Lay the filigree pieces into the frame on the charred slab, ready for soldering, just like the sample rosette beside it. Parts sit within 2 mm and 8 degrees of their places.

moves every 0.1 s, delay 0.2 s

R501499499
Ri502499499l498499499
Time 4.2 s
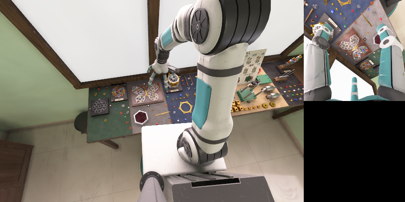C563 R513672377500600500400500492158t500410647i585472647m553573647r447573647l415472647e533539307

Ri510497495l490497495
Ri519494489l481494489
Ri518494489l482494489
Ri516495489l484495489
Ri512496491l488496491
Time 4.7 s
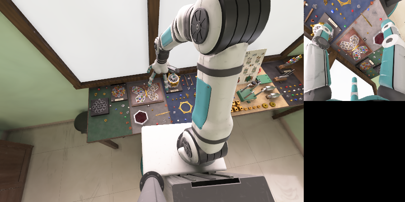C563 R513672377500600500400500492158t500410647i601467638m553573647r447573647l399467638e533539307

hold
hold
hold
R501500499t500504500m498497500r502497500
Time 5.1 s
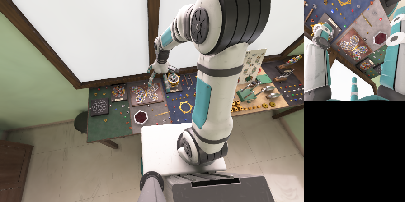C563 R513672377500600500400500492158t500410647i613463629m553573647r447573647l387463629e533539307

R501501499t500507500m496494500r504494500
Rt500510500m494492500r506492500
Rt500510500m494492500r506492500
Rt500509500m494492500r506492500
Rt500507500m494492500r506492500
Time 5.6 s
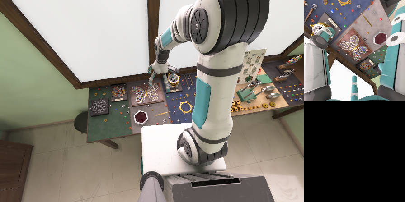C563 R513673377500600500400500492142t500421647i613463629m546564647r454564647l387463629e532539307

Rt500505500m494491500r506491500
Rt500505500m494491500r506491500
R502499498t500506500m494491500r506491500
R503498498t500507500m493491500r507491500
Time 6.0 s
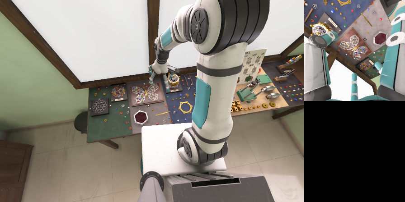C563 R513673377500600500400500492120t500429647i613463629m539554647r461554647l387463629e532539307

Rt500508500m493491500r507491500
Rt500508500m493491500r507491500
Rt500508500m493491500r507491500
Rt500508500m493491497r507491497
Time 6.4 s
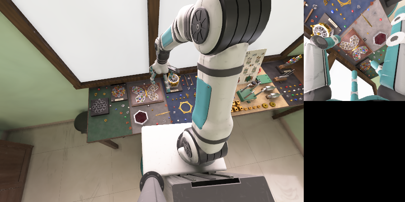C563 R513673377500600500400500492096t500439647i613463629m531543647r469543647l387463629e533539307

Rt500509500m493490493r507490493
Rt500510499m493491489r507491489
Rt500510499m494491489r506491489
Rt500511495m494492492r506492492 B500502500
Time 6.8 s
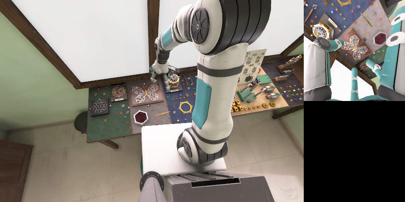C563 R513673377500600500400500492065t500451646i613463629m521529638r479529638l387463629e533539307

Rt500511491m498497496r502497496 B502510500
Rt500511489m498497499r502497499 B504524500
Rt500510491 B507538500
Rt500508497m499499500r501499500 B509549500
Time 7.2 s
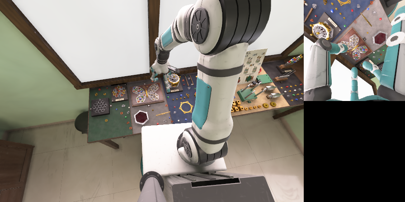C563 R512673377500600500400500492048t500464638i613463629m517524633r483524633l387463629e530539307

Rt500503500i498501502m496495497r504495497l502501502 B510556500
Rt500497501i500500499m499499500r501499500l500500499 B511560500
Rt500499498i500500499l500500499 B511560499
Rt500502498i501500499l499500499 B510556499
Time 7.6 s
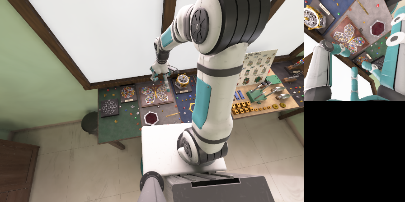C563 R513673377500600500400500492039t500469635i611464630m515521632r485521632l389464630e536539307

Rt500502497m499499499r501499499 B509549500
Rt500503499m501501500r499501500 B507539500
B505527500
B502513500
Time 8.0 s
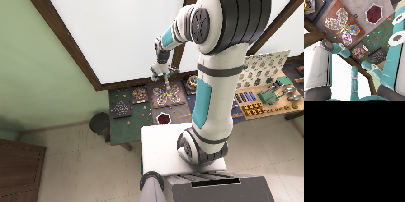C563 R514673377501600500400501492038t500471632i613464629m515521632r485521632l387464629e534538307

hold
hold
hold
hold
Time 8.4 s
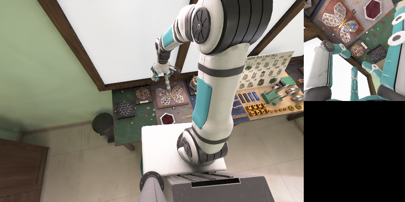C563 R514673377500600500400500492039t500473632i613464629m516522632r484522632l387464629e533538307

hold
hold
hold
hold
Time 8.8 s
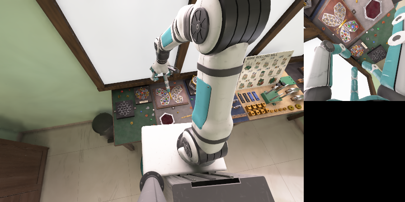C563 R513673377500600500400500492039t500473632i613464629m516522632r484522632l387464629e533539307

R496499497
R489499495t500501500m499499500r501499500
R479500492
R469500489t500504498i498500501m498497498r502497498l502500501
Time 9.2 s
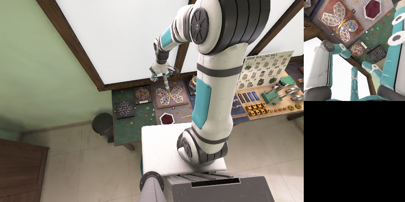C563 R511673376500600500400500492039t500473632i613464629m516522632r484522632l387464629e532539306

R459500485t500501500i500499500m500499500r500499500l500499500
R451500482i501500500l499500500
R448500480t500505498i498501502m497496498r503496498l502501502
R449501478t500500501i500501500m500500501r500500501l500501500
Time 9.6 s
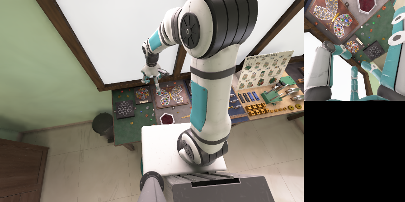C563 R493673371501600500400501492035t500475632i613463629m515521632r485521632l387463629e525539305

R450502476t500501500m499499500r501499500
R450503474t500505498i501500499m497496498r503496498l499500499
R454506469t500500501i504498496m499500500r501500500l496498496
R460509463t500504498i502499498m497497498r503497498l498499498
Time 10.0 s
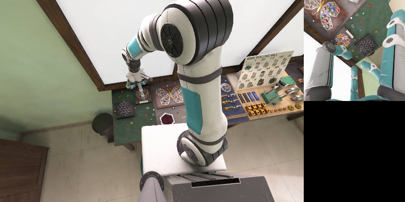C563 R471674361501600500400501492030t500478631i609465633m514519631r486519631l391465633e516541303

R474513457500498501500t500497502i504498496m501502502r499502502l496498496
R490518452500497501500
R509523453500497501500
R524525458500497501500i504499496l496499496
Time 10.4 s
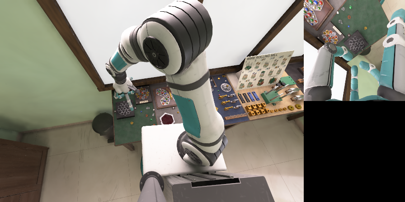C563 R459680343501600500401501490029t500478632i610464632m513518632r487518632l390464632e510541298

R535526464499497501500
R540527468499497500500
R542529472500497500500
R543530475500496500500
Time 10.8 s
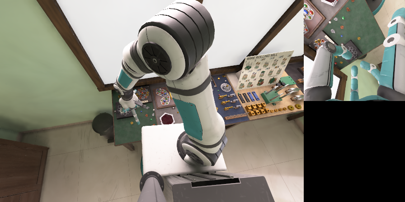C563 R472692327500600500401500486031t500477632i611464631m513519633r487519633l389464631e510540296

R543532478500497500500
R542533480500497500500
R541536482500497500500
R539539484500497500500
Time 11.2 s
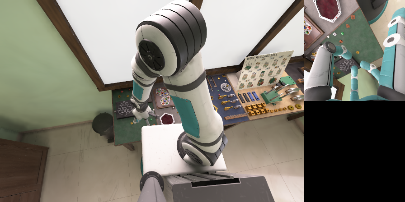C563 R489706318500600500402500481031t500477632i611464631m513519633r487519633l389464631e507544302

R536542486500497500500
R533544488500497500500
R527548490500497500500
R521550492500497500500
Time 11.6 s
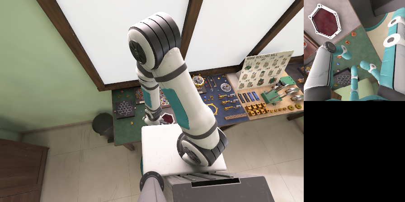C563 R505724312500600500403500476031t500477632i611464631m513519633r487519633l389464631e500560319

R513545495501497500500
R508537497501498500500
R504525498
R503515498500499500500
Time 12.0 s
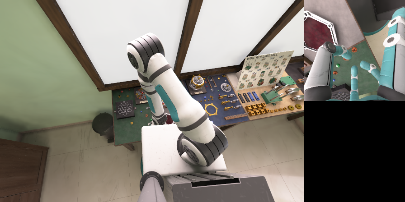C563 R511744309500600500404500472031t500477632i611464631m513519633r487519633l389464631e494584332

R501507499
hold
hold
hold
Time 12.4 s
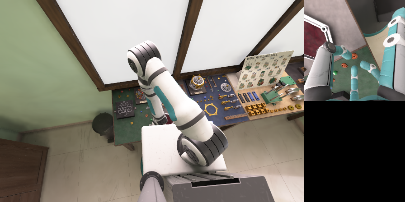C563 R511748309500600500404500471031t500477632i611464631m513519633r487519633l389464631e493589334

hold
R499506501500498500500
R497512502500495500500
R498513501
R499510500
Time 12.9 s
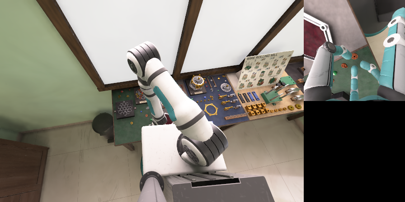C563 R510751310500600500405500468031t500477632i611464631m513519633r487519633l389464631e492591334

R501507499
R501504499
hold
hold
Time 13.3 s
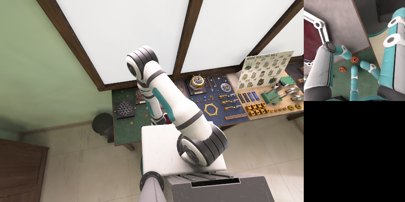C563 R510755310500600500406500467031t500477632i611464631m513519633r487519633l389464631e491595335

Rt500502500i502499498m499498500r501498500l498499498
Rt500505500m497496500r503496500
hold
Rt500505500m497496500r503496500
Rt500504500m497496500r503496500
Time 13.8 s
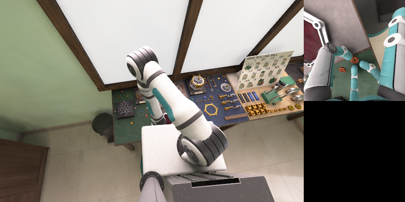C563 R510755310500600500406500467023t500481632i611464631m511516633r489516633l389464631e491595335

Rt500504500m497496500r503496500
Rt500505500m497496500r503496500
Rt500505500m497496500r503496500
Rt500501498m499498498r501498498
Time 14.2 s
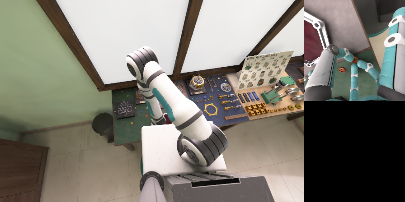C563 R510755310500600500406500467014t500485633i611464631m509512633r491512633l389464631e491595335

Rt500503496i499501501m498497496r502497496l501501501
Ri496502504l504502504
Ri494502505l506502505
Ri495501504m498497498r502497498l505501504
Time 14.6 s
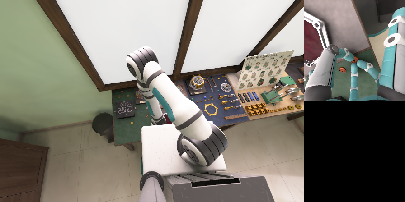C563 R510755310500600500406500467014t500485633i609465633m509512633r491512633l391465633e491595335

Ri496501503l504501503
Ri496501503l504501503
hold
R501495499i497501502l504501503
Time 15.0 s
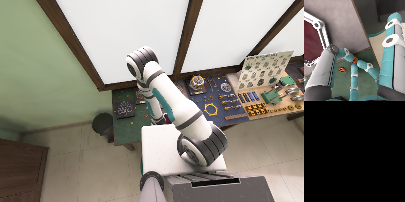C563 R510755310500600500406500467014t500485633i604466637m509512633r491512633l396466637e491595335

R500489500
R496479503500499500500
R490472509500497500500i497501502l500500499
R479473519500496500500
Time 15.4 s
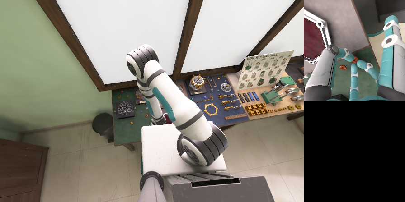C563 R509750310500600500406500467014t500485633i600467639m509512633r491512633l400467640e492590333

R468479528500496500500l500501500
R461486535500496500500l505502503
R459492537500496500500
R458497538500496500500
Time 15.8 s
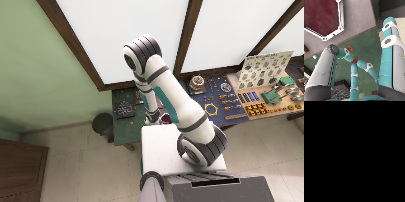C563 R497741322500600500408500461014t500485633i598468641m509512633r491512633l401468640e493577327

R458499538500496500500l503501502
R458499537500496501500
R458499537501496501500
R458499537501496500500
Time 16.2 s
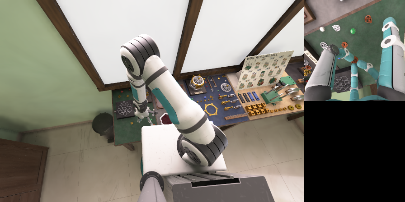C563 R478740338500600500410500456014t500485633i598468641m509512633r491512633l406470643e491577325

R459499537500496500500
R459499537500496501500
R461499536501496501500
R466501530501496501500
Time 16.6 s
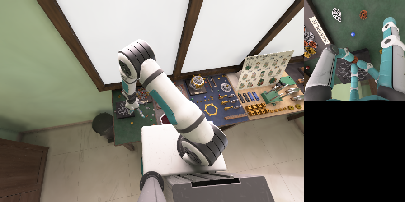C563 R460740354500600500413500450014t500485633i598468641m509512633r491512633l406470643e488584326

R474504522500497500500
R485508513500498500500
R495509505
R500505501
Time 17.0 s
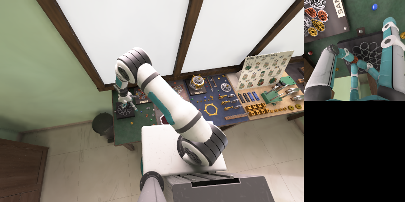C563 R448742365501600500416500446014t500485633i598468641m509512633r491512633l406470643e485592327

hold
hold
hold
R501503499
R500506499
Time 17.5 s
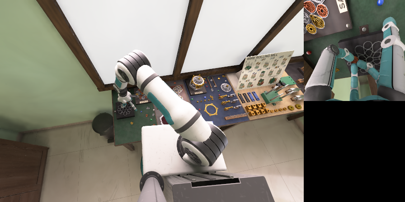C563 R448744365500600500416500446014t500485633i598468641m509512633r491512633l406470643e485594328

R500507499
R501506499
R502505499
R501503499t500503498m499498499r501498499
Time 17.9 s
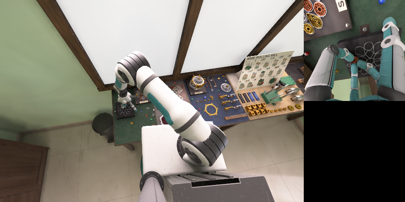C563 R448747365500600500416500446014t500485633i598468641m509512633r491512633l406470643e484596328

Rt500501499m500499499r500499499
R501500499t500499500m500501500r500501500
Rm501501500
R501499499t500498500r499501500
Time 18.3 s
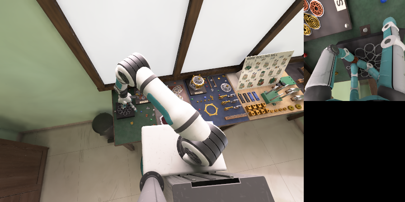C563 R448748365500600500416500446014t500485633i598468641m509512633r491512633l406470643e484597328

Rt500496500i507498495m503503500r497503500l491497495
Ri510497493l488496492
Ri510497492
Ri508497493l495498496
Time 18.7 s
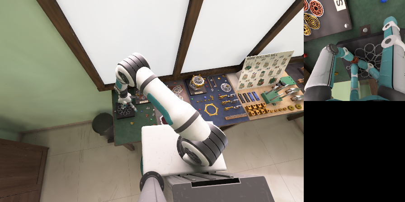C563 R448748365500600500416500446021t500481633i603467637m511515633r489515633l398467639e484597328

Ri506498495l495498496
Rl495498496
Ri502499498l496499497
Ri501500499l496499496
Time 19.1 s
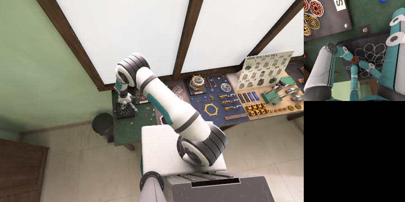C563 R448748365500600500416500446023t500480633i612464630m512516633r489516633l393465635e484597328

R501498499l496499496
R501494499
R502490498500501500500t500499500m501501500r499501500
R508486495500506500500t500495500m503504500r497504500
R515484492500510500500
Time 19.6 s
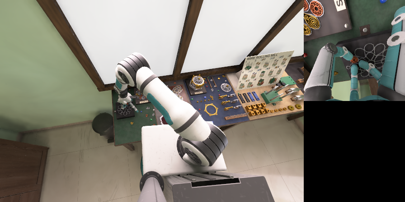C563 R448747365500600500416500446023t500480633i613464629m512516633r489516633l393465634e484596328

R523488487500514500500t500497500
R529493482500516500500
R533497481500517500500
R534498481500518500500
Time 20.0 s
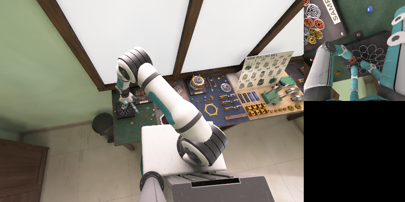C563 R455742361500600500408500461032t500476633i613464629m514519633r486519633l393465634e487587327

R534499480500518500500
R533499480500517500500
R533499481500517500500
R533500481500517500500
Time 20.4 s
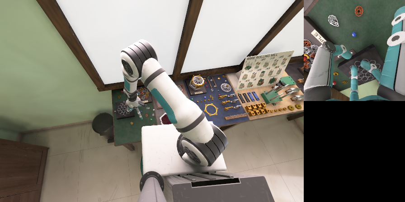C563 R469742353500600500401500486033t500476633i613464629m515520633r486520633l393465634e491582328

R533503481500517500500
R531506482500517500500
R525511485500515500500
R518514489500512500500
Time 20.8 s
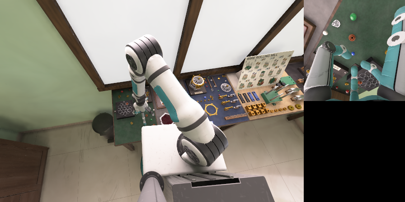C563 R483743345500600500401500512033t500476633i613464629m515520633r486520633l393465634e495580331

R510514494500508500500
R504510497500504500500
R501505499
R501501499
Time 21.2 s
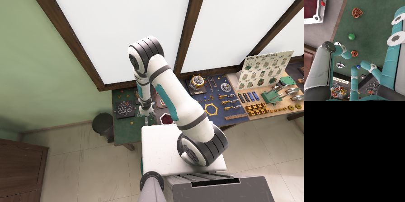C563 R489749341500600500404500528033t500476633i613464629m515520633r486520633l393465634e495585333

hold
hold
R501505499
R501510499
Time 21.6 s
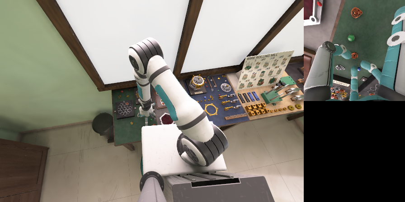C563 R489750341500600500404500528033t500476633i613464629m515520633r486520633l393465634e495585333

R501510499
R501508500
R501505499
R501503499
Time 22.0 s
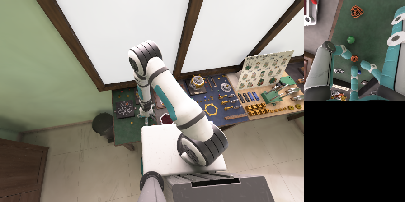C563 R489754341500600500404500528033t500476633i613464629m515520633r486520633l393465634e494590334

R501501499
hold
hold
Rt500502500m498498500r501498500l494498495
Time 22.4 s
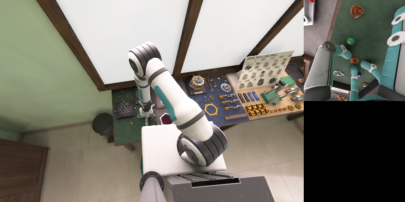C563 R489755341500600500404500528033t500476633i613464629m515520633r486520633l393465634e494591335

Rt500506500m497496500r503496500
Rm497496500r503496500
Rt500505500m497495500r504495500
Rt500505500m497495500r504495500
Rt500505500m496495499r503495499
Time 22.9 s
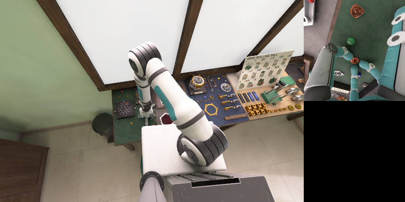C563 R489755341500600500404500528022t500482633i613464629m511515633r489516633l389464631e494591335

Rt500505500m496495499r504495499
Rt500501500m499500500r502498500
Rt500502498i499500501m498498498r502498498l499500499
Rt500504496i494502505m498497496r502497496l502501502
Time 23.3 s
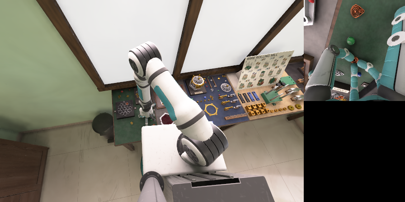C563 R489755341500600500404500528014t500485634i613464629m509512634r491512634l389464631e494590335

Rm498497497l505501504
Ri494502505r502498497l506502505
Ri494502505r502497498l506501504
Ri494502505l506502504
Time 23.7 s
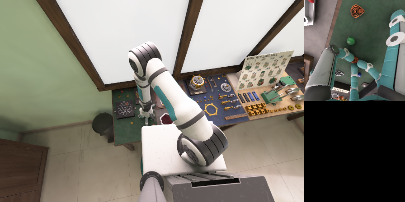C563 R489755341500600500404500528014t500485633i607465634m509513633r491512633l393465635e494591335

Ri494502504l506502504
Ri494502504l506502504
R501495500i494502504l506502504
R500489500500501500500i494502504l506502504
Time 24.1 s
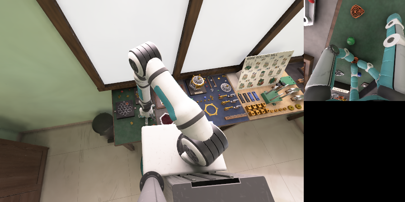C563 R489755341500600500404500528014t500485633i603467637m509513633r491512633l398467638e494590335

R495480500500505500500i494502504l506502504
R488474500500509500500
R476475501500512500500
R466481503500514500500
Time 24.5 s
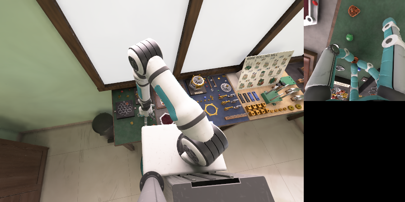C563 R486747341500600500406500535014t500485633i596469642m509513633r491512633l405469642e494583332

R460487504500515500500
R458492504500515500500
R458495504500515500500
R459498504500515500500m499496498
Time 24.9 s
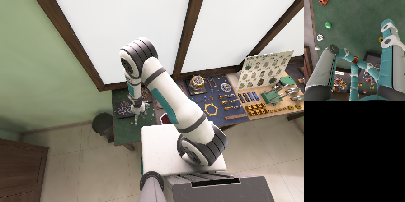C563 R470741343500600500416500554014t500485633i595469643m509513633r491512633l406469643e488580325

R463501504500513501500
R469505503500511501500
R481507501500508501500
R493508500500504500500
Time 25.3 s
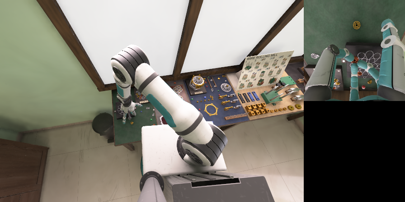C563 R454742345500600500428500569014t500485633i595469643m509512633r492512633l406469643e482584321

R499505499
hold
R501499499500500501500
hold
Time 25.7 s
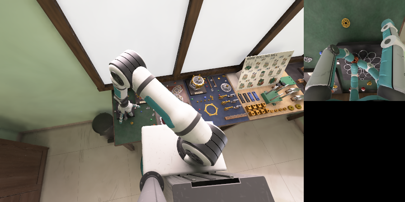C563 R452745345501600500431501572014t500485633i595469643m509512633r492512633l406469643e481587321

hold
R501503499500501500500
R502506499501502500500
R502506499
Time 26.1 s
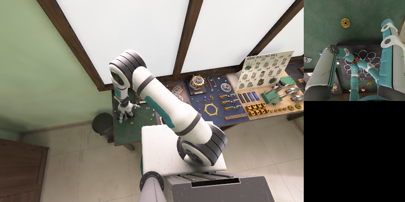C563 R452745345500600500431500573014t500485633i595469643m509512633r492512633l406469643e481588321

R501504499500501500500r500497498
R501504499
R501503499t500503498m499497498r501498499
Rt500501499m499499499r501500499
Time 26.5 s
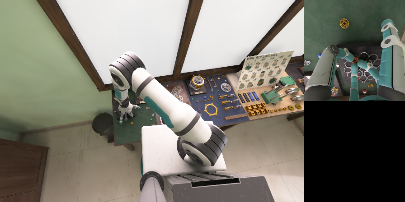C563 R452748345500600500432500574014t500485633i595469643m510512633r491512633l406469643e480590321

Rt500499500m499501500r501501500
Rm500501500
Rt500498500m500502500r500501500
Rm501502500r499502500
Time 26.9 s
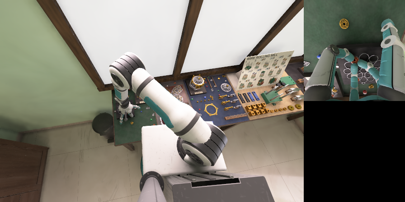C563 R452748345500600500432500574015t500485632i595469643m510512633r491512633l406469643e480590321

Rt500496500i507498496m502503500r497504500l493498496
Ri511496492r498503500l488496492
Rt500498500i510497493l486496490
Ri508497494m500501499l489496491
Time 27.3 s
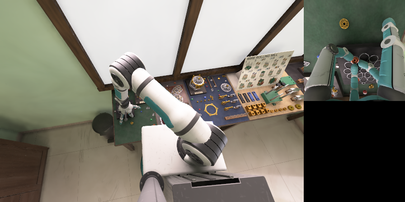C563 R452748345500600500432500574022t500481632i601467639m511515633r489515633l400467640e480590321

Ri507498494
Ri505498495l496499496
hold
Ri502499498
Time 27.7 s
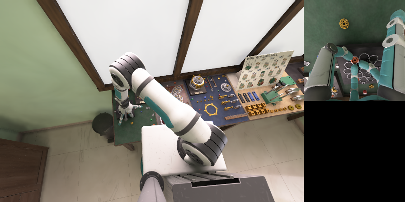C563 R452748345500600500432500574023t500481632i608465633m511516632r489516633l389464631e480590321

hold
Rl499499499
R501495499i504499496
R501490499500498500500t500498500m501501500r498502500
R504487498500494500500t500495500m503504500r497504500
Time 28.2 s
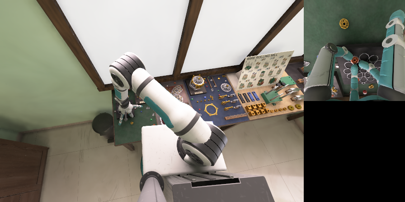C563 R452748345500600500432500574023t500481632i608465634m511516632r489516633l387463629e480590321

R508488496500490500500
R514490493500486500500
R519492491500483500500
R521494490500482500500
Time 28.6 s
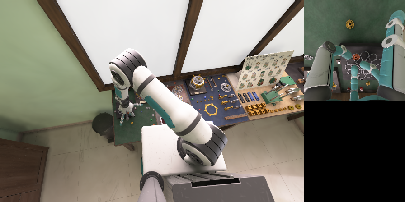C563 R455743344500600500423500564032t500476633i608465634m514519632r486519633l387463629e482585321

R522497490500481500500
R522498490500481500500
R522499489500482500500
R522499489500482500500
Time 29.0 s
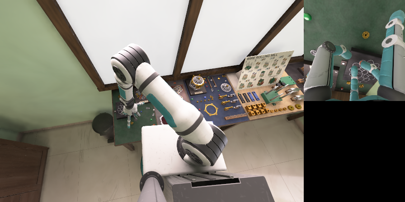C563 R464742340500600500408500540033t500476632i608465634m514520632r486520633l387463629e484581321

R522499489500481500500
R521499490500481500500
R522499490500482500500
R522499489500482500500
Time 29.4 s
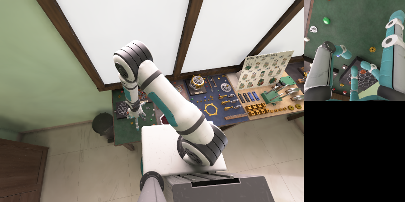C563 R473742336500600500401500513033t500476632i608465634m514520632r486520633l387463629e487579322

R522499489500481500500
R522499489500481500500
R522499490500482500500
R522499490500482500500
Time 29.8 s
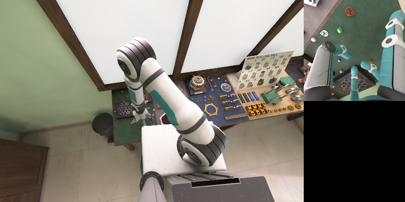C563 R482742331500600500401500485033t500476632i608465634m514520632r486520633l387463629e489578324

R522499490500481500500
R522500489501481500500
R521501489501482500500
R522502490500482500500
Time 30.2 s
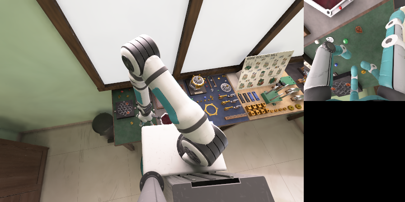C563 R491742327500600500409500458033t500476632i608465634m514520632r486520633l387463629e492577326

R522503490500481500500
R521505490500481500500
R518508491500482500500
R514510492500485500500
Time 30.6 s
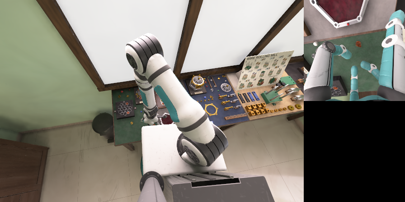C563 R501744323499600500427499432033t500476632i608465634m514520632r486520633l387463629e495580330

R509511495500488500500
R505510497500492499500
R502508499500496500500
R501504499500498500500
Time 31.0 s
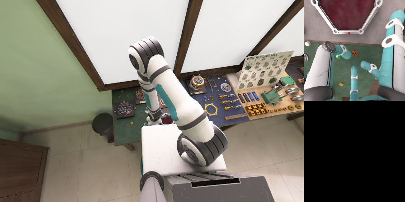C563 R504748321500600500438500422033t500476632i608465634m514520632r486520633l387463629e495585333

hold
hold
R501505499
R500510500501500500500
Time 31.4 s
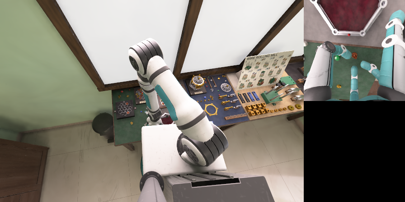C563 R504750321500600500439500420033t500476632i608465634m514520632r486520633l387463629e495586334

R500511500
R500508499
R501505499
R501503500
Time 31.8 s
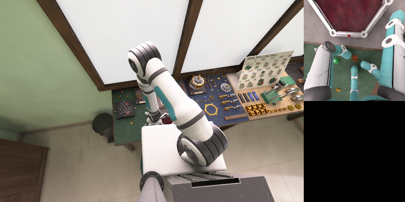C563 R504754321500600500439500420033t500476632i608465634m514520632r486520633l387463629e494591335

hold
hold
Rt500502500i505498495m499499500r501498500
Rt500505500m497496500r503496500
Rt500505500r503496500
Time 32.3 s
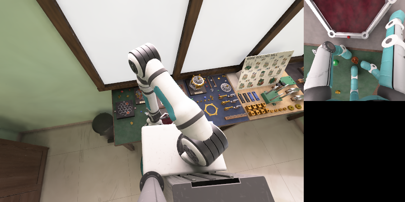C563 R504755321500600500439500420032t500476632i608465634m514520632r486519633l387463629e493592335

Rt500505500i504499496m497496500r503496500
Rt500504500m497496500r503495500
Rt500504500m497496500r503496500
Rt500505500m497496500r503495499
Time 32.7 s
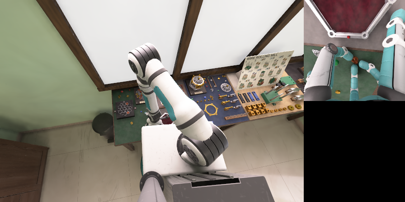C563 R504755321500600500439500420019t500483632i609465633m510514633r490514633l387463629e493592335

Rt500505500m497496500r503495499
Rt500501500m500499500r501499500
Rt500502498i503499497m499498498r502499498l501501501
Rt500504496i499500500m498496496r503497496l506502505
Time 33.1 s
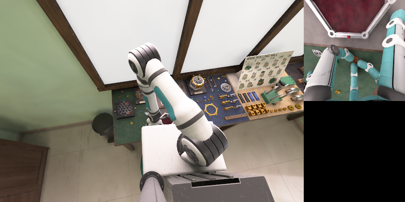C563 R504755321500600500439500420014t500485634i609465633m509513634r491511634l387463629e493592335

Ri497501503r503498497
Ri496501503l506502505
Ri497501503l506502505
Ri496501503l506502505
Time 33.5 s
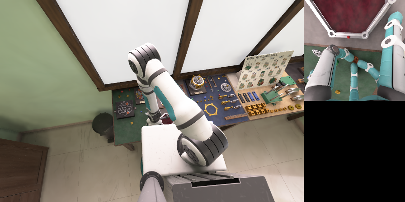C563 R504755321500600500439500420014t500485633i605466636m509513633r491511633l393465634e493592335

Rl506502504
Rl506502504
R501499499i497501502l506502504
R501496499t500503497l506502504
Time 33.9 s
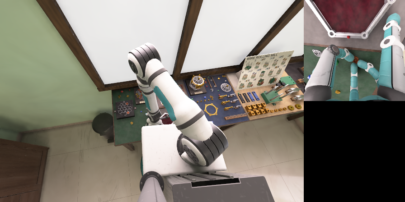C563 R504755321500600500439501421014t500485633i603466637m509513633r491511633l398467637e493592335

R500490500500501501500
R496481503500503501500m497497497l507502504
R489474507500506500500
R478474513500508500500r504498498l505502503
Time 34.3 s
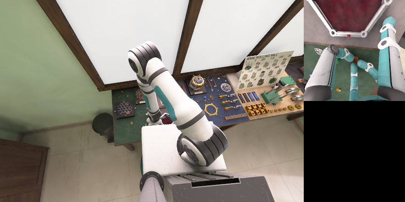C563 R503751322500600501438500422014t500485632i598468642m509513633r491511633l404469641e494587334

R467479521500510500500
R461487526500511500500
R459493527500511500500
R458496527500511501500
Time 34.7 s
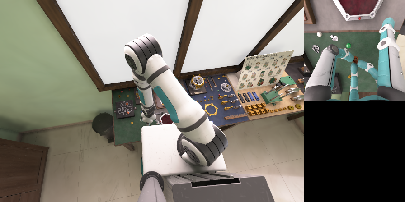C563 R490742330500600501427501431014t500485632i597468642m509513633r491511633l408470644e492578327

R458498527500511500500
R458499526500510500500
R459499526500510500500
R459499526500511501500
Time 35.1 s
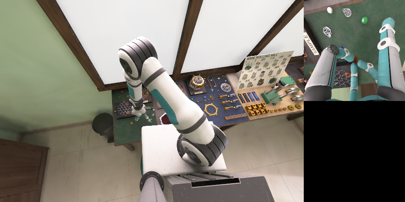C563 R471741342500600500417500444014t500485632i597468642m509513633r491511633l409470644e488579324

R460499526501511501500
R465502523501509500500
R472504518500507500500
R484507510500505501500
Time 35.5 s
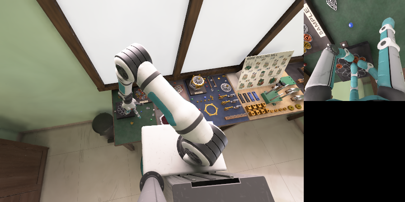C563 R454742353500600501410501457014t500485632i597468642m509513633r491511633l409470644e484586324

R494508504500503501500
R500505500
hold
hold
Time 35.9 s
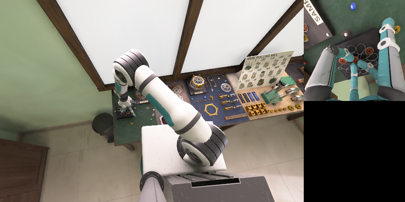C563 R450745356500600500408500462014t500485632i597468642m509513633r491511633l409471644e483591325

R501499500501500500500t500503499m497496497r505499497
hold
hold
R500502499500501500500
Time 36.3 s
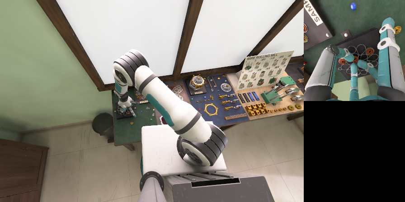C563 R450745356500600501408500462014t500485633i597468642m510513633r492511633l409471644e483591325

R500504499499502500500
R501505499
R502505499
R502504499
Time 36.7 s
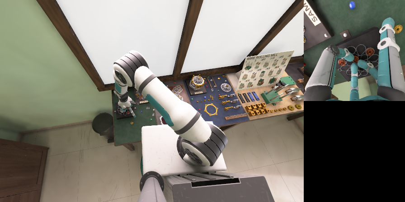C563 R450747356500600500407500463014t500485633i597468642m510513633r492511633l409471644e483592325

R501502499t500503498i503499498m497497497r502499498
Rt500501499i501500499m499499499r501500499
Rt500499500i501500500m501500500r500501500
Rm501501500r500501500
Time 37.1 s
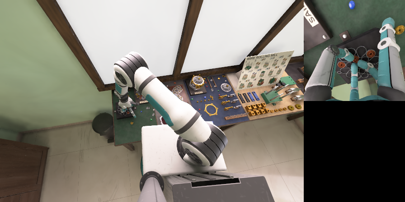C563 R450748356500600500407500463014t500485633i597468642m510513633r492512633l409471644e482594325

Rt500498500r499501500
Rm501502500r499501500
R501499500t500496500i507498495m502503500r497504500l491497495
Rt500497500i510497492m501502500r497503500l487496492
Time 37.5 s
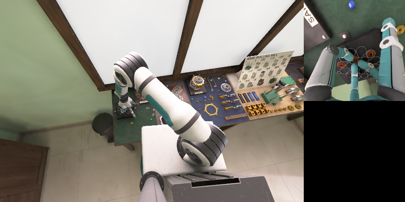C563 R450748356500600500407500463017t500483633i597468642m511514633r491513633l409471644e482594325

Ri511496491l487496492
Ri509497492l489496492
Ri506498495l491497493
Ri504499497
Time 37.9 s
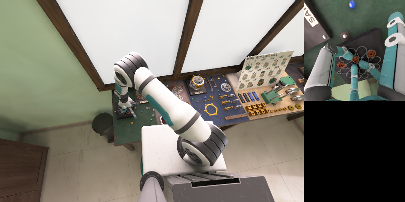C563 R450748356500600500407500463023t500480633i608465633m512515633r489515633l394466635e482594325

Ri502499498l496499496
hold
Rl496499496
R501498499l496499496
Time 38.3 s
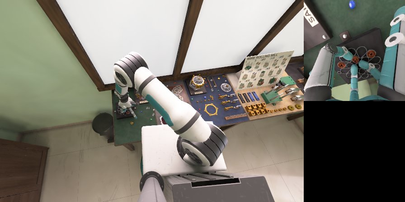C563 R450748356500600500407500463023t500480633i611464631m512515633r488516633l390465632e482594325

R501494499
R500489499t500499500i503499498m501502500r499501500
R498483499t500495500m503504500r497504500l496498496
R496480499t500492500i504499497m505507500r495507500
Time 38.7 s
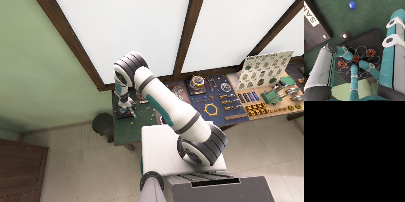C563 R450745356500600500407500463025t500480633i610464632m512516633r488516633l390465632e483592325

R495487499
R496497499l498500498
Rl499500499
R499500500
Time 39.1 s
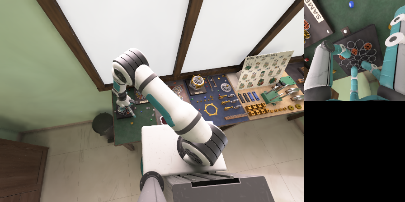C563 R448741356500600500407500464039t500472633i612463630m516522633r484522633l388463630e483588324

hold
hold
R502497499500499500500
R502495499500497500500
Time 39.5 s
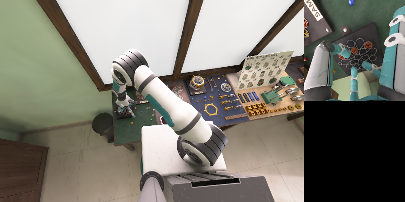C563 R447742356500600500407500463040t500472633i612464630m517523633r483523633l388464630e483589324

R502495500500494501500
R502496500500490501500
R504498501500486500500
R505500502501483500500
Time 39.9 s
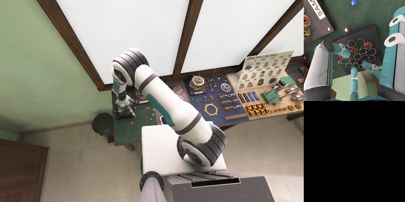C563 R448740356500600500411499455040t500472633i612464630m517523633r483523633l388464630e483587324

R505502502501482500500
R505502501500482500500
R504503501500482500500
R503503501500482500500
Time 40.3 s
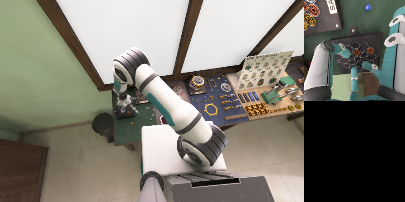C563 R449741357500600500425500434040t500472633i612464630m517523633r483523633l388464630e484588324

R502504500500482500500
R502504499500482500500
R502504499500482500500
R502504500500483501500
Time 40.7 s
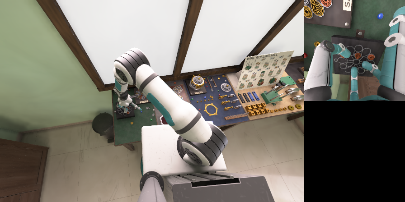C563 R450743357500600500446500416040t500472633i612464630m517523633r483523633l388464630e484590325

R502504500500485501500
R501503499500488500500
R501503499500492500500
R501503499500496500500
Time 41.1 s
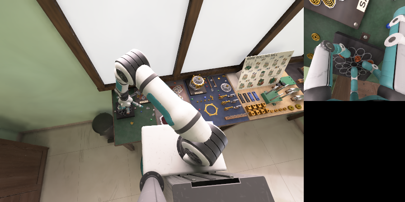C563 R450745358500600499466499406040t500472633i612464630m517523633r483523633l388464630e484591326

R501502499
hold
hold
hold
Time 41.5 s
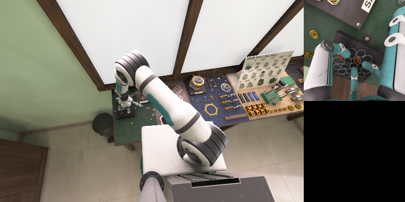C563 R450747358500600499470499405040t500472633i612464630m517523633r483523633l388464630e483593326

R501501499501500500500
R500503499
R500503500
hold
R501500501
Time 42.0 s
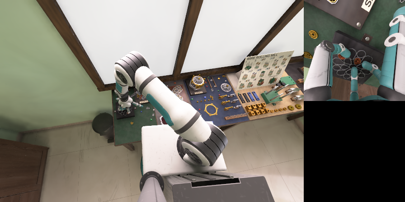C563 R450748358500600500470500405040t500472633i612464630m517523633r483523633l388464630e483594326

R500499501
R500499502
R500499502
R500499502
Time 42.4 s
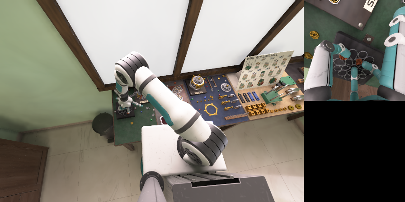C563 R450748359500600500470500405040t500472633i612464630m517523633r483523633l388464630e483594326

R500499502
R499499503
R499498503t500499500
R499495503t500499500m499498499
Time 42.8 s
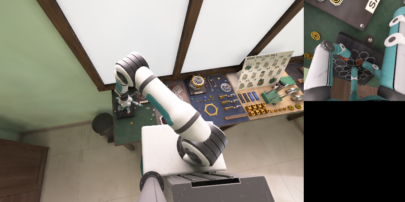C563 R450748359500600500469500405041t500473633i612464630m517524633r483523633l388464630e483595327

R499491501
R500487491m498496499
R502486482m497496499
R503490485m499499500
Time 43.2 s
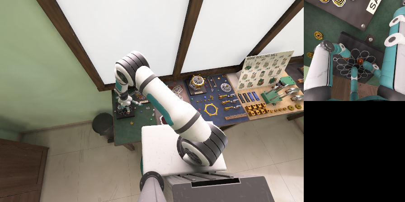C563 R449745359500600500469500405041t500472633i612464630m517523633r483523633l388464630e483592326

Rm500501500
R502499499
hold
R501498499
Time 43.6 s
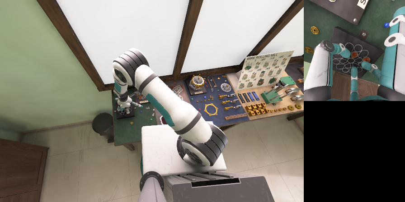C563 R450743355500600500470500405040t500472633i612464630m516522633r483523633l388464630e483589324

R501494499
R503489498
R513485496500503500500
R525485494500506500500
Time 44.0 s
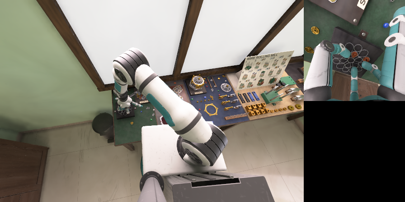C563 R450741355500600500470500405040t500472633i612464630m516523633r483523633l388464630e484587324

R539489490500508500500
R549495487500509500500
R555498486500511500500
R556499485500511500500
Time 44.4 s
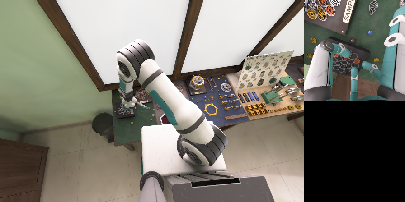C563 R465737351500600500459500409040t500472633i612464630m516523633r483523633l388464630e490578325

R556499485500511500500
R557500485500511500500
R557499486500511499500
R556499485500510499500
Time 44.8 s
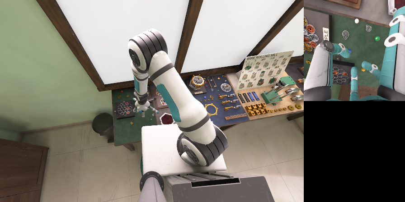C563 R489737345499600500444500417040t500472633i612464630m516523633r483523633l388464630e500574330

R555499485500510500500
R554499486500510500500
R555499487500511500500
R556500486500511499500
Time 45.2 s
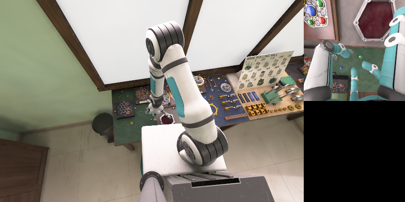C563 R512737339499600500432500426040t500472633i612464630m516523633r483523633l388464630e514572337

R556500485500511499500
R556499485500510499500
R556499485500510500500
R556500485500511500500
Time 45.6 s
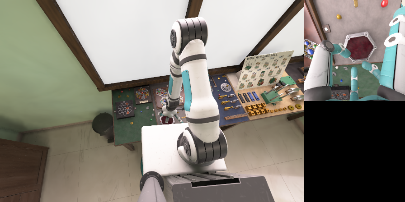C563 R536737334500600500421500438040t500472633i612464630m516523633r483523633l388464630e535573343

R556501485500511499500
R556503485500511499500
R554508486500511499500
R551514487500510499500
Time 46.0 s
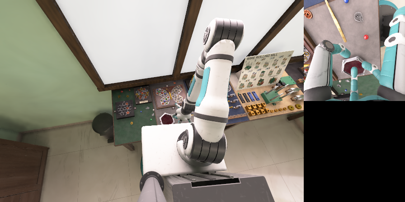C563 R560737327499600500412499452040t500472633i612464630m516523633r483523633l388464630e564574341

R539520490500509499500
R526524493500507499500
R513521497500505499500
R504515499
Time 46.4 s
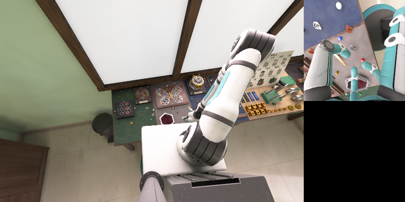C563 R576746323499600500407500464040t500472633i612464630m516523633r483523633l388464630e585583337

R500507500
hold
hold
hold
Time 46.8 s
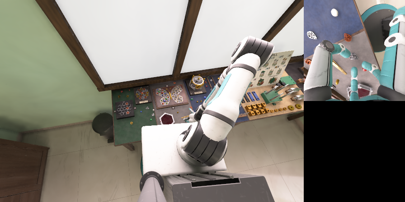C563 R578750323500600500406500466040t500472633i612464630m516523633r483523633l388464630e587587338

hold
R499500499
hold
R499499499
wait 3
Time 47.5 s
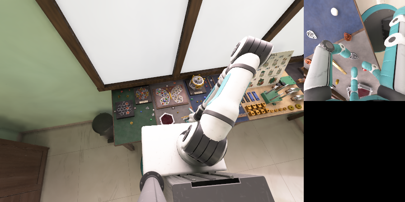C563 R577750323500600500406500466040t500472633i612464630m516523633r483523633l388464630e586587338

R500505499500501500500
R500511499
R500511499
R500508500
R500505499
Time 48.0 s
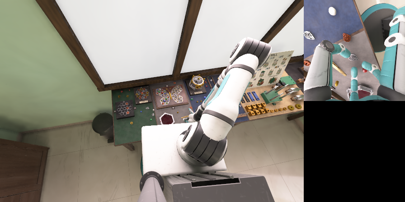C563 R577753323500600500406500467040t500472633i612464630m516523633r483523633l388464630e587591339

R500503499
hold
hold
Rt500502500m499498500r501498500l499499499
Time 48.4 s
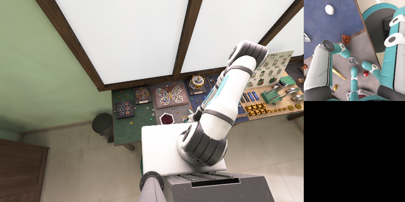C563 R577755323500600500406500467040t500472633i612464630m516523633r483523633l388464630e587593339

Rt500505500m497496500r503496500
Rt500505500m497496500
Rt500505500m497496500r503496500l499500499
Rt500504500m497496500r503496500
Rt500504500m497496500r503496500
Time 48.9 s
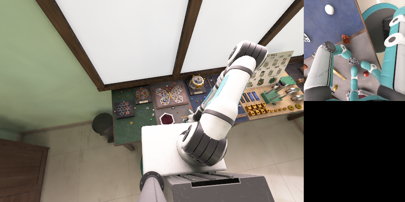C563 R577755323500600500406500467032t500477633i612464630m514519633r486519633l388463630e587592339

Rt500504500m497496500r503496500
Rt500504500m497496500r503496500
Rt500505500m497496500r503496500
Rt500501499m499499499r501499499
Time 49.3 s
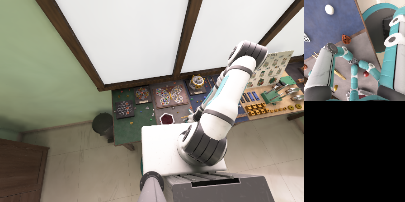C563 R577755323500600500406500467021t500482633i612464630m510515633r489515633l389464631e587592339

Rt500503497i499500501m498497497r502497497l501500500
Rt500504496i495502504m498496496r503497496l504501503
Ri493502506r502497497l506502505
Ri494502505m498497497l504502504
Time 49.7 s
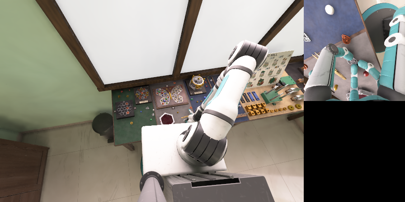C563 R577755323500600500406500467020t500482633i611464631m510514633r490514633l391464633e587592339

Ri494502505l503501502
R500500499i494502505r502497498
R500500499499500500500
Ri498501501l506502504
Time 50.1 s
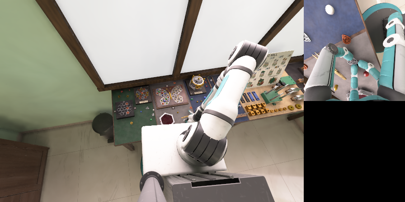C563 R577755323500600500406500467020t500482633i604466637m510514633r490514633l396466637e587592339

hold
R500499499
R500495499
R499490499500501500500l506502504
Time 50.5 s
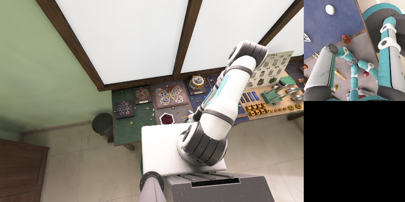C563 R578755323500600500406500467020t500482633i597469642m511514633r490514633l397467637e587592339

R496483499500505500500r501497498l505502503
R492478500500509500500
R481477503500514500500l503501502
R470480504500517500500l503501502
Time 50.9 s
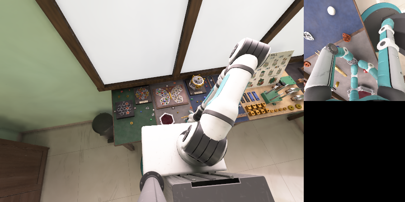C563 R576750323500600500404500471020t500482633i596469642m510514633r490514633l403469642e584586338

R462485505500519500500
R458491506500520501500
R457495506500520501500
R458497505500520501500
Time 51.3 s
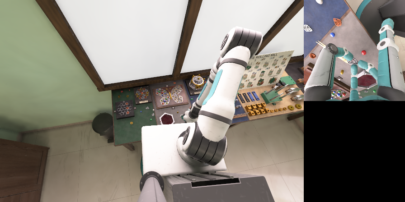C563 R563742326501600500400501497020t500482633i596469642m510514633r489514633l406470643e566579343

R458498505500520500500
R458499506500520500500
R458500506500520501500
R459500506500520501500
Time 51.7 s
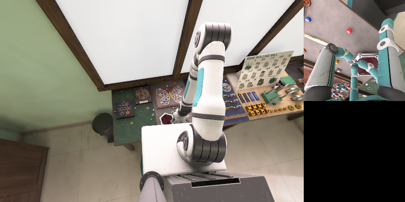C563 R545741328501600500404501526020t500482633i596469642m510514633r489514633l407470644e542578346

R459499506500520501500
R458499506501520501500
R458499506501520501500
R459499506500520501500
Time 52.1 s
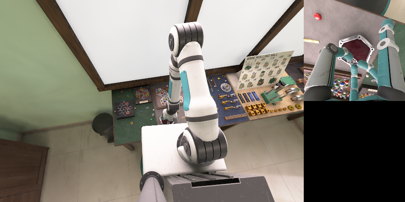C563 R527741331500600500416501554020t500482633i596469642m510514633r489514633l407470644e521578342

R459499507500520501500
R459499506500520501500
R459499506500520501500
R459500506500520500500
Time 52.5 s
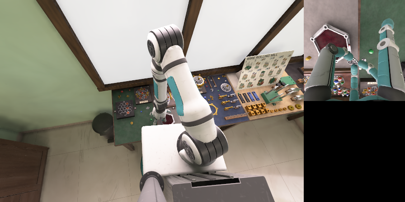C563 R506741334500600500438500578020t500482633i596469642m510514633r489514633l407470644e505577335

R459500506500520500500
R459499506500520500500
R459499506500520501500
R458499507500520500500
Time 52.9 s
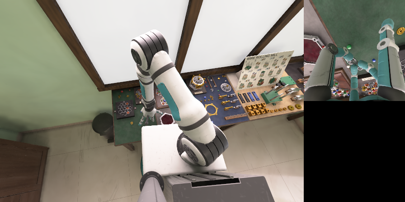C563 R490741337500600500460500592020t500482633i596469642m510514633r489514633l407470644e495577329

R458498506500520500500
R458498506501520500500
R459499506501520501500
R459499506500520501500
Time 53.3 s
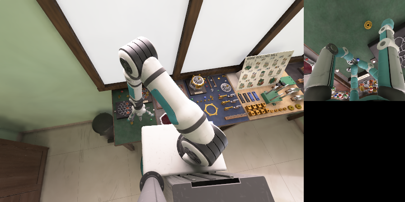C563 R472741340500600500489500599020t500482633i596469642m510514633r489514633l407470644e487579323

R460499506500520501500t500505496m498498499r501497499l500500499
R461500505500519501500
R468502504500516501500m498498498l501500500
R476505503500513500500
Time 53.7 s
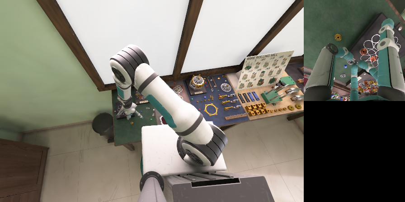C563 R452741343500600500522500598020t500482632i596469642m510515633r489515634l407470643e481584319

R486507502500508500500t500504497m498497497r503497497l502500501
R494507501500504501500
R500504500
hold
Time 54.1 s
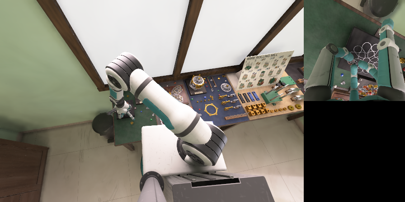C563 R445744344501600500534500594020t500482632i596469642m510515633r489515634l408470644e478589318

hold
R501499499
hold
hold
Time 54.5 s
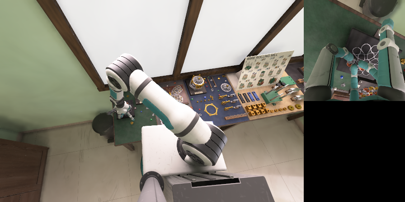C563 R445745344500600500535500594020t500482632i596469642m510515633r489515634l409470644e478589318

hold
R502499499
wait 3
R501502499500502500500
R500504499500504499500t500503498r503496497
R500505499
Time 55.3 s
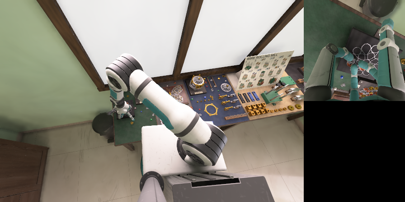C563 R445745344500600500535500594020t500482632i596469642m510515633r489515634l409470644e478589319

R501504499
R501503499
R501502499t500502498i504499497m498498498r503497497
Rt500501499i501499499m499499499r501499499
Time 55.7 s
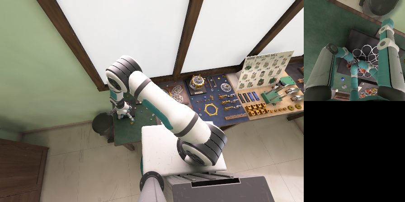C563 R445748344501600500538500592020t500482632i596469642m510515633r489515634l409470644e477592319

Rt500499500i501500500m500501500r500501500
Rm501501500r499501500
Rt500499500
Rt500498500m501502500r498502500
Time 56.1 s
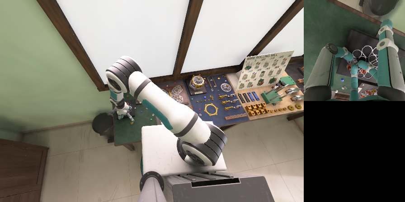C563 R445748344501600500538500592021t500482632i595469643m510515633r489515633l409470644e477592319

Rt500497500i502499498m502503500r497504500l497499499
Ri502499499m502503500
hold
Rr499502501
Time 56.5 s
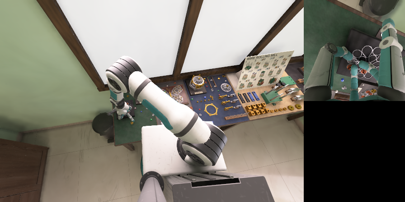C563 R445748344501600500538500592026t500479632i597469642m512517633r487517633l407470643e477592319

hold
Rr499501501
hold
hold
R501494500r499501501
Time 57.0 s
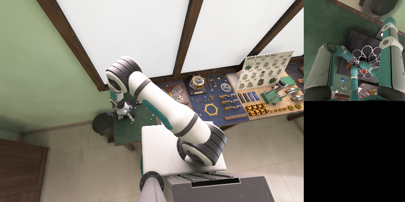C563 R445748344501600500538500592029t500478632i598468641m513519633r486519633l406469643e477592319

R504489499501501500500t500498500i502499499m501501500r498503501l498499498
R514485497501504501500i508497494r499501500l490497493
R527484495500506501500i507498495r500500499l488496492
R542489494500508500500i510497491l486496490
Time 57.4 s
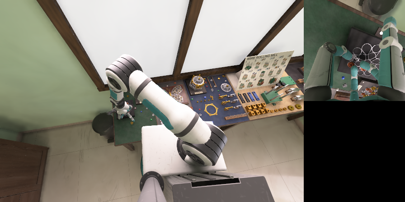C563 R447745343500600501540499592032t500477632i601467640m513519633r485520634l403468641e479588318

R552495493500510500500l490497492
R557499492500511500500i507498494
R558499491500510500500
R558499491500510499500i506498494l498499498
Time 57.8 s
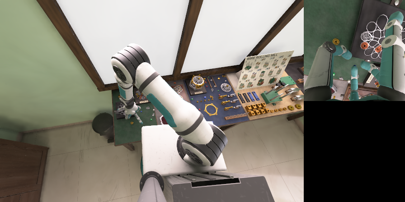C563 R467742341500600501553500585033t500476632i607465634m514520633r485520633l389464631e486580323

R556499492500510499500i503499497
R547499493499509500500i502499498
R537499494500507500500
R531499495500506500500
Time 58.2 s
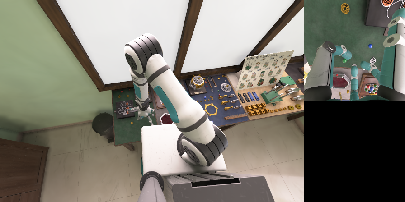C563 R490742337500600500564500577033t500476632i611464631m514520633r485520633l388463629e496578330

R536499495500507499500
R547499494500509499500
R556499492500510500500
R558499491500511500500
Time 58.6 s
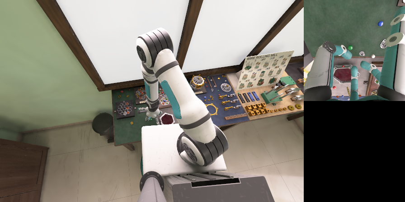C563 R510742335500600500574500568033t500476632i613463629m514520633r485520633l388463629e506577336

R558499491500511499500
R557500491501510499500
R557500491501510499500
R557499491500511499500
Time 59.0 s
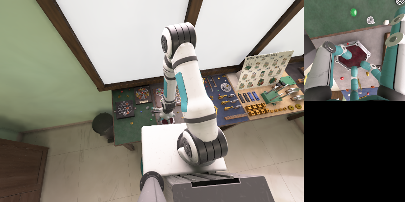C563 R531742332500600500582500557033t500476632i613463629m514520633r485520633l388463629e529578345

R558499491500511500500
R558500491500511500500
R557500491500511499500
R557499492500510499500
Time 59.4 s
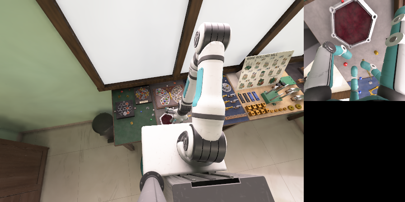C563 R555742328499600500590501543033t500476632i613463629m514520633r485520633l388463629e559579345

R557500492500510499500
R556502492500511499500
R551506493500510499500
R541513495500508499500
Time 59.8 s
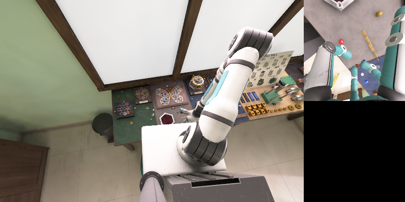C563 R579742325500600500596500528033t500476632i613463629m514520633r485520633l388463629e585579334

R527516496499506499500
R513515498500504499500
R503510500
R499504500
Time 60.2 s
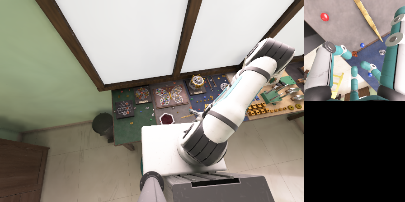C563 R592748324500600500598500519033t500476632i613463629m514520633r485520633l388463629e596584329

R499500500500500500500
hold
hold
R499505499
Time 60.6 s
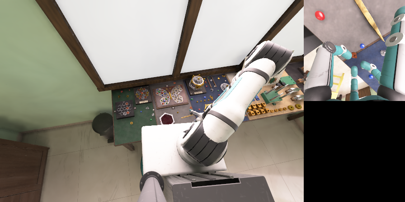C563 R592750324500600500598500518033t500476632i613463629m514520633r485520633l388463629e597586330

R498510499
R499511499
R499508499
R500505499
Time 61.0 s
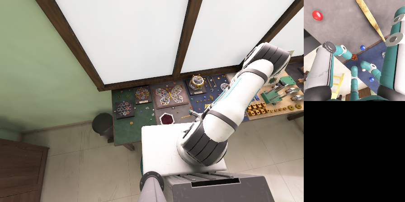C563 R591753324500600500598500518033t500476632i613463629m514520633r485520633l388463629e598589331

R500503499
hold
hold
Rt500501501m499498500r501499500
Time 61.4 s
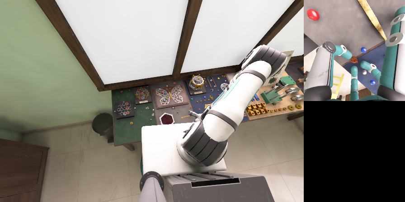C563 R591755323500600500598500518033t500476632i613463629m514520633r485520633l388463629e598591331

Rt500504501m497496500r503496500
Rt500505500m497496500r503496500
Rt500505500m497496500r503496500
Rt500505500m497495500r503496500
Rt500505500r503496500
Rt500505500m497495500r503496500
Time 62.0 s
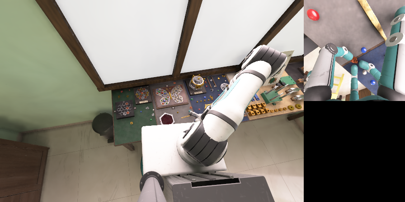C563 R591755323500600500598500518022t500482633i613463629m511515633r488516633l388463629e598591331

Rt500505500m497495500r503496500
Rt500501499m499499499r501499499
Rt500502498i499500501m498498497r502497497l502501502
Rt500504496i495501504m497497495r503496495l506502505
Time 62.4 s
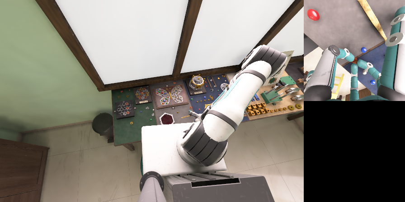C563 R591755323500600500598500518014t500486634i613463629m509511635r490513634l388463629e598591331

Ri492502507r503496496
Rt500504497l506502505
Ri494502505r503497497l506502505
Ri495502504l506502505
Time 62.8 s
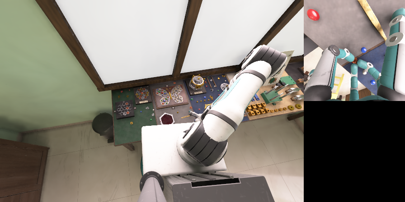C563 R591755323500600500598500518014t500486633i607465635m509512633r490513633l393465634e598591331

Ri496502503l506502504
Rm496497497l506502504
R499500499i496501503r504497497l506502504
Ri495502503l506502504
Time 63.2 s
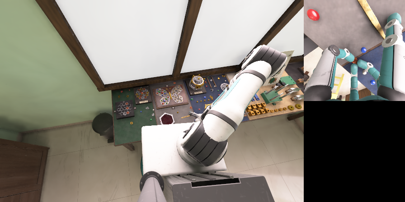C563 R591755324500600500598500518014t500486633i604466637m509512633r490513633l400467639e598591331

hold
R499500499i497501502
Ri494502504
hold
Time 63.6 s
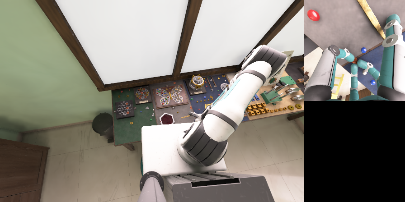C563 R591755323500600501598500518014t500486633i603467638m509512633r490513633l406469643e598591331

R499498499
R499493499
R497485500499499500500
R492477501499496500500i496501502m496498497
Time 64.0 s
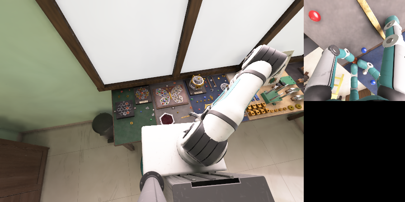C563 R591754323500600500598500518014t500486633i599468640m509512633r490513633l406469643e598590331

R479474503500494500500
R463477506500492500500
R452483507500490500500i497501501
R447490508500490500500
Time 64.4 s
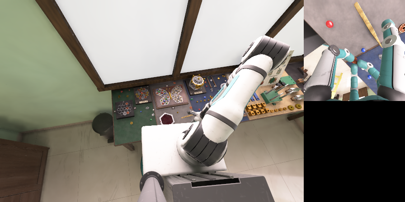C563 R582744325500600500596500526014t500486633i595470643m509512633r490513633l406469643e588580334

R445495508500490500500
R445498508500490500500
R446499508500490500500
R446499508500490501500
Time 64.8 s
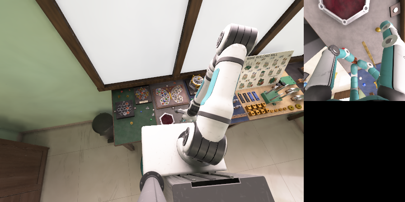C563 R559741329501600499591499541014t500486633i592470644m509512633r490513633l406469643e562578344

R446499508500490501500
R446500509501490501500
R446500509501490501500
R446499509500490501500
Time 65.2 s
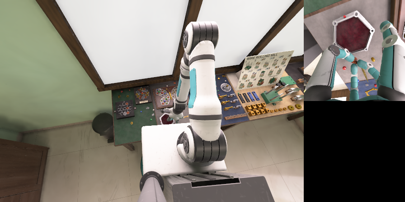C563 R536741332501600500584499554014t500486633i592470643m509512633r490513633l406469643e534578345

R446499509500490501500
R446500509500490501500
R447500509500489501500i499500501m495498498r505497497
R447499509500489501500
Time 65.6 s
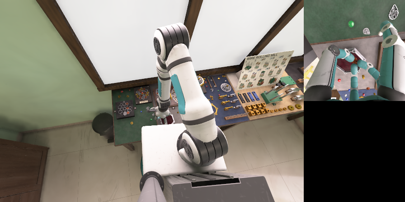C563 R512741336501600500575499566014t500486633i592470643m509512633r490513633l406469643e511577338

R447499509500490501500
R447499509500490501500
R446499509500490500500
R446498510500490500500
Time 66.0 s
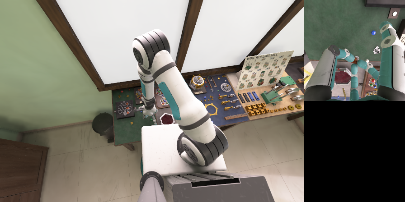C563 R489741340500600500564500577014t500486632i591470644m509512634r490513634l406469643e497578330

R446499509500490501500t500503498m494498496r505497496
R447499508500490501500
R447499508500490501500
R447499508500490501500
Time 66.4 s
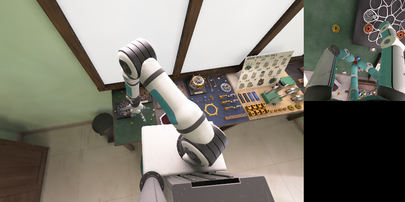C563 R466741344501600500552500586014t500486632i591470644m509512634r490513633l406469643e487581324

R453501507500491501500
R461503506501493500500
R474505504501495500500
R488508502500497501500
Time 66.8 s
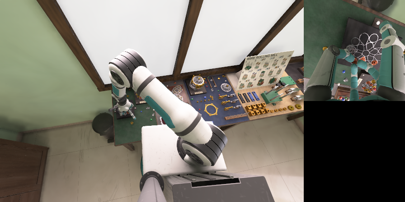C563 R445742348501600500540500592014t500486632i591470644m509512633r490513633l406469643e480588319

R497507500
hold
hold
Rt500502499r506497496
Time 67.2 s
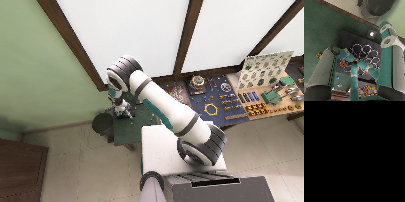C563 R441745348500600500538500593014t500486632i591470644m509512633r490513633l406469643e478591319

hold
hold
hold
R502498500t500504497m497497497
hold
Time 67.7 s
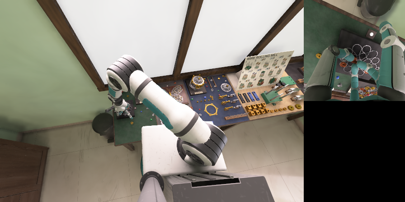C563 R441745348500600500538500593015t500485634i591470644m507513633r492514633l406469643e478591320

hold
Rr503495497
hold
R501500499500499500500
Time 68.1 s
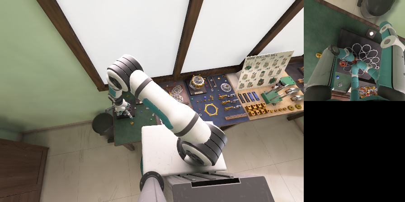C563 R442745349500600500538500593015t500485634i591470644m507513633r492514633l406469643e478591320

R501502498500497500500m498497498r502495497
R500504498501495500500
R500504498
R501504499
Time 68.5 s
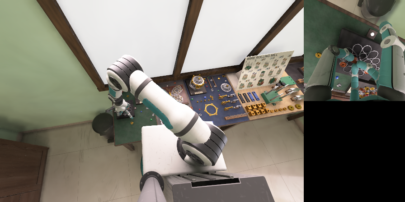C563 R441746348500600500534500594015t500485634i591470644m507513633r492514633l406469643e478592319

R501503500
R501502500t500504497m499498498r501496497
Rt500501499m500499499r500499499
Rt500499500m500501500r500501500
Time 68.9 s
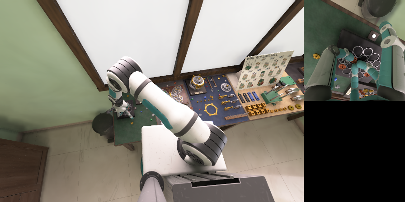C563 R441748348500600501533499594015t500485634i591470644m507512633r491514633l406469643e477594320

Rm500501500r500501500
Rt500498500m501501500
Rt500497500i507498496m502502500r498502500l494498496
Rt500497500i513496492m503503500l489496492
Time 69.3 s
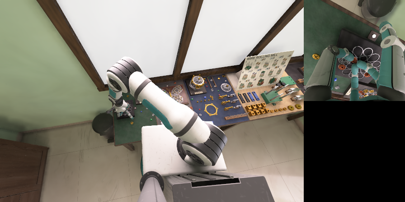C563 R441748348500600501533499594017t500484634i591470644m508513633r491515633l406469643e477594320

R501499499t500498499i517495489m503502500r498501499l485495490
Ri512496491l488496491
Ri509497493r499499500l491498493
Rl495499496
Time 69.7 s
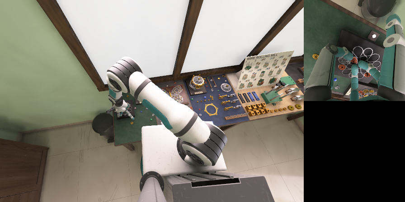C563 R441748348500600501533499594022t500481633i608465634m511515633r489516632l393465634e477594320

hold
Ri504499496
Ri503499497l500500499
hold
R501498499i503499497l499500499
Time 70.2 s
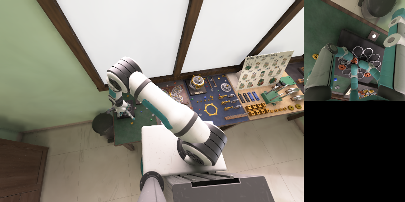C563 R441748348500600501533499594022t500481633i610464631m511515633r489515633l388464630e477594320

R501494499l498499498
R504489499500501500500t500498500m501501500r499501500
R513485499500505500500t500495500i503499497m503504500r497504500l496499496
R525485499500510500500t500495500
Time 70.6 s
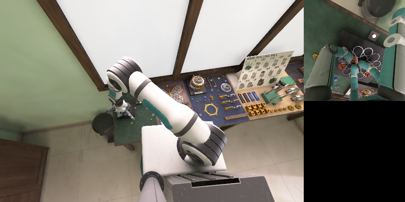C563 R442747348500600501533499594022t500481633i611464631m511515633r489515633l390464632e478592319

R539489498500514501500
R550495497500517500500i502499498
R556498497500519500500
R558499497500519500500
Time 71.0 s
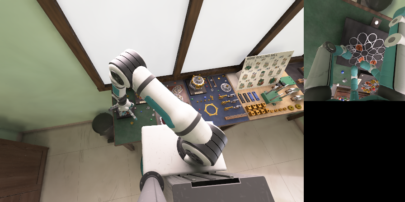C563 R454742348500600500548500588032t500476633i612464630m514519633r486519633l389464631e484584323

R558499498500519500500
R558499497500520499500
R558499497500520499500
R558499497500519500500i499500500
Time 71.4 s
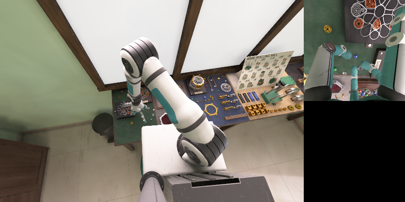C563 R478742347500600500571500570032t500476633i613463629m514519633r486519633l389464631e495579330

R558499498500519500500
R558499498500519500500i500500499
R557499498500519500500i502499498
R557499498500519500500i502499498
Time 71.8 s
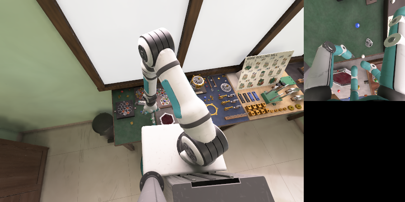C563 R503742346500600500588500547032t500476633i610464632m514519633r486519633l389464631e510578338

R558499498500519499500
R558499497500520499500i504499496
R557499497500520500500i504499496
R557500497500519500500
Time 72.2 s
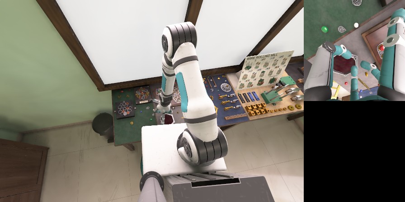C563 R528742345500600500598500519032t500476633i609464632m514519633r486519633l389464631e531577345

R558500497500519499500
R558499498500520499500
R557499498500519499500
R557499498500519499500
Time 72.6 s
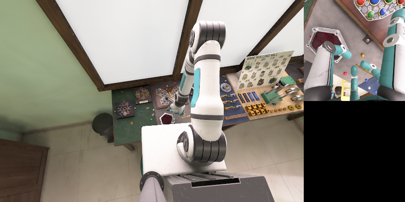C563 R552742344500600500600500490032t500476633i610464632m514519633r486519633l389464631e555577345

R557500497500519500500
R557500497501519500500
R555502497501519500500
R552505498500519500500
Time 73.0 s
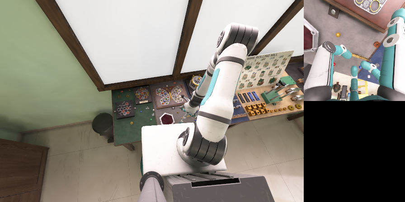C563 R577742344500600500593500462032t500476633i610464632m514519633r486519633l389464631e577577338

R542511499500516500500
R529516498500512500500
R515516498500508499500
R505512499
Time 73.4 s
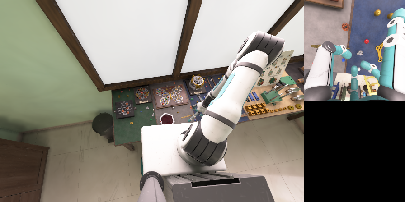C563 R596745343499600500580500440032t500476633i610464632m514519633r486519633l389464631e590583333

R500506499500501499500
hold
hold
hold
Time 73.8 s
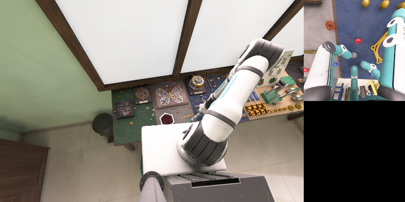C563 R599750343500600500577500436032t500476633i610464632m514519633r486519633l389464631e592586333

hold
hold
R499499499
hold
R499499499
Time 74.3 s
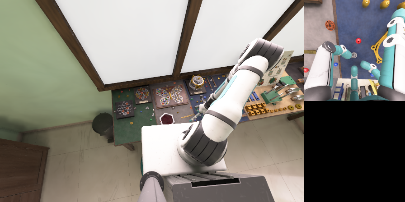C563 R599750343500600500577500436032t500476633i610464632m514519633r486519633l389464631e592586333

hold
hold
R499505500501501500500
R499510500
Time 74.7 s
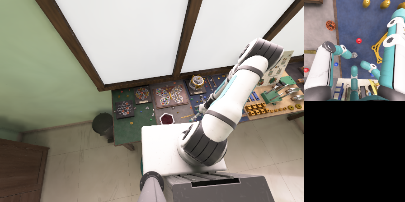C563 R599750343500600500577500436032t500476633i610464632m514519633r486519633l389464631e592586334

R499511500
R500508500
R500505499
R499503498
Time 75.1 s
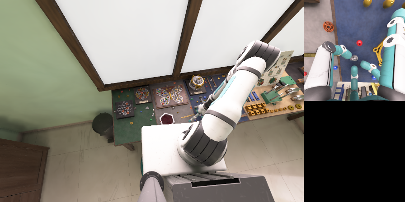C563 R599754343500600500576500435032t500476633i610464632m514519633r486519633l389464631e593590335

hold
hold
Rt500502500i503499497m499498500r502498500l498499498
R500499499500500500500t500505500m497496500r503496500
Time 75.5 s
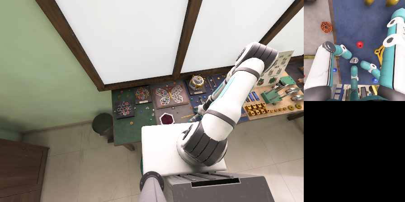C563 R599755343500600500576500435032t500476633i610464632m514519633r486519633l389464631e593591335

Rt500505500m497496500r503496500
Rt500505500m497496500r503496500
Rt500505500m497496500r503496500
Rt500505500m497496500r503496500
Rt500505500m497496500r504495500
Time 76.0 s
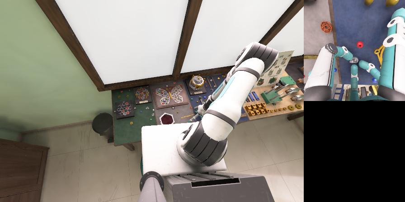C563 R599755343500600500576500435021t500482633i610464632m511515633r489515633l389464631e593591335

Rt500505500m497496499r504495499
Rt500505500m497495499r504495499
Rt500502498m499498498r501498498
Rt500503496i499500500m498497496r502497496l502500501
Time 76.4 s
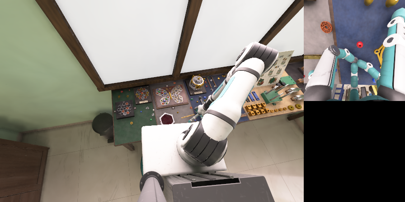C563 R599755343500600500576500435011t500487633i610464632m508511633r492511634l389464631e593591335

Rt500504495i497501503m497497496l505501504
Ri495502504l506502505
Rt500504497i496502503r502498498l504502504
Rt500503498i496501503m498497498
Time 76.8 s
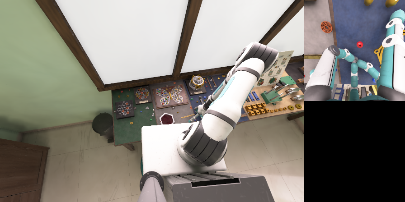C563 R599755343500600500576500435011t500486633i607465635m508511633r492510633l394465635e593591335

Rt500504497i494502504l502501502
Ri494502504
R500499499i496501503
R500495499i495502503
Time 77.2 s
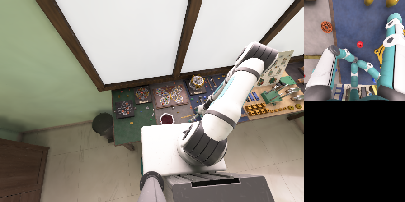C563 R599755343500600500576500435011t500486632i603467638m508512633r492510633l396466637e593591335

R499490499
R495480500500499500500i496501502
R488472501500497500500t500503498i497501502r501499499
R473470503500495500500i499500501l498499498
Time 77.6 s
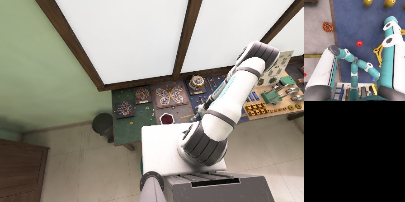C563 R598752343500600500576500435011t500486632i598468641m509512633r492510633l399467639e591587334

R459474503500494500500l497499498
R449482504500494500500i501500499
R445488505500494500500r502498499
R443494505500493500500i499500500
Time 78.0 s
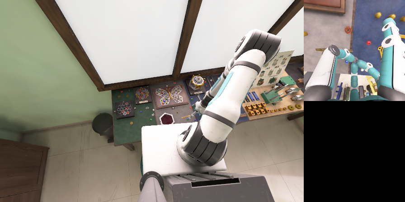C563 R585740345500600500581500441012t500486633i597469642m508512633r492510633l399467639e578576337

R443497506500493500500t500504497i497501501r502498498l500500499
R443498505500494500500i496501502l501500501
R444499506500494500500
R444499506500493501500i497501502
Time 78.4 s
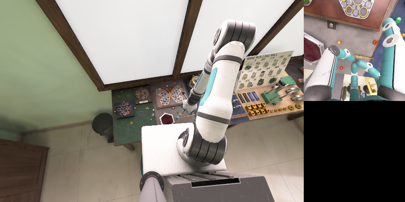C563 R561738347501600500586499449011t500486632i595469642m509512633r492510633l399467639e557574343

R444499506500493501500
R444499506500494501500
R445499506500494501500
R454499506500494501500
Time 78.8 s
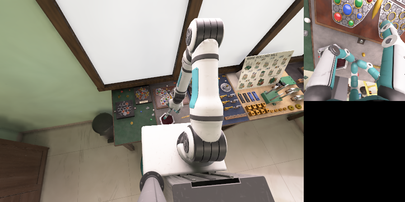C563 R534738350501600500591499459011t500486632i592470644m509512633r492510633l398467639e534574343

R464498505500496501500
R469498505500496500500m498496497l501500501
R463498506500496500500t500503498i502499499m499497498r501499499l500501500
R453499506501495500500i504499498l499500499
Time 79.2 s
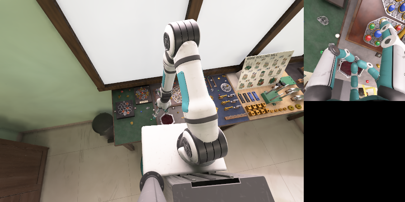C563 R518738351500600500593500465011t500486632i591470644m509512633r492510633l398467639e520575341

R445499506501494500500i504498498l497499498
R443499506500493500500i504499498
R444499506500493500500
R445499505500494500500
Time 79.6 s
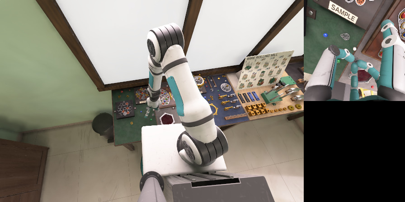C563 R497738354500600500596500473011t500486632i595469642m509511633r493511633l400467640e505576335

R445499505500494501500
R444498505500494501500
R445499505500493501500
R446501505500493501500
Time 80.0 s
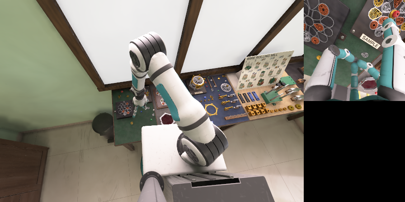C563 R473738357501600500598499482011t500486632i597469642m509511633r493511633l397466638e493580329

R453505505500494501500i501499499l499500499
R463511504500496501500
R477513502500497501500
R490512500
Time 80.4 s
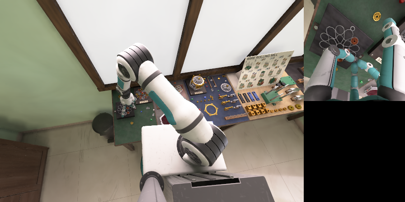C563 R451740359501600500600499491011t500486632i597468641m509511633r493511633l398467638e484589325

R498508500
hold
hold
hold
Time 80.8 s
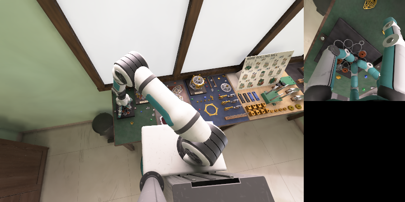C563 R446745360500600500600500493011t500486632i598468641m509511633r493511633l400468640e483593325

hold
R501499499
hold
R502499499
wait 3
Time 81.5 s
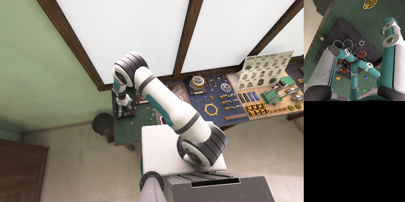C563 R446745360500600500600500493011t500486632i598468641m509511633r493511633l400468640e483593326

R501501499500496500500
R500503499500493500500
R500504499
R500504500
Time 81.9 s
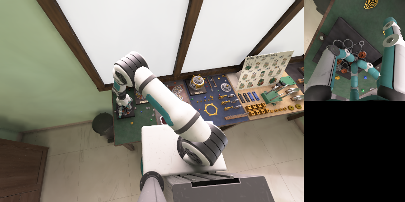C563 R446746360500600500600500498011t500486632i598468641m509511633r493511633l400468640e482594326

R501503500
R501502499r500499499l497499498
Rt500501500m500499500r500499500l499500499
Rt500499500m500501500r500501500l501500500
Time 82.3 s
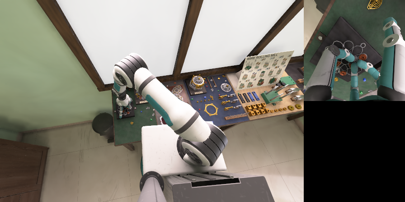C563 R446748360500600500600500499011t500486632i598468641m509511633r492511633l399467639e482596326

Rm501501500r500501500
Rt500498500r499501500l501500501
Rt500498500m501502500r499502500l499500500
Rt500497500m502503500r498503500l501500501
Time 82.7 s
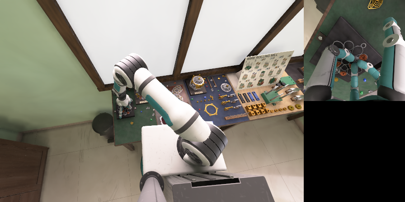C563 R446748360500600500600500499013t500485633i598468641m509512633r492511633l399467639e482596326

Rr498503500l501500501
Rt500498500
hold
hold
hold
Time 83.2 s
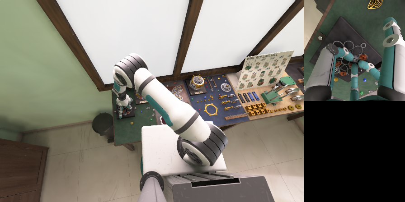C563 R446748360500600500600500499020t500482633i598468641m511515633r490514633l400467640e482596326

R501494499501499500500
R504489499501498500500t500499500i501500499m501501500r499501500l499500499
R513485499500495500500t500495500i508498495m503504500r496504500l493498495
R524485499500490500500t500492500i510497493m504506500r495507500l491497493
R537489499500485500500t500493500i510497492l493498494
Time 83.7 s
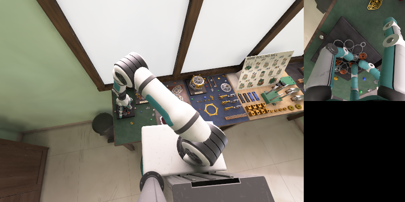C563 R447745360500600500600500502022t500481633i598468640m512516633r489515633l401468641e484592326

R548495499500483500500i508497493r497504500l491497492
R555498500500482500500i506498495m501502500
R556499500500481499500
R556499500500480499500l495498495
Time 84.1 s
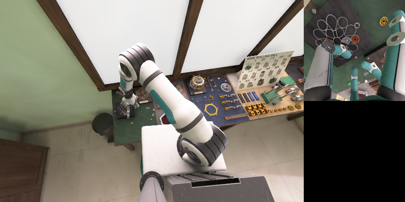C563 R464742360500600500597500524036t500474633i610464631m515521633r485521633l394466635e492584330

R556499500500480500500l497499498
R556499502500480500500
R556499502500480500500l496499496
R556499503500480500500l497499497
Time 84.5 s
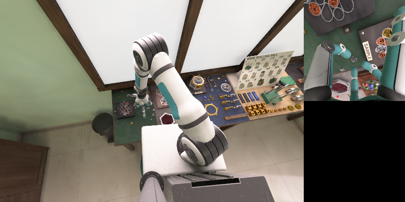C563 R488741360500600500586500551038t500473633i613463629m516522633r484522633l390464632e504581337

R556499503500480499500
R555499503501480499500
R555499504501480500500
R556499505500481500500
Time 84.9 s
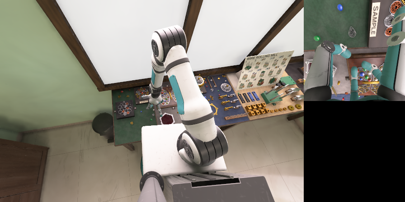C563 R511742362500600500568500574038t500473633i612463629m516522633r484522633l387463629e520579343

R556499506500481500500
R556500505500480500500
R555500506500480499500
R555499507500480499500
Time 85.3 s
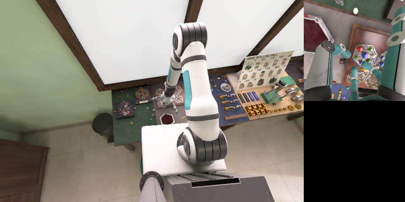C563 R535741364499600500544500590038t500473633i612463629m516522633r484522633l387463629e539579346

R555499507500480500500
R556499508500480500500
R555500508500480499500
R554499509500480499500
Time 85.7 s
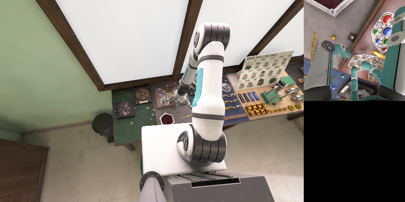C563 R561741368499600500512500599038t500473633i612463629m516522633r484522633l387463629e558580345

R554499510500480500500
R555499511500480500500
R554500511501481499500
R553499511501481499500
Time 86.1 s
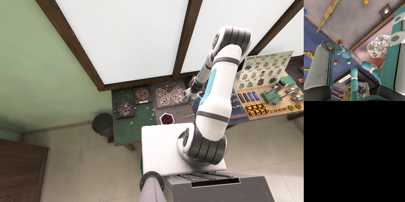C563 R581742372499600500486500599038t500473633i612463629m516522633r484522633l387463629e573582342

R553499511500480499500
R554499512500480499500
R553500513500481499500
R551502513500481500500
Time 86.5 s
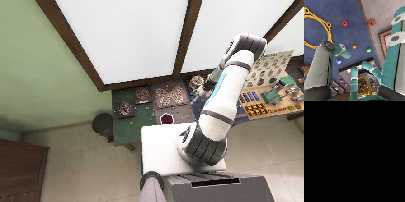C563 R604742377499600500458500591038t500473633i612463629m516522633r484522633l387463629e585588339

R548505513500482500500
R539510510501484499500
R528515507501487499500
R514515504500492499500
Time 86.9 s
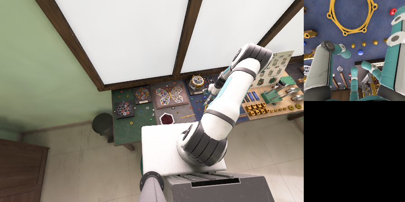C563 R626744383499600500435499576038t500473633i612463629m516522633r484522633l387463629e594598336

R504511501500496499500
R499505500
R499501499
hold
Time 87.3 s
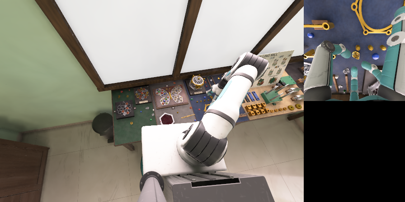C563 R631750385499600499427500568038t500473633i612463629m516522633r484522633l387463629e595605336

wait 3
R498498500
hold
hold
R499499499
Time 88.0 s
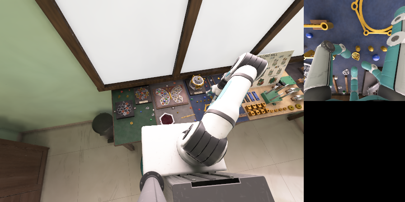C563 R631750385500600500427500568038t500473633i612463629m516522633r484522633l387463629e595605337

hold
R499500499
R499505499
R499510499500501500500
R499510499
R499508499
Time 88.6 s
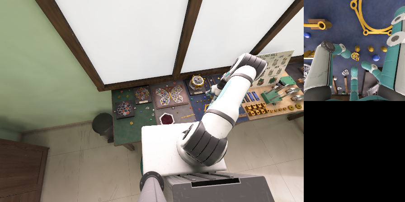C563 R631752385500600500427500569038t500473633i612463629m516522633r484522633l387463629e595607337

R500505499
R500503499
hold
R499499499
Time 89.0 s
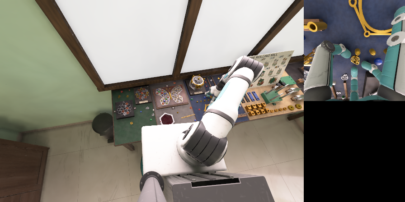C563 R631755385500600500427500569038t500473633i612463629m516522633r484522633l387463629e596610337

Rt500502500m499498500r501498500
Rt500505500m497496500r503496500
Rt500505500m497496500r503496500
Rt500505500m497495500r503496500
Rt500504500m497495500r503496500
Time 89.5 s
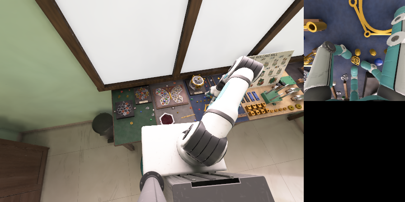C563 R631755385500600500427500569030t500477633i612463629m513519633r486519633l387463629e596610337

Rt500504500m497495500r503496500
Rt500504500m497495500r504495500
Rm498498499r504495499
Rt500501499m498498498r501499498
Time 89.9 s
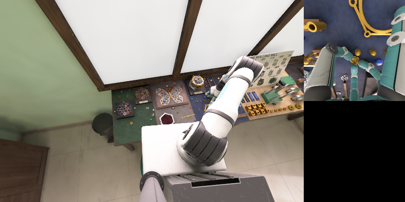C563 R631755385500600500427500569021t500482633i612463629m511514634r489515634l387463629e596610337

Rt500503497i496501503m497497496r502498496l504501504
Ri494502505l506502505
Ri494502505l506502505
Ri494502505r503498498l506502505
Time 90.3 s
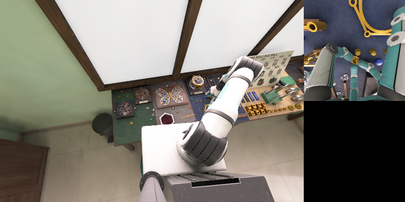C563 R631755385500600500427500569020t500482633i609464632m511514633r489514633l390464632e596610337

Ri494502505l506502505
Ri494502504l506502505
Ri494502504l506502504
R499495499i494502504m497496497r504498498
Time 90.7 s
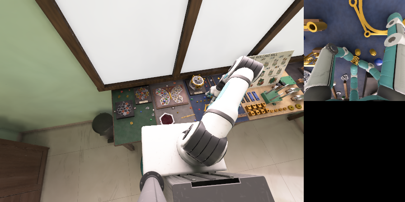C563 R631755385500600500427500569020t500482633i603466637m511514633r489514633l396466637e596610337

R498489499i494502504l505502503
R494480498501503500500i493502504l506502504
R486473496501506500500i494502503l506502504
R471474494500508500500
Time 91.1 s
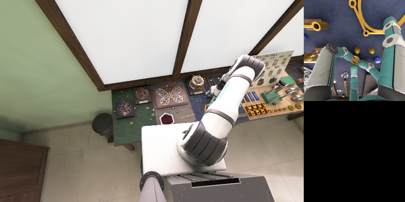C563 R630751385500600500429500570020t500482633i597468641m511514633r489514633l401468640e595605337

R457479491499510500500i497501502
R449486490500511500500
R446492489500511500500
R445497488500511501500
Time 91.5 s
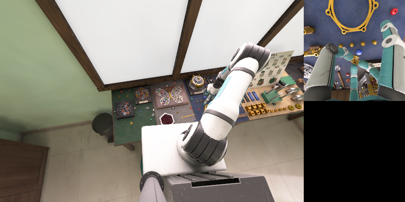C563 R614742382500600500439500579020t500482633i592470644m511514633r489514633l406469643e587591338

R445499488500511501500
R445499488500512500500
R445499489500512500500
R445499489500511501500
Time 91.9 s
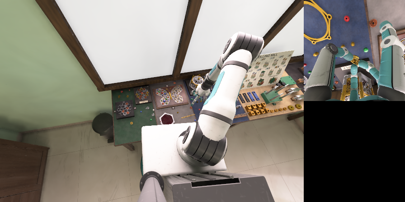C563 R591741377500600500454500589020t500482633i592470644m511514633r489514633l406469643e575584342

R446499489500511501500
R446499488500511501500
R446500488500511501500
R446499489500512500500
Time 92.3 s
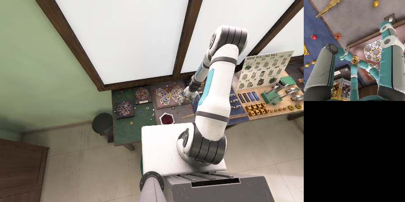C563 R567741372500600500469500595020t500482633i592470644m511514633r489514633l406469643e561580345

R446499489500512500500
R446499489500511501500m496496497r504499498
R446500488500511501500
R446499488500512501500
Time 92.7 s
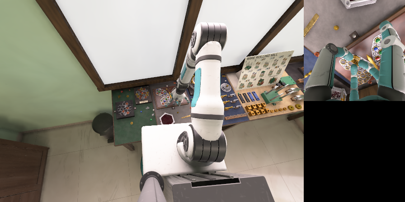C563 R544741368500600500486500599020t500482633i592470644m511514633r489514633l406469643e544579346

R446499489500512500500
R446499489500511500500
R446499489500511501500
R447499489500512501500
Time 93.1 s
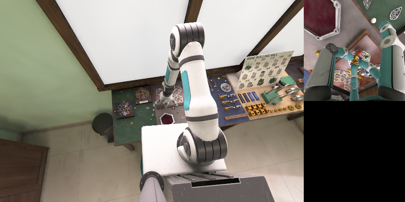C563 R520741363501600500503500600020t500482633i592470644m511514633r489514633l406469643e525578344

R447499489500512501500
R446500488500512501500
R446500488500512501500
R447499489500511500500
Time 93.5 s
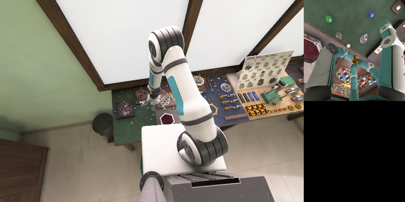C563 R494741358500600500523500597020t500482633i592470644m511514633r489514633l406469643e508579338

R447498489500511500500
R447499489500511501500
R447499489500511501500m495496496
R447499489500511501500
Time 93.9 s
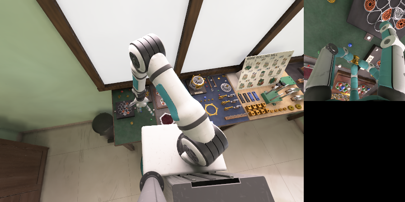C563 R474741354501600500537499593020t500482633i592470644m511514633r489514633l406469643e493581330

R447499488500512501500
R447499489500512501500
R450499489500511501500
R457501491500509501500
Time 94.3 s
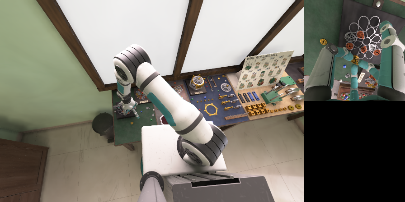C563 R448741349501600500554499584020t500482633i592470644m511514633r489514633l406469643e482586321

R467504493500507500500
R481507496500504500500
R493508497500502501500
R499505499
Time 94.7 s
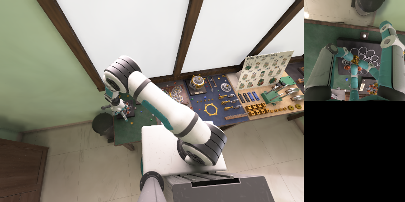C563 R436743347501600500561499579020t500482633i592470644m511514633r489514633l406469643e476592317

hold
hold
hold
hold
hold
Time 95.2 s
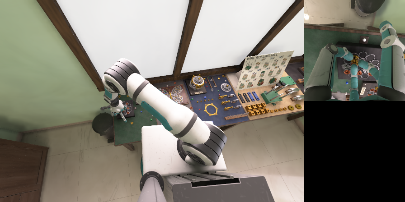C563 R435745347500600500562500579020t500482633i592470644m511514633r489514633l406469643e476593317

R503499499
hold
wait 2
R501502499500501500500
R502504499500502500500
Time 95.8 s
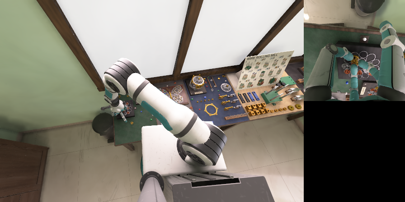C563 R436745347500600500562500579020t500482633i592470644m511514633r489514633l406469643e476593317

R502505499
R501504500
R501503499
R501502499m496497496r503500499
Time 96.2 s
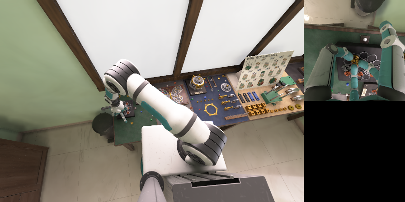C563 R436747347500600500563500578020t500482633i592470644m511514633r489514633l406469643e475595318

Rt500501500m498499499r501500500
Rt500499500m500501500r500501500
hold
Rt500498500m501501500r499501500
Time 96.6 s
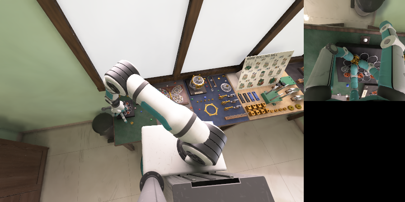C563 R436748347500600500563500578021t500482633i592470644m511515633r489514633l406469643e475595318

Rm502501500r498502500
Rt500497500m503503500r497504500
hold
hold
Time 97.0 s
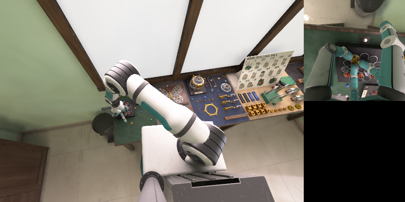C563 R436748347500600500563500578025t500479633i592470644m513516633r488516632l406469643e475595318

hold
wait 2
R501495499500499500500
R502490499500498500500t500498500i501500499m501501500r499501501l499500499
R508486500500494500500i511497493m501502500l490497494
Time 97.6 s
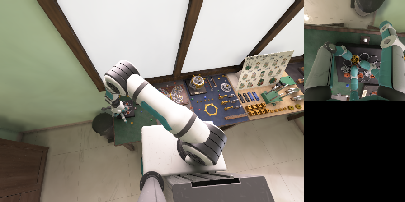C563 R436748346500600500563500578030t500478633i592470644m514518633r486518632l406469643e475595318

R517485501500490500500i513496492m500502499r500501500l488496492
R526489502500486500500i513496492l486495490
R534494502500483500500i511496492l491497492
R538497502500481500500i508497493l493498493
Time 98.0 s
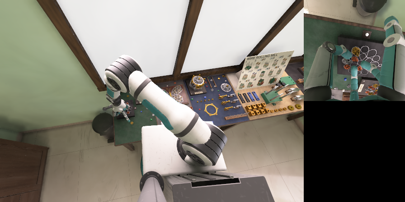C563 R442742347500600500551500586032t500476633i604466637m514520633r486519633l395466636e479588319

R539498502500481500500l493498494
R539499502500481500500i503499497l495498495
R539499503500481500500i504499496l497499498
R539499503500481500500l496499496
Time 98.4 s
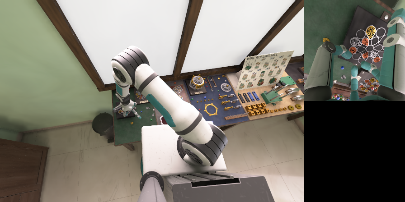C563 R458742348500600500525500597033t500476633i610464632m514520632r486519633l390464632e485584323

R539499502500481499500l497499497
R539499502500481499500
R540499502500481500500
R540499503500481500500
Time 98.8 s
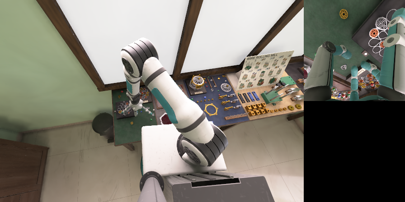C563 R475742350500600500497500600033t500476633i610464632m514520632r486519633l387463629e492581329

R539499503501481500500
R538499502501481500500
R539499502500480500500
R539499502500480499500
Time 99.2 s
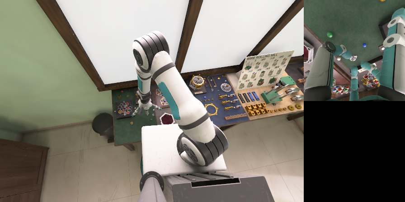C563 R491742351500600500469499595033t500476633i610464632m514520632r486519633l387463629e502579335

R539499503500481500500
R539499503500481500500
R539499503500481500500
R539499503500481500500
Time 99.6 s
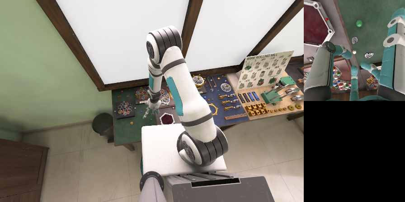C563 R510742353500600500440500580033t500476633i610464632m514520632r486519633l387463629e513578340

R539499503500481500500
R539498504500481500500
R539498504500481500500
R538498505500481500500
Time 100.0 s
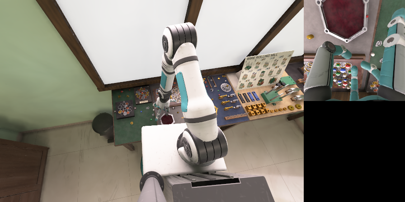C563 R524742353500600500422500562033t500476633i610464632m514520632r486519633l387463629e527578344

R538499505500481499500
R539498505500481499500
R539498504500482499500
R539498504500482499500
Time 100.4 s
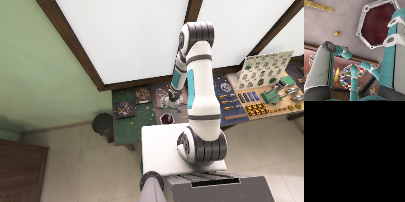C563 R540742355500600500407500537033t500476633i610464632m514520632r486519633l387463629e541578346

R539499503500481500500
R539499503500481500500
R539499504500481500500
R539499505500481500500
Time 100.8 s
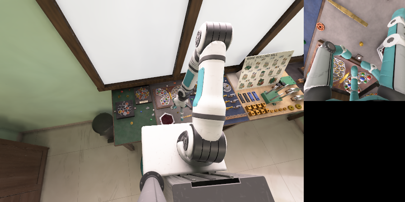C563 R557742356500600500400500510033t500476633i610464632m514520632r486519633l387463629e555578345

R538500504499481501500e531503494
R538503504499482501500
R541503504499478501500
R543504505499475501500
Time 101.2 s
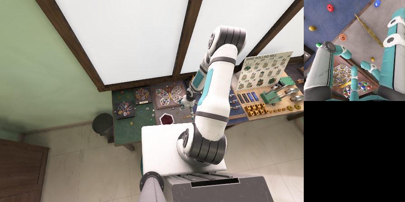C563 R569745357501600500401501489033t500476633i610464631m514520632r486519633l387463629e565581344

R539513504499476502500
R527515502500482501500
R512513500500490501500
R501507499500496500500
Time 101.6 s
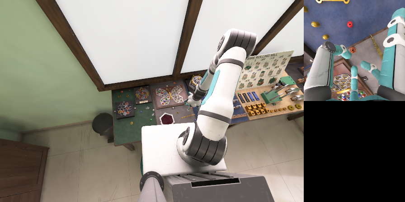C563 R581748359500600500406500465033t500476633i610464631m514520632r486519633l387463629e575585343

hold
hold
hold
hold
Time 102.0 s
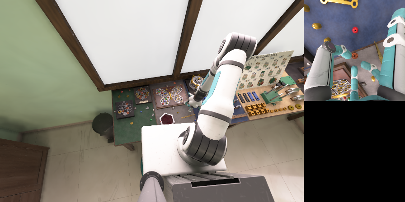C563 R582750359500600500408500462033t500476633i610464631m514520632r486519633l387463629e576587343

hold
hold
R499499499
hold
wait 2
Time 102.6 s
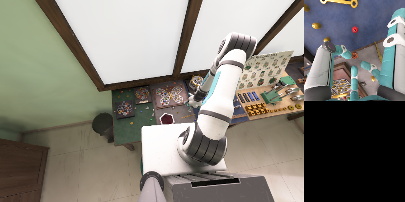C563 R582750359500600500408500462033t500476633i610464631m514520632r486519633l387463629e575587343

R500505499
R501511499501500500500
R501511499
R500507500
R500505499
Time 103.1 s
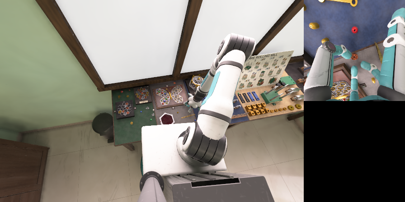C563 R582753359500600500408500462033t500476633i610464631m514520632r486519633l387463629e576590344

R500503499
R500501499
hold
Rt500502500i502499498m499499500r501499500
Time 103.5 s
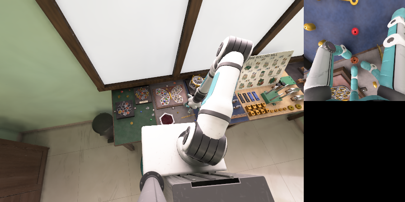C563 R582755359500600500408500462033t500476633i610464631m514520632r486519633l387463629e576592345

Rt500505500m497496500r503496500
Rt500505500
Rt500505500m497496500r503496500
Rt500505500m497496500r503496500
Rt500505500m497496500r503496500
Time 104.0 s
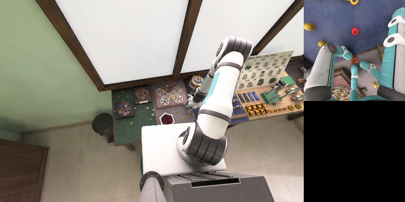C563 R582755359500600500408500462024t500480633i611464631m512517632r488516633l387463629e576592345

Rt500505500m497496500r503496500
Rt500505500m497496500r503496500
Rt500501499m500499499r501499499
Rt500503497i500500499m498497497r502497497l503501503
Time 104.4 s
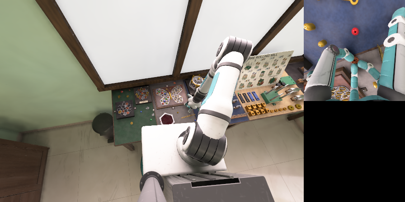C563 R582755359500600500408500462015t500485633i611464631m509513633r491513633l387463629e576592345

Rt500503496i497501503l506502505
Ri495502504l506502505
Ri495502504l506502505
Rl506502505
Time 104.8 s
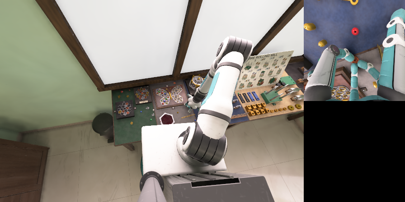C563 R582755359500600500408500462015t500485633i608465634m509513633r491512633l391465633e576592345

Rt500503498i495502504m499498498r501499498l506502505
Ri496501503
R500495499i497501502l502501501
R499489499m498498498r501498499
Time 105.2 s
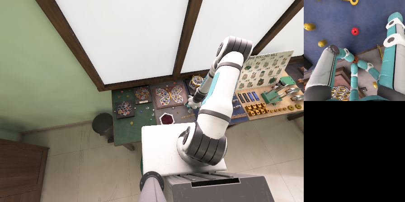C563 R582755359500600500408500462015t500485633i605466636m510513633r491512632l396466637e576592345

R498479499i498501501l501500501
R494470499i498501501l503501502
R480467497i497501502l502501501
R466469496l499500499
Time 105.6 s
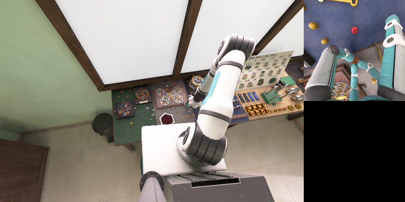C563 R581749359500600501408500462015t500485633i601467638m509513632r491512632l398467638e574584342

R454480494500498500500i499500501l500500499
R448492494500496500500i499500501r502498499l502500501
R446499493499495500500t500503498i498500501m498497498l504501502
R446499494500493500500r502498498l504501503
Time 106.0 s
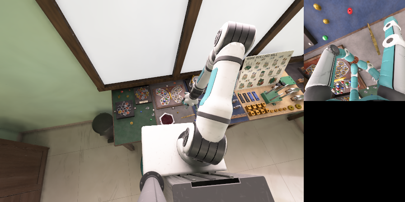C563 R566739357500600501408500460015t500486633i599468640m509513632r491512633l400468639e560575343

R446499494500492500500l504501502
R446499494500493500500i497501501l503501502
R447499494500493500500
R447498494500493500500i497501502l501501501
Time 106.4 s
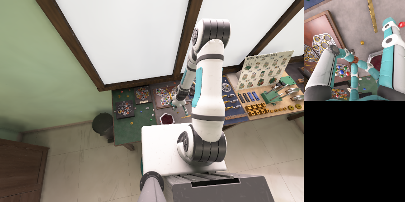C563 R542739354500600500413500451015t500485633i597468641m509513632r491512633l405469642e540575344

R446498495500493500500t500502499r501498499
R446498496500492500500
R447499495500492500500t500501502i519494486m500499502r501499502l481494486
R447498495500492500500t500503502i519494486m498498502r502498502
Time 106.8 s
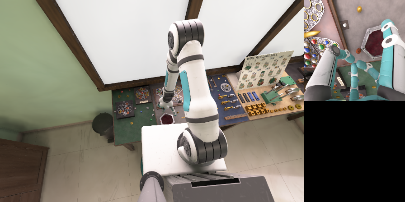C563 R519739351500600501419500442009t500489631i594469643m508511631r493510631l406470643e520575341

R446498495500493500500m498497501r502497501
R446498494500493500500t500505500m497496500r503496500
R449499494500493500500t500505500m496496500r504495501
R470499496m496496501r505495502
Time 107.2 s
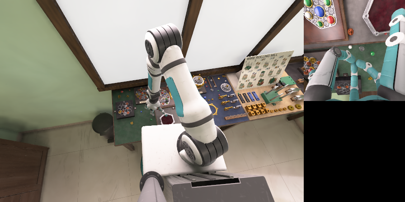C563 R496739349500600500426500433004t500492633i612464630m507509633r493508633l388464630e503576333

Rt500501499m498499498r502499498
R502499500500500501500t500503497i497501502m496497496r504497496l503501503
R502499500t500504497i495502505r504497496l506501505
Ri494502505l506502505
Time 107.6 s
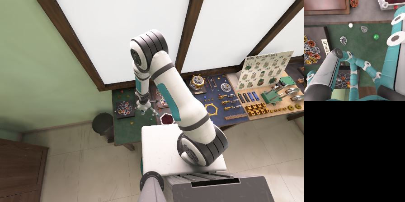C563 R486738348500600500429500429000t500494633i612463629m507506634r494506635l387464629e498576331

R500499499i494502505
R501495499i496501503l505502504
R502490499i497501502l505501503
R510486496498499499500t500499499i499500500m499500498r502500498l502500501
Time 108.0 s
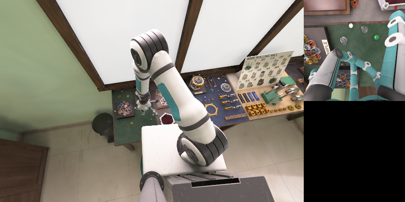C563 R485738348500600500429500429000t500495633i606466635m507506634r494506635l393466634e498576330

R520484492496497497500t500490501i504499497m503507499r496508499l495498496
R533488487494496495500t500484500i508498493m507512501r492513498l491497493
R542494483493495495500t500484500i508498494m507512500r492513499
R547498482493495495500t500490499l495499496
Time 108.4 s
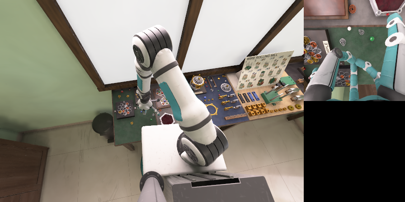C563 R491733346503600496431499427008t500489633i606465635m508510633r493509634l394465634e503570330

R548499481493495494500m502504499
R548500481492495494500r499501500
R548500481492495495500
R548501481492495495500
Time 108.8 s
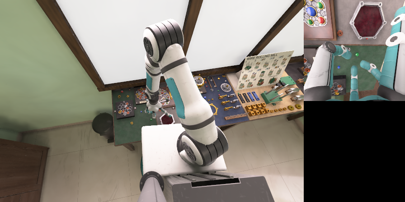C563 R511732338511598486437496423032t500476633i613464629m514519633r486519633l387464629e512570334

R547502481492495495500
R540507483493496495500
R531513487494497496500
R518514493496497497500
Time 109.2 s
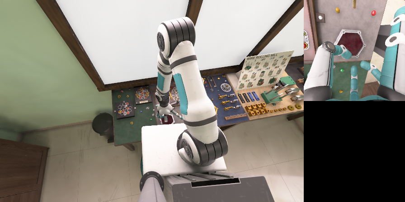C563 R531733330519595476442491419033t500476632i613464629m514520633r486519633l387464629e522573340

R507512497498498498500
R502507498
hold
hold
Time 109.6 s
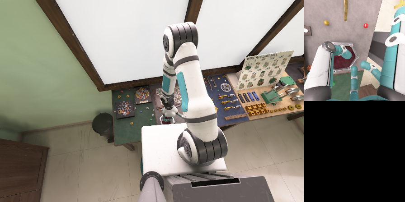C563 R537739327523593471445488418033t500476632i613464629m514520633r486519633l387464629e523579344

hold
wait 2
R501500500
hold
hold
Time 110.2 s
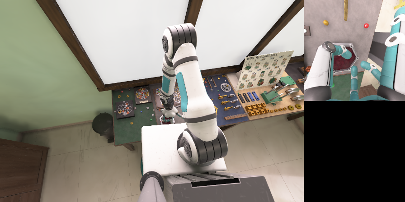C563 R537739327524593471444489418033t500476632i613464629m514520633r486519633l387464629e523579344

R496505506
R492511511
R494511509499501500500
R499508503
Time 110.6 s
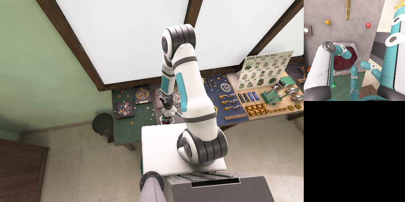C563 R535741330524593471444489418033t500476632i613464629m514520633r486519633l387464629e522582345

R501506500500500500500
R501506499
R499504497l499499499
R498502494l499499499
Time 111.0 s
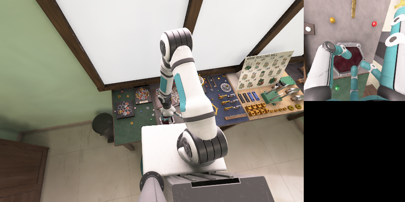C563 R535745331524593470444488418033t500476632i613464629m514520633r486519633l386463629e521585346

R496501490l499500499
R493500485
R490500481
R489500478
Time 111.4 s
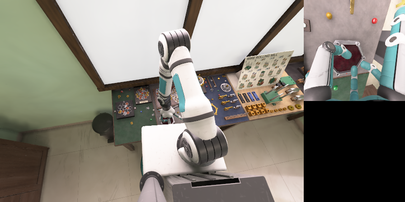C563 R533745327523593471444489418033t500476632i613464629m514520633r486519633l385462626e518585345

R489500476
R488500475l501502501
R488500475l502502502
R488500476
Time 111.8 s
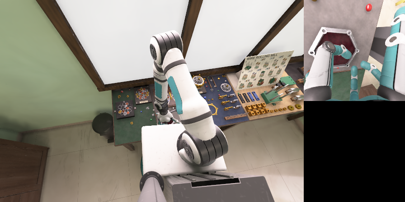C563 R527745318523593471444489418033t500476632i613464629m514520633r486519633l385462627e510585342

R489500476l502502502
R489500475
R489501475l500502500
R490501476l500502500
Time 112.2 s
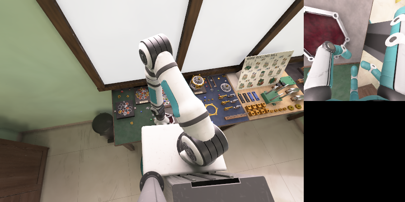C563 R521745309523593472444489418033t500476632i613464629m514520633r486519633l388463630e501586337

R491501479l500502499
R493501483l499502499
R496501488l499502499
R498500492l499501498
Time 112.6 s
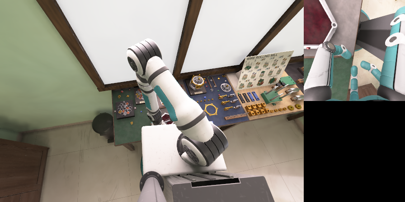C563 R517745301523593472444489418033t500476632i613464629m514520633r486519633l389464631e492586332

R500494495l498500497
R501489497l497499496
R501491499l495498494
Rl496497496
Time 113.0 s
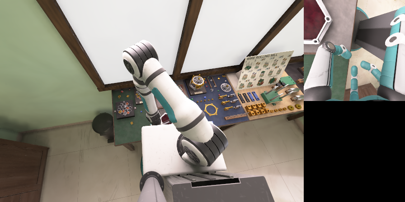C563 R516743299523593471444489418033t500476632i613464629m514520633r486519633l390466632e491584330

hold
hold
R501495499l500500499
R500489500502501501500
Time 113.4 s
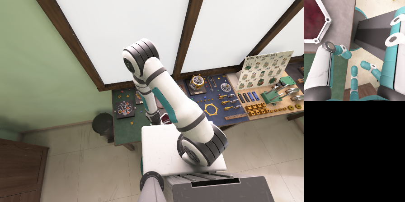C563 R516742299524593470444488418033t500476633i613464629m514520633r486519633l387463629e491583329

R494485507505504502500
R487486516508507503500
R479492525511509505500l500500501
R475499530512511506500
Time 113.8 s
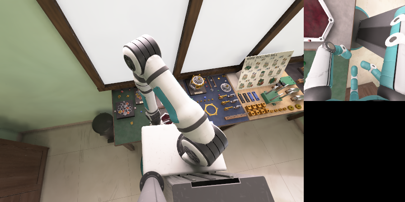C563 R513737302520595475440492421033t500476633i613464629m514520633r486519633l388464629e493576327

R480503524509509505500l500500501
R490504514505505503500
R495504508504503502500
R495504507503503502500l499500499
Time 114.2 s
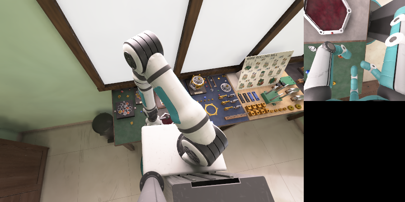C563 R504738313511598486431498428033t500476633i613464629m514520633r486519633l388464630e494574326

R494504506503503502500
R494504506503503503500l498499498
R495504507503503503500
R495504507503503503500
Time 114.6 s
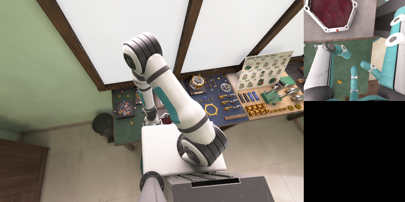C563 R502740316509599491428500431033t500476633i613464629m514520633r486519633l389464631e493576326

R494510507504504503500
R493519508506506504500
R495522506506506505500
R498517503504504504500
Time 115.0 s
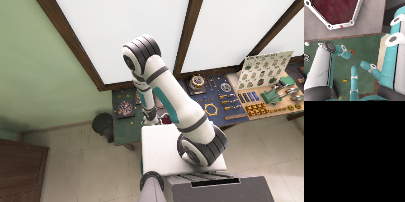C563 R498745320504600496423500436033t500476633i613464629m514520633r486519633l387463629e491581328

R501510500502502502500
hold
hold
hold
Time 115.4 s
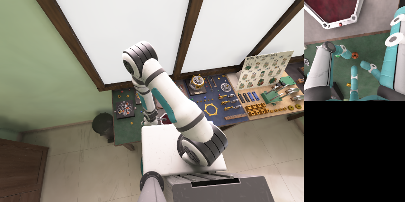C563 R498750321500600500421500439033t500476633i613464629m514520633r486519633l387463629e490586330

R501504498
R502510498
R502510498
R501507499500501500500
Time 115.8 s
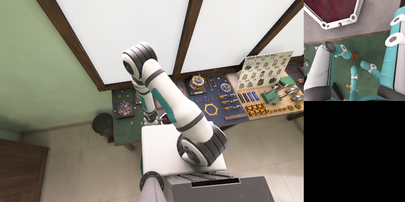C563 R498752320500600500421500439033t500476633i613464629m514520633r486519633l387463629e490589331

R501505499
R501503499
hold
hold
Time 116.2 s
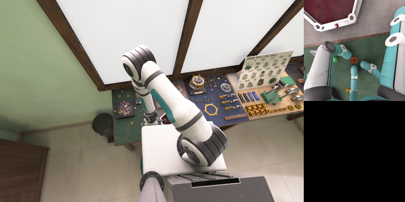C563 R498755320500600500420500439033t500476633i613464629m514520633r486519633l387463629e489591331

Rt500502500m499498500r502498500
Rt500505500m497496500r504496500
Rm497496500r504496499
Rt500505500m497496500r503495499
Rt500504500m497496500r503495500
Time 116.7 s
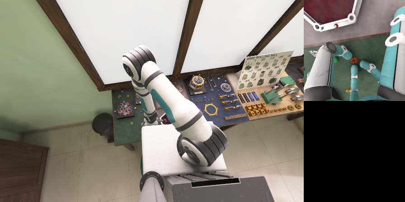C563 R498755320500600500420500439025t500480633i613464629m512517633r489516633l387463629e489592331

Rt500504500m497496500
Rt500505500m497495500r503496500
Rt500505500m497495499r503496499
Rt500500499m500499499r501499499
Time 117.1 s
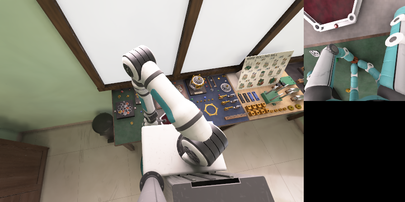C563 R498755320500600500420500439014t500484633i613464629m509512633r491512633l387463629e489592331

Rt500502497i499500500m498498497r502498497l501501501
Rt500504496i496501504m497497496r502497496l505502504
Ri494502505r502497497l507502506
Ri494502505m498497498r502497498l506502505
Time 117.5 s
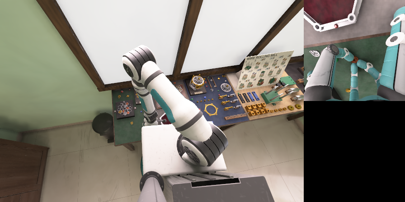C563 R498755320500600500420500439014t500484633i611464631m509512633r492512633l389464631e489592331

Ri494502505l506502505
Ri494502505l506502505
Ri494502504l506502504
R501495500l506502504
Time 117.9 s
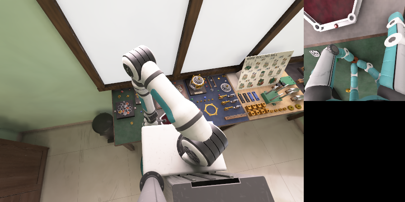C563 R498755320500600500420500439014t500484633i604466637m509512633r491512633l396466636e489592331

R500489500
R495480501500498500500i495502503l506502503
R488474504500496500500i494502503l505501503
R476475509500495500500i494502503l505501502
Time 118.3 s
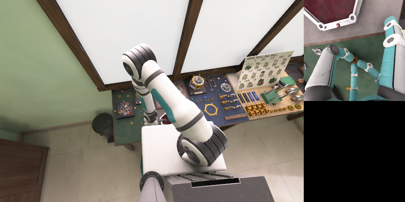C563 R496749321500600500422500438014t500484633i598468640m509512633r491512633l403469641e489587329

R465480513500495500500
R457487516500494500500
R455493516500494500500
R455496517500494500500
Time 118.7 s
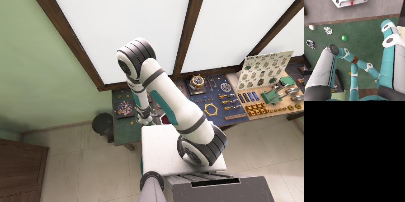C563 R483742326500600500426500432014t500484633i593470643m509512633r491512633l407469643e487578322

R456498517500494500500
R456499517500494501500
R456499516500494501500
R455499516500494501500
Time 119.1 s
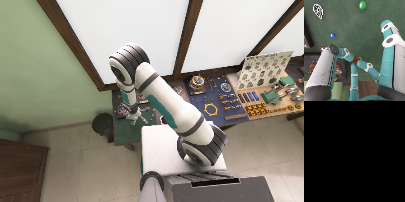C563 R463741334500600500433500426014t500484633i593470643m509512633r491512633l407469643e482580318

R456499516501494500500
R462502514501495500500
R469505512500496501500
R482507507500497501500
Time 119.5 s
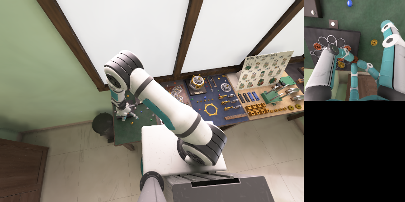C563 R445742340501600500439501421014t500484633i593470643m509512633r491512633l407469643e478585316

R494508502
R499505500
hold
hold
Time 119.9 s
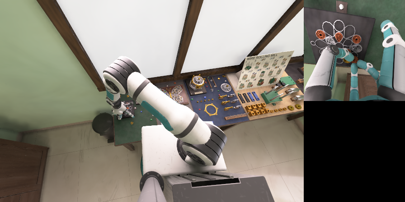C563 R440745342500600500441500419014t500484633i593470643m509512633r491512633l407469643e476590316

hold
R502502500
R503504500
R502505500
R501504499
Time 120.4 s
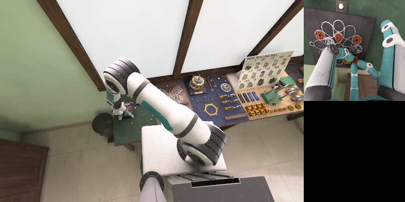C563 R440746343500600500441500419014t500484633i593470643m509512633r491512633l407469643e476591317

R501504499
R501503499t500503498m499497498
Rt500501499m500499499r501499499
Rt500499500m500501500r500501500
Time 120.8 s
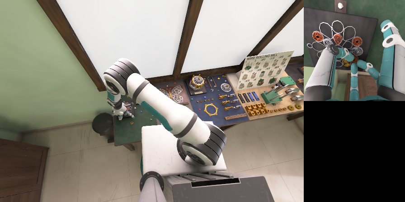C563 R440748343499600501441500419014t500484633i593470643m509512633r492512633l406469642e475593317

Rm500501500r499501500
Rt500499500m501501500
Rt500498500m501502500r499502500
Rt500496500m502503500r498503500
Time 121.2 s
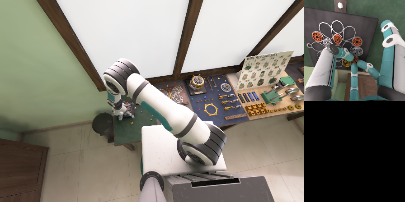C563 R440748343499600501441501419016t500483633i593470643m509513633r491513633l406469642e475593317

Rt500497500m502503500r498503500
hold
Rl502501501
hold
hold
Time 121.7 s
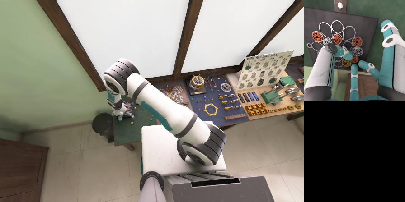C563 R440748343499600501441501419023t500480633i593470643m511516633r489516633l406469642e475593317

R501496499
R502492499498501499500t500499500i501500499m501501500r499501500l501501501
R504489497499505499500t500497500i509497494m502503500r498503500l491498495
R507487495500510500500i511496493l488496493
R511488490500515500500i515495490l485495490
R515492487499517500500l489496492
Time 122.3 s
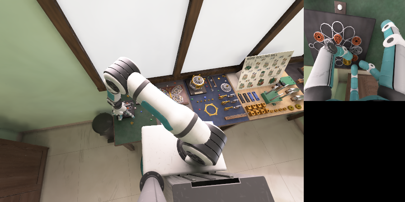C563 R441745342500600500437500422027t500478633i598469640m512518633r488517633l403468640e477589316

R517495485499518500500i508497494l493498494
R519497484500519500500l496499496
R519499484500519500500i502499498l497499498
R519500484500519500500i501500499
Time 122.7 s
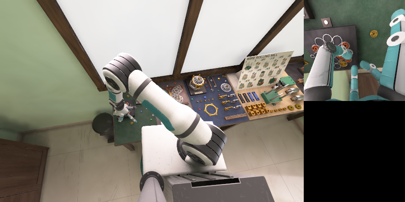C563 R447742337500600500419500441030t500477633i611464631m513519633r487519633l390464631e478584315

R518501484500520500500
R518503484500519500500
R517506485500518500500
R516508487500518500500
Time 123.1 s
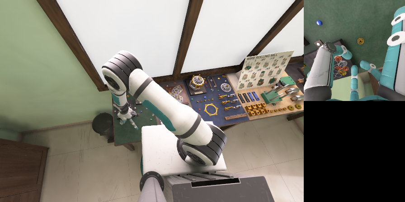C563 R454743330500600500406500467030t500477633i612464629m513519633r487519633l387463629e478582314

R512510490500516500500
R508511493500513500500
R504510496500508500500
R502508498500504500500
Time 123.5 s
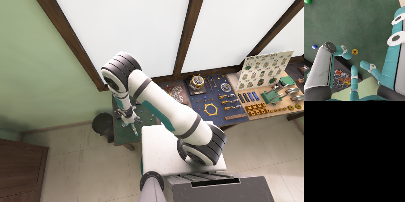C563 R460747326500600500400500491030t500477633i613464629m513519633r487519633l387463629e477585314

hold
hold
hold
R500505499500503500500
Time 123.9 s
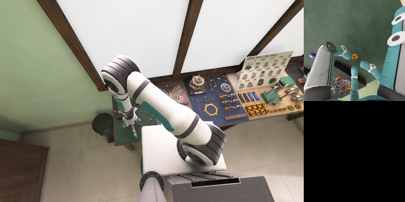C563 R461750325500600500400500497030t500477633i613464629m513519633r487519633l387463629e476587314

R499511499500505500500
R499511499500504500500
R500507499
R501505499
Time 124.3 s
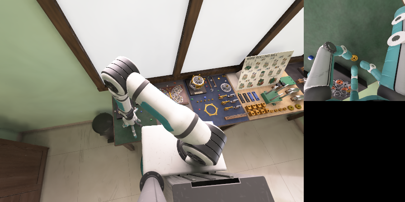C563 R460753325500600500400500502030t500477633i613464629m513519633r487519633l387463629e475590315

R501503500
hold
hold
R501499499t500502500m499498500r501498500
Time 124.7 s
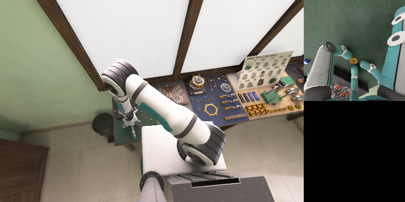C563 R460755325500600500400500502030t500477633i613464629m513519633r487519633l387463629e474592315

Rt500505500m497495500r503495500
hold
Rt500505500m497495499r503495499
Rt500505500m497495499r504495499
Rt500505500m497496500r503496500
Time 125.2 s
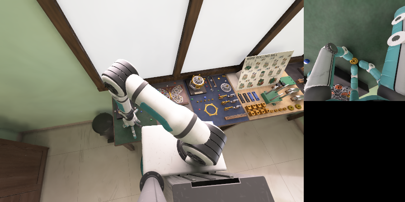C563 R460755325500600500400500502021t500482633i613464629m511515633r489514633l387463629e474592315

Rt500502500m497496500r502498500
Rt500501499m499500499r501499499
Rt500503497i498500502m498498497r502497497l502501502
Rt500504497i494502505m498497497l505502505
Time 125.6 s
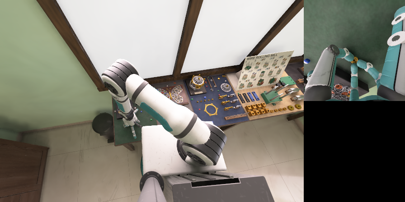C563 R460755325500600500400500502014t500485634i613464629m509511634r491512634l387463629e474592315

Rl506502505
Ri494502505l506502505
Ri494502505l506502505
Ri494502505l506502505
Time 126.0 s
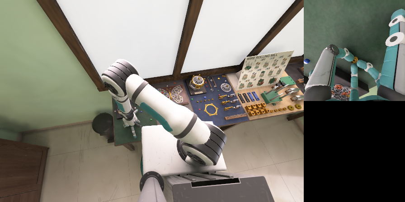C563 R460755325500600500400500502014t500485633i607465634m509512633r491512633l393465634e474592315

Ri494502504l506502504
R501499499l502501502
R501495499
R500490500500499500500i494502504l504501502
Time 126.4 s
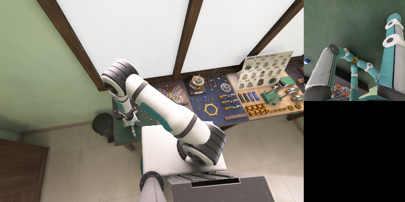C563 R460755325500600500400500502014t500485633i603467637m509512633r491512633l397467637e474592315

R500483503500495500500i494502504l502500502
R499477508500490500500i495502503l502500501
R499476517500486500500l504501502
R497479528500483500500i498501501l503501502
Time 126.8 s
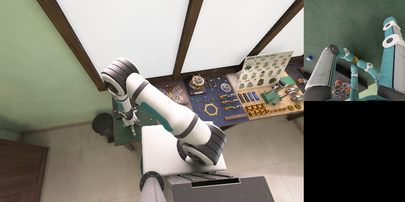C563 R460750326500600500400500497014t500485633i597469641m509512633r491512633l400467639e477586315

R496485536500481500500i498500501l503501502
R495490539500480500500l503501502
R495495539500480500500l502501501
R495498537500481500500
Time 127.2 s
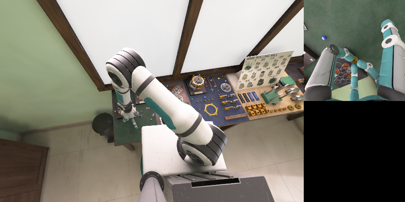C563 R458742341500600500405500468014t500485633i594470643m509512633r491512633l404469642e482582320

R496501531500484500500
R498505524501488500500l501500500
R499507513501492500500
R500508504500496501500
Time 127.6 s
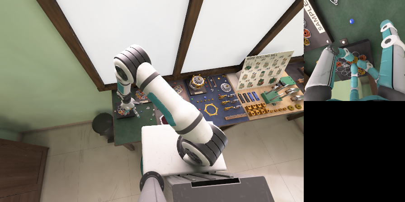C563 R456742353501600499415500448014t500485633i593469643m509512633r491512633l405469642e485587325

hold
R501501500501500500500
hold
R501499499
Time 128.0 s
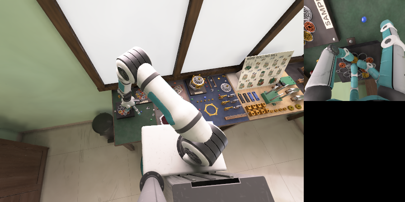C563 R455745356500600499418500443014t500485633i593469643m509512633r491512633l406469643e485589326

hold
R502502499
R502504499500500501500
R502505499
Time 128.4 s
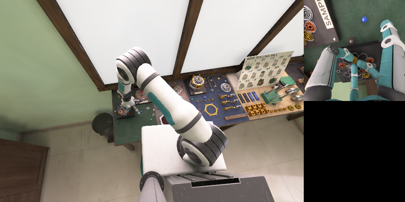C563 R455746356500600500418500443014t500485633i593469643m509512633r491512633l406469642e485590326

R501504499
R501503499
R501502499t500503498m499497498r501497498l501500500
Rt500501499m500499499r500499499l501500500
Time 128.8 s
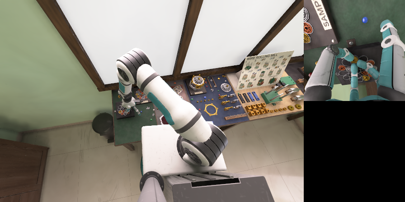C563 R456748356500600500418500443014t500485633i593469643m509512633r491512633l406469643e485592327

Rt500499500m500501500r500501500l499500500
Rm500501500l499500500
Rt500498500m501501500r499502500
Rm501502500
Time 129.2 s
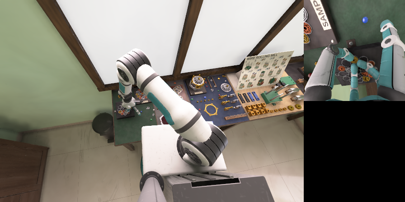C563 R456748356500600500418500443015t500484633i593469643m509512633r491512633l406469642e485592327

Rt500497500m502503500r497504501
Rm502503500
Rr497504501
hold
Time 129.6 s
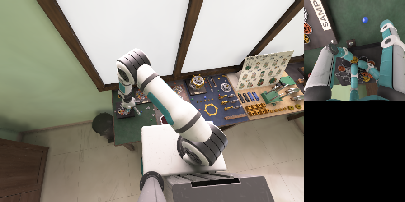C563 R456748356500600500418500443021t500481633i593469643m510515633r490515632l406469643e485592327

hold
hold
R501494499
R502489500t500498500i502499499m501502500r498502501l498499499
R506480502503503503500t500495500i511497493m503504500r497503500l490497494
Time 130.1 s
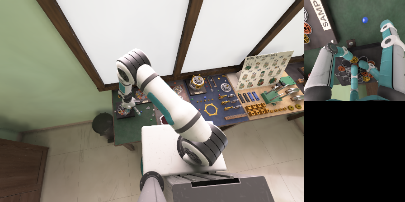C563 R456748356500600500418500443024t500480633i593469643m511516633r488517633l406469643e485591327

R514474505507506506500i513496492r498502500l487496491
R526475510509508508500i513496491r499501499l488496491
R537481515510509509500i510497492l491497492
R543488519510510510500l494498495
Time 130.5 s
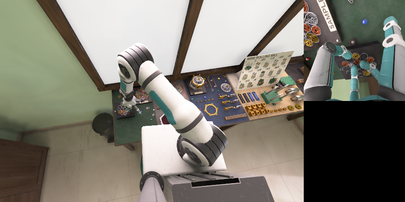C563 R460740358494600507415498448032t500476633i604466637m514519633r485519633l396466636e490581327

R543494520510509510500i504499496l496499497
R539499517509508510500l498499498
R532504514507507508500i503499497l499500499
R519508507505505505500i502499498
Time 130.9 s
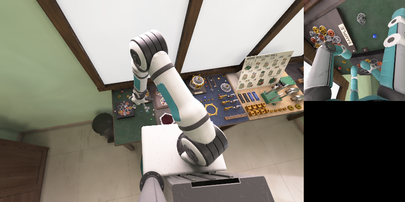C563 R476735367482596523409492460033t500476633i610464632m514520633r486519632l387463629e502576333

R508509502l497499497
R502505500i503499497
hold
hold
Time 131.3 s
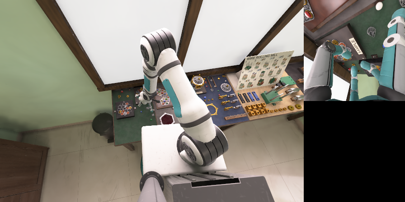C563 R483739370477593529407488464033t500475633i610464632m514520633r486519632l389464631e505580337

Ri503499497
R502500498
R507505491
R511510485501501501500
R509510488
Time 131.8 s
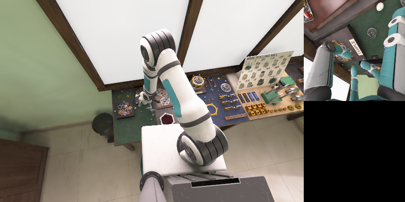C563 R483739369477593529407489464033t500476633i611464631m514520633r486519632l388464630e505581337

R504507495500500500500
R501506499
R500506499
R499504499
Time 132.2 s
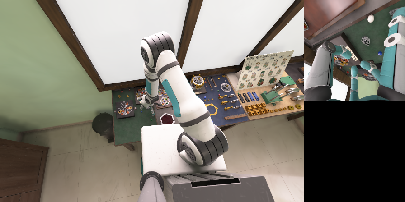C563 R486743366477593530407488465033t500476633i611464631m514520633r486519632l388464630e505584339

R496501498
R492501497
R488500496i500501500
R487500495
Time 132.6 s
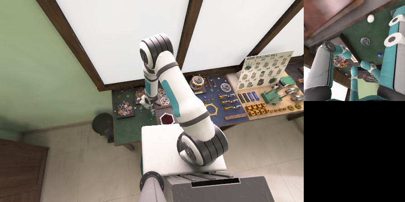C563 R484745365478593529407489465033t500475633i613463629m514520633r486519632l388464630e503585338

R487500495i499502501
R487500495i499502501
R487500496
R489500497i499501501
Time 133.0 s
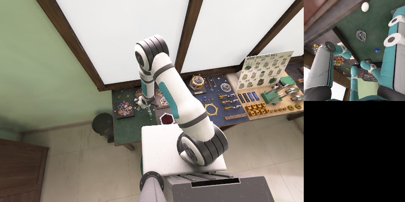C563 R479745363478593529407489465033t500475633i611464630m514520633r486519632l388464630e498585336

R493499498i499501500
R497494499
R499489499i501500499
R501491499i505498494
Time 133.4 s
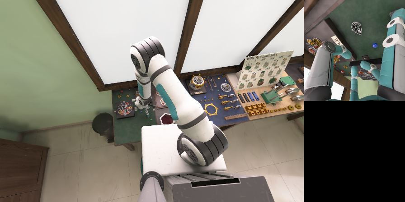C563 R475744363478593529407489465033t500475633i609465633m514520633r486519632l388464630e497584334

R501496499i505498496
hold
Ri504498496
R501498499
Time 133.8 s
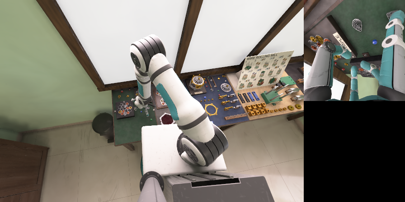C563 R475742363477593530407489465033t500475633i610465632m514520633r486519632l388464630e497583333

R501494499
R502489498499501500500
R505486494496504499500
R509485488494508499500
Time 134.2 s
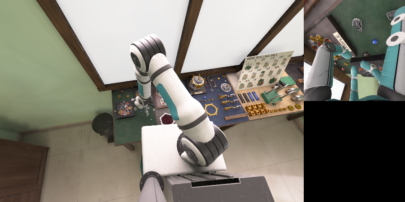C563 R475740362477593530407488465033t500475633i612463629m514520633r486519632l388464630e497581332

R515490479491511498500
R520496473489512497500
R522502470489513496500
R522506471489513495500
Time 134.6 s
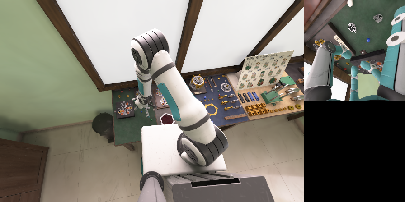C563 R480736356483596522403488478033t500475633i613463629m514520633r486519632l388464630e499575330

R520513473490513495500
R518519476490513494500
R513522483491512495500
R507522490493510496500
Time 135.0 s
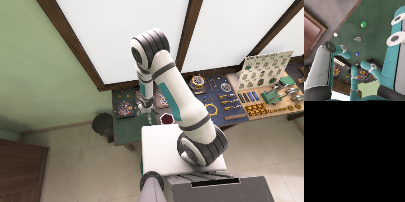C563 R489740344493599509400493499033t500475633i613463629m514520633r486519632l388464630e498578331

R504517495496506497500
R502511498498503498500
hold
R501501499
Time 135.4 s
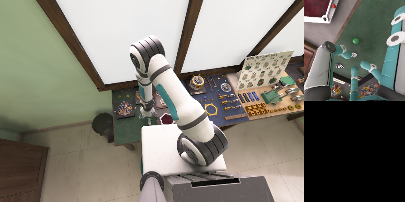C563 R491749340499600501401499512033t500475633i613463629m514520633r486519632l388464630e496585334

hold
hold
R499504502500500500500
R498510504
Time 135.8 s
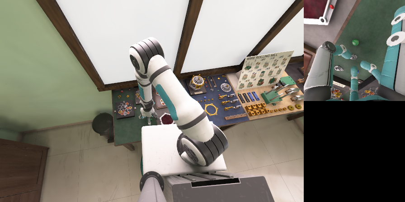C563 R491750340500600501401500513033t500475633i613463629m514520633r486519632l388464630e496586334

R499511503
R501508500
R501504499
R501503499
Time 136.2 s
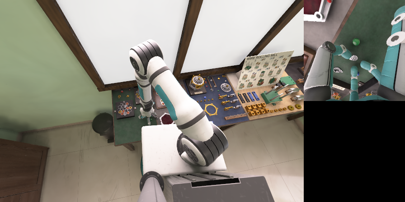C563 R491754341500600500401500513033t500475633i613463629m514520633r486519632l388464630e495590335

hold
hold
Rt500502500m499498500r501499500l499500499
Rt500506500m497496500r503496500
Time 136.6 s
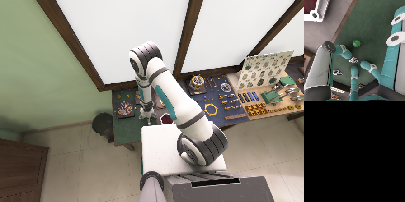C563 R491755341500600500401500513033t500475633i613463629m514520633r486519632l388464630e495591335

Rm497496500
R501499499t500505500m497496500r503496500
Rt500505500m497496500r503496500
Rt500505500m497496500r503496500
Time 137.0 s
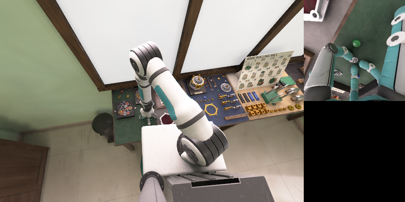C563 R491755341500600500401500513023t500481633i613463629m511516633r488516633l389464631e495591335

Rt500505500m497496500r503496500
Rt500506500m497495500r503496500
Rt500506500m497495500r503496500
Rt500500499m500499499r503496500
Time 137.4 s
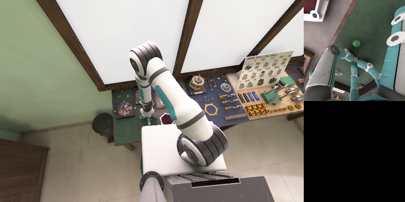C563 R491755341500600500401500513012t500487634i613463629m508512634r492511633l389464631e495591335

Rt500503497i499500501m498497497r501498498
Rt500505495i496502504m497496495r503497495l501500501
Ri494502505l504501504
Ri494502505m497496497r502497497l506502505
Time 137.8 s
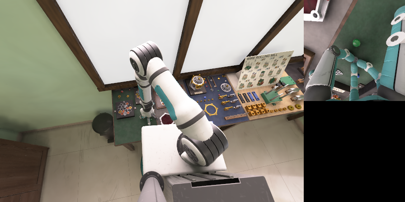C563 R491755341500600500401500513011t500487633i611464631m509512633r492511633l390464632e495590335

Ri494502505l506502505
Ri494502505l506502504
Ri494502505l505501503
R501499499
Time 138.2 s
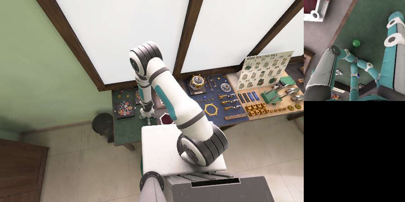C563 R491755341500600500401500513012t500487633i605466636m509512633r492511633l396466637e495591335

R501495499i497501502l506502504
R500490499500501500500
R498483500500505500500t500504498m497497498r502498498l506502503
R493478501500509500500i504499497l502501501
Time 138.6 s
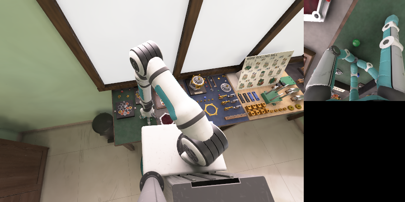C563 R491753341500600500401500513011t500487633i599468640m509512634r492511633l402468640e495589335

R483477504500513500500
R474480506500516500500t500504497i506498496m497496497r503498498l498500499
R468485508500518500500
R466490507500518500500r503498497
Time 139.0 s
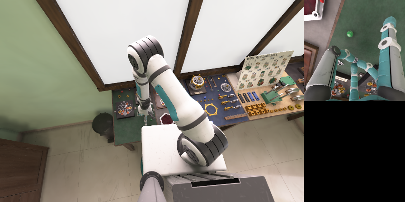C563 R483744343500600500405500531011t500488634i600468640m508512634r492511633l404469642e494581330

R464494508500518500500t500505496i501500499r503497497l502500501
R464496508500518500500i499500501m497495496l503501502
R464498508500518501500i497501502l504501502
R464499508500518501500i496501503l504501502
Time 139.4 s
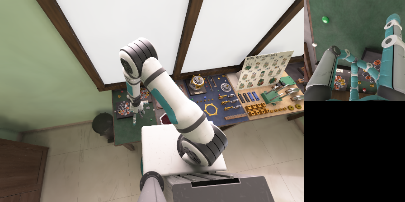C563 R468741346501600500417500556011t500488634i603467638m508512634r492511633l404469642e488581325

R464499508500517500500i497501502
R464499508500517500500
R465499507500518501500i500500499
R466499507501517501500
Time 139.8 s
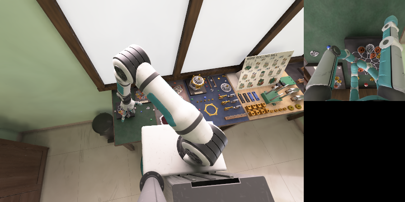C563 R452741350501600500434501575011t500488634i598468641m508512634r492511633l408470644e483585322

R471502507501515500500
R477505505500512500500
R487507503500508501500
R495507501500504501500r501497498
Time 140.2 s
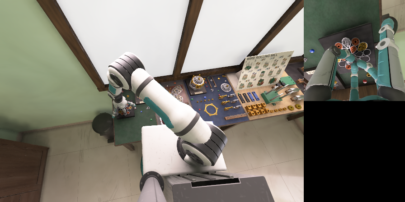C563 R439743353501600500453500588011t500488634i596469642m508512634r492511633l408470644e479591321

R500505499t500504497i506498496m498496497l498499499
Ri507498495l496499498
Ri507498495l495499498
Rl496499498
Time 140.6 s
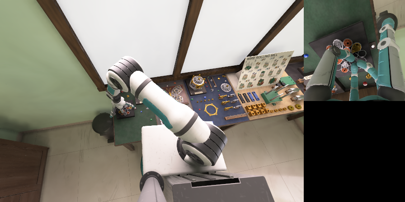C563 R438745353500600500456500590011t500487634i599468640m508512634r492511633l407470643e478594321

hold
R502501498
R502504497
R501505498
R501504499
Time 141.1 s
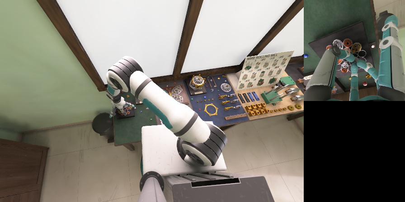C563 R438746353500600500456500590011t500487634i601467639m508512634r492511633l403469641e478595321

R501503499
R501502499t500503498m498497498r501498499
Rt500501499i501500499m499499499r500499499
Rt500499500i501500500m500501500r500501500
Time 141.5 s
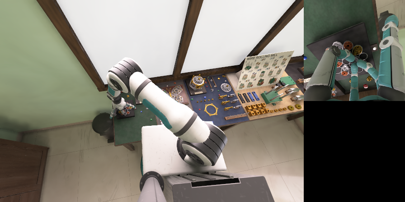C563 R438748353500600500456500590011t500487634i602467639m508512634r492511633l403469641e478596321

hold
Rt500498500m501501500r499501500
Ri501500500m501501500r499501500
Rt500496500m502503500r498503500
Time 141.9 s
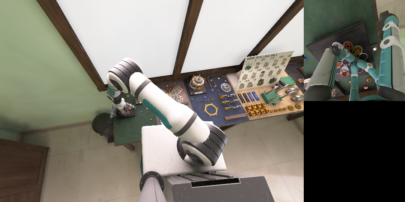C563 R438748353500600500456500590012t500487634i601468639m508513634r492512633l402469641e477596321

Rt500495500m502503500r498503500
Rt500495501r499502500
Rt500496501m501501500
Ri501499499
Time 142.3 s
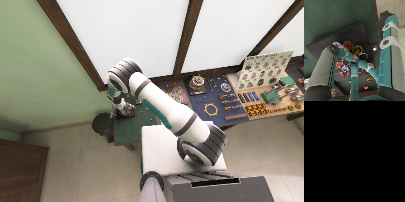C563 R438748353500600500456500590020t500483633i601468640m510515634r490514633l402469641e477596321

hold
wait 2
Rt500500501
R501497500
R501492500
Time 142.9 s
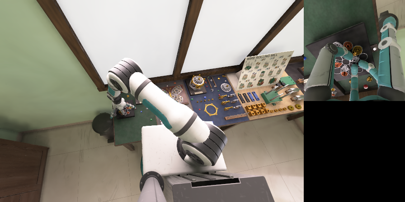C563 R438748353500600500456500590022t500481634i599468641m511516634r490515633l402469641e477596321

R504486499500503501500t500497499i506498496m502502499r497503500l493498495
R510480497500508501500t500494499i511496491m504505499r495506500l489496492
R521479495499513500500t500492499i510497492m505507499r494508500l488496491
R532482494498517500500t500494499i506498495l491497493
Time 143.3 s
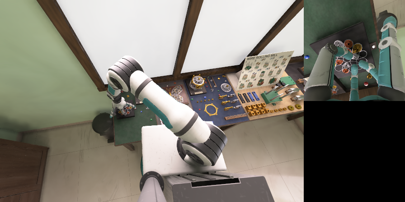C563 R440743353499600500461500592027t500478633i602467638m512517633r488517633l397467637e479591321

R541487493498519501500i504499497
R545492492498519501500i504499497l497499497
R546496493497519500500
R546498494497520500500i504499496
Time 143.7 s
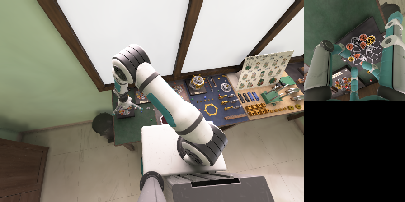C563 R455737350498600498487502599040t500472632i608465634m516523633r484523633l388464630e486581323

R546499495498520500500l497499497
R547499494498520500500
R547499495497519500500i505498496l497499497
R547499496497519499500
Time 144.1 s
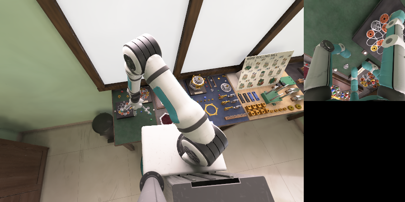C563 R477737347496600494520506598041t500472632i608465634m516523633r483523633l388464630e495577329

R547500497497519499500i504499496
R547499498497520499500i502499498
R547499499497520499500
R547500499498519499500
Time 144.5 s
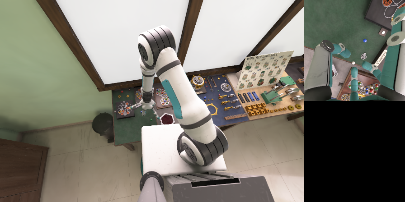C563 R494737347495599491544510589041t500472633i612464630m516523633r483523633l388464630e507575335

R547500499498519499500
R547500500497519499500
R547500501496519498500
R547500502496520498500
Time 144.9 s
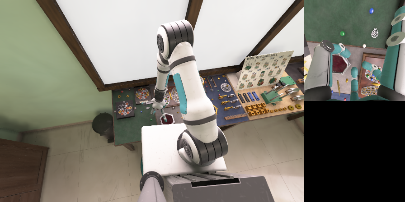C563 R514737347493599489568513572041t500472633i613463629m516523633r483523633l388464630e523574341

R547500503497520498500
R546500503497519498500
R546500504497519498500
R546499506497519497500
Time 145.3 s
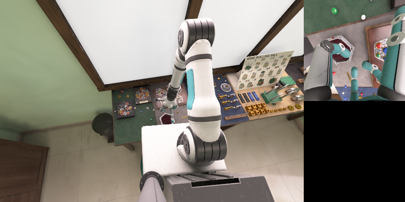C563 R534737349491599486586515548041t500472632i613463629m516523633r483523633l388464630e540574344

R546499507496519497500
R546500508496519497500
R545500508496519497500
R545499509496519497500
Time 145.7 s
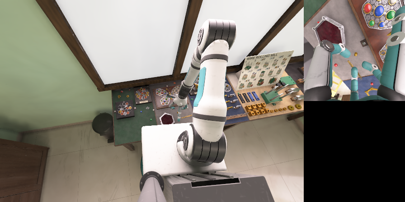C563 R553737352490598483597513521041t500472632i613463629m516523633r483523633l388464630e556576344

R545499510496519497500
R545499511496519497500
R544499512496519497500
R544500512496519496500
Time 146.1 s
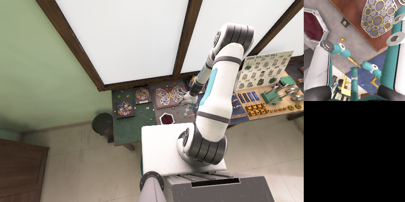C563 R572737357488597480599510492041t500472632i613463629m516523633r483523633l388464630e570578342

R543500513496519496500
R543499514496519496500
R543499514496519496500
R543499515496519496500
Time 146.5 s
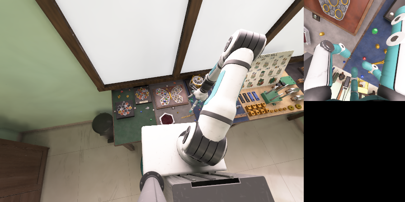C563 R593737363487596477591503460041t500472632i613463629m516523633r483523633l388464630e580584339

R542500516495518496500
R541500517495518496500
R536501515496517496500
R529503512497514497500
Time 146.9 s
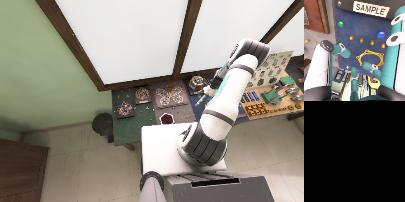C563 R609737370485595474579496439041t500472632i613463629m516523633r483523633l388464630e589592338

R520506508498510497500
R510508504499505498500
R503507501500502499500
hold
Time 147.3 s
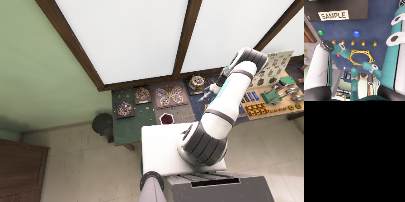C563 R619740374484595473568490427041t500472632i613463629m516523633r483523633l388464630e592601338

hold
hold
hold
hold
R498499499
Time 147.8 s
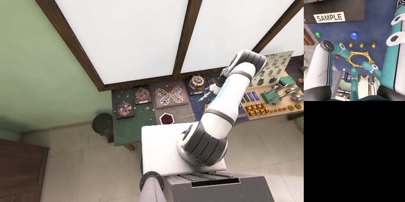C563 R619741374485595473568490427041t500472632i613463629m516523633r483523633l388464630e593602338

hold
hold
hold
R504505507
R508511513
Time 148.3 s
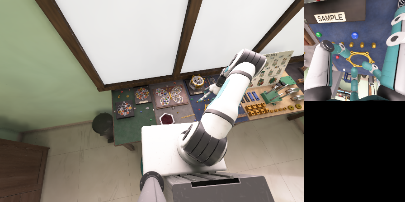C563 R619741374485595473568490427041t500472632i613463629m516523633r483523633l388464630e592601338

R505511510
R501507503
R500506499
R500506498
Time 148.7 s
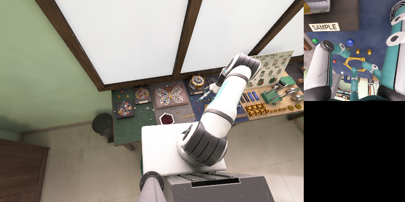C563 R621745378484595473568490427041t500472632i613463629m516523633r483523633l388464630e593609339

R499504497
R498501494
R497500489i499501501
R497500486
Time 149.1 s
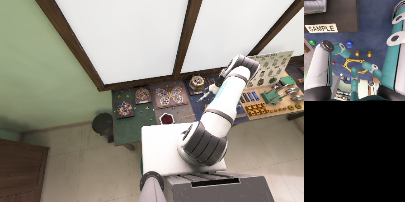C563 R621747377485595474568491427041t500472632i615462627m516523633r483523633l388464630e593609339

R496500485i498501502
R496499485i497501503
R497499488
R498499492i496502504
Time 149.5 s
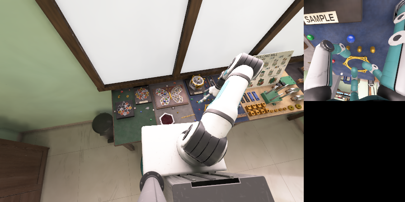C563 R620747371485595474568491427041t500472632i615463627m516523633r483523633l388464630e594605338

R499493496
R499488498i496502504
R500490499i498500502
Ri501499499
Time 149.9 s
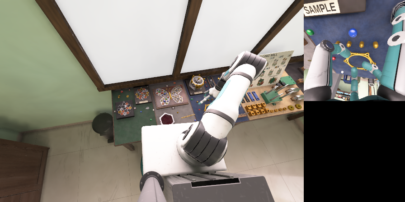C563 R619745369485595474568490427041t500472633i612464630m516523633r483523633l388464630e594602337

hold
hold
R499494499
R500489501501501499500t500502500m499498500r501498500l499499499
R505485509503503497500m499499499r501499499
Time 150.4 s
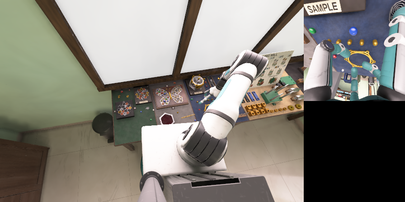C563 R619744369485595473568490427041t500472632i611464631m516523633r483523633l388464630e594601337

R510485518506505495500t500503498i499500500m498497498r502497498l501500501
R515490528508507494500t500499500i502499498m501500500r500499500l499500499
R518498533508508494500t500501500i502500498m499499500r501499500l500501500
R519506535509508493500t500503499i499500500m499498499r501498499l503501503
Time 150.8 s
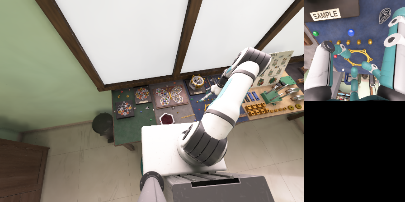C563 R623738375488597480563491423036t500474632i609464632m515521631r485521632l388463630e593598337

R518512533509508493500i495502504m498498499r502498499l505502505
R514519525509508494500t500499501i504499496m500501501r500500501l497499497
R509523517508507495500t500498502i509497492m501501502l496499496
R504519508506504497500l494498494
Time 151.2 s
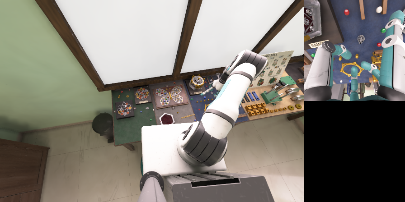C563 R631742390496600493553496415032t500476631i604466637m514520631r486519631l393465634e594606338

R501513502503502498500i506498494l496499496
Ri501500499
R499501499501500499500
hold
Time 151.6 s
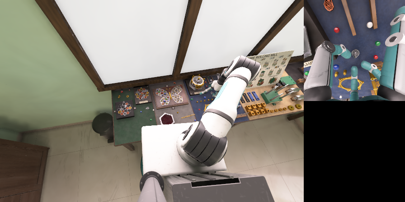C563 R633750394500600499548499412035t500474633i613463629m515521633r485520633l391465633e594611338

hold
R499504499
R498510500
R498510500
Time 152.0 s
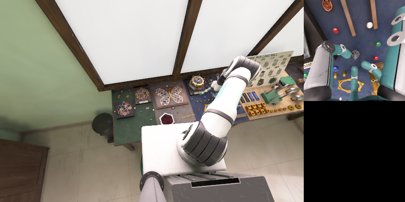C563 R633750394500600500548500412035t500474633i613464629m515521633r485520633l391465633e594612339

R499507499
R500504499
R500503499
hold
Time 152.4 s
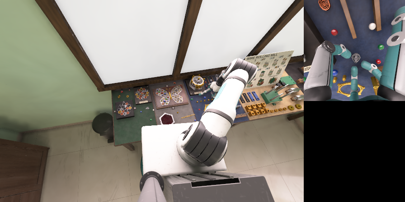C563 R633755394500600500548500412035t500474633i613464629m515521633r485520633l391465633e594615339

hold
R499499499t500502500m499498500r501499500l496498496
Rt500505500m497496500r503496500
Rt500505500m497496500
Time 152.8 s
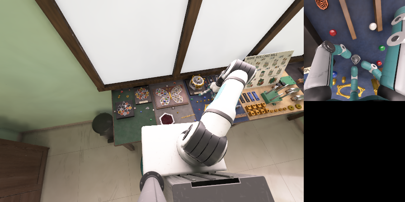C563 R633755394500600500548500412035t500475633i613464629m515520633r485520633l391465633e594616339

Rt500505500m496496500r503496500
Rt500505500m496496500r503496500
Rt500505500m497495500r503496500
Rt500505500m497495500r503496500
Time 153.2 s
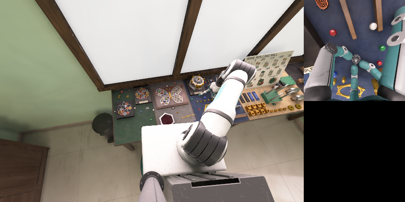C563 R633755394500600500548500412022t500481633i613464629m511516633r489516633l390464632e594616339

Rt500501498m499498498r501499499
Rt500504496i496501503m498497496r502498497l499500499
Rt500505495i494502505m497497496r502498497l503501503
Rt500504497i494502505m498498498r501499499l504502504
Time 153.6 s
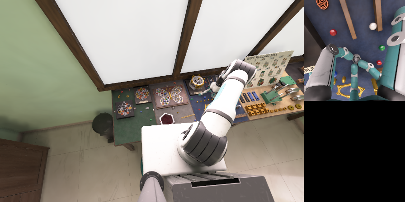C563 R633755394500600500548500412020t500482634i612464630m510514633r490514633l390464632e594616339

Ri494502505
Ri494502505l503501502
Ri494502504
hold
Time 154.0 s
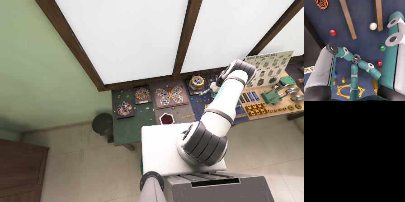C563 R633755394500600500548500412020t500482633i605466636m510515633r489514633l395466636e594616339

R499499499i495501503m499497498r502498498
R499495499t500504497i494502504l500499500
R499489498500499500500i494502504m498496498l501500500
R495480494500497500500i494502504
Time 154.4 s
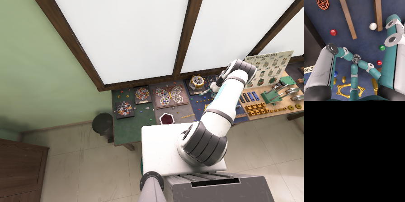C563 R633754394500600500548500412020t500482633i601467639m510515633r490514633l398467639e594615339

R489473487500495500500t500503497i497501502m499497498l499500499
R477474477500493500500i499500500l503501502
R467480467500491500500i501499499r501498499
R460487462500490500500i502499499l503501502
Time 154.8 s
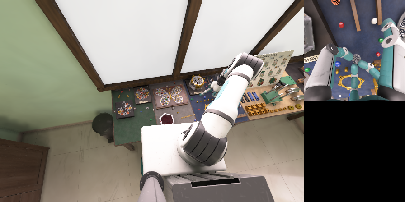C563 R626744387500600500555500417020t500482633i595469642m510515633r490514633l400467639e592601338

R458492461500490500500
R456496462499490500500
R455498463499490501500
R453499465499490501500
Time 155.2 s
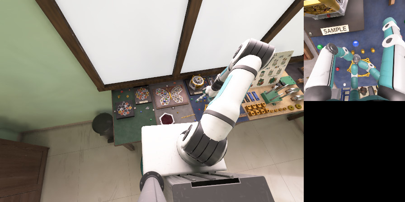C563 R610741373500600501566500425020t500482633i597468641m510515633r490514633l402468640e587586337

R453499466500490500500
R452499468500490500500
R451499469500491501500
R450500471500490500500
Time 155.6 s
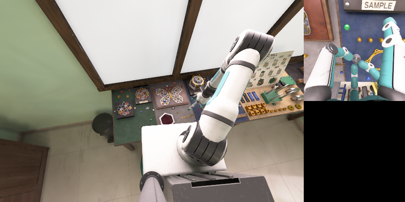C563 R590741359500600500576500435020t500482633i597468641m510515633r490514633l402468640e580579338

R449500473499490500500
R448499476499490500500
R447499478500490500500
R446499480500490501500
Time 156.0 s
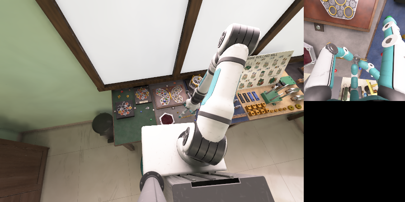C563 R568741347500600500585499448020t500482633i597468641m510515633r490514633l402468640e566577342

R446499482500490501500
R445499485500490501500r501497498l501501500
R445500487500490501500t500504498i499501501m498496498l502501501
R444500489500490501500i498501501l503501502
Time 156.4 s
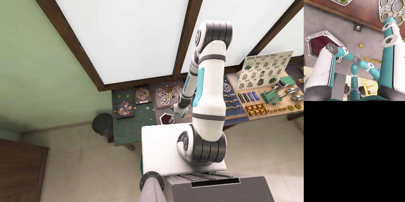C563 R545741340500600500592500461020t500482633i597468641m510515633r490514633l402468641e545577345

R444500492500490501500i497501501l504501502
R444499495500490501500i497501501l504501502
R444499498500490501500i497501502l503501502
R444499500500490501500
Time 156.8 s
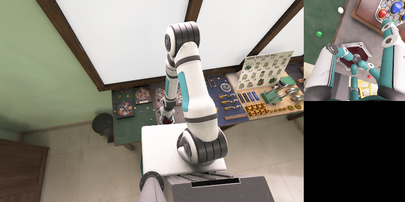C563 R517741336500600500597500477020t500482633i594470643m510515633r489514633l407470643e519577342

R444499503500490501500
R445499505500490500500
R445500507500490500500
R445500509500490500500r502498498
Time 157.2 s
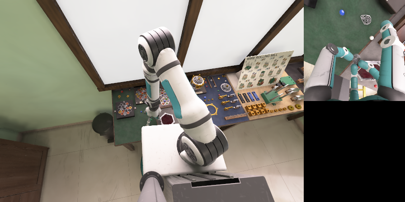C563 R496741338500600500599500490020t500482633i592470644m510515633r489514633l407470644e500577332

R445499511500490501500t500503498i502499499m499497498l498499499
R445498513500490501500i503499498l497499498
R446499514500490501500i504499497l496499497
R446499516500490501500r501499499
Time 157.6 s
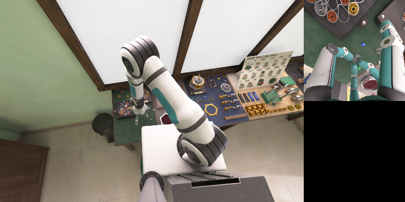C563 R472741342500600500600500505020t500482633i594470643m511514633r490514633l406469643e489580325

R447499518500490501500
R449499519500490501500
R451499519500491500500i502499499l499499499
R458501517501492500500
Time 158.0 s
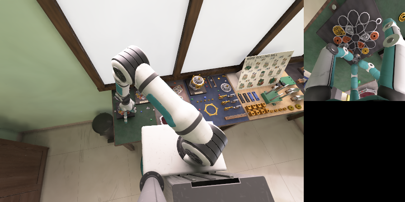C563 R449741350500600499598500520020t500482633i596469641m511514633r490514633l403469641e482586322

R468504514501493501500
R482507509500496501500
R493508504500498501500
R499505500
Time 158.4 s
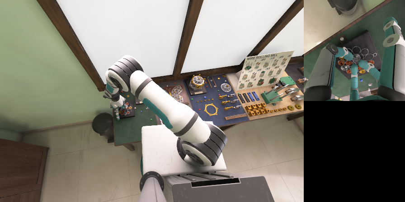C563 R435743356501600500596500530020t500482633i598468640m511514633r490514633l403468640e478595321

hold
R501499499
hold
hold
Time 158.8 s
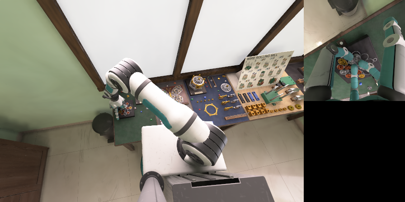C563 R434745357500600500595500530020t500482633i598468640m511514633r490514633l403468640e478597321

hold
R502499499
R503499499m497498498l499500500
hold
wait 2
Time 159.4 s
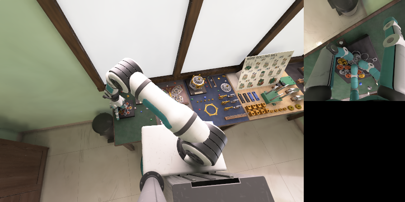C563 R434745357500600500595500530020t500482633i598468640m510515633r489514633l402468640e478597321

R500501499500501500500
R500504499
R500506499
R501505499
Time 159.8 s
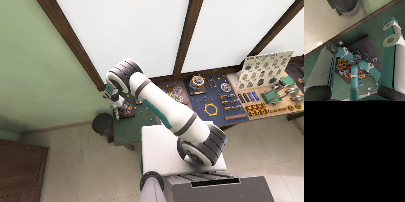C563 R434746357500600500596500529020t500482633i598468640m510515633r489514633l402468640e477598321

R501503499
R501502499t500502498m499498498
Rt500501500m499499500r501500500
Rt500499500m500501500r500501500
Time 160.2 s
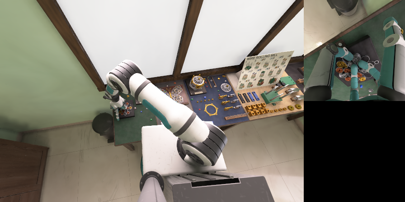C563 R434748356500600500596500529020t500482633i598468640m510515633r489514633l402468640e477600322

Rm500501500r499501500
Rt500498500m501501500
Rm501502500r498502501
Rt500497500m502503500r497504501
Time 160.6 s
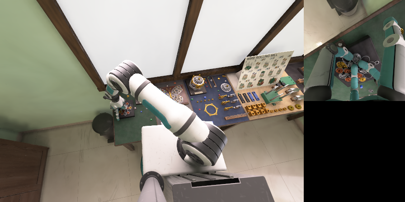C563 R434748356500600500596500529022t500481633i598468640m510515633r489515632l402468640e477600322

Rt500497500m502503500r497504501
Rr497504501
Rr497503501
hold
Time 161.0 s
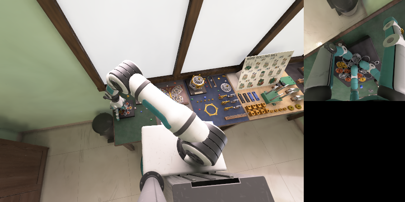C563 R434748356500600500596500529029t500478633i598468640m512518633r487518632l402468640e477600322

Rr498502501
hold
Rr499501501
hold
Rr500500501
hold
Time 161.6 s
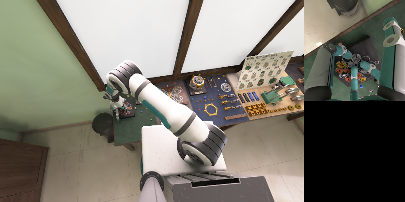C563 R434748356500600500596500529030t500477633i598468640m513519633r486519632l402468640e477600322

hold
R501495500
R501491500500499500500t500498500i503499498m502502500r499502502l497499498
R501489500500494501500i508497494m502501499r500501500l492497494
R500490500500490502500i510497492l489497492
R500490500500486503500i509497493l490497492
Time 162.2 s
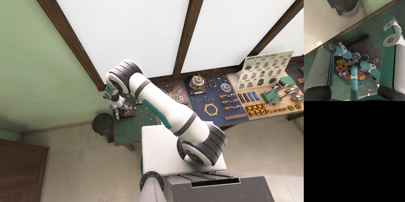C563 R434746357500600500594500533033t500476633i601467638m514520633r485520634l399467638e478597321

R499489502500483504500i506498495l493498494
R498488503500482504500i504499497
R497489504500482504500i503499497
R495490505500481504500l499500499
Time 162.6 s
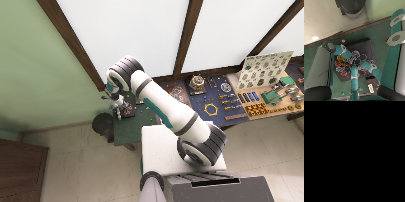C563 R433742358495600499584505554033t500475633i610464631m515520633r486520633l389464630e479593322

R495491506500481504500
R495492507500481505500
R495493508501482505500
R494495507501482504500i500500501
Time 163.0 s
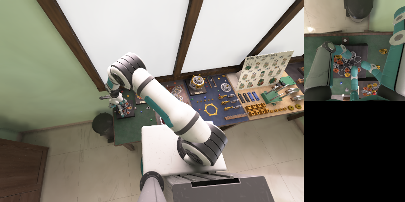C563 R430738361488599496563510577033t500475633i612464629m515520633r486520633l388464629e481592323

R494495507502481504500
R494496508502481505500i500500501
R494496508502482505500
R494497508502482505500
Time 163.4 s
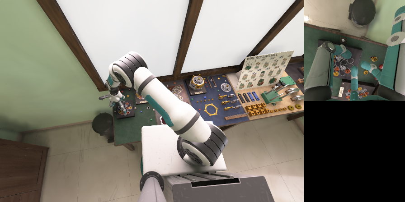C563 R427736364484599495541511590033t500475633i613463629m515520633r486520633l388464629e482593325

R493496508503482505500i501500499
R493497508503482505500
R493497508503482505500i502499498
R494498508503482505500
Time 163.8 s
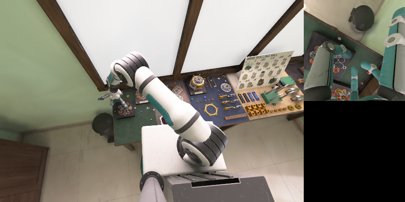C563 R424735368478597494515510598033t500475633i611464631m515520633r486520633l388464629e483595327

R493498508504482505500
R493499508504482505500i501500499
R493499508504482506500
R494499508504482506500
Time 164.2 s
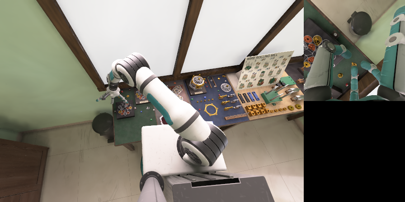C563 R420735372473596492484504599033t500475633i612463630m515520633r486520633l388464629e484598328

R494499508505482506500
R494501508505482505500i502499498
R495503507505483505500
R496503505504486505500
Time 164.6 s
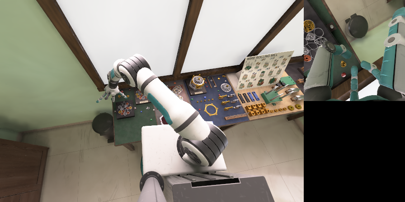C563 R416736376468594490458495591034t500475633i612464630m515520633r486520633l388464629e485602330

R498504503503489504500i501500499
R500505501502493503500
R500505500502496502500
R501503498
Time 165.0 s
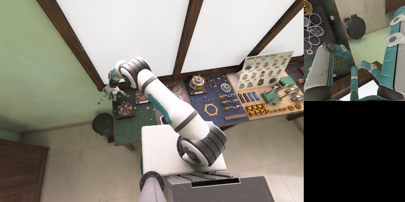C563 R415738377464593489446490584034t500475633i612464630m515520633r486520633l388464629e485606332

hold
Ri502499498
hold
R503500500
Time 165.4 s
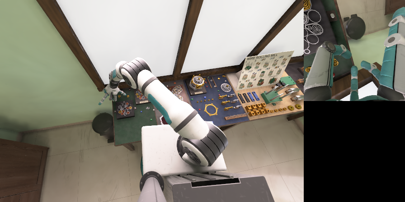C563 R415739377464593489445488583034t500475633i611464631m515520633r486520633l388464629e485606332

R510505502
R517511504
R514510503
R506507501
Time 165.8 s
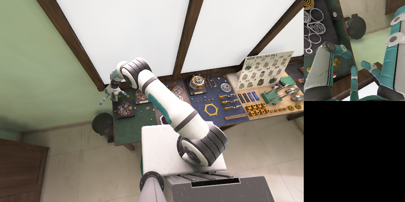C563 R419742378464593489445488583034t500475633i613463629m515520633r486520633l388464629e487608333

R501506499
R500506498
R499503498l501500501
R497501496
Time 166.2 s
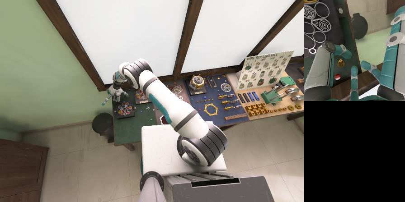C563 R420745378464593489445488583034t500475633i613463629m515520633r486520633l387463629e487610333

R492501494l501500502
R487500492
R484500490
R483500489l501500501
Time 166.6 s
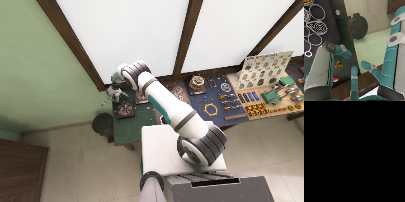C563 R416745377465593490445489583034t500475633i613463629m515520633r486520633l385463627e485611332

R483500489l501500501
R482500489
R482499490
R483499490
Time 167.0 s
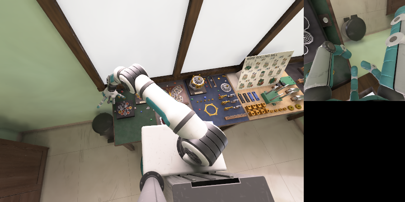C563 R409745373465593490445489583034t500475633i613463629m515520633r486520633l384462626e481614329

R486500491499500501500l503501503
R489500493
R491499496l504501504
R492499499l505501505
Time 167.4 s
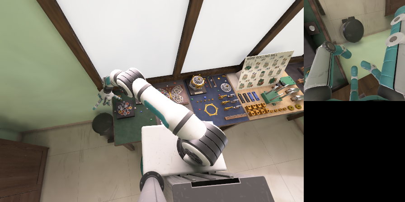C563 R402745369465593489445489583034t500475633i613463629m515520633r486520633l385463627e479616326

R492500504
R491500507l506502505
R489500508
R488500508
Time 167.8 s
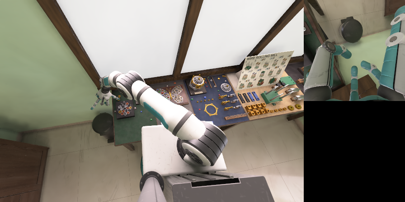C563 R398745371466593489445490583034t500475633i613463629m515520633r486520633l387462628e478621326

R491500506l504502503
R495499504l505503504
R498494502l505503505
R500489500l504502504
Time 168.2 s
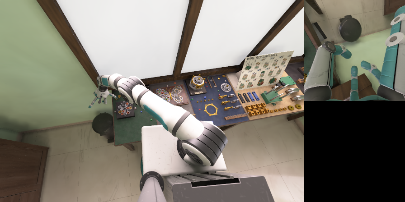C563 R394745374466593489445490583034t500475633i613463629m515520633r486520633l389464630e479628325

R501490500l503502503
Rl496499497
Rl495498496
Rl495498496
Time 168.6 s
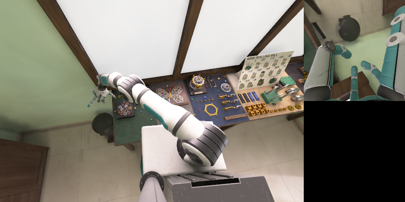C563 R394742374465593489445489583034t500475633i613463629m515520633r486520633l392466633e479625325

R501497499
R502493499
R503489498501499500500
R509486495503496497500
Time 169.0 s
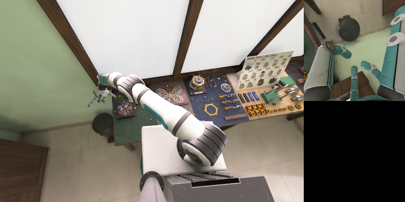C563 R394741374464593489445489583034t500475633i613463629m515520633r486520633l387464629e479624325

R517485491505493495500
R527488490506490493500
R536495492506487491500
R539501501506486490500
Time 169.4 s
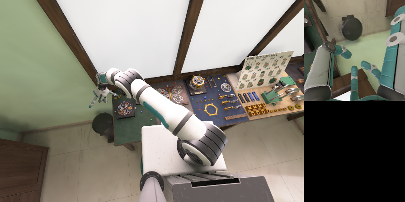C563 R401736372471595492437488577034t500475633i613463629m515520633r486520633l387464629e478611325

R538505511506486489500
R532511519506487489500
R525517522505487490500
R516521519504488491500
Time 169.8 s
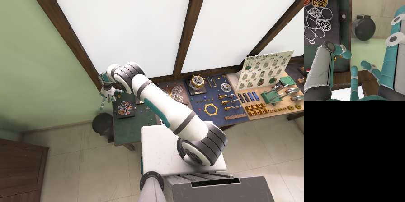C563 R416739376487599496421492561034t500475633i613463629m515520633r486520633l387464629e480608327

R509521513503490492500
R504517505502494495500
R502511501502497497500
R501504499
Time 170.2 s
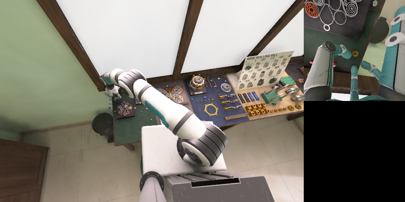C563 R421748382499600499413499549034t500475633i613463629m515520633r486520633l387464629e480622327

hold
hold
hold
R498505499
R496510498
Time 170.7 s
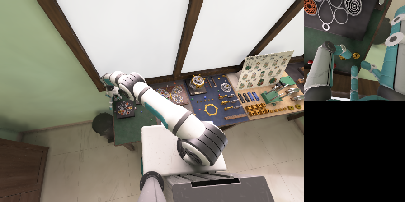C563 R421750382500600500412500548034t500475633i613463629m515520633r486520633l387464629e480623327

R498511497
R500507498
R502504498
R501502499
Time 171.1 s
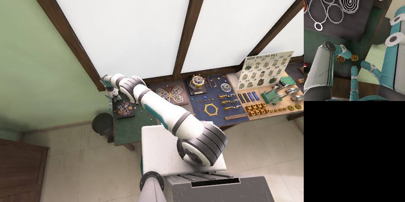C563 R420754382500600500412500548034t500475633i613463629m515520633r486520633l387464629e480630326

hold
hold
hold
Rt500504500m498497500r502497500
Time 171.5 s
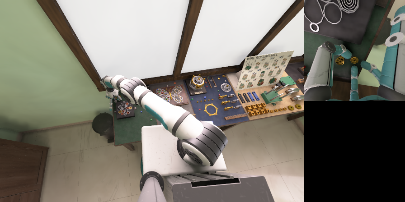C563 R420755382500600500412500548034t500475633i613463629m515520633r486520633l387464629e480631326

Rt500506500m497496500r503495500
Rm497496500
Rt500505500m497496500r503495500
Rt500505500m497496500r504495500
Rt500505500m497496500
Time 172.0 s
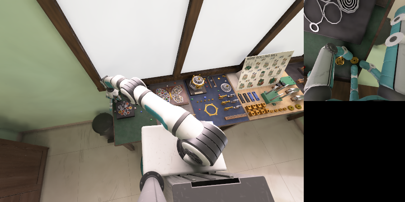C563 R420755382500600500412500548023t500481633i613463629m512516633r488516633l387464629e480631326

Rt500505500m497496500r504495500
Rt500501499m497496500r501499499
Rt500502497i499500501m499499498r502498497
Rt500504496i496501503m498497496r502497496l504501503
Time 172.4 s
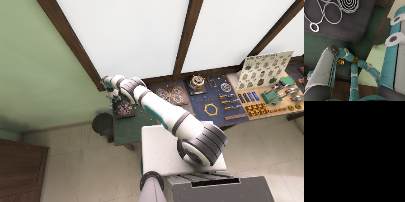C563 R420755382500600500412500548014t500485634i613463629m509513634r491512634l387464629e480631326

Ri494502506m499498497r502498498l506502505
Rt500503498i494502505m499498498r501498499l506502505
Ri494502505l506502505
Ri495502504l506502505
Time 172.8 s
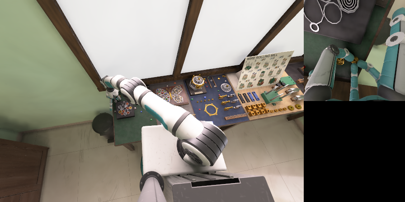C563 R420755382500600500412500548014t500485633i609464633m509513633r492512633l392465633e480631326

Ri495502503l506502504
R501496499i496501502l504501503
R501492499i496501502
R502484496500497501500i497501502l504501502
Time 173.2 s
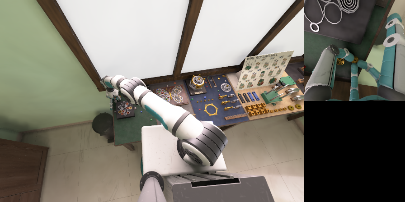C563 R420755382500600500412500548015t500485633i602467638m509513633r491512633l397467637e480630326

R504475492500494501500l501500501
R508472481500490500500
R514476468500487500500i501500500l501500500
R518482458500485500500l498499498
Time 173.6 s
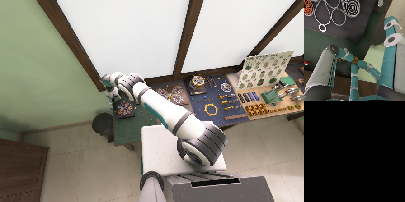C563 R421748379499600500409499542014t500485633i599468640m509513633r491512633l399467639e479616326

R520489454499485500500
R519496455499486499500l500501500
R517501462500487499500
R512505472500490500500
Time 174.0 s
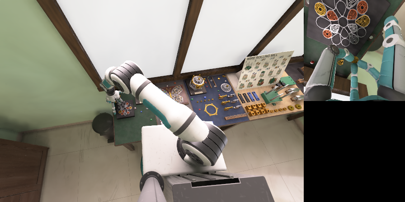C563 R429742360499600500402499519014t500485633i600467639m509513632r491512633l398467638e477597321

R507508485499495500500
R503508495499498499500
R502504499
R501500499
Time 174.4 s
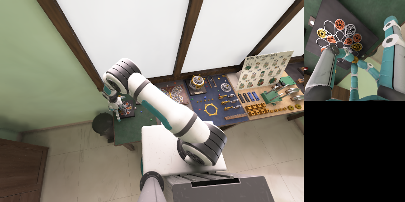C563 R432744352499600500400500510014t500485633i600467640m509513632r491512633l400468639e476596319

hold
hold
R501501499500499501500
R501504499501499501500
R502505499501499500500
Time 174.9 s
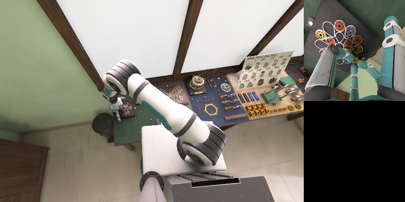C563 R432745352500600499400500509014t500485633i600467640m509513632r491512633l400468639e476596319

R501505499
R501504499
R501502499t500502499m500498499r501498499
Rt500501500m500499500r500499500
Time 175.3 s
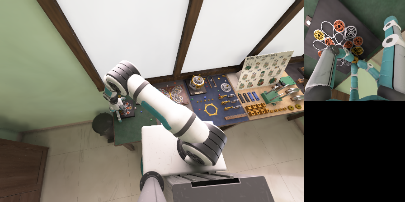C563 R432748352500600500400500508014t500485633i600467640m509513632r491512633l400468639e476598319

Rt500499500m500501500r500501500
Rm500501500
Rt500498500r499502500
Rt500498500m501502500
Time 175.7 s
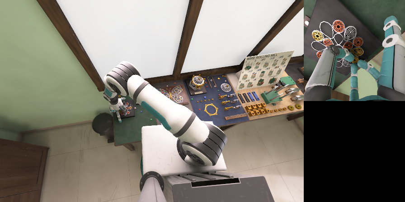C563 R432748352500600500400500508015t500485633i600467640m509513633r491512633l400468639e475599319

Rt500496500m502503500r498503500
Rt500496500m502502500r498502500
Rm501501500
Rt500499500r499501500
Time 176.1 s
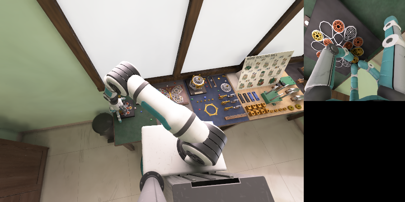C563 R432748352500600500400500508020t500482632i600467640m511515633r490514633l400468639e476599319

hold
hold
R501494499
R502489499500499500500t500499500i501500499m501501500r499502500l499500499
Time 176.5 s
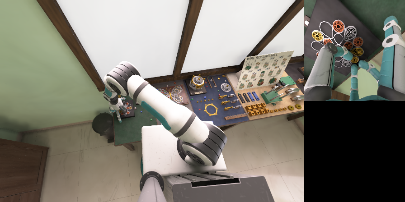C563 R432748352500600500400500508023t500480632i600467640m511516633r489516633l400468639e476599319

R507481498499495499500t500495500i507498495m503504500r497505500l493497495
R515476496497490498500t500492500i510497493m505507500r495507500l490496493
R526475494496487498500i510497492l491496493
R538480491495485497500l494498495
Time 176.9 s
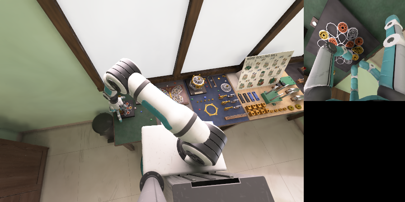C563 R436740351501600498400501498035t500474632i607465634m515520633r485521633l393465634e478592319

R545486489494483497500i504499496l496499496
R547492488494483497500
R547496488494483497500
R547498488494483498500i501499499l496499496
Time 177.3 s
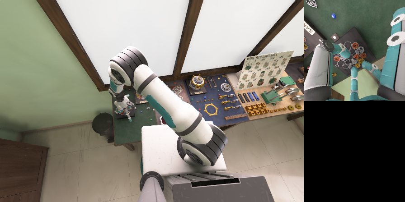C563 R453735347506599491403504476040t500472632i612464630m516522633r484523633l390464632e484582321

R548499488493483498500l496498496
R548499488493483498500
R547499488493484498500
R547499488493484499500
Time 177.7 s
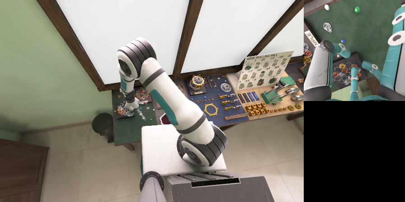C563 R473735342512598484412503452040t500472632i613463629m516523633r484523633l389464631e490578325

R547499488493483499500
R548500488493484499500
R547500488493484500500
R546500488492484500500
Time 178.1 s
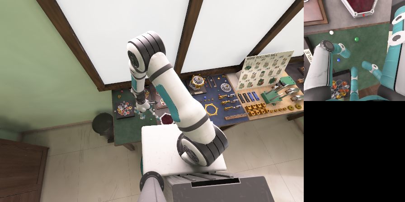C563 R493735337517596477426497433040t500472632i613463629m516523633r484523633l389464631e498576330

R540502489493486500500
R531505491494489500500
R519508495496493500500
R508508498
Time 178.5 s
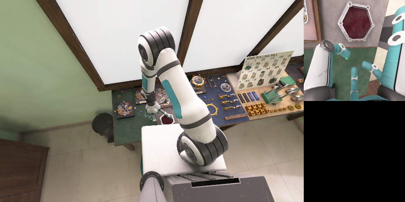C563 R511737332522593471443488419040t500472632i613463629m516523633r484523633l389464631e505577336

R502505499500499499500
hold
hold
hold
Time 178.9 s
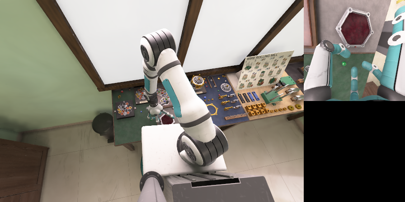C563 R512739332524593470444488418040t500472632i613463629m516523633r484523633l389464631e505580337

R494505507
R489511514501500500500
R491511511
R497507503
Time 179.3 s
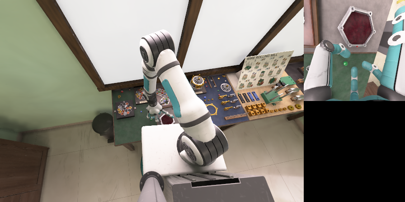C563 R509741335524593471444488418040t500472632i613463629m516523633r484523633l389464631e504583338

R501506499
R502506498
R501504497
R501501494
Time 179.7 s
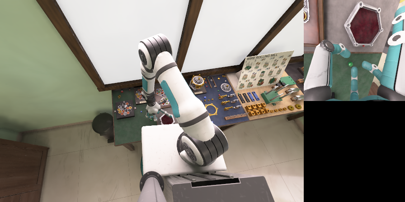C563 R508744336524593471444489418040t500472632i613463629m516523633r484523633l388463630e503586339

R501500489
R502500484l500501500
R502500480
R502500478l499501499
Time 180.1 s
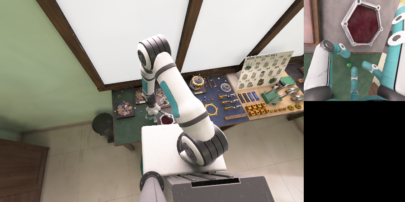C563 R508745332523593472444489418040t500472632i613463629m516523633r484523633l388463629e502585338

R502500477l501502501
R502500478
R502500478
R503500478l501501500
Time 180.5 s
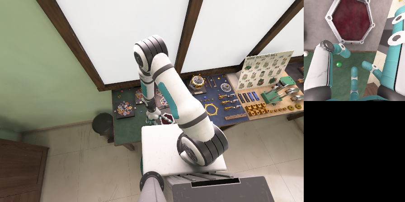C563 R509745324523593472444489418040t500472632i613463629m516523633r484523633l389464631e498585335

R503500479
R502500481l499501499
R502500485l498500497
R502499490l495499495
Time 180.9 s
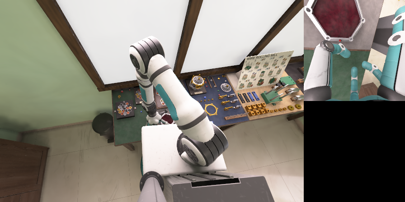C563 R509745316523593472444489418040t500472632i613463629m516523633r484523633l391465633e495584333

R502494495l495498494
R501490498l495498494
R501491499l496498496
Rl498499497
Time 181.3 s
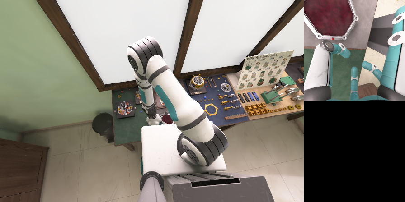C563 R510742313523593472444489418040t500472632i613463629m516523633r484523633l390465632e495582332

hold
hold
Rl498499498
R501499500l498499498
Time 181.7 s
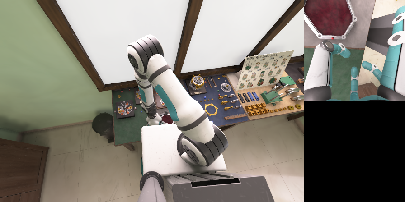C563 R509742313524593471444489418040t500472632i613463629m516523633r484523633l391465633e495582331

R501495500
R500490500501501501500l496499496
R496486505504504502500
R491485512507507503500l497499498
R485490520509509503500
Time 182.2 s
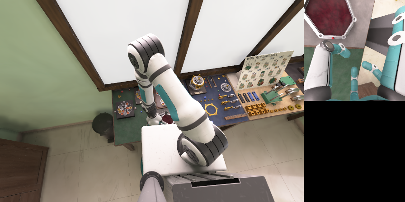C563 R509739314522593472443489418040t500472632i613463629m516523633r484523633l392465633e496578330

R481497525510510504500l496499496
R479502527510510505500l497499497
R479506526510510505500
R481512524509511506500
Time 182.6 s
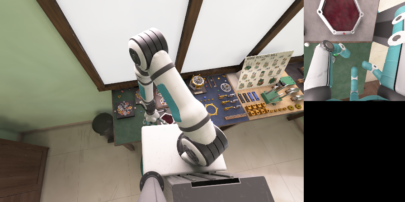C563 R502736323514597482433496426040t500472632i613463629m516523633r484523633l389464630e497574328

R484517521509511506500
R489522516509510506500
R493523509507508505500
R498519503505505504500
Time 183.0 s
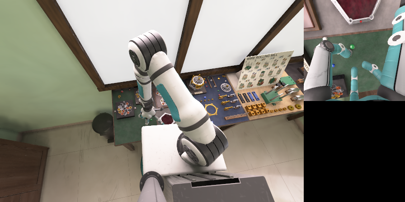C563 R493742334505600494422500437040t500472632i613463629m516523633r484523633l387464629e496580331

R500512500503503503500
R501505499
R501501499
hold
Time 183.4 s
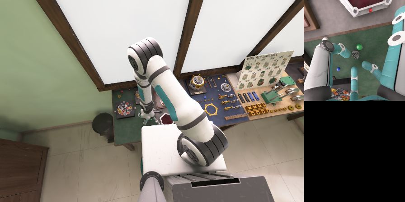C563 R492750336500600500418500443040t500472632i613463629m516523633r484523633l387464629e495585333

hold
R501504498
R501509498500500499500
R501510498
R501508499
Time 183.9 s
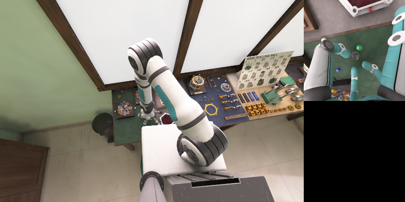C563 R492751335500600500418500443040t500472632i613463629m516523633r484523633l387464629e494588333

R501505499
R501503499
hold
hold
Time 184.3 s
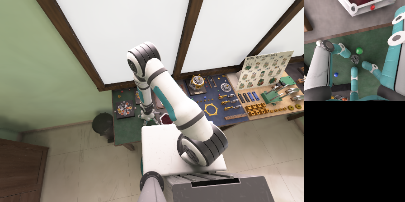C563 R492755335501600500418500443040t500472632i613463629m516523633r484523633l387464629e493590334

Rt500502500m499499500r501498499
Rt500505500m497496500r503495499
hold
Rt500504500m497496500r503496500
Rt500504500m497496500r503496500
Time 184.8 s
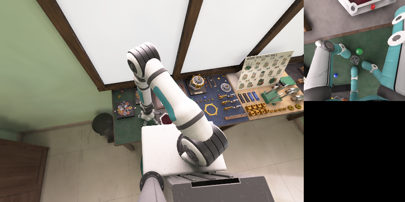C563 R492755335500600500418500443034t500475632i613463629m515521633r485520632l387464629e493590334

Rt500504500m497496500r503496500
Rt500504500m497496500r503496500
Rt500504500m497496500r503496500
Rt500504500m497496500r503496500
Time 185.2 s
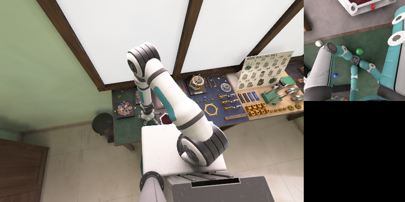C563 R492755335500600500418500443022t500481632i613463629m511515633r489515633l387464629e493590334

Rt500500499m499499499r501500499
Rt500502497i497501503m498497497r502498497l502501502
Rt500504496i494502505m497497496r503498496l506502505
Rt500504498i494502505r503498498
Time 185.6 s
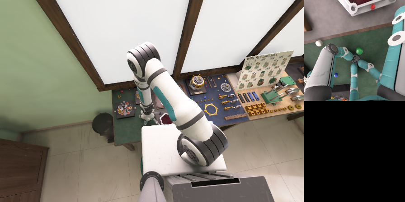C563 R492755335500600500418500443020t500481633i613463629m511514634r489513633l387464629e493590334

Ri494502505m498497497l506502505
Ri494502505l506502505
Ri494502505l506502505
Ri494502504l506502504
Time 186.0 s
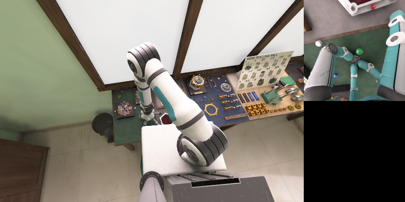C563 R492755335500600500418500443020t500481633i606465635m511515633r489514633l394466635e493590334

Ri494502504l506502504
R501495499i494502504m497496497l506502504
R500489500i494502504l507502504
R495479503500497500500i494502503l507502504
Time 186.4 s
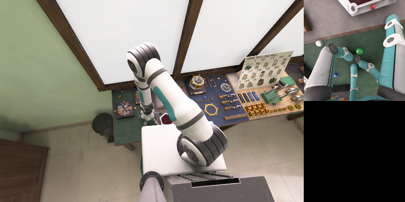C563 R492755335501600500418500443019t500482632i601467639m511515633r490513632l398467638e493590334

R488472508500493500500
R474474517500491500500i497501502r503500499l505501502
R462481524500489500500i497501502
R455488529500488500500
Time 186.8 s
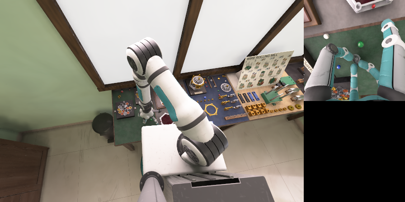C563 R488746338500600500422500438019t500482632i594469643m511515633r490513632l406469643e493581330

R454493531500488500500
R454497531500488500500
R455499529500489501500
R461502525500490501500
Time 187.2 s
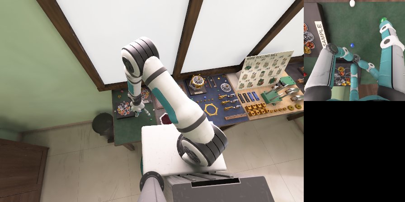C563 R466741353501600500435500424019t500482632i591470644m511515633r490513632l409470644e489583327

R469504520501492501500
R482507512501495500500
R493508504500497500500
R500506500
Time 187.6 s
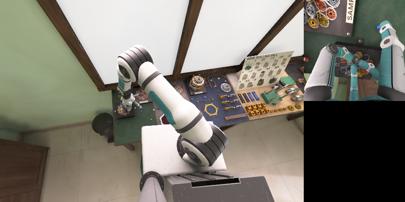C563 R452743361501600500445500417019t500482632i591470644m511515633r490513632l409470644e485590327

R501501500
hold
hold
R500502499501495501500
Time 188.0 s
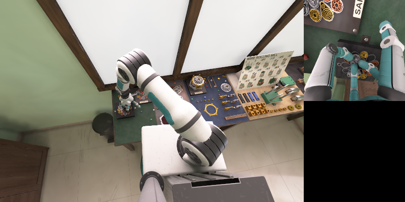C563 R452745362500600500446500416019t500482632i591470644m511515633r490513632l409470644e485592328

R499504500501490501500
R499505499500492501500
R500504499
R501503499
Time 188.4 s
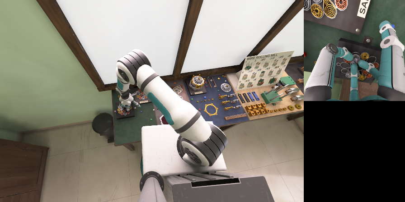C563 R451747362499600500454500411019t500482632i591470644m511515633r490513632l409470644e485594328

R501502500t500502498m497497498r503500499
Rt500501499m499499499r501500499
Rt500499500m500501500r499500500
Rr499501500
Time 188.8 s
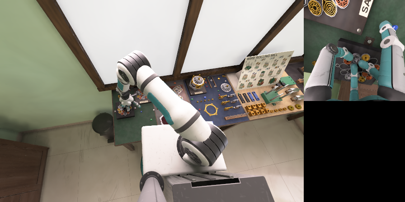C563 R451748362499600500454500411019t500482632i591470644m512515633r490513632l409470644e485595328

Rt500498500m501501500
Rm501501500r499502500
Rt500497500i501500499m502503500r498503500l499500499
Rm502503500r498503500
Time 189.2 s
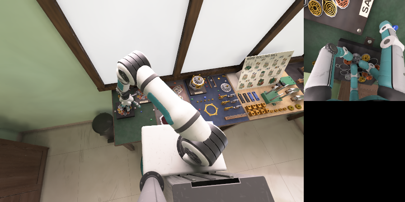C563 R451748362499600500454500411022t500480632i591470644m512515633r489514632l409470644e485595328

hold
hold
hold
hold
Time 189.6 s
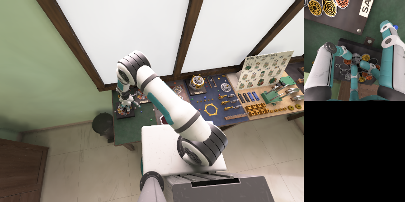C563 R451748362499600500454500411028t500478632i592470644m514518633r487517632l408470643e485595328

hold
R501495499
R500489500500498500500t500498500i502499499m501501500r499502500l498499500
R495485506500494500500t500495500i511496494m502504500r497505500l489496494
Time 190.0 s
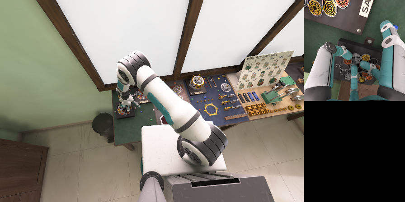C563 R451748362499600500454500411028t500478632i592470643m514518633r487517632l408470643e485594328

R488485512500490500500i515495490m502503500l489496493
R481489519500487500500i513496491l486496490
R477494523500486500500i509497493l488497492
R475498525501485500500i506498494l491498494
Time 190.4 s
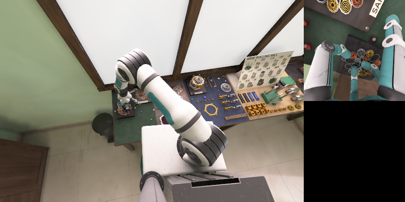C563 R446742367499600500467500406037t500473632i606465635m516521633r484521632l397466636e485593328

R475500525501484500500
R475502525500484500500i503499497l499499498
R476504524500485500500i502499498
R480510520500487501500l499499499
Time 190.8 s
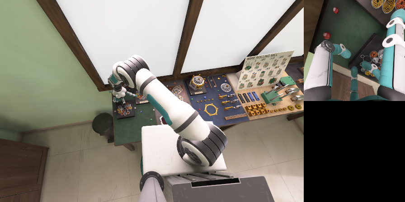C563 R435743378500600500490500401038t500473632i609464633m516521633r484522632l388464630e483604329

R485514515501488501500i504499496l498499498
R493514508501492501500i504499496
R498510502501496501500l498500498
R501505499i503499498
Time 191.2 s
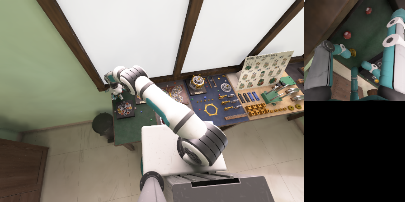C563 R428748385500600500507500400038t500473632i610464632m516521633r484522632l389463630e483618330

R501500499500500500500
R501499499i503499497
hold
R501500499i501500499
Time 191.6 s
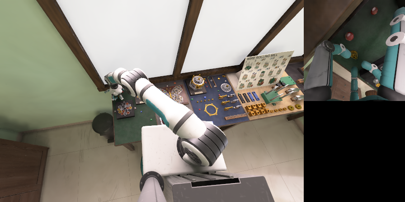C563 R428750385500600500508500400038t500473632i612463630m516521633r484522632l387464629e483620330

R501504500
R501509500
R501509499
R501508499
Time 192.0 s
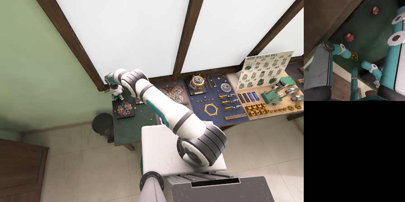C563 R428753385500600500508500400038t500473632i612463629m516521633r484522632l387464629e483623330

R500504500
R501503499
hold
hold
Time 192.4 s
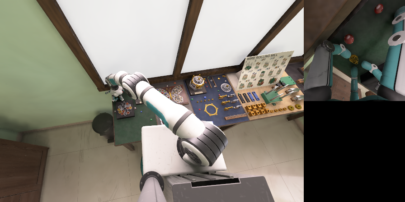C563 R428755385500600500508500400038t500473632i613463629m516521633r484522632l387464629e483626329

Rt500502500m499499500r501499500
Rt500505500m497496500r503496500
hold
Rt500504500m497496500r503496500
Rt500504500m497496500r503496500
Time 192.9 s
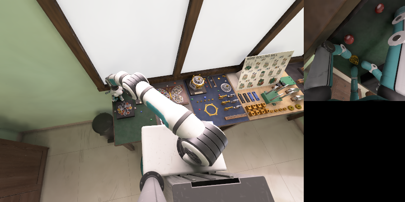C563 R428755385500600500508500400032t500476632i613463629m514519633r486520633l387464629e483626329

Rt500504500m497496500r503496500
Rt500504500m497496500r503496500
Rt500504500m497496499r503496500
Rt500500499m499499499r501499499
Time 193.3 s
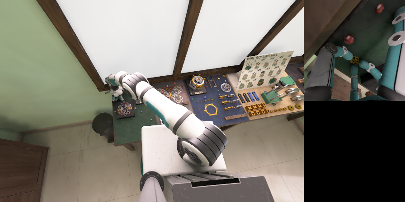C563 R428755385500600500508500400021t500481633i613463629m511515633r489515633l387464629e483626329

Rt500502498i497501503m497497497r502498497l503501503
Rt500503497i494502505m497497496r503497496l506502505
Ri494502505l506502505
Rt500503498i494502505l506502505
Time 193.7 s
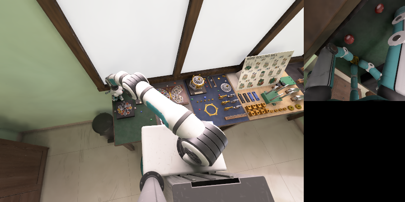C563 R428755385500600500508500400021t500482632i611464630m511514633r489514633l388464630e483626329

Ri494502505l506502505
Ri494502505l506502505
R501498499i494502504l506502504
R501494499500499500500i494502504l506502504
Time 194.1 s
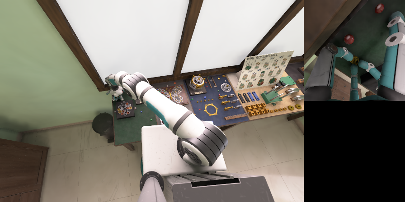C563 R428755385500600500508500400021t500482632i605466636m511514633r489514633l396466637e483626329

R501489498i494502504l506502503
R503480495500498500500i494502504l506502503
R507473490500496500500i493502504l505501503
R513473483500495500500r503498497l504501502
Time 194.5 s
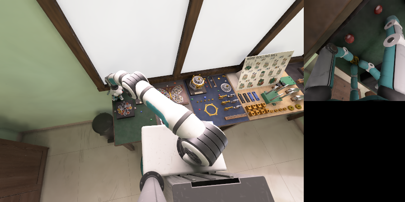C563 R428752385500600500509500400021t500482632i599468640m511514633r489514633l404469641e482621329

R518480476500494500500
R521487471500494500500i497501502r503498498
R522492469500493500500
R521498470499494500500
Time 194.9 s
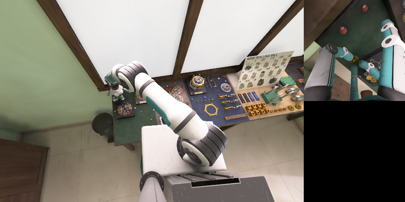C563 R433743377500600501517501401021t500482632i593469643m511514633r489514632l408470644e482602328

R518503474499495500500
R512507483500496500500
R506508493
R502505498
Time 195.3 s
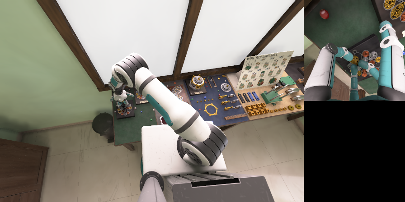C563 R441743366500600500525500403021t500482632i591470644m511514633r489514632l409470644e482595326

R501501499
hold
hold
R500502500
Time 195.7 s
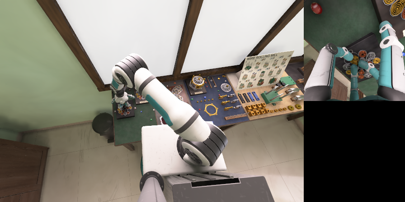C563 R442745365500600500526500403021t500482632i591470645m511514633r489514632l409470644e482596326

R500504500499501499500
R500505500
R501505499
R501503499
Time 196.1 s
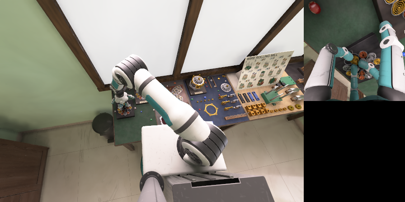C563 R442747365501600499525499403021t500482632i591470645m511514633r489514632l409470644e482599327

R501502499t500502498m497498498r503499498
Rt500501500m499499500r501500500
Rt500499500m500501500r500501500
Rm501501500r499501500
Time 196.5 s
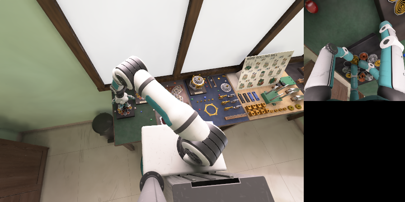C563 R442748365501600499525499403021t500482632i591470645m511514633r489514632l409470644e482600327

Rt500498500r499501500
Rm501502500r499501500
Rt500497500m503504501r498503500
Rm503504501
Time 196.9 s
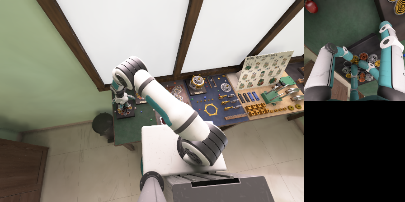C563 R442748365501600499525499403023t500480632i591470645m512515632r488515633l409470644e482600327

Rm503504501
Rm502503501
Rm502503501
hold
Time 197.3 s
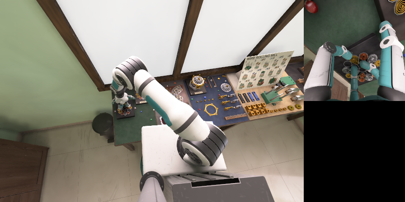C563 R442748365501600499525499403029t500478632i591470645m514518632r486518632l409470644e482600327

hold
hold
Rm500501501
Rm500500501
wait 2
Rm500500501
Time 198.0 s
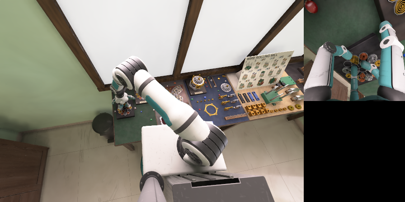C563 R442748365501600499525499403030t500478632i591470645m515519632r486518633l409470644e482600327

R501497500
R501492500500501501500
R503486500500504501500i504499498l496499498
R507480500499508502500i512496492l489496493
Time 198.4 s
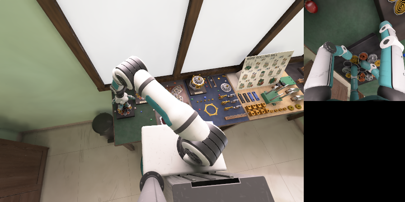C563 R442747365500600499524499403030t500478632i591470645m515519633r486518633l409470644e482599327

R515478499498512502500t500499500i513496492m499500499r500501500l485495490
R526478500497515503500i512496491l485495490
R534482502496517503500i511497492l489497492
R538487503495519503500i504499496l494498495
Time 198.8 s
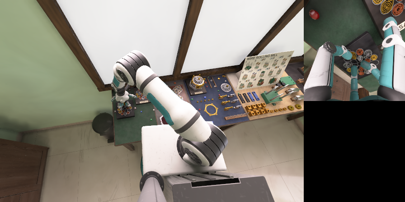C563 R448739365497600497508497400031t500477632i605466636m514519633r486519633l394465635e487589328

R540492503495519503500i504499496l498499498
R541495504495518502500i504499497l496499497
R541497505495518502500i504499497
R540497506495518502500l498499498
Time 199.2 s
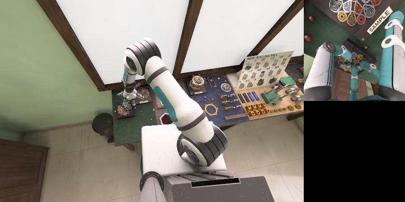C563 R464735367491599491481490402031t500477632i606466635m514519633r486519633l389464631e497582333

R541499506494518502500i504499497
R541499506494518501500i504498496
R540499508494518501500i503499497
R540499509494518501500
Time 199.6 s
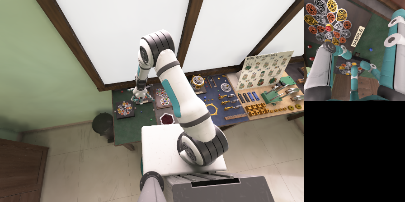C563 R479735369485598487459482411031t500477632i611464631m514519633r486519633l387463629e509581339

R540500510493518501500
R540499510493518501500i502499498
R539499511493518500500
R539500512492518500500
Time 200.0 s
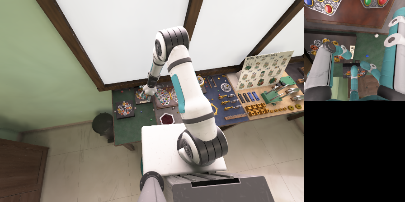C563 R495735373480596482437473427031t500477632i611464631m514519633r486519633l387463629e522582345

R538500513492517500500
R538499514492517499500
R538499515492517499500
R538499516492517499500
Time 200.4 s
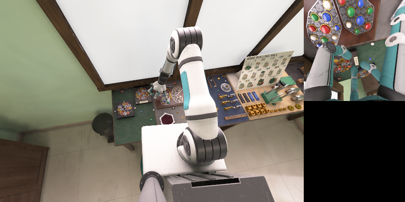C563 R511735379474594477420466450031t500477632i613463629m514519633r486519633l387463629e535585348

R538499517492517499500
R537500517491517499500
R536500518491517499500
R535500518491516498500
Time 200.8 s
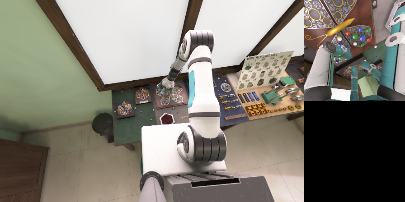C563 R529735387468591472410462480031t500477632i613463629m514519633r486519633l387463629e547591351

R531501517492514498500
R524504514493512498500
R516507509495509499500
R508509504497505499500
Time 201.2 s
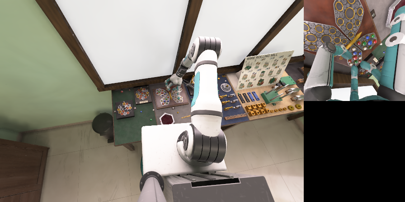C563 R542736394464588468407463505031t500477632i613463629m514519632r486519633l387463629e556600352

R503507501499502500500
R501503499500501500500
R500499499
hold
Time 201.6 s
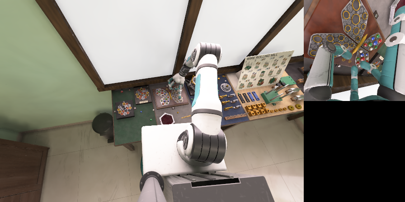C563 R544739396462587467407464511031t500477632i613463629m514519632r486519633l387463629e558605353

hold
hold
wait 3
R499505499
R499511499
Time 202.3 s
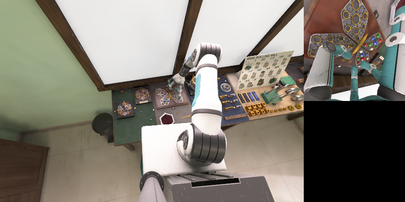C563 R544739396463587468407464511031t500477632i613463629m514519632r486519633l387463629e557604353

R499512498
R500510498
R503505499l501501501
R505502499499500500500l501500501
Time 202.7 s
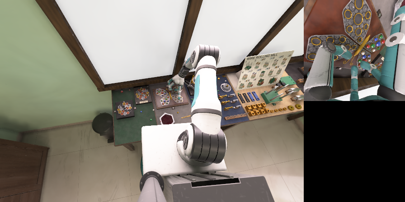C563 R543743395463587468407464511031t500477632i613463629m514519632r486519633l387463629e557608353

R510501500
R515500500497500501500l501499500
R519500500l500498500
R521500500497500501500
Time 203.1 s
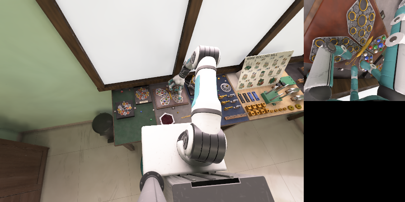C563 R547743397463588469407465511031t500477632i613463629m514519632r486519633l385464627e559609353

R522500500l501498500
R521501501498500500500l503498502
R515501500498500498500l505499503
R508502498498500497500l505499504
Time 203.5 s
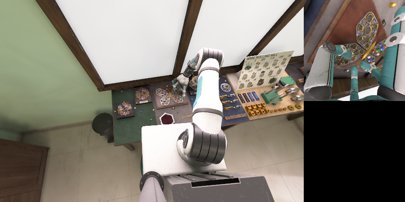C563 R556743398463587468407464511031t500477632i613463629m514519632r486519633l384463626e564612352

R504502498498499496500l504499503
R502502497497499496500l502498502
R501501497497500497500l504499503
R502502496497500497500l505499504
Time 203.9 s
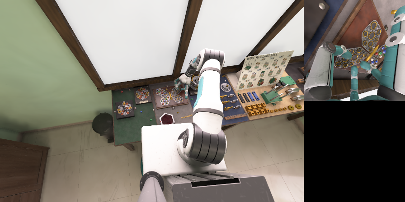C563 R559743398468589467405469510031t500477632i613463629m514519632r486519633l386463628e563612352

R503502496498499497500l506500505
R503502495498499497500
R506502492498499497500l505501505
R508502491497499498500
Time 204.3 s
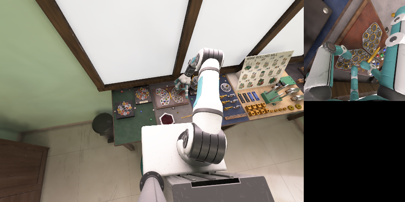C563 R560744398473590467404475509031t500477632i613463629m514519632r486519633l387462628e562611353

R508502491497498498500l505501504
R506502493498497498500
R504502494498497498500l505501504
R503502495497497498500
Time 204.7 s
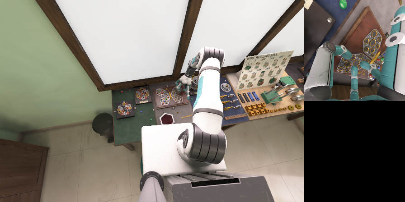C563 R563744396478591466403479506031t500477632i613463629m514519632r486519633l387463629e563609352

R502502495498497498500l504501504
R502502495498497499500
R502502495498498499500l504501503
R503502495498498498500l503501503
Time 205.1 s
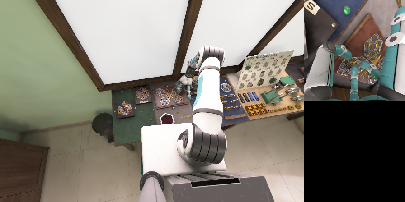C563 R565744395483592466402482502031t500477632i613463629m514519632r486519633l387463629e562608352

R503502494498498498500
R502502495498498499500l504500503
R502502495498497499500
R502502494498497498500
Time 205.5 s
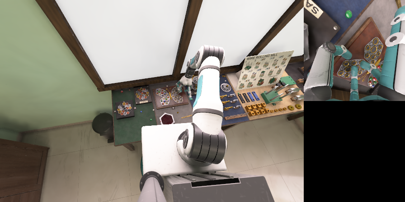C563 R566745394486593465401485499031t500477632i613463629m514519632r486519633l387464629e561607352

R502502493498498498500
R503501491498498498500
R504501488497496499500
R506501486497495500500
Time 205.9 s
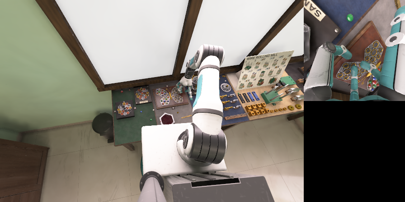C563 R567745392491593466401488495031t500477632i613463629m514519632r486519633l387463629e561606352

R507501487498494500500
R507501489498494501500
R507501491498493501500
R508501491497493500500l504502504
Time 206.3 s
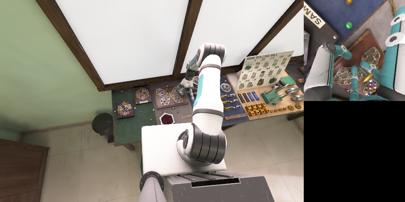C563 R569745388494593465401489488031t500477632i613463629m514519632r486519633l387463629e561603352

R508501491497493500500
R508501491498493500500
R508501491498493500500
R508501490498493500500
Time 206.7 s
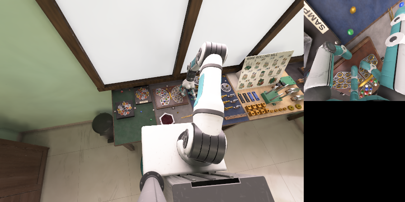C563 R573745386498593464403489478031t500477632i613463629m514519632r486519633l387463629e562602352

R508501487497494500500
R508501485497494500500
R505501488
hold
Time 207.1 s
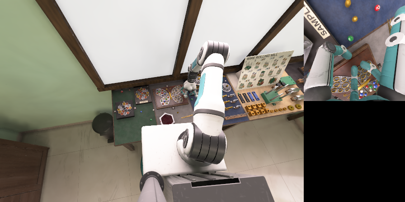C563 R576745382501593464406489469031t500477632i613463629m514519632r486519633l387463629e563600351

hold
hold
R503501494498497500500
R506501492498494500500
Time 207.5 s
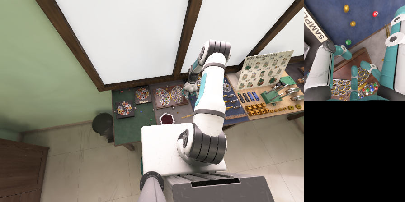C563 R577745380502593464406489467031t500477632i613463629m514519632r486519633l387463629e564600351

R508501491498493500500
R508501490497493500500
R507501485
R505501479498498500500
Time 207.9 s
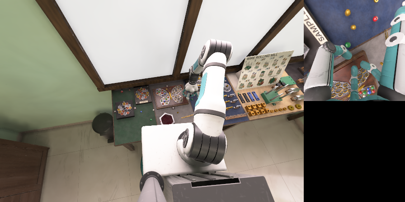C563 R580745378505593465409489459031t500477632i613463629m514519632r486519633l387463629e565599350

R505501476
R505501475
R504501476l505501505
R504502476
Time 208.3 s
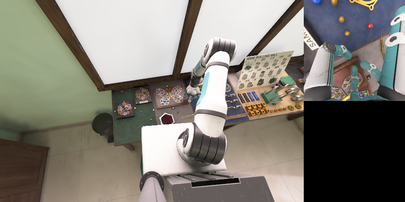C563 R582745371505594465411489457031t500477632i613463629m514519632r486519633l387463629e567595349

R503504478501500500500
R503506480503500500500
R503505479502500500500l506502506
R504504477500500500500
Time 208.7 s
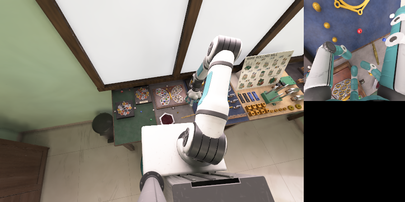C563 R584746362505595468411490456031t500477632i613463629m514519632r486519633l387463629e570592347

R504502476499500500500l506503506
R504501475l507503506
R504501475l507503506
R504501476l506502505
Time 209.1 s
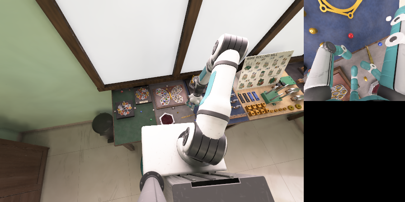C563 R585747354505596472411492456031t500477632i613463629m514519632r486519633l388464630e573589345

R504501476l504501503
R504501476
R504501476
R505501477
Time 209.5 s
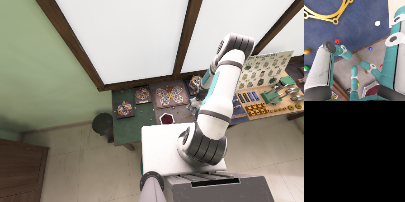C563 R587747345505596472411491456031t500477632i613463629m514519632r486519633l388464629e576588343

R505501476l506502505
R504501476
R504501478l507502506
R503501480
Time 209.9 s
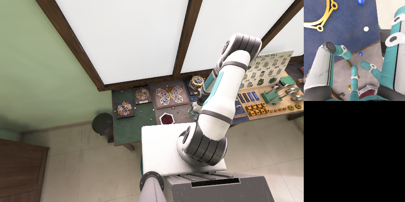C563 R589747336505596471411491456031t500477632i613463629m514519632r486519633l387464629e580587341

R503501485l507502506
R502500490l507502506
R501494494
R500489496
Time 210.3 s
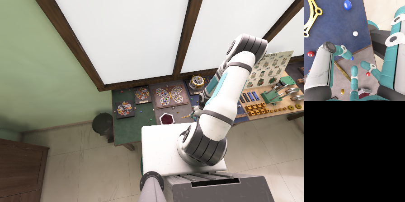C563 R591747330505596472411491456031t500477632i613463629m514519632r486519633l388464630e583586339

R499490497
Rl496499497
R500499499l494498495
Rl494498495
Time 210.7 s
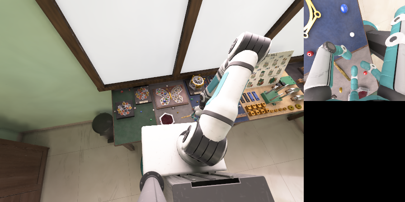C563 R590744329505595470411491456031t500477632i613463629m514519632r486519633l394465635e582583338

hold
hold
R500494499
R500489501501500500500
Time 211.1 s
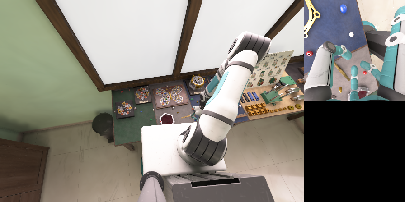C563 R591744329505595469411491456031t500477632i613463629m514519632r486519633l387463629e582583339

R498486510504499501500
R496486521507499502500
R495490532509499502500
R494498539511499502500
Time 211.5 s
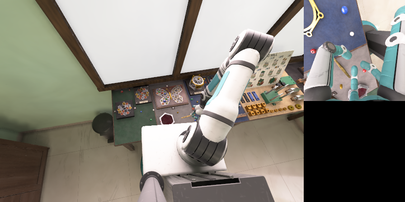C563 R590740332504596473411492455031t500477632i613463629m514519632r486519633l387463629e580578337

R493506542511499502500
R493512539511499502500
R495519530511499502500
R498523519510500502500
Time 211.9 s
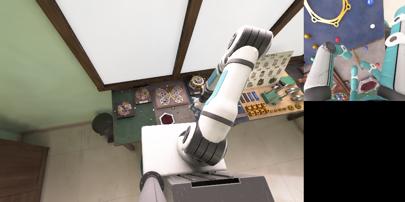C563 R587740350502599488412496453031t500477632i613463629m514519632r486519633l387463629e577579339

R499520509507500501500
R500513502
R500506500
hold
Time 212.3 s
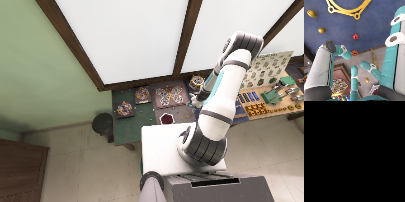C563 R586749357500600499412500452031t500477632i613463629m514519632r486519633l387463629e578586342

hold
hold
hold
R501505497501500500500t500501500m499499500r501499500
R502510495i499500500m499499499r501499499l501500501
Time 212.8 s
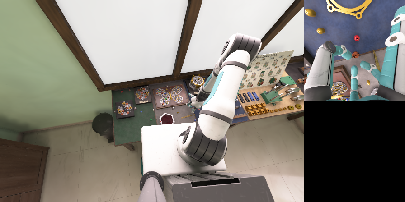C563 R586750358500600499412500452031t500477632i613463629m514519632r486519633l387463629e579587342

R501511496t500503498i497501503m498497498r502497498l504501504
R500508499t500499500i500500499m500499500r500499500l501500500
R500505500t500501500i501500499m499499500r501499500l501500500
R500503500t500502499i498501501m499499499r501499499l503501502
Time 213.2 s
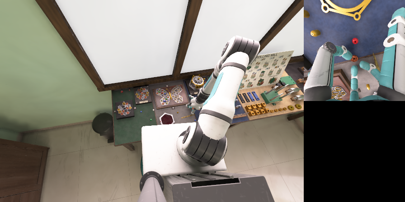C563 R587754357500600500412500452027t500478631i610464632m512517631r488517631l390464631e580591343

R500501499t500503499i496501503m499498499r501498499l506502505
Rt500499501i504499496m501500501r500500501l497499498
Rt500499502m500500502
Rt500503501m498498501r502498501l495499496
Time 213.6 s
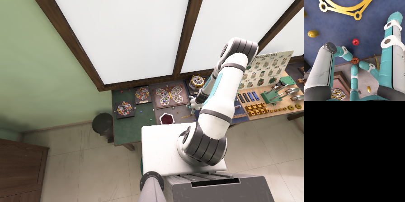C563 R587755357500600500412500452024t500480631i605466636m512516631r488516631l392465633e580592343

Rt500504501i506498494m497497501r503496501
Rt500505500m497496500r503496500
Rt500505500m497496500r503496500
Rt500505500m497495500r503495500
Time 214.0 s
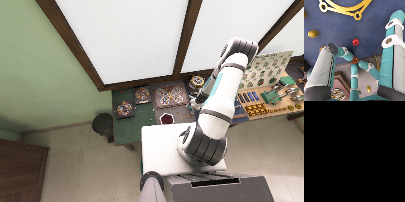C563 R587755357500600500412500452018t500483633i608465633m510514633r490514633l387463629e580592343

Rt500501500m499498500r501498500
Rt500502498i504499497m499498498r501498498l501500501
Rt500504496i501500499m498497496r502498496l504501504
Ri497501502r502498497l507502506
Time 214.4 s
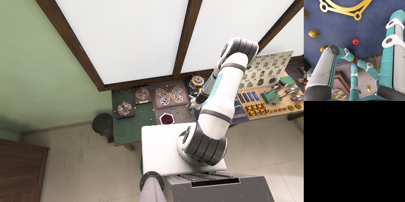C563 R587755357500600500412500452014t500484633i609465633m509512634r491512633l387463629e580592343

Ri494502505l507502506
Rt500503498i494502505m498497498l506502505
Ri494502505l506502505
R500499499
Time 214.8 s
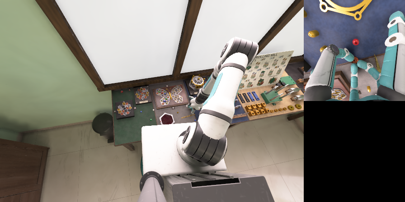C563 R587755357500600500412500452014t500485633i605466636m509512633r491512633l394466636e580592343

R500495499
R499489499500501501500i498500501l502501501
R495480499500504501500
R488472500500508500500i499500500
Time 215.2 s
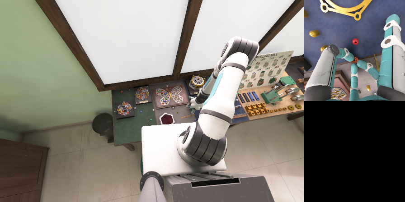C563 R587753357500600500412500452014t500485633i601467639m509512633r491512633l399467639e580590342

R473471501500512500500i497501502
R459474501500515500500i495502503
R450481501500516500500
R446488502500517500500
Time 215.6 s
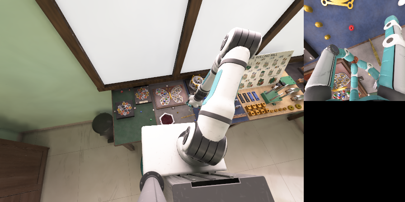C563 R576742357500600500405500468014t500485633i599468640m509512633r491512633l402469642e570579342

R444494502500517500500t500503497i497501502
R444496502500517500500
R444497503500517500500
R444498503500517500500
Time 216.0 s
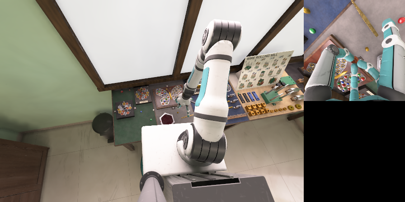C563 R552739358500600501400500492014t500485632i595469642m509512633r491512633l403469642e551575344

R444499503500517500500
R444499503499517500500
R444498504499517500500
R444498504500517499500
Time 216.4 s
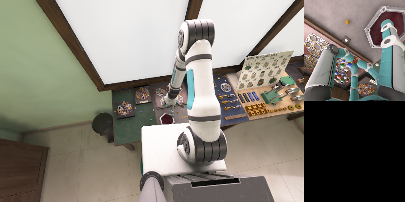C563 R528739359500600500402500517014t500485632i594469643m509512633r491512633l403469642e531575344

R445499502500517500500
R445499502500517501500
R445499502501518501500
R445499501500518501500
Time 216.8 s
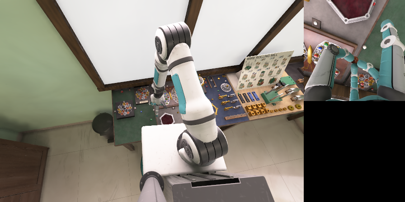C563 R504738360501600500409501541014t500485632i594469643m509512633r491512633l403469642e513576339

R445500501500517501500
R445499502500517501500
R445499502500517500500
R445499502500516500500
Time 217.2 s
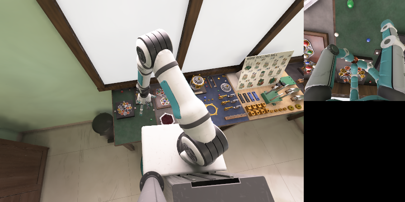C563 R480738361501600500422500563014t500485632i594469643m509512633r491512633l403469642e499580333

R445499502500510501500
R445499501
R446500502
R449502502
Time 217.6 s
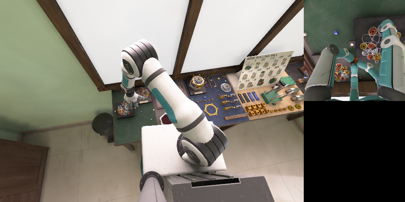C563 R456738362501600500433501574014t500485632i594469643m509512633r491512633l403469642e488585327

R458508501
R470513500
R484513500
R495510500
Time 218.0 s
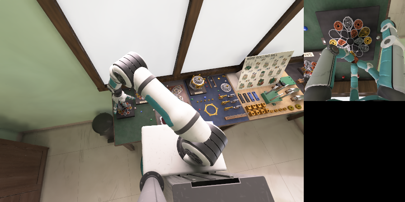C563 R438742363501600500433501574014t500485632i594469643m509512633r491512633l403469642e481595324

R501505499
R501501499
hold
hold
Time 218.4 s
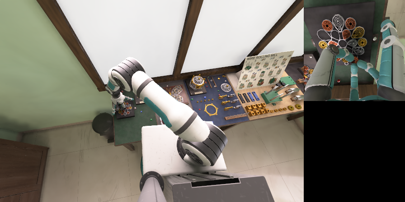C563 R436745363501600500433501574014t500485632i594469643m509512633r491512633l403469642e480599324

R502502500501501500500
R503505500
R503505500500501501500
R502504500
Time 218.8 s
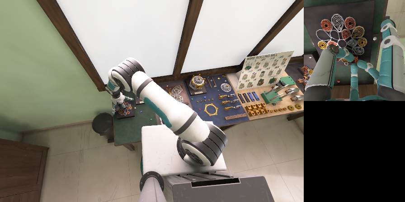C563 R436747363501600501434500575014t500485632i594469643m509512633r491512633l403469642e479600324

R502504499
R501503498t500502499m498498499r502499499l498499499
Rt500501500m499499500r501500500
Rt500499500m500501500r500501500l501500501
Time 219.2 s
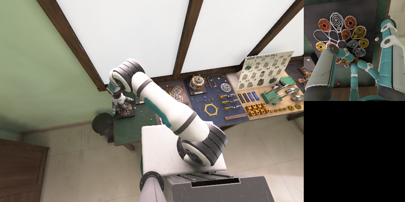C563 R436748363500600500434500575014t500485632i594469643m509512633r491512632l401468641e479601325

Rm501501500
Rt500498500r499501500l501501501
Rt500498500m502502500r498501500l501501501
Rt500497500i501500499m503503500r497503500
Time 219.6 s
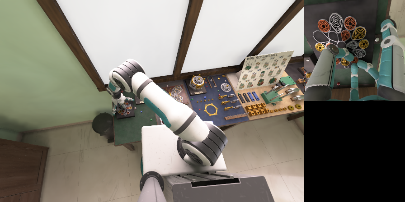C563 R436749363500600500434500575017t500483632i594469643m509513633r491513633l400468640e479601325

hold
Rl502500501
hold
Rl503501502
hold
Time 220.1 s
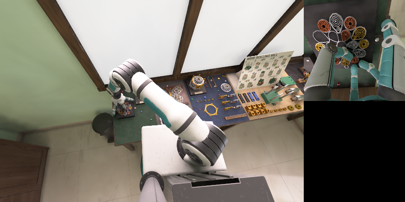C563 R436749363500600500434500575023t500481632i595469642m512516633r488516633l400468640e479601325

hold
R501494499l501500500
R501488499500499500500t500499500m500501500r499501500l501501501
R502478499500497500500t500495500i508497495m502504500r497504500l494498496
R504468499500495500500i511496492l490497492
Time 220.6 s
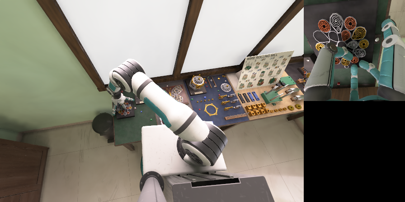C563 R436747363500600500434500575024t500481632i595469642m512516633r488516633l402468641e480599324

R506457499500493500500i512496491l490497492
R510450499500492500500i510497492
R515447498500491500500l495498496
R520447497500491500500i504498497l496498496
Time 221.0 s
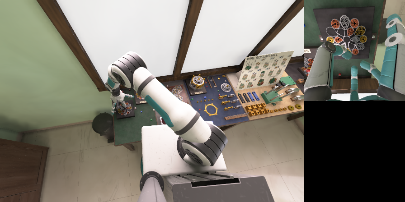C563 R438733363500600501428499569032t500476632i606466634m514520633r486519633l394466635e484584322

R525450497500491500500i503499498l497498496
R529453497500490499500l497499497
R534456497499490499500
R538459498499491500500
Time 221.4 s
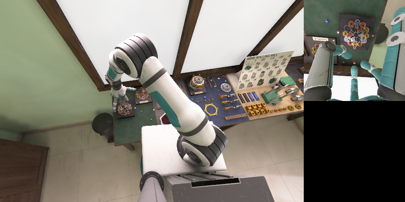C563 R447711362499600501419499559033t500476632i613463629m514520633r486520633l389464631e493565317

R542463499500491500500
R545466500500490499500
R547469501500490499500
R549472503500491499500
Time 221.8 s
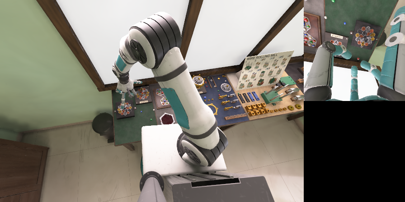C563 R463694362499600501411499546033t500476632i613464629m514520633r486520633l387463629e507550312

R551475504500491499500
R552478506500491500500
R552481508500491500500
R552483510500490499500
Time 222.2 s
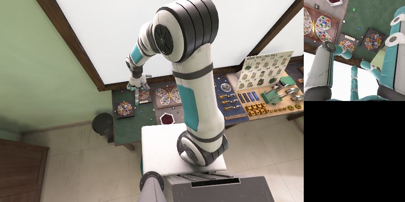C563 R484683364499600501406499533033t500476632i613464629m514520633r486520633l387463629e521541307

R552485512500490499500
R553486514500490499500
R553488515500491499500
R552490517500491499500
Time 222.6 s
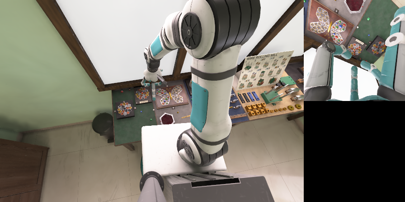C563 R506676369499600500402499519033t500476632i613464629m514520633r486520633l387463629e531537304

R551491520500490499500
R551493521500490499500
R551494523500491500500
R550495525501491500500
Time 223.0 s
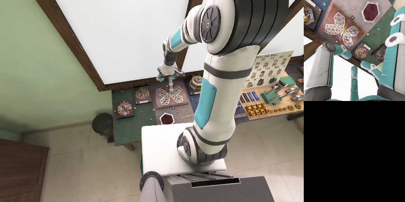C563 R530672378499600500400499503033t500476632i613464629m514520633r486520633l387463629e539537306

R549496527501490499500
R547496528500490499500
R546497529500491499500
R544499529501491499500
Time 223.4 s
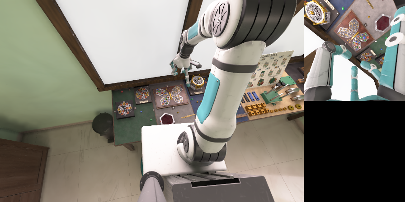C563 R548670388499600500401499490033t500476632i613464629m514520633r486520633l387463629e547541313

R537502525501492500500
R528504519500494500500
R516507511
R506508504501498499500
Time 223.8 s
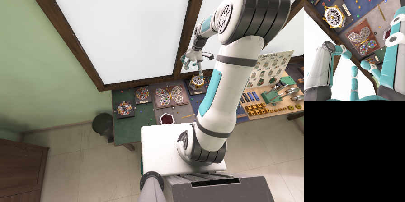C563 R565671400499600500403499478033t500476632i613464629m514520633r486520633l387463629e553547320

R501505500
hold
hold
B500499500
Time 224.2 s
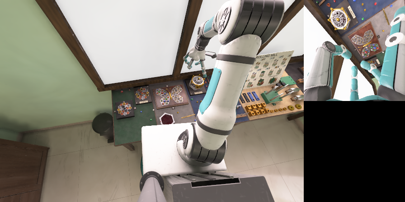C563 R568673402500600500403500475033t500476632i613464629m514520633r486520633l387463629e554549322

B501492500
B502480500
R503500499 B504465500
B505452500
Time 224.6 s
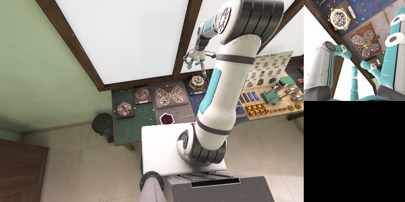C563 R569673402500600500403500475033t500476632i613464629m514520633r486520633l387463629e557549323

B506444500
B506440500
B506440500
B506445500
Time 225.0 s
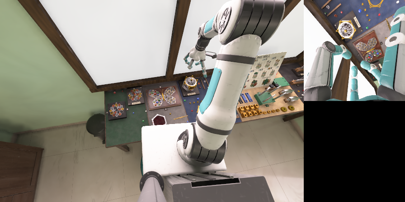C563 R569674402500600500403500475033t500476632i613464629m514520633r486520633l387463629e557549323

B505453500
B504464500
B502477500
hold
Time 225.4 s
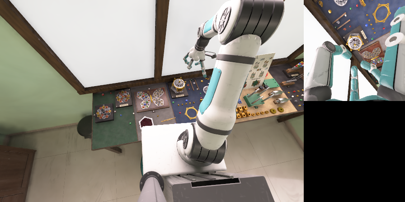C563 R568674402499600500403500475033t500476632i613464629m514520633r486520633l387463629e554549322

hold
hold
hold
hold
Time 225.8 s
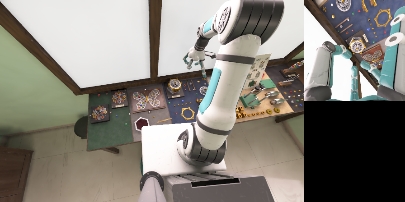C563 R568673402500600500403500475033t500476632i613464629m514520633r486520633l387463629e553549322

hold
hold
hold
hold
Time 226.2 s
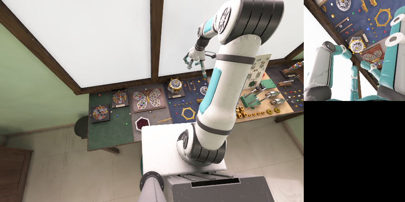C563 R568673402500600500403500475033t500476632i613464629m514520633r486520633l387463629e554549322

R500501499
R501506499e500508501
R501513499e500515500
R500519499e500521500
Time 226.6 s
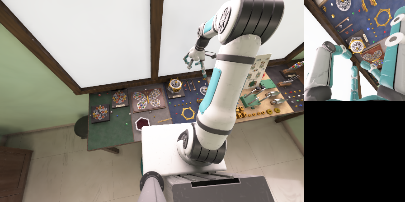C563 R568674402500600500403500475033t500476632i613464629m514520633r486520633l387463629e554550322

R500523499e500523502
R500525499e500524503
R501524499e500523502
R501521499e500522501
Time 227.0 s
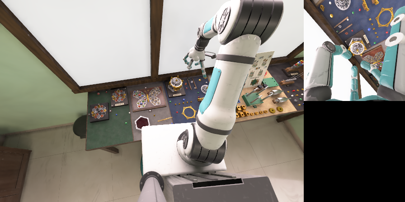C563 R568675402500600500403500475033t500476632i613464629m514520633r486520633l387463629e554551323

R500520498e500521500
R500519498e500521500
R500519499e500521500
R501519500e500521501
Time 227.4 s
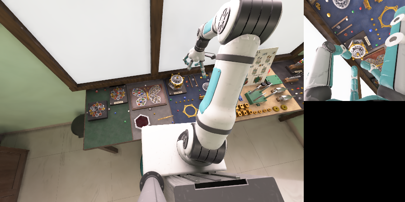C563 R568675402500600500403500475033t500476632i613464629m514520633r486520633l387463629e554551323

R501520499e500521501
R500520499e500521501
R500519499e500521500
R500516499e500520499
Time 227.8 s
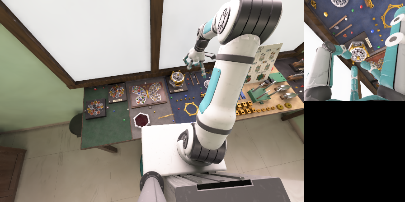C563 R568675402500600500403500475033t500476632i613464629m514520633r486520633l387463629e554551323

R501511499e499517497
hold
R500500499
hold
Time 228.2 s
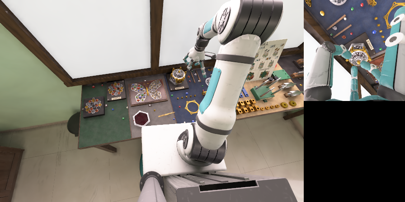C563 R568673402500600500403500475033t500476632i613464629m514520633r486520633l387463629e554549322

hold
hold
R504500495499499500500
R508500491498498499500
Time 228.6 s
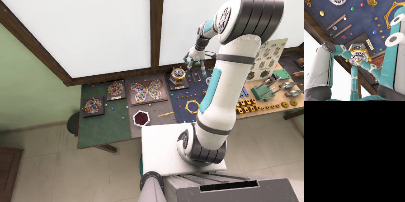C563 R568673402500600500403500475033t500476632i613464629m514520633r486520633l387463629e554549322

R515502484496496499500
R520505477495493499500
R524512473493492499500
R525519472492491498500
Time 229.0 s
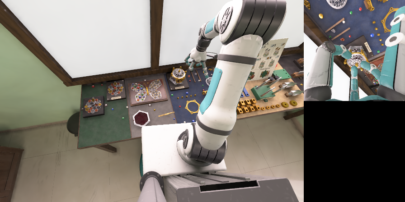C563 R573674397501600496404500471033t500476632i613464629m514520633r486520633l387463629e556548321

R522527476491490498500
R518533481491491498500
R513538485491491499500
R509540489492491499500
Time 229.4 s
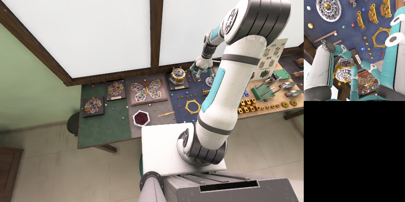C563 R582684387504599484409497458033t500476632i613464629m514520633r486520633l387463629e560553326

R505539493493492499500
R502534497493493500500
R501524498495495500500
R500514499
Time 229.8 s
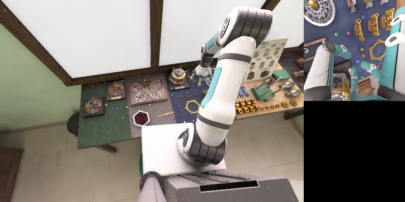C563 R586701382508596473415492447033t500476632i613464629m514520633r486520633l387463629e563565336

R500506499500499500500
hold
hold
hold
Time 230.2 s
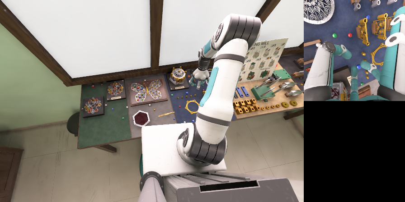C563 R586706382509595470417490445033t500476632i613464629m514520633r486520633l387463629e563568338

R497505509
R494510517
R495511513
R499507504
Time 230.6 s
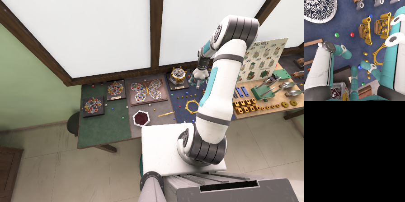C563 R585709386509595470417490445033t500476632i613464629m514520633r486520633l387463629e563572340

R500506499
R500507498
R501505497
R503503494
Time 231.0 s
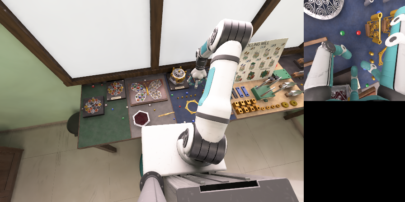C563 R584712387509595470417490445033t500476632i613464629m514520633r485520633l387463629e563574342

R504502490499501499500
R504501487499503499500
R502500488499505500500l504501504
R499500491499506500500
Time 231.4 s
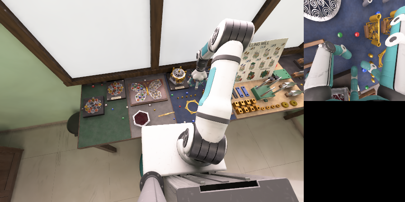C563 R586712384508596472416491446033t500476632i613464629m514520633r486520633l384463626e564573340

R496500493498507499500l505501505
R495500494498507499500
R495500494499506500500l504500504
R496501494499506500500l505501505
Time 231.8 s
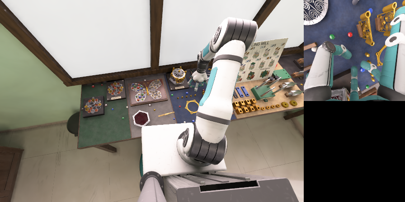C563 R585712382506595471411492454033t500476632i613464629m514520633r486520633l385463627e564572340

R497501494498506500500l505501504
R496501495498506500500
R496501495498505500500
R496501495498505500500
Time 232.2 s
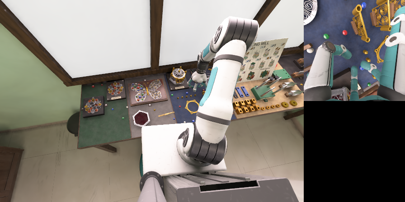C563 R583712380503596471408492462033t500476632i613464629m514520633r486520633l387463629e564571339

R497501495498505500500l504502504
R497500496498505500500l505502505
R496500496498505500500
R496501496498505500500
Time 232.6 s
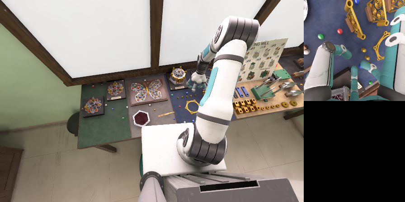C563 R581712379501596471405492469033t500476632i613464629m514520633r486520633l386463628e564570339

R496501496498505500500
R496501495498505500500l505502504
R496501495498505500500
R495501496498505501500
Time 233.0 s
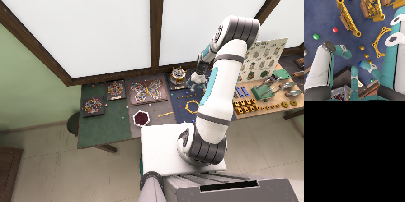C563 R580712378499596471403492475033t500476632i613464629m514520633r486520633l387463629e564570339

R495501496498505501500l506502505
R495501495498505500500
R495501495498506500500
R494501495498506501500l506502506
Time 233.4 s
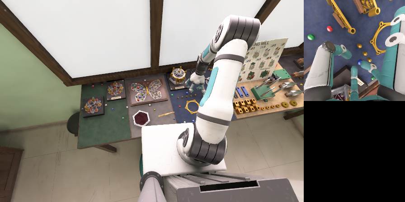C563 R577712377497596471402492484033t500476632i613464629m514520633r486520633l388464630e564569338

R494501495498507501500
R494501496498507500500l505501504
R494501496498507500500l504501504
R493501496497507501500
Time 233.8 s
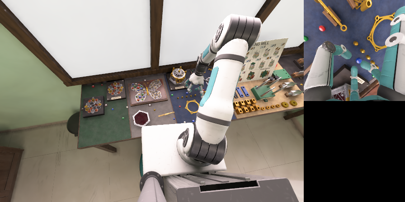C563 R575712376494596472401492492033t500476632i613464629m514520633r485520633l388464630e563568338

R494501496497507501500l503501503
R494501495498507501500l503501503
R496501491498506501500l505501504
R498501486498504501500l506501505
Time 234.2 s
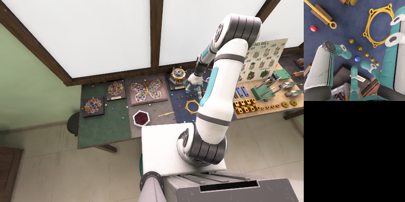C563 R573712375491596472400491502033t500476632i613464629m514520633r486520633l386464629e563568337

R499501482l505500504
R500501478
R501501477498501500500
R502501477
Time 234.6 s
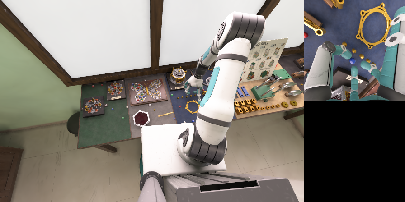C563 R572712368490596473401491506033t500476632i613464629m514520633r486520633l387463629e564565335

R501500478
R501500480
R501501485498500501500
R501501490l504502504
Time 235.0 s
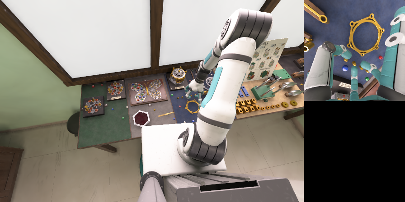C563 R573712361490596473401492506033t500476632i613464629m514520633r486520633l387463629e565562333

R500501494
hold
hold
R500500498
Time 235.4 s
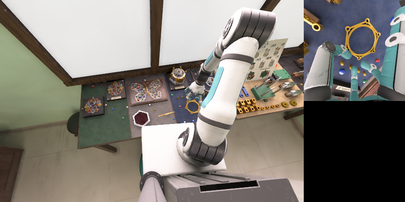C563 R573712359490596473401492506033t500476632i613464629m514520633r486520633l386463628e565561332

R500499498
R500494498
R500488498l505502504
R500490499l502501502
Rl498499498
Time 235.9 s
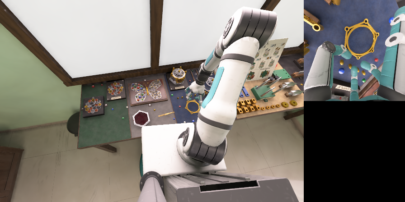C563 R573710358490595472401491506033t500476632i613464629m514520633r486520633l391465632e564560331

Rl496499497
Rl497499497
R500498499
R500495499
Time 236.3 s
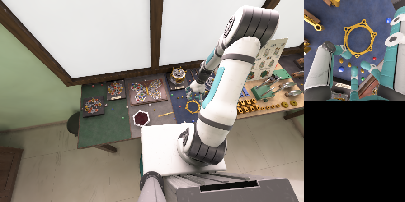C563 R573709358490595471401491506033t500476632i613464629m514520633r486520633l388464630e564559331

R501491499500502500500t500501500m499498499r501499500
R501489501501505498500
R502489504501509496500t500503498i498501502m498497498r502498498l503501503
R504490509502514495500t500502500i500500499m499499500r501498500l500499500
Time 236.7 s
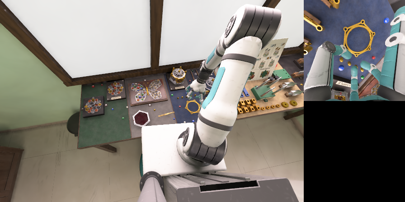C563 R573706359490596473401493511031t500476632i613464629m513518632r486519633l387464629e564557329

R506492514503517494500t500501499i499500500m499499499r501499499l501500501
R508495516503517494500t500499501i501499498m500500501r500500501l499500499
R508498518503518495500t500500501i501499499m500499500
R508500518503519495500t500502499i499500501m499498499r501498499l502501502
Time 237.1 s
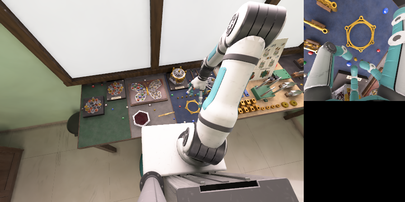C563 R575703364492597478405500532028t500478631i611464630m513517632r487518632l388464630e563556327

R508500518504518495500t500500501i501500500m500499500r500499500l499500499
R507501517504518495500t500500501m500501501
R507502517504518495500
R508503517504518496500
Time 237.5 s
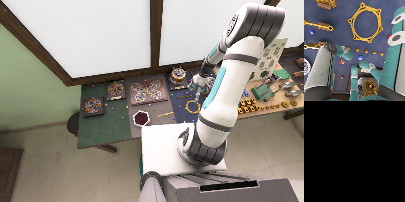C563 R579703372494599484418504557027t500478633i613463629m512517632r487517632l388464630e564557328

R508504517504519496500
R507507516504519496500
R506509514504518497500
R505512513505518497500
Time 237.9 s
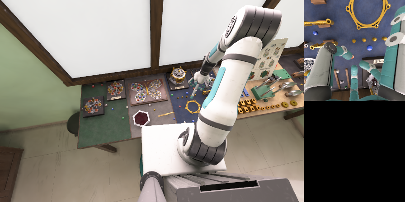C563 R582706380497600491437505578027t500478633i613463629m512518633r487517632l387464629e565560331

R504514509505518497500
R503513506504515498500
R502511503503512499500
R501509501502508499500
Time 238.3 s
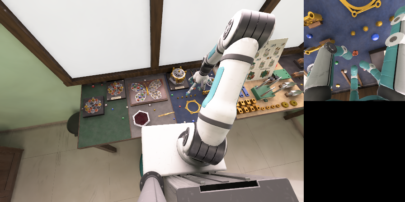C563 R584712385499600498459502591027t500478633i613463629m512518633r487517632l387464629e566564333

R500507499501504499500
R500504499
hold
R500499499
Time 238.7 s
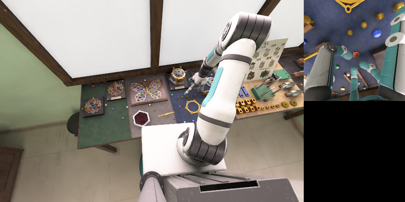C563 R584715385500600499466501594027t500478633i613463629m512518633r487517632l387464629e567566335

hold
R500498499
R500494499501500500500
R501489500t500499500m501501500r499502500
R505483506503497498500t500498500m502502500r499503500
R510480514505493496500
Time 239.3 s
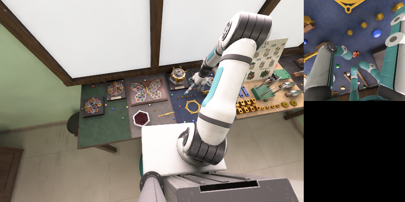C563 R584713386500600500466500594028t500478633i613463629m513518633r487517632l387464629e566564334

R516484522506492495500
R521491527506492495500
R523495529506491494500
R522498529506491494500
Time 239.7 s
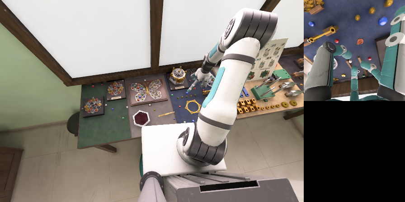C563 R591707395506599509456495590032t500476633i613463629m514519633r486520632l387464629e567562332

R520502527506492494500
R518505524505493494500
R511507514503495496500
R505508505502498498500
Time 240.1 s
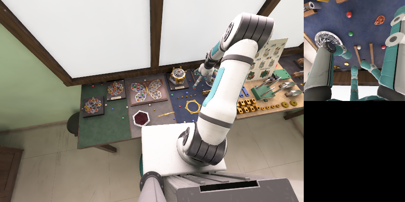C563 R600708408513597518444493582032t500476633i613463629m514519633r486520632l387464629e569567335

R501505500502499499500
hold
hold
hold
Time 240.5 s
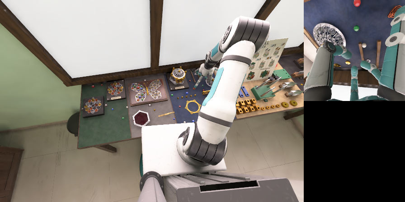C563 R601710409514597520443492581032t500476633i613463629m514519633r486520632l387464629e570569336

hold
R500504499499500500500
R501509500
R500510500
R500507500
R499504499500499499500
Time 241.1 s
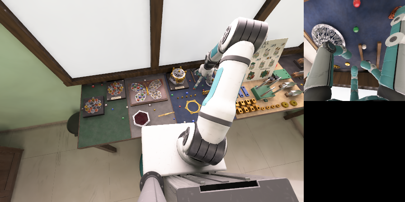C563 R601713409514597519443493582032t500476633i613463629m514519633r486520632l387464629e570572338

R498501500500498499500i501500499
R496500502500495500500i501500499
R494500503501493500500
R492500504501491499500
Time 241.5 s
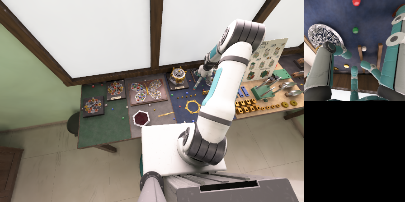C563 R600714409514597518441493580032t500476633i615463627m514519633r486520632l387464629e570573339

R491499505501489499500
R490500505501488500500
R490500504501488500500
R489499504501489500500i500499500
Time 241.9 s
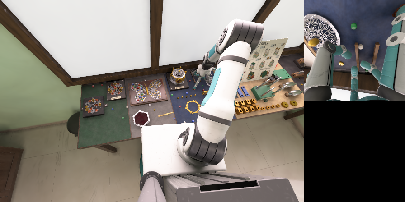C563 R597714411511597520430493571032t500476633i615463627m514519633r486520632l387464629e569573339

R489499503501489500500
R490500503501490499500
R492500502501491499500i498500501
R495499501501494500500
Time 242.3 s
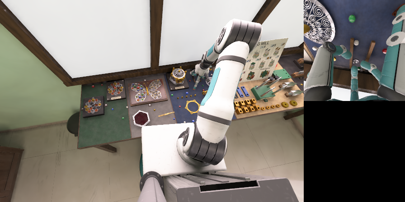C563 R592714413507597522419493558032t500476633i615462627m514519633r486520632l387464629e567573339

R497498500501497500500i495502504
R499493499i496502503
R500488499i494503505
R500491499i497501503
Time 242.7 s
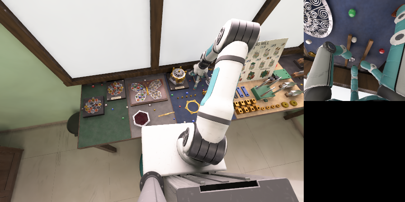C563 R590714414506597523415493552032t500476633i613463628m514519633r486520632l387464629e567572339

R500496499i499500501
Ri501500500
R500499500
R500499499i501500499
R500495499i502499498
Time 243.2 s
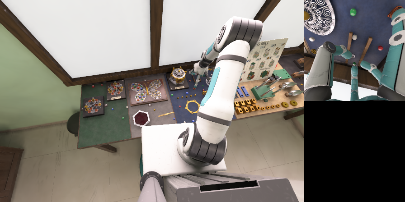C563 R590711414506597523415493552032t500476633i610464631m514519633r486520632l387464629e566571338

R500490498500501501500
R499487495499506502500i501500500
R498487491498511503500i501500500
R497490484497514504500
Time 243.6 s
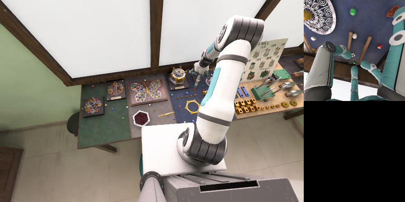C563 R590708413506597522417492555032t500476633i612463629m514519633r486520632l387464629e566568337

R496493478496517505500
R495496476496519505500
R495498475496519504500
R495501475496519504500
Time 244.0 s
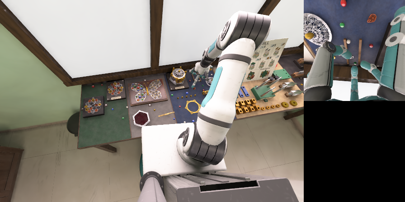C563 R588705405504599516433490574032t500476633i613464629m514519633r486520632l387464629e565564334

R495502475496519504500
R495504475496519504500
R495505476495519503500
R495508477495519502500
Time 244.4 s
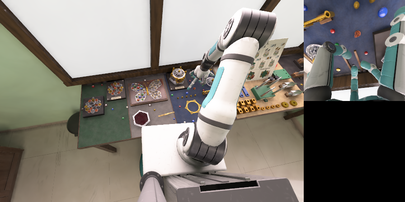C563 R586706394502600510458492590032t500476633i613464630m514519633r486520632l387464629e565561332

R496511480495518502500
R497514485496516502500
R498514491497513502500
R499512496498508501500
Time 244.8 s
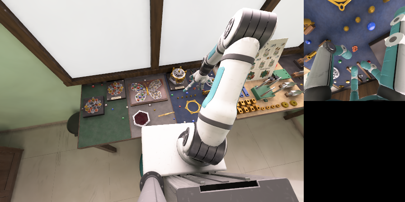C563 R584711386501600502484498599032t500476633i613464630m514519633r486520632l387464629e566562332

R500508498499504500500
R500504499
hold
hold
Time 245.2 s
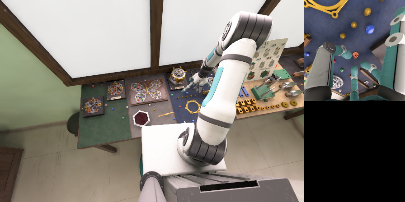C563 R584715385500600500492500600032t500476633i613464630m514519633r486520632l387464629e567565334

hold
R500504500500502500500
R500510500500504500500
R500510500
R501507500500501500500
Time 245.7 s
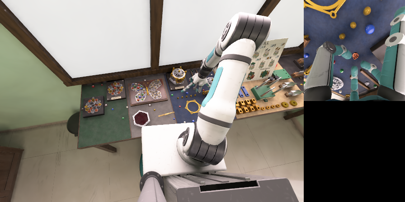C563 R584717385500600500495500600032t500476633i613464630m514519633r486520632l387464629e567567336

R500505499
R500503499
R500501499
hold
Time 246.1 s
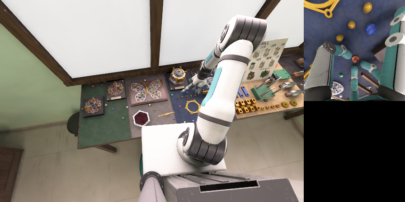C563 R584720385500600500495500600032t500476633i613464630m514519633r486520632l387464629e567569337

Rt500502500m499498500r501499500
Rt500505500m497496500r502496500
Rt500505500m497496500
Rt500505500m497496500r503496500
Rt500505500m497496500r503496500
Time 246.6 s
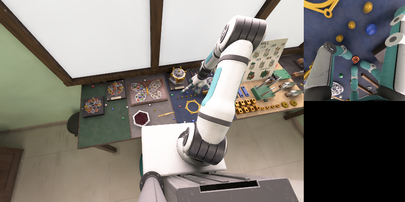C563 R584720385500600500495500600027t500479633i613464630m513517633r487518632l387464629e567569337

Rt500505500m497496500r503496500
Rt500505500m497496500r503496500
Rt500505500m497495500r503496500
Rt500501499m499499499r500499500
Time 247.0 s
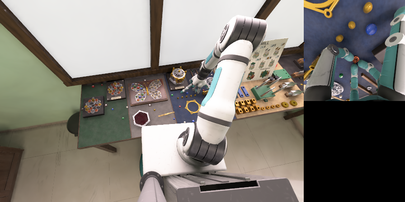C563 R584720385500600500495500600015t500486633i613464630m509513634r491513633l387464629e567569337

Rt500503497m498497497r501498498l502500502
Rt500505495i496501503m497496495r502497496l506502505
Rt500505496i493502506m497496496
Rl506502505
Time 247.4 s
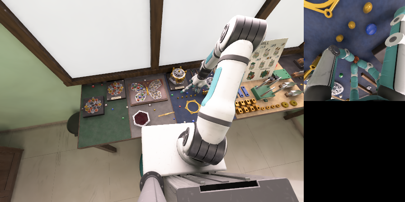C563 R584720385500600500495500600014t500486633i612464630m509512634r491512633l388464630e567569337

Ri494502505l506502505
Ri494502505l506502505
Ri494502505r502497498l506502504
Rl506502504
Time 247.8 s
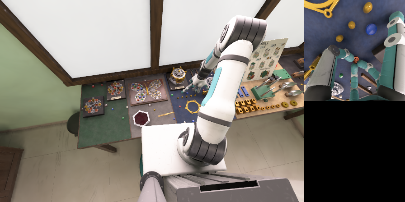C563 R584720385500600500495500600014t500486633i605466636m509513633r491513633l395466636e567569337

R500499500i497501502l506502504
R500495500l507502504
R500490499
R499479499i497501502l507502504
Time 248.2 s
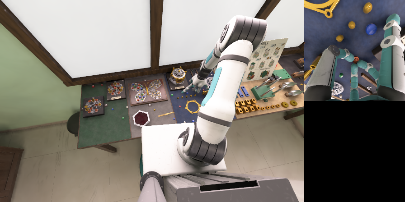C563 R584720385500600500495500600015t500486633i602467638m509513633r491513633l399467639e567569337

R497468500i496501502l506502503
R491458501
R484453501i497501502
R473454503i496501502
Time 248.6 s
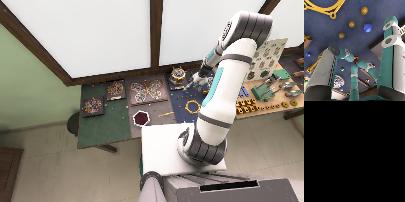C563 R583709385500600500495500600014t500486633i598468641m509513633r491513633l407470643e564560331

R463461504
R454472505500504500500
R449482505500508501500i497501501
R446490504500511501500
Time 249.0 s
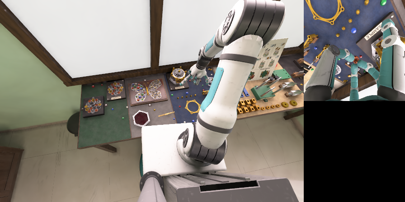C563 R570692387500600500496500600014t500486633i594469643m509513633r491513633l409470644e554550323

R445496502500513501500
R445499501500514501500
R445499500500514501500
R445499499500514500500
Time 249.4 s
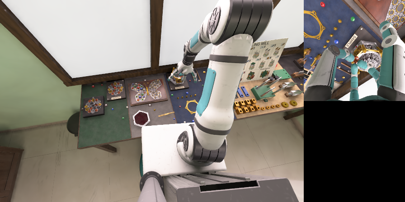C563 R544688389500600500516500599014t500486633i591470644m509513633r491513633l409470644e544548322

R445499498500514500500
R445499497500514501500
R446499496500514501500
R446499495500514501500
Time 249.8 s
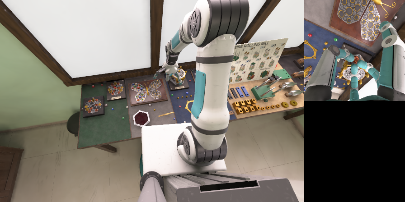C563 R522688389501600500534499594014t500486633i591470644m509513633r491513633l409470644e532549322

R446499494500514501500
R446499492500514501500
R446500491500514501500
R446499490500514501500
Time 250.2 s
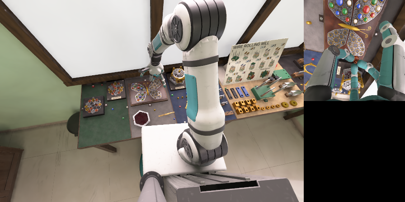C563 R499688387501600500553500585014t500486633i591470644m509513633r491513633l409470644e522551321

R447499489500514501500
R447499487500514501500
R447499486500514501500
R447499485500514500500
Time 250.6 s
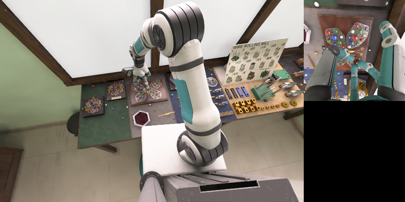C563 R475688382500600500569500572014t500486633i591470644m509513633r491513633l409470644e511554320

R448499484500514500500
R448499483501514501500
R449498482501514501500
R449498481500514501500
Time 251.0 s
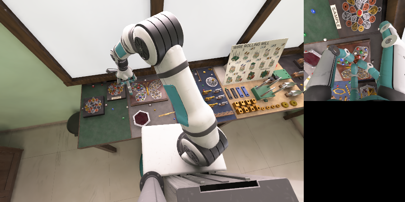C563 R452688376501600500583499556014t500486633i591470644m509513633r491513633l409470644e500559317

R449499480500514501500
R449499479500514501500
R450499478500514501500
R451499476500514501500
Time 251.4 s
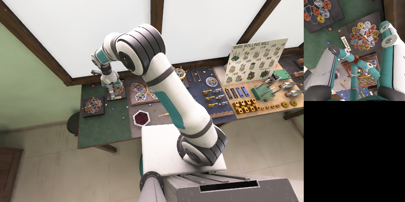C563 R430688368501600500593499537014t500486633i591470644m509513633r491513633l409470644e490565313

R451500475500514500500
R452504475500514500500
R454511476500514501500
R461523478500514501500
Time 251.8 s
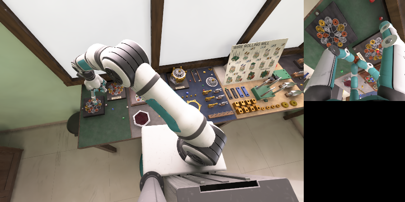C563 R408688358501600500599499517014t500486633i591470644m509513633r491513633l409470644e479574309

R470533482500513501500
R483536488500512501500
R492532494500509501500
R498523498500506501500
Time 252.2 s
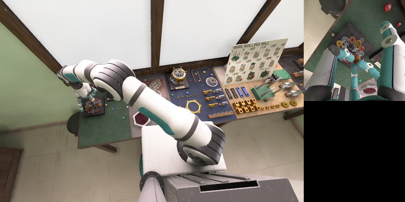C563 R392700350501600500600499497014t500486633i591470644m509513633r491513633l409470644e471590307

R501514499
R501505499
hold
hold
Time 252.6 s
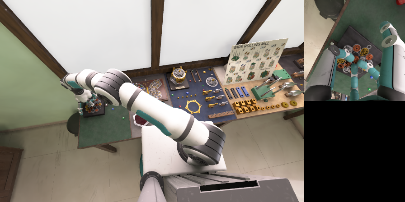C563 R391709349500600500599500489014t500486633i591470644m509513633r491513633l409470644e469595307

hold
hold
hold
R502498499
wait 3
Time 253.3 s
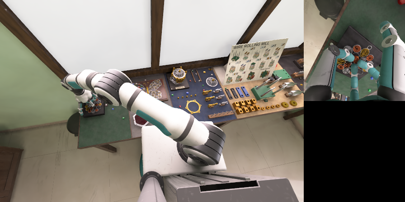C563 R391709349500600500599500489014t500486633i591470644m509513633r491513633l409470644e469595307

R501502500501505500500
R501506500501509500500
R501507499500507500500
R501505499
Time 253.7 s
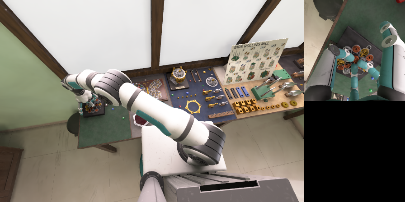C563 R391711349500600500599500483014t500486633i591470644m509513633r491513633l409470644e469596307

R501503500
R501503499t500503498m498497498
R501502499t500501499m499499499r501499499
Rt500499500m500501500r500501500
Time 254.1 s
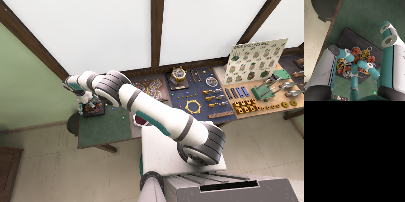C563 R391713349500600500598500480014t500486633i591470644m509512633r491513633l408469643e468597308

Rr499501500
Rt500499500m501501500
Rt500498500m501501500r499501500
Rt500496500m503503500r498503500
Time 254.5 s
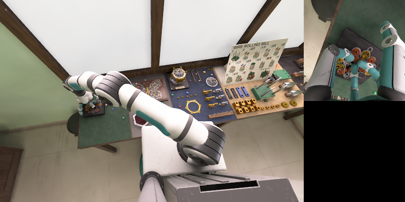C563 R391713349500600500598500480016t500485633i591470644m509513633r490513633l407469643e468598308

Rr498502500
Rr499501500
Rl503502502
Rl503503502
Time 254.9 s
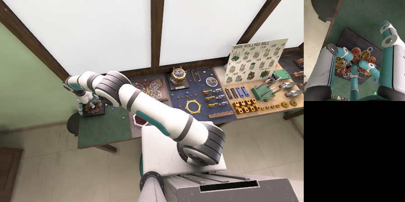C563 R391713349500600500598500480023t500481633i591470644m512516633r489515633l407469643e468598308

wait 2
Rl504503502
R502498499t500496500i507498496m501502500r498503500l497501499
R502496499501498500500t500495500i514496492m502503500r497504500l490499495
R502494500501495500500i516495490l484497490
R502493501500492500500i513496490r499502500l484496488
R504494502500490500500i509497493l489495491
R505496502500489500500
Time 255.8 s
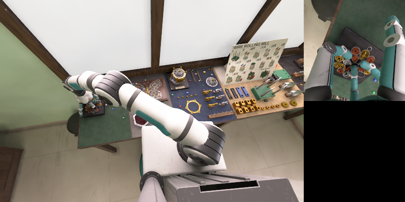C563 R391712350500600500599500485031t500477633i605466636m514519633r486519633l396468637e469596308

R505498502500491500500i503499497
R503501501500494500500
R502502500i501500499m500500499
Ri502499498
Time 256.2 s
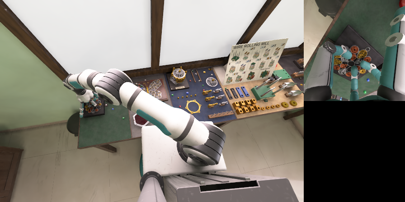C563 R393711351500600500600500499031t500477633i611464631m514519633r486519633l387463629e469595308

hold
R501499499i504499496
hold
R501500499
R500502499500499501500
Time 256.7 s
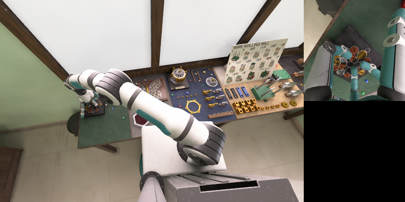C563 R393712351500600500600500500031t500476633i610464632m514519632r486519633l387463629e469596308

R500503499
R501502499
R502500499
R504500499
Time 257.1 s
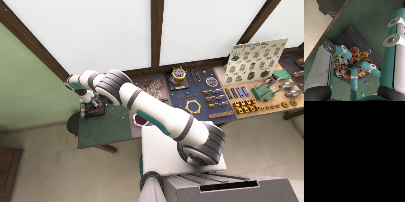C563 R392713351500600500600500501031t500477633i610464632m514519632r486519632l387463629e469597309

R505500499
R505500499t500499500
R504499499
R504499499
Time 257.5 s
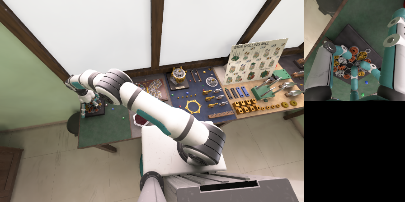C563 R393713351499600500600501501031t500477633i610464632m514519632r486519632l387463629e469596309

R504499499m500501501
R505499500
R504498500
R503495499t500503499
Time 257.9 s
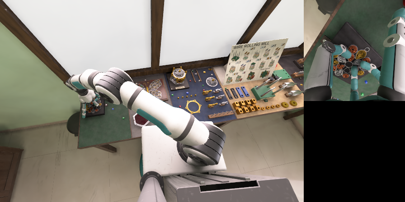C563 R395713351499600500600501501033t500474633i610464632m514519633r486519632l387463629e470594309

R499490498
R492486495t500504498
R489487495t500502499
R494492497
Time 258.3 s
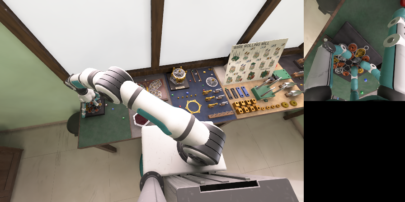C563 R393710350499600500600501501031t500477632i610464631m514519633r486519632l387463629e470593308

R499497499t500499500
hold
hold
R501494499
R501487499500498500500
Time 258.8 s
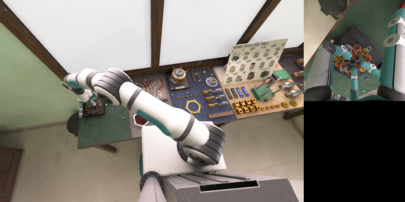C563 R391708350500600500600500501032t500476632i610464631m514519633r486519632l387463629e469594308

R504479499500494500500
R509473499499489500500
R518468501499485501500
R527467502498482501500
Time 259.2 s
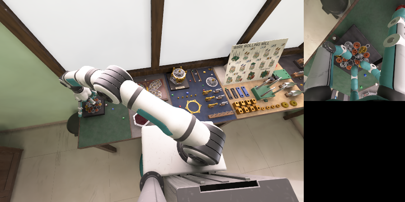C563 R393701350500600499600500510032t500476632i610464631m514519633r486519632l387463629e471587307

R536470502498481501500
R541476501498480501500
R544482502498480501500
R545486503498480501500
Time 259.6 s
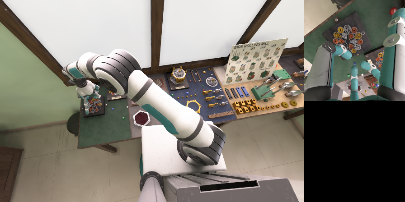C563 R407689351498600497593503537032t500476632i610464631m514519633r486519632l387463629e481570307

R546489504498481501500
R547491504498481501500
R547494504498480502500
R547495504498480502500
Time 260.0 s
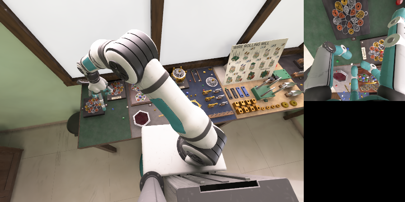C563 R426684352497600493578506562032t500476632i610464631m514519633r486519632l387463629e491558307

R547496505498480502500
R547497505498480502500
R547498506498480502500
R547499506498481502500
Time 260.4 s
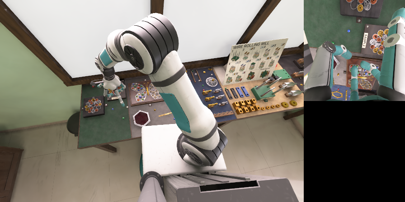C563 R446683355496599489556511582032t500476632i611464631m514519633r486519632l387463629e502551309

R547499506499481503500
R547499506499480503500
R547499507499480503500
R547499508498480503500
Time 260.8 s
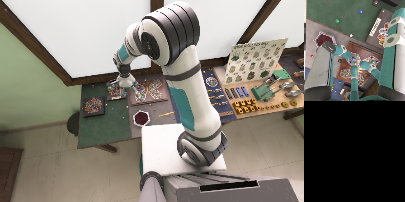C563 R465683357495599486530515594032t500476632i611464631m514519633r486519632l387463629e511547310

R547499508498480503500
R546499508499481504500
R546499508499481504500
R547499509499480504500
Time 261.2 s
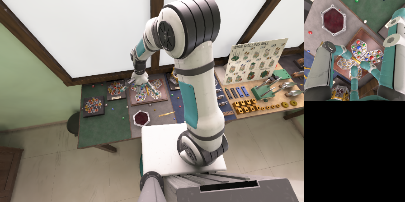C563 R485683361494598482500518598032t500476632i611464631m514519633r486519632l387463629e520545312

R547499509499480504500
R546499509499481504500
R546499510499481504500
R546499510499481504500
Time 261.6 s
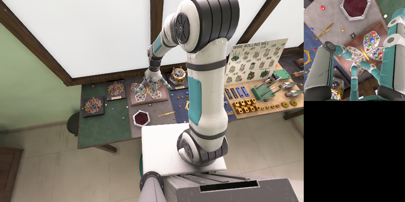C563 R505683365493597478471519594032t500476632i611464631m514519633r486519632l387463629e529544315

R546500511500481505500
R546500511500481505500
R546499511499480505500
R546499512499480505500
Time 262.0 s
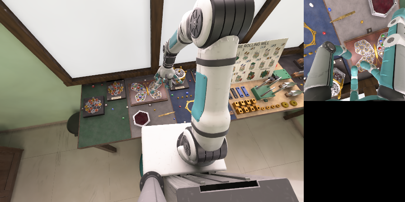C563 R524683370492597475444516582032t500476632i611464631m514519633r486519632l387463629e537546319

R546500512500481505500
R545501512500481505500
R545502513499481506500
R545504513499481506500
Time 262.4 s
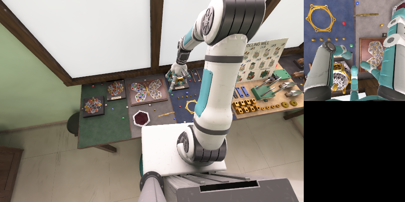C563 R543683375492596472422511562032t500476632i611464631m514519633r486519632l387463629e546549323

R545505513500481506500
R544507513500481506500
R543511513500482506500
R541515513500482506500
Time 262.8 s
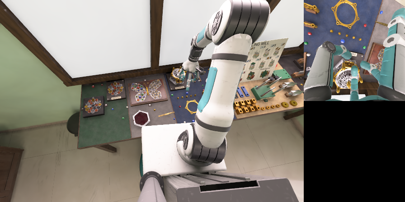C563 R562685381491594468407503537032t500476632i611464631m514519633r486519632l387463629e555555329

R538521512500482506500
R533525511500482506500
R523527507500484506500
R513526504500487505500
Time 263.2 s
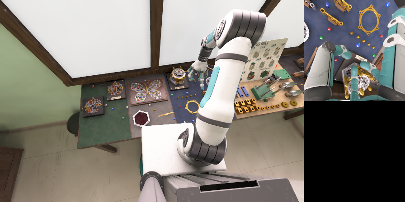C563 R579694387490593465401494511032t500476632i611464631m514519633r486519632l387463629e564567337

R505521501500492503500
R501514500501496501500
R500506500
hold
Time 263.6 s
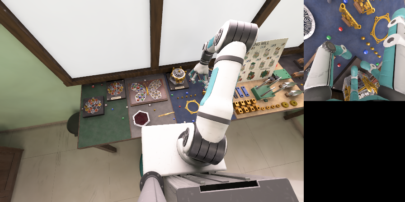C563 R582704388490592463401488498032t500476632i611464631m514519633r486519632l387463629e567575341

R500499499500500500500
hold
R500500501
R502505509
R504510515
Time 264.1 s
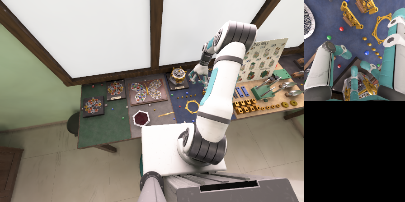C563 R582704388490593463401488498032t500476632i611464631m514519633r486519632l387463629e567576341

R503511511
R501508504
R500506499
R500507498
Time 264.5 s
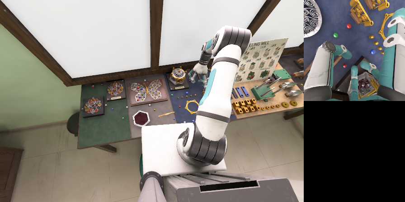C563 R583709393490592463401488498032t500476632i611464631m514519633r486519632l387463629e567582344

R499505496l501500501
R499503493l501500501
R498502487
R497502482l502501502
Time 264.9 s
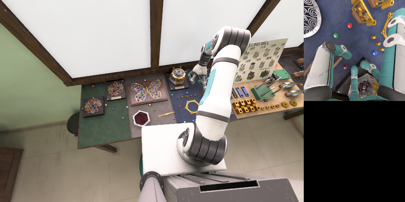C563 R583710392490593465401489497032t500476632i611464631m514519633r486519632l385463627e567581344

R497501478
R497501478
R497500480498501501500l503501503
R497501483498502501500l503501503
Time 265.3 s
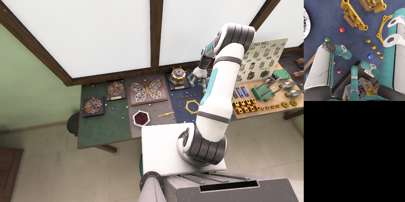C563 R582710385491593465401489497032t500476632i611464631m514519633r486519632l385463627e567576341

R497501487498504500500l503501503
R496501491498506500500l504501503
R495501494498507501500
R495501495498507501500l504501503
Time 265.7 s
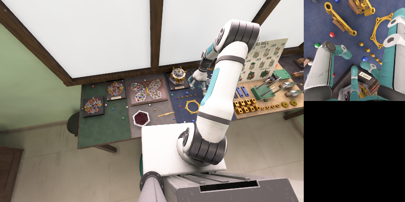C563 R581710380489594466401489503032t500476632i611464631m514519633r486519632l387464629e567573340

R495501494497507501500l505501503
R494501494497507501500l500499498
R494502494497508501500l499499497
R495502493497508501500l498499496
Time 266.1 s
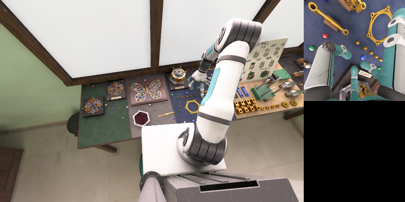C563 R578710379486594468401489512032t500476632i611464631m514519633r486519632l390464632e567572339

R495502492498508501500l498499496
R495502492498507502500l498499496
R495501493497507502500l497499495
R496501494497507501500l501500499
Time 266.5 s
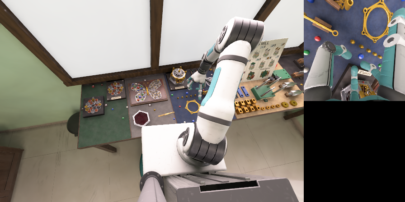C563 R576710377482594470403489523032t500476632i611464631m514519633r486519632l388464630e568570338

R497501492498506501500l500500498
R497501489498505502500l499499497
R497501487l499499496
R496501485l498499495
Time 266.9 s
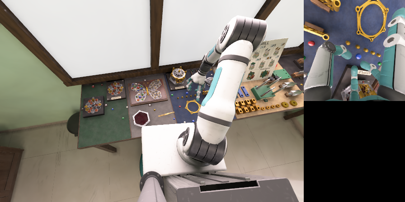C563 R575710375479593471406489531032t500476632i611464631m514519633r486519632l387463629e568569337

R495501483l497499494
R494501483l497499494
R494501486l496499493
R496499490l496498492
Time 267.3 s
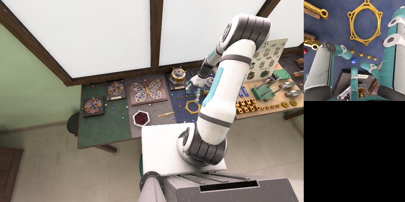C563 R573710369479593471406489532032t500476632i611464631m514519633r486519632l384462626e568566335

R498493494l496499493
R500488497l496499493
R500490499l501500500
Rl504501504
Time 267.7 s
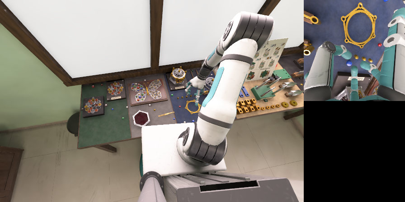C563 R572708366478593470406488532032t500476632i611464631m514519633r486519632l382462624e567564333

Rl504501504
Rl501501502
Rl499500499
hold
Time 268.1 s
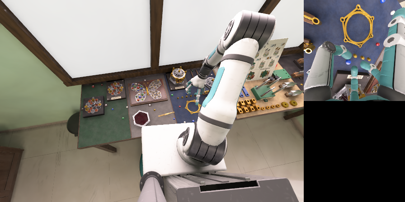C563 R572707366478593469406488532032t500476632i611464631m514519633r486519632l389464631e567564333

hold
R499500499
hold
hold
hold
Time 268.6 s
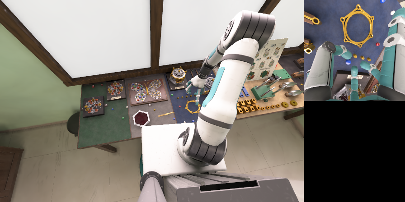C563 R571707366478593469406488532032t500476632i611464631m514519633r486519632l387463629e567564333

R500494499
R501489501501500499500
R507485508504500497500
R513486517507500495500
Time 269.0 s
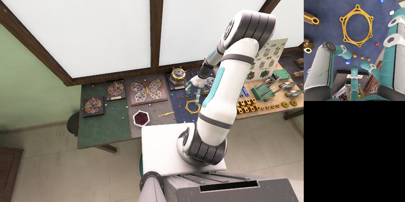C563 R572705367478593470406488532032t500476632i611464631m514519633r486519632l387463629e566562332

R520491526510499493500
R524499532511499492500
R525508534512499492500
R524516531512499492500
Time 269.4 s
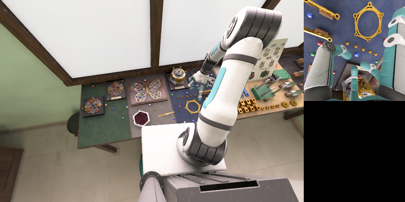C563 R580702378487598482405493530032t500476632i611464631m514519633r486519632l387463629e566560330

R518522522511500492500
R511525514509500493500
R504521506506500496500
R501514501504500498500
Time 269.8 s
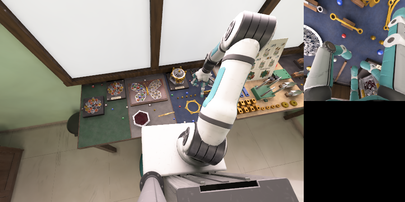C563 R588712389499600498404499529032t500476632i611464631m514519633r486519632l387463629e568566334

R500507498
R500502498
hold
hold
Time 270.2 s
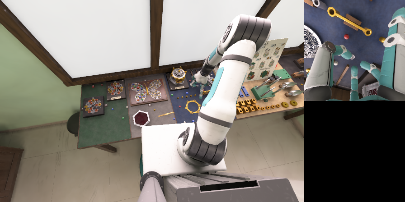C563 R588715389500600500404500529032t500476632i611464631m514519633r486519632l387463629e569568335

R502504502500496499500i502499498m500499499
R503510505500494499500t500502499i501499499m499498499r501498499l502501502
R502511504500496500500t500501500i502499498m499499500r501499500l500500501
R500508501m500499500
R500504499t500502499i499500501m499498499r501498499l503501503
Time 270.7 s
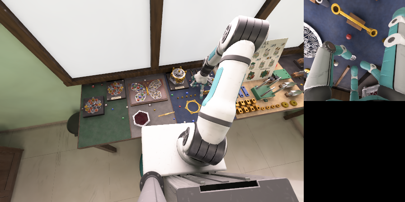C563 R589718391501600500403501524030t500477632i611464631m513518632r487518632l388464630e569571337

R500503498t500500501i501500499m500499500r500499500l501500500
Rt500502499i499500500m499498499r501498499l501500500
Rt500500501i501500499m500501501r500501501l497499497
Rt500501501m499500501r501500501l496499496
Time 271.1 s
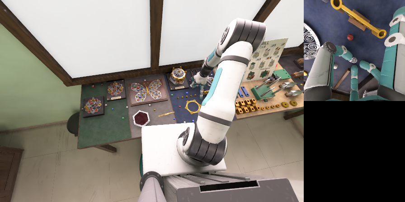C563 R589720391500600500403500523027t500478632i611464630m513517632r487517632l390464632e570572338

Rt500504501m497497501r502497501
Ri503499497m497496500r503496500
Rt500505500m497495500r503496500
Rt500505500m497495500r503496500
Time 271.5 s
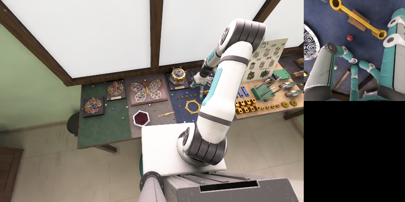C563 R589720391500600500403500523020t500482633i610464632m510514633r490514633l391465633e570572338

Rt500505500m497496500r503496500
Rt500505500m497496500r503496500
Rt500500499m497495500r500499500
Rt500502498m499498498r501498498l497499497
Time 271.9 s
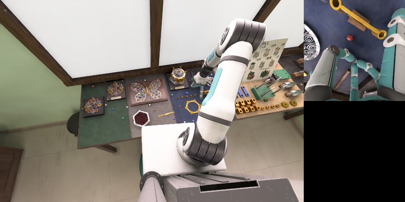C563 R589720391500600500403500523012t500486634i610464632m508511633r492512633l391465633e570572338

Rt500504496i499500500m498497496r502497496l499500499
Ri496501503l502501502
Rt500505497i495502504l504501504
Ri496501503m498498498r502497498l505501504
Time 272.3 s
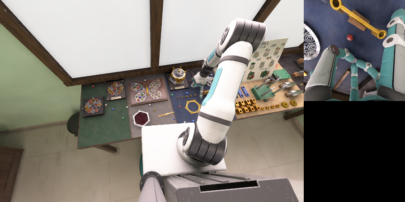C563 R589720391500600500403500523011t500486633i606465635m507510633r492512633l392465634e570572338

Ri498501502
Ri498501501r502496498l504501503
R500499500
R500495500
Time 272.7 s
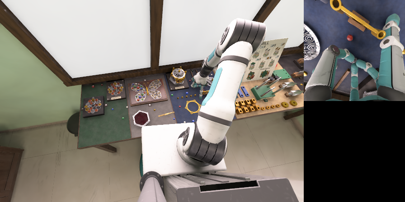C563 R589720391501600500403501523011t500486633i603466637m507510633r492512633l396466637e570572338

R499489499i494502504
R495479495i493502504
R490471490
R479471481i495502503
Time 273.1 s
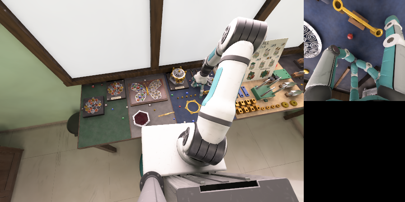C563 R588716390500600500403500523011t500486633i598468640m507510633r492512633l399467639e568568336

R467475472i495502503
R459482467
R456488466499499500500
R454493466499495500500
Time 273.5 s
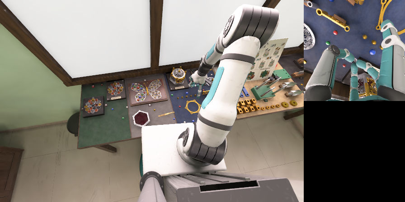C563 R575705380501600501403501523011t500486633i592470644m507510633r492512633l399467639e561555328

R453496467500491500500
R453499467500489501500
R452499469500488501500
R451499471499488501500
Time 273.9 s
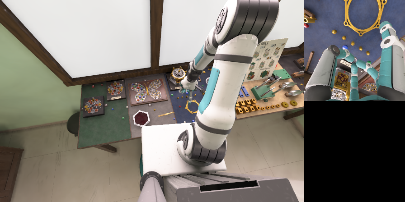C563 R555703366501600501401501512011t500486633i591471644m507510633r492512633l399467639e550548322

R450499472499489501500
R449500473500489501500
R449500475500488501500
R448500477500488500500
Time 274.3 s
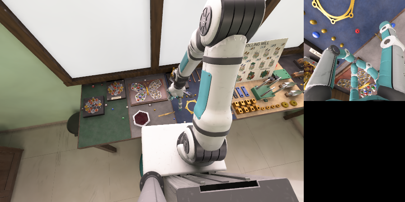C563 R534703354501600500400501495011t500486633i591471644m507510633r492512633l399467639e538545318

R447499479500489500500
R446499480500489501500
R446499482500488501500
R446499484499488501500
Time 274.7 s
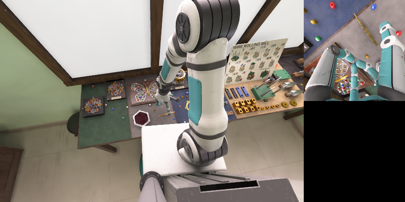C563 R511703344502600501402502478011t500486633i591471644m507510633r492512633l399467639e524544313

R445499486499488501500
R444500488500489501500
R444500489500489501500
R444499491499488501500
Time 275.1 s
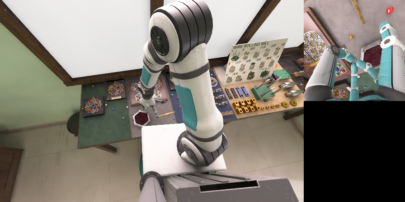C563 R487703338501600501408502461011t500486633i591471644m507510633r492512633l399467639e510546308

R443499493499488501500
R443499495500489501500
R443499496500489501500
R443499498500488501500
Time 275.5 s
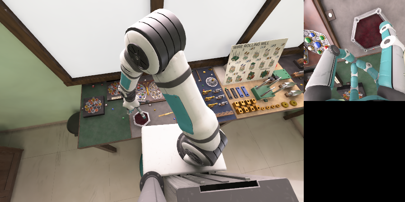C563 R463703335501600501416501446011t500486633i591471644m507510633r492512633l399467639e499550304

R444499499500488501500
R444499501500489501500
R444499503500489501500
R444499504500488501500
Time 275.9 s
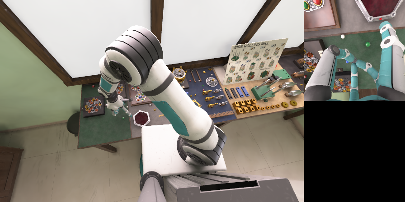C563 R435703335501600501428501431011t500486633i591471644m507510633r492512633l399467639e488558302

R444499505500488501500
R445500507500489501500
R449502508500489501500
R458508507500490501500
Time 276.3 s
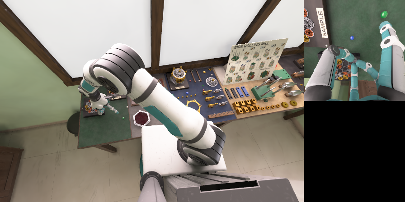C563 R414704337501600500439501420011t500486633i591471644m507510633r492512633l399467639e478570302

R469512505500492501500
R483513503
R494510501501498501500
R500505499
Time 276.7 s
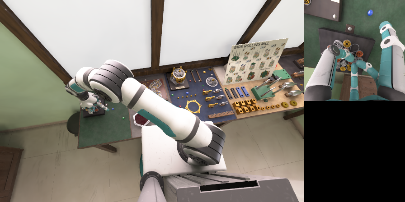C563 R400708340501600500449500414011t500486633i591471644m507510633r492512633l399467639e472582304

R501501499m499497498r503496496
hold
hold
hold
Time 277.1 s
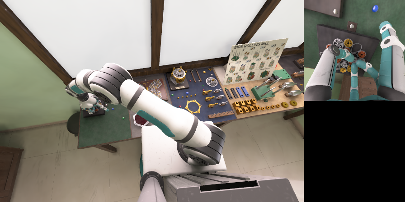C563 R399710340500600501450501414011t500486633i591471644m507510633r492512633l399467639e471584304

hold
R502498499
hold
hold
hold
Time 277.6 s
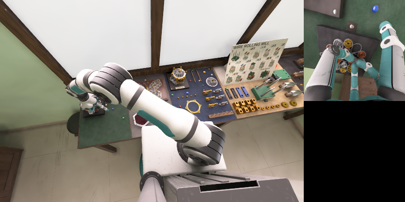C563 R400710340500600501450501414011t500486633i591471644m508510633r492512633l399467639e471583304

R502501500499501500500
R502503500
R502505500m498498498r501496497
R502504499
R501503499
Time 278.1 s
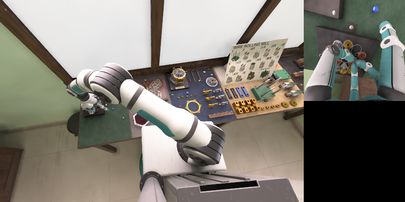C563 R400712340500600500449500414011t500486633i591471644m508510633r492512633l399467639e471585304

R501501499t500503497m499498499r502497498
R501500499t500501499m500499499r501499499
Rt500499500m501500500r500501500
Rm501501500
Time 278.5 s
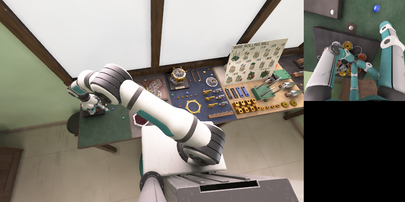C563 R400713340500600500449500414011t500486633i591471644m507510633r492512633l399467639e471585304

Rt500499500r499501500
Rt500498500m501502500r499502500
Rt500496500m502503500r498503500
Rt500497500r498502500
R501499500
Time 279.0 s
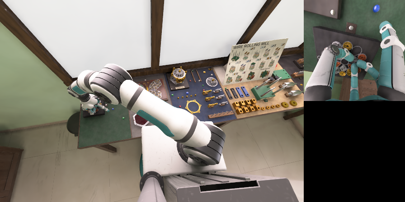C563 R400713340500600500449500414016t500483633i591471644m509512633r491513632l399467639e471585304

hold
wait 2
R501494499
R502488499500501500500t500498500i501500499m501502500r499501500l499500499
R504477500499504501500t500495500i511496493m503505500r497504500l494498495
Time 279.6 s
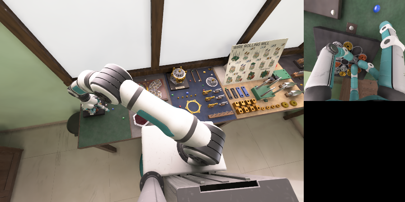C563 R400713340500600500449500414020t500482633i591471644m510514633r489515633l399467639e471585304

R508469501499506501500t500492500i515495491m505507500r495507500l493498494
R516460505499508501500t500492500i515495490m506508500r495507500l491497493
R526458509499510501500i511496491l493498494
R537461513499511501500i505498496m502503500
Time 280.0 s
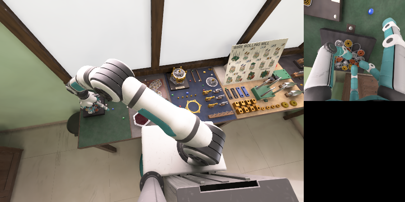C563 R402703341499600499444499417032t500476633i603467637m514519633r486519632l394465635e476575304

R545468515498511501500
R549474516498511501500i504499497
R551479517498511500500i504499496l499500499
R552484517498511500500
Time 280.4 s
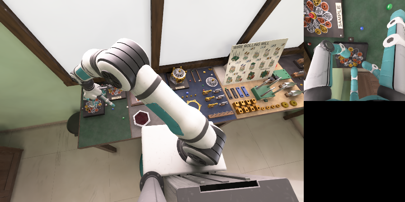C563 R418687347496600497431496428040t500472633i610464632m517523633r484522633l388464630e489559305

R553487518499511500500
R554489518499511501500i504499496
R554491518498511501500i504499496
R554494519498511500500
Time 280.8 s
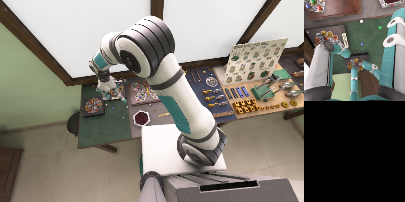C563 R440681355495600496420493440040t500472633i610464632m516523633r484523633l387464629e502550306

R554496519498510500500
R554496518498510500500
R555497518498511500500
R555498518498511500500
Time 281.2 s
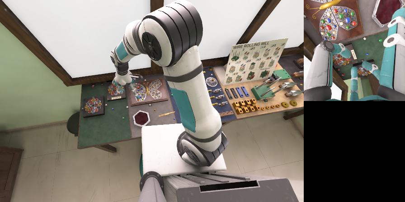C563 R466679364492599493411490456040t500472633i611464631m516523633r484523633l387464629e514545309

R554499519499511500500
R554499518498511500500
R554499518498511500500
R555499518498511500500
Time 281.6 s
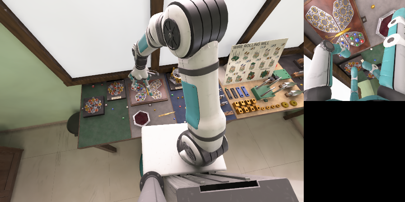C563 R486678371490599492405488470040t500472633i611464631m516523633r484523633l387464629e524543312

R555499519498511500500
R554500519498511500500
R554500518498511499500
R554499518498511499500
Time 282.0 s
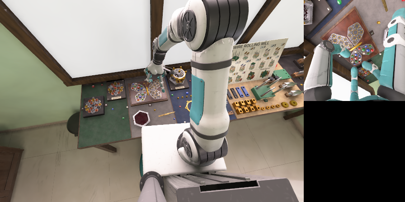C563 R509678380488599490402486486040t500472633i611464631m516523633r484523633l387464629e534544316

R555499518498511500500
R555500519498511500500
R554500519497511500500
R554501518497510499500
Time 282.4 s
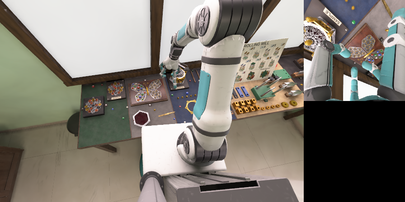C563 R532679388486598489401486503040t500472633i611464631m516523633r484523633l387464629e544547321

R554503518498510499500
R554505518498511500500
R554506518497511500500
R553509518497511499500
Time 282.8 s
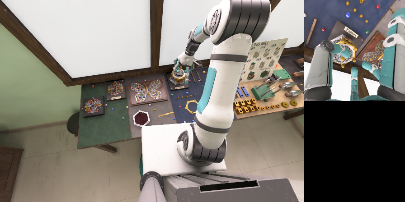C563 R555680396484598487403487519040t500472633i611464631m516523633r484523633l387464629e554554328

R552513518498511499500
R550517517498511499500
R548522516497511499500
R543529515497510499500
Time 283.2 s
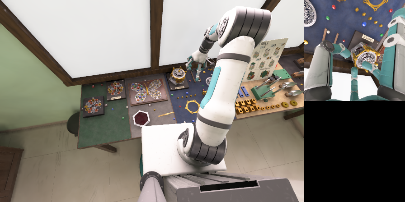C563 R577685404482597486407488536040t500472633i611464631m516523633r484523633l387464629e566566335

R536535512498510499500
R523536507498509499500
R512532503498507500500
R504523501499504500500
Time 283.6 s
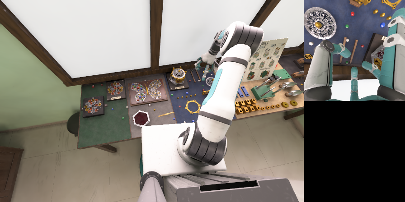C563 R594698410480597484414491550040t500472633i611464631m516523633r484523633l387464629e575583342

R501514500
R500505500501501499500
hold
hold
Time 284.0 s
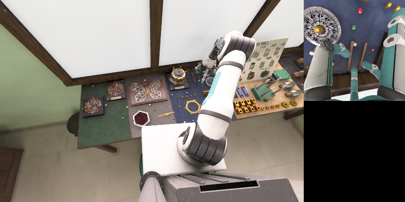C563 R596707411479596483417492555040t500472633i611464631m516523633r484523633l387464629e576589343

hold
hold
R499499499
R498499499
hold
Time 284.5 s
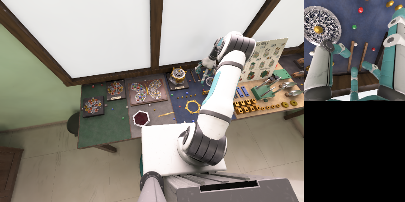C563 R596707411480597484417492555040t500472633i611464631m516523633r484523633l387464629e576589343

hold
hold
R507506504
R513513509
R510513507
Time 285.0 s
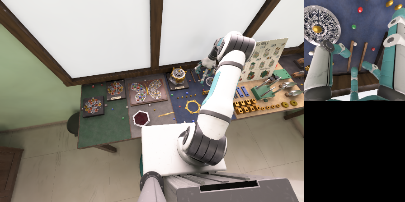C563 R596707411480597484417492555040t500472633i611464631m516523633r484523633l387464629e577591344

R504508502
R500506499
R499506498
R498504497499500500500
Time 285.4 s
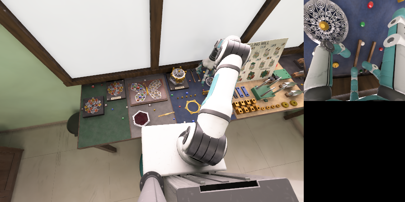C563 R600713414480596484417492555040t500472633i611464631m516523633r484523633l387464629e578597345

R497501495498499502500l501500501
R495499491497500503500
R493497486497500504500
R490498482497500504500l504501504
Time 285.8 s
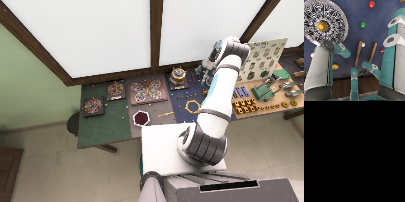C563 R599713413480596483417492555040t500472633i611464631m516523633r484523633l384463626e578597345

R488499480l505501505
R488500480l506501506
R488500481l506501506
R488501483l507502506
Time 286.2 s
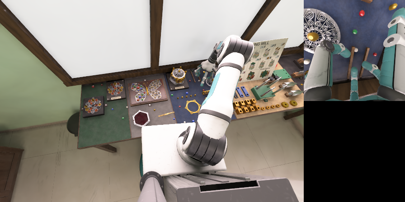C563 R595713406477596481417491555040t500472633i611464631m516523633r484523633l384462626e577590344

R487501484l506502506
R485501484
R483501484
R482501483l504502504
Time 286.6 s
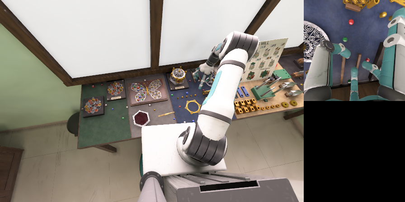C563 R590713400477596482417491555040t500472633i611464631m516523633r484523633l386462627e575583342

R482501484
R485499486497500503500l504502504
R488498488496501504500l505502504
R492498491496501505500l505502504
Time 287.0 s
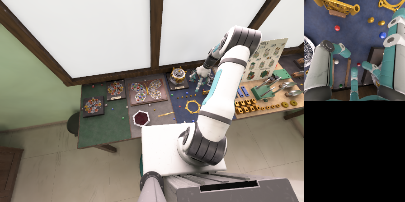C563 R584712395477596482417491555040t500472633i611464631m516523633r484523633l387463629e572578341

R495498491496501505500l503501503
R497498490496502505500l503501503
R498498489496503506500l503501502
R499497486495503506500
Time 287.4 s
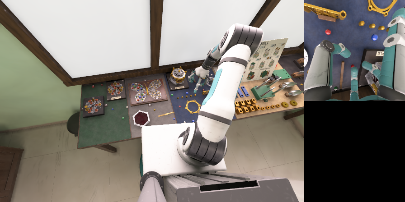C563 R581711392474594479418490557040t500472633i611464631m516523633r484523633l389464631e573577340

R499497484495504506500l504500502
R498499484
R496500485497502503500
R495501487l502499501
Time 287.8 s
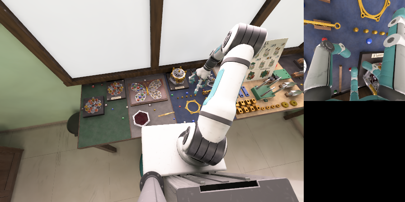C563 R581709387468592477422488561040t500472633i611464631m516523633r484523633l388464629e574575338

R493501489
R491501491
R489501493
R488501492499497502500
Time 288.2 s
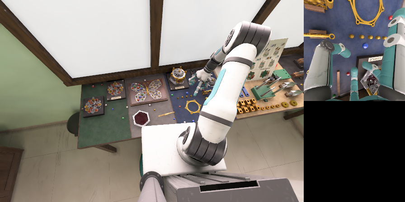C563 R579709382467592477422488562040t500472633i611464631m516523633r484523633l388463629e574573337

R488501490499495502500l501501502
R490501490498494502500
R492501491498494502500l502502503
R494501492499494502500l506503506
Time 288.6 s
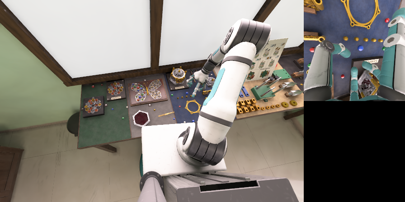C563 R574709379469591475419488557040t500472633i611464631m516523633r484523633l386462627e571571337

R494501492499495502500l507504507
R495501492498495502500l507503507
R496501491498496502500l507503507
R496502489499495501500
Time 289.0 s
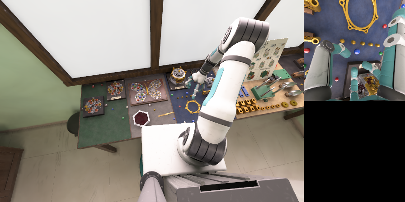C563 R573709377470592473415488552040t500472633i611464631m516523633r484523633l386463628e570570337

R495503488499495501500l507503507
R494503487499494501500l508503507
R495504485499494501500
R495504485500494500500
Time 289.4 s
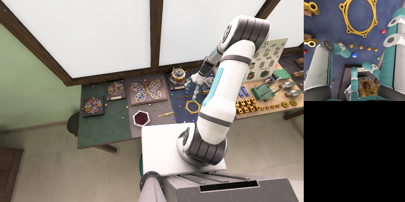C563 R571709374473592472412488546040t500472633i611464631m516523633r484523633l388464630e568568336

R495504487499494500500l507502505
R497503491l505502504
R499502495498499502500l504501503
Rl504501503
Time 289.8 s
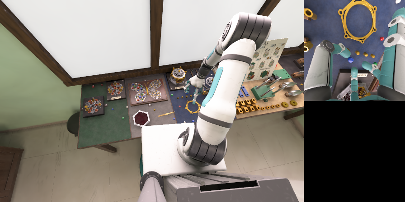C563 R570710369478594472408490538040t500472633i611464631m516523633r484523633l390464631e567565335

Rl503501503
hold
Rl503501503
Rl503501502
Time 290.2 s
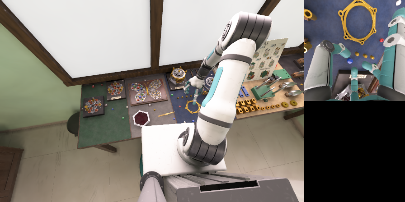C563 R570710369478593472408489538040t500472633i611464631m516523633r484523633l388464630e567565335

R499502498
R499502496498499502500l502500502
R498500495l503501503
R499494496498499501500l503501503
R499489498l503501503
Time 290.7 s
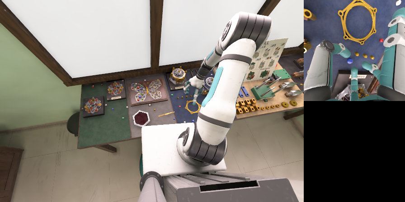C563 R570710368478593472408489537040t500472633i611464631m516523633r484523633l387463629e567565335

R499491498l501500500
Rl498499498
R500499499l498499498
hold
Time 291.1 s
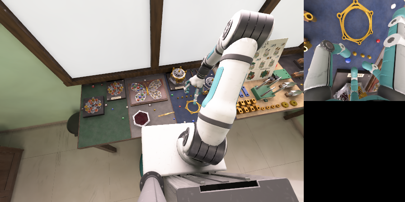C563 R570707367477593471408489536040t500472633i611464631m516523633r484523633l391465633e566563333

R500498499l497499497
R500494499
R502489501501499500500
R508485508505498498500l498499498
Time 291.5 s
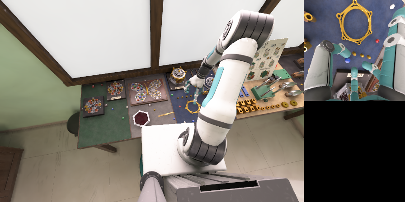C563 R569707367477593470408489537040t500472633i611464631m516523633r484523633l388464630e566563333

R515486517508498495500
R522492526510497493500
R527501531511496493500l499500499
R528509533511495492500
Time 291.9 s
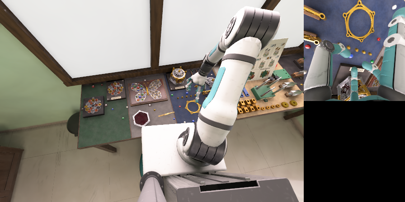C563 R574702373482596478406490533040t500472633i611464631m516523633r484523633l388463630e566560330

R525516529511495492500
R518522521511496493500
R511525512509497494500
R505521505506498495500l498499498
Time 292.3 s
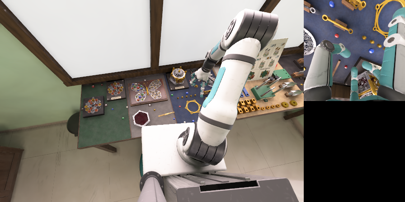C563 R585707387494600492403496525040t500472633i611464631m516523633r484523633l389464631e568565333

R501514501
R500506499502500499500
Rl499500499
hold
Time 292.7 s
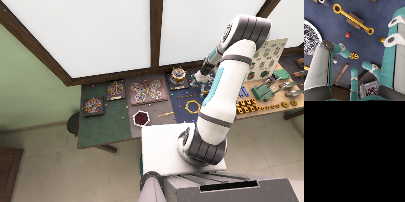C563 R588715389499600499403499523040t500472633i611464631m516523633r484523633l388463630e569568336

hold
R500505499t500502500i502499498m499498500r501499500
R500510499500500499500t500503498i501499499m499498499r501498499l499500499
R501511499t500502500i502499498m499499500r501499500
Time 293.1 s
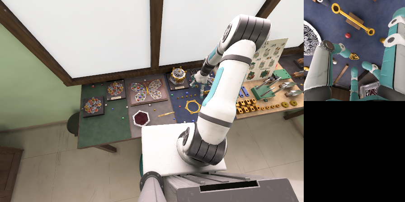C563 R588715389499600500403499523040t500472633i611464631m516523633r484523633l389464631e569568336

R500508499t500502499i501500499m499499499r501499499
R500505499t500500501i501500499m499500500r500500501l497499497
R500503500
Ri502499498
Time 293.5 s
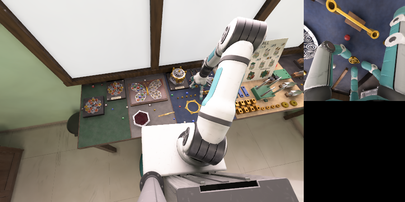C563 R588720389500600500403500523036t500475632i612464630m515521632r485521632l390464632e569571338

R500500499
Rt500502500i502499498m500499501r501498500l498499498
Rt500505500m498496501r503495500
Rm498496500
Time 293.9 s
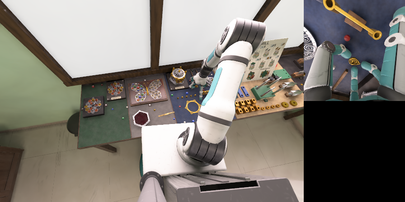C563 R588720389500600500403500523036t500475633i613463629m515521632r485521633l388464630e569572338

Rt500505500m497495500r504495500
Rt500505500m497495500r504495500
Rt500505500m497496500
Rt500505499m496496499r504495499
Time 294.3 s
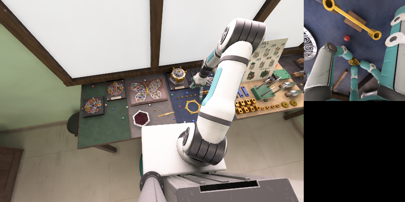C563 R588720389500600500403500523025t500480633i613463629m512517633r488516633l387463629e569572338

Rt500501498i499500500m498498498r501498498
Rt500503496i497501502m497496496r502497496l502501502
Rt500504496i494502505l506502506
Rt500504497i494502505r502498498l507502506
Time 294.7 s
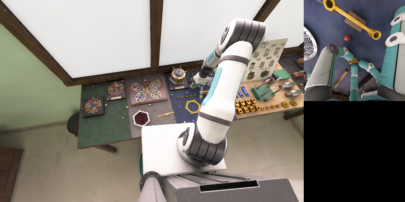C563 R588720389500600500403500523020t500482633i612463630m511515634r490514633l387463629e569571338

Rt500504498i494502505m498497498r502498499l507502506
Ri494502505l504501503
Ri494502504l502501502
Ri494502504
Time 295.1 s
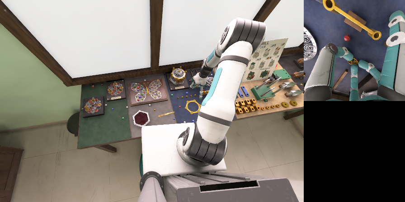C563 R588720389500600500403500523020t500482633i605466636m511515633r490514633l395466636e569571338

R500499499t500504497i494502504m498496497l502501501
R500495499i494502504r502497498l503501502
R499489499i494502504l504501502
R497479497500502500500i494502504m498498498r501497498l505502503
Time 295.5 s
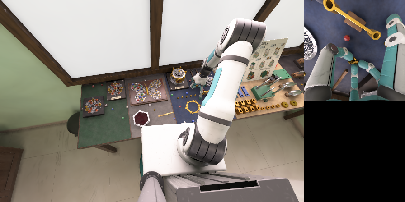C563 R588719389500600500403501523020t500482633i601467639m511514633r490514633l397467638e569571338

R492471492500504500500t500503498r501498499
R481468483500506500500i499501501l504501502
R470470474500507500500i501500499l502500501
R462477468500507500500i502499499m499498498
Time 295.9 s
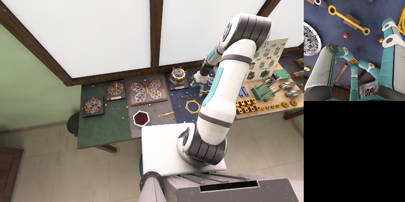C563 R585711387501600500404501527020t500482633i595469642m511515633r490514633l402468640e565561332

R459484466500507501500r501497498
R456489466499508501500
R455493467499508501500i499500500
R454496468500508500500t500504497i498501501r502497498l501501501
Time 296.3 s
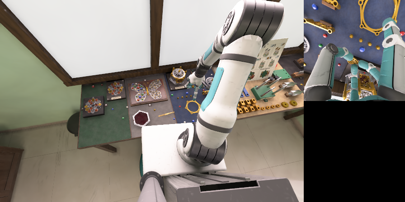C563 R569702374500600500407500537020t500482633i597468641m511515632r489514633l403468641e556550323

R453497469500508500500i497501501m498497498l503501502
R451498470500507501500i497501502l504501502
R451499472500507501500i497501502l504501502
R451500474499508501500i497501502
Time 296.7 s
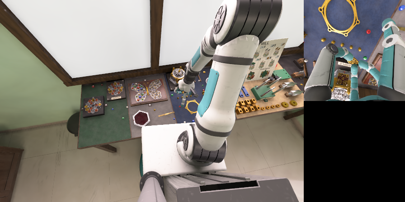C563 R549700361501600500412501548020t500482633i595469642m511515632r490514633l405469642e545544317

R450500475499508501500
R448500477500508501500
R448499478500508501500
R447499481500508501500
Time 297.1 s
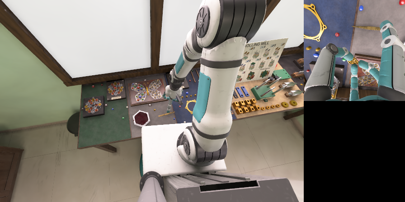C563 R527700350501600500419501558020t500482633i592470644m511515632r490514633l408470644e532542313

R447499482500508501500
R446499484500507501500
R445499486500507501500
R445500489499507501500
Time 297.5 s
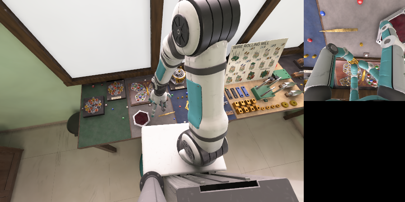C563 R505700341501600500426501567020t500482633i592470644m511515632r490514633l408470644e520542308

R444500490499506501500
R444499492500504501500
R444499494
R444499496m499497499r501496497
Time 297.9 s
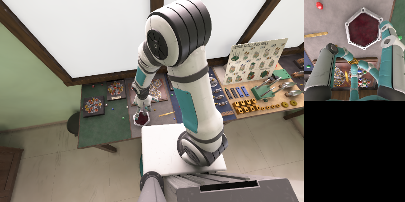C563 R481700337501600500433501574020t500482633i592470644m511515632r490514633l408470644e508545305

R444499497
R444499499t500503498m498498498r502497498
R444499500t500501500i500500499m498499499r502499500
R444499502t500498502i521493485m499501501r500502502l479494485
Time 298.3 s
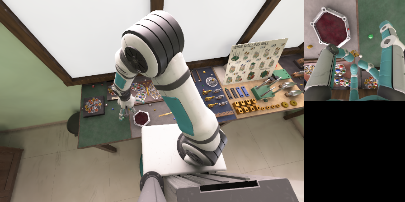C563 R456700335501600500433501574014t500485630i592470644m510512632r490511631l408470644e496551302

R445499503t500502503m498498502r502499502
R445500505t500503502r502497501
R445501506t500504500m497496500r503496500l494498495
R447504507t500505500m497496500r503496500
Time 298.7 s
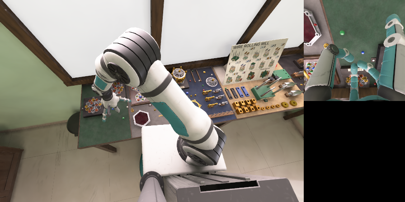C563 R432700336501600500433501574013t500486633i609464632m509512633r492511633l391465632e486560302

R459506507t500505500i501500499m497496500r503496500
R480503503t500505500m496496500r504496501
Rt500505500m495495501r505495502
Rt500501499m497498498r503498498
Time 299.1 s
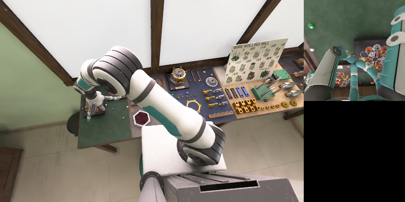C563 R412703339501600500433501574003t500492633i613463629m507508634r494507634l387464629e478571303

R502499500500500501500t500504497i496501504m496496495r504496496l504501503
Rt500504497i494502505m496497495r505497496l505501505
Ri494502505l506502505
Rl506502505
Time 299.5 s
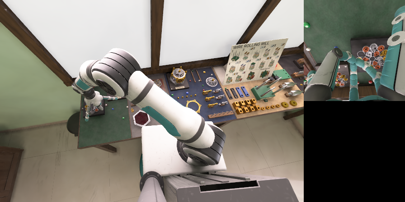C563 R412702339500600500433500574000t500494633i611464630m506506634r494505635l389464631e478570303

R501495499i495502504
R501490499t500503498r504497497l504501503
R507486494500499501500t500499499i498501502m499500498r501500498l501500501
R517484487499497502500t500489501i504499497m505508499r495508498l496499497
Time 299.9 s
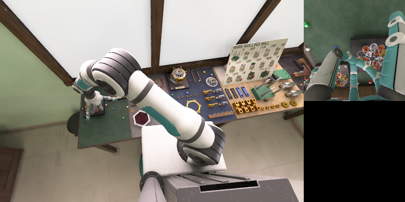C563 R412701339500600500433500574000t500494633i605466636m507506634r494505635l395466636e479569303

R527488479498496503500t500484500i508497493m508513500r490516499l492497493
R536497472498496504500t500482500i508497493m509515500r490516499l492497493
R540508469498495504500t500487499m507511499
R539516469498495504500r497506499
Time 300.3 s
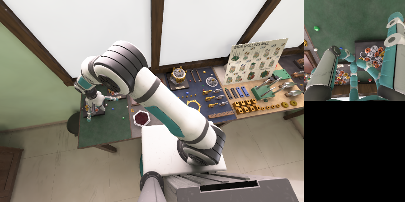C563 R420697333496600498430499571021t500481633i609465633m512514633r488514633l391465633e486559299

R530523477498496503500m501503500
R519528485498496503500
R509525493
R504517497499498501500
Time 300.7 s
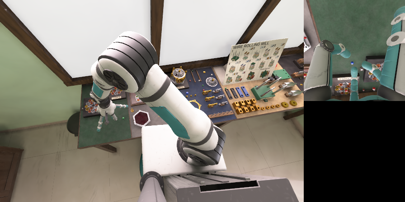C563 R433705322491599495426497567040t500472632i612463630m517523632r484523632l387463629e487557299

R502507499
hold
R501499500
hold
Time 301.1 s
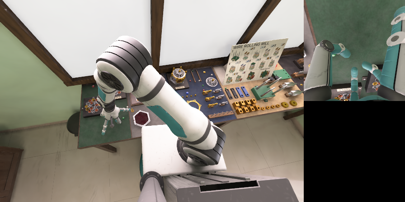C563 R435711321490599493424496565041t500472632i612463630m516523633r484523632l387463629e485560300

hold
hold
R501499499
R502499499
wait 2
R507507504
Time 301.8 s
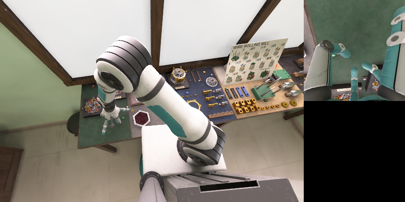C563 R435711321490599493424496565041t500472632i612463630m516523633r484523632l387463629e485560300

R513513508
R511513506500501500500
R505508502
R501506499
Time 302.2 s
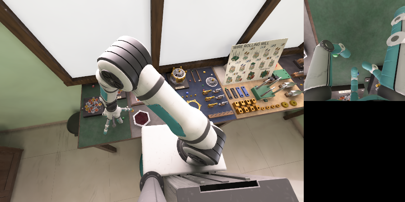C563 R439715323490599493424497565041t500472632i612463630m516523633r484523632l387463629e485562303

R500506499
R499503498l499500499
R497501496l499500499
R492500494
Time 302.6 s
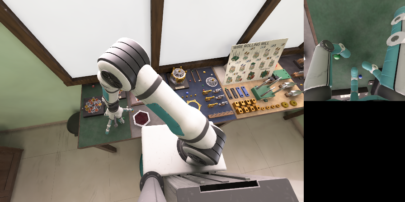C563 R439718323490599494424497565041t500472632i612463630m516523633r484523632l386462627e483564304

R488500491l502501502
R485500489l504502504
R483499488500500501500l505502505
R484499489l506502505
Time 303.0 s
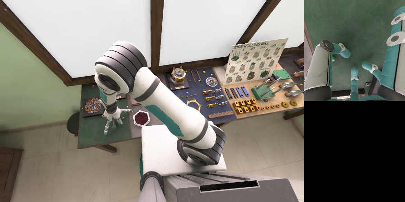C563 R435718320490599494424497565041t500471632i612463630m516523633r484523632l383462625e481565301

R486499490l506502505
R490499493
R494499495l505502505
R498494498
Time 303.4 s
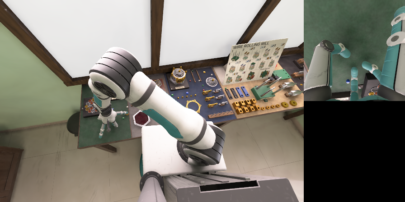C563 R428718316491599494424496565041t500471632i612463630m516523633r484523632l386463627e478566298

R500489499l502501503
R501490500l503501503
Rl499499499
hold
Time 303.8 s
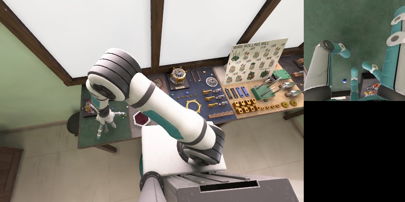C563 R427715315490599494424496565041t500471632i612463630m516523633r484523632l388464630e480564297

Rl498499498
R501498499
R501494499
R502489501
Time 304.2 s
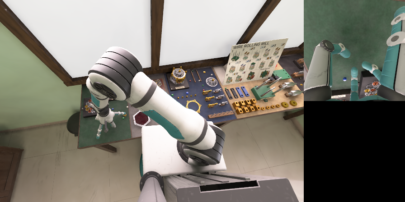C563 R427715315490599494424496565041t500471632i612463630m516523633r484523632l388464630e480564297

R510484505501500499500
R519482511501501498500
R528486516502502497500
R535493520502502496500
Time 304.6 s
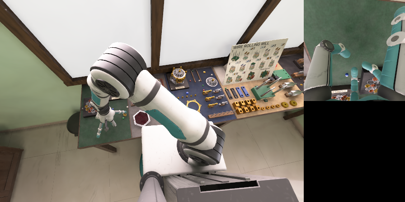C563 R431709318491599495425497566041t500471632i612463630m516523633r484523632l388464630e484559297

R538499522502501496500
R537503522502501496500
R532510519502502496500
R525515514502502497500
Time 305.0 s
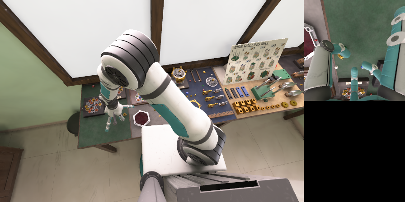C563 R446708327496600497426499567041t500471632i612463630m516523633r484523632l388464630e490556302

R515515508502501498500
R506511502
R501506499
hold
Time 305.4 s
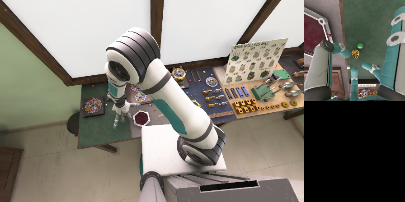C563 R453714331499600500427500569041t500471632i612463630m516523633r484523632l388464629e489559306

R501499499
hold
R501500499
R500505499500500499500
R500509499
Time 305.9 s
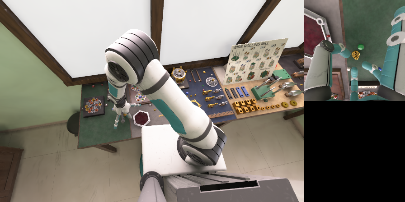C563 R453715331499600500427500569041t500471632i612463630m516523633r484523632l388464629e489560306

R500510499
R501507499
R501505499
R501503500
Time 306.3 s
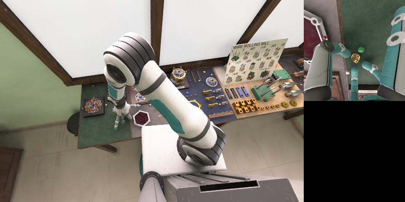C563 R453719331500600500427501569041t500471632i612463630m516523633r484523632l388464629e487563307

hold
hold
R501499499t500502500m499498500r501499500
Rt500505500m497495500r503496500
Rt500505500
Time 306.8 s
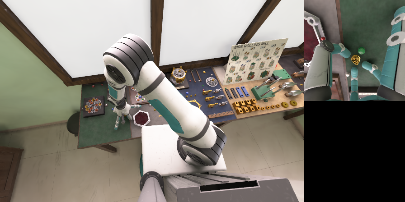C563 R452720331500600500427500569040t500472632i612463630m516523633r484523632l388464629e486564308

Rt500505500m497495500r503496500
Rt500504500m497496500r503496500
Rt500504500m497496500r503496500
Rt500504500m496496499r503496500
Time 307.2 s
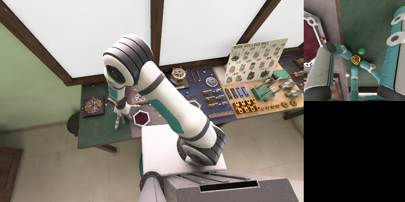C563 R453720331500600500427500569028t500478632i612463630m513517633r487518633l388464629e486564308

Rt500504500m496496499r503496500
Rt500504500m497496500r503496500
Rt500501499m500499499r500499499
Rt500503497i497501502m499498497r502497497l503501502
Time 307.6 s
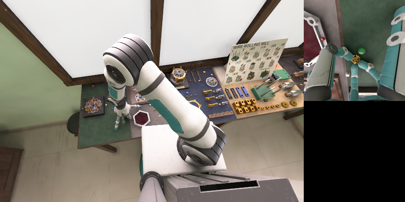C563 R452720331500600500427500569020t500481634i612463630m510514633r489515634l388464629e486564308

Rt500504496i494502505m498497496r502497496l506502505
Rt500505497i494502505m498497498l506502505
Rt500503498i494502505r502497498l506502505
Ri494502505l506502505
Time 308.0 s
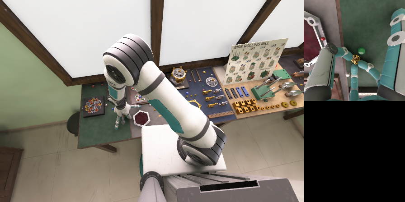C563 R453720331500600500427500569020t500481633i608465633m510514632r489515633l392465633e486564308

Ri494502504l506502504
Rt500504498i494502504l506502504
R501499499l506502504
R501495499t500505497i494502504l506502504
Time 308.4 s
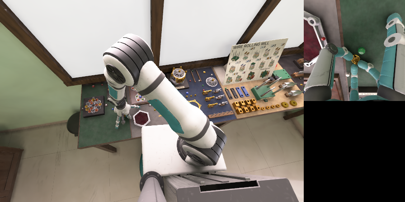C563 R453720331500600500427501569020t500481633i603466637m510514633r489515633l397467637e486564308

R500489500i494502504r503497497l506502504
R495480501501501500500i493502504l507502504
R489474501501502500500i494502503l506502503
R478474502500502500500
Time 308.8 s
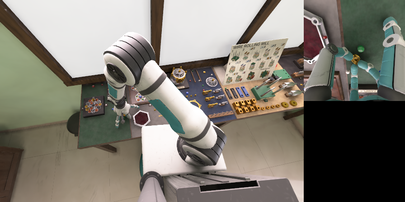C563 R452716331500600500428500569020t500481633i596469641m510514633r489515633l404469641e488561306

R468479505500503500500
R461486506500503500500
R460492506500503500500
R460495507500503500500i499501501l501500501
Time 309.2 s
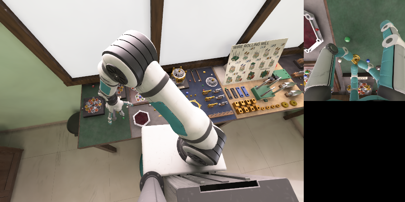C563 R439707333501600500430500572020t500481633i593470643m510514633r489515633l408470643e487560303

R460497506500503500500
R463501506500503501500
R469505505500502501500
R481507503
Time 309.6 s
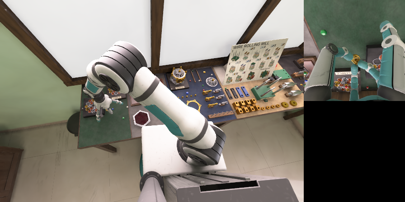C563 R422706336501600500434501575020t500481633i592471644m510514633r489515633l408470644e480567303

R493508500
R500505499
hold
hold
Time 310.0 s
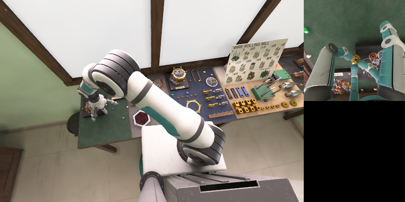C563 R416710337501600500434501575020t500481633i592471644m510514633r489515633l408470644e477572303

R502503501500501501500
R503508502
R502508501
R501504500t500504497m499498499r502497498
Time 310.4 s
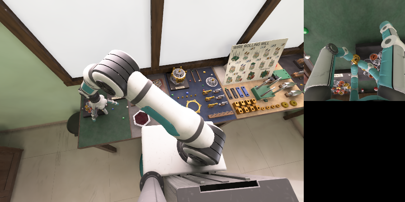C563 R417711338500600500435500576020t500481633i592471644m510514633r489515633l408470644e477573304

R501501499t500501499m499499499r501499499
Rt500499500m500501500r500501500
Rr499501500
R501499499t500498500m501501500
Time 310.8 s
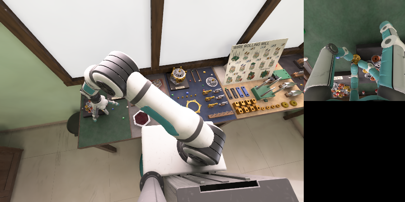C563 R417713338500600500435500576020t500481633i592471644m510514633r490515633l408470644e477574305

Rt500496500i510497494m503504500r497503500l490497494
Rt500496500i515495491m504505500r497504500l487496492
Ri515495490m503504500l487496492
Ri511496491l488496491
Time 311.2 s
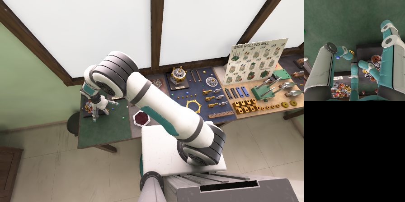C563 R417713338500600500435500576028t500477633i600468640m512517633r487517633l401468640e477574305

Ri507497494l491497493
Ri505498495
Rl497499497
hold
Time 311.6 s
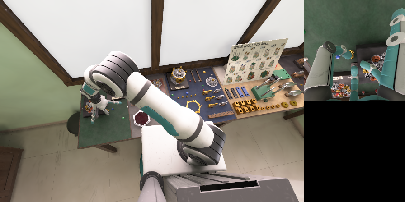C563 R417713338500600500435500576032t500476633i612464630m514519633r486519633l389464631e477574305

Ri504499496l497499497
Ri504499496
hold
R501494499500501500500i504499496
R502489500501502499500t500499500i504499496m501501500r499501500
R506482502502505498500t500495500m503503500r497504500
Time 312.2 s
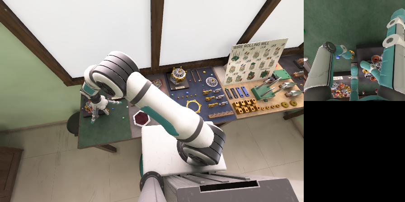C563 R417712338500600500436500577032t500476633i610465632m514519633r486519633l388464630e477573304

R512478506503508496500m503503500
R523480511504511494500
R531485516505514493500
R535490518506515493500
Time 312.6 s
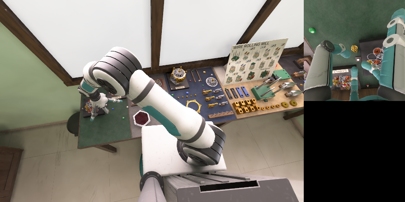C563 R422705341506600504444500583040t500472633i610465632m516522633r483523633l388464630e480568304

R536495519507514493500
R537498519507514493500
R536499519507514493500
R532502516507512494500
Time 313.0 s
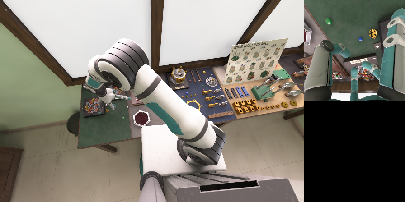C563 R437702349517598510463497593041t500471633i610465632m517522633r483523633l388464630e484565306

R525505512506510495500
R516508507504507497500
R507508502502503498500
R502504500501501499500
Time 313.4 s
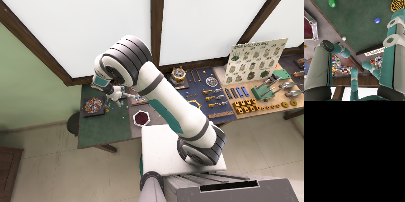C563 R448704355526595515478491597041t500471633i610465632m517522633r483523633l388464630e485566308

R500501499
hold
hold
R492504493
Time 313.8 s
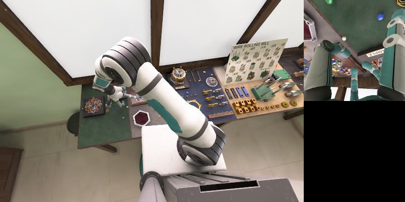C563 R448706355527595515478490597041t500471633i610465632m517522633r483523633l388464630e484567309

R484509488500499500500
R488509490
R496506496
R501506500
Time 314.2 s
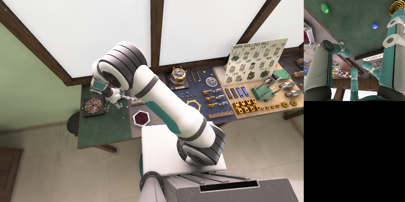C563 R444709352527595516478491597041t500471633i610465632m517522633r483523633l388464630e481570308

R502506500
R503503497
R505501495i505498495
R508501491
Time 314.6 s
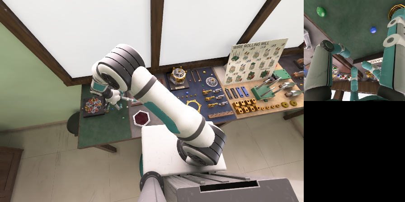C563 R444711352526595515478491597041t500471633i611465631m517522633r483523633l388464630e480571308

R511500488i504498495
R514499486i502498498
R515499485i502499498
R515499485
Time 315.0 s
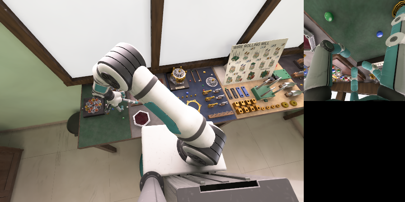C563 R448712348526595515478491597041t500471633i614463628m517522633r483523633l388464630e482569307

R514499485i499500500
R513499485i497501503
R512499487i497501503
R509499491
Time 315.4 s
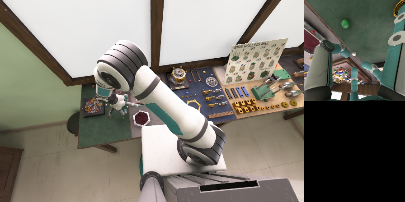C563 R454712342527595515478490597041t500471633i615463627m517522633r483523633l388464630e483565304

R506498494i497501503
R503493497
R502489498
R501491499
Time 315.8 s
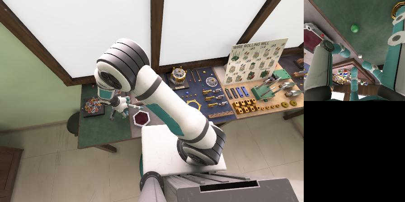C563 R456711339527595515478491597041t500471633i613464629m517522633r483523633l388464630e484563303

Ri500500499
R501498500
Ri501499499
hold
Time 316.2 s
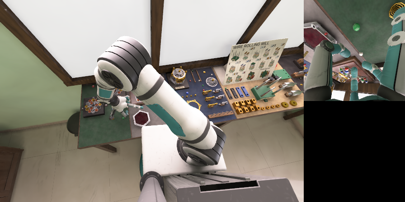C563 R456709339527595515478491597041t500471633i611464630m517522633r483523633l388464630e485561302

hold
R501494499
R499489498500501501500
R491485494499504504500
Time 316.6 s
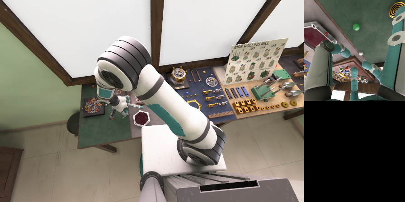C563 R456708339527595515478491597041t500471633i613463629m517522633r483523633l388464630e485561302

R483485489499507507500
R472491484498510510500
R464499479496512511500
R460507478496513512500
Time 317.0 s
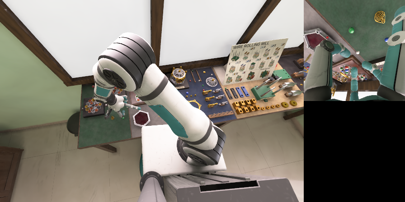C563 R448703335519597512488491599041t500471633i613463629m517522633r483523633l388464630e487557299

R463513479496512511500
R473520484495511510500
R484523490496509509500
R493520496497506506500
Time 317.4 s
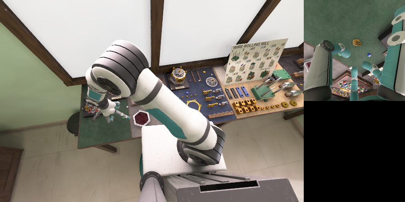C563 R432710326504600502509497600041t500471633i613463629m517522633r483523633l388464630e482562298

R499513498498503503500
R501506500
hold
hold
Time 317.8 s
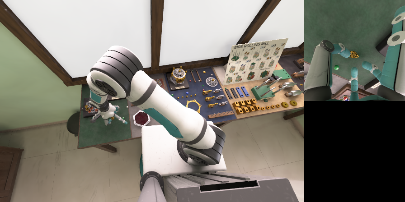C563 R431715325500600500513500599041t500471633i613463629m517522633r483523633l388464630e480566300

R501499499
R501500499
R500505498
R499509497
R499510497
R500508498
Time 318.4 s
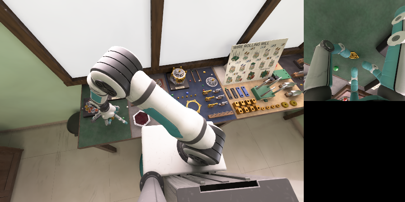C563 R430716325500600500513500599041t500471633i613463629m517522633r483523633l388464630e478568300

R500505499
R501503499
hold
hold
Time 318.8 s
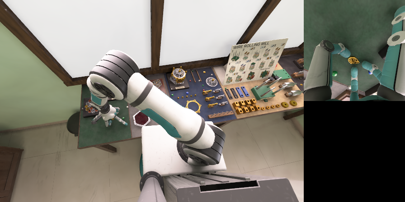C563 R430720324500600500513500599041t500471633i613463629m517522633r483523633l388464630e477570301

Rt500503500m499498500r501498500l499500499
Rt500506500m497496500r503496500
R501499500r503496500
Rt500505500m496496500r503496500
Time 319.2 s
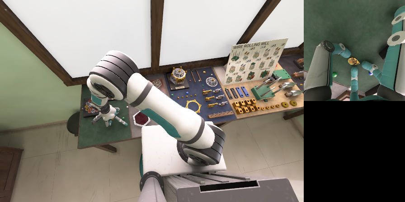C563 R430720324500600500513500599037t500474633i613463629m516521633r484522633l389464630e477570301

Rt500505500m496496500r503496500
Rt500505500m497496500r503496500
Rt500505499m497495499r503496499
Rt500505499m497495499r503495499
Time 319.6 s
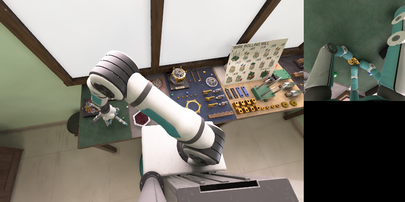C563 R430720324500600500513500599024t500481633i613463629m511516633r488517633l389464631e477570301

Rt500505500m497496500r503496500
Rt500501499m499500499r501499499
Rt500503497i496502503m498499497r502497497l501500500
Rt500504496i494502505m497498497r503496496l504501504
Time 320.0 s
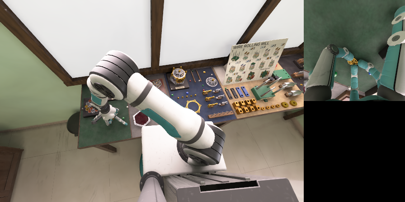C563 R430720324500600500513500599019t500483634i613463629m510513634r489515634l389464631e477570301

Rt500503498i494502505m498500499r502498498l505501504
Ri495502504
Ri495502504l502501502
Ri495502504r502497498l503501502
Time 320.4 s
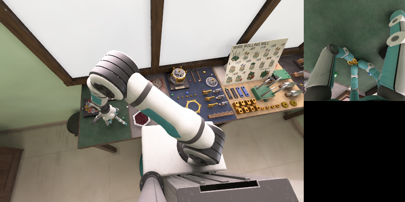C563 R430720324500600500513500599019t500483633i606465634m510513632r489515633l394465635e477570301

Ri495501504
R501499499t500503498i495502504
R501495499i494502504m498499499l505502503
R501490500t500503497i494502504r502496497l506502504
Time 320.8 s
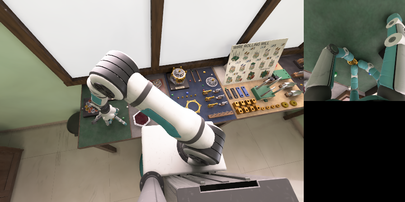C563 R430720324500600500513500599019t500483633i603467637m510513632r489516633l396466636e477570301

R500485500501495500500t500502498m498500499r502497498l506502504
R497482502500490500500i498501501
R492481504500486500500i499500500
R488481508500483500500
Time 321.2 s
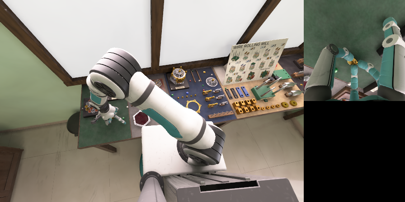C563 R429715325500600500506500600019t500483633i597469641m510513632r488516633l402468641e479566300

R484484511500481500500
R481488513500481500500t500503498r502496497
R479492513500481500500i498501501m498499499r503496497l502501501
R478494513500480500500i497501502l503501502
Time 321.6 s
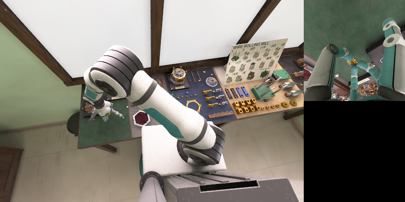C563 R422708329500600500479500598019t500483633i597469641m510513632r488516633l403468641e480566300

R479496514500480500500i496501502l504501502
R479497514500481501500i497501502
R479498514500481501500i497501502
R480499513501482501500l502501501
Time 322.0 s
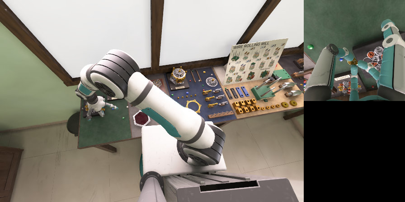C563 R413707335500600500451500587019t500483633i593470643m510513632r488516633l407470643e477571302

R483503510501484500500
R488506506500487500500
R494507503500492501500
R499506501500496501500
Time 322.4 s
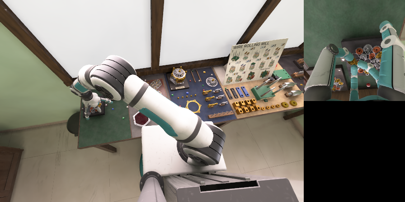C563 R405708340500600500432500573019t500483633i591470644m510513632r488516633l408470644e474578304

hold
R501500499
hold
hold
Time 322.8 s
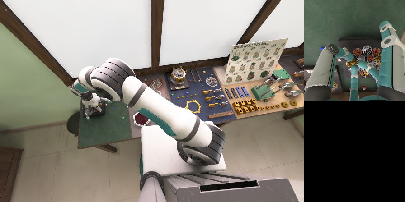C563 R405710340499600500429500571019t500483633i591470644m510513632r488516633l409470644e473580305

R502502499501499500500
R502505498501498499500
R502505498
R501504499500499500500
R501503500
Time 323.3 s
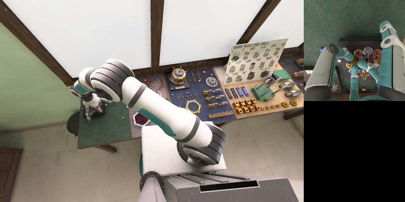C563 R405712340500600500428500569019t500483633i591470644m510513632r488516633l409470644e473581304

R501502500m499500499
Rt500501499m499500500r501499499
Rt500499500m500501500r500501500
Rr499501500
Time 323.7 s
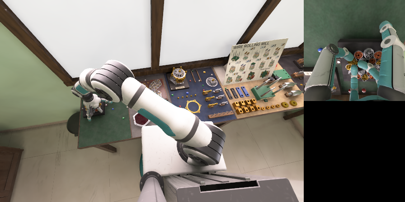C563 R405713340500600500428500569020t500483633i591470644m510513632r488516633l409470644e472582305

Rt500498500m501501500
Rm502502500r499502500
R501499499t500497500m503504500r497503500
Rt500497500r497504500
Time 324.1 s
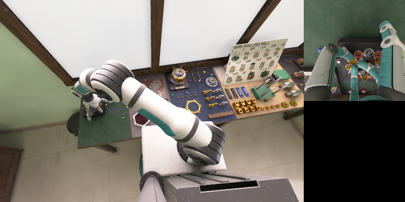C563 R405713340500600500428500569023t500481633i591470644m511515632r488517632l409470644e472582305

hold
R501499499m501501501r499502501
hold
hold
R501495499
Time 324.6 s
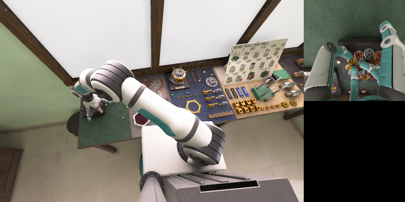C563 R405713340500600500428500569029t500478633i591470644m512517632r485519632l409470644e472582305

R502488499t500497500i504499498m502502500r499503501l496499498
R503477500t500494500i512496493m504505500r497504500l488496493
R506468501500501500500t500494500i514495491m504505500l487496492
R514460502i513496491r499501499l487496491
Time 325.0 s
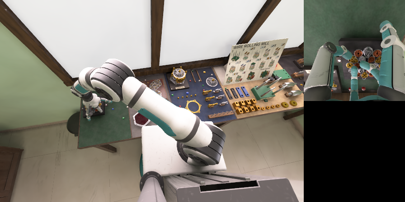C563 R405709340500600500428500569034t500476633i596469642m514519632r484522633l404469642e474578304

R522455504500501500500i510497492l489496491
R531456507i507498494
R538461509500501499500i505498496l495498496
R544467511500501499500
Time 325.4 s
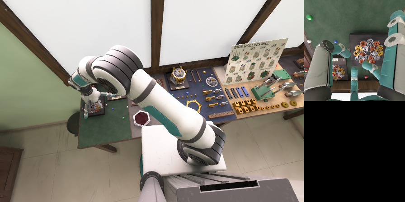C563 R414691343500600501429499570041t500472633i610464632m517523633r483523632l390464632e483564302

R548472512l499500499
R550477512500501500500i501500499
R551481512500502500500l498499498
R552484512l497499497
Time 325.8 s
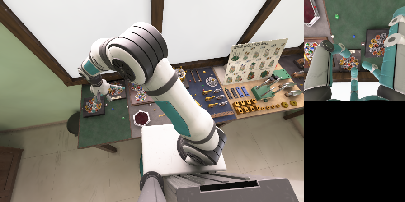C563 R433679348500600501430499571041t500472633i611464631m517523633r483523632l389464631e497550301

R553486512500501499500
R553488513500501499500l499500499
R553490513500501499500l499500499
R553492513500501499500
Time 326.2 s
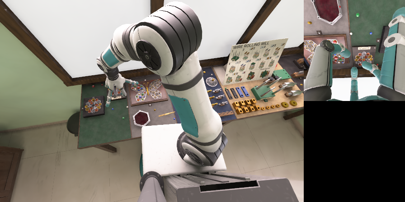C563 R455673353500600500431499572041t500472633i611464631m517523633r483523632l388464630e510542300

R554493513500501499500l498499498
R554494513
R554496513500501500500
R554497513500502500500l499500499
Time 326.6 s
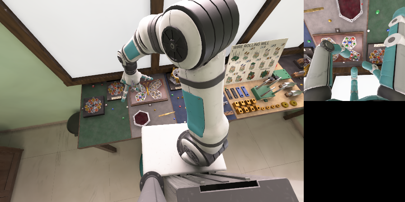C563 R478670359500600500432500573041t500472633i611464631m517523633r483523632l388464630e521537299

R554497513
R554498513501501499500
R555498513501501499500
R555499513500501499500l498499498
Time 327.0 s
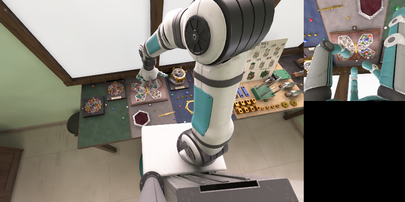C563 R501670365499600500433499574041t500472633i611464631m517523633r483523632l389464631e530535299

R554499513500501499500
R554499513500501499500
R554499513
R555499513500501499500
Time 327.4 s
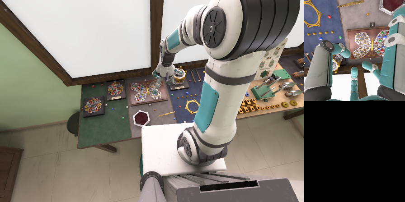C563 R524670371500600500434500575041t500472633i611464631m517523633r483523632l387463629e538535300

R555499513501502499500
R554500513
R554499513500501499500
R554499513500501499500
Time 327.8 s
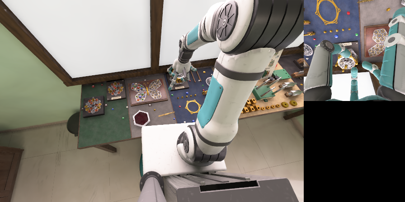C563 R547670377500600500436500577041t500472633i611464631m517523633r483523632l387463629e545536304

R554499513
R554499513500501500500
R554499513500502500500
R554500513
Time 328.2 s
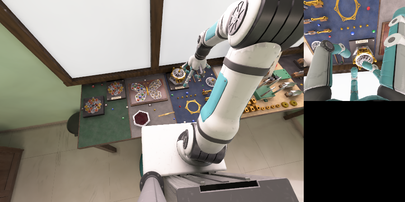C563 R570669383500600500437500577041t500472633i611464631m517523633r483523632l387463629e553539309

R554500513501501499500
R553499513501501499500
R553499513500501499500
R553499513500501499500
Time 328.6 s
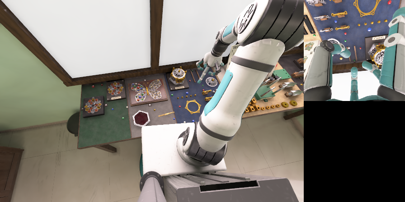C563 R593670389500600500438499579041t500472633i611464631m517523633r483523632l387463629e563545314

R551500512
R543502510501501499500
R533504508
R519507504500501500500
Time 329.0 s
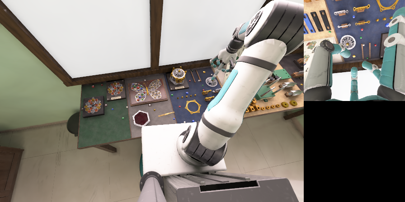C563 R614670395500600500439500579041t500472633i611464631m517523633r483523632l387463629e573552319

R508508501
R502505500
R500501499
hold
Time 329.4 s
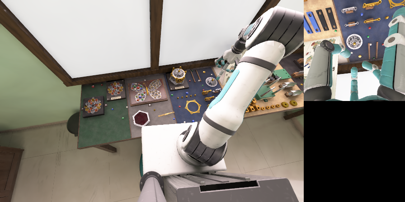C563 R620673396500600500440500580041t500472633i611464631m517523633r483523632l387463629e576556322

hold
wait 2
R498499499
hold
hold
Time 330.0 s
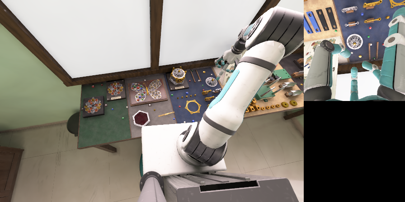C563 R620674396500600500440500580041t500472633i611464631m517523633r483523632l387463629e576556322

hold
R495499498
R489499497499499502500t500502500m499499500r501499500
R479499496498497504500t500505500m497496500r503496500
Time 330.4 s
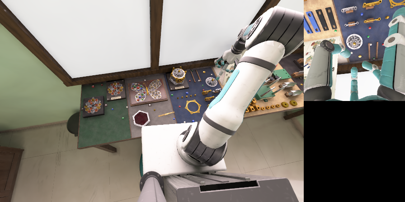C563 R618674396500600500440500580041t500472633i611464631m517523633r483523632l387463629e575556322

R470501496497496506500t500502499i501500499m499498499r501499499l501501501
R462503499496496507500t500501500i502499498m499499500r501500500
R458505504495496508500
R459510511495495509500t500502499i501500499m499498499r501498499l501500501
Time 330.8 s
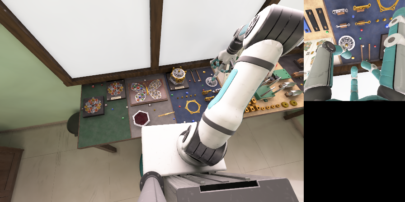C563 R607674395492600496436498577035t500475632i611464631m515520632r485521632l388464630e573555323

R463514517496495509500t500501500i501500499m499499500r500499500l499499499
R468520520496495509500
R473525522496495509500t500502499i498500501m499499499r501499499l501500501
R479532522496495510500t500499500i500500499m500501500r500501500l500500499
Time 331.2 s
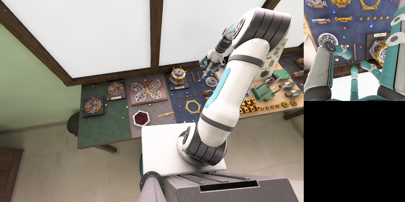C563 R590680401480597487431495572033t500476632i612464630m514520632r485520632l387463629e570563331

R485536519497496510500t500501500i499500501m499499500r501499500l501500501
R491536512497496509500t500502499i497501503m498498499r501498499l503501503
R496532506498497507500i495502505m498497499l505502505
R499523502499498505500t500499501i502499498m501500501r500500501l497499497
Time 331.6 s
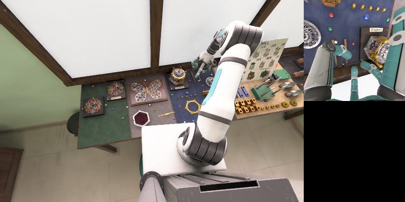C563 R583695409468593480427490568031t500477632i611464631m513519632r486520631l390464632e572581342

R499514500l496499496
R500506499
hold
R500499499m500501500
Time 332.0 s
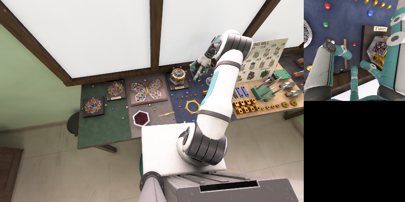C563 R582703410464591478426487566032t500476632i612463629m514518633r486520632l388464630e574589344

hold
R501500500
R508505504
R514511508499500501500
R511511506
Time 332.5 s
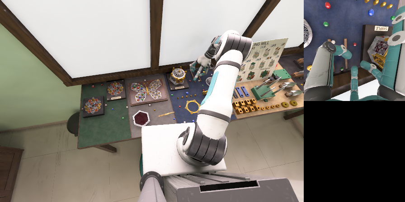C563 R585704412464591478426487566032t500476633i613463629m514519633r486520632l387463629e575591345

R504507502
R500503499
R499503498
R498502497
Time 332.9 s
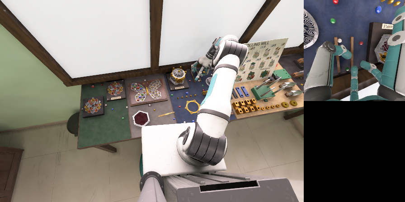C563 R587707413464590477426487567032t500476633i613463629m514519633r486520632l387463629e576598346

R496500496
R493500492l501500501
R491500490
R490499488l502500502
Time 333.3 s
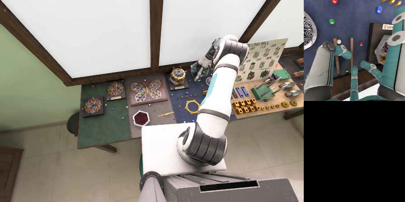C563 R585708411464591478426487566032t500476633i613463629m514519633r486520632l385463627e576596346

R490499488l503500503
R493499491l504501504
R495499494l503501503
R498495497l503501503
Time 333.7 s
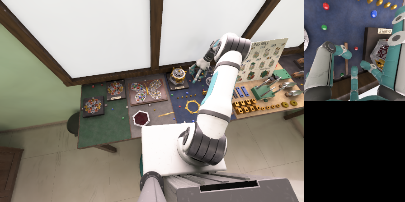C563 R582708407464591478426487566032t500476633i613463629m514519633r486520632l386463628e574590345

R499492499
R500493500
Rl499500499
R500498499
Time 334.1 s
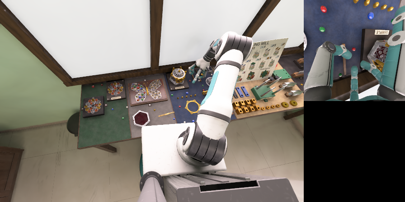C563 R581706407464590477426487567032t500476633i613463629m514519633r486520632l389464631e574589344

hold
R500498499l498499498
R500495499
R500491499500501499500t500502500m499499500r501499500
R502488500500504496500t500501500r500499500l499500499
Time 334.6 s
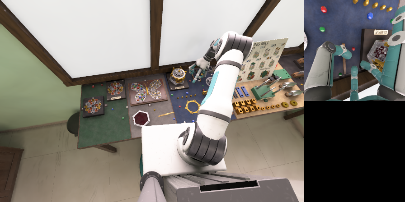C563 R581705407464590477426487567032t500476633i613463629m514519633r486520632l388463630e574588344

R504488501500508494500t500503499i497501503m498498499r501498499l502501501
R508491504500512492500t500502500i500501500m499498500r501498500l500501500
R511493506500514491500t500501499i499500501m499499499r501499499l499500499
R514496507500515490500t500500501i501500499m500499501r500500501
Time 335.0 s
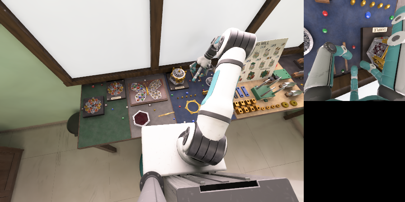C563 R583701408469593481434493574028t500479632i612464630m513518632r487518632l391465632e573583343

R515498507500515490500t500501500m500499500r501500500
R515500507501515490500t500503499i497501503m499498499r501498499l499499499
R515500507502516490500t500500501i501500499m499500500r501499500l496499496
R515501507502516491500t500499500m500501500
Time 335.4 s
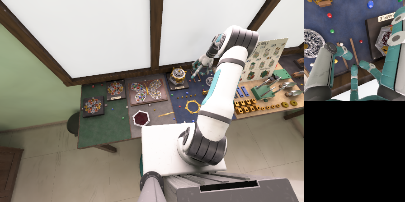C563 R590700412479597487452501587026t500480632i612464630m512517632r487517632l390464632e573581342

R515501507502516491500l497499497
R514503507502516491500t500499500l497499497
R513505507503516492500
R513507506504516492500
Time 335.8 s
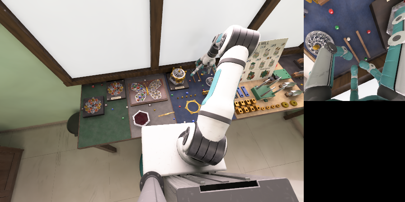C563 R597702415490599493475504597026t500479632i613464629m512517632r488517632l389464631e573580341

R512510505504515492500
R510516505503510495500
R509521504502505497500
R506518502
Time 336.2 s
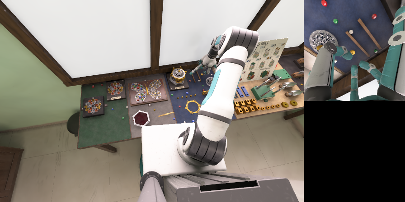C563 R602707418499600500495500600026t500479632i613464629m512517632r488517632l388464630e573583342

R502512500
R500505499500500500500
R500501499
hold
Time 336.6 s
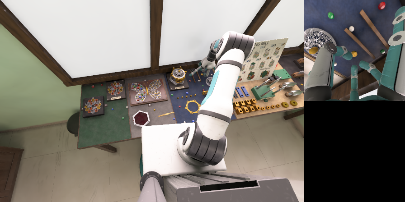C563 R604713419500600500497500600026t500479632i613464629m512517632r488517632l388464630e574587344

hold
R500507499t500498500m501501500r499502500
R501514499m502502500r498502500
R501515499t500498500
R500511500
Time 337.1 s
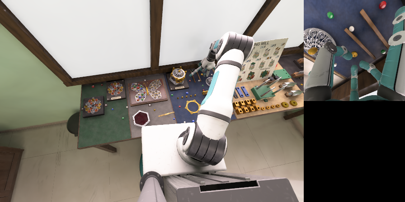C563 R604715419500600500497500600028t500478633i613464629m513518632r487518632l388464630e574590345

R500507500
R499504499
R500502499
R500500499
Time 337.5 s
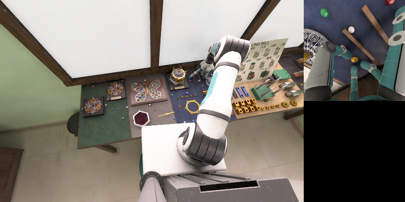C563 R604720419500600500497500600032t500476633i613464629m514519632r486519632l388464630e575593345

hold
Rt500502500m499499500r501499500l499499499
Rt500505500m497496500r503496500
Rt500505500
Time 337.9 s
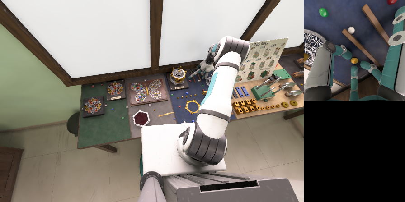C563 R604720419500600500497500600030t500477633i613464629m514519632r486518632l388464630e575593345

Rt500505500m497496500r503496500
Rt500505500m497496500r503496500
Rt500505500m497496500r503496500
Rt500505500m497496500r503496500
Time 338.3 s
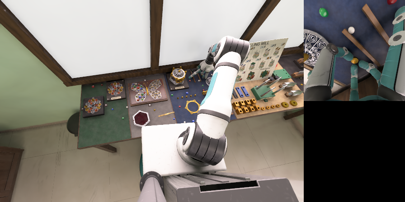C563 R604720419500600500497500600019t500483633i613464629m511515633r489514633l388463630e575593345

Rt500505500m497496500r503496500
Rt500501499i499500501m499499499r501500499
Rt500503497i496501503m498498497r502498497l502501502
Ri494502505l504502504
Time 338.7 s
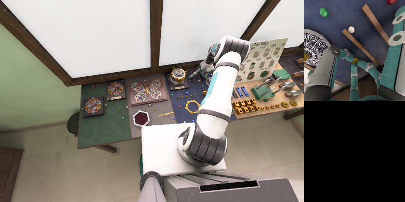C563 R604720419500600500497500600013t500486634i613464629m509513634r491512634l388463630e575593346

Ri494502505l506502505
Rt500502498i495501504l505502505
Ri495501504l504501503
Ri495502504l504501503
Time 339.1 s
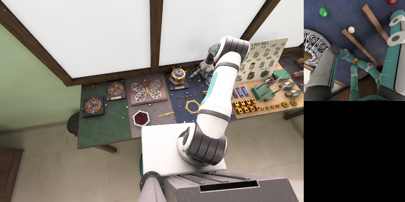C563 R604720419500600500497500600014t500486633i607465634m509513633r491512633l393465635e575593346

R499498499i495502504l504501503
R500494499i494502504m499498498l504501503
R500489499
R499478499i496501503r501498499
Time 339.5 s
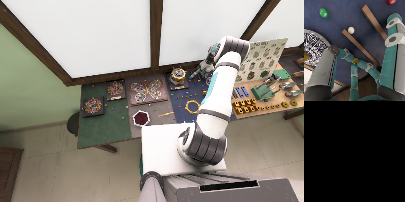C563 R604719419500600500497500600014t500486633i602467638m509513632r491512632l397466638e575592345

R497467498
R493456497
R488450495
R479449492
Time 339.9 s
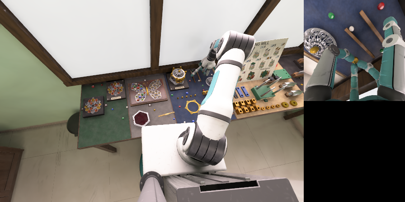C563 R603707418500600500497500600014t500486633i598468641m509513632r491512633l399467639e573583342

R470453489500499500500
R461462486
R455470483
R450480481499499501500
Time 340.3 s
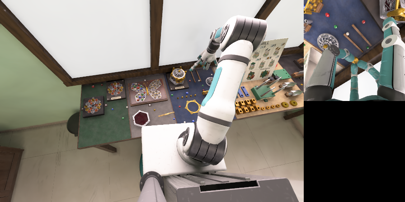C563 R591687415501600501496499600014t500486633i598468641m509513632r491512633l399467639e565565335

R448488481
R447494481
R446497480
R446499480500499500500
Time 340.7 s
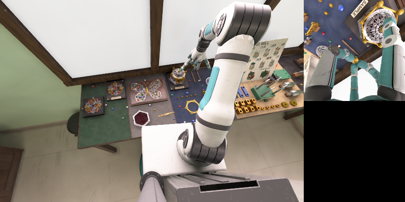C563 R569681407500600500495500600014t500486633i598468641m509513632r491512633l399467639e555555328

R446500480
R447499480500499501500
R447499480500499501500
R447499480
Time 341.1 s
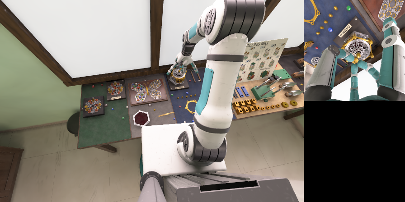C563 R545681398501600500494500600014t500486633i598468641m509513632r491512633l399467639e544549324

R447499480
R447499481500499501500
R447499480
R447499480
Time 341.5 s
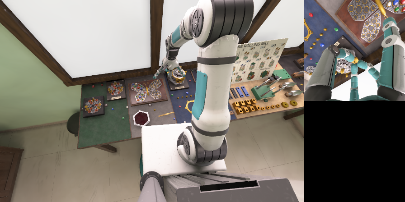C563 R522681390501600501493500600014t500486633i598468641m509513632r491512633l399467639e534546319

R447499480500499501500t500503498m499498500
R447499480
R448499480
R448499480
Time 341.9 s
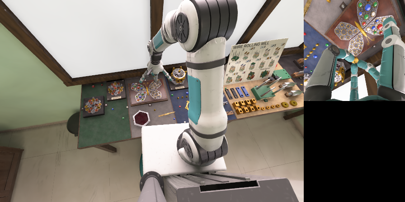C563 R499681382500600501492499600014t500486632i598468641m509513633r491512633l399467639e525545315

R447499481500499500500
R447499481
R447499480499499501500
R448499480
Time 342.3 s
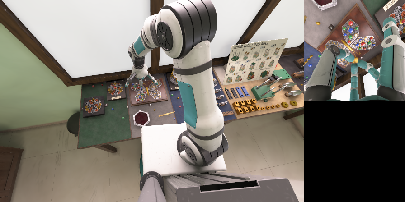C563 R476681374501600501491499600014t500486632i598468641m509513633r491512633l399467639e514547312

R447499480500499501500m499497498r501498498
R447499480
R447499480500499501500
R448499480
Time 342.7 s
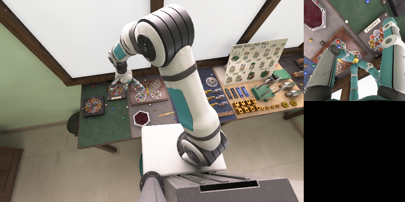C563 R452681366501600500490500599014t500486632i598468641m509513633r491512632l399467639e504551310

R448499480500499501500
R447499480
R447499480
R448502480500499500500
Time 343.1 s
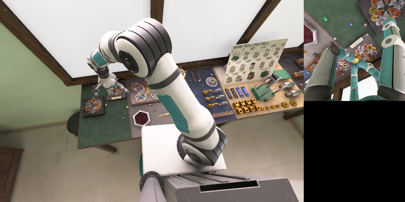C563 R429682357500600500489500599014t500486633i598468641m510513633r491512632l399467639e493557307

R449506481
R452516482500499501500
R456526483
R466537486m498497497
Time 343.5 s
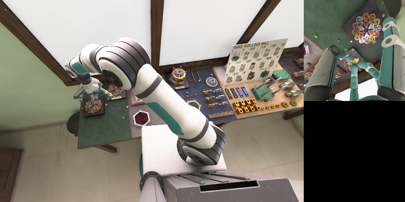C563 R407685350501600500488500599014t500486633i598468641m510512633r491512632l399467639e481568305

R476543490500499501500
R488542495
R495535497
R499524499
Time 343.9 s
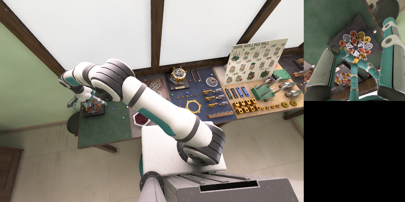C563 R396703345501600500487500599014t500486633i598468641m510513633r491512632l399467639e472584305

R501514499
R501505499
Rr501499499
hold
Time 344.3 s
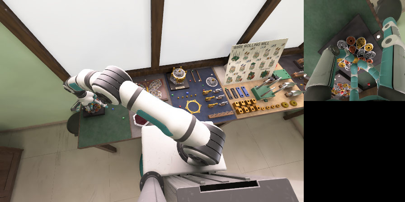C563 R395710345500600500487500599014t500486633i598468641m510513633r491512632l399467639e470589306

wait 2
R502499500t500502499i500500499r501500500
R503499500i502500499m497498498
Ri503499498l499500499
R502498499m498498498
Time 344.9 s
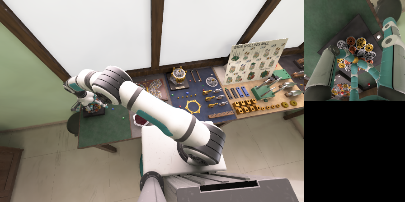C563 R395710345500600500487500599014t500486633i597468641m509512633r491512632l399467639e470589306

Rr501499499
Ri501500499l501500500
R501499499
R501501499
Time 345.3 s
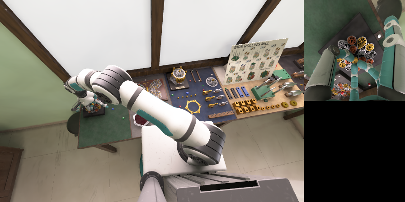C563 R396710345500600500487500599014t500486633i600467639m508512632r491512633l398467638e470589306

R500504499
R500505499
R501504499
R501503499
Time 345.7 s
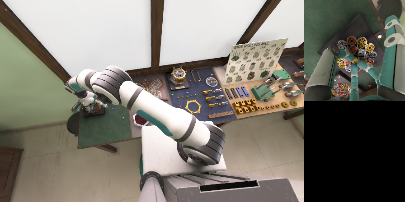C563 R395712345500600500487500599014t500486633i601467639m508512632r491512633l399467638e470590306

R501502499m500499499r500499499l499500500
Rt500501500l499500500
Rt500499500m500501500r500501500l501500500
Rm500501500r500501500l501500500
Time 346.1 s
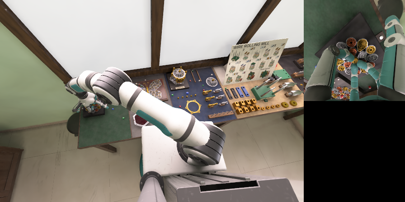C563 R395713345500600500487500599014t500486633i601467638m509513632r491512633l398467638e469591306

Rt500498500m501501500r499501500
Rt500498500m501501500r499502500
Rt500496500m502503500r497504500
Rt500495500m502503500
Rr498502501
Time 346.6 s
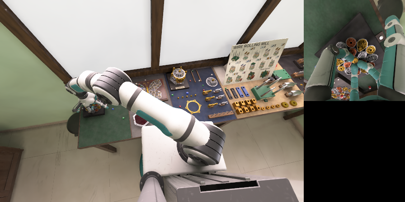C563 R395713345500600500487500599018t500484632i601467638m509514632r490514632l399467638e469591306

Rt500497501
hold
hold
Rm500499500
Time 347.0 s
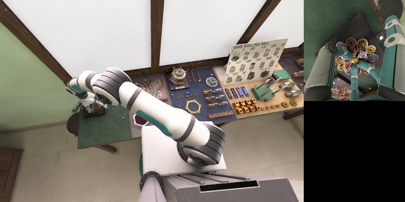C563 R395713345500600500487500599024t500480633i601467638m511516632r489516632l399467638e469591306

Rt500500501
hold
hold
Rt500500501
Rt500500501
Rt500500501r500501501
Rt500500501
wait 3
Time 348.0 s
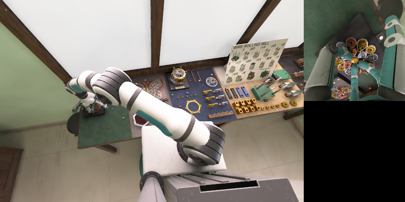C563 R395713345500600500487500599022t500481633i601467638m511515632r489516633l399467638e469591306

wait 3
R501495500t500499500r499500500
R502489500
R505479503i503499498r500499500l497499498
R508473508i507497495l493498495
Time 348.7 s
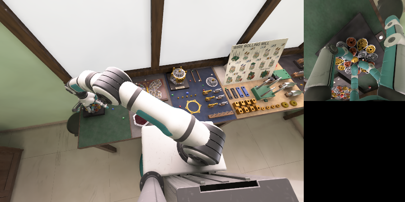C563 R396711345500600500487500599023t500481633i601467638m511515632r488516633l399467638e470590306

R514477515i509497493l491497493
R518487519i508497494l492498494
R515498515i505498495
R507504506i503499497l497499497
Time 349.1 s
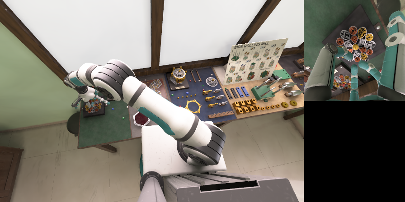C563 R400703351500600500486500599023t500481633i609464632m511515632r489516633l391464632e474583308

R503504501
Ri502500499l499499499
Rt500500499l499500499
hold
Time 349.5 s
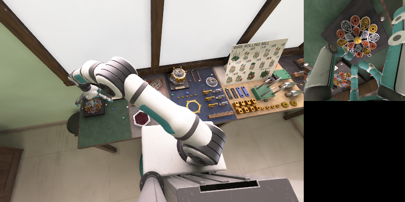C563 R402705353500600500487500599023t500481633i612463629m511515632r489516633l388463629e474584309

Rt500499500m500500501
Rt500492507m505507507r495507506
Rt500472516m518524517r482524516
Rt500450516m532544516r468544516
Rt500443506m533545507r467545507
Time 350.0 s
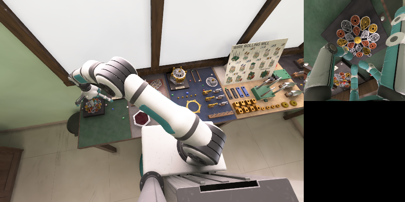C563 R402705353500600500487500599032t500475637i613464629m514519637r486519637l388464629e474584309

Rm523531499
Rt500478496m513518495r487518495
hold
hold
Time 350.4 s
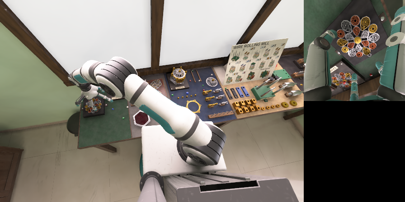C563 R402705353500600500487500599150t500416648i613464629m548566649r452566649l388464629e474584309

hold
hold
R501494499t500505500m499498500r501498500
R500491499500501500500t500509500m497495500r504495500
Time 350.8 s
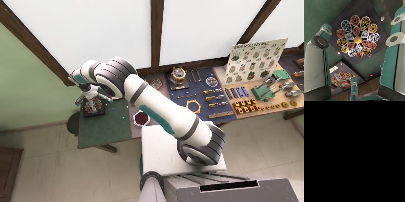C563 R402705353500600500487500599158t500410647i613464629m552572646r447572646l388464629e474584309

R498492502500504500500t500511500m495493500r505493500
R497495504500507500500t500510500m494492500r506492500
R496497506500509500500t500508500m494492500r506492500
R495499506500509501500t500506500m494492500r506492500
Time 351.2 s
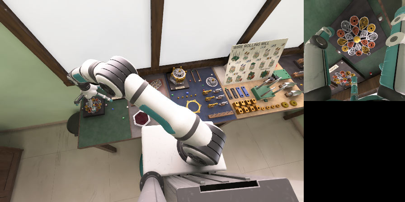C563 R401702354500600500490500600146t500420647i613464629m548566647r452566647l388464629e474583310

R497502504500506501500t500505500m493491500r506491500
R499504501500503500500t500505500m493491500r507491500
R500502500t500506500m493491500r507491500
Rt500507500m493491500r507491500
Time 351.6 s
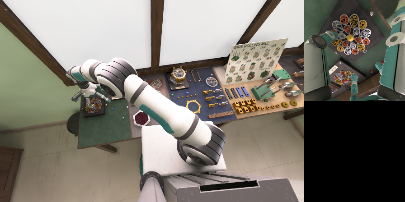C563 R399703356500600500501500600123t500429647i613464629m540555647r459556647l388464629e474586310

Rt500507500m493490500r507491500
Rt500508500m493490500r507490500
Rt500508500m493490500r507490500
Rt500508500m493491500r507490500
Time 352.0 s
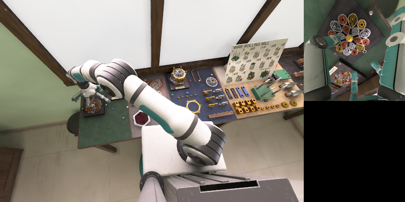C563 R399703356500600500502500600099t500437647i613464629m532544647r468545647l388464629e474587311

Rt500508500m493491500r507490500
Rt500509500m493491500r507491500
Rt500510500m493490500r507491500
Rt500511500m493490500r507491500
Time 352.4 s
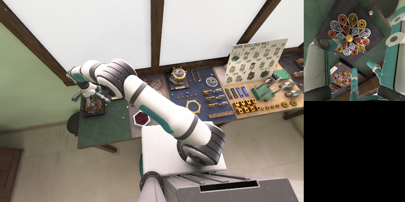C563 R399703356500600500501500600073t500448647i613464629m524533647r476533647l388464629e474587311

Rt500511500m493490500r507490500
Rt500511500m493490500r507490500
Rt500511500m497495500r506491500
Rt500511499m497495499r503495499
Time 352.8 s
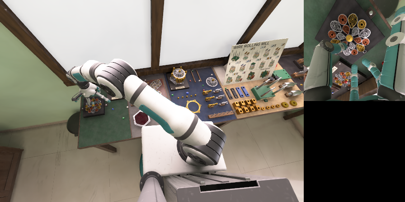C563 R399703356500600500501500600046t500461647i613464629m516522647r484522647l388464629e474587311

Rt500511499m497496499r502496499
Rt500511500
Rt500502499m498498499r503497499
Rt500509495i497501502m494491495r507492495l501500502
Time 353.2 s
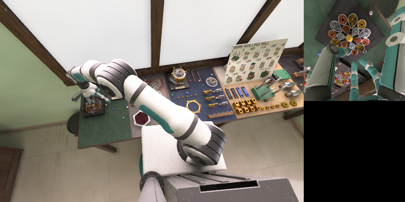C563 R399703356500600500501500600026t500475646i613464629m511516646r489515646l388464629e474587311

Rt500502500i500499500m500500501r500500501l499500500
Ri501499499
Rt500500502r497504502
Rt500504498i499501501m498497498r502497498l501500501
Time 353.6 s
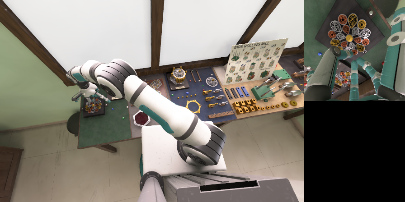C563 R399703356500600500501500600016t500482645i612463630m509512645r492512645l387463629e474587311

Rt500501500i500501500m500501500r499501500l501500500
Rt500500501m501501500
Rl499500499
Rl498499498
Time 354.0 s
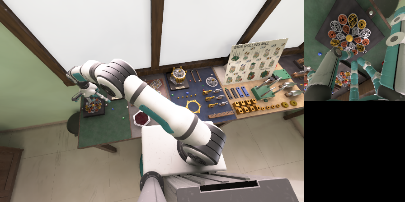C563 R399703356500600500501500600017t500483645i612464630m509513646r491513646l389464630e474587311

hold
Rl497499497
Rt500503500m498498500r502498500
Rt500505500m497496500r503496500
Rt500505500
Rt500505500m497496500r503496500
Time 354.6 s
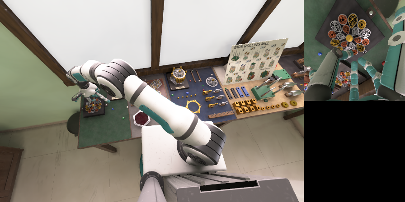C563 R399703356500600500501500600018t500484647i613464629m510514647r490514647l389464631e474587311

Rt500505500m497496500r503496500
Rt500505500m497496500r503496500
Rt500505500m496495500r504495500l498499498
Rt500505500m495494502r505494502
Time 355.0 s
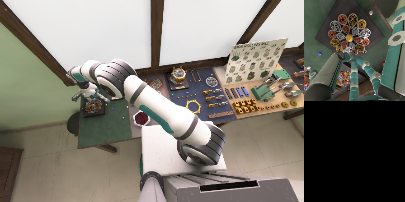C563 R399703356500600500501500600006t500490647i613464629m507509647r493509647l389464631e474587311

Rt500502499m495495501r505495501
Rt500504498i497500503m496496496r504496496l500501500
Ri495501504m495495496r505495496l501501501
Ri495501505l502501501
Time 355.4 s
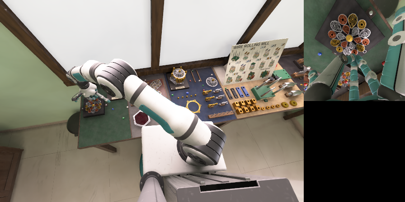C563 R399703356500600500501500600000t500494647i613464629m506506651r494506651l389464630e474587311

hold
R501502499t500503499i497501502m495496497r505496497l499499499
R501509499501501500500i499500501l498499498
R501512499i499500501
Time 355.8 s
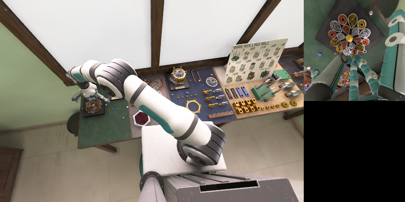C563 R399703356500600500501500600000t500495647i608465633m507506650r494506650l394466635e473587311

R501510499i499500501
R501506499i501500499
R502504499
R501502499500504500500
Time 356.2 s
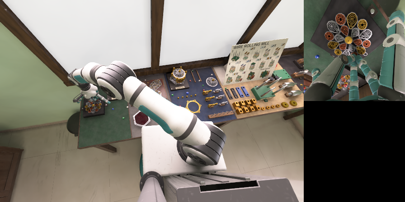C563 R399708356500600500502500600000t500495647i607465635m507506650r494506650l395466636e473590311

R501502499500511500500i499500500
R502502499500516500500i498501501
R502502498500518500500
R502502498499518500500
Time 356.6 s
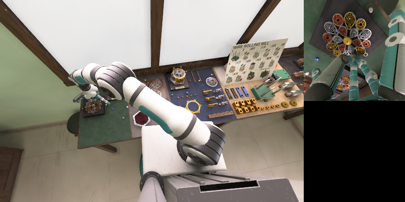C563 R399709357500600501513499599000t500495647i607465634m506505650r494506650l395466636e472590311

R502502498499518500500
R502502499500518500500m495497497
R502502499500518500500
R502502498500518500500
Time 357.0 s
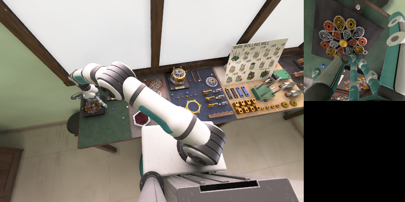C563 R399709356500600500538500592000t500495647i606466635m506505650r494506650l395466636e472590311

R503502498500519500500t500502498
R503502498500519500500r504497497
R502502499499518500500i500500501
R502502499499518500500
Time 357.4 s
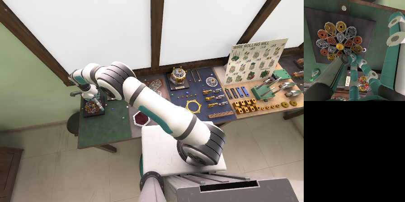C563 R399709356500600501562499579000t500495647i606466634m507505650r494505649l395466636e472590311

R502501498500518500500i499500501
R502501498500518500500i501499499
R502501498500518500500i502499498
R502501499500518500500i501500499
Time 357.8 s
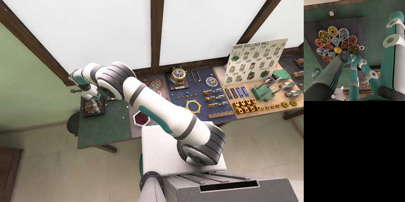C563 R399709356500600501580500560000t500494646i606466635m506505649r494506649l395466636e472590311

R502501499500518500500
R502501499499518500500i498501501m496498498
R502501498499518500500
R501501498500514500500i499500501r504497498
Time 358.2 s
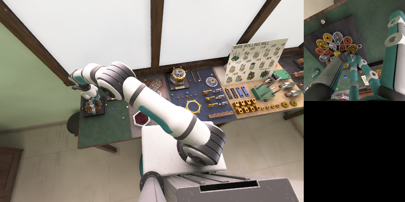C563 R399709356500600501593500537000t500494646i607465634m506505649r494506649l395466636e472590311

R501501498500507500500
hold
R502498499
R502495499
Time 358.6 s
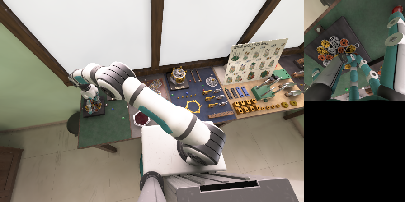C563 R399709356500600500598500522000t500494646i606466635m507505649r494506649l395466636e472591311

R502490499
R501489499
R501493499
hold
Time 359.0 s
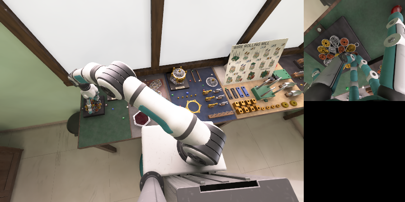C563 R399706356500600500598500522000t500494646i606466635m507506649r494506649l395466636e473588311

hold
R502493498
R504489498
R506493497t500496500i502499498m499503499r501502499
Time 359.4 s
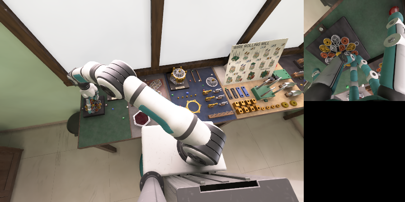C563 R399706356500600500598500522000t500494646i606466635m507506649r494506649l395466636e473587311

R508500496t500487500i505498496m506513501r494512501
R506501497t500480501i507498494m510518500r490517500
Rt500482501m510516500r490515500
Rt500489500m506509497r494509497
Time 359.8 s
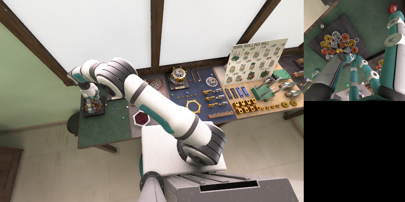C563 R402704355500600500598500522020t500483646i610464632m511515649r490514649l395466636e474584310

hold
hold
R505504503
R509509506m500499500
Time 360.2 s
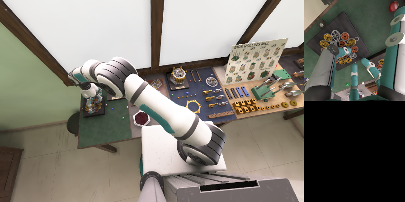C563 R402704355500600500598500522040t500472647i612464630m516523647r484522647l395466636e474585310

R509511506m500499500
R505508503
R503504501
R502501499
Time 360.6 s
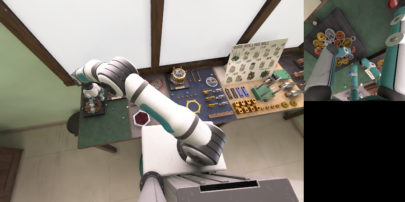C563 R404708357500600500598500522041t500472646i613464630m516523646r484523646l395466636e475587312

hold
hold
R500500499
R500502499
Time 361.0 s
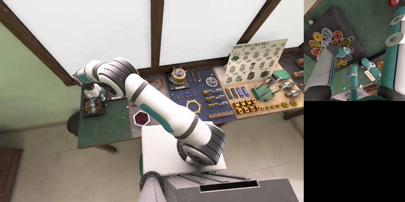C563 R405709358500600500598500522041t500472646i613464630m516523646r484523646l395466636e475587312

R501503498
R501502499
hold
R502501500t500499501
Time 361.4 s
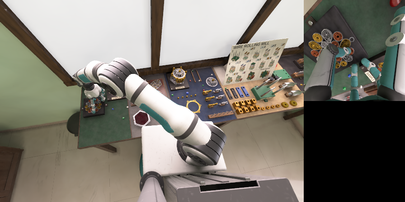C563 R404710357500600500598500522040t500473646i613464630m516523646r484523646l395466636e474587312

hold
R502501501
Rt500498501
hold
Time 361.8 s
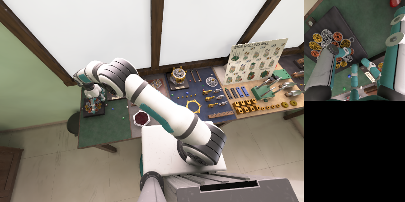C563 R404710358500600500598500522040t500473646i613464630m516523646r484523646l395466636e474588313

hold
hold
Rt500497502l496499497
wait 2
Rl496499497
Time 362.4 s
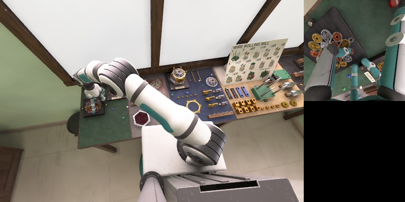C563 R404710358499600500598501522040t500473646i613464630m516523646r484523646l392465634e474588313

Rt500496501l496499496
Rl496498496
hold
Rt500496502l498499498
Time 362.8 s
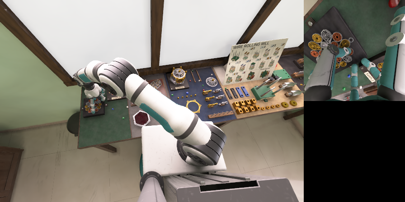C563 R404710358499600500598500522040t500473646i613464630m516523646r484523646l389464631e474588313

hold
R501501500
hold
hold
R502502499
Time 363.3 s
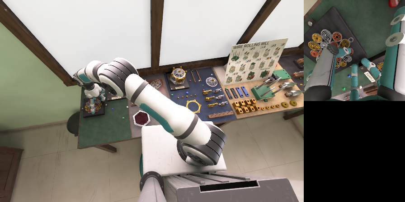C563 R404709358500600500598500522041t500472647i613464630m516523646r484523646l387463629e474588313

hold
R502500499
R501499499t500499500
R501497499
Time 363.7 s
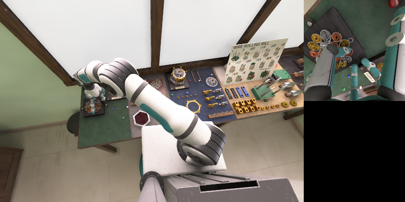C563 R404710358500600500598500522041t500471647i613464630m516523646r484523646l387463629e474588313

R501495499
R501493499
R501495499500498500500t500502499
R500497499500495500500t500504499m499498500r501498500
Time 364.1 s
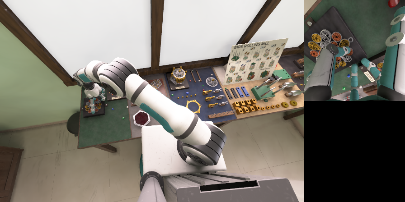C563 R404709358500600500598500522042t500470647i613464630m516523646r484523646l387463629e475587312

R499497499500492500500t500508499m497495500r503495500
R499496498500488500500t500510500m495493500r505493500
R499495498500484501500t500504500m497496500r503496500
R498495498500482501500t500504500m497496500r503496500
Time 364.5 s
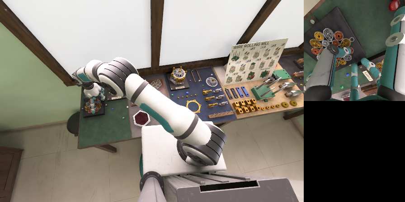C563 R404708358500600500595500531034t500476646i613464630m515520647r485520647l387463629e475587312

R497495498500481500500t500502499m498498499r501498499l501500501
R497497497500480500500t500501500m499500500r500499500l500501500
R498498498500480500500m499500500r500499500l500501500
R498499498500480500500t500501500i499500501m499499500r501499500l502501502
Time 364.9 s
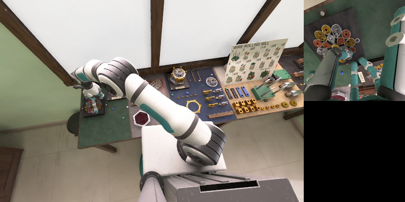C563 R402706357500600500581500559023t500481646i613464630m511516646r488516646l388463629e474587312

R497499498500480500500t500501500i500500499l500499500
R497499498500481500500t500502499i499500500l501500501
R498498498500481500500t500500501i501500499l499499499
R498498498500482500500t500501500i502499498m500499500r501499500l501500500
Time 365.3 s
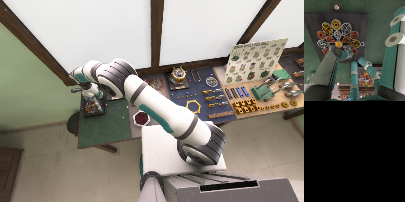C563 R401706357500600500563500578021t500482646i611464631m510515646r489515646l388464630e473588311

R498498498500485501500i502499498l502501502
R499499498500488501500t500501500i504499496l499500499
R500499498501492500500t500499500
R500499499501496500500t500499500r500501500
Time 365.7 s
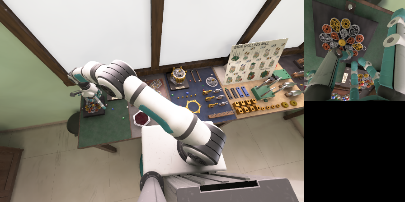C563 R399706357500600499542501591019t500482646i610464632m510514646r490514646l389464631e473588311

hold
hold
hold
Rt500502500i503499497m499498500r501498500
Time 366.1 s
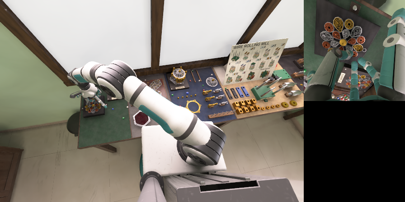C563 R399706356500600500537500593020t500482646i610464632m510514646r490515646l387463629e473589311

Rt500504500m497497500r502496500
Rt500504500m497497500
Rt500505500m497496500r503496500
Rt500505500i502499498m497496500r503496500
Rt500505500m497496500r503496500
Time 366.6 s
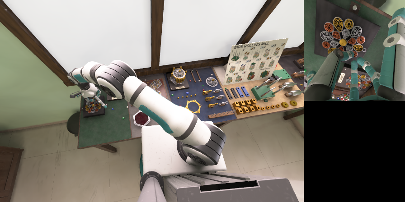C563 R399706356500600500537500593012t500486646i611464631m508511647r492511646l387463629e473589311

Rt500505500m497496500r503496500
Rt500505500m496495501r504496500
Rt500505500m495494502r505495502
Rt500502499m496496499r504496499l501500501
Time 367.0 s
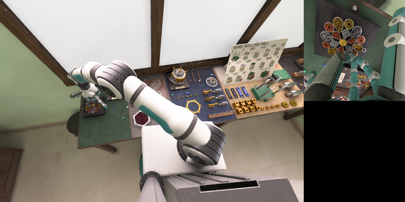C563 R399706356500600500537500593002t500493647i611464631m506507648r493507648l387463629e473589311

Rt500503498i499500500m495495497r505496496l504501503
Ri499500501m494495497r505496496l505502505
Ri499501501l505502504
Rl504501503
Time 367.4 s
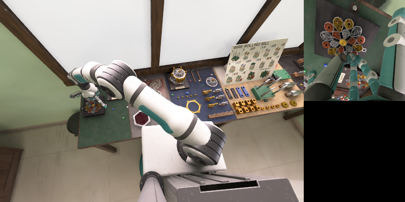C563 R399706356500600500537500593000t500494647i609464633m506505650r493506649l390464632e473589311

Ri500501500
R501500499i499500501l501500501
R502502499t500504499i498500502
R502505499
R502505499i500499500
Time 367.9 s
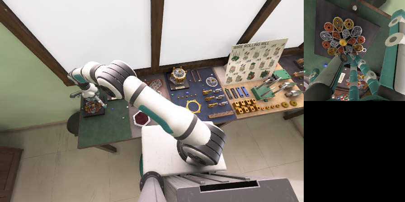C563 R399707356500600500537500593000t500493647i609465633m506505650r493505649l394465635e473589311

R502505499i501500499
R501503499500500500500i501500499m495496498r505496498
R501503499
R501504499499502499500
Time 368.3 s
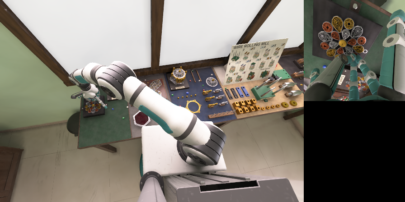C563 R399709357500600500537500593000t500494647i608465634m506505650r493505649l394465635e473590311

R502504499499504500500
R502503498500505500500i503499497r505497498l499500499
R502503497500505500500t500504498i504499497
R501503498500505500500
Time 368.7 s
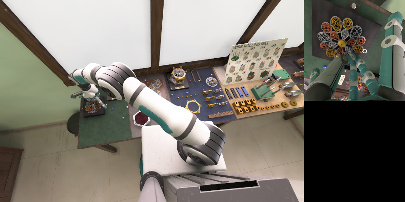C563 R399709357500600500541500591000t500493648i606466635m506504650r494504650l394465635e472591311

R502503499500505500500l499500499
R502503498499505500500i503499497r504498498
R502503497499505500500t500504498m496497498l499499499
R502503498500504500500
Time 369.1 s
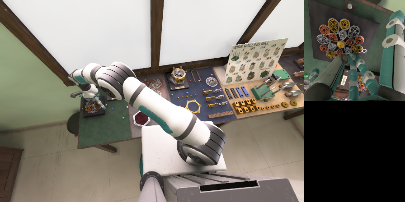C563 R399709357500600500547500588000t500493648i608465634m506504650r494504650l393465634e472591311

R502503499500504500500
R502503498500505500500
R502503498499505500500l499500500
hold
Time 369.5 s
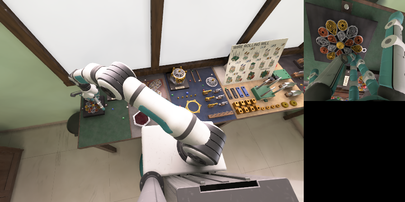C563 R399709357500600500553500585000t500493648i606466635m507504650r494504649l392465633e472591311

Rt500503498r503498499
R502503498500500500500l499500499
hold
Rt500504497r503498498
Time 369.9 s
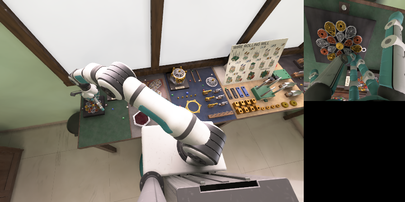C563 R399709357500600500555500583000t500492648i606466635m507504650r494504650l391465633e472591312

Ri503499497l501500501
Rl503501502
R502502498t500505497i502499498m495496497r503497498
R502500498i502499498l502501502
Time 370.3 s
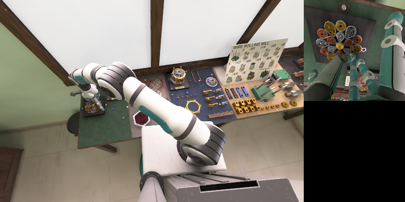C563 R399709357500600500555500583000t500492647i606466636m507503650r494504649l392465633e472591311

R502497498i502499498l504501503
R502495498i502499498
R501494498i504499497m497498498r503497498l503501502
Rt500502498m499502499r502500498l497499497
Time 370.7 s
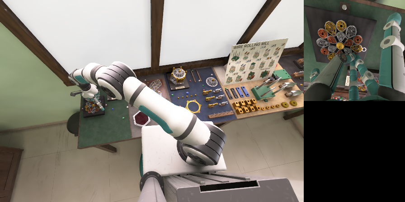C563 R399708356500600500555500583000t500492647i604466637m506502650r493503650l396466637e473590311

Rt500498499m502506499r499503498l492498493
Rt500497499i504499496m500504496r498505498l491497492
Ri504499496m502505497l494498495
Rm503506499r500503499
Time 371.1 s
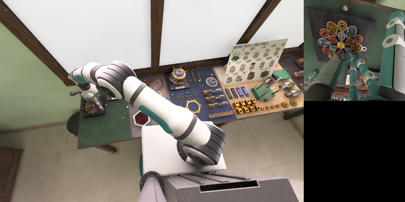C563 R399707356500600500555500583002t500490646i608465634m506504648r492505648l391465632e473590311

Ri502499498m502504500l498500499
Rm500502500r501501500
Rt500501500r501500500
Rm499500500r501500500
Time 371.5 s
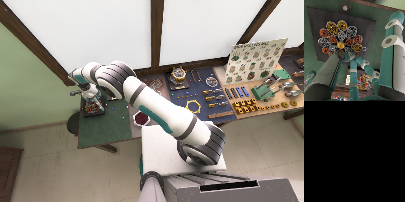C563 R399707356500600500555500583007t500489646i607465635m508509647r492508647l386463629e473590311

Ri503499497
R501500500r501500500
R502503500m499499500
R502505500m498499500r502500500
R501504499
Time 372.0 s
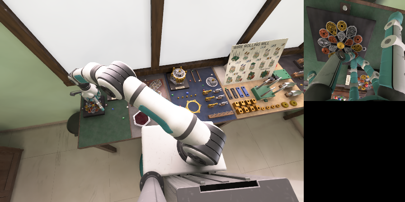C563 R399708356500600500555500583006t500490646i606466635m507509647r492508647l387464629e473590311

R501502499
R501501499501501500500
R501501499501504500500
R501500499500507500500
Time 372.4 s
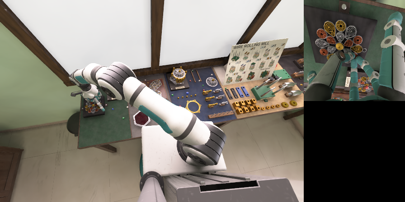C563 R399710357500600500556500583005t500490646i606466636m507508647r493508647l387464629e472591311

R501500499500509500500
R501500499500511500500m498500499
R501500498500509500500
Rr502500499
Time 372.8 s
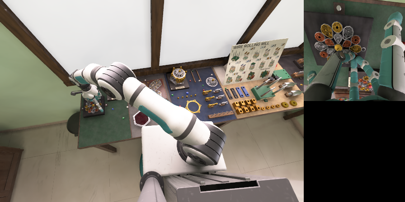C563 R399710357500600500566500575005t500490646i606466636m507508647r493508647l387464629e472591311

Rm499500499
Rm499500500
Rr502500499
R501500499
R501501499
R502502499500502501500m498500500r501500500
R502502499500506501500
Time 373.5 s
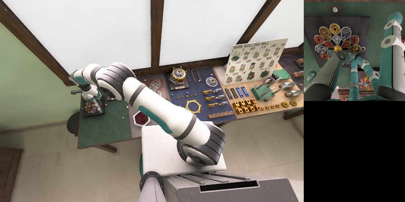C563 R399710357501600500569499573005t500490646i606466636m507508647r493508647l387464629e472591311

R501502498500508500500
R501502498500509500500t500501500m498500499
R501502498500510500500
R502502498499510500500
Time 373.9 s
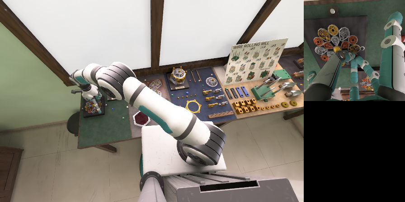C563 R399710357500600501575500566005t500490646i606466636m507508647r493508647l387464629e472591311

R501502499500508500500m498500500r501499500
R501502499500504500500m498500500
Rm499500500
hold
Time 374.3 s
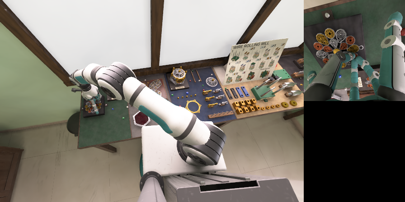C563 R399710357500600500583500556005t500490647i606466636m507508647r494509647l387464629e472591311

hold
R501502499500506500500r501498499
R501502499500512500500
R501502498500515500500
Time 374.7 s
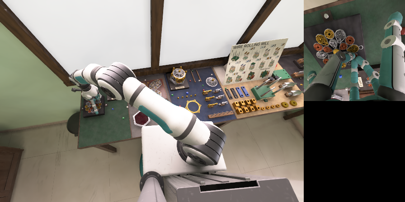C563 R399710357500600500584500554005t500490647i606466636m507508647r494509647l387464629e472591312

R501502498500516500500
R501502498500516500500
R501502499500516501500
R501502499500515501500r500497499
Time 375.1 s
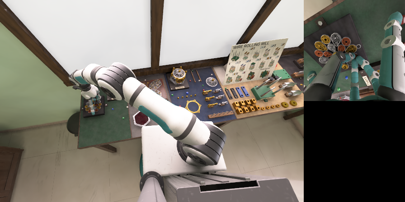C563 R399710357501600500594499533006t500490647i606466636m508508647r495509647l387464629e472592311

R501502499500512500500r500496499
R501502499500507500500
Rt500501500m497501499
Rm498500499
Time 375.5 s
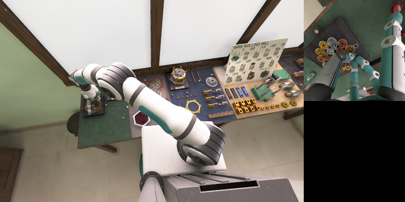C563 R399710357500600500599500517005t500490647i606466636m508508647r494509647l387464629e472592312

Rr500496498
R501502498m498500500
R501501498
R501499498r501495498
R501495497500499500500r501495498
R501490498500496500500r501497499
R501485499500493501500r501500500
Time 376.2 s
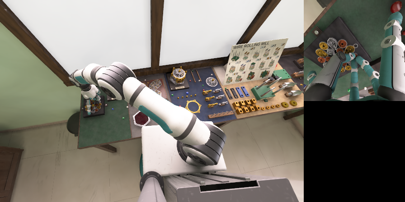C563 R399709356500600500599500517005t500490647i606466636m507508647r493507647l387464629e472591311

R501485499500492501500t500499500r501502500
R501491499500495500500r501502500
hold
R501499499
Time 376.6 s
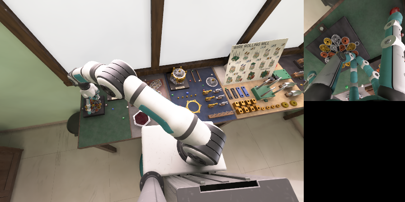C563 R399705356499600500597500526004t500490647i606466636m507508647r493507646l387464629e473587311

hold
hold
R502494499
R504489499500499500500t500499500m500501499r500502500
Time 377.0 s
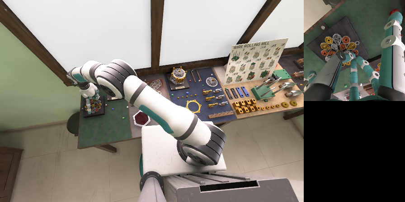C563 R399704356500600500596500526005t500490647i606466636m507508647r493507646l387464629e473587311

R513485499500498500500t500495500m502504499r498505500
R524484498500496500500t500492500m504507499r496507500
R539488496500494500500t500490500m505508500r495509500
R550494495500493500500
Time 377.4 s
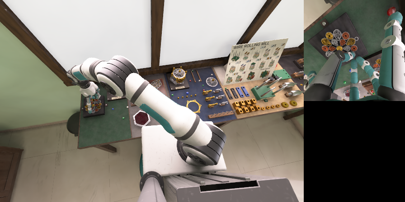C563 R405699356500600500596500529013t500485647i606466636m508511646r491511646l387464629e477580310

R555498495500492500500
R556499495500492500500
R556499495500492500500
R556499495500492499500
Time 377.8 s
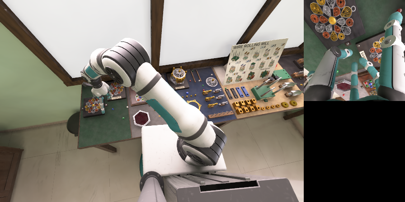C563 R426698354499600500592501540027t500478647i606466636m512517646r488518646l387464629e487565310

R556499495500492499500
R556499495500492499500
R557499495500492500500
R556499495500492500500
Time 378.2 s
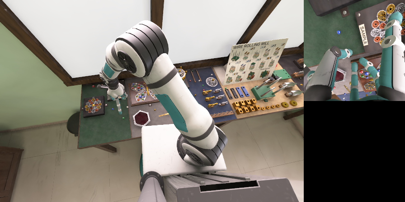C563 R450698352500600500586500551027t500478647i606466636m513517647r487518646l387464629e497555310

R556499495500492499500
R556499495500492499500
R556499495500492499500
R556499495500492500500
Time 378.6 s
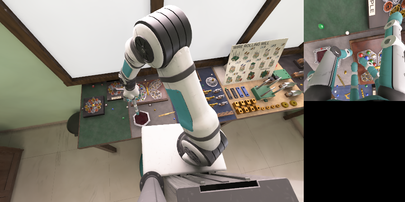C563 R474698350499600500579500561028t500478647i606466636m513517647r487518646l387464629e508548310

R556499495500492500500
R556499495500492499500
R556499495500492499500
R556499495500492499500
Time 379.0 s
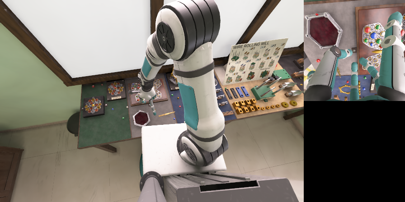C563 R498698349499600500571501570028t500478647i606466636m513517647r487518646l387464629e520544310

R557500495500492499500
R557500495500492499500
R556500496500492500500
R555502496500492500500
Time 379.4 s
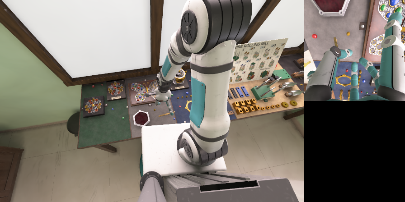C563 R522698347499600500562501578028t500478647i606466636m513517647r487518646l387464629e532541311

R554507496500492499500
R551512495500492499500
R540518496500493499500
R527522498501495499500
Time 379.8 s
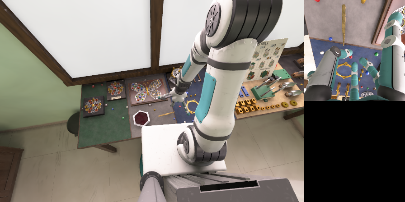C563 R544701345499600499552501585028t500478647i606466636m513517647r487518646l387464629e544542314

R514519500501497499500
R505513500
R501506499
hold
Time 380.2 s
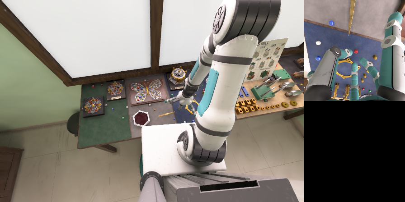C563 R551709344500600500548500588028t500478647i606466636m513517647r487518646l387464629e549547321

R501499499500500500500
hold
hold
hold
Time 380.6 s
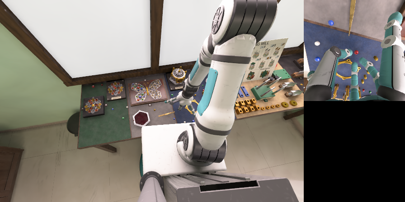C563 R551710344500600500548500588028t500478647i606466636m513517647r487518646l387464629e549548322

hold
R500500499
hold
R500500500
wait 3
R499507501
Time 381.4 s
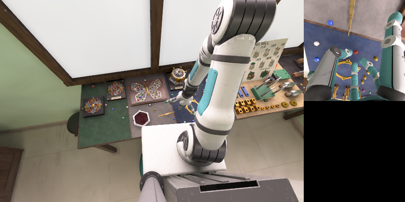C563 R551710345500600500548500588028t500478647i606466636m513517647r487518646l387464629e549548322

R499514502500499500500
R499515501
R500511500
R500507499
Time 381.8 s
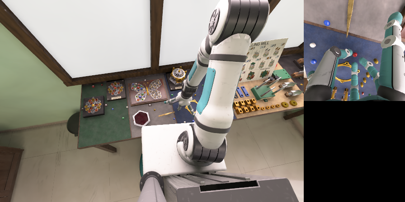C563 R551715345500600500547500588028t500478647i606466636m513517647r487518646l387464629e549552326

R501505499
hold
hold
Rt500504500i507498494m498497500r501497500
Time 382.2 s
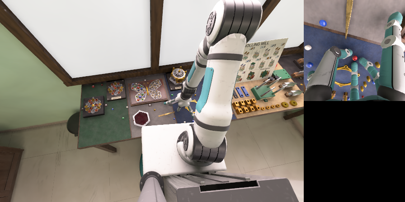C563 R551717346500600500547500588027t500478647i606466636m513517646r487518646l387464629e549554329

Rt500505500m497496500r502496500
Rt500505500
Rt500505500i503499497m497496500r503496500
Rt500505500m497496500r503496500
Rt500505500m497496500r503496500
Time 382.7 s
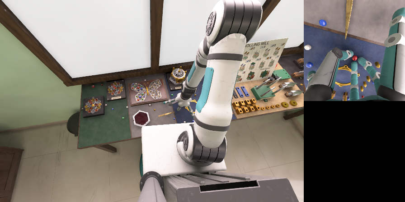C563 R551717346500600500547500588018t500484647i612464630m510513647r489514647l387464629e549554329

Rt500505500m497496500r503496500
Rt500501500m499500500r503496500
Rt500502499m499499499r501499499
Rt500505497i501500499m497496497r502497497l502500501
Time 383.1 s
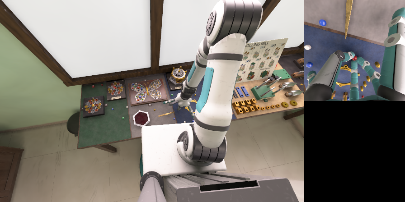C563 R551717346500600500547500588010t500488648i611464631m508511647r492511647l387464629e549554329

Rt500507496i498501502m496495497r503497497l505501504
Ri496501504l506502505
Ri495501504l506502505
Rl506502505
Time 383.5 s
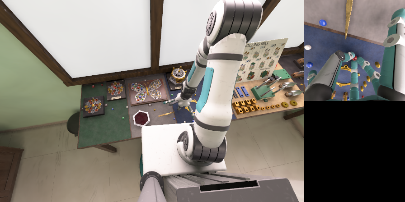C563 R551717346500600500547500588009t500488647i609465633m508510647r492510646l390464632e549554329

Ri496501503l506502505
Rl506502504
Ri497501502l506502504
R500497499
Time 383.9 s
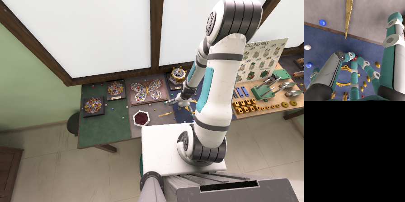C563 R551717346500600500547500588009t500489647i604466637m507510647r492510646l397467637e549554329

R500493499i497501502l504501503
R498485499t500505498i497501502l504501502
R493475499
R481471499
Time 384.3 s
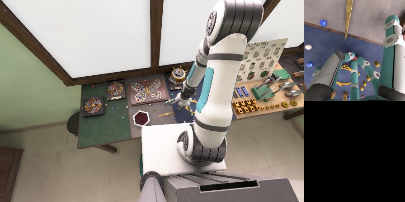C563 R550715345500600500547500588009t500489647i601467639m508510647r492510646l403468641e549551326

R465473499t500505497i498501501
R453479499
R446486499
R444492499i498501501
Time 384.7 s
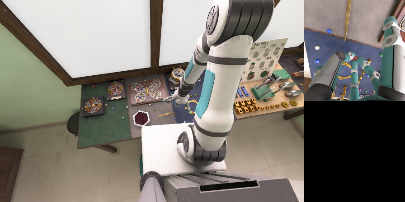C563 R539704346500600500547500588009t500489647i598468641m508510647r492510646l405469642e539543316

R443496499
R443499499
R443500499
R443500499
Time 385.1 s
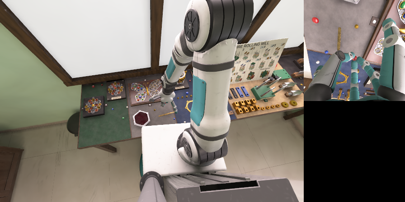C563 R516701345501600500547500588009t500489647i596469642m508510647r492510646l405469642e526543312

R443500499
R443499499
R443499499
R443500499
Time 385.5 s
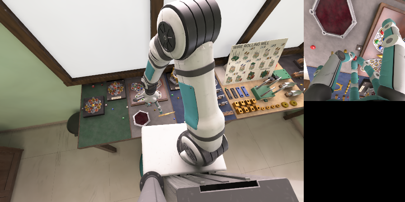C563 R491701345501600500547500588009t500489647i596469642m508510647r492510646l405469642e513546310

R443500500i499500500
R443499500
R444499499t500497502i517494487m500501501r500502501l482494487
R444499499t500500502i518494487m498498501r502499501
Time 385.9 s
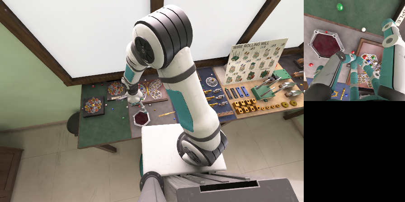C563 R466701345501600500547500588002t500493644i595469642m506507646r493508645l405469642e501551308

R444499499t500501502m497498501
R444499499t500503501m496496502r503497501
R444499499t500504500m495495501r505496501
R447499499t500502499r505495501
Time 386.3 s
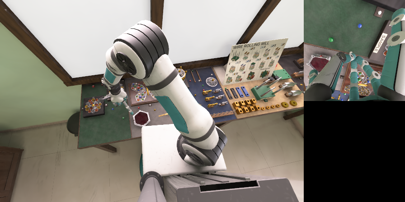C563 R442701345501600500547500588002t500493646i612464630m506507648r493508647l388464630e490559307

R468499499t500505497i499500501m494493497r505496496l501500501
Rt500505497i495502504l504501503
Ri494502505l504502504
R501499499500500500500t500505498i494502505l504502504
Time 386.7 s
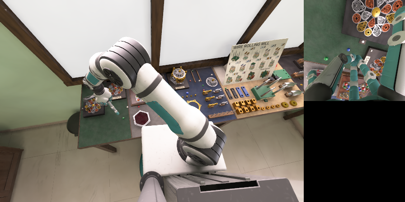C563 R424701345501600500547500588000t500494647i612463630m506505651r494505649l388463630e484565306

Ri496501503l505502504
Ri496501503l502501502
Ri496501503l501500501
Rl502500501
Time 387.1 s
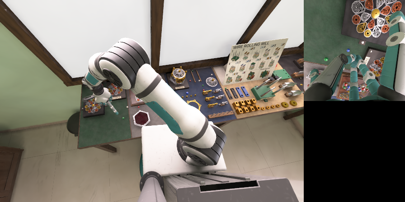C563 R424701345501600500547500588000t500494647i605466635m506505651r493506648l394466635e484566306

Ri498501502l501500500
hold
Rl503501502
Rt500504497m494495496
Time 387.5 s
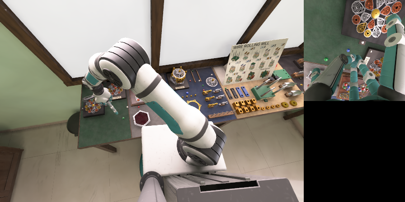C563 R424701345501600500547500588000t500494647i602467638m506505651r493506648l395466636e484565306

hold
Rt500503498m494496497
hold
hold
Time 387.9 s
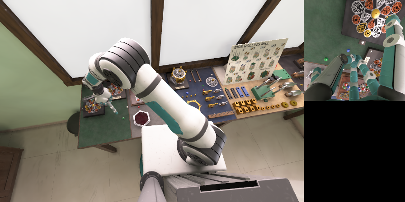C563 R424701345501600500547500588000t500494647i602467638m506505650r493506647l398467638e484565306

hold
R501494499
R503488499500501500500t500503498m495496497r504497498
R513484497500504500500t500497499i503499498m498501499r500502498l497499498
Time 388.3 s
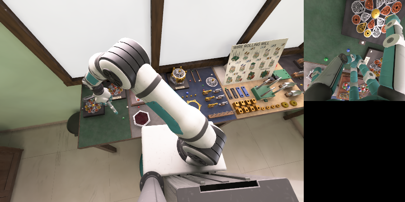C563 R424700345501600500547500588000t500494647i602467638m506505651r493506647l398467638e484565306

R525485496500507500500t500483502i507497494m506511499r494510499l492498494
R537489494500510500500t500481501i510497492m511518498r490516500l490497492
R546495493500512500500t500482500r491515501l492497493
R550498492501513500500m509514499
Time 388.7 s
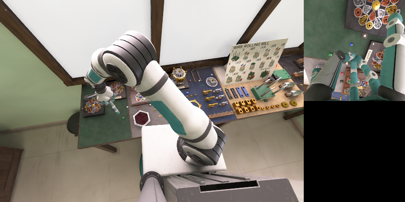C563 R433695344501600500555500583019t500481648i608465633m509512649r489514646l392465633e490557304

R550499492501512500500m504506498
R550500492500512500500
R549501492500512500500m500500499
R549505492500513500500
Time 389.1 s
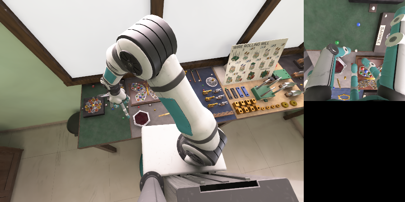C563 R454695341500600500570500571042t500471647i613464629m517523647r483523647l388463629e500549303

R546510492500512500500r500500499
R537517493500511499500
R526521495500509499500
R514518497500505500500
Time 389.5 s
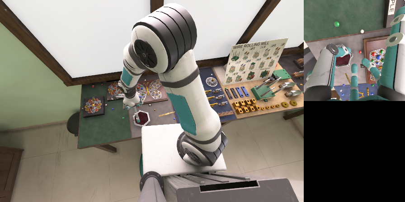C563 R472699338500600500582500558042t500471647i613464629m517523647r483523646l387463629e506546305

R506512499500503500500
R502506500
R501502499
hold
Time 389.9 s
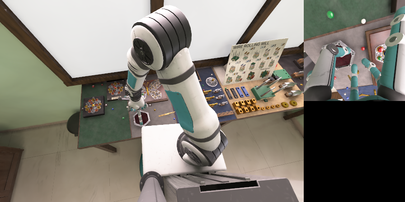C563 R476706337500600500585500553042t500471647i613464629m517523647r483523646l387463629e504549308

hold
R501494499
R502489499499500499500t500502500m499499500r501499500
R508487495496501496500t500505500m497496500r503497500
R514488491494502494500t500505500
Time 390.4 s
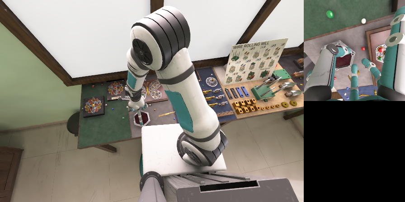C563 R476704337500600500585500553042t500471647i613464629m517523647r483523646l387463629e505548307

R520492488492503492500t500505500m497496500r503497500
R524497486491503491500t500501500m500499500r500499500
R525499485491503490500t500504498i499500501m498497498r502497499l503501502
R525500485491502490500t500501500i500500499m499499500r500499500l499500500
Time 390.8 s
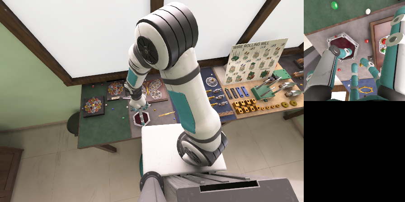C563 R483700333510599490586497550032t500477647i613464629m514519647r486520646l387463629e507547307

R523503486492502491500t500501500l499500499
R520505488493502492500t500503499i499500501m498498499r501498499l501501501
R513507492495502494500t500505498i497501502m498497498r502497498l505502504
R506508496497501497500t500499500i503499497m501500500r500501500l499500499
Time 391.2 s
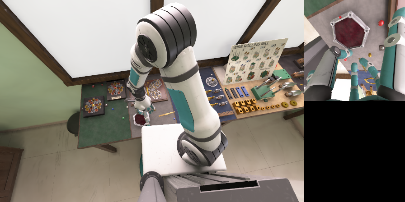C563 R493701327522595477587491548029t500479646i610465632m513518646r486519646l388463629e506549310

R502505499t500501500i503499497m500499500r501500500l499500500
Rt500501500i497501502m499498500r501499500l502500502
Rt500503499i494502505m498498499l506502505
Rt500497501i503499498m501502501r499500501l498499498
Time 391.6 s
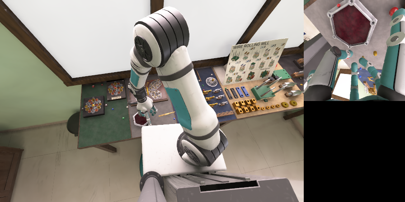C563 R496704325526593473587489547025t500481645i611464631m512516645r488518645l388464630e505552312

R500500499
R499503501500500499500
R498505502
R499505501
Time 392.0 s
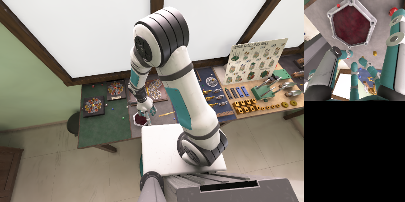C563 R495704325526593473587489547026t500479646i612464630m512517646r487517646l388464630e504552313

R500504500
R501503499
R501502499
R501501497
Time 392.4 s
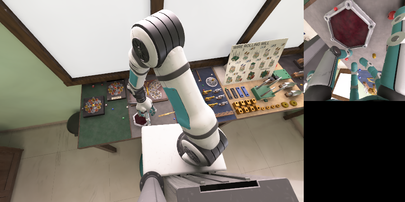C563 R495707326527592473587488547027t500479646i613464629m513518646r487517646l387463629e503554314

R502500495
R502500493
R502499493
R502499493
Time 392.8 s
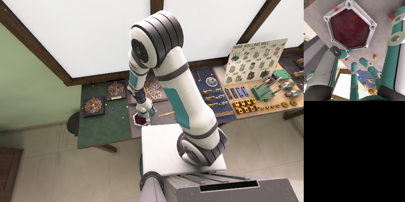C563 R495707325527593474587488547027t500479646i613463629m513518646r487517646l387463629e503554314

R502499493
R502499493
R502499494
R502498496
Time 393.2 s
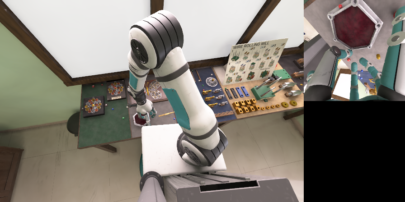C563 R495707322527593474587488547027t500479646i613463629m513518646r487517646l387463629e502553312

R501496498
R501493499
R501491499
R501493499
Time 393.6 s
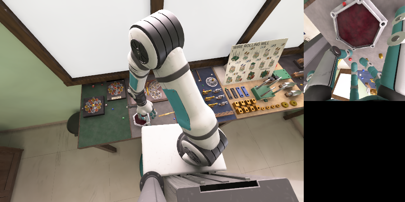C563 R496706321527593473587488547027t500479646i613463629m513518646r487517646l387463629e503552311

hold
R501499500
hold
hold
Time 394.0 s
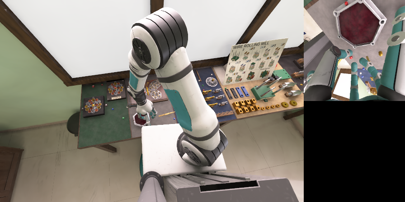C563 R496704321527593473587488547027t500479646i613463629m513518646r487517646l387463629e504551311

hold
hold
hold
hold
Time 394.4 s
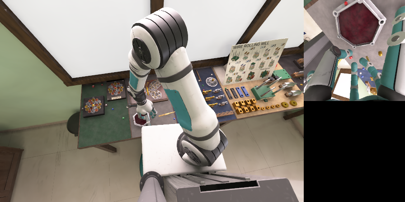C563 R496704321527593473587488547027t500479646i613463629m513518646r487517646l387463629e504551311

hold
hold
R501495499
R500490500501500501500t500497500m501502500r499502500
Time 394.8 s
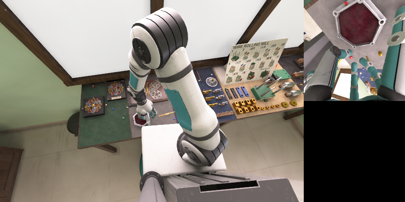C563 R496704321527593473587488547027t500479646i613463629m513518646r487517646l387463629e504551311

R496488505504500504500t500494500m503505500r497505500
R492490510507500507500t500493500m504505500r496505500
R489493514509501509500
R487497516509501509500
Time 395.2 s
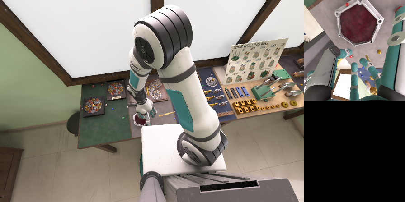C563 R494701323523594477588490547034t500475646i613463629m514520646r485520646l387463629e507547307

R487501517509500509500
R487504517509500509500
R489508514509500509500
R492511510508500508500
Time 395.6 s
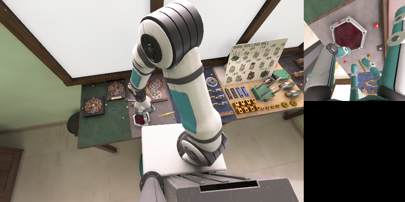C563 R488700330510599490589495545041t500471646i613463629m517523646r483523646l387463629e509545306

R496511506506500506500
R499508502
R501504500502500502500
R501501499501500501500
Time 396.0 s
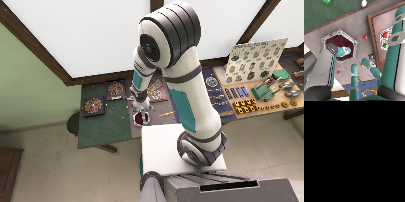C563 R484705335501600499589500545041t500471646i613463629m517523646r483523646l387463629e508547308

hold
hold
R501495499
R502490499499499499500t500501500m499499500r501500500
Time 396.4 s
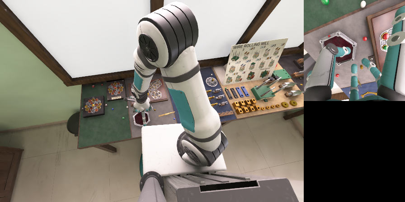C563 R484706335500600500589500545041t500471646i613463629m517523646r483523646l387463629e508547308

R507489498498496496500t500504500m497497500r503497500
R513491497496494494500
R518494496495492492500t500504500m497496500r502497500
R521497496494491491500t500504500r502497500
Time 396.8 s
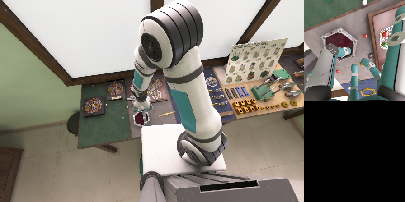C563 R487702334505600497587497550036t500474646i613463629m515521646r485521646l387463629e510545307

R522500495493491491500t500502499i498500502m499498499r501498499l502501501
R522501495493491491500t500500501i499500500m500499500r500499500l500501500
R519505495493492492500t500500501l499500500
R516508496494493493500t500504499i499501501m498497499r502498499l502500502
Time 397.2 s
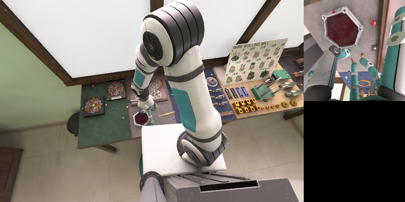C563 R496702332519598489579492561030t500477646i612463629m513518646r487518646l389464630e510547309

R510509498496495495500t500501499i502499498m500501500r500501500l500499500
R504507499498497498500t500503498i503499498m498498499r502498499l501500501
R501504498t500499501i504499496m500501501r500501501l498499498
R501501499500500500500t500500501i502499498m500499500r500500501
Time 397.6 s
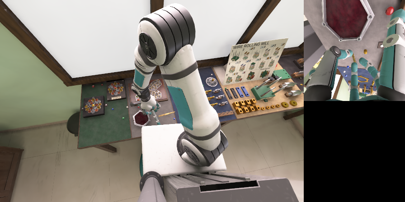C563 R501706331527595484573491568027t500479645i610464632m513518646r487518646l389464631e507551313

Rt500503499i497501502m499498499r501498499l502501501
Rt500499500i501500499m500500501r500499500l499500499
R500500499l498499498
R500503499t500498501m501501501l497499498
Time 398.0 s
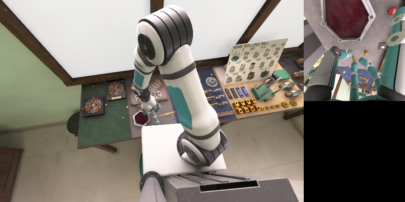C563 R501706331527595484573491568025t500480645i610464631m512516646r488517646l391464633e507551313

R500505500l497499497
R500505500
R500505499
R501503499
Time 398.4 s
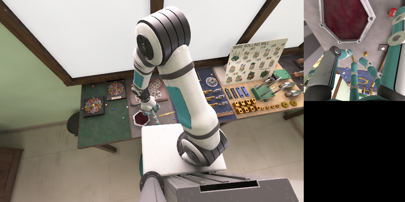C563 R500708331527595484573491568027t500478646i613464629m513517647r487517646l388463630e506553314

R501502499
R502501497
R502500495
R502499493
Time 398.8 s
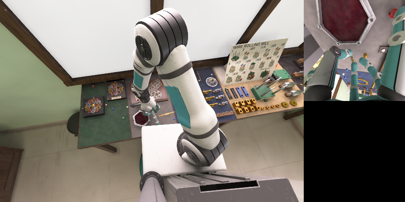C563 R500709331527595484573491568027t500478646i613464629m513517647r487517646l387463629e505553315

R502499493
R502499494
R502499494
R502499493
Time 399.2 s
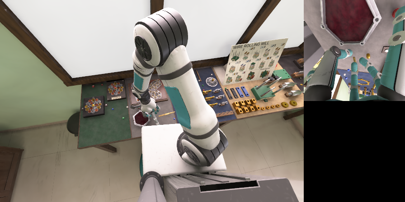C563 R501709329527595484573491568027t500478646i613463629m513517647r487517646l387463629e505553314

R502499493i499500501
R502498496
R501496498
R501493499
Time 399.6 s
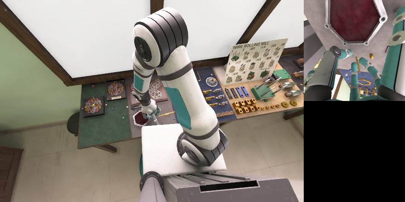C563 R501709326527595484573491568027t500478646i613463629m513517647r487517646l387463629e505552313

R501491499
R501493499
hold
hold
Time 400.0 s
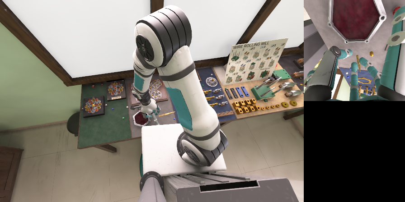C563 R501706326527595484573491568027t500478646i612463629m513517647r487517646l387463629e506550311

hold
R501494500
R499489500501500501500t500498500m501502500r499502500
R489486503503500505500t500494500m503505500r497505500
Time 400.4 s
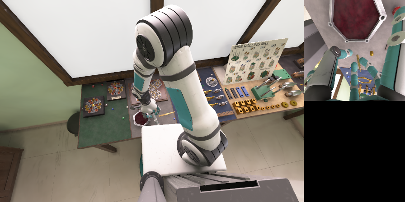C563 R501705326527595484573491568027t500478646i612463629m513517647r487517646l387463629e507550311

R476487507505500508500t500493500m504505500r496506500
R464491512507500511500m503504500
R457497514508500513500
R459504512507500513500
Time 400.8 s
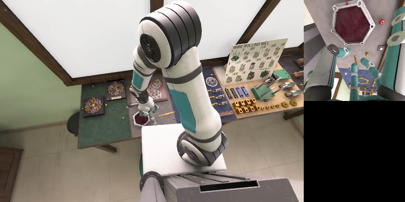C563 R491701330517598491574494567040t500472646i612463629m516522647r484522646l387463629e508546306

R468509509506500511500
R482511506504500507500
R495510502502500504500
R500506500
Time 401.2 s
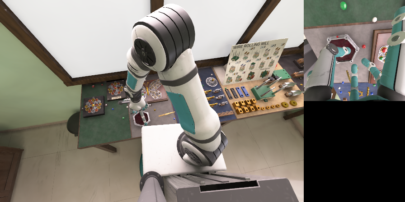C563 R477704334502600499574499567042t500471646i612463629m517523647r483523646l387463629e505548306

R502502499
hold
hold
R501494499
R502489498499501499500t500501500m499498500r501499500
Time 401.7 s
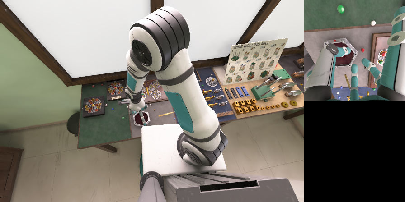C563 R477706334500600500574500567042t500471646i612463629m517523647r483523646l387463629e504549307

R507484495497503496500t500504500m497496500r503497500
R514482491494506493500t500504500m497496500
R525485486491508491500t500504500m497496500r502496500
R533490481489509489500t500501500m499499499r500499500
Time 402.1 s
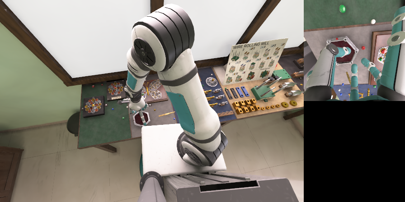C563 R479701333504600497576499565037t500474646i612463629m515521647r485522646l387463629e507546304

R537495478489510487500t500503499i498501502m498497498r502497499l502501502
R536498478490509486500t500501500i501500500m499499500r501499500l500501500
R532502480492508488500l499500500
R525506484494506490500t500503499i498500501m498498499r502498499l502501502
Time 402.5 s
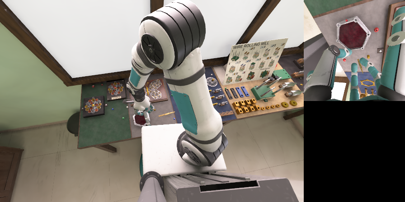C563 R494698324521595478585493553029t500477646i612464630m513517646r486519646l388464630e509545306

R515508491496504493500t500500501i500500499m500500501r500500501l500499500
R506509496498502496500t500501500i501500499m499499500r500499500
Rt500503499i501500499m498497499r502497499l501500500
R501502499t500501500i504499496m501501500r500499500l498500498
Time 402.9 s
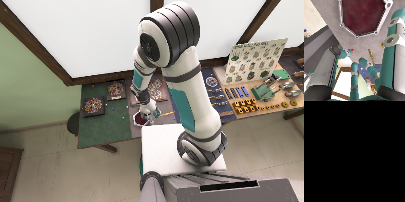C563 R502700319529591471587487548028t500478646i609465633m512517646r487518646l389464631e507549310

R501499500500500500500
Ri504499496
hold
R499500501
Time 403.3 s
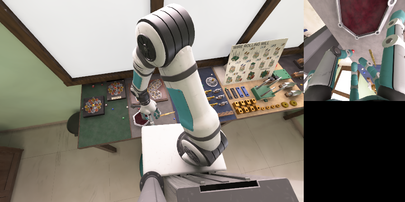C563 R502701319530591470587487547027t500479646i609465633m512517646r487517646l388464629e507549310

R492505508500500501500
R485509513
R489509510
R496507503
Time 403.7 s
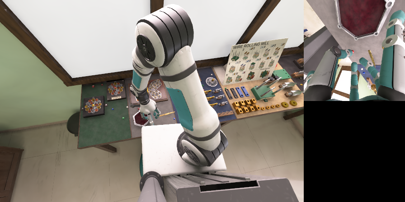C563 R499703321529591470587487547027t500479646i608465634m513518647r487517646l387464629e504552313

R501504499
R501502499
R499501499
R496500498
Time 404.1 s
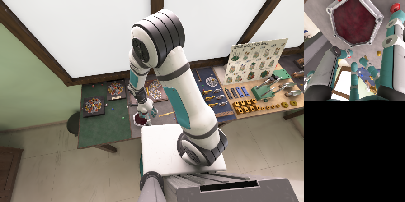C563 R497706323530591470587487548027t500479646i608465634m513518647r487517646l387464629e503554314

R493500496
R490500495
R488499494
R488499494i504498496
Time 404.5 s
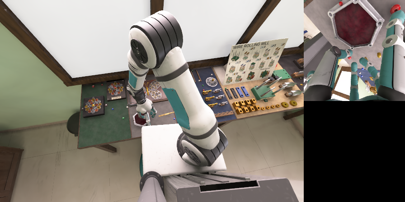C563 R495706322530591470587487547027t500479646i608465634m513518647r487517646l387464629e501555313

R489499494
R488499494
R488499495
R488499495
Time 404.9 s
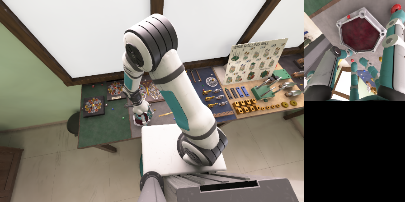C563 R489706320530591470587487548027t500479646i609465633m513518647r487517646l387464629e498555311

R489499494i504499496
R488499494
R488499494
R488500495
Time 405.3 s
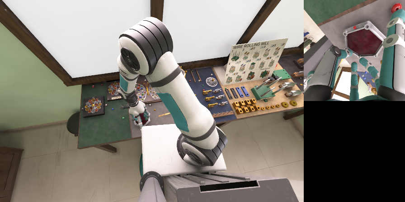C563 R484706318530591470587487548027t500479646i609465633m513518647r487517646l387464629e496556309

R489500494
R489499495
R491499496
R495498497
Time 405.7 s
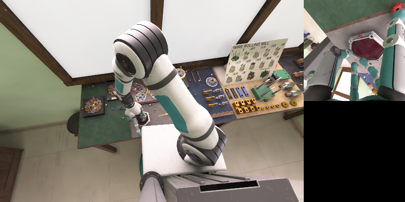C563 R478706316530591470587487548027t500479646i609465633m513518647r487517646l387464629e493557307

R499495498
R501491500
hold
hold
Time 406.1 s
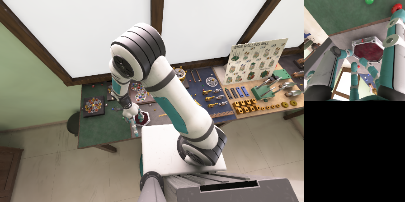C563 R476705315529591470587487547027t500479646i609465633m513518647r487517646l387464629e493556306

R501499499
hold
R501498499
R501495499
R500490500501500501500
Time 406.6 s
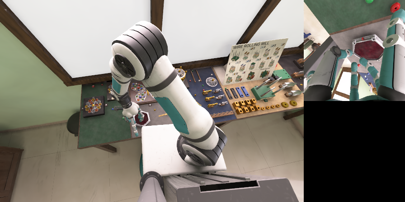C563 R476704315529591470587487547027t500479646i609465633m513518647r487517646l387464629e494555306

R492486506504500504500
R484485512507499507500
R476490518509499510500
R471498522510499511500
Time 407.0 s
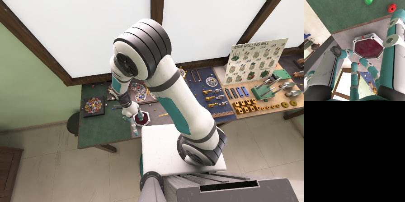C563 R473700317526593474588489547027t500479646i609465633m513518647r487517646l387464629e497551303

R469506523511499511500
R470512521511499511500
R477518516510499510500
R486522511509499509500
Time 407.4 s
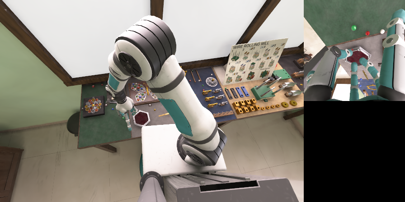C563 R460700327511599488588495547027t500479646i609465633m513518647r487517646l387464629e496552303

R494519505506500506500
R499513501503500504500
R501506500502500502500
hold
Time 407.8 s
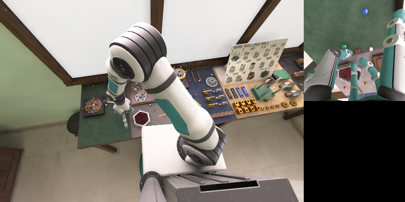C563 R454709332500600499588500548027t500479646i609465633m513518647r487517646l387464629e492556305

hold
hold
R503507503
R504514506
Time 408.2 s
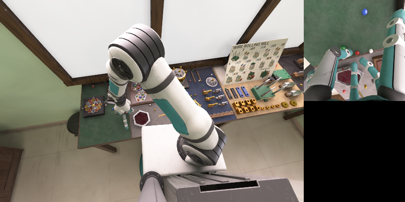C563 R454710332500600500588500548027t500479646i609465633m513518647r487517646l387464629e492556305

R503515505
R502511502
R501507499
R501504499
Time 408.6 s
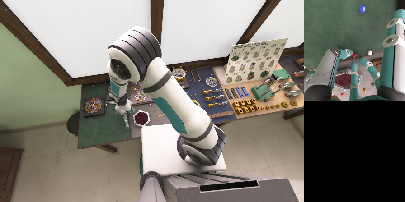C563 R455715334500600500588500548027t500479646i609465633m513518647r487517646l387464629e490560308

hold
hold
R501500499t500501500m499499500r501499500
Rt500505500m497496500r503497500
hold
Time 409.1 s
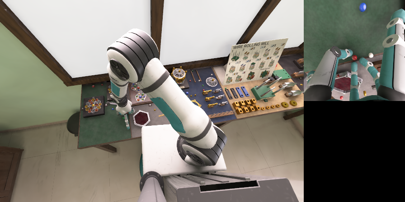C563 R455717334500600500588500548027t500479646i609465633m513518646r487517646l387464629e489561308

Rt500505500m497496500r503496500
Rt500505500m497496500r503496500
Rt500505500m497496500r503496500
Rt500505500m497496500r503496500
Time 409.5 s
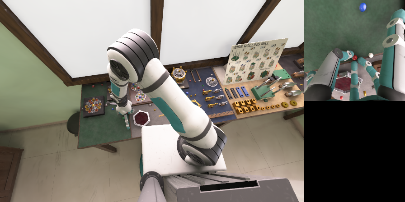C563 R455717334500600500588500548016t500485646i609465633m509513647r490513647l387464629e489561308

Rt500503500r503496500
Rt500501500m500499500r501499500
Rt500504498i503499497m498496498r502497498l502500502
Rt500506496i499500500m497495497r503496497l506502505
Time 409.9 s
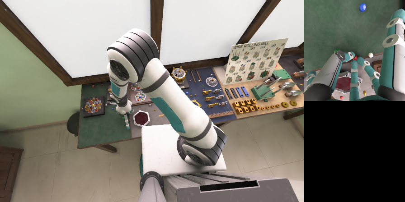C563 R455717334500600500588500548010t500488647i609465633m508511647r492510647l387464629e489561308

Ri497501502
Rt500506497i497501503m496495497l506502505
Ri499500501l506502505
Ri500499500l506502505
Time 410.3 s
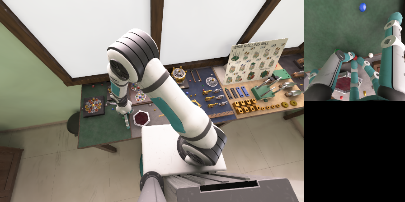C563 R455717334500600500588500548009t500488647i604467637m508511647r493510647l393465634e489561308

R501499499i499500501m497495497l506502504
R501495499l505501503
R500489499l504501502
R496479500t500505498i501500499m498496498r502498499
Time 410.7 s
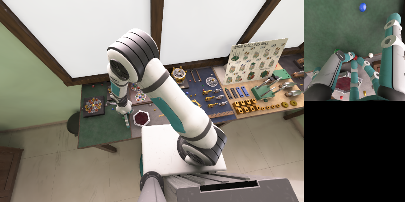C563 R455716334500600500588500548009t500488647i603466637m508511647r493510647l400468639e489561308

R490473501i502500498l500501500
R477472504l498500499
R465476506i499500501r502497498l498499499
R457483508i496501502l498499499
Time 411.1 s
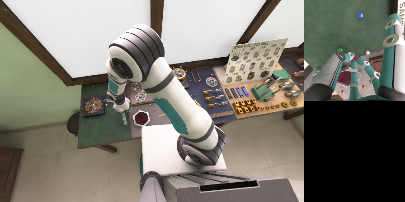C563 R450706335500600500588500548010t500488647i604466637m508511647r493510647l402468640e492556304

R454489508i497501502
R454494508i499500500
R454496508i499500500
R454497508
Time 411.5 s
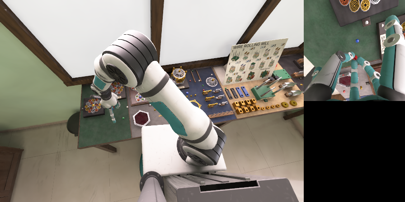C563 R428701339501600500588500548009t500488647i601467638m508511647r493510647l399467639e486561303

R453498508
R453499508
R454500508
R460502507
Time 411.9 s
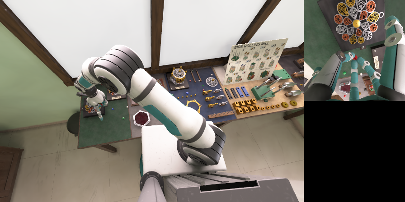C563 R410701342501600500588500548009t500488647i600467639m508511647r493510647l399467639e478572304

R468504505
R481507503t500505497m497495497r503497498
R493508501r502498498
R500505500
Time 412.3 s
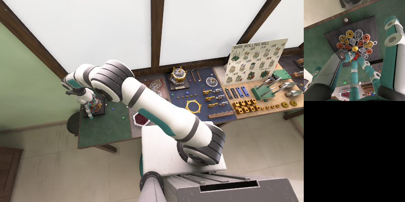C563 R396703345501600500588500548009t500488647i600467639m508511647r493510647l399467639e472584305

Ri501500500m497496498
hold
hold
hold
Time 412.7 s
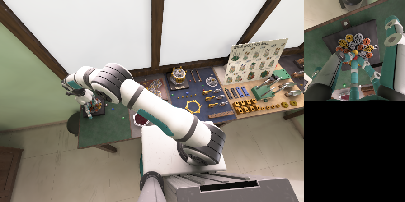C563 R396705345500600500588500548010t500489647i601467638m508512647r493510646l399467639e471585305

hold
R501498499
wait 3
R501502499
R501505499
R501506499
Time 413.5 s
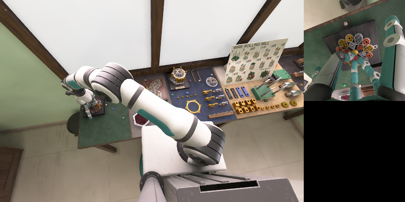C563 R395705345500600500588500548010t500489647i601467639m508512647r493510647l399467639e471585305

R501504499m497495497r502498499
R501503499
R501503499
R502503499
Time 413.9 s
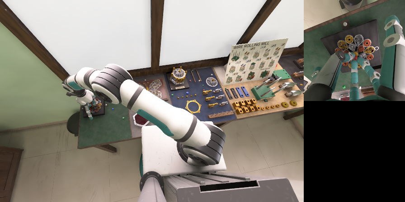C563 R395707345500600500588500548010t500489647i601467639m508511647r492511647l399467639e471587305

R502502499t500503498m498496498r502498499
R501501499t500501499m499499499r501499499
Rt500499500m500501500r500501500
Rr499501500
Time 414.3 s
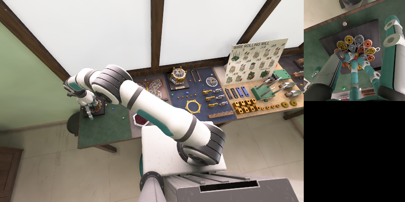C563 R395709345500600500588500548010t500488647i601467639m508511647r492510647l399467639e470588306

Rt500499500m501501500r499501500
Rm501501500r499501500
Rt500497500m502503500r498503500
Rt500496500m503503500r498503500
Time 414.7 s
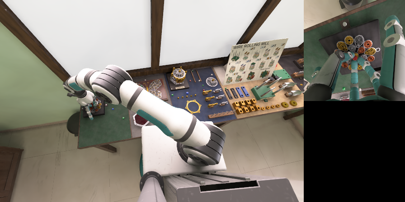C563 R395709345500600500588500548013t500487647i601467639m509513647r492512647l399467639e470588306

Rt500496500i504499497m502502500l496499497
Ri508497494m501500500l492497494
Ri509497493l491497493
Ri507498494l492497494
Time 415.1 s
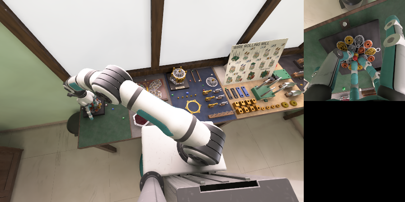C563 R395709345500600500588500548020t500482647i604466636m511515647r490514647l396466637e470588306

Ri505499496
Ri503499497l497499497
hold
R501498499l497499497
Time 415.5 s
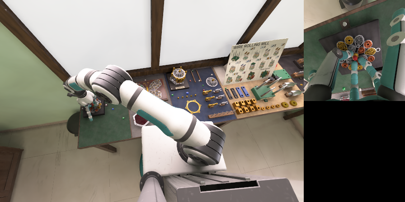C563 R395709345500600500588500548020t500482647i612464630m511515647r490515647l389464631e470588306

R501494499i503499497
R502488499t500499500i504499496r499501500
R502477499t500496500m502503500r497504500
R502468499t500492500m504506500r495506500
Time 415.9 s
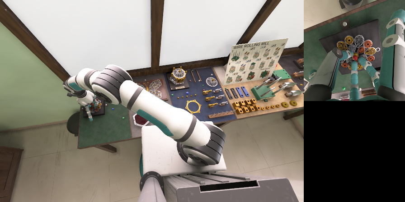C563 R395708345500600500588500548020t500482647i610465632m511515647r490515647l389464631e471586305

R506459499t500490500m506509500r494508500
R511457498t500489500m507510500r493509500
R519464498t500489500m507510500r493510500
R523476497t500491500m506508500r494508500
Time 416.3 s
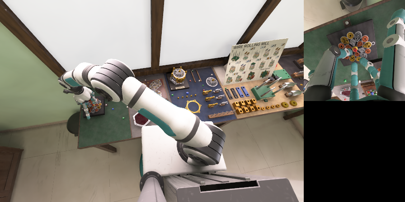C563 R397694345500600500588500548037t500473647i610465632m515521647r485521647l388464630e475575303

R518491498
R509502498
R503505499
R501501499
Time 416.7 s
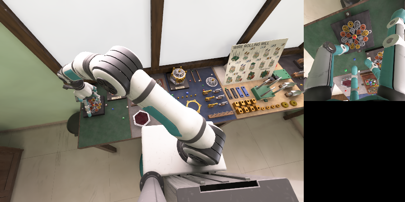C563 R404686344500600500588500548058t500463647i610465632m522530647r478530647l388464630e479568303

hold
hold
hold
hold
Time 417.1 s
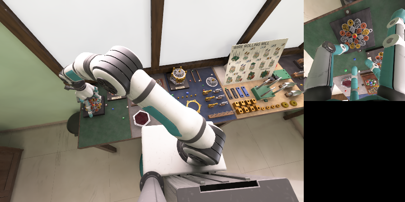C563 R405687344500600500588500548060t500462647i610465632m522531647r478530647l388464630e480568302

hold
hold
hold
hold
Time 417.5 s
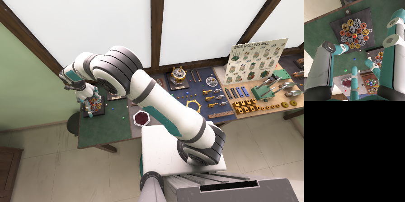C563 R404687344500600500588500548060t500462647i610465632m522531647r478530647l388464630e480568302

hold
hold
hold
hold
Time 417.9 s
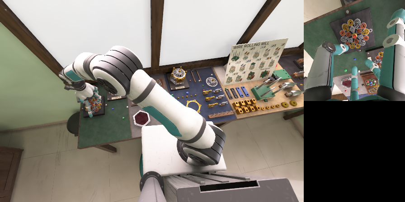C563 R404687344500600500588500548060t500462647i610465632m522531647r478530647l388464630e480568303

done
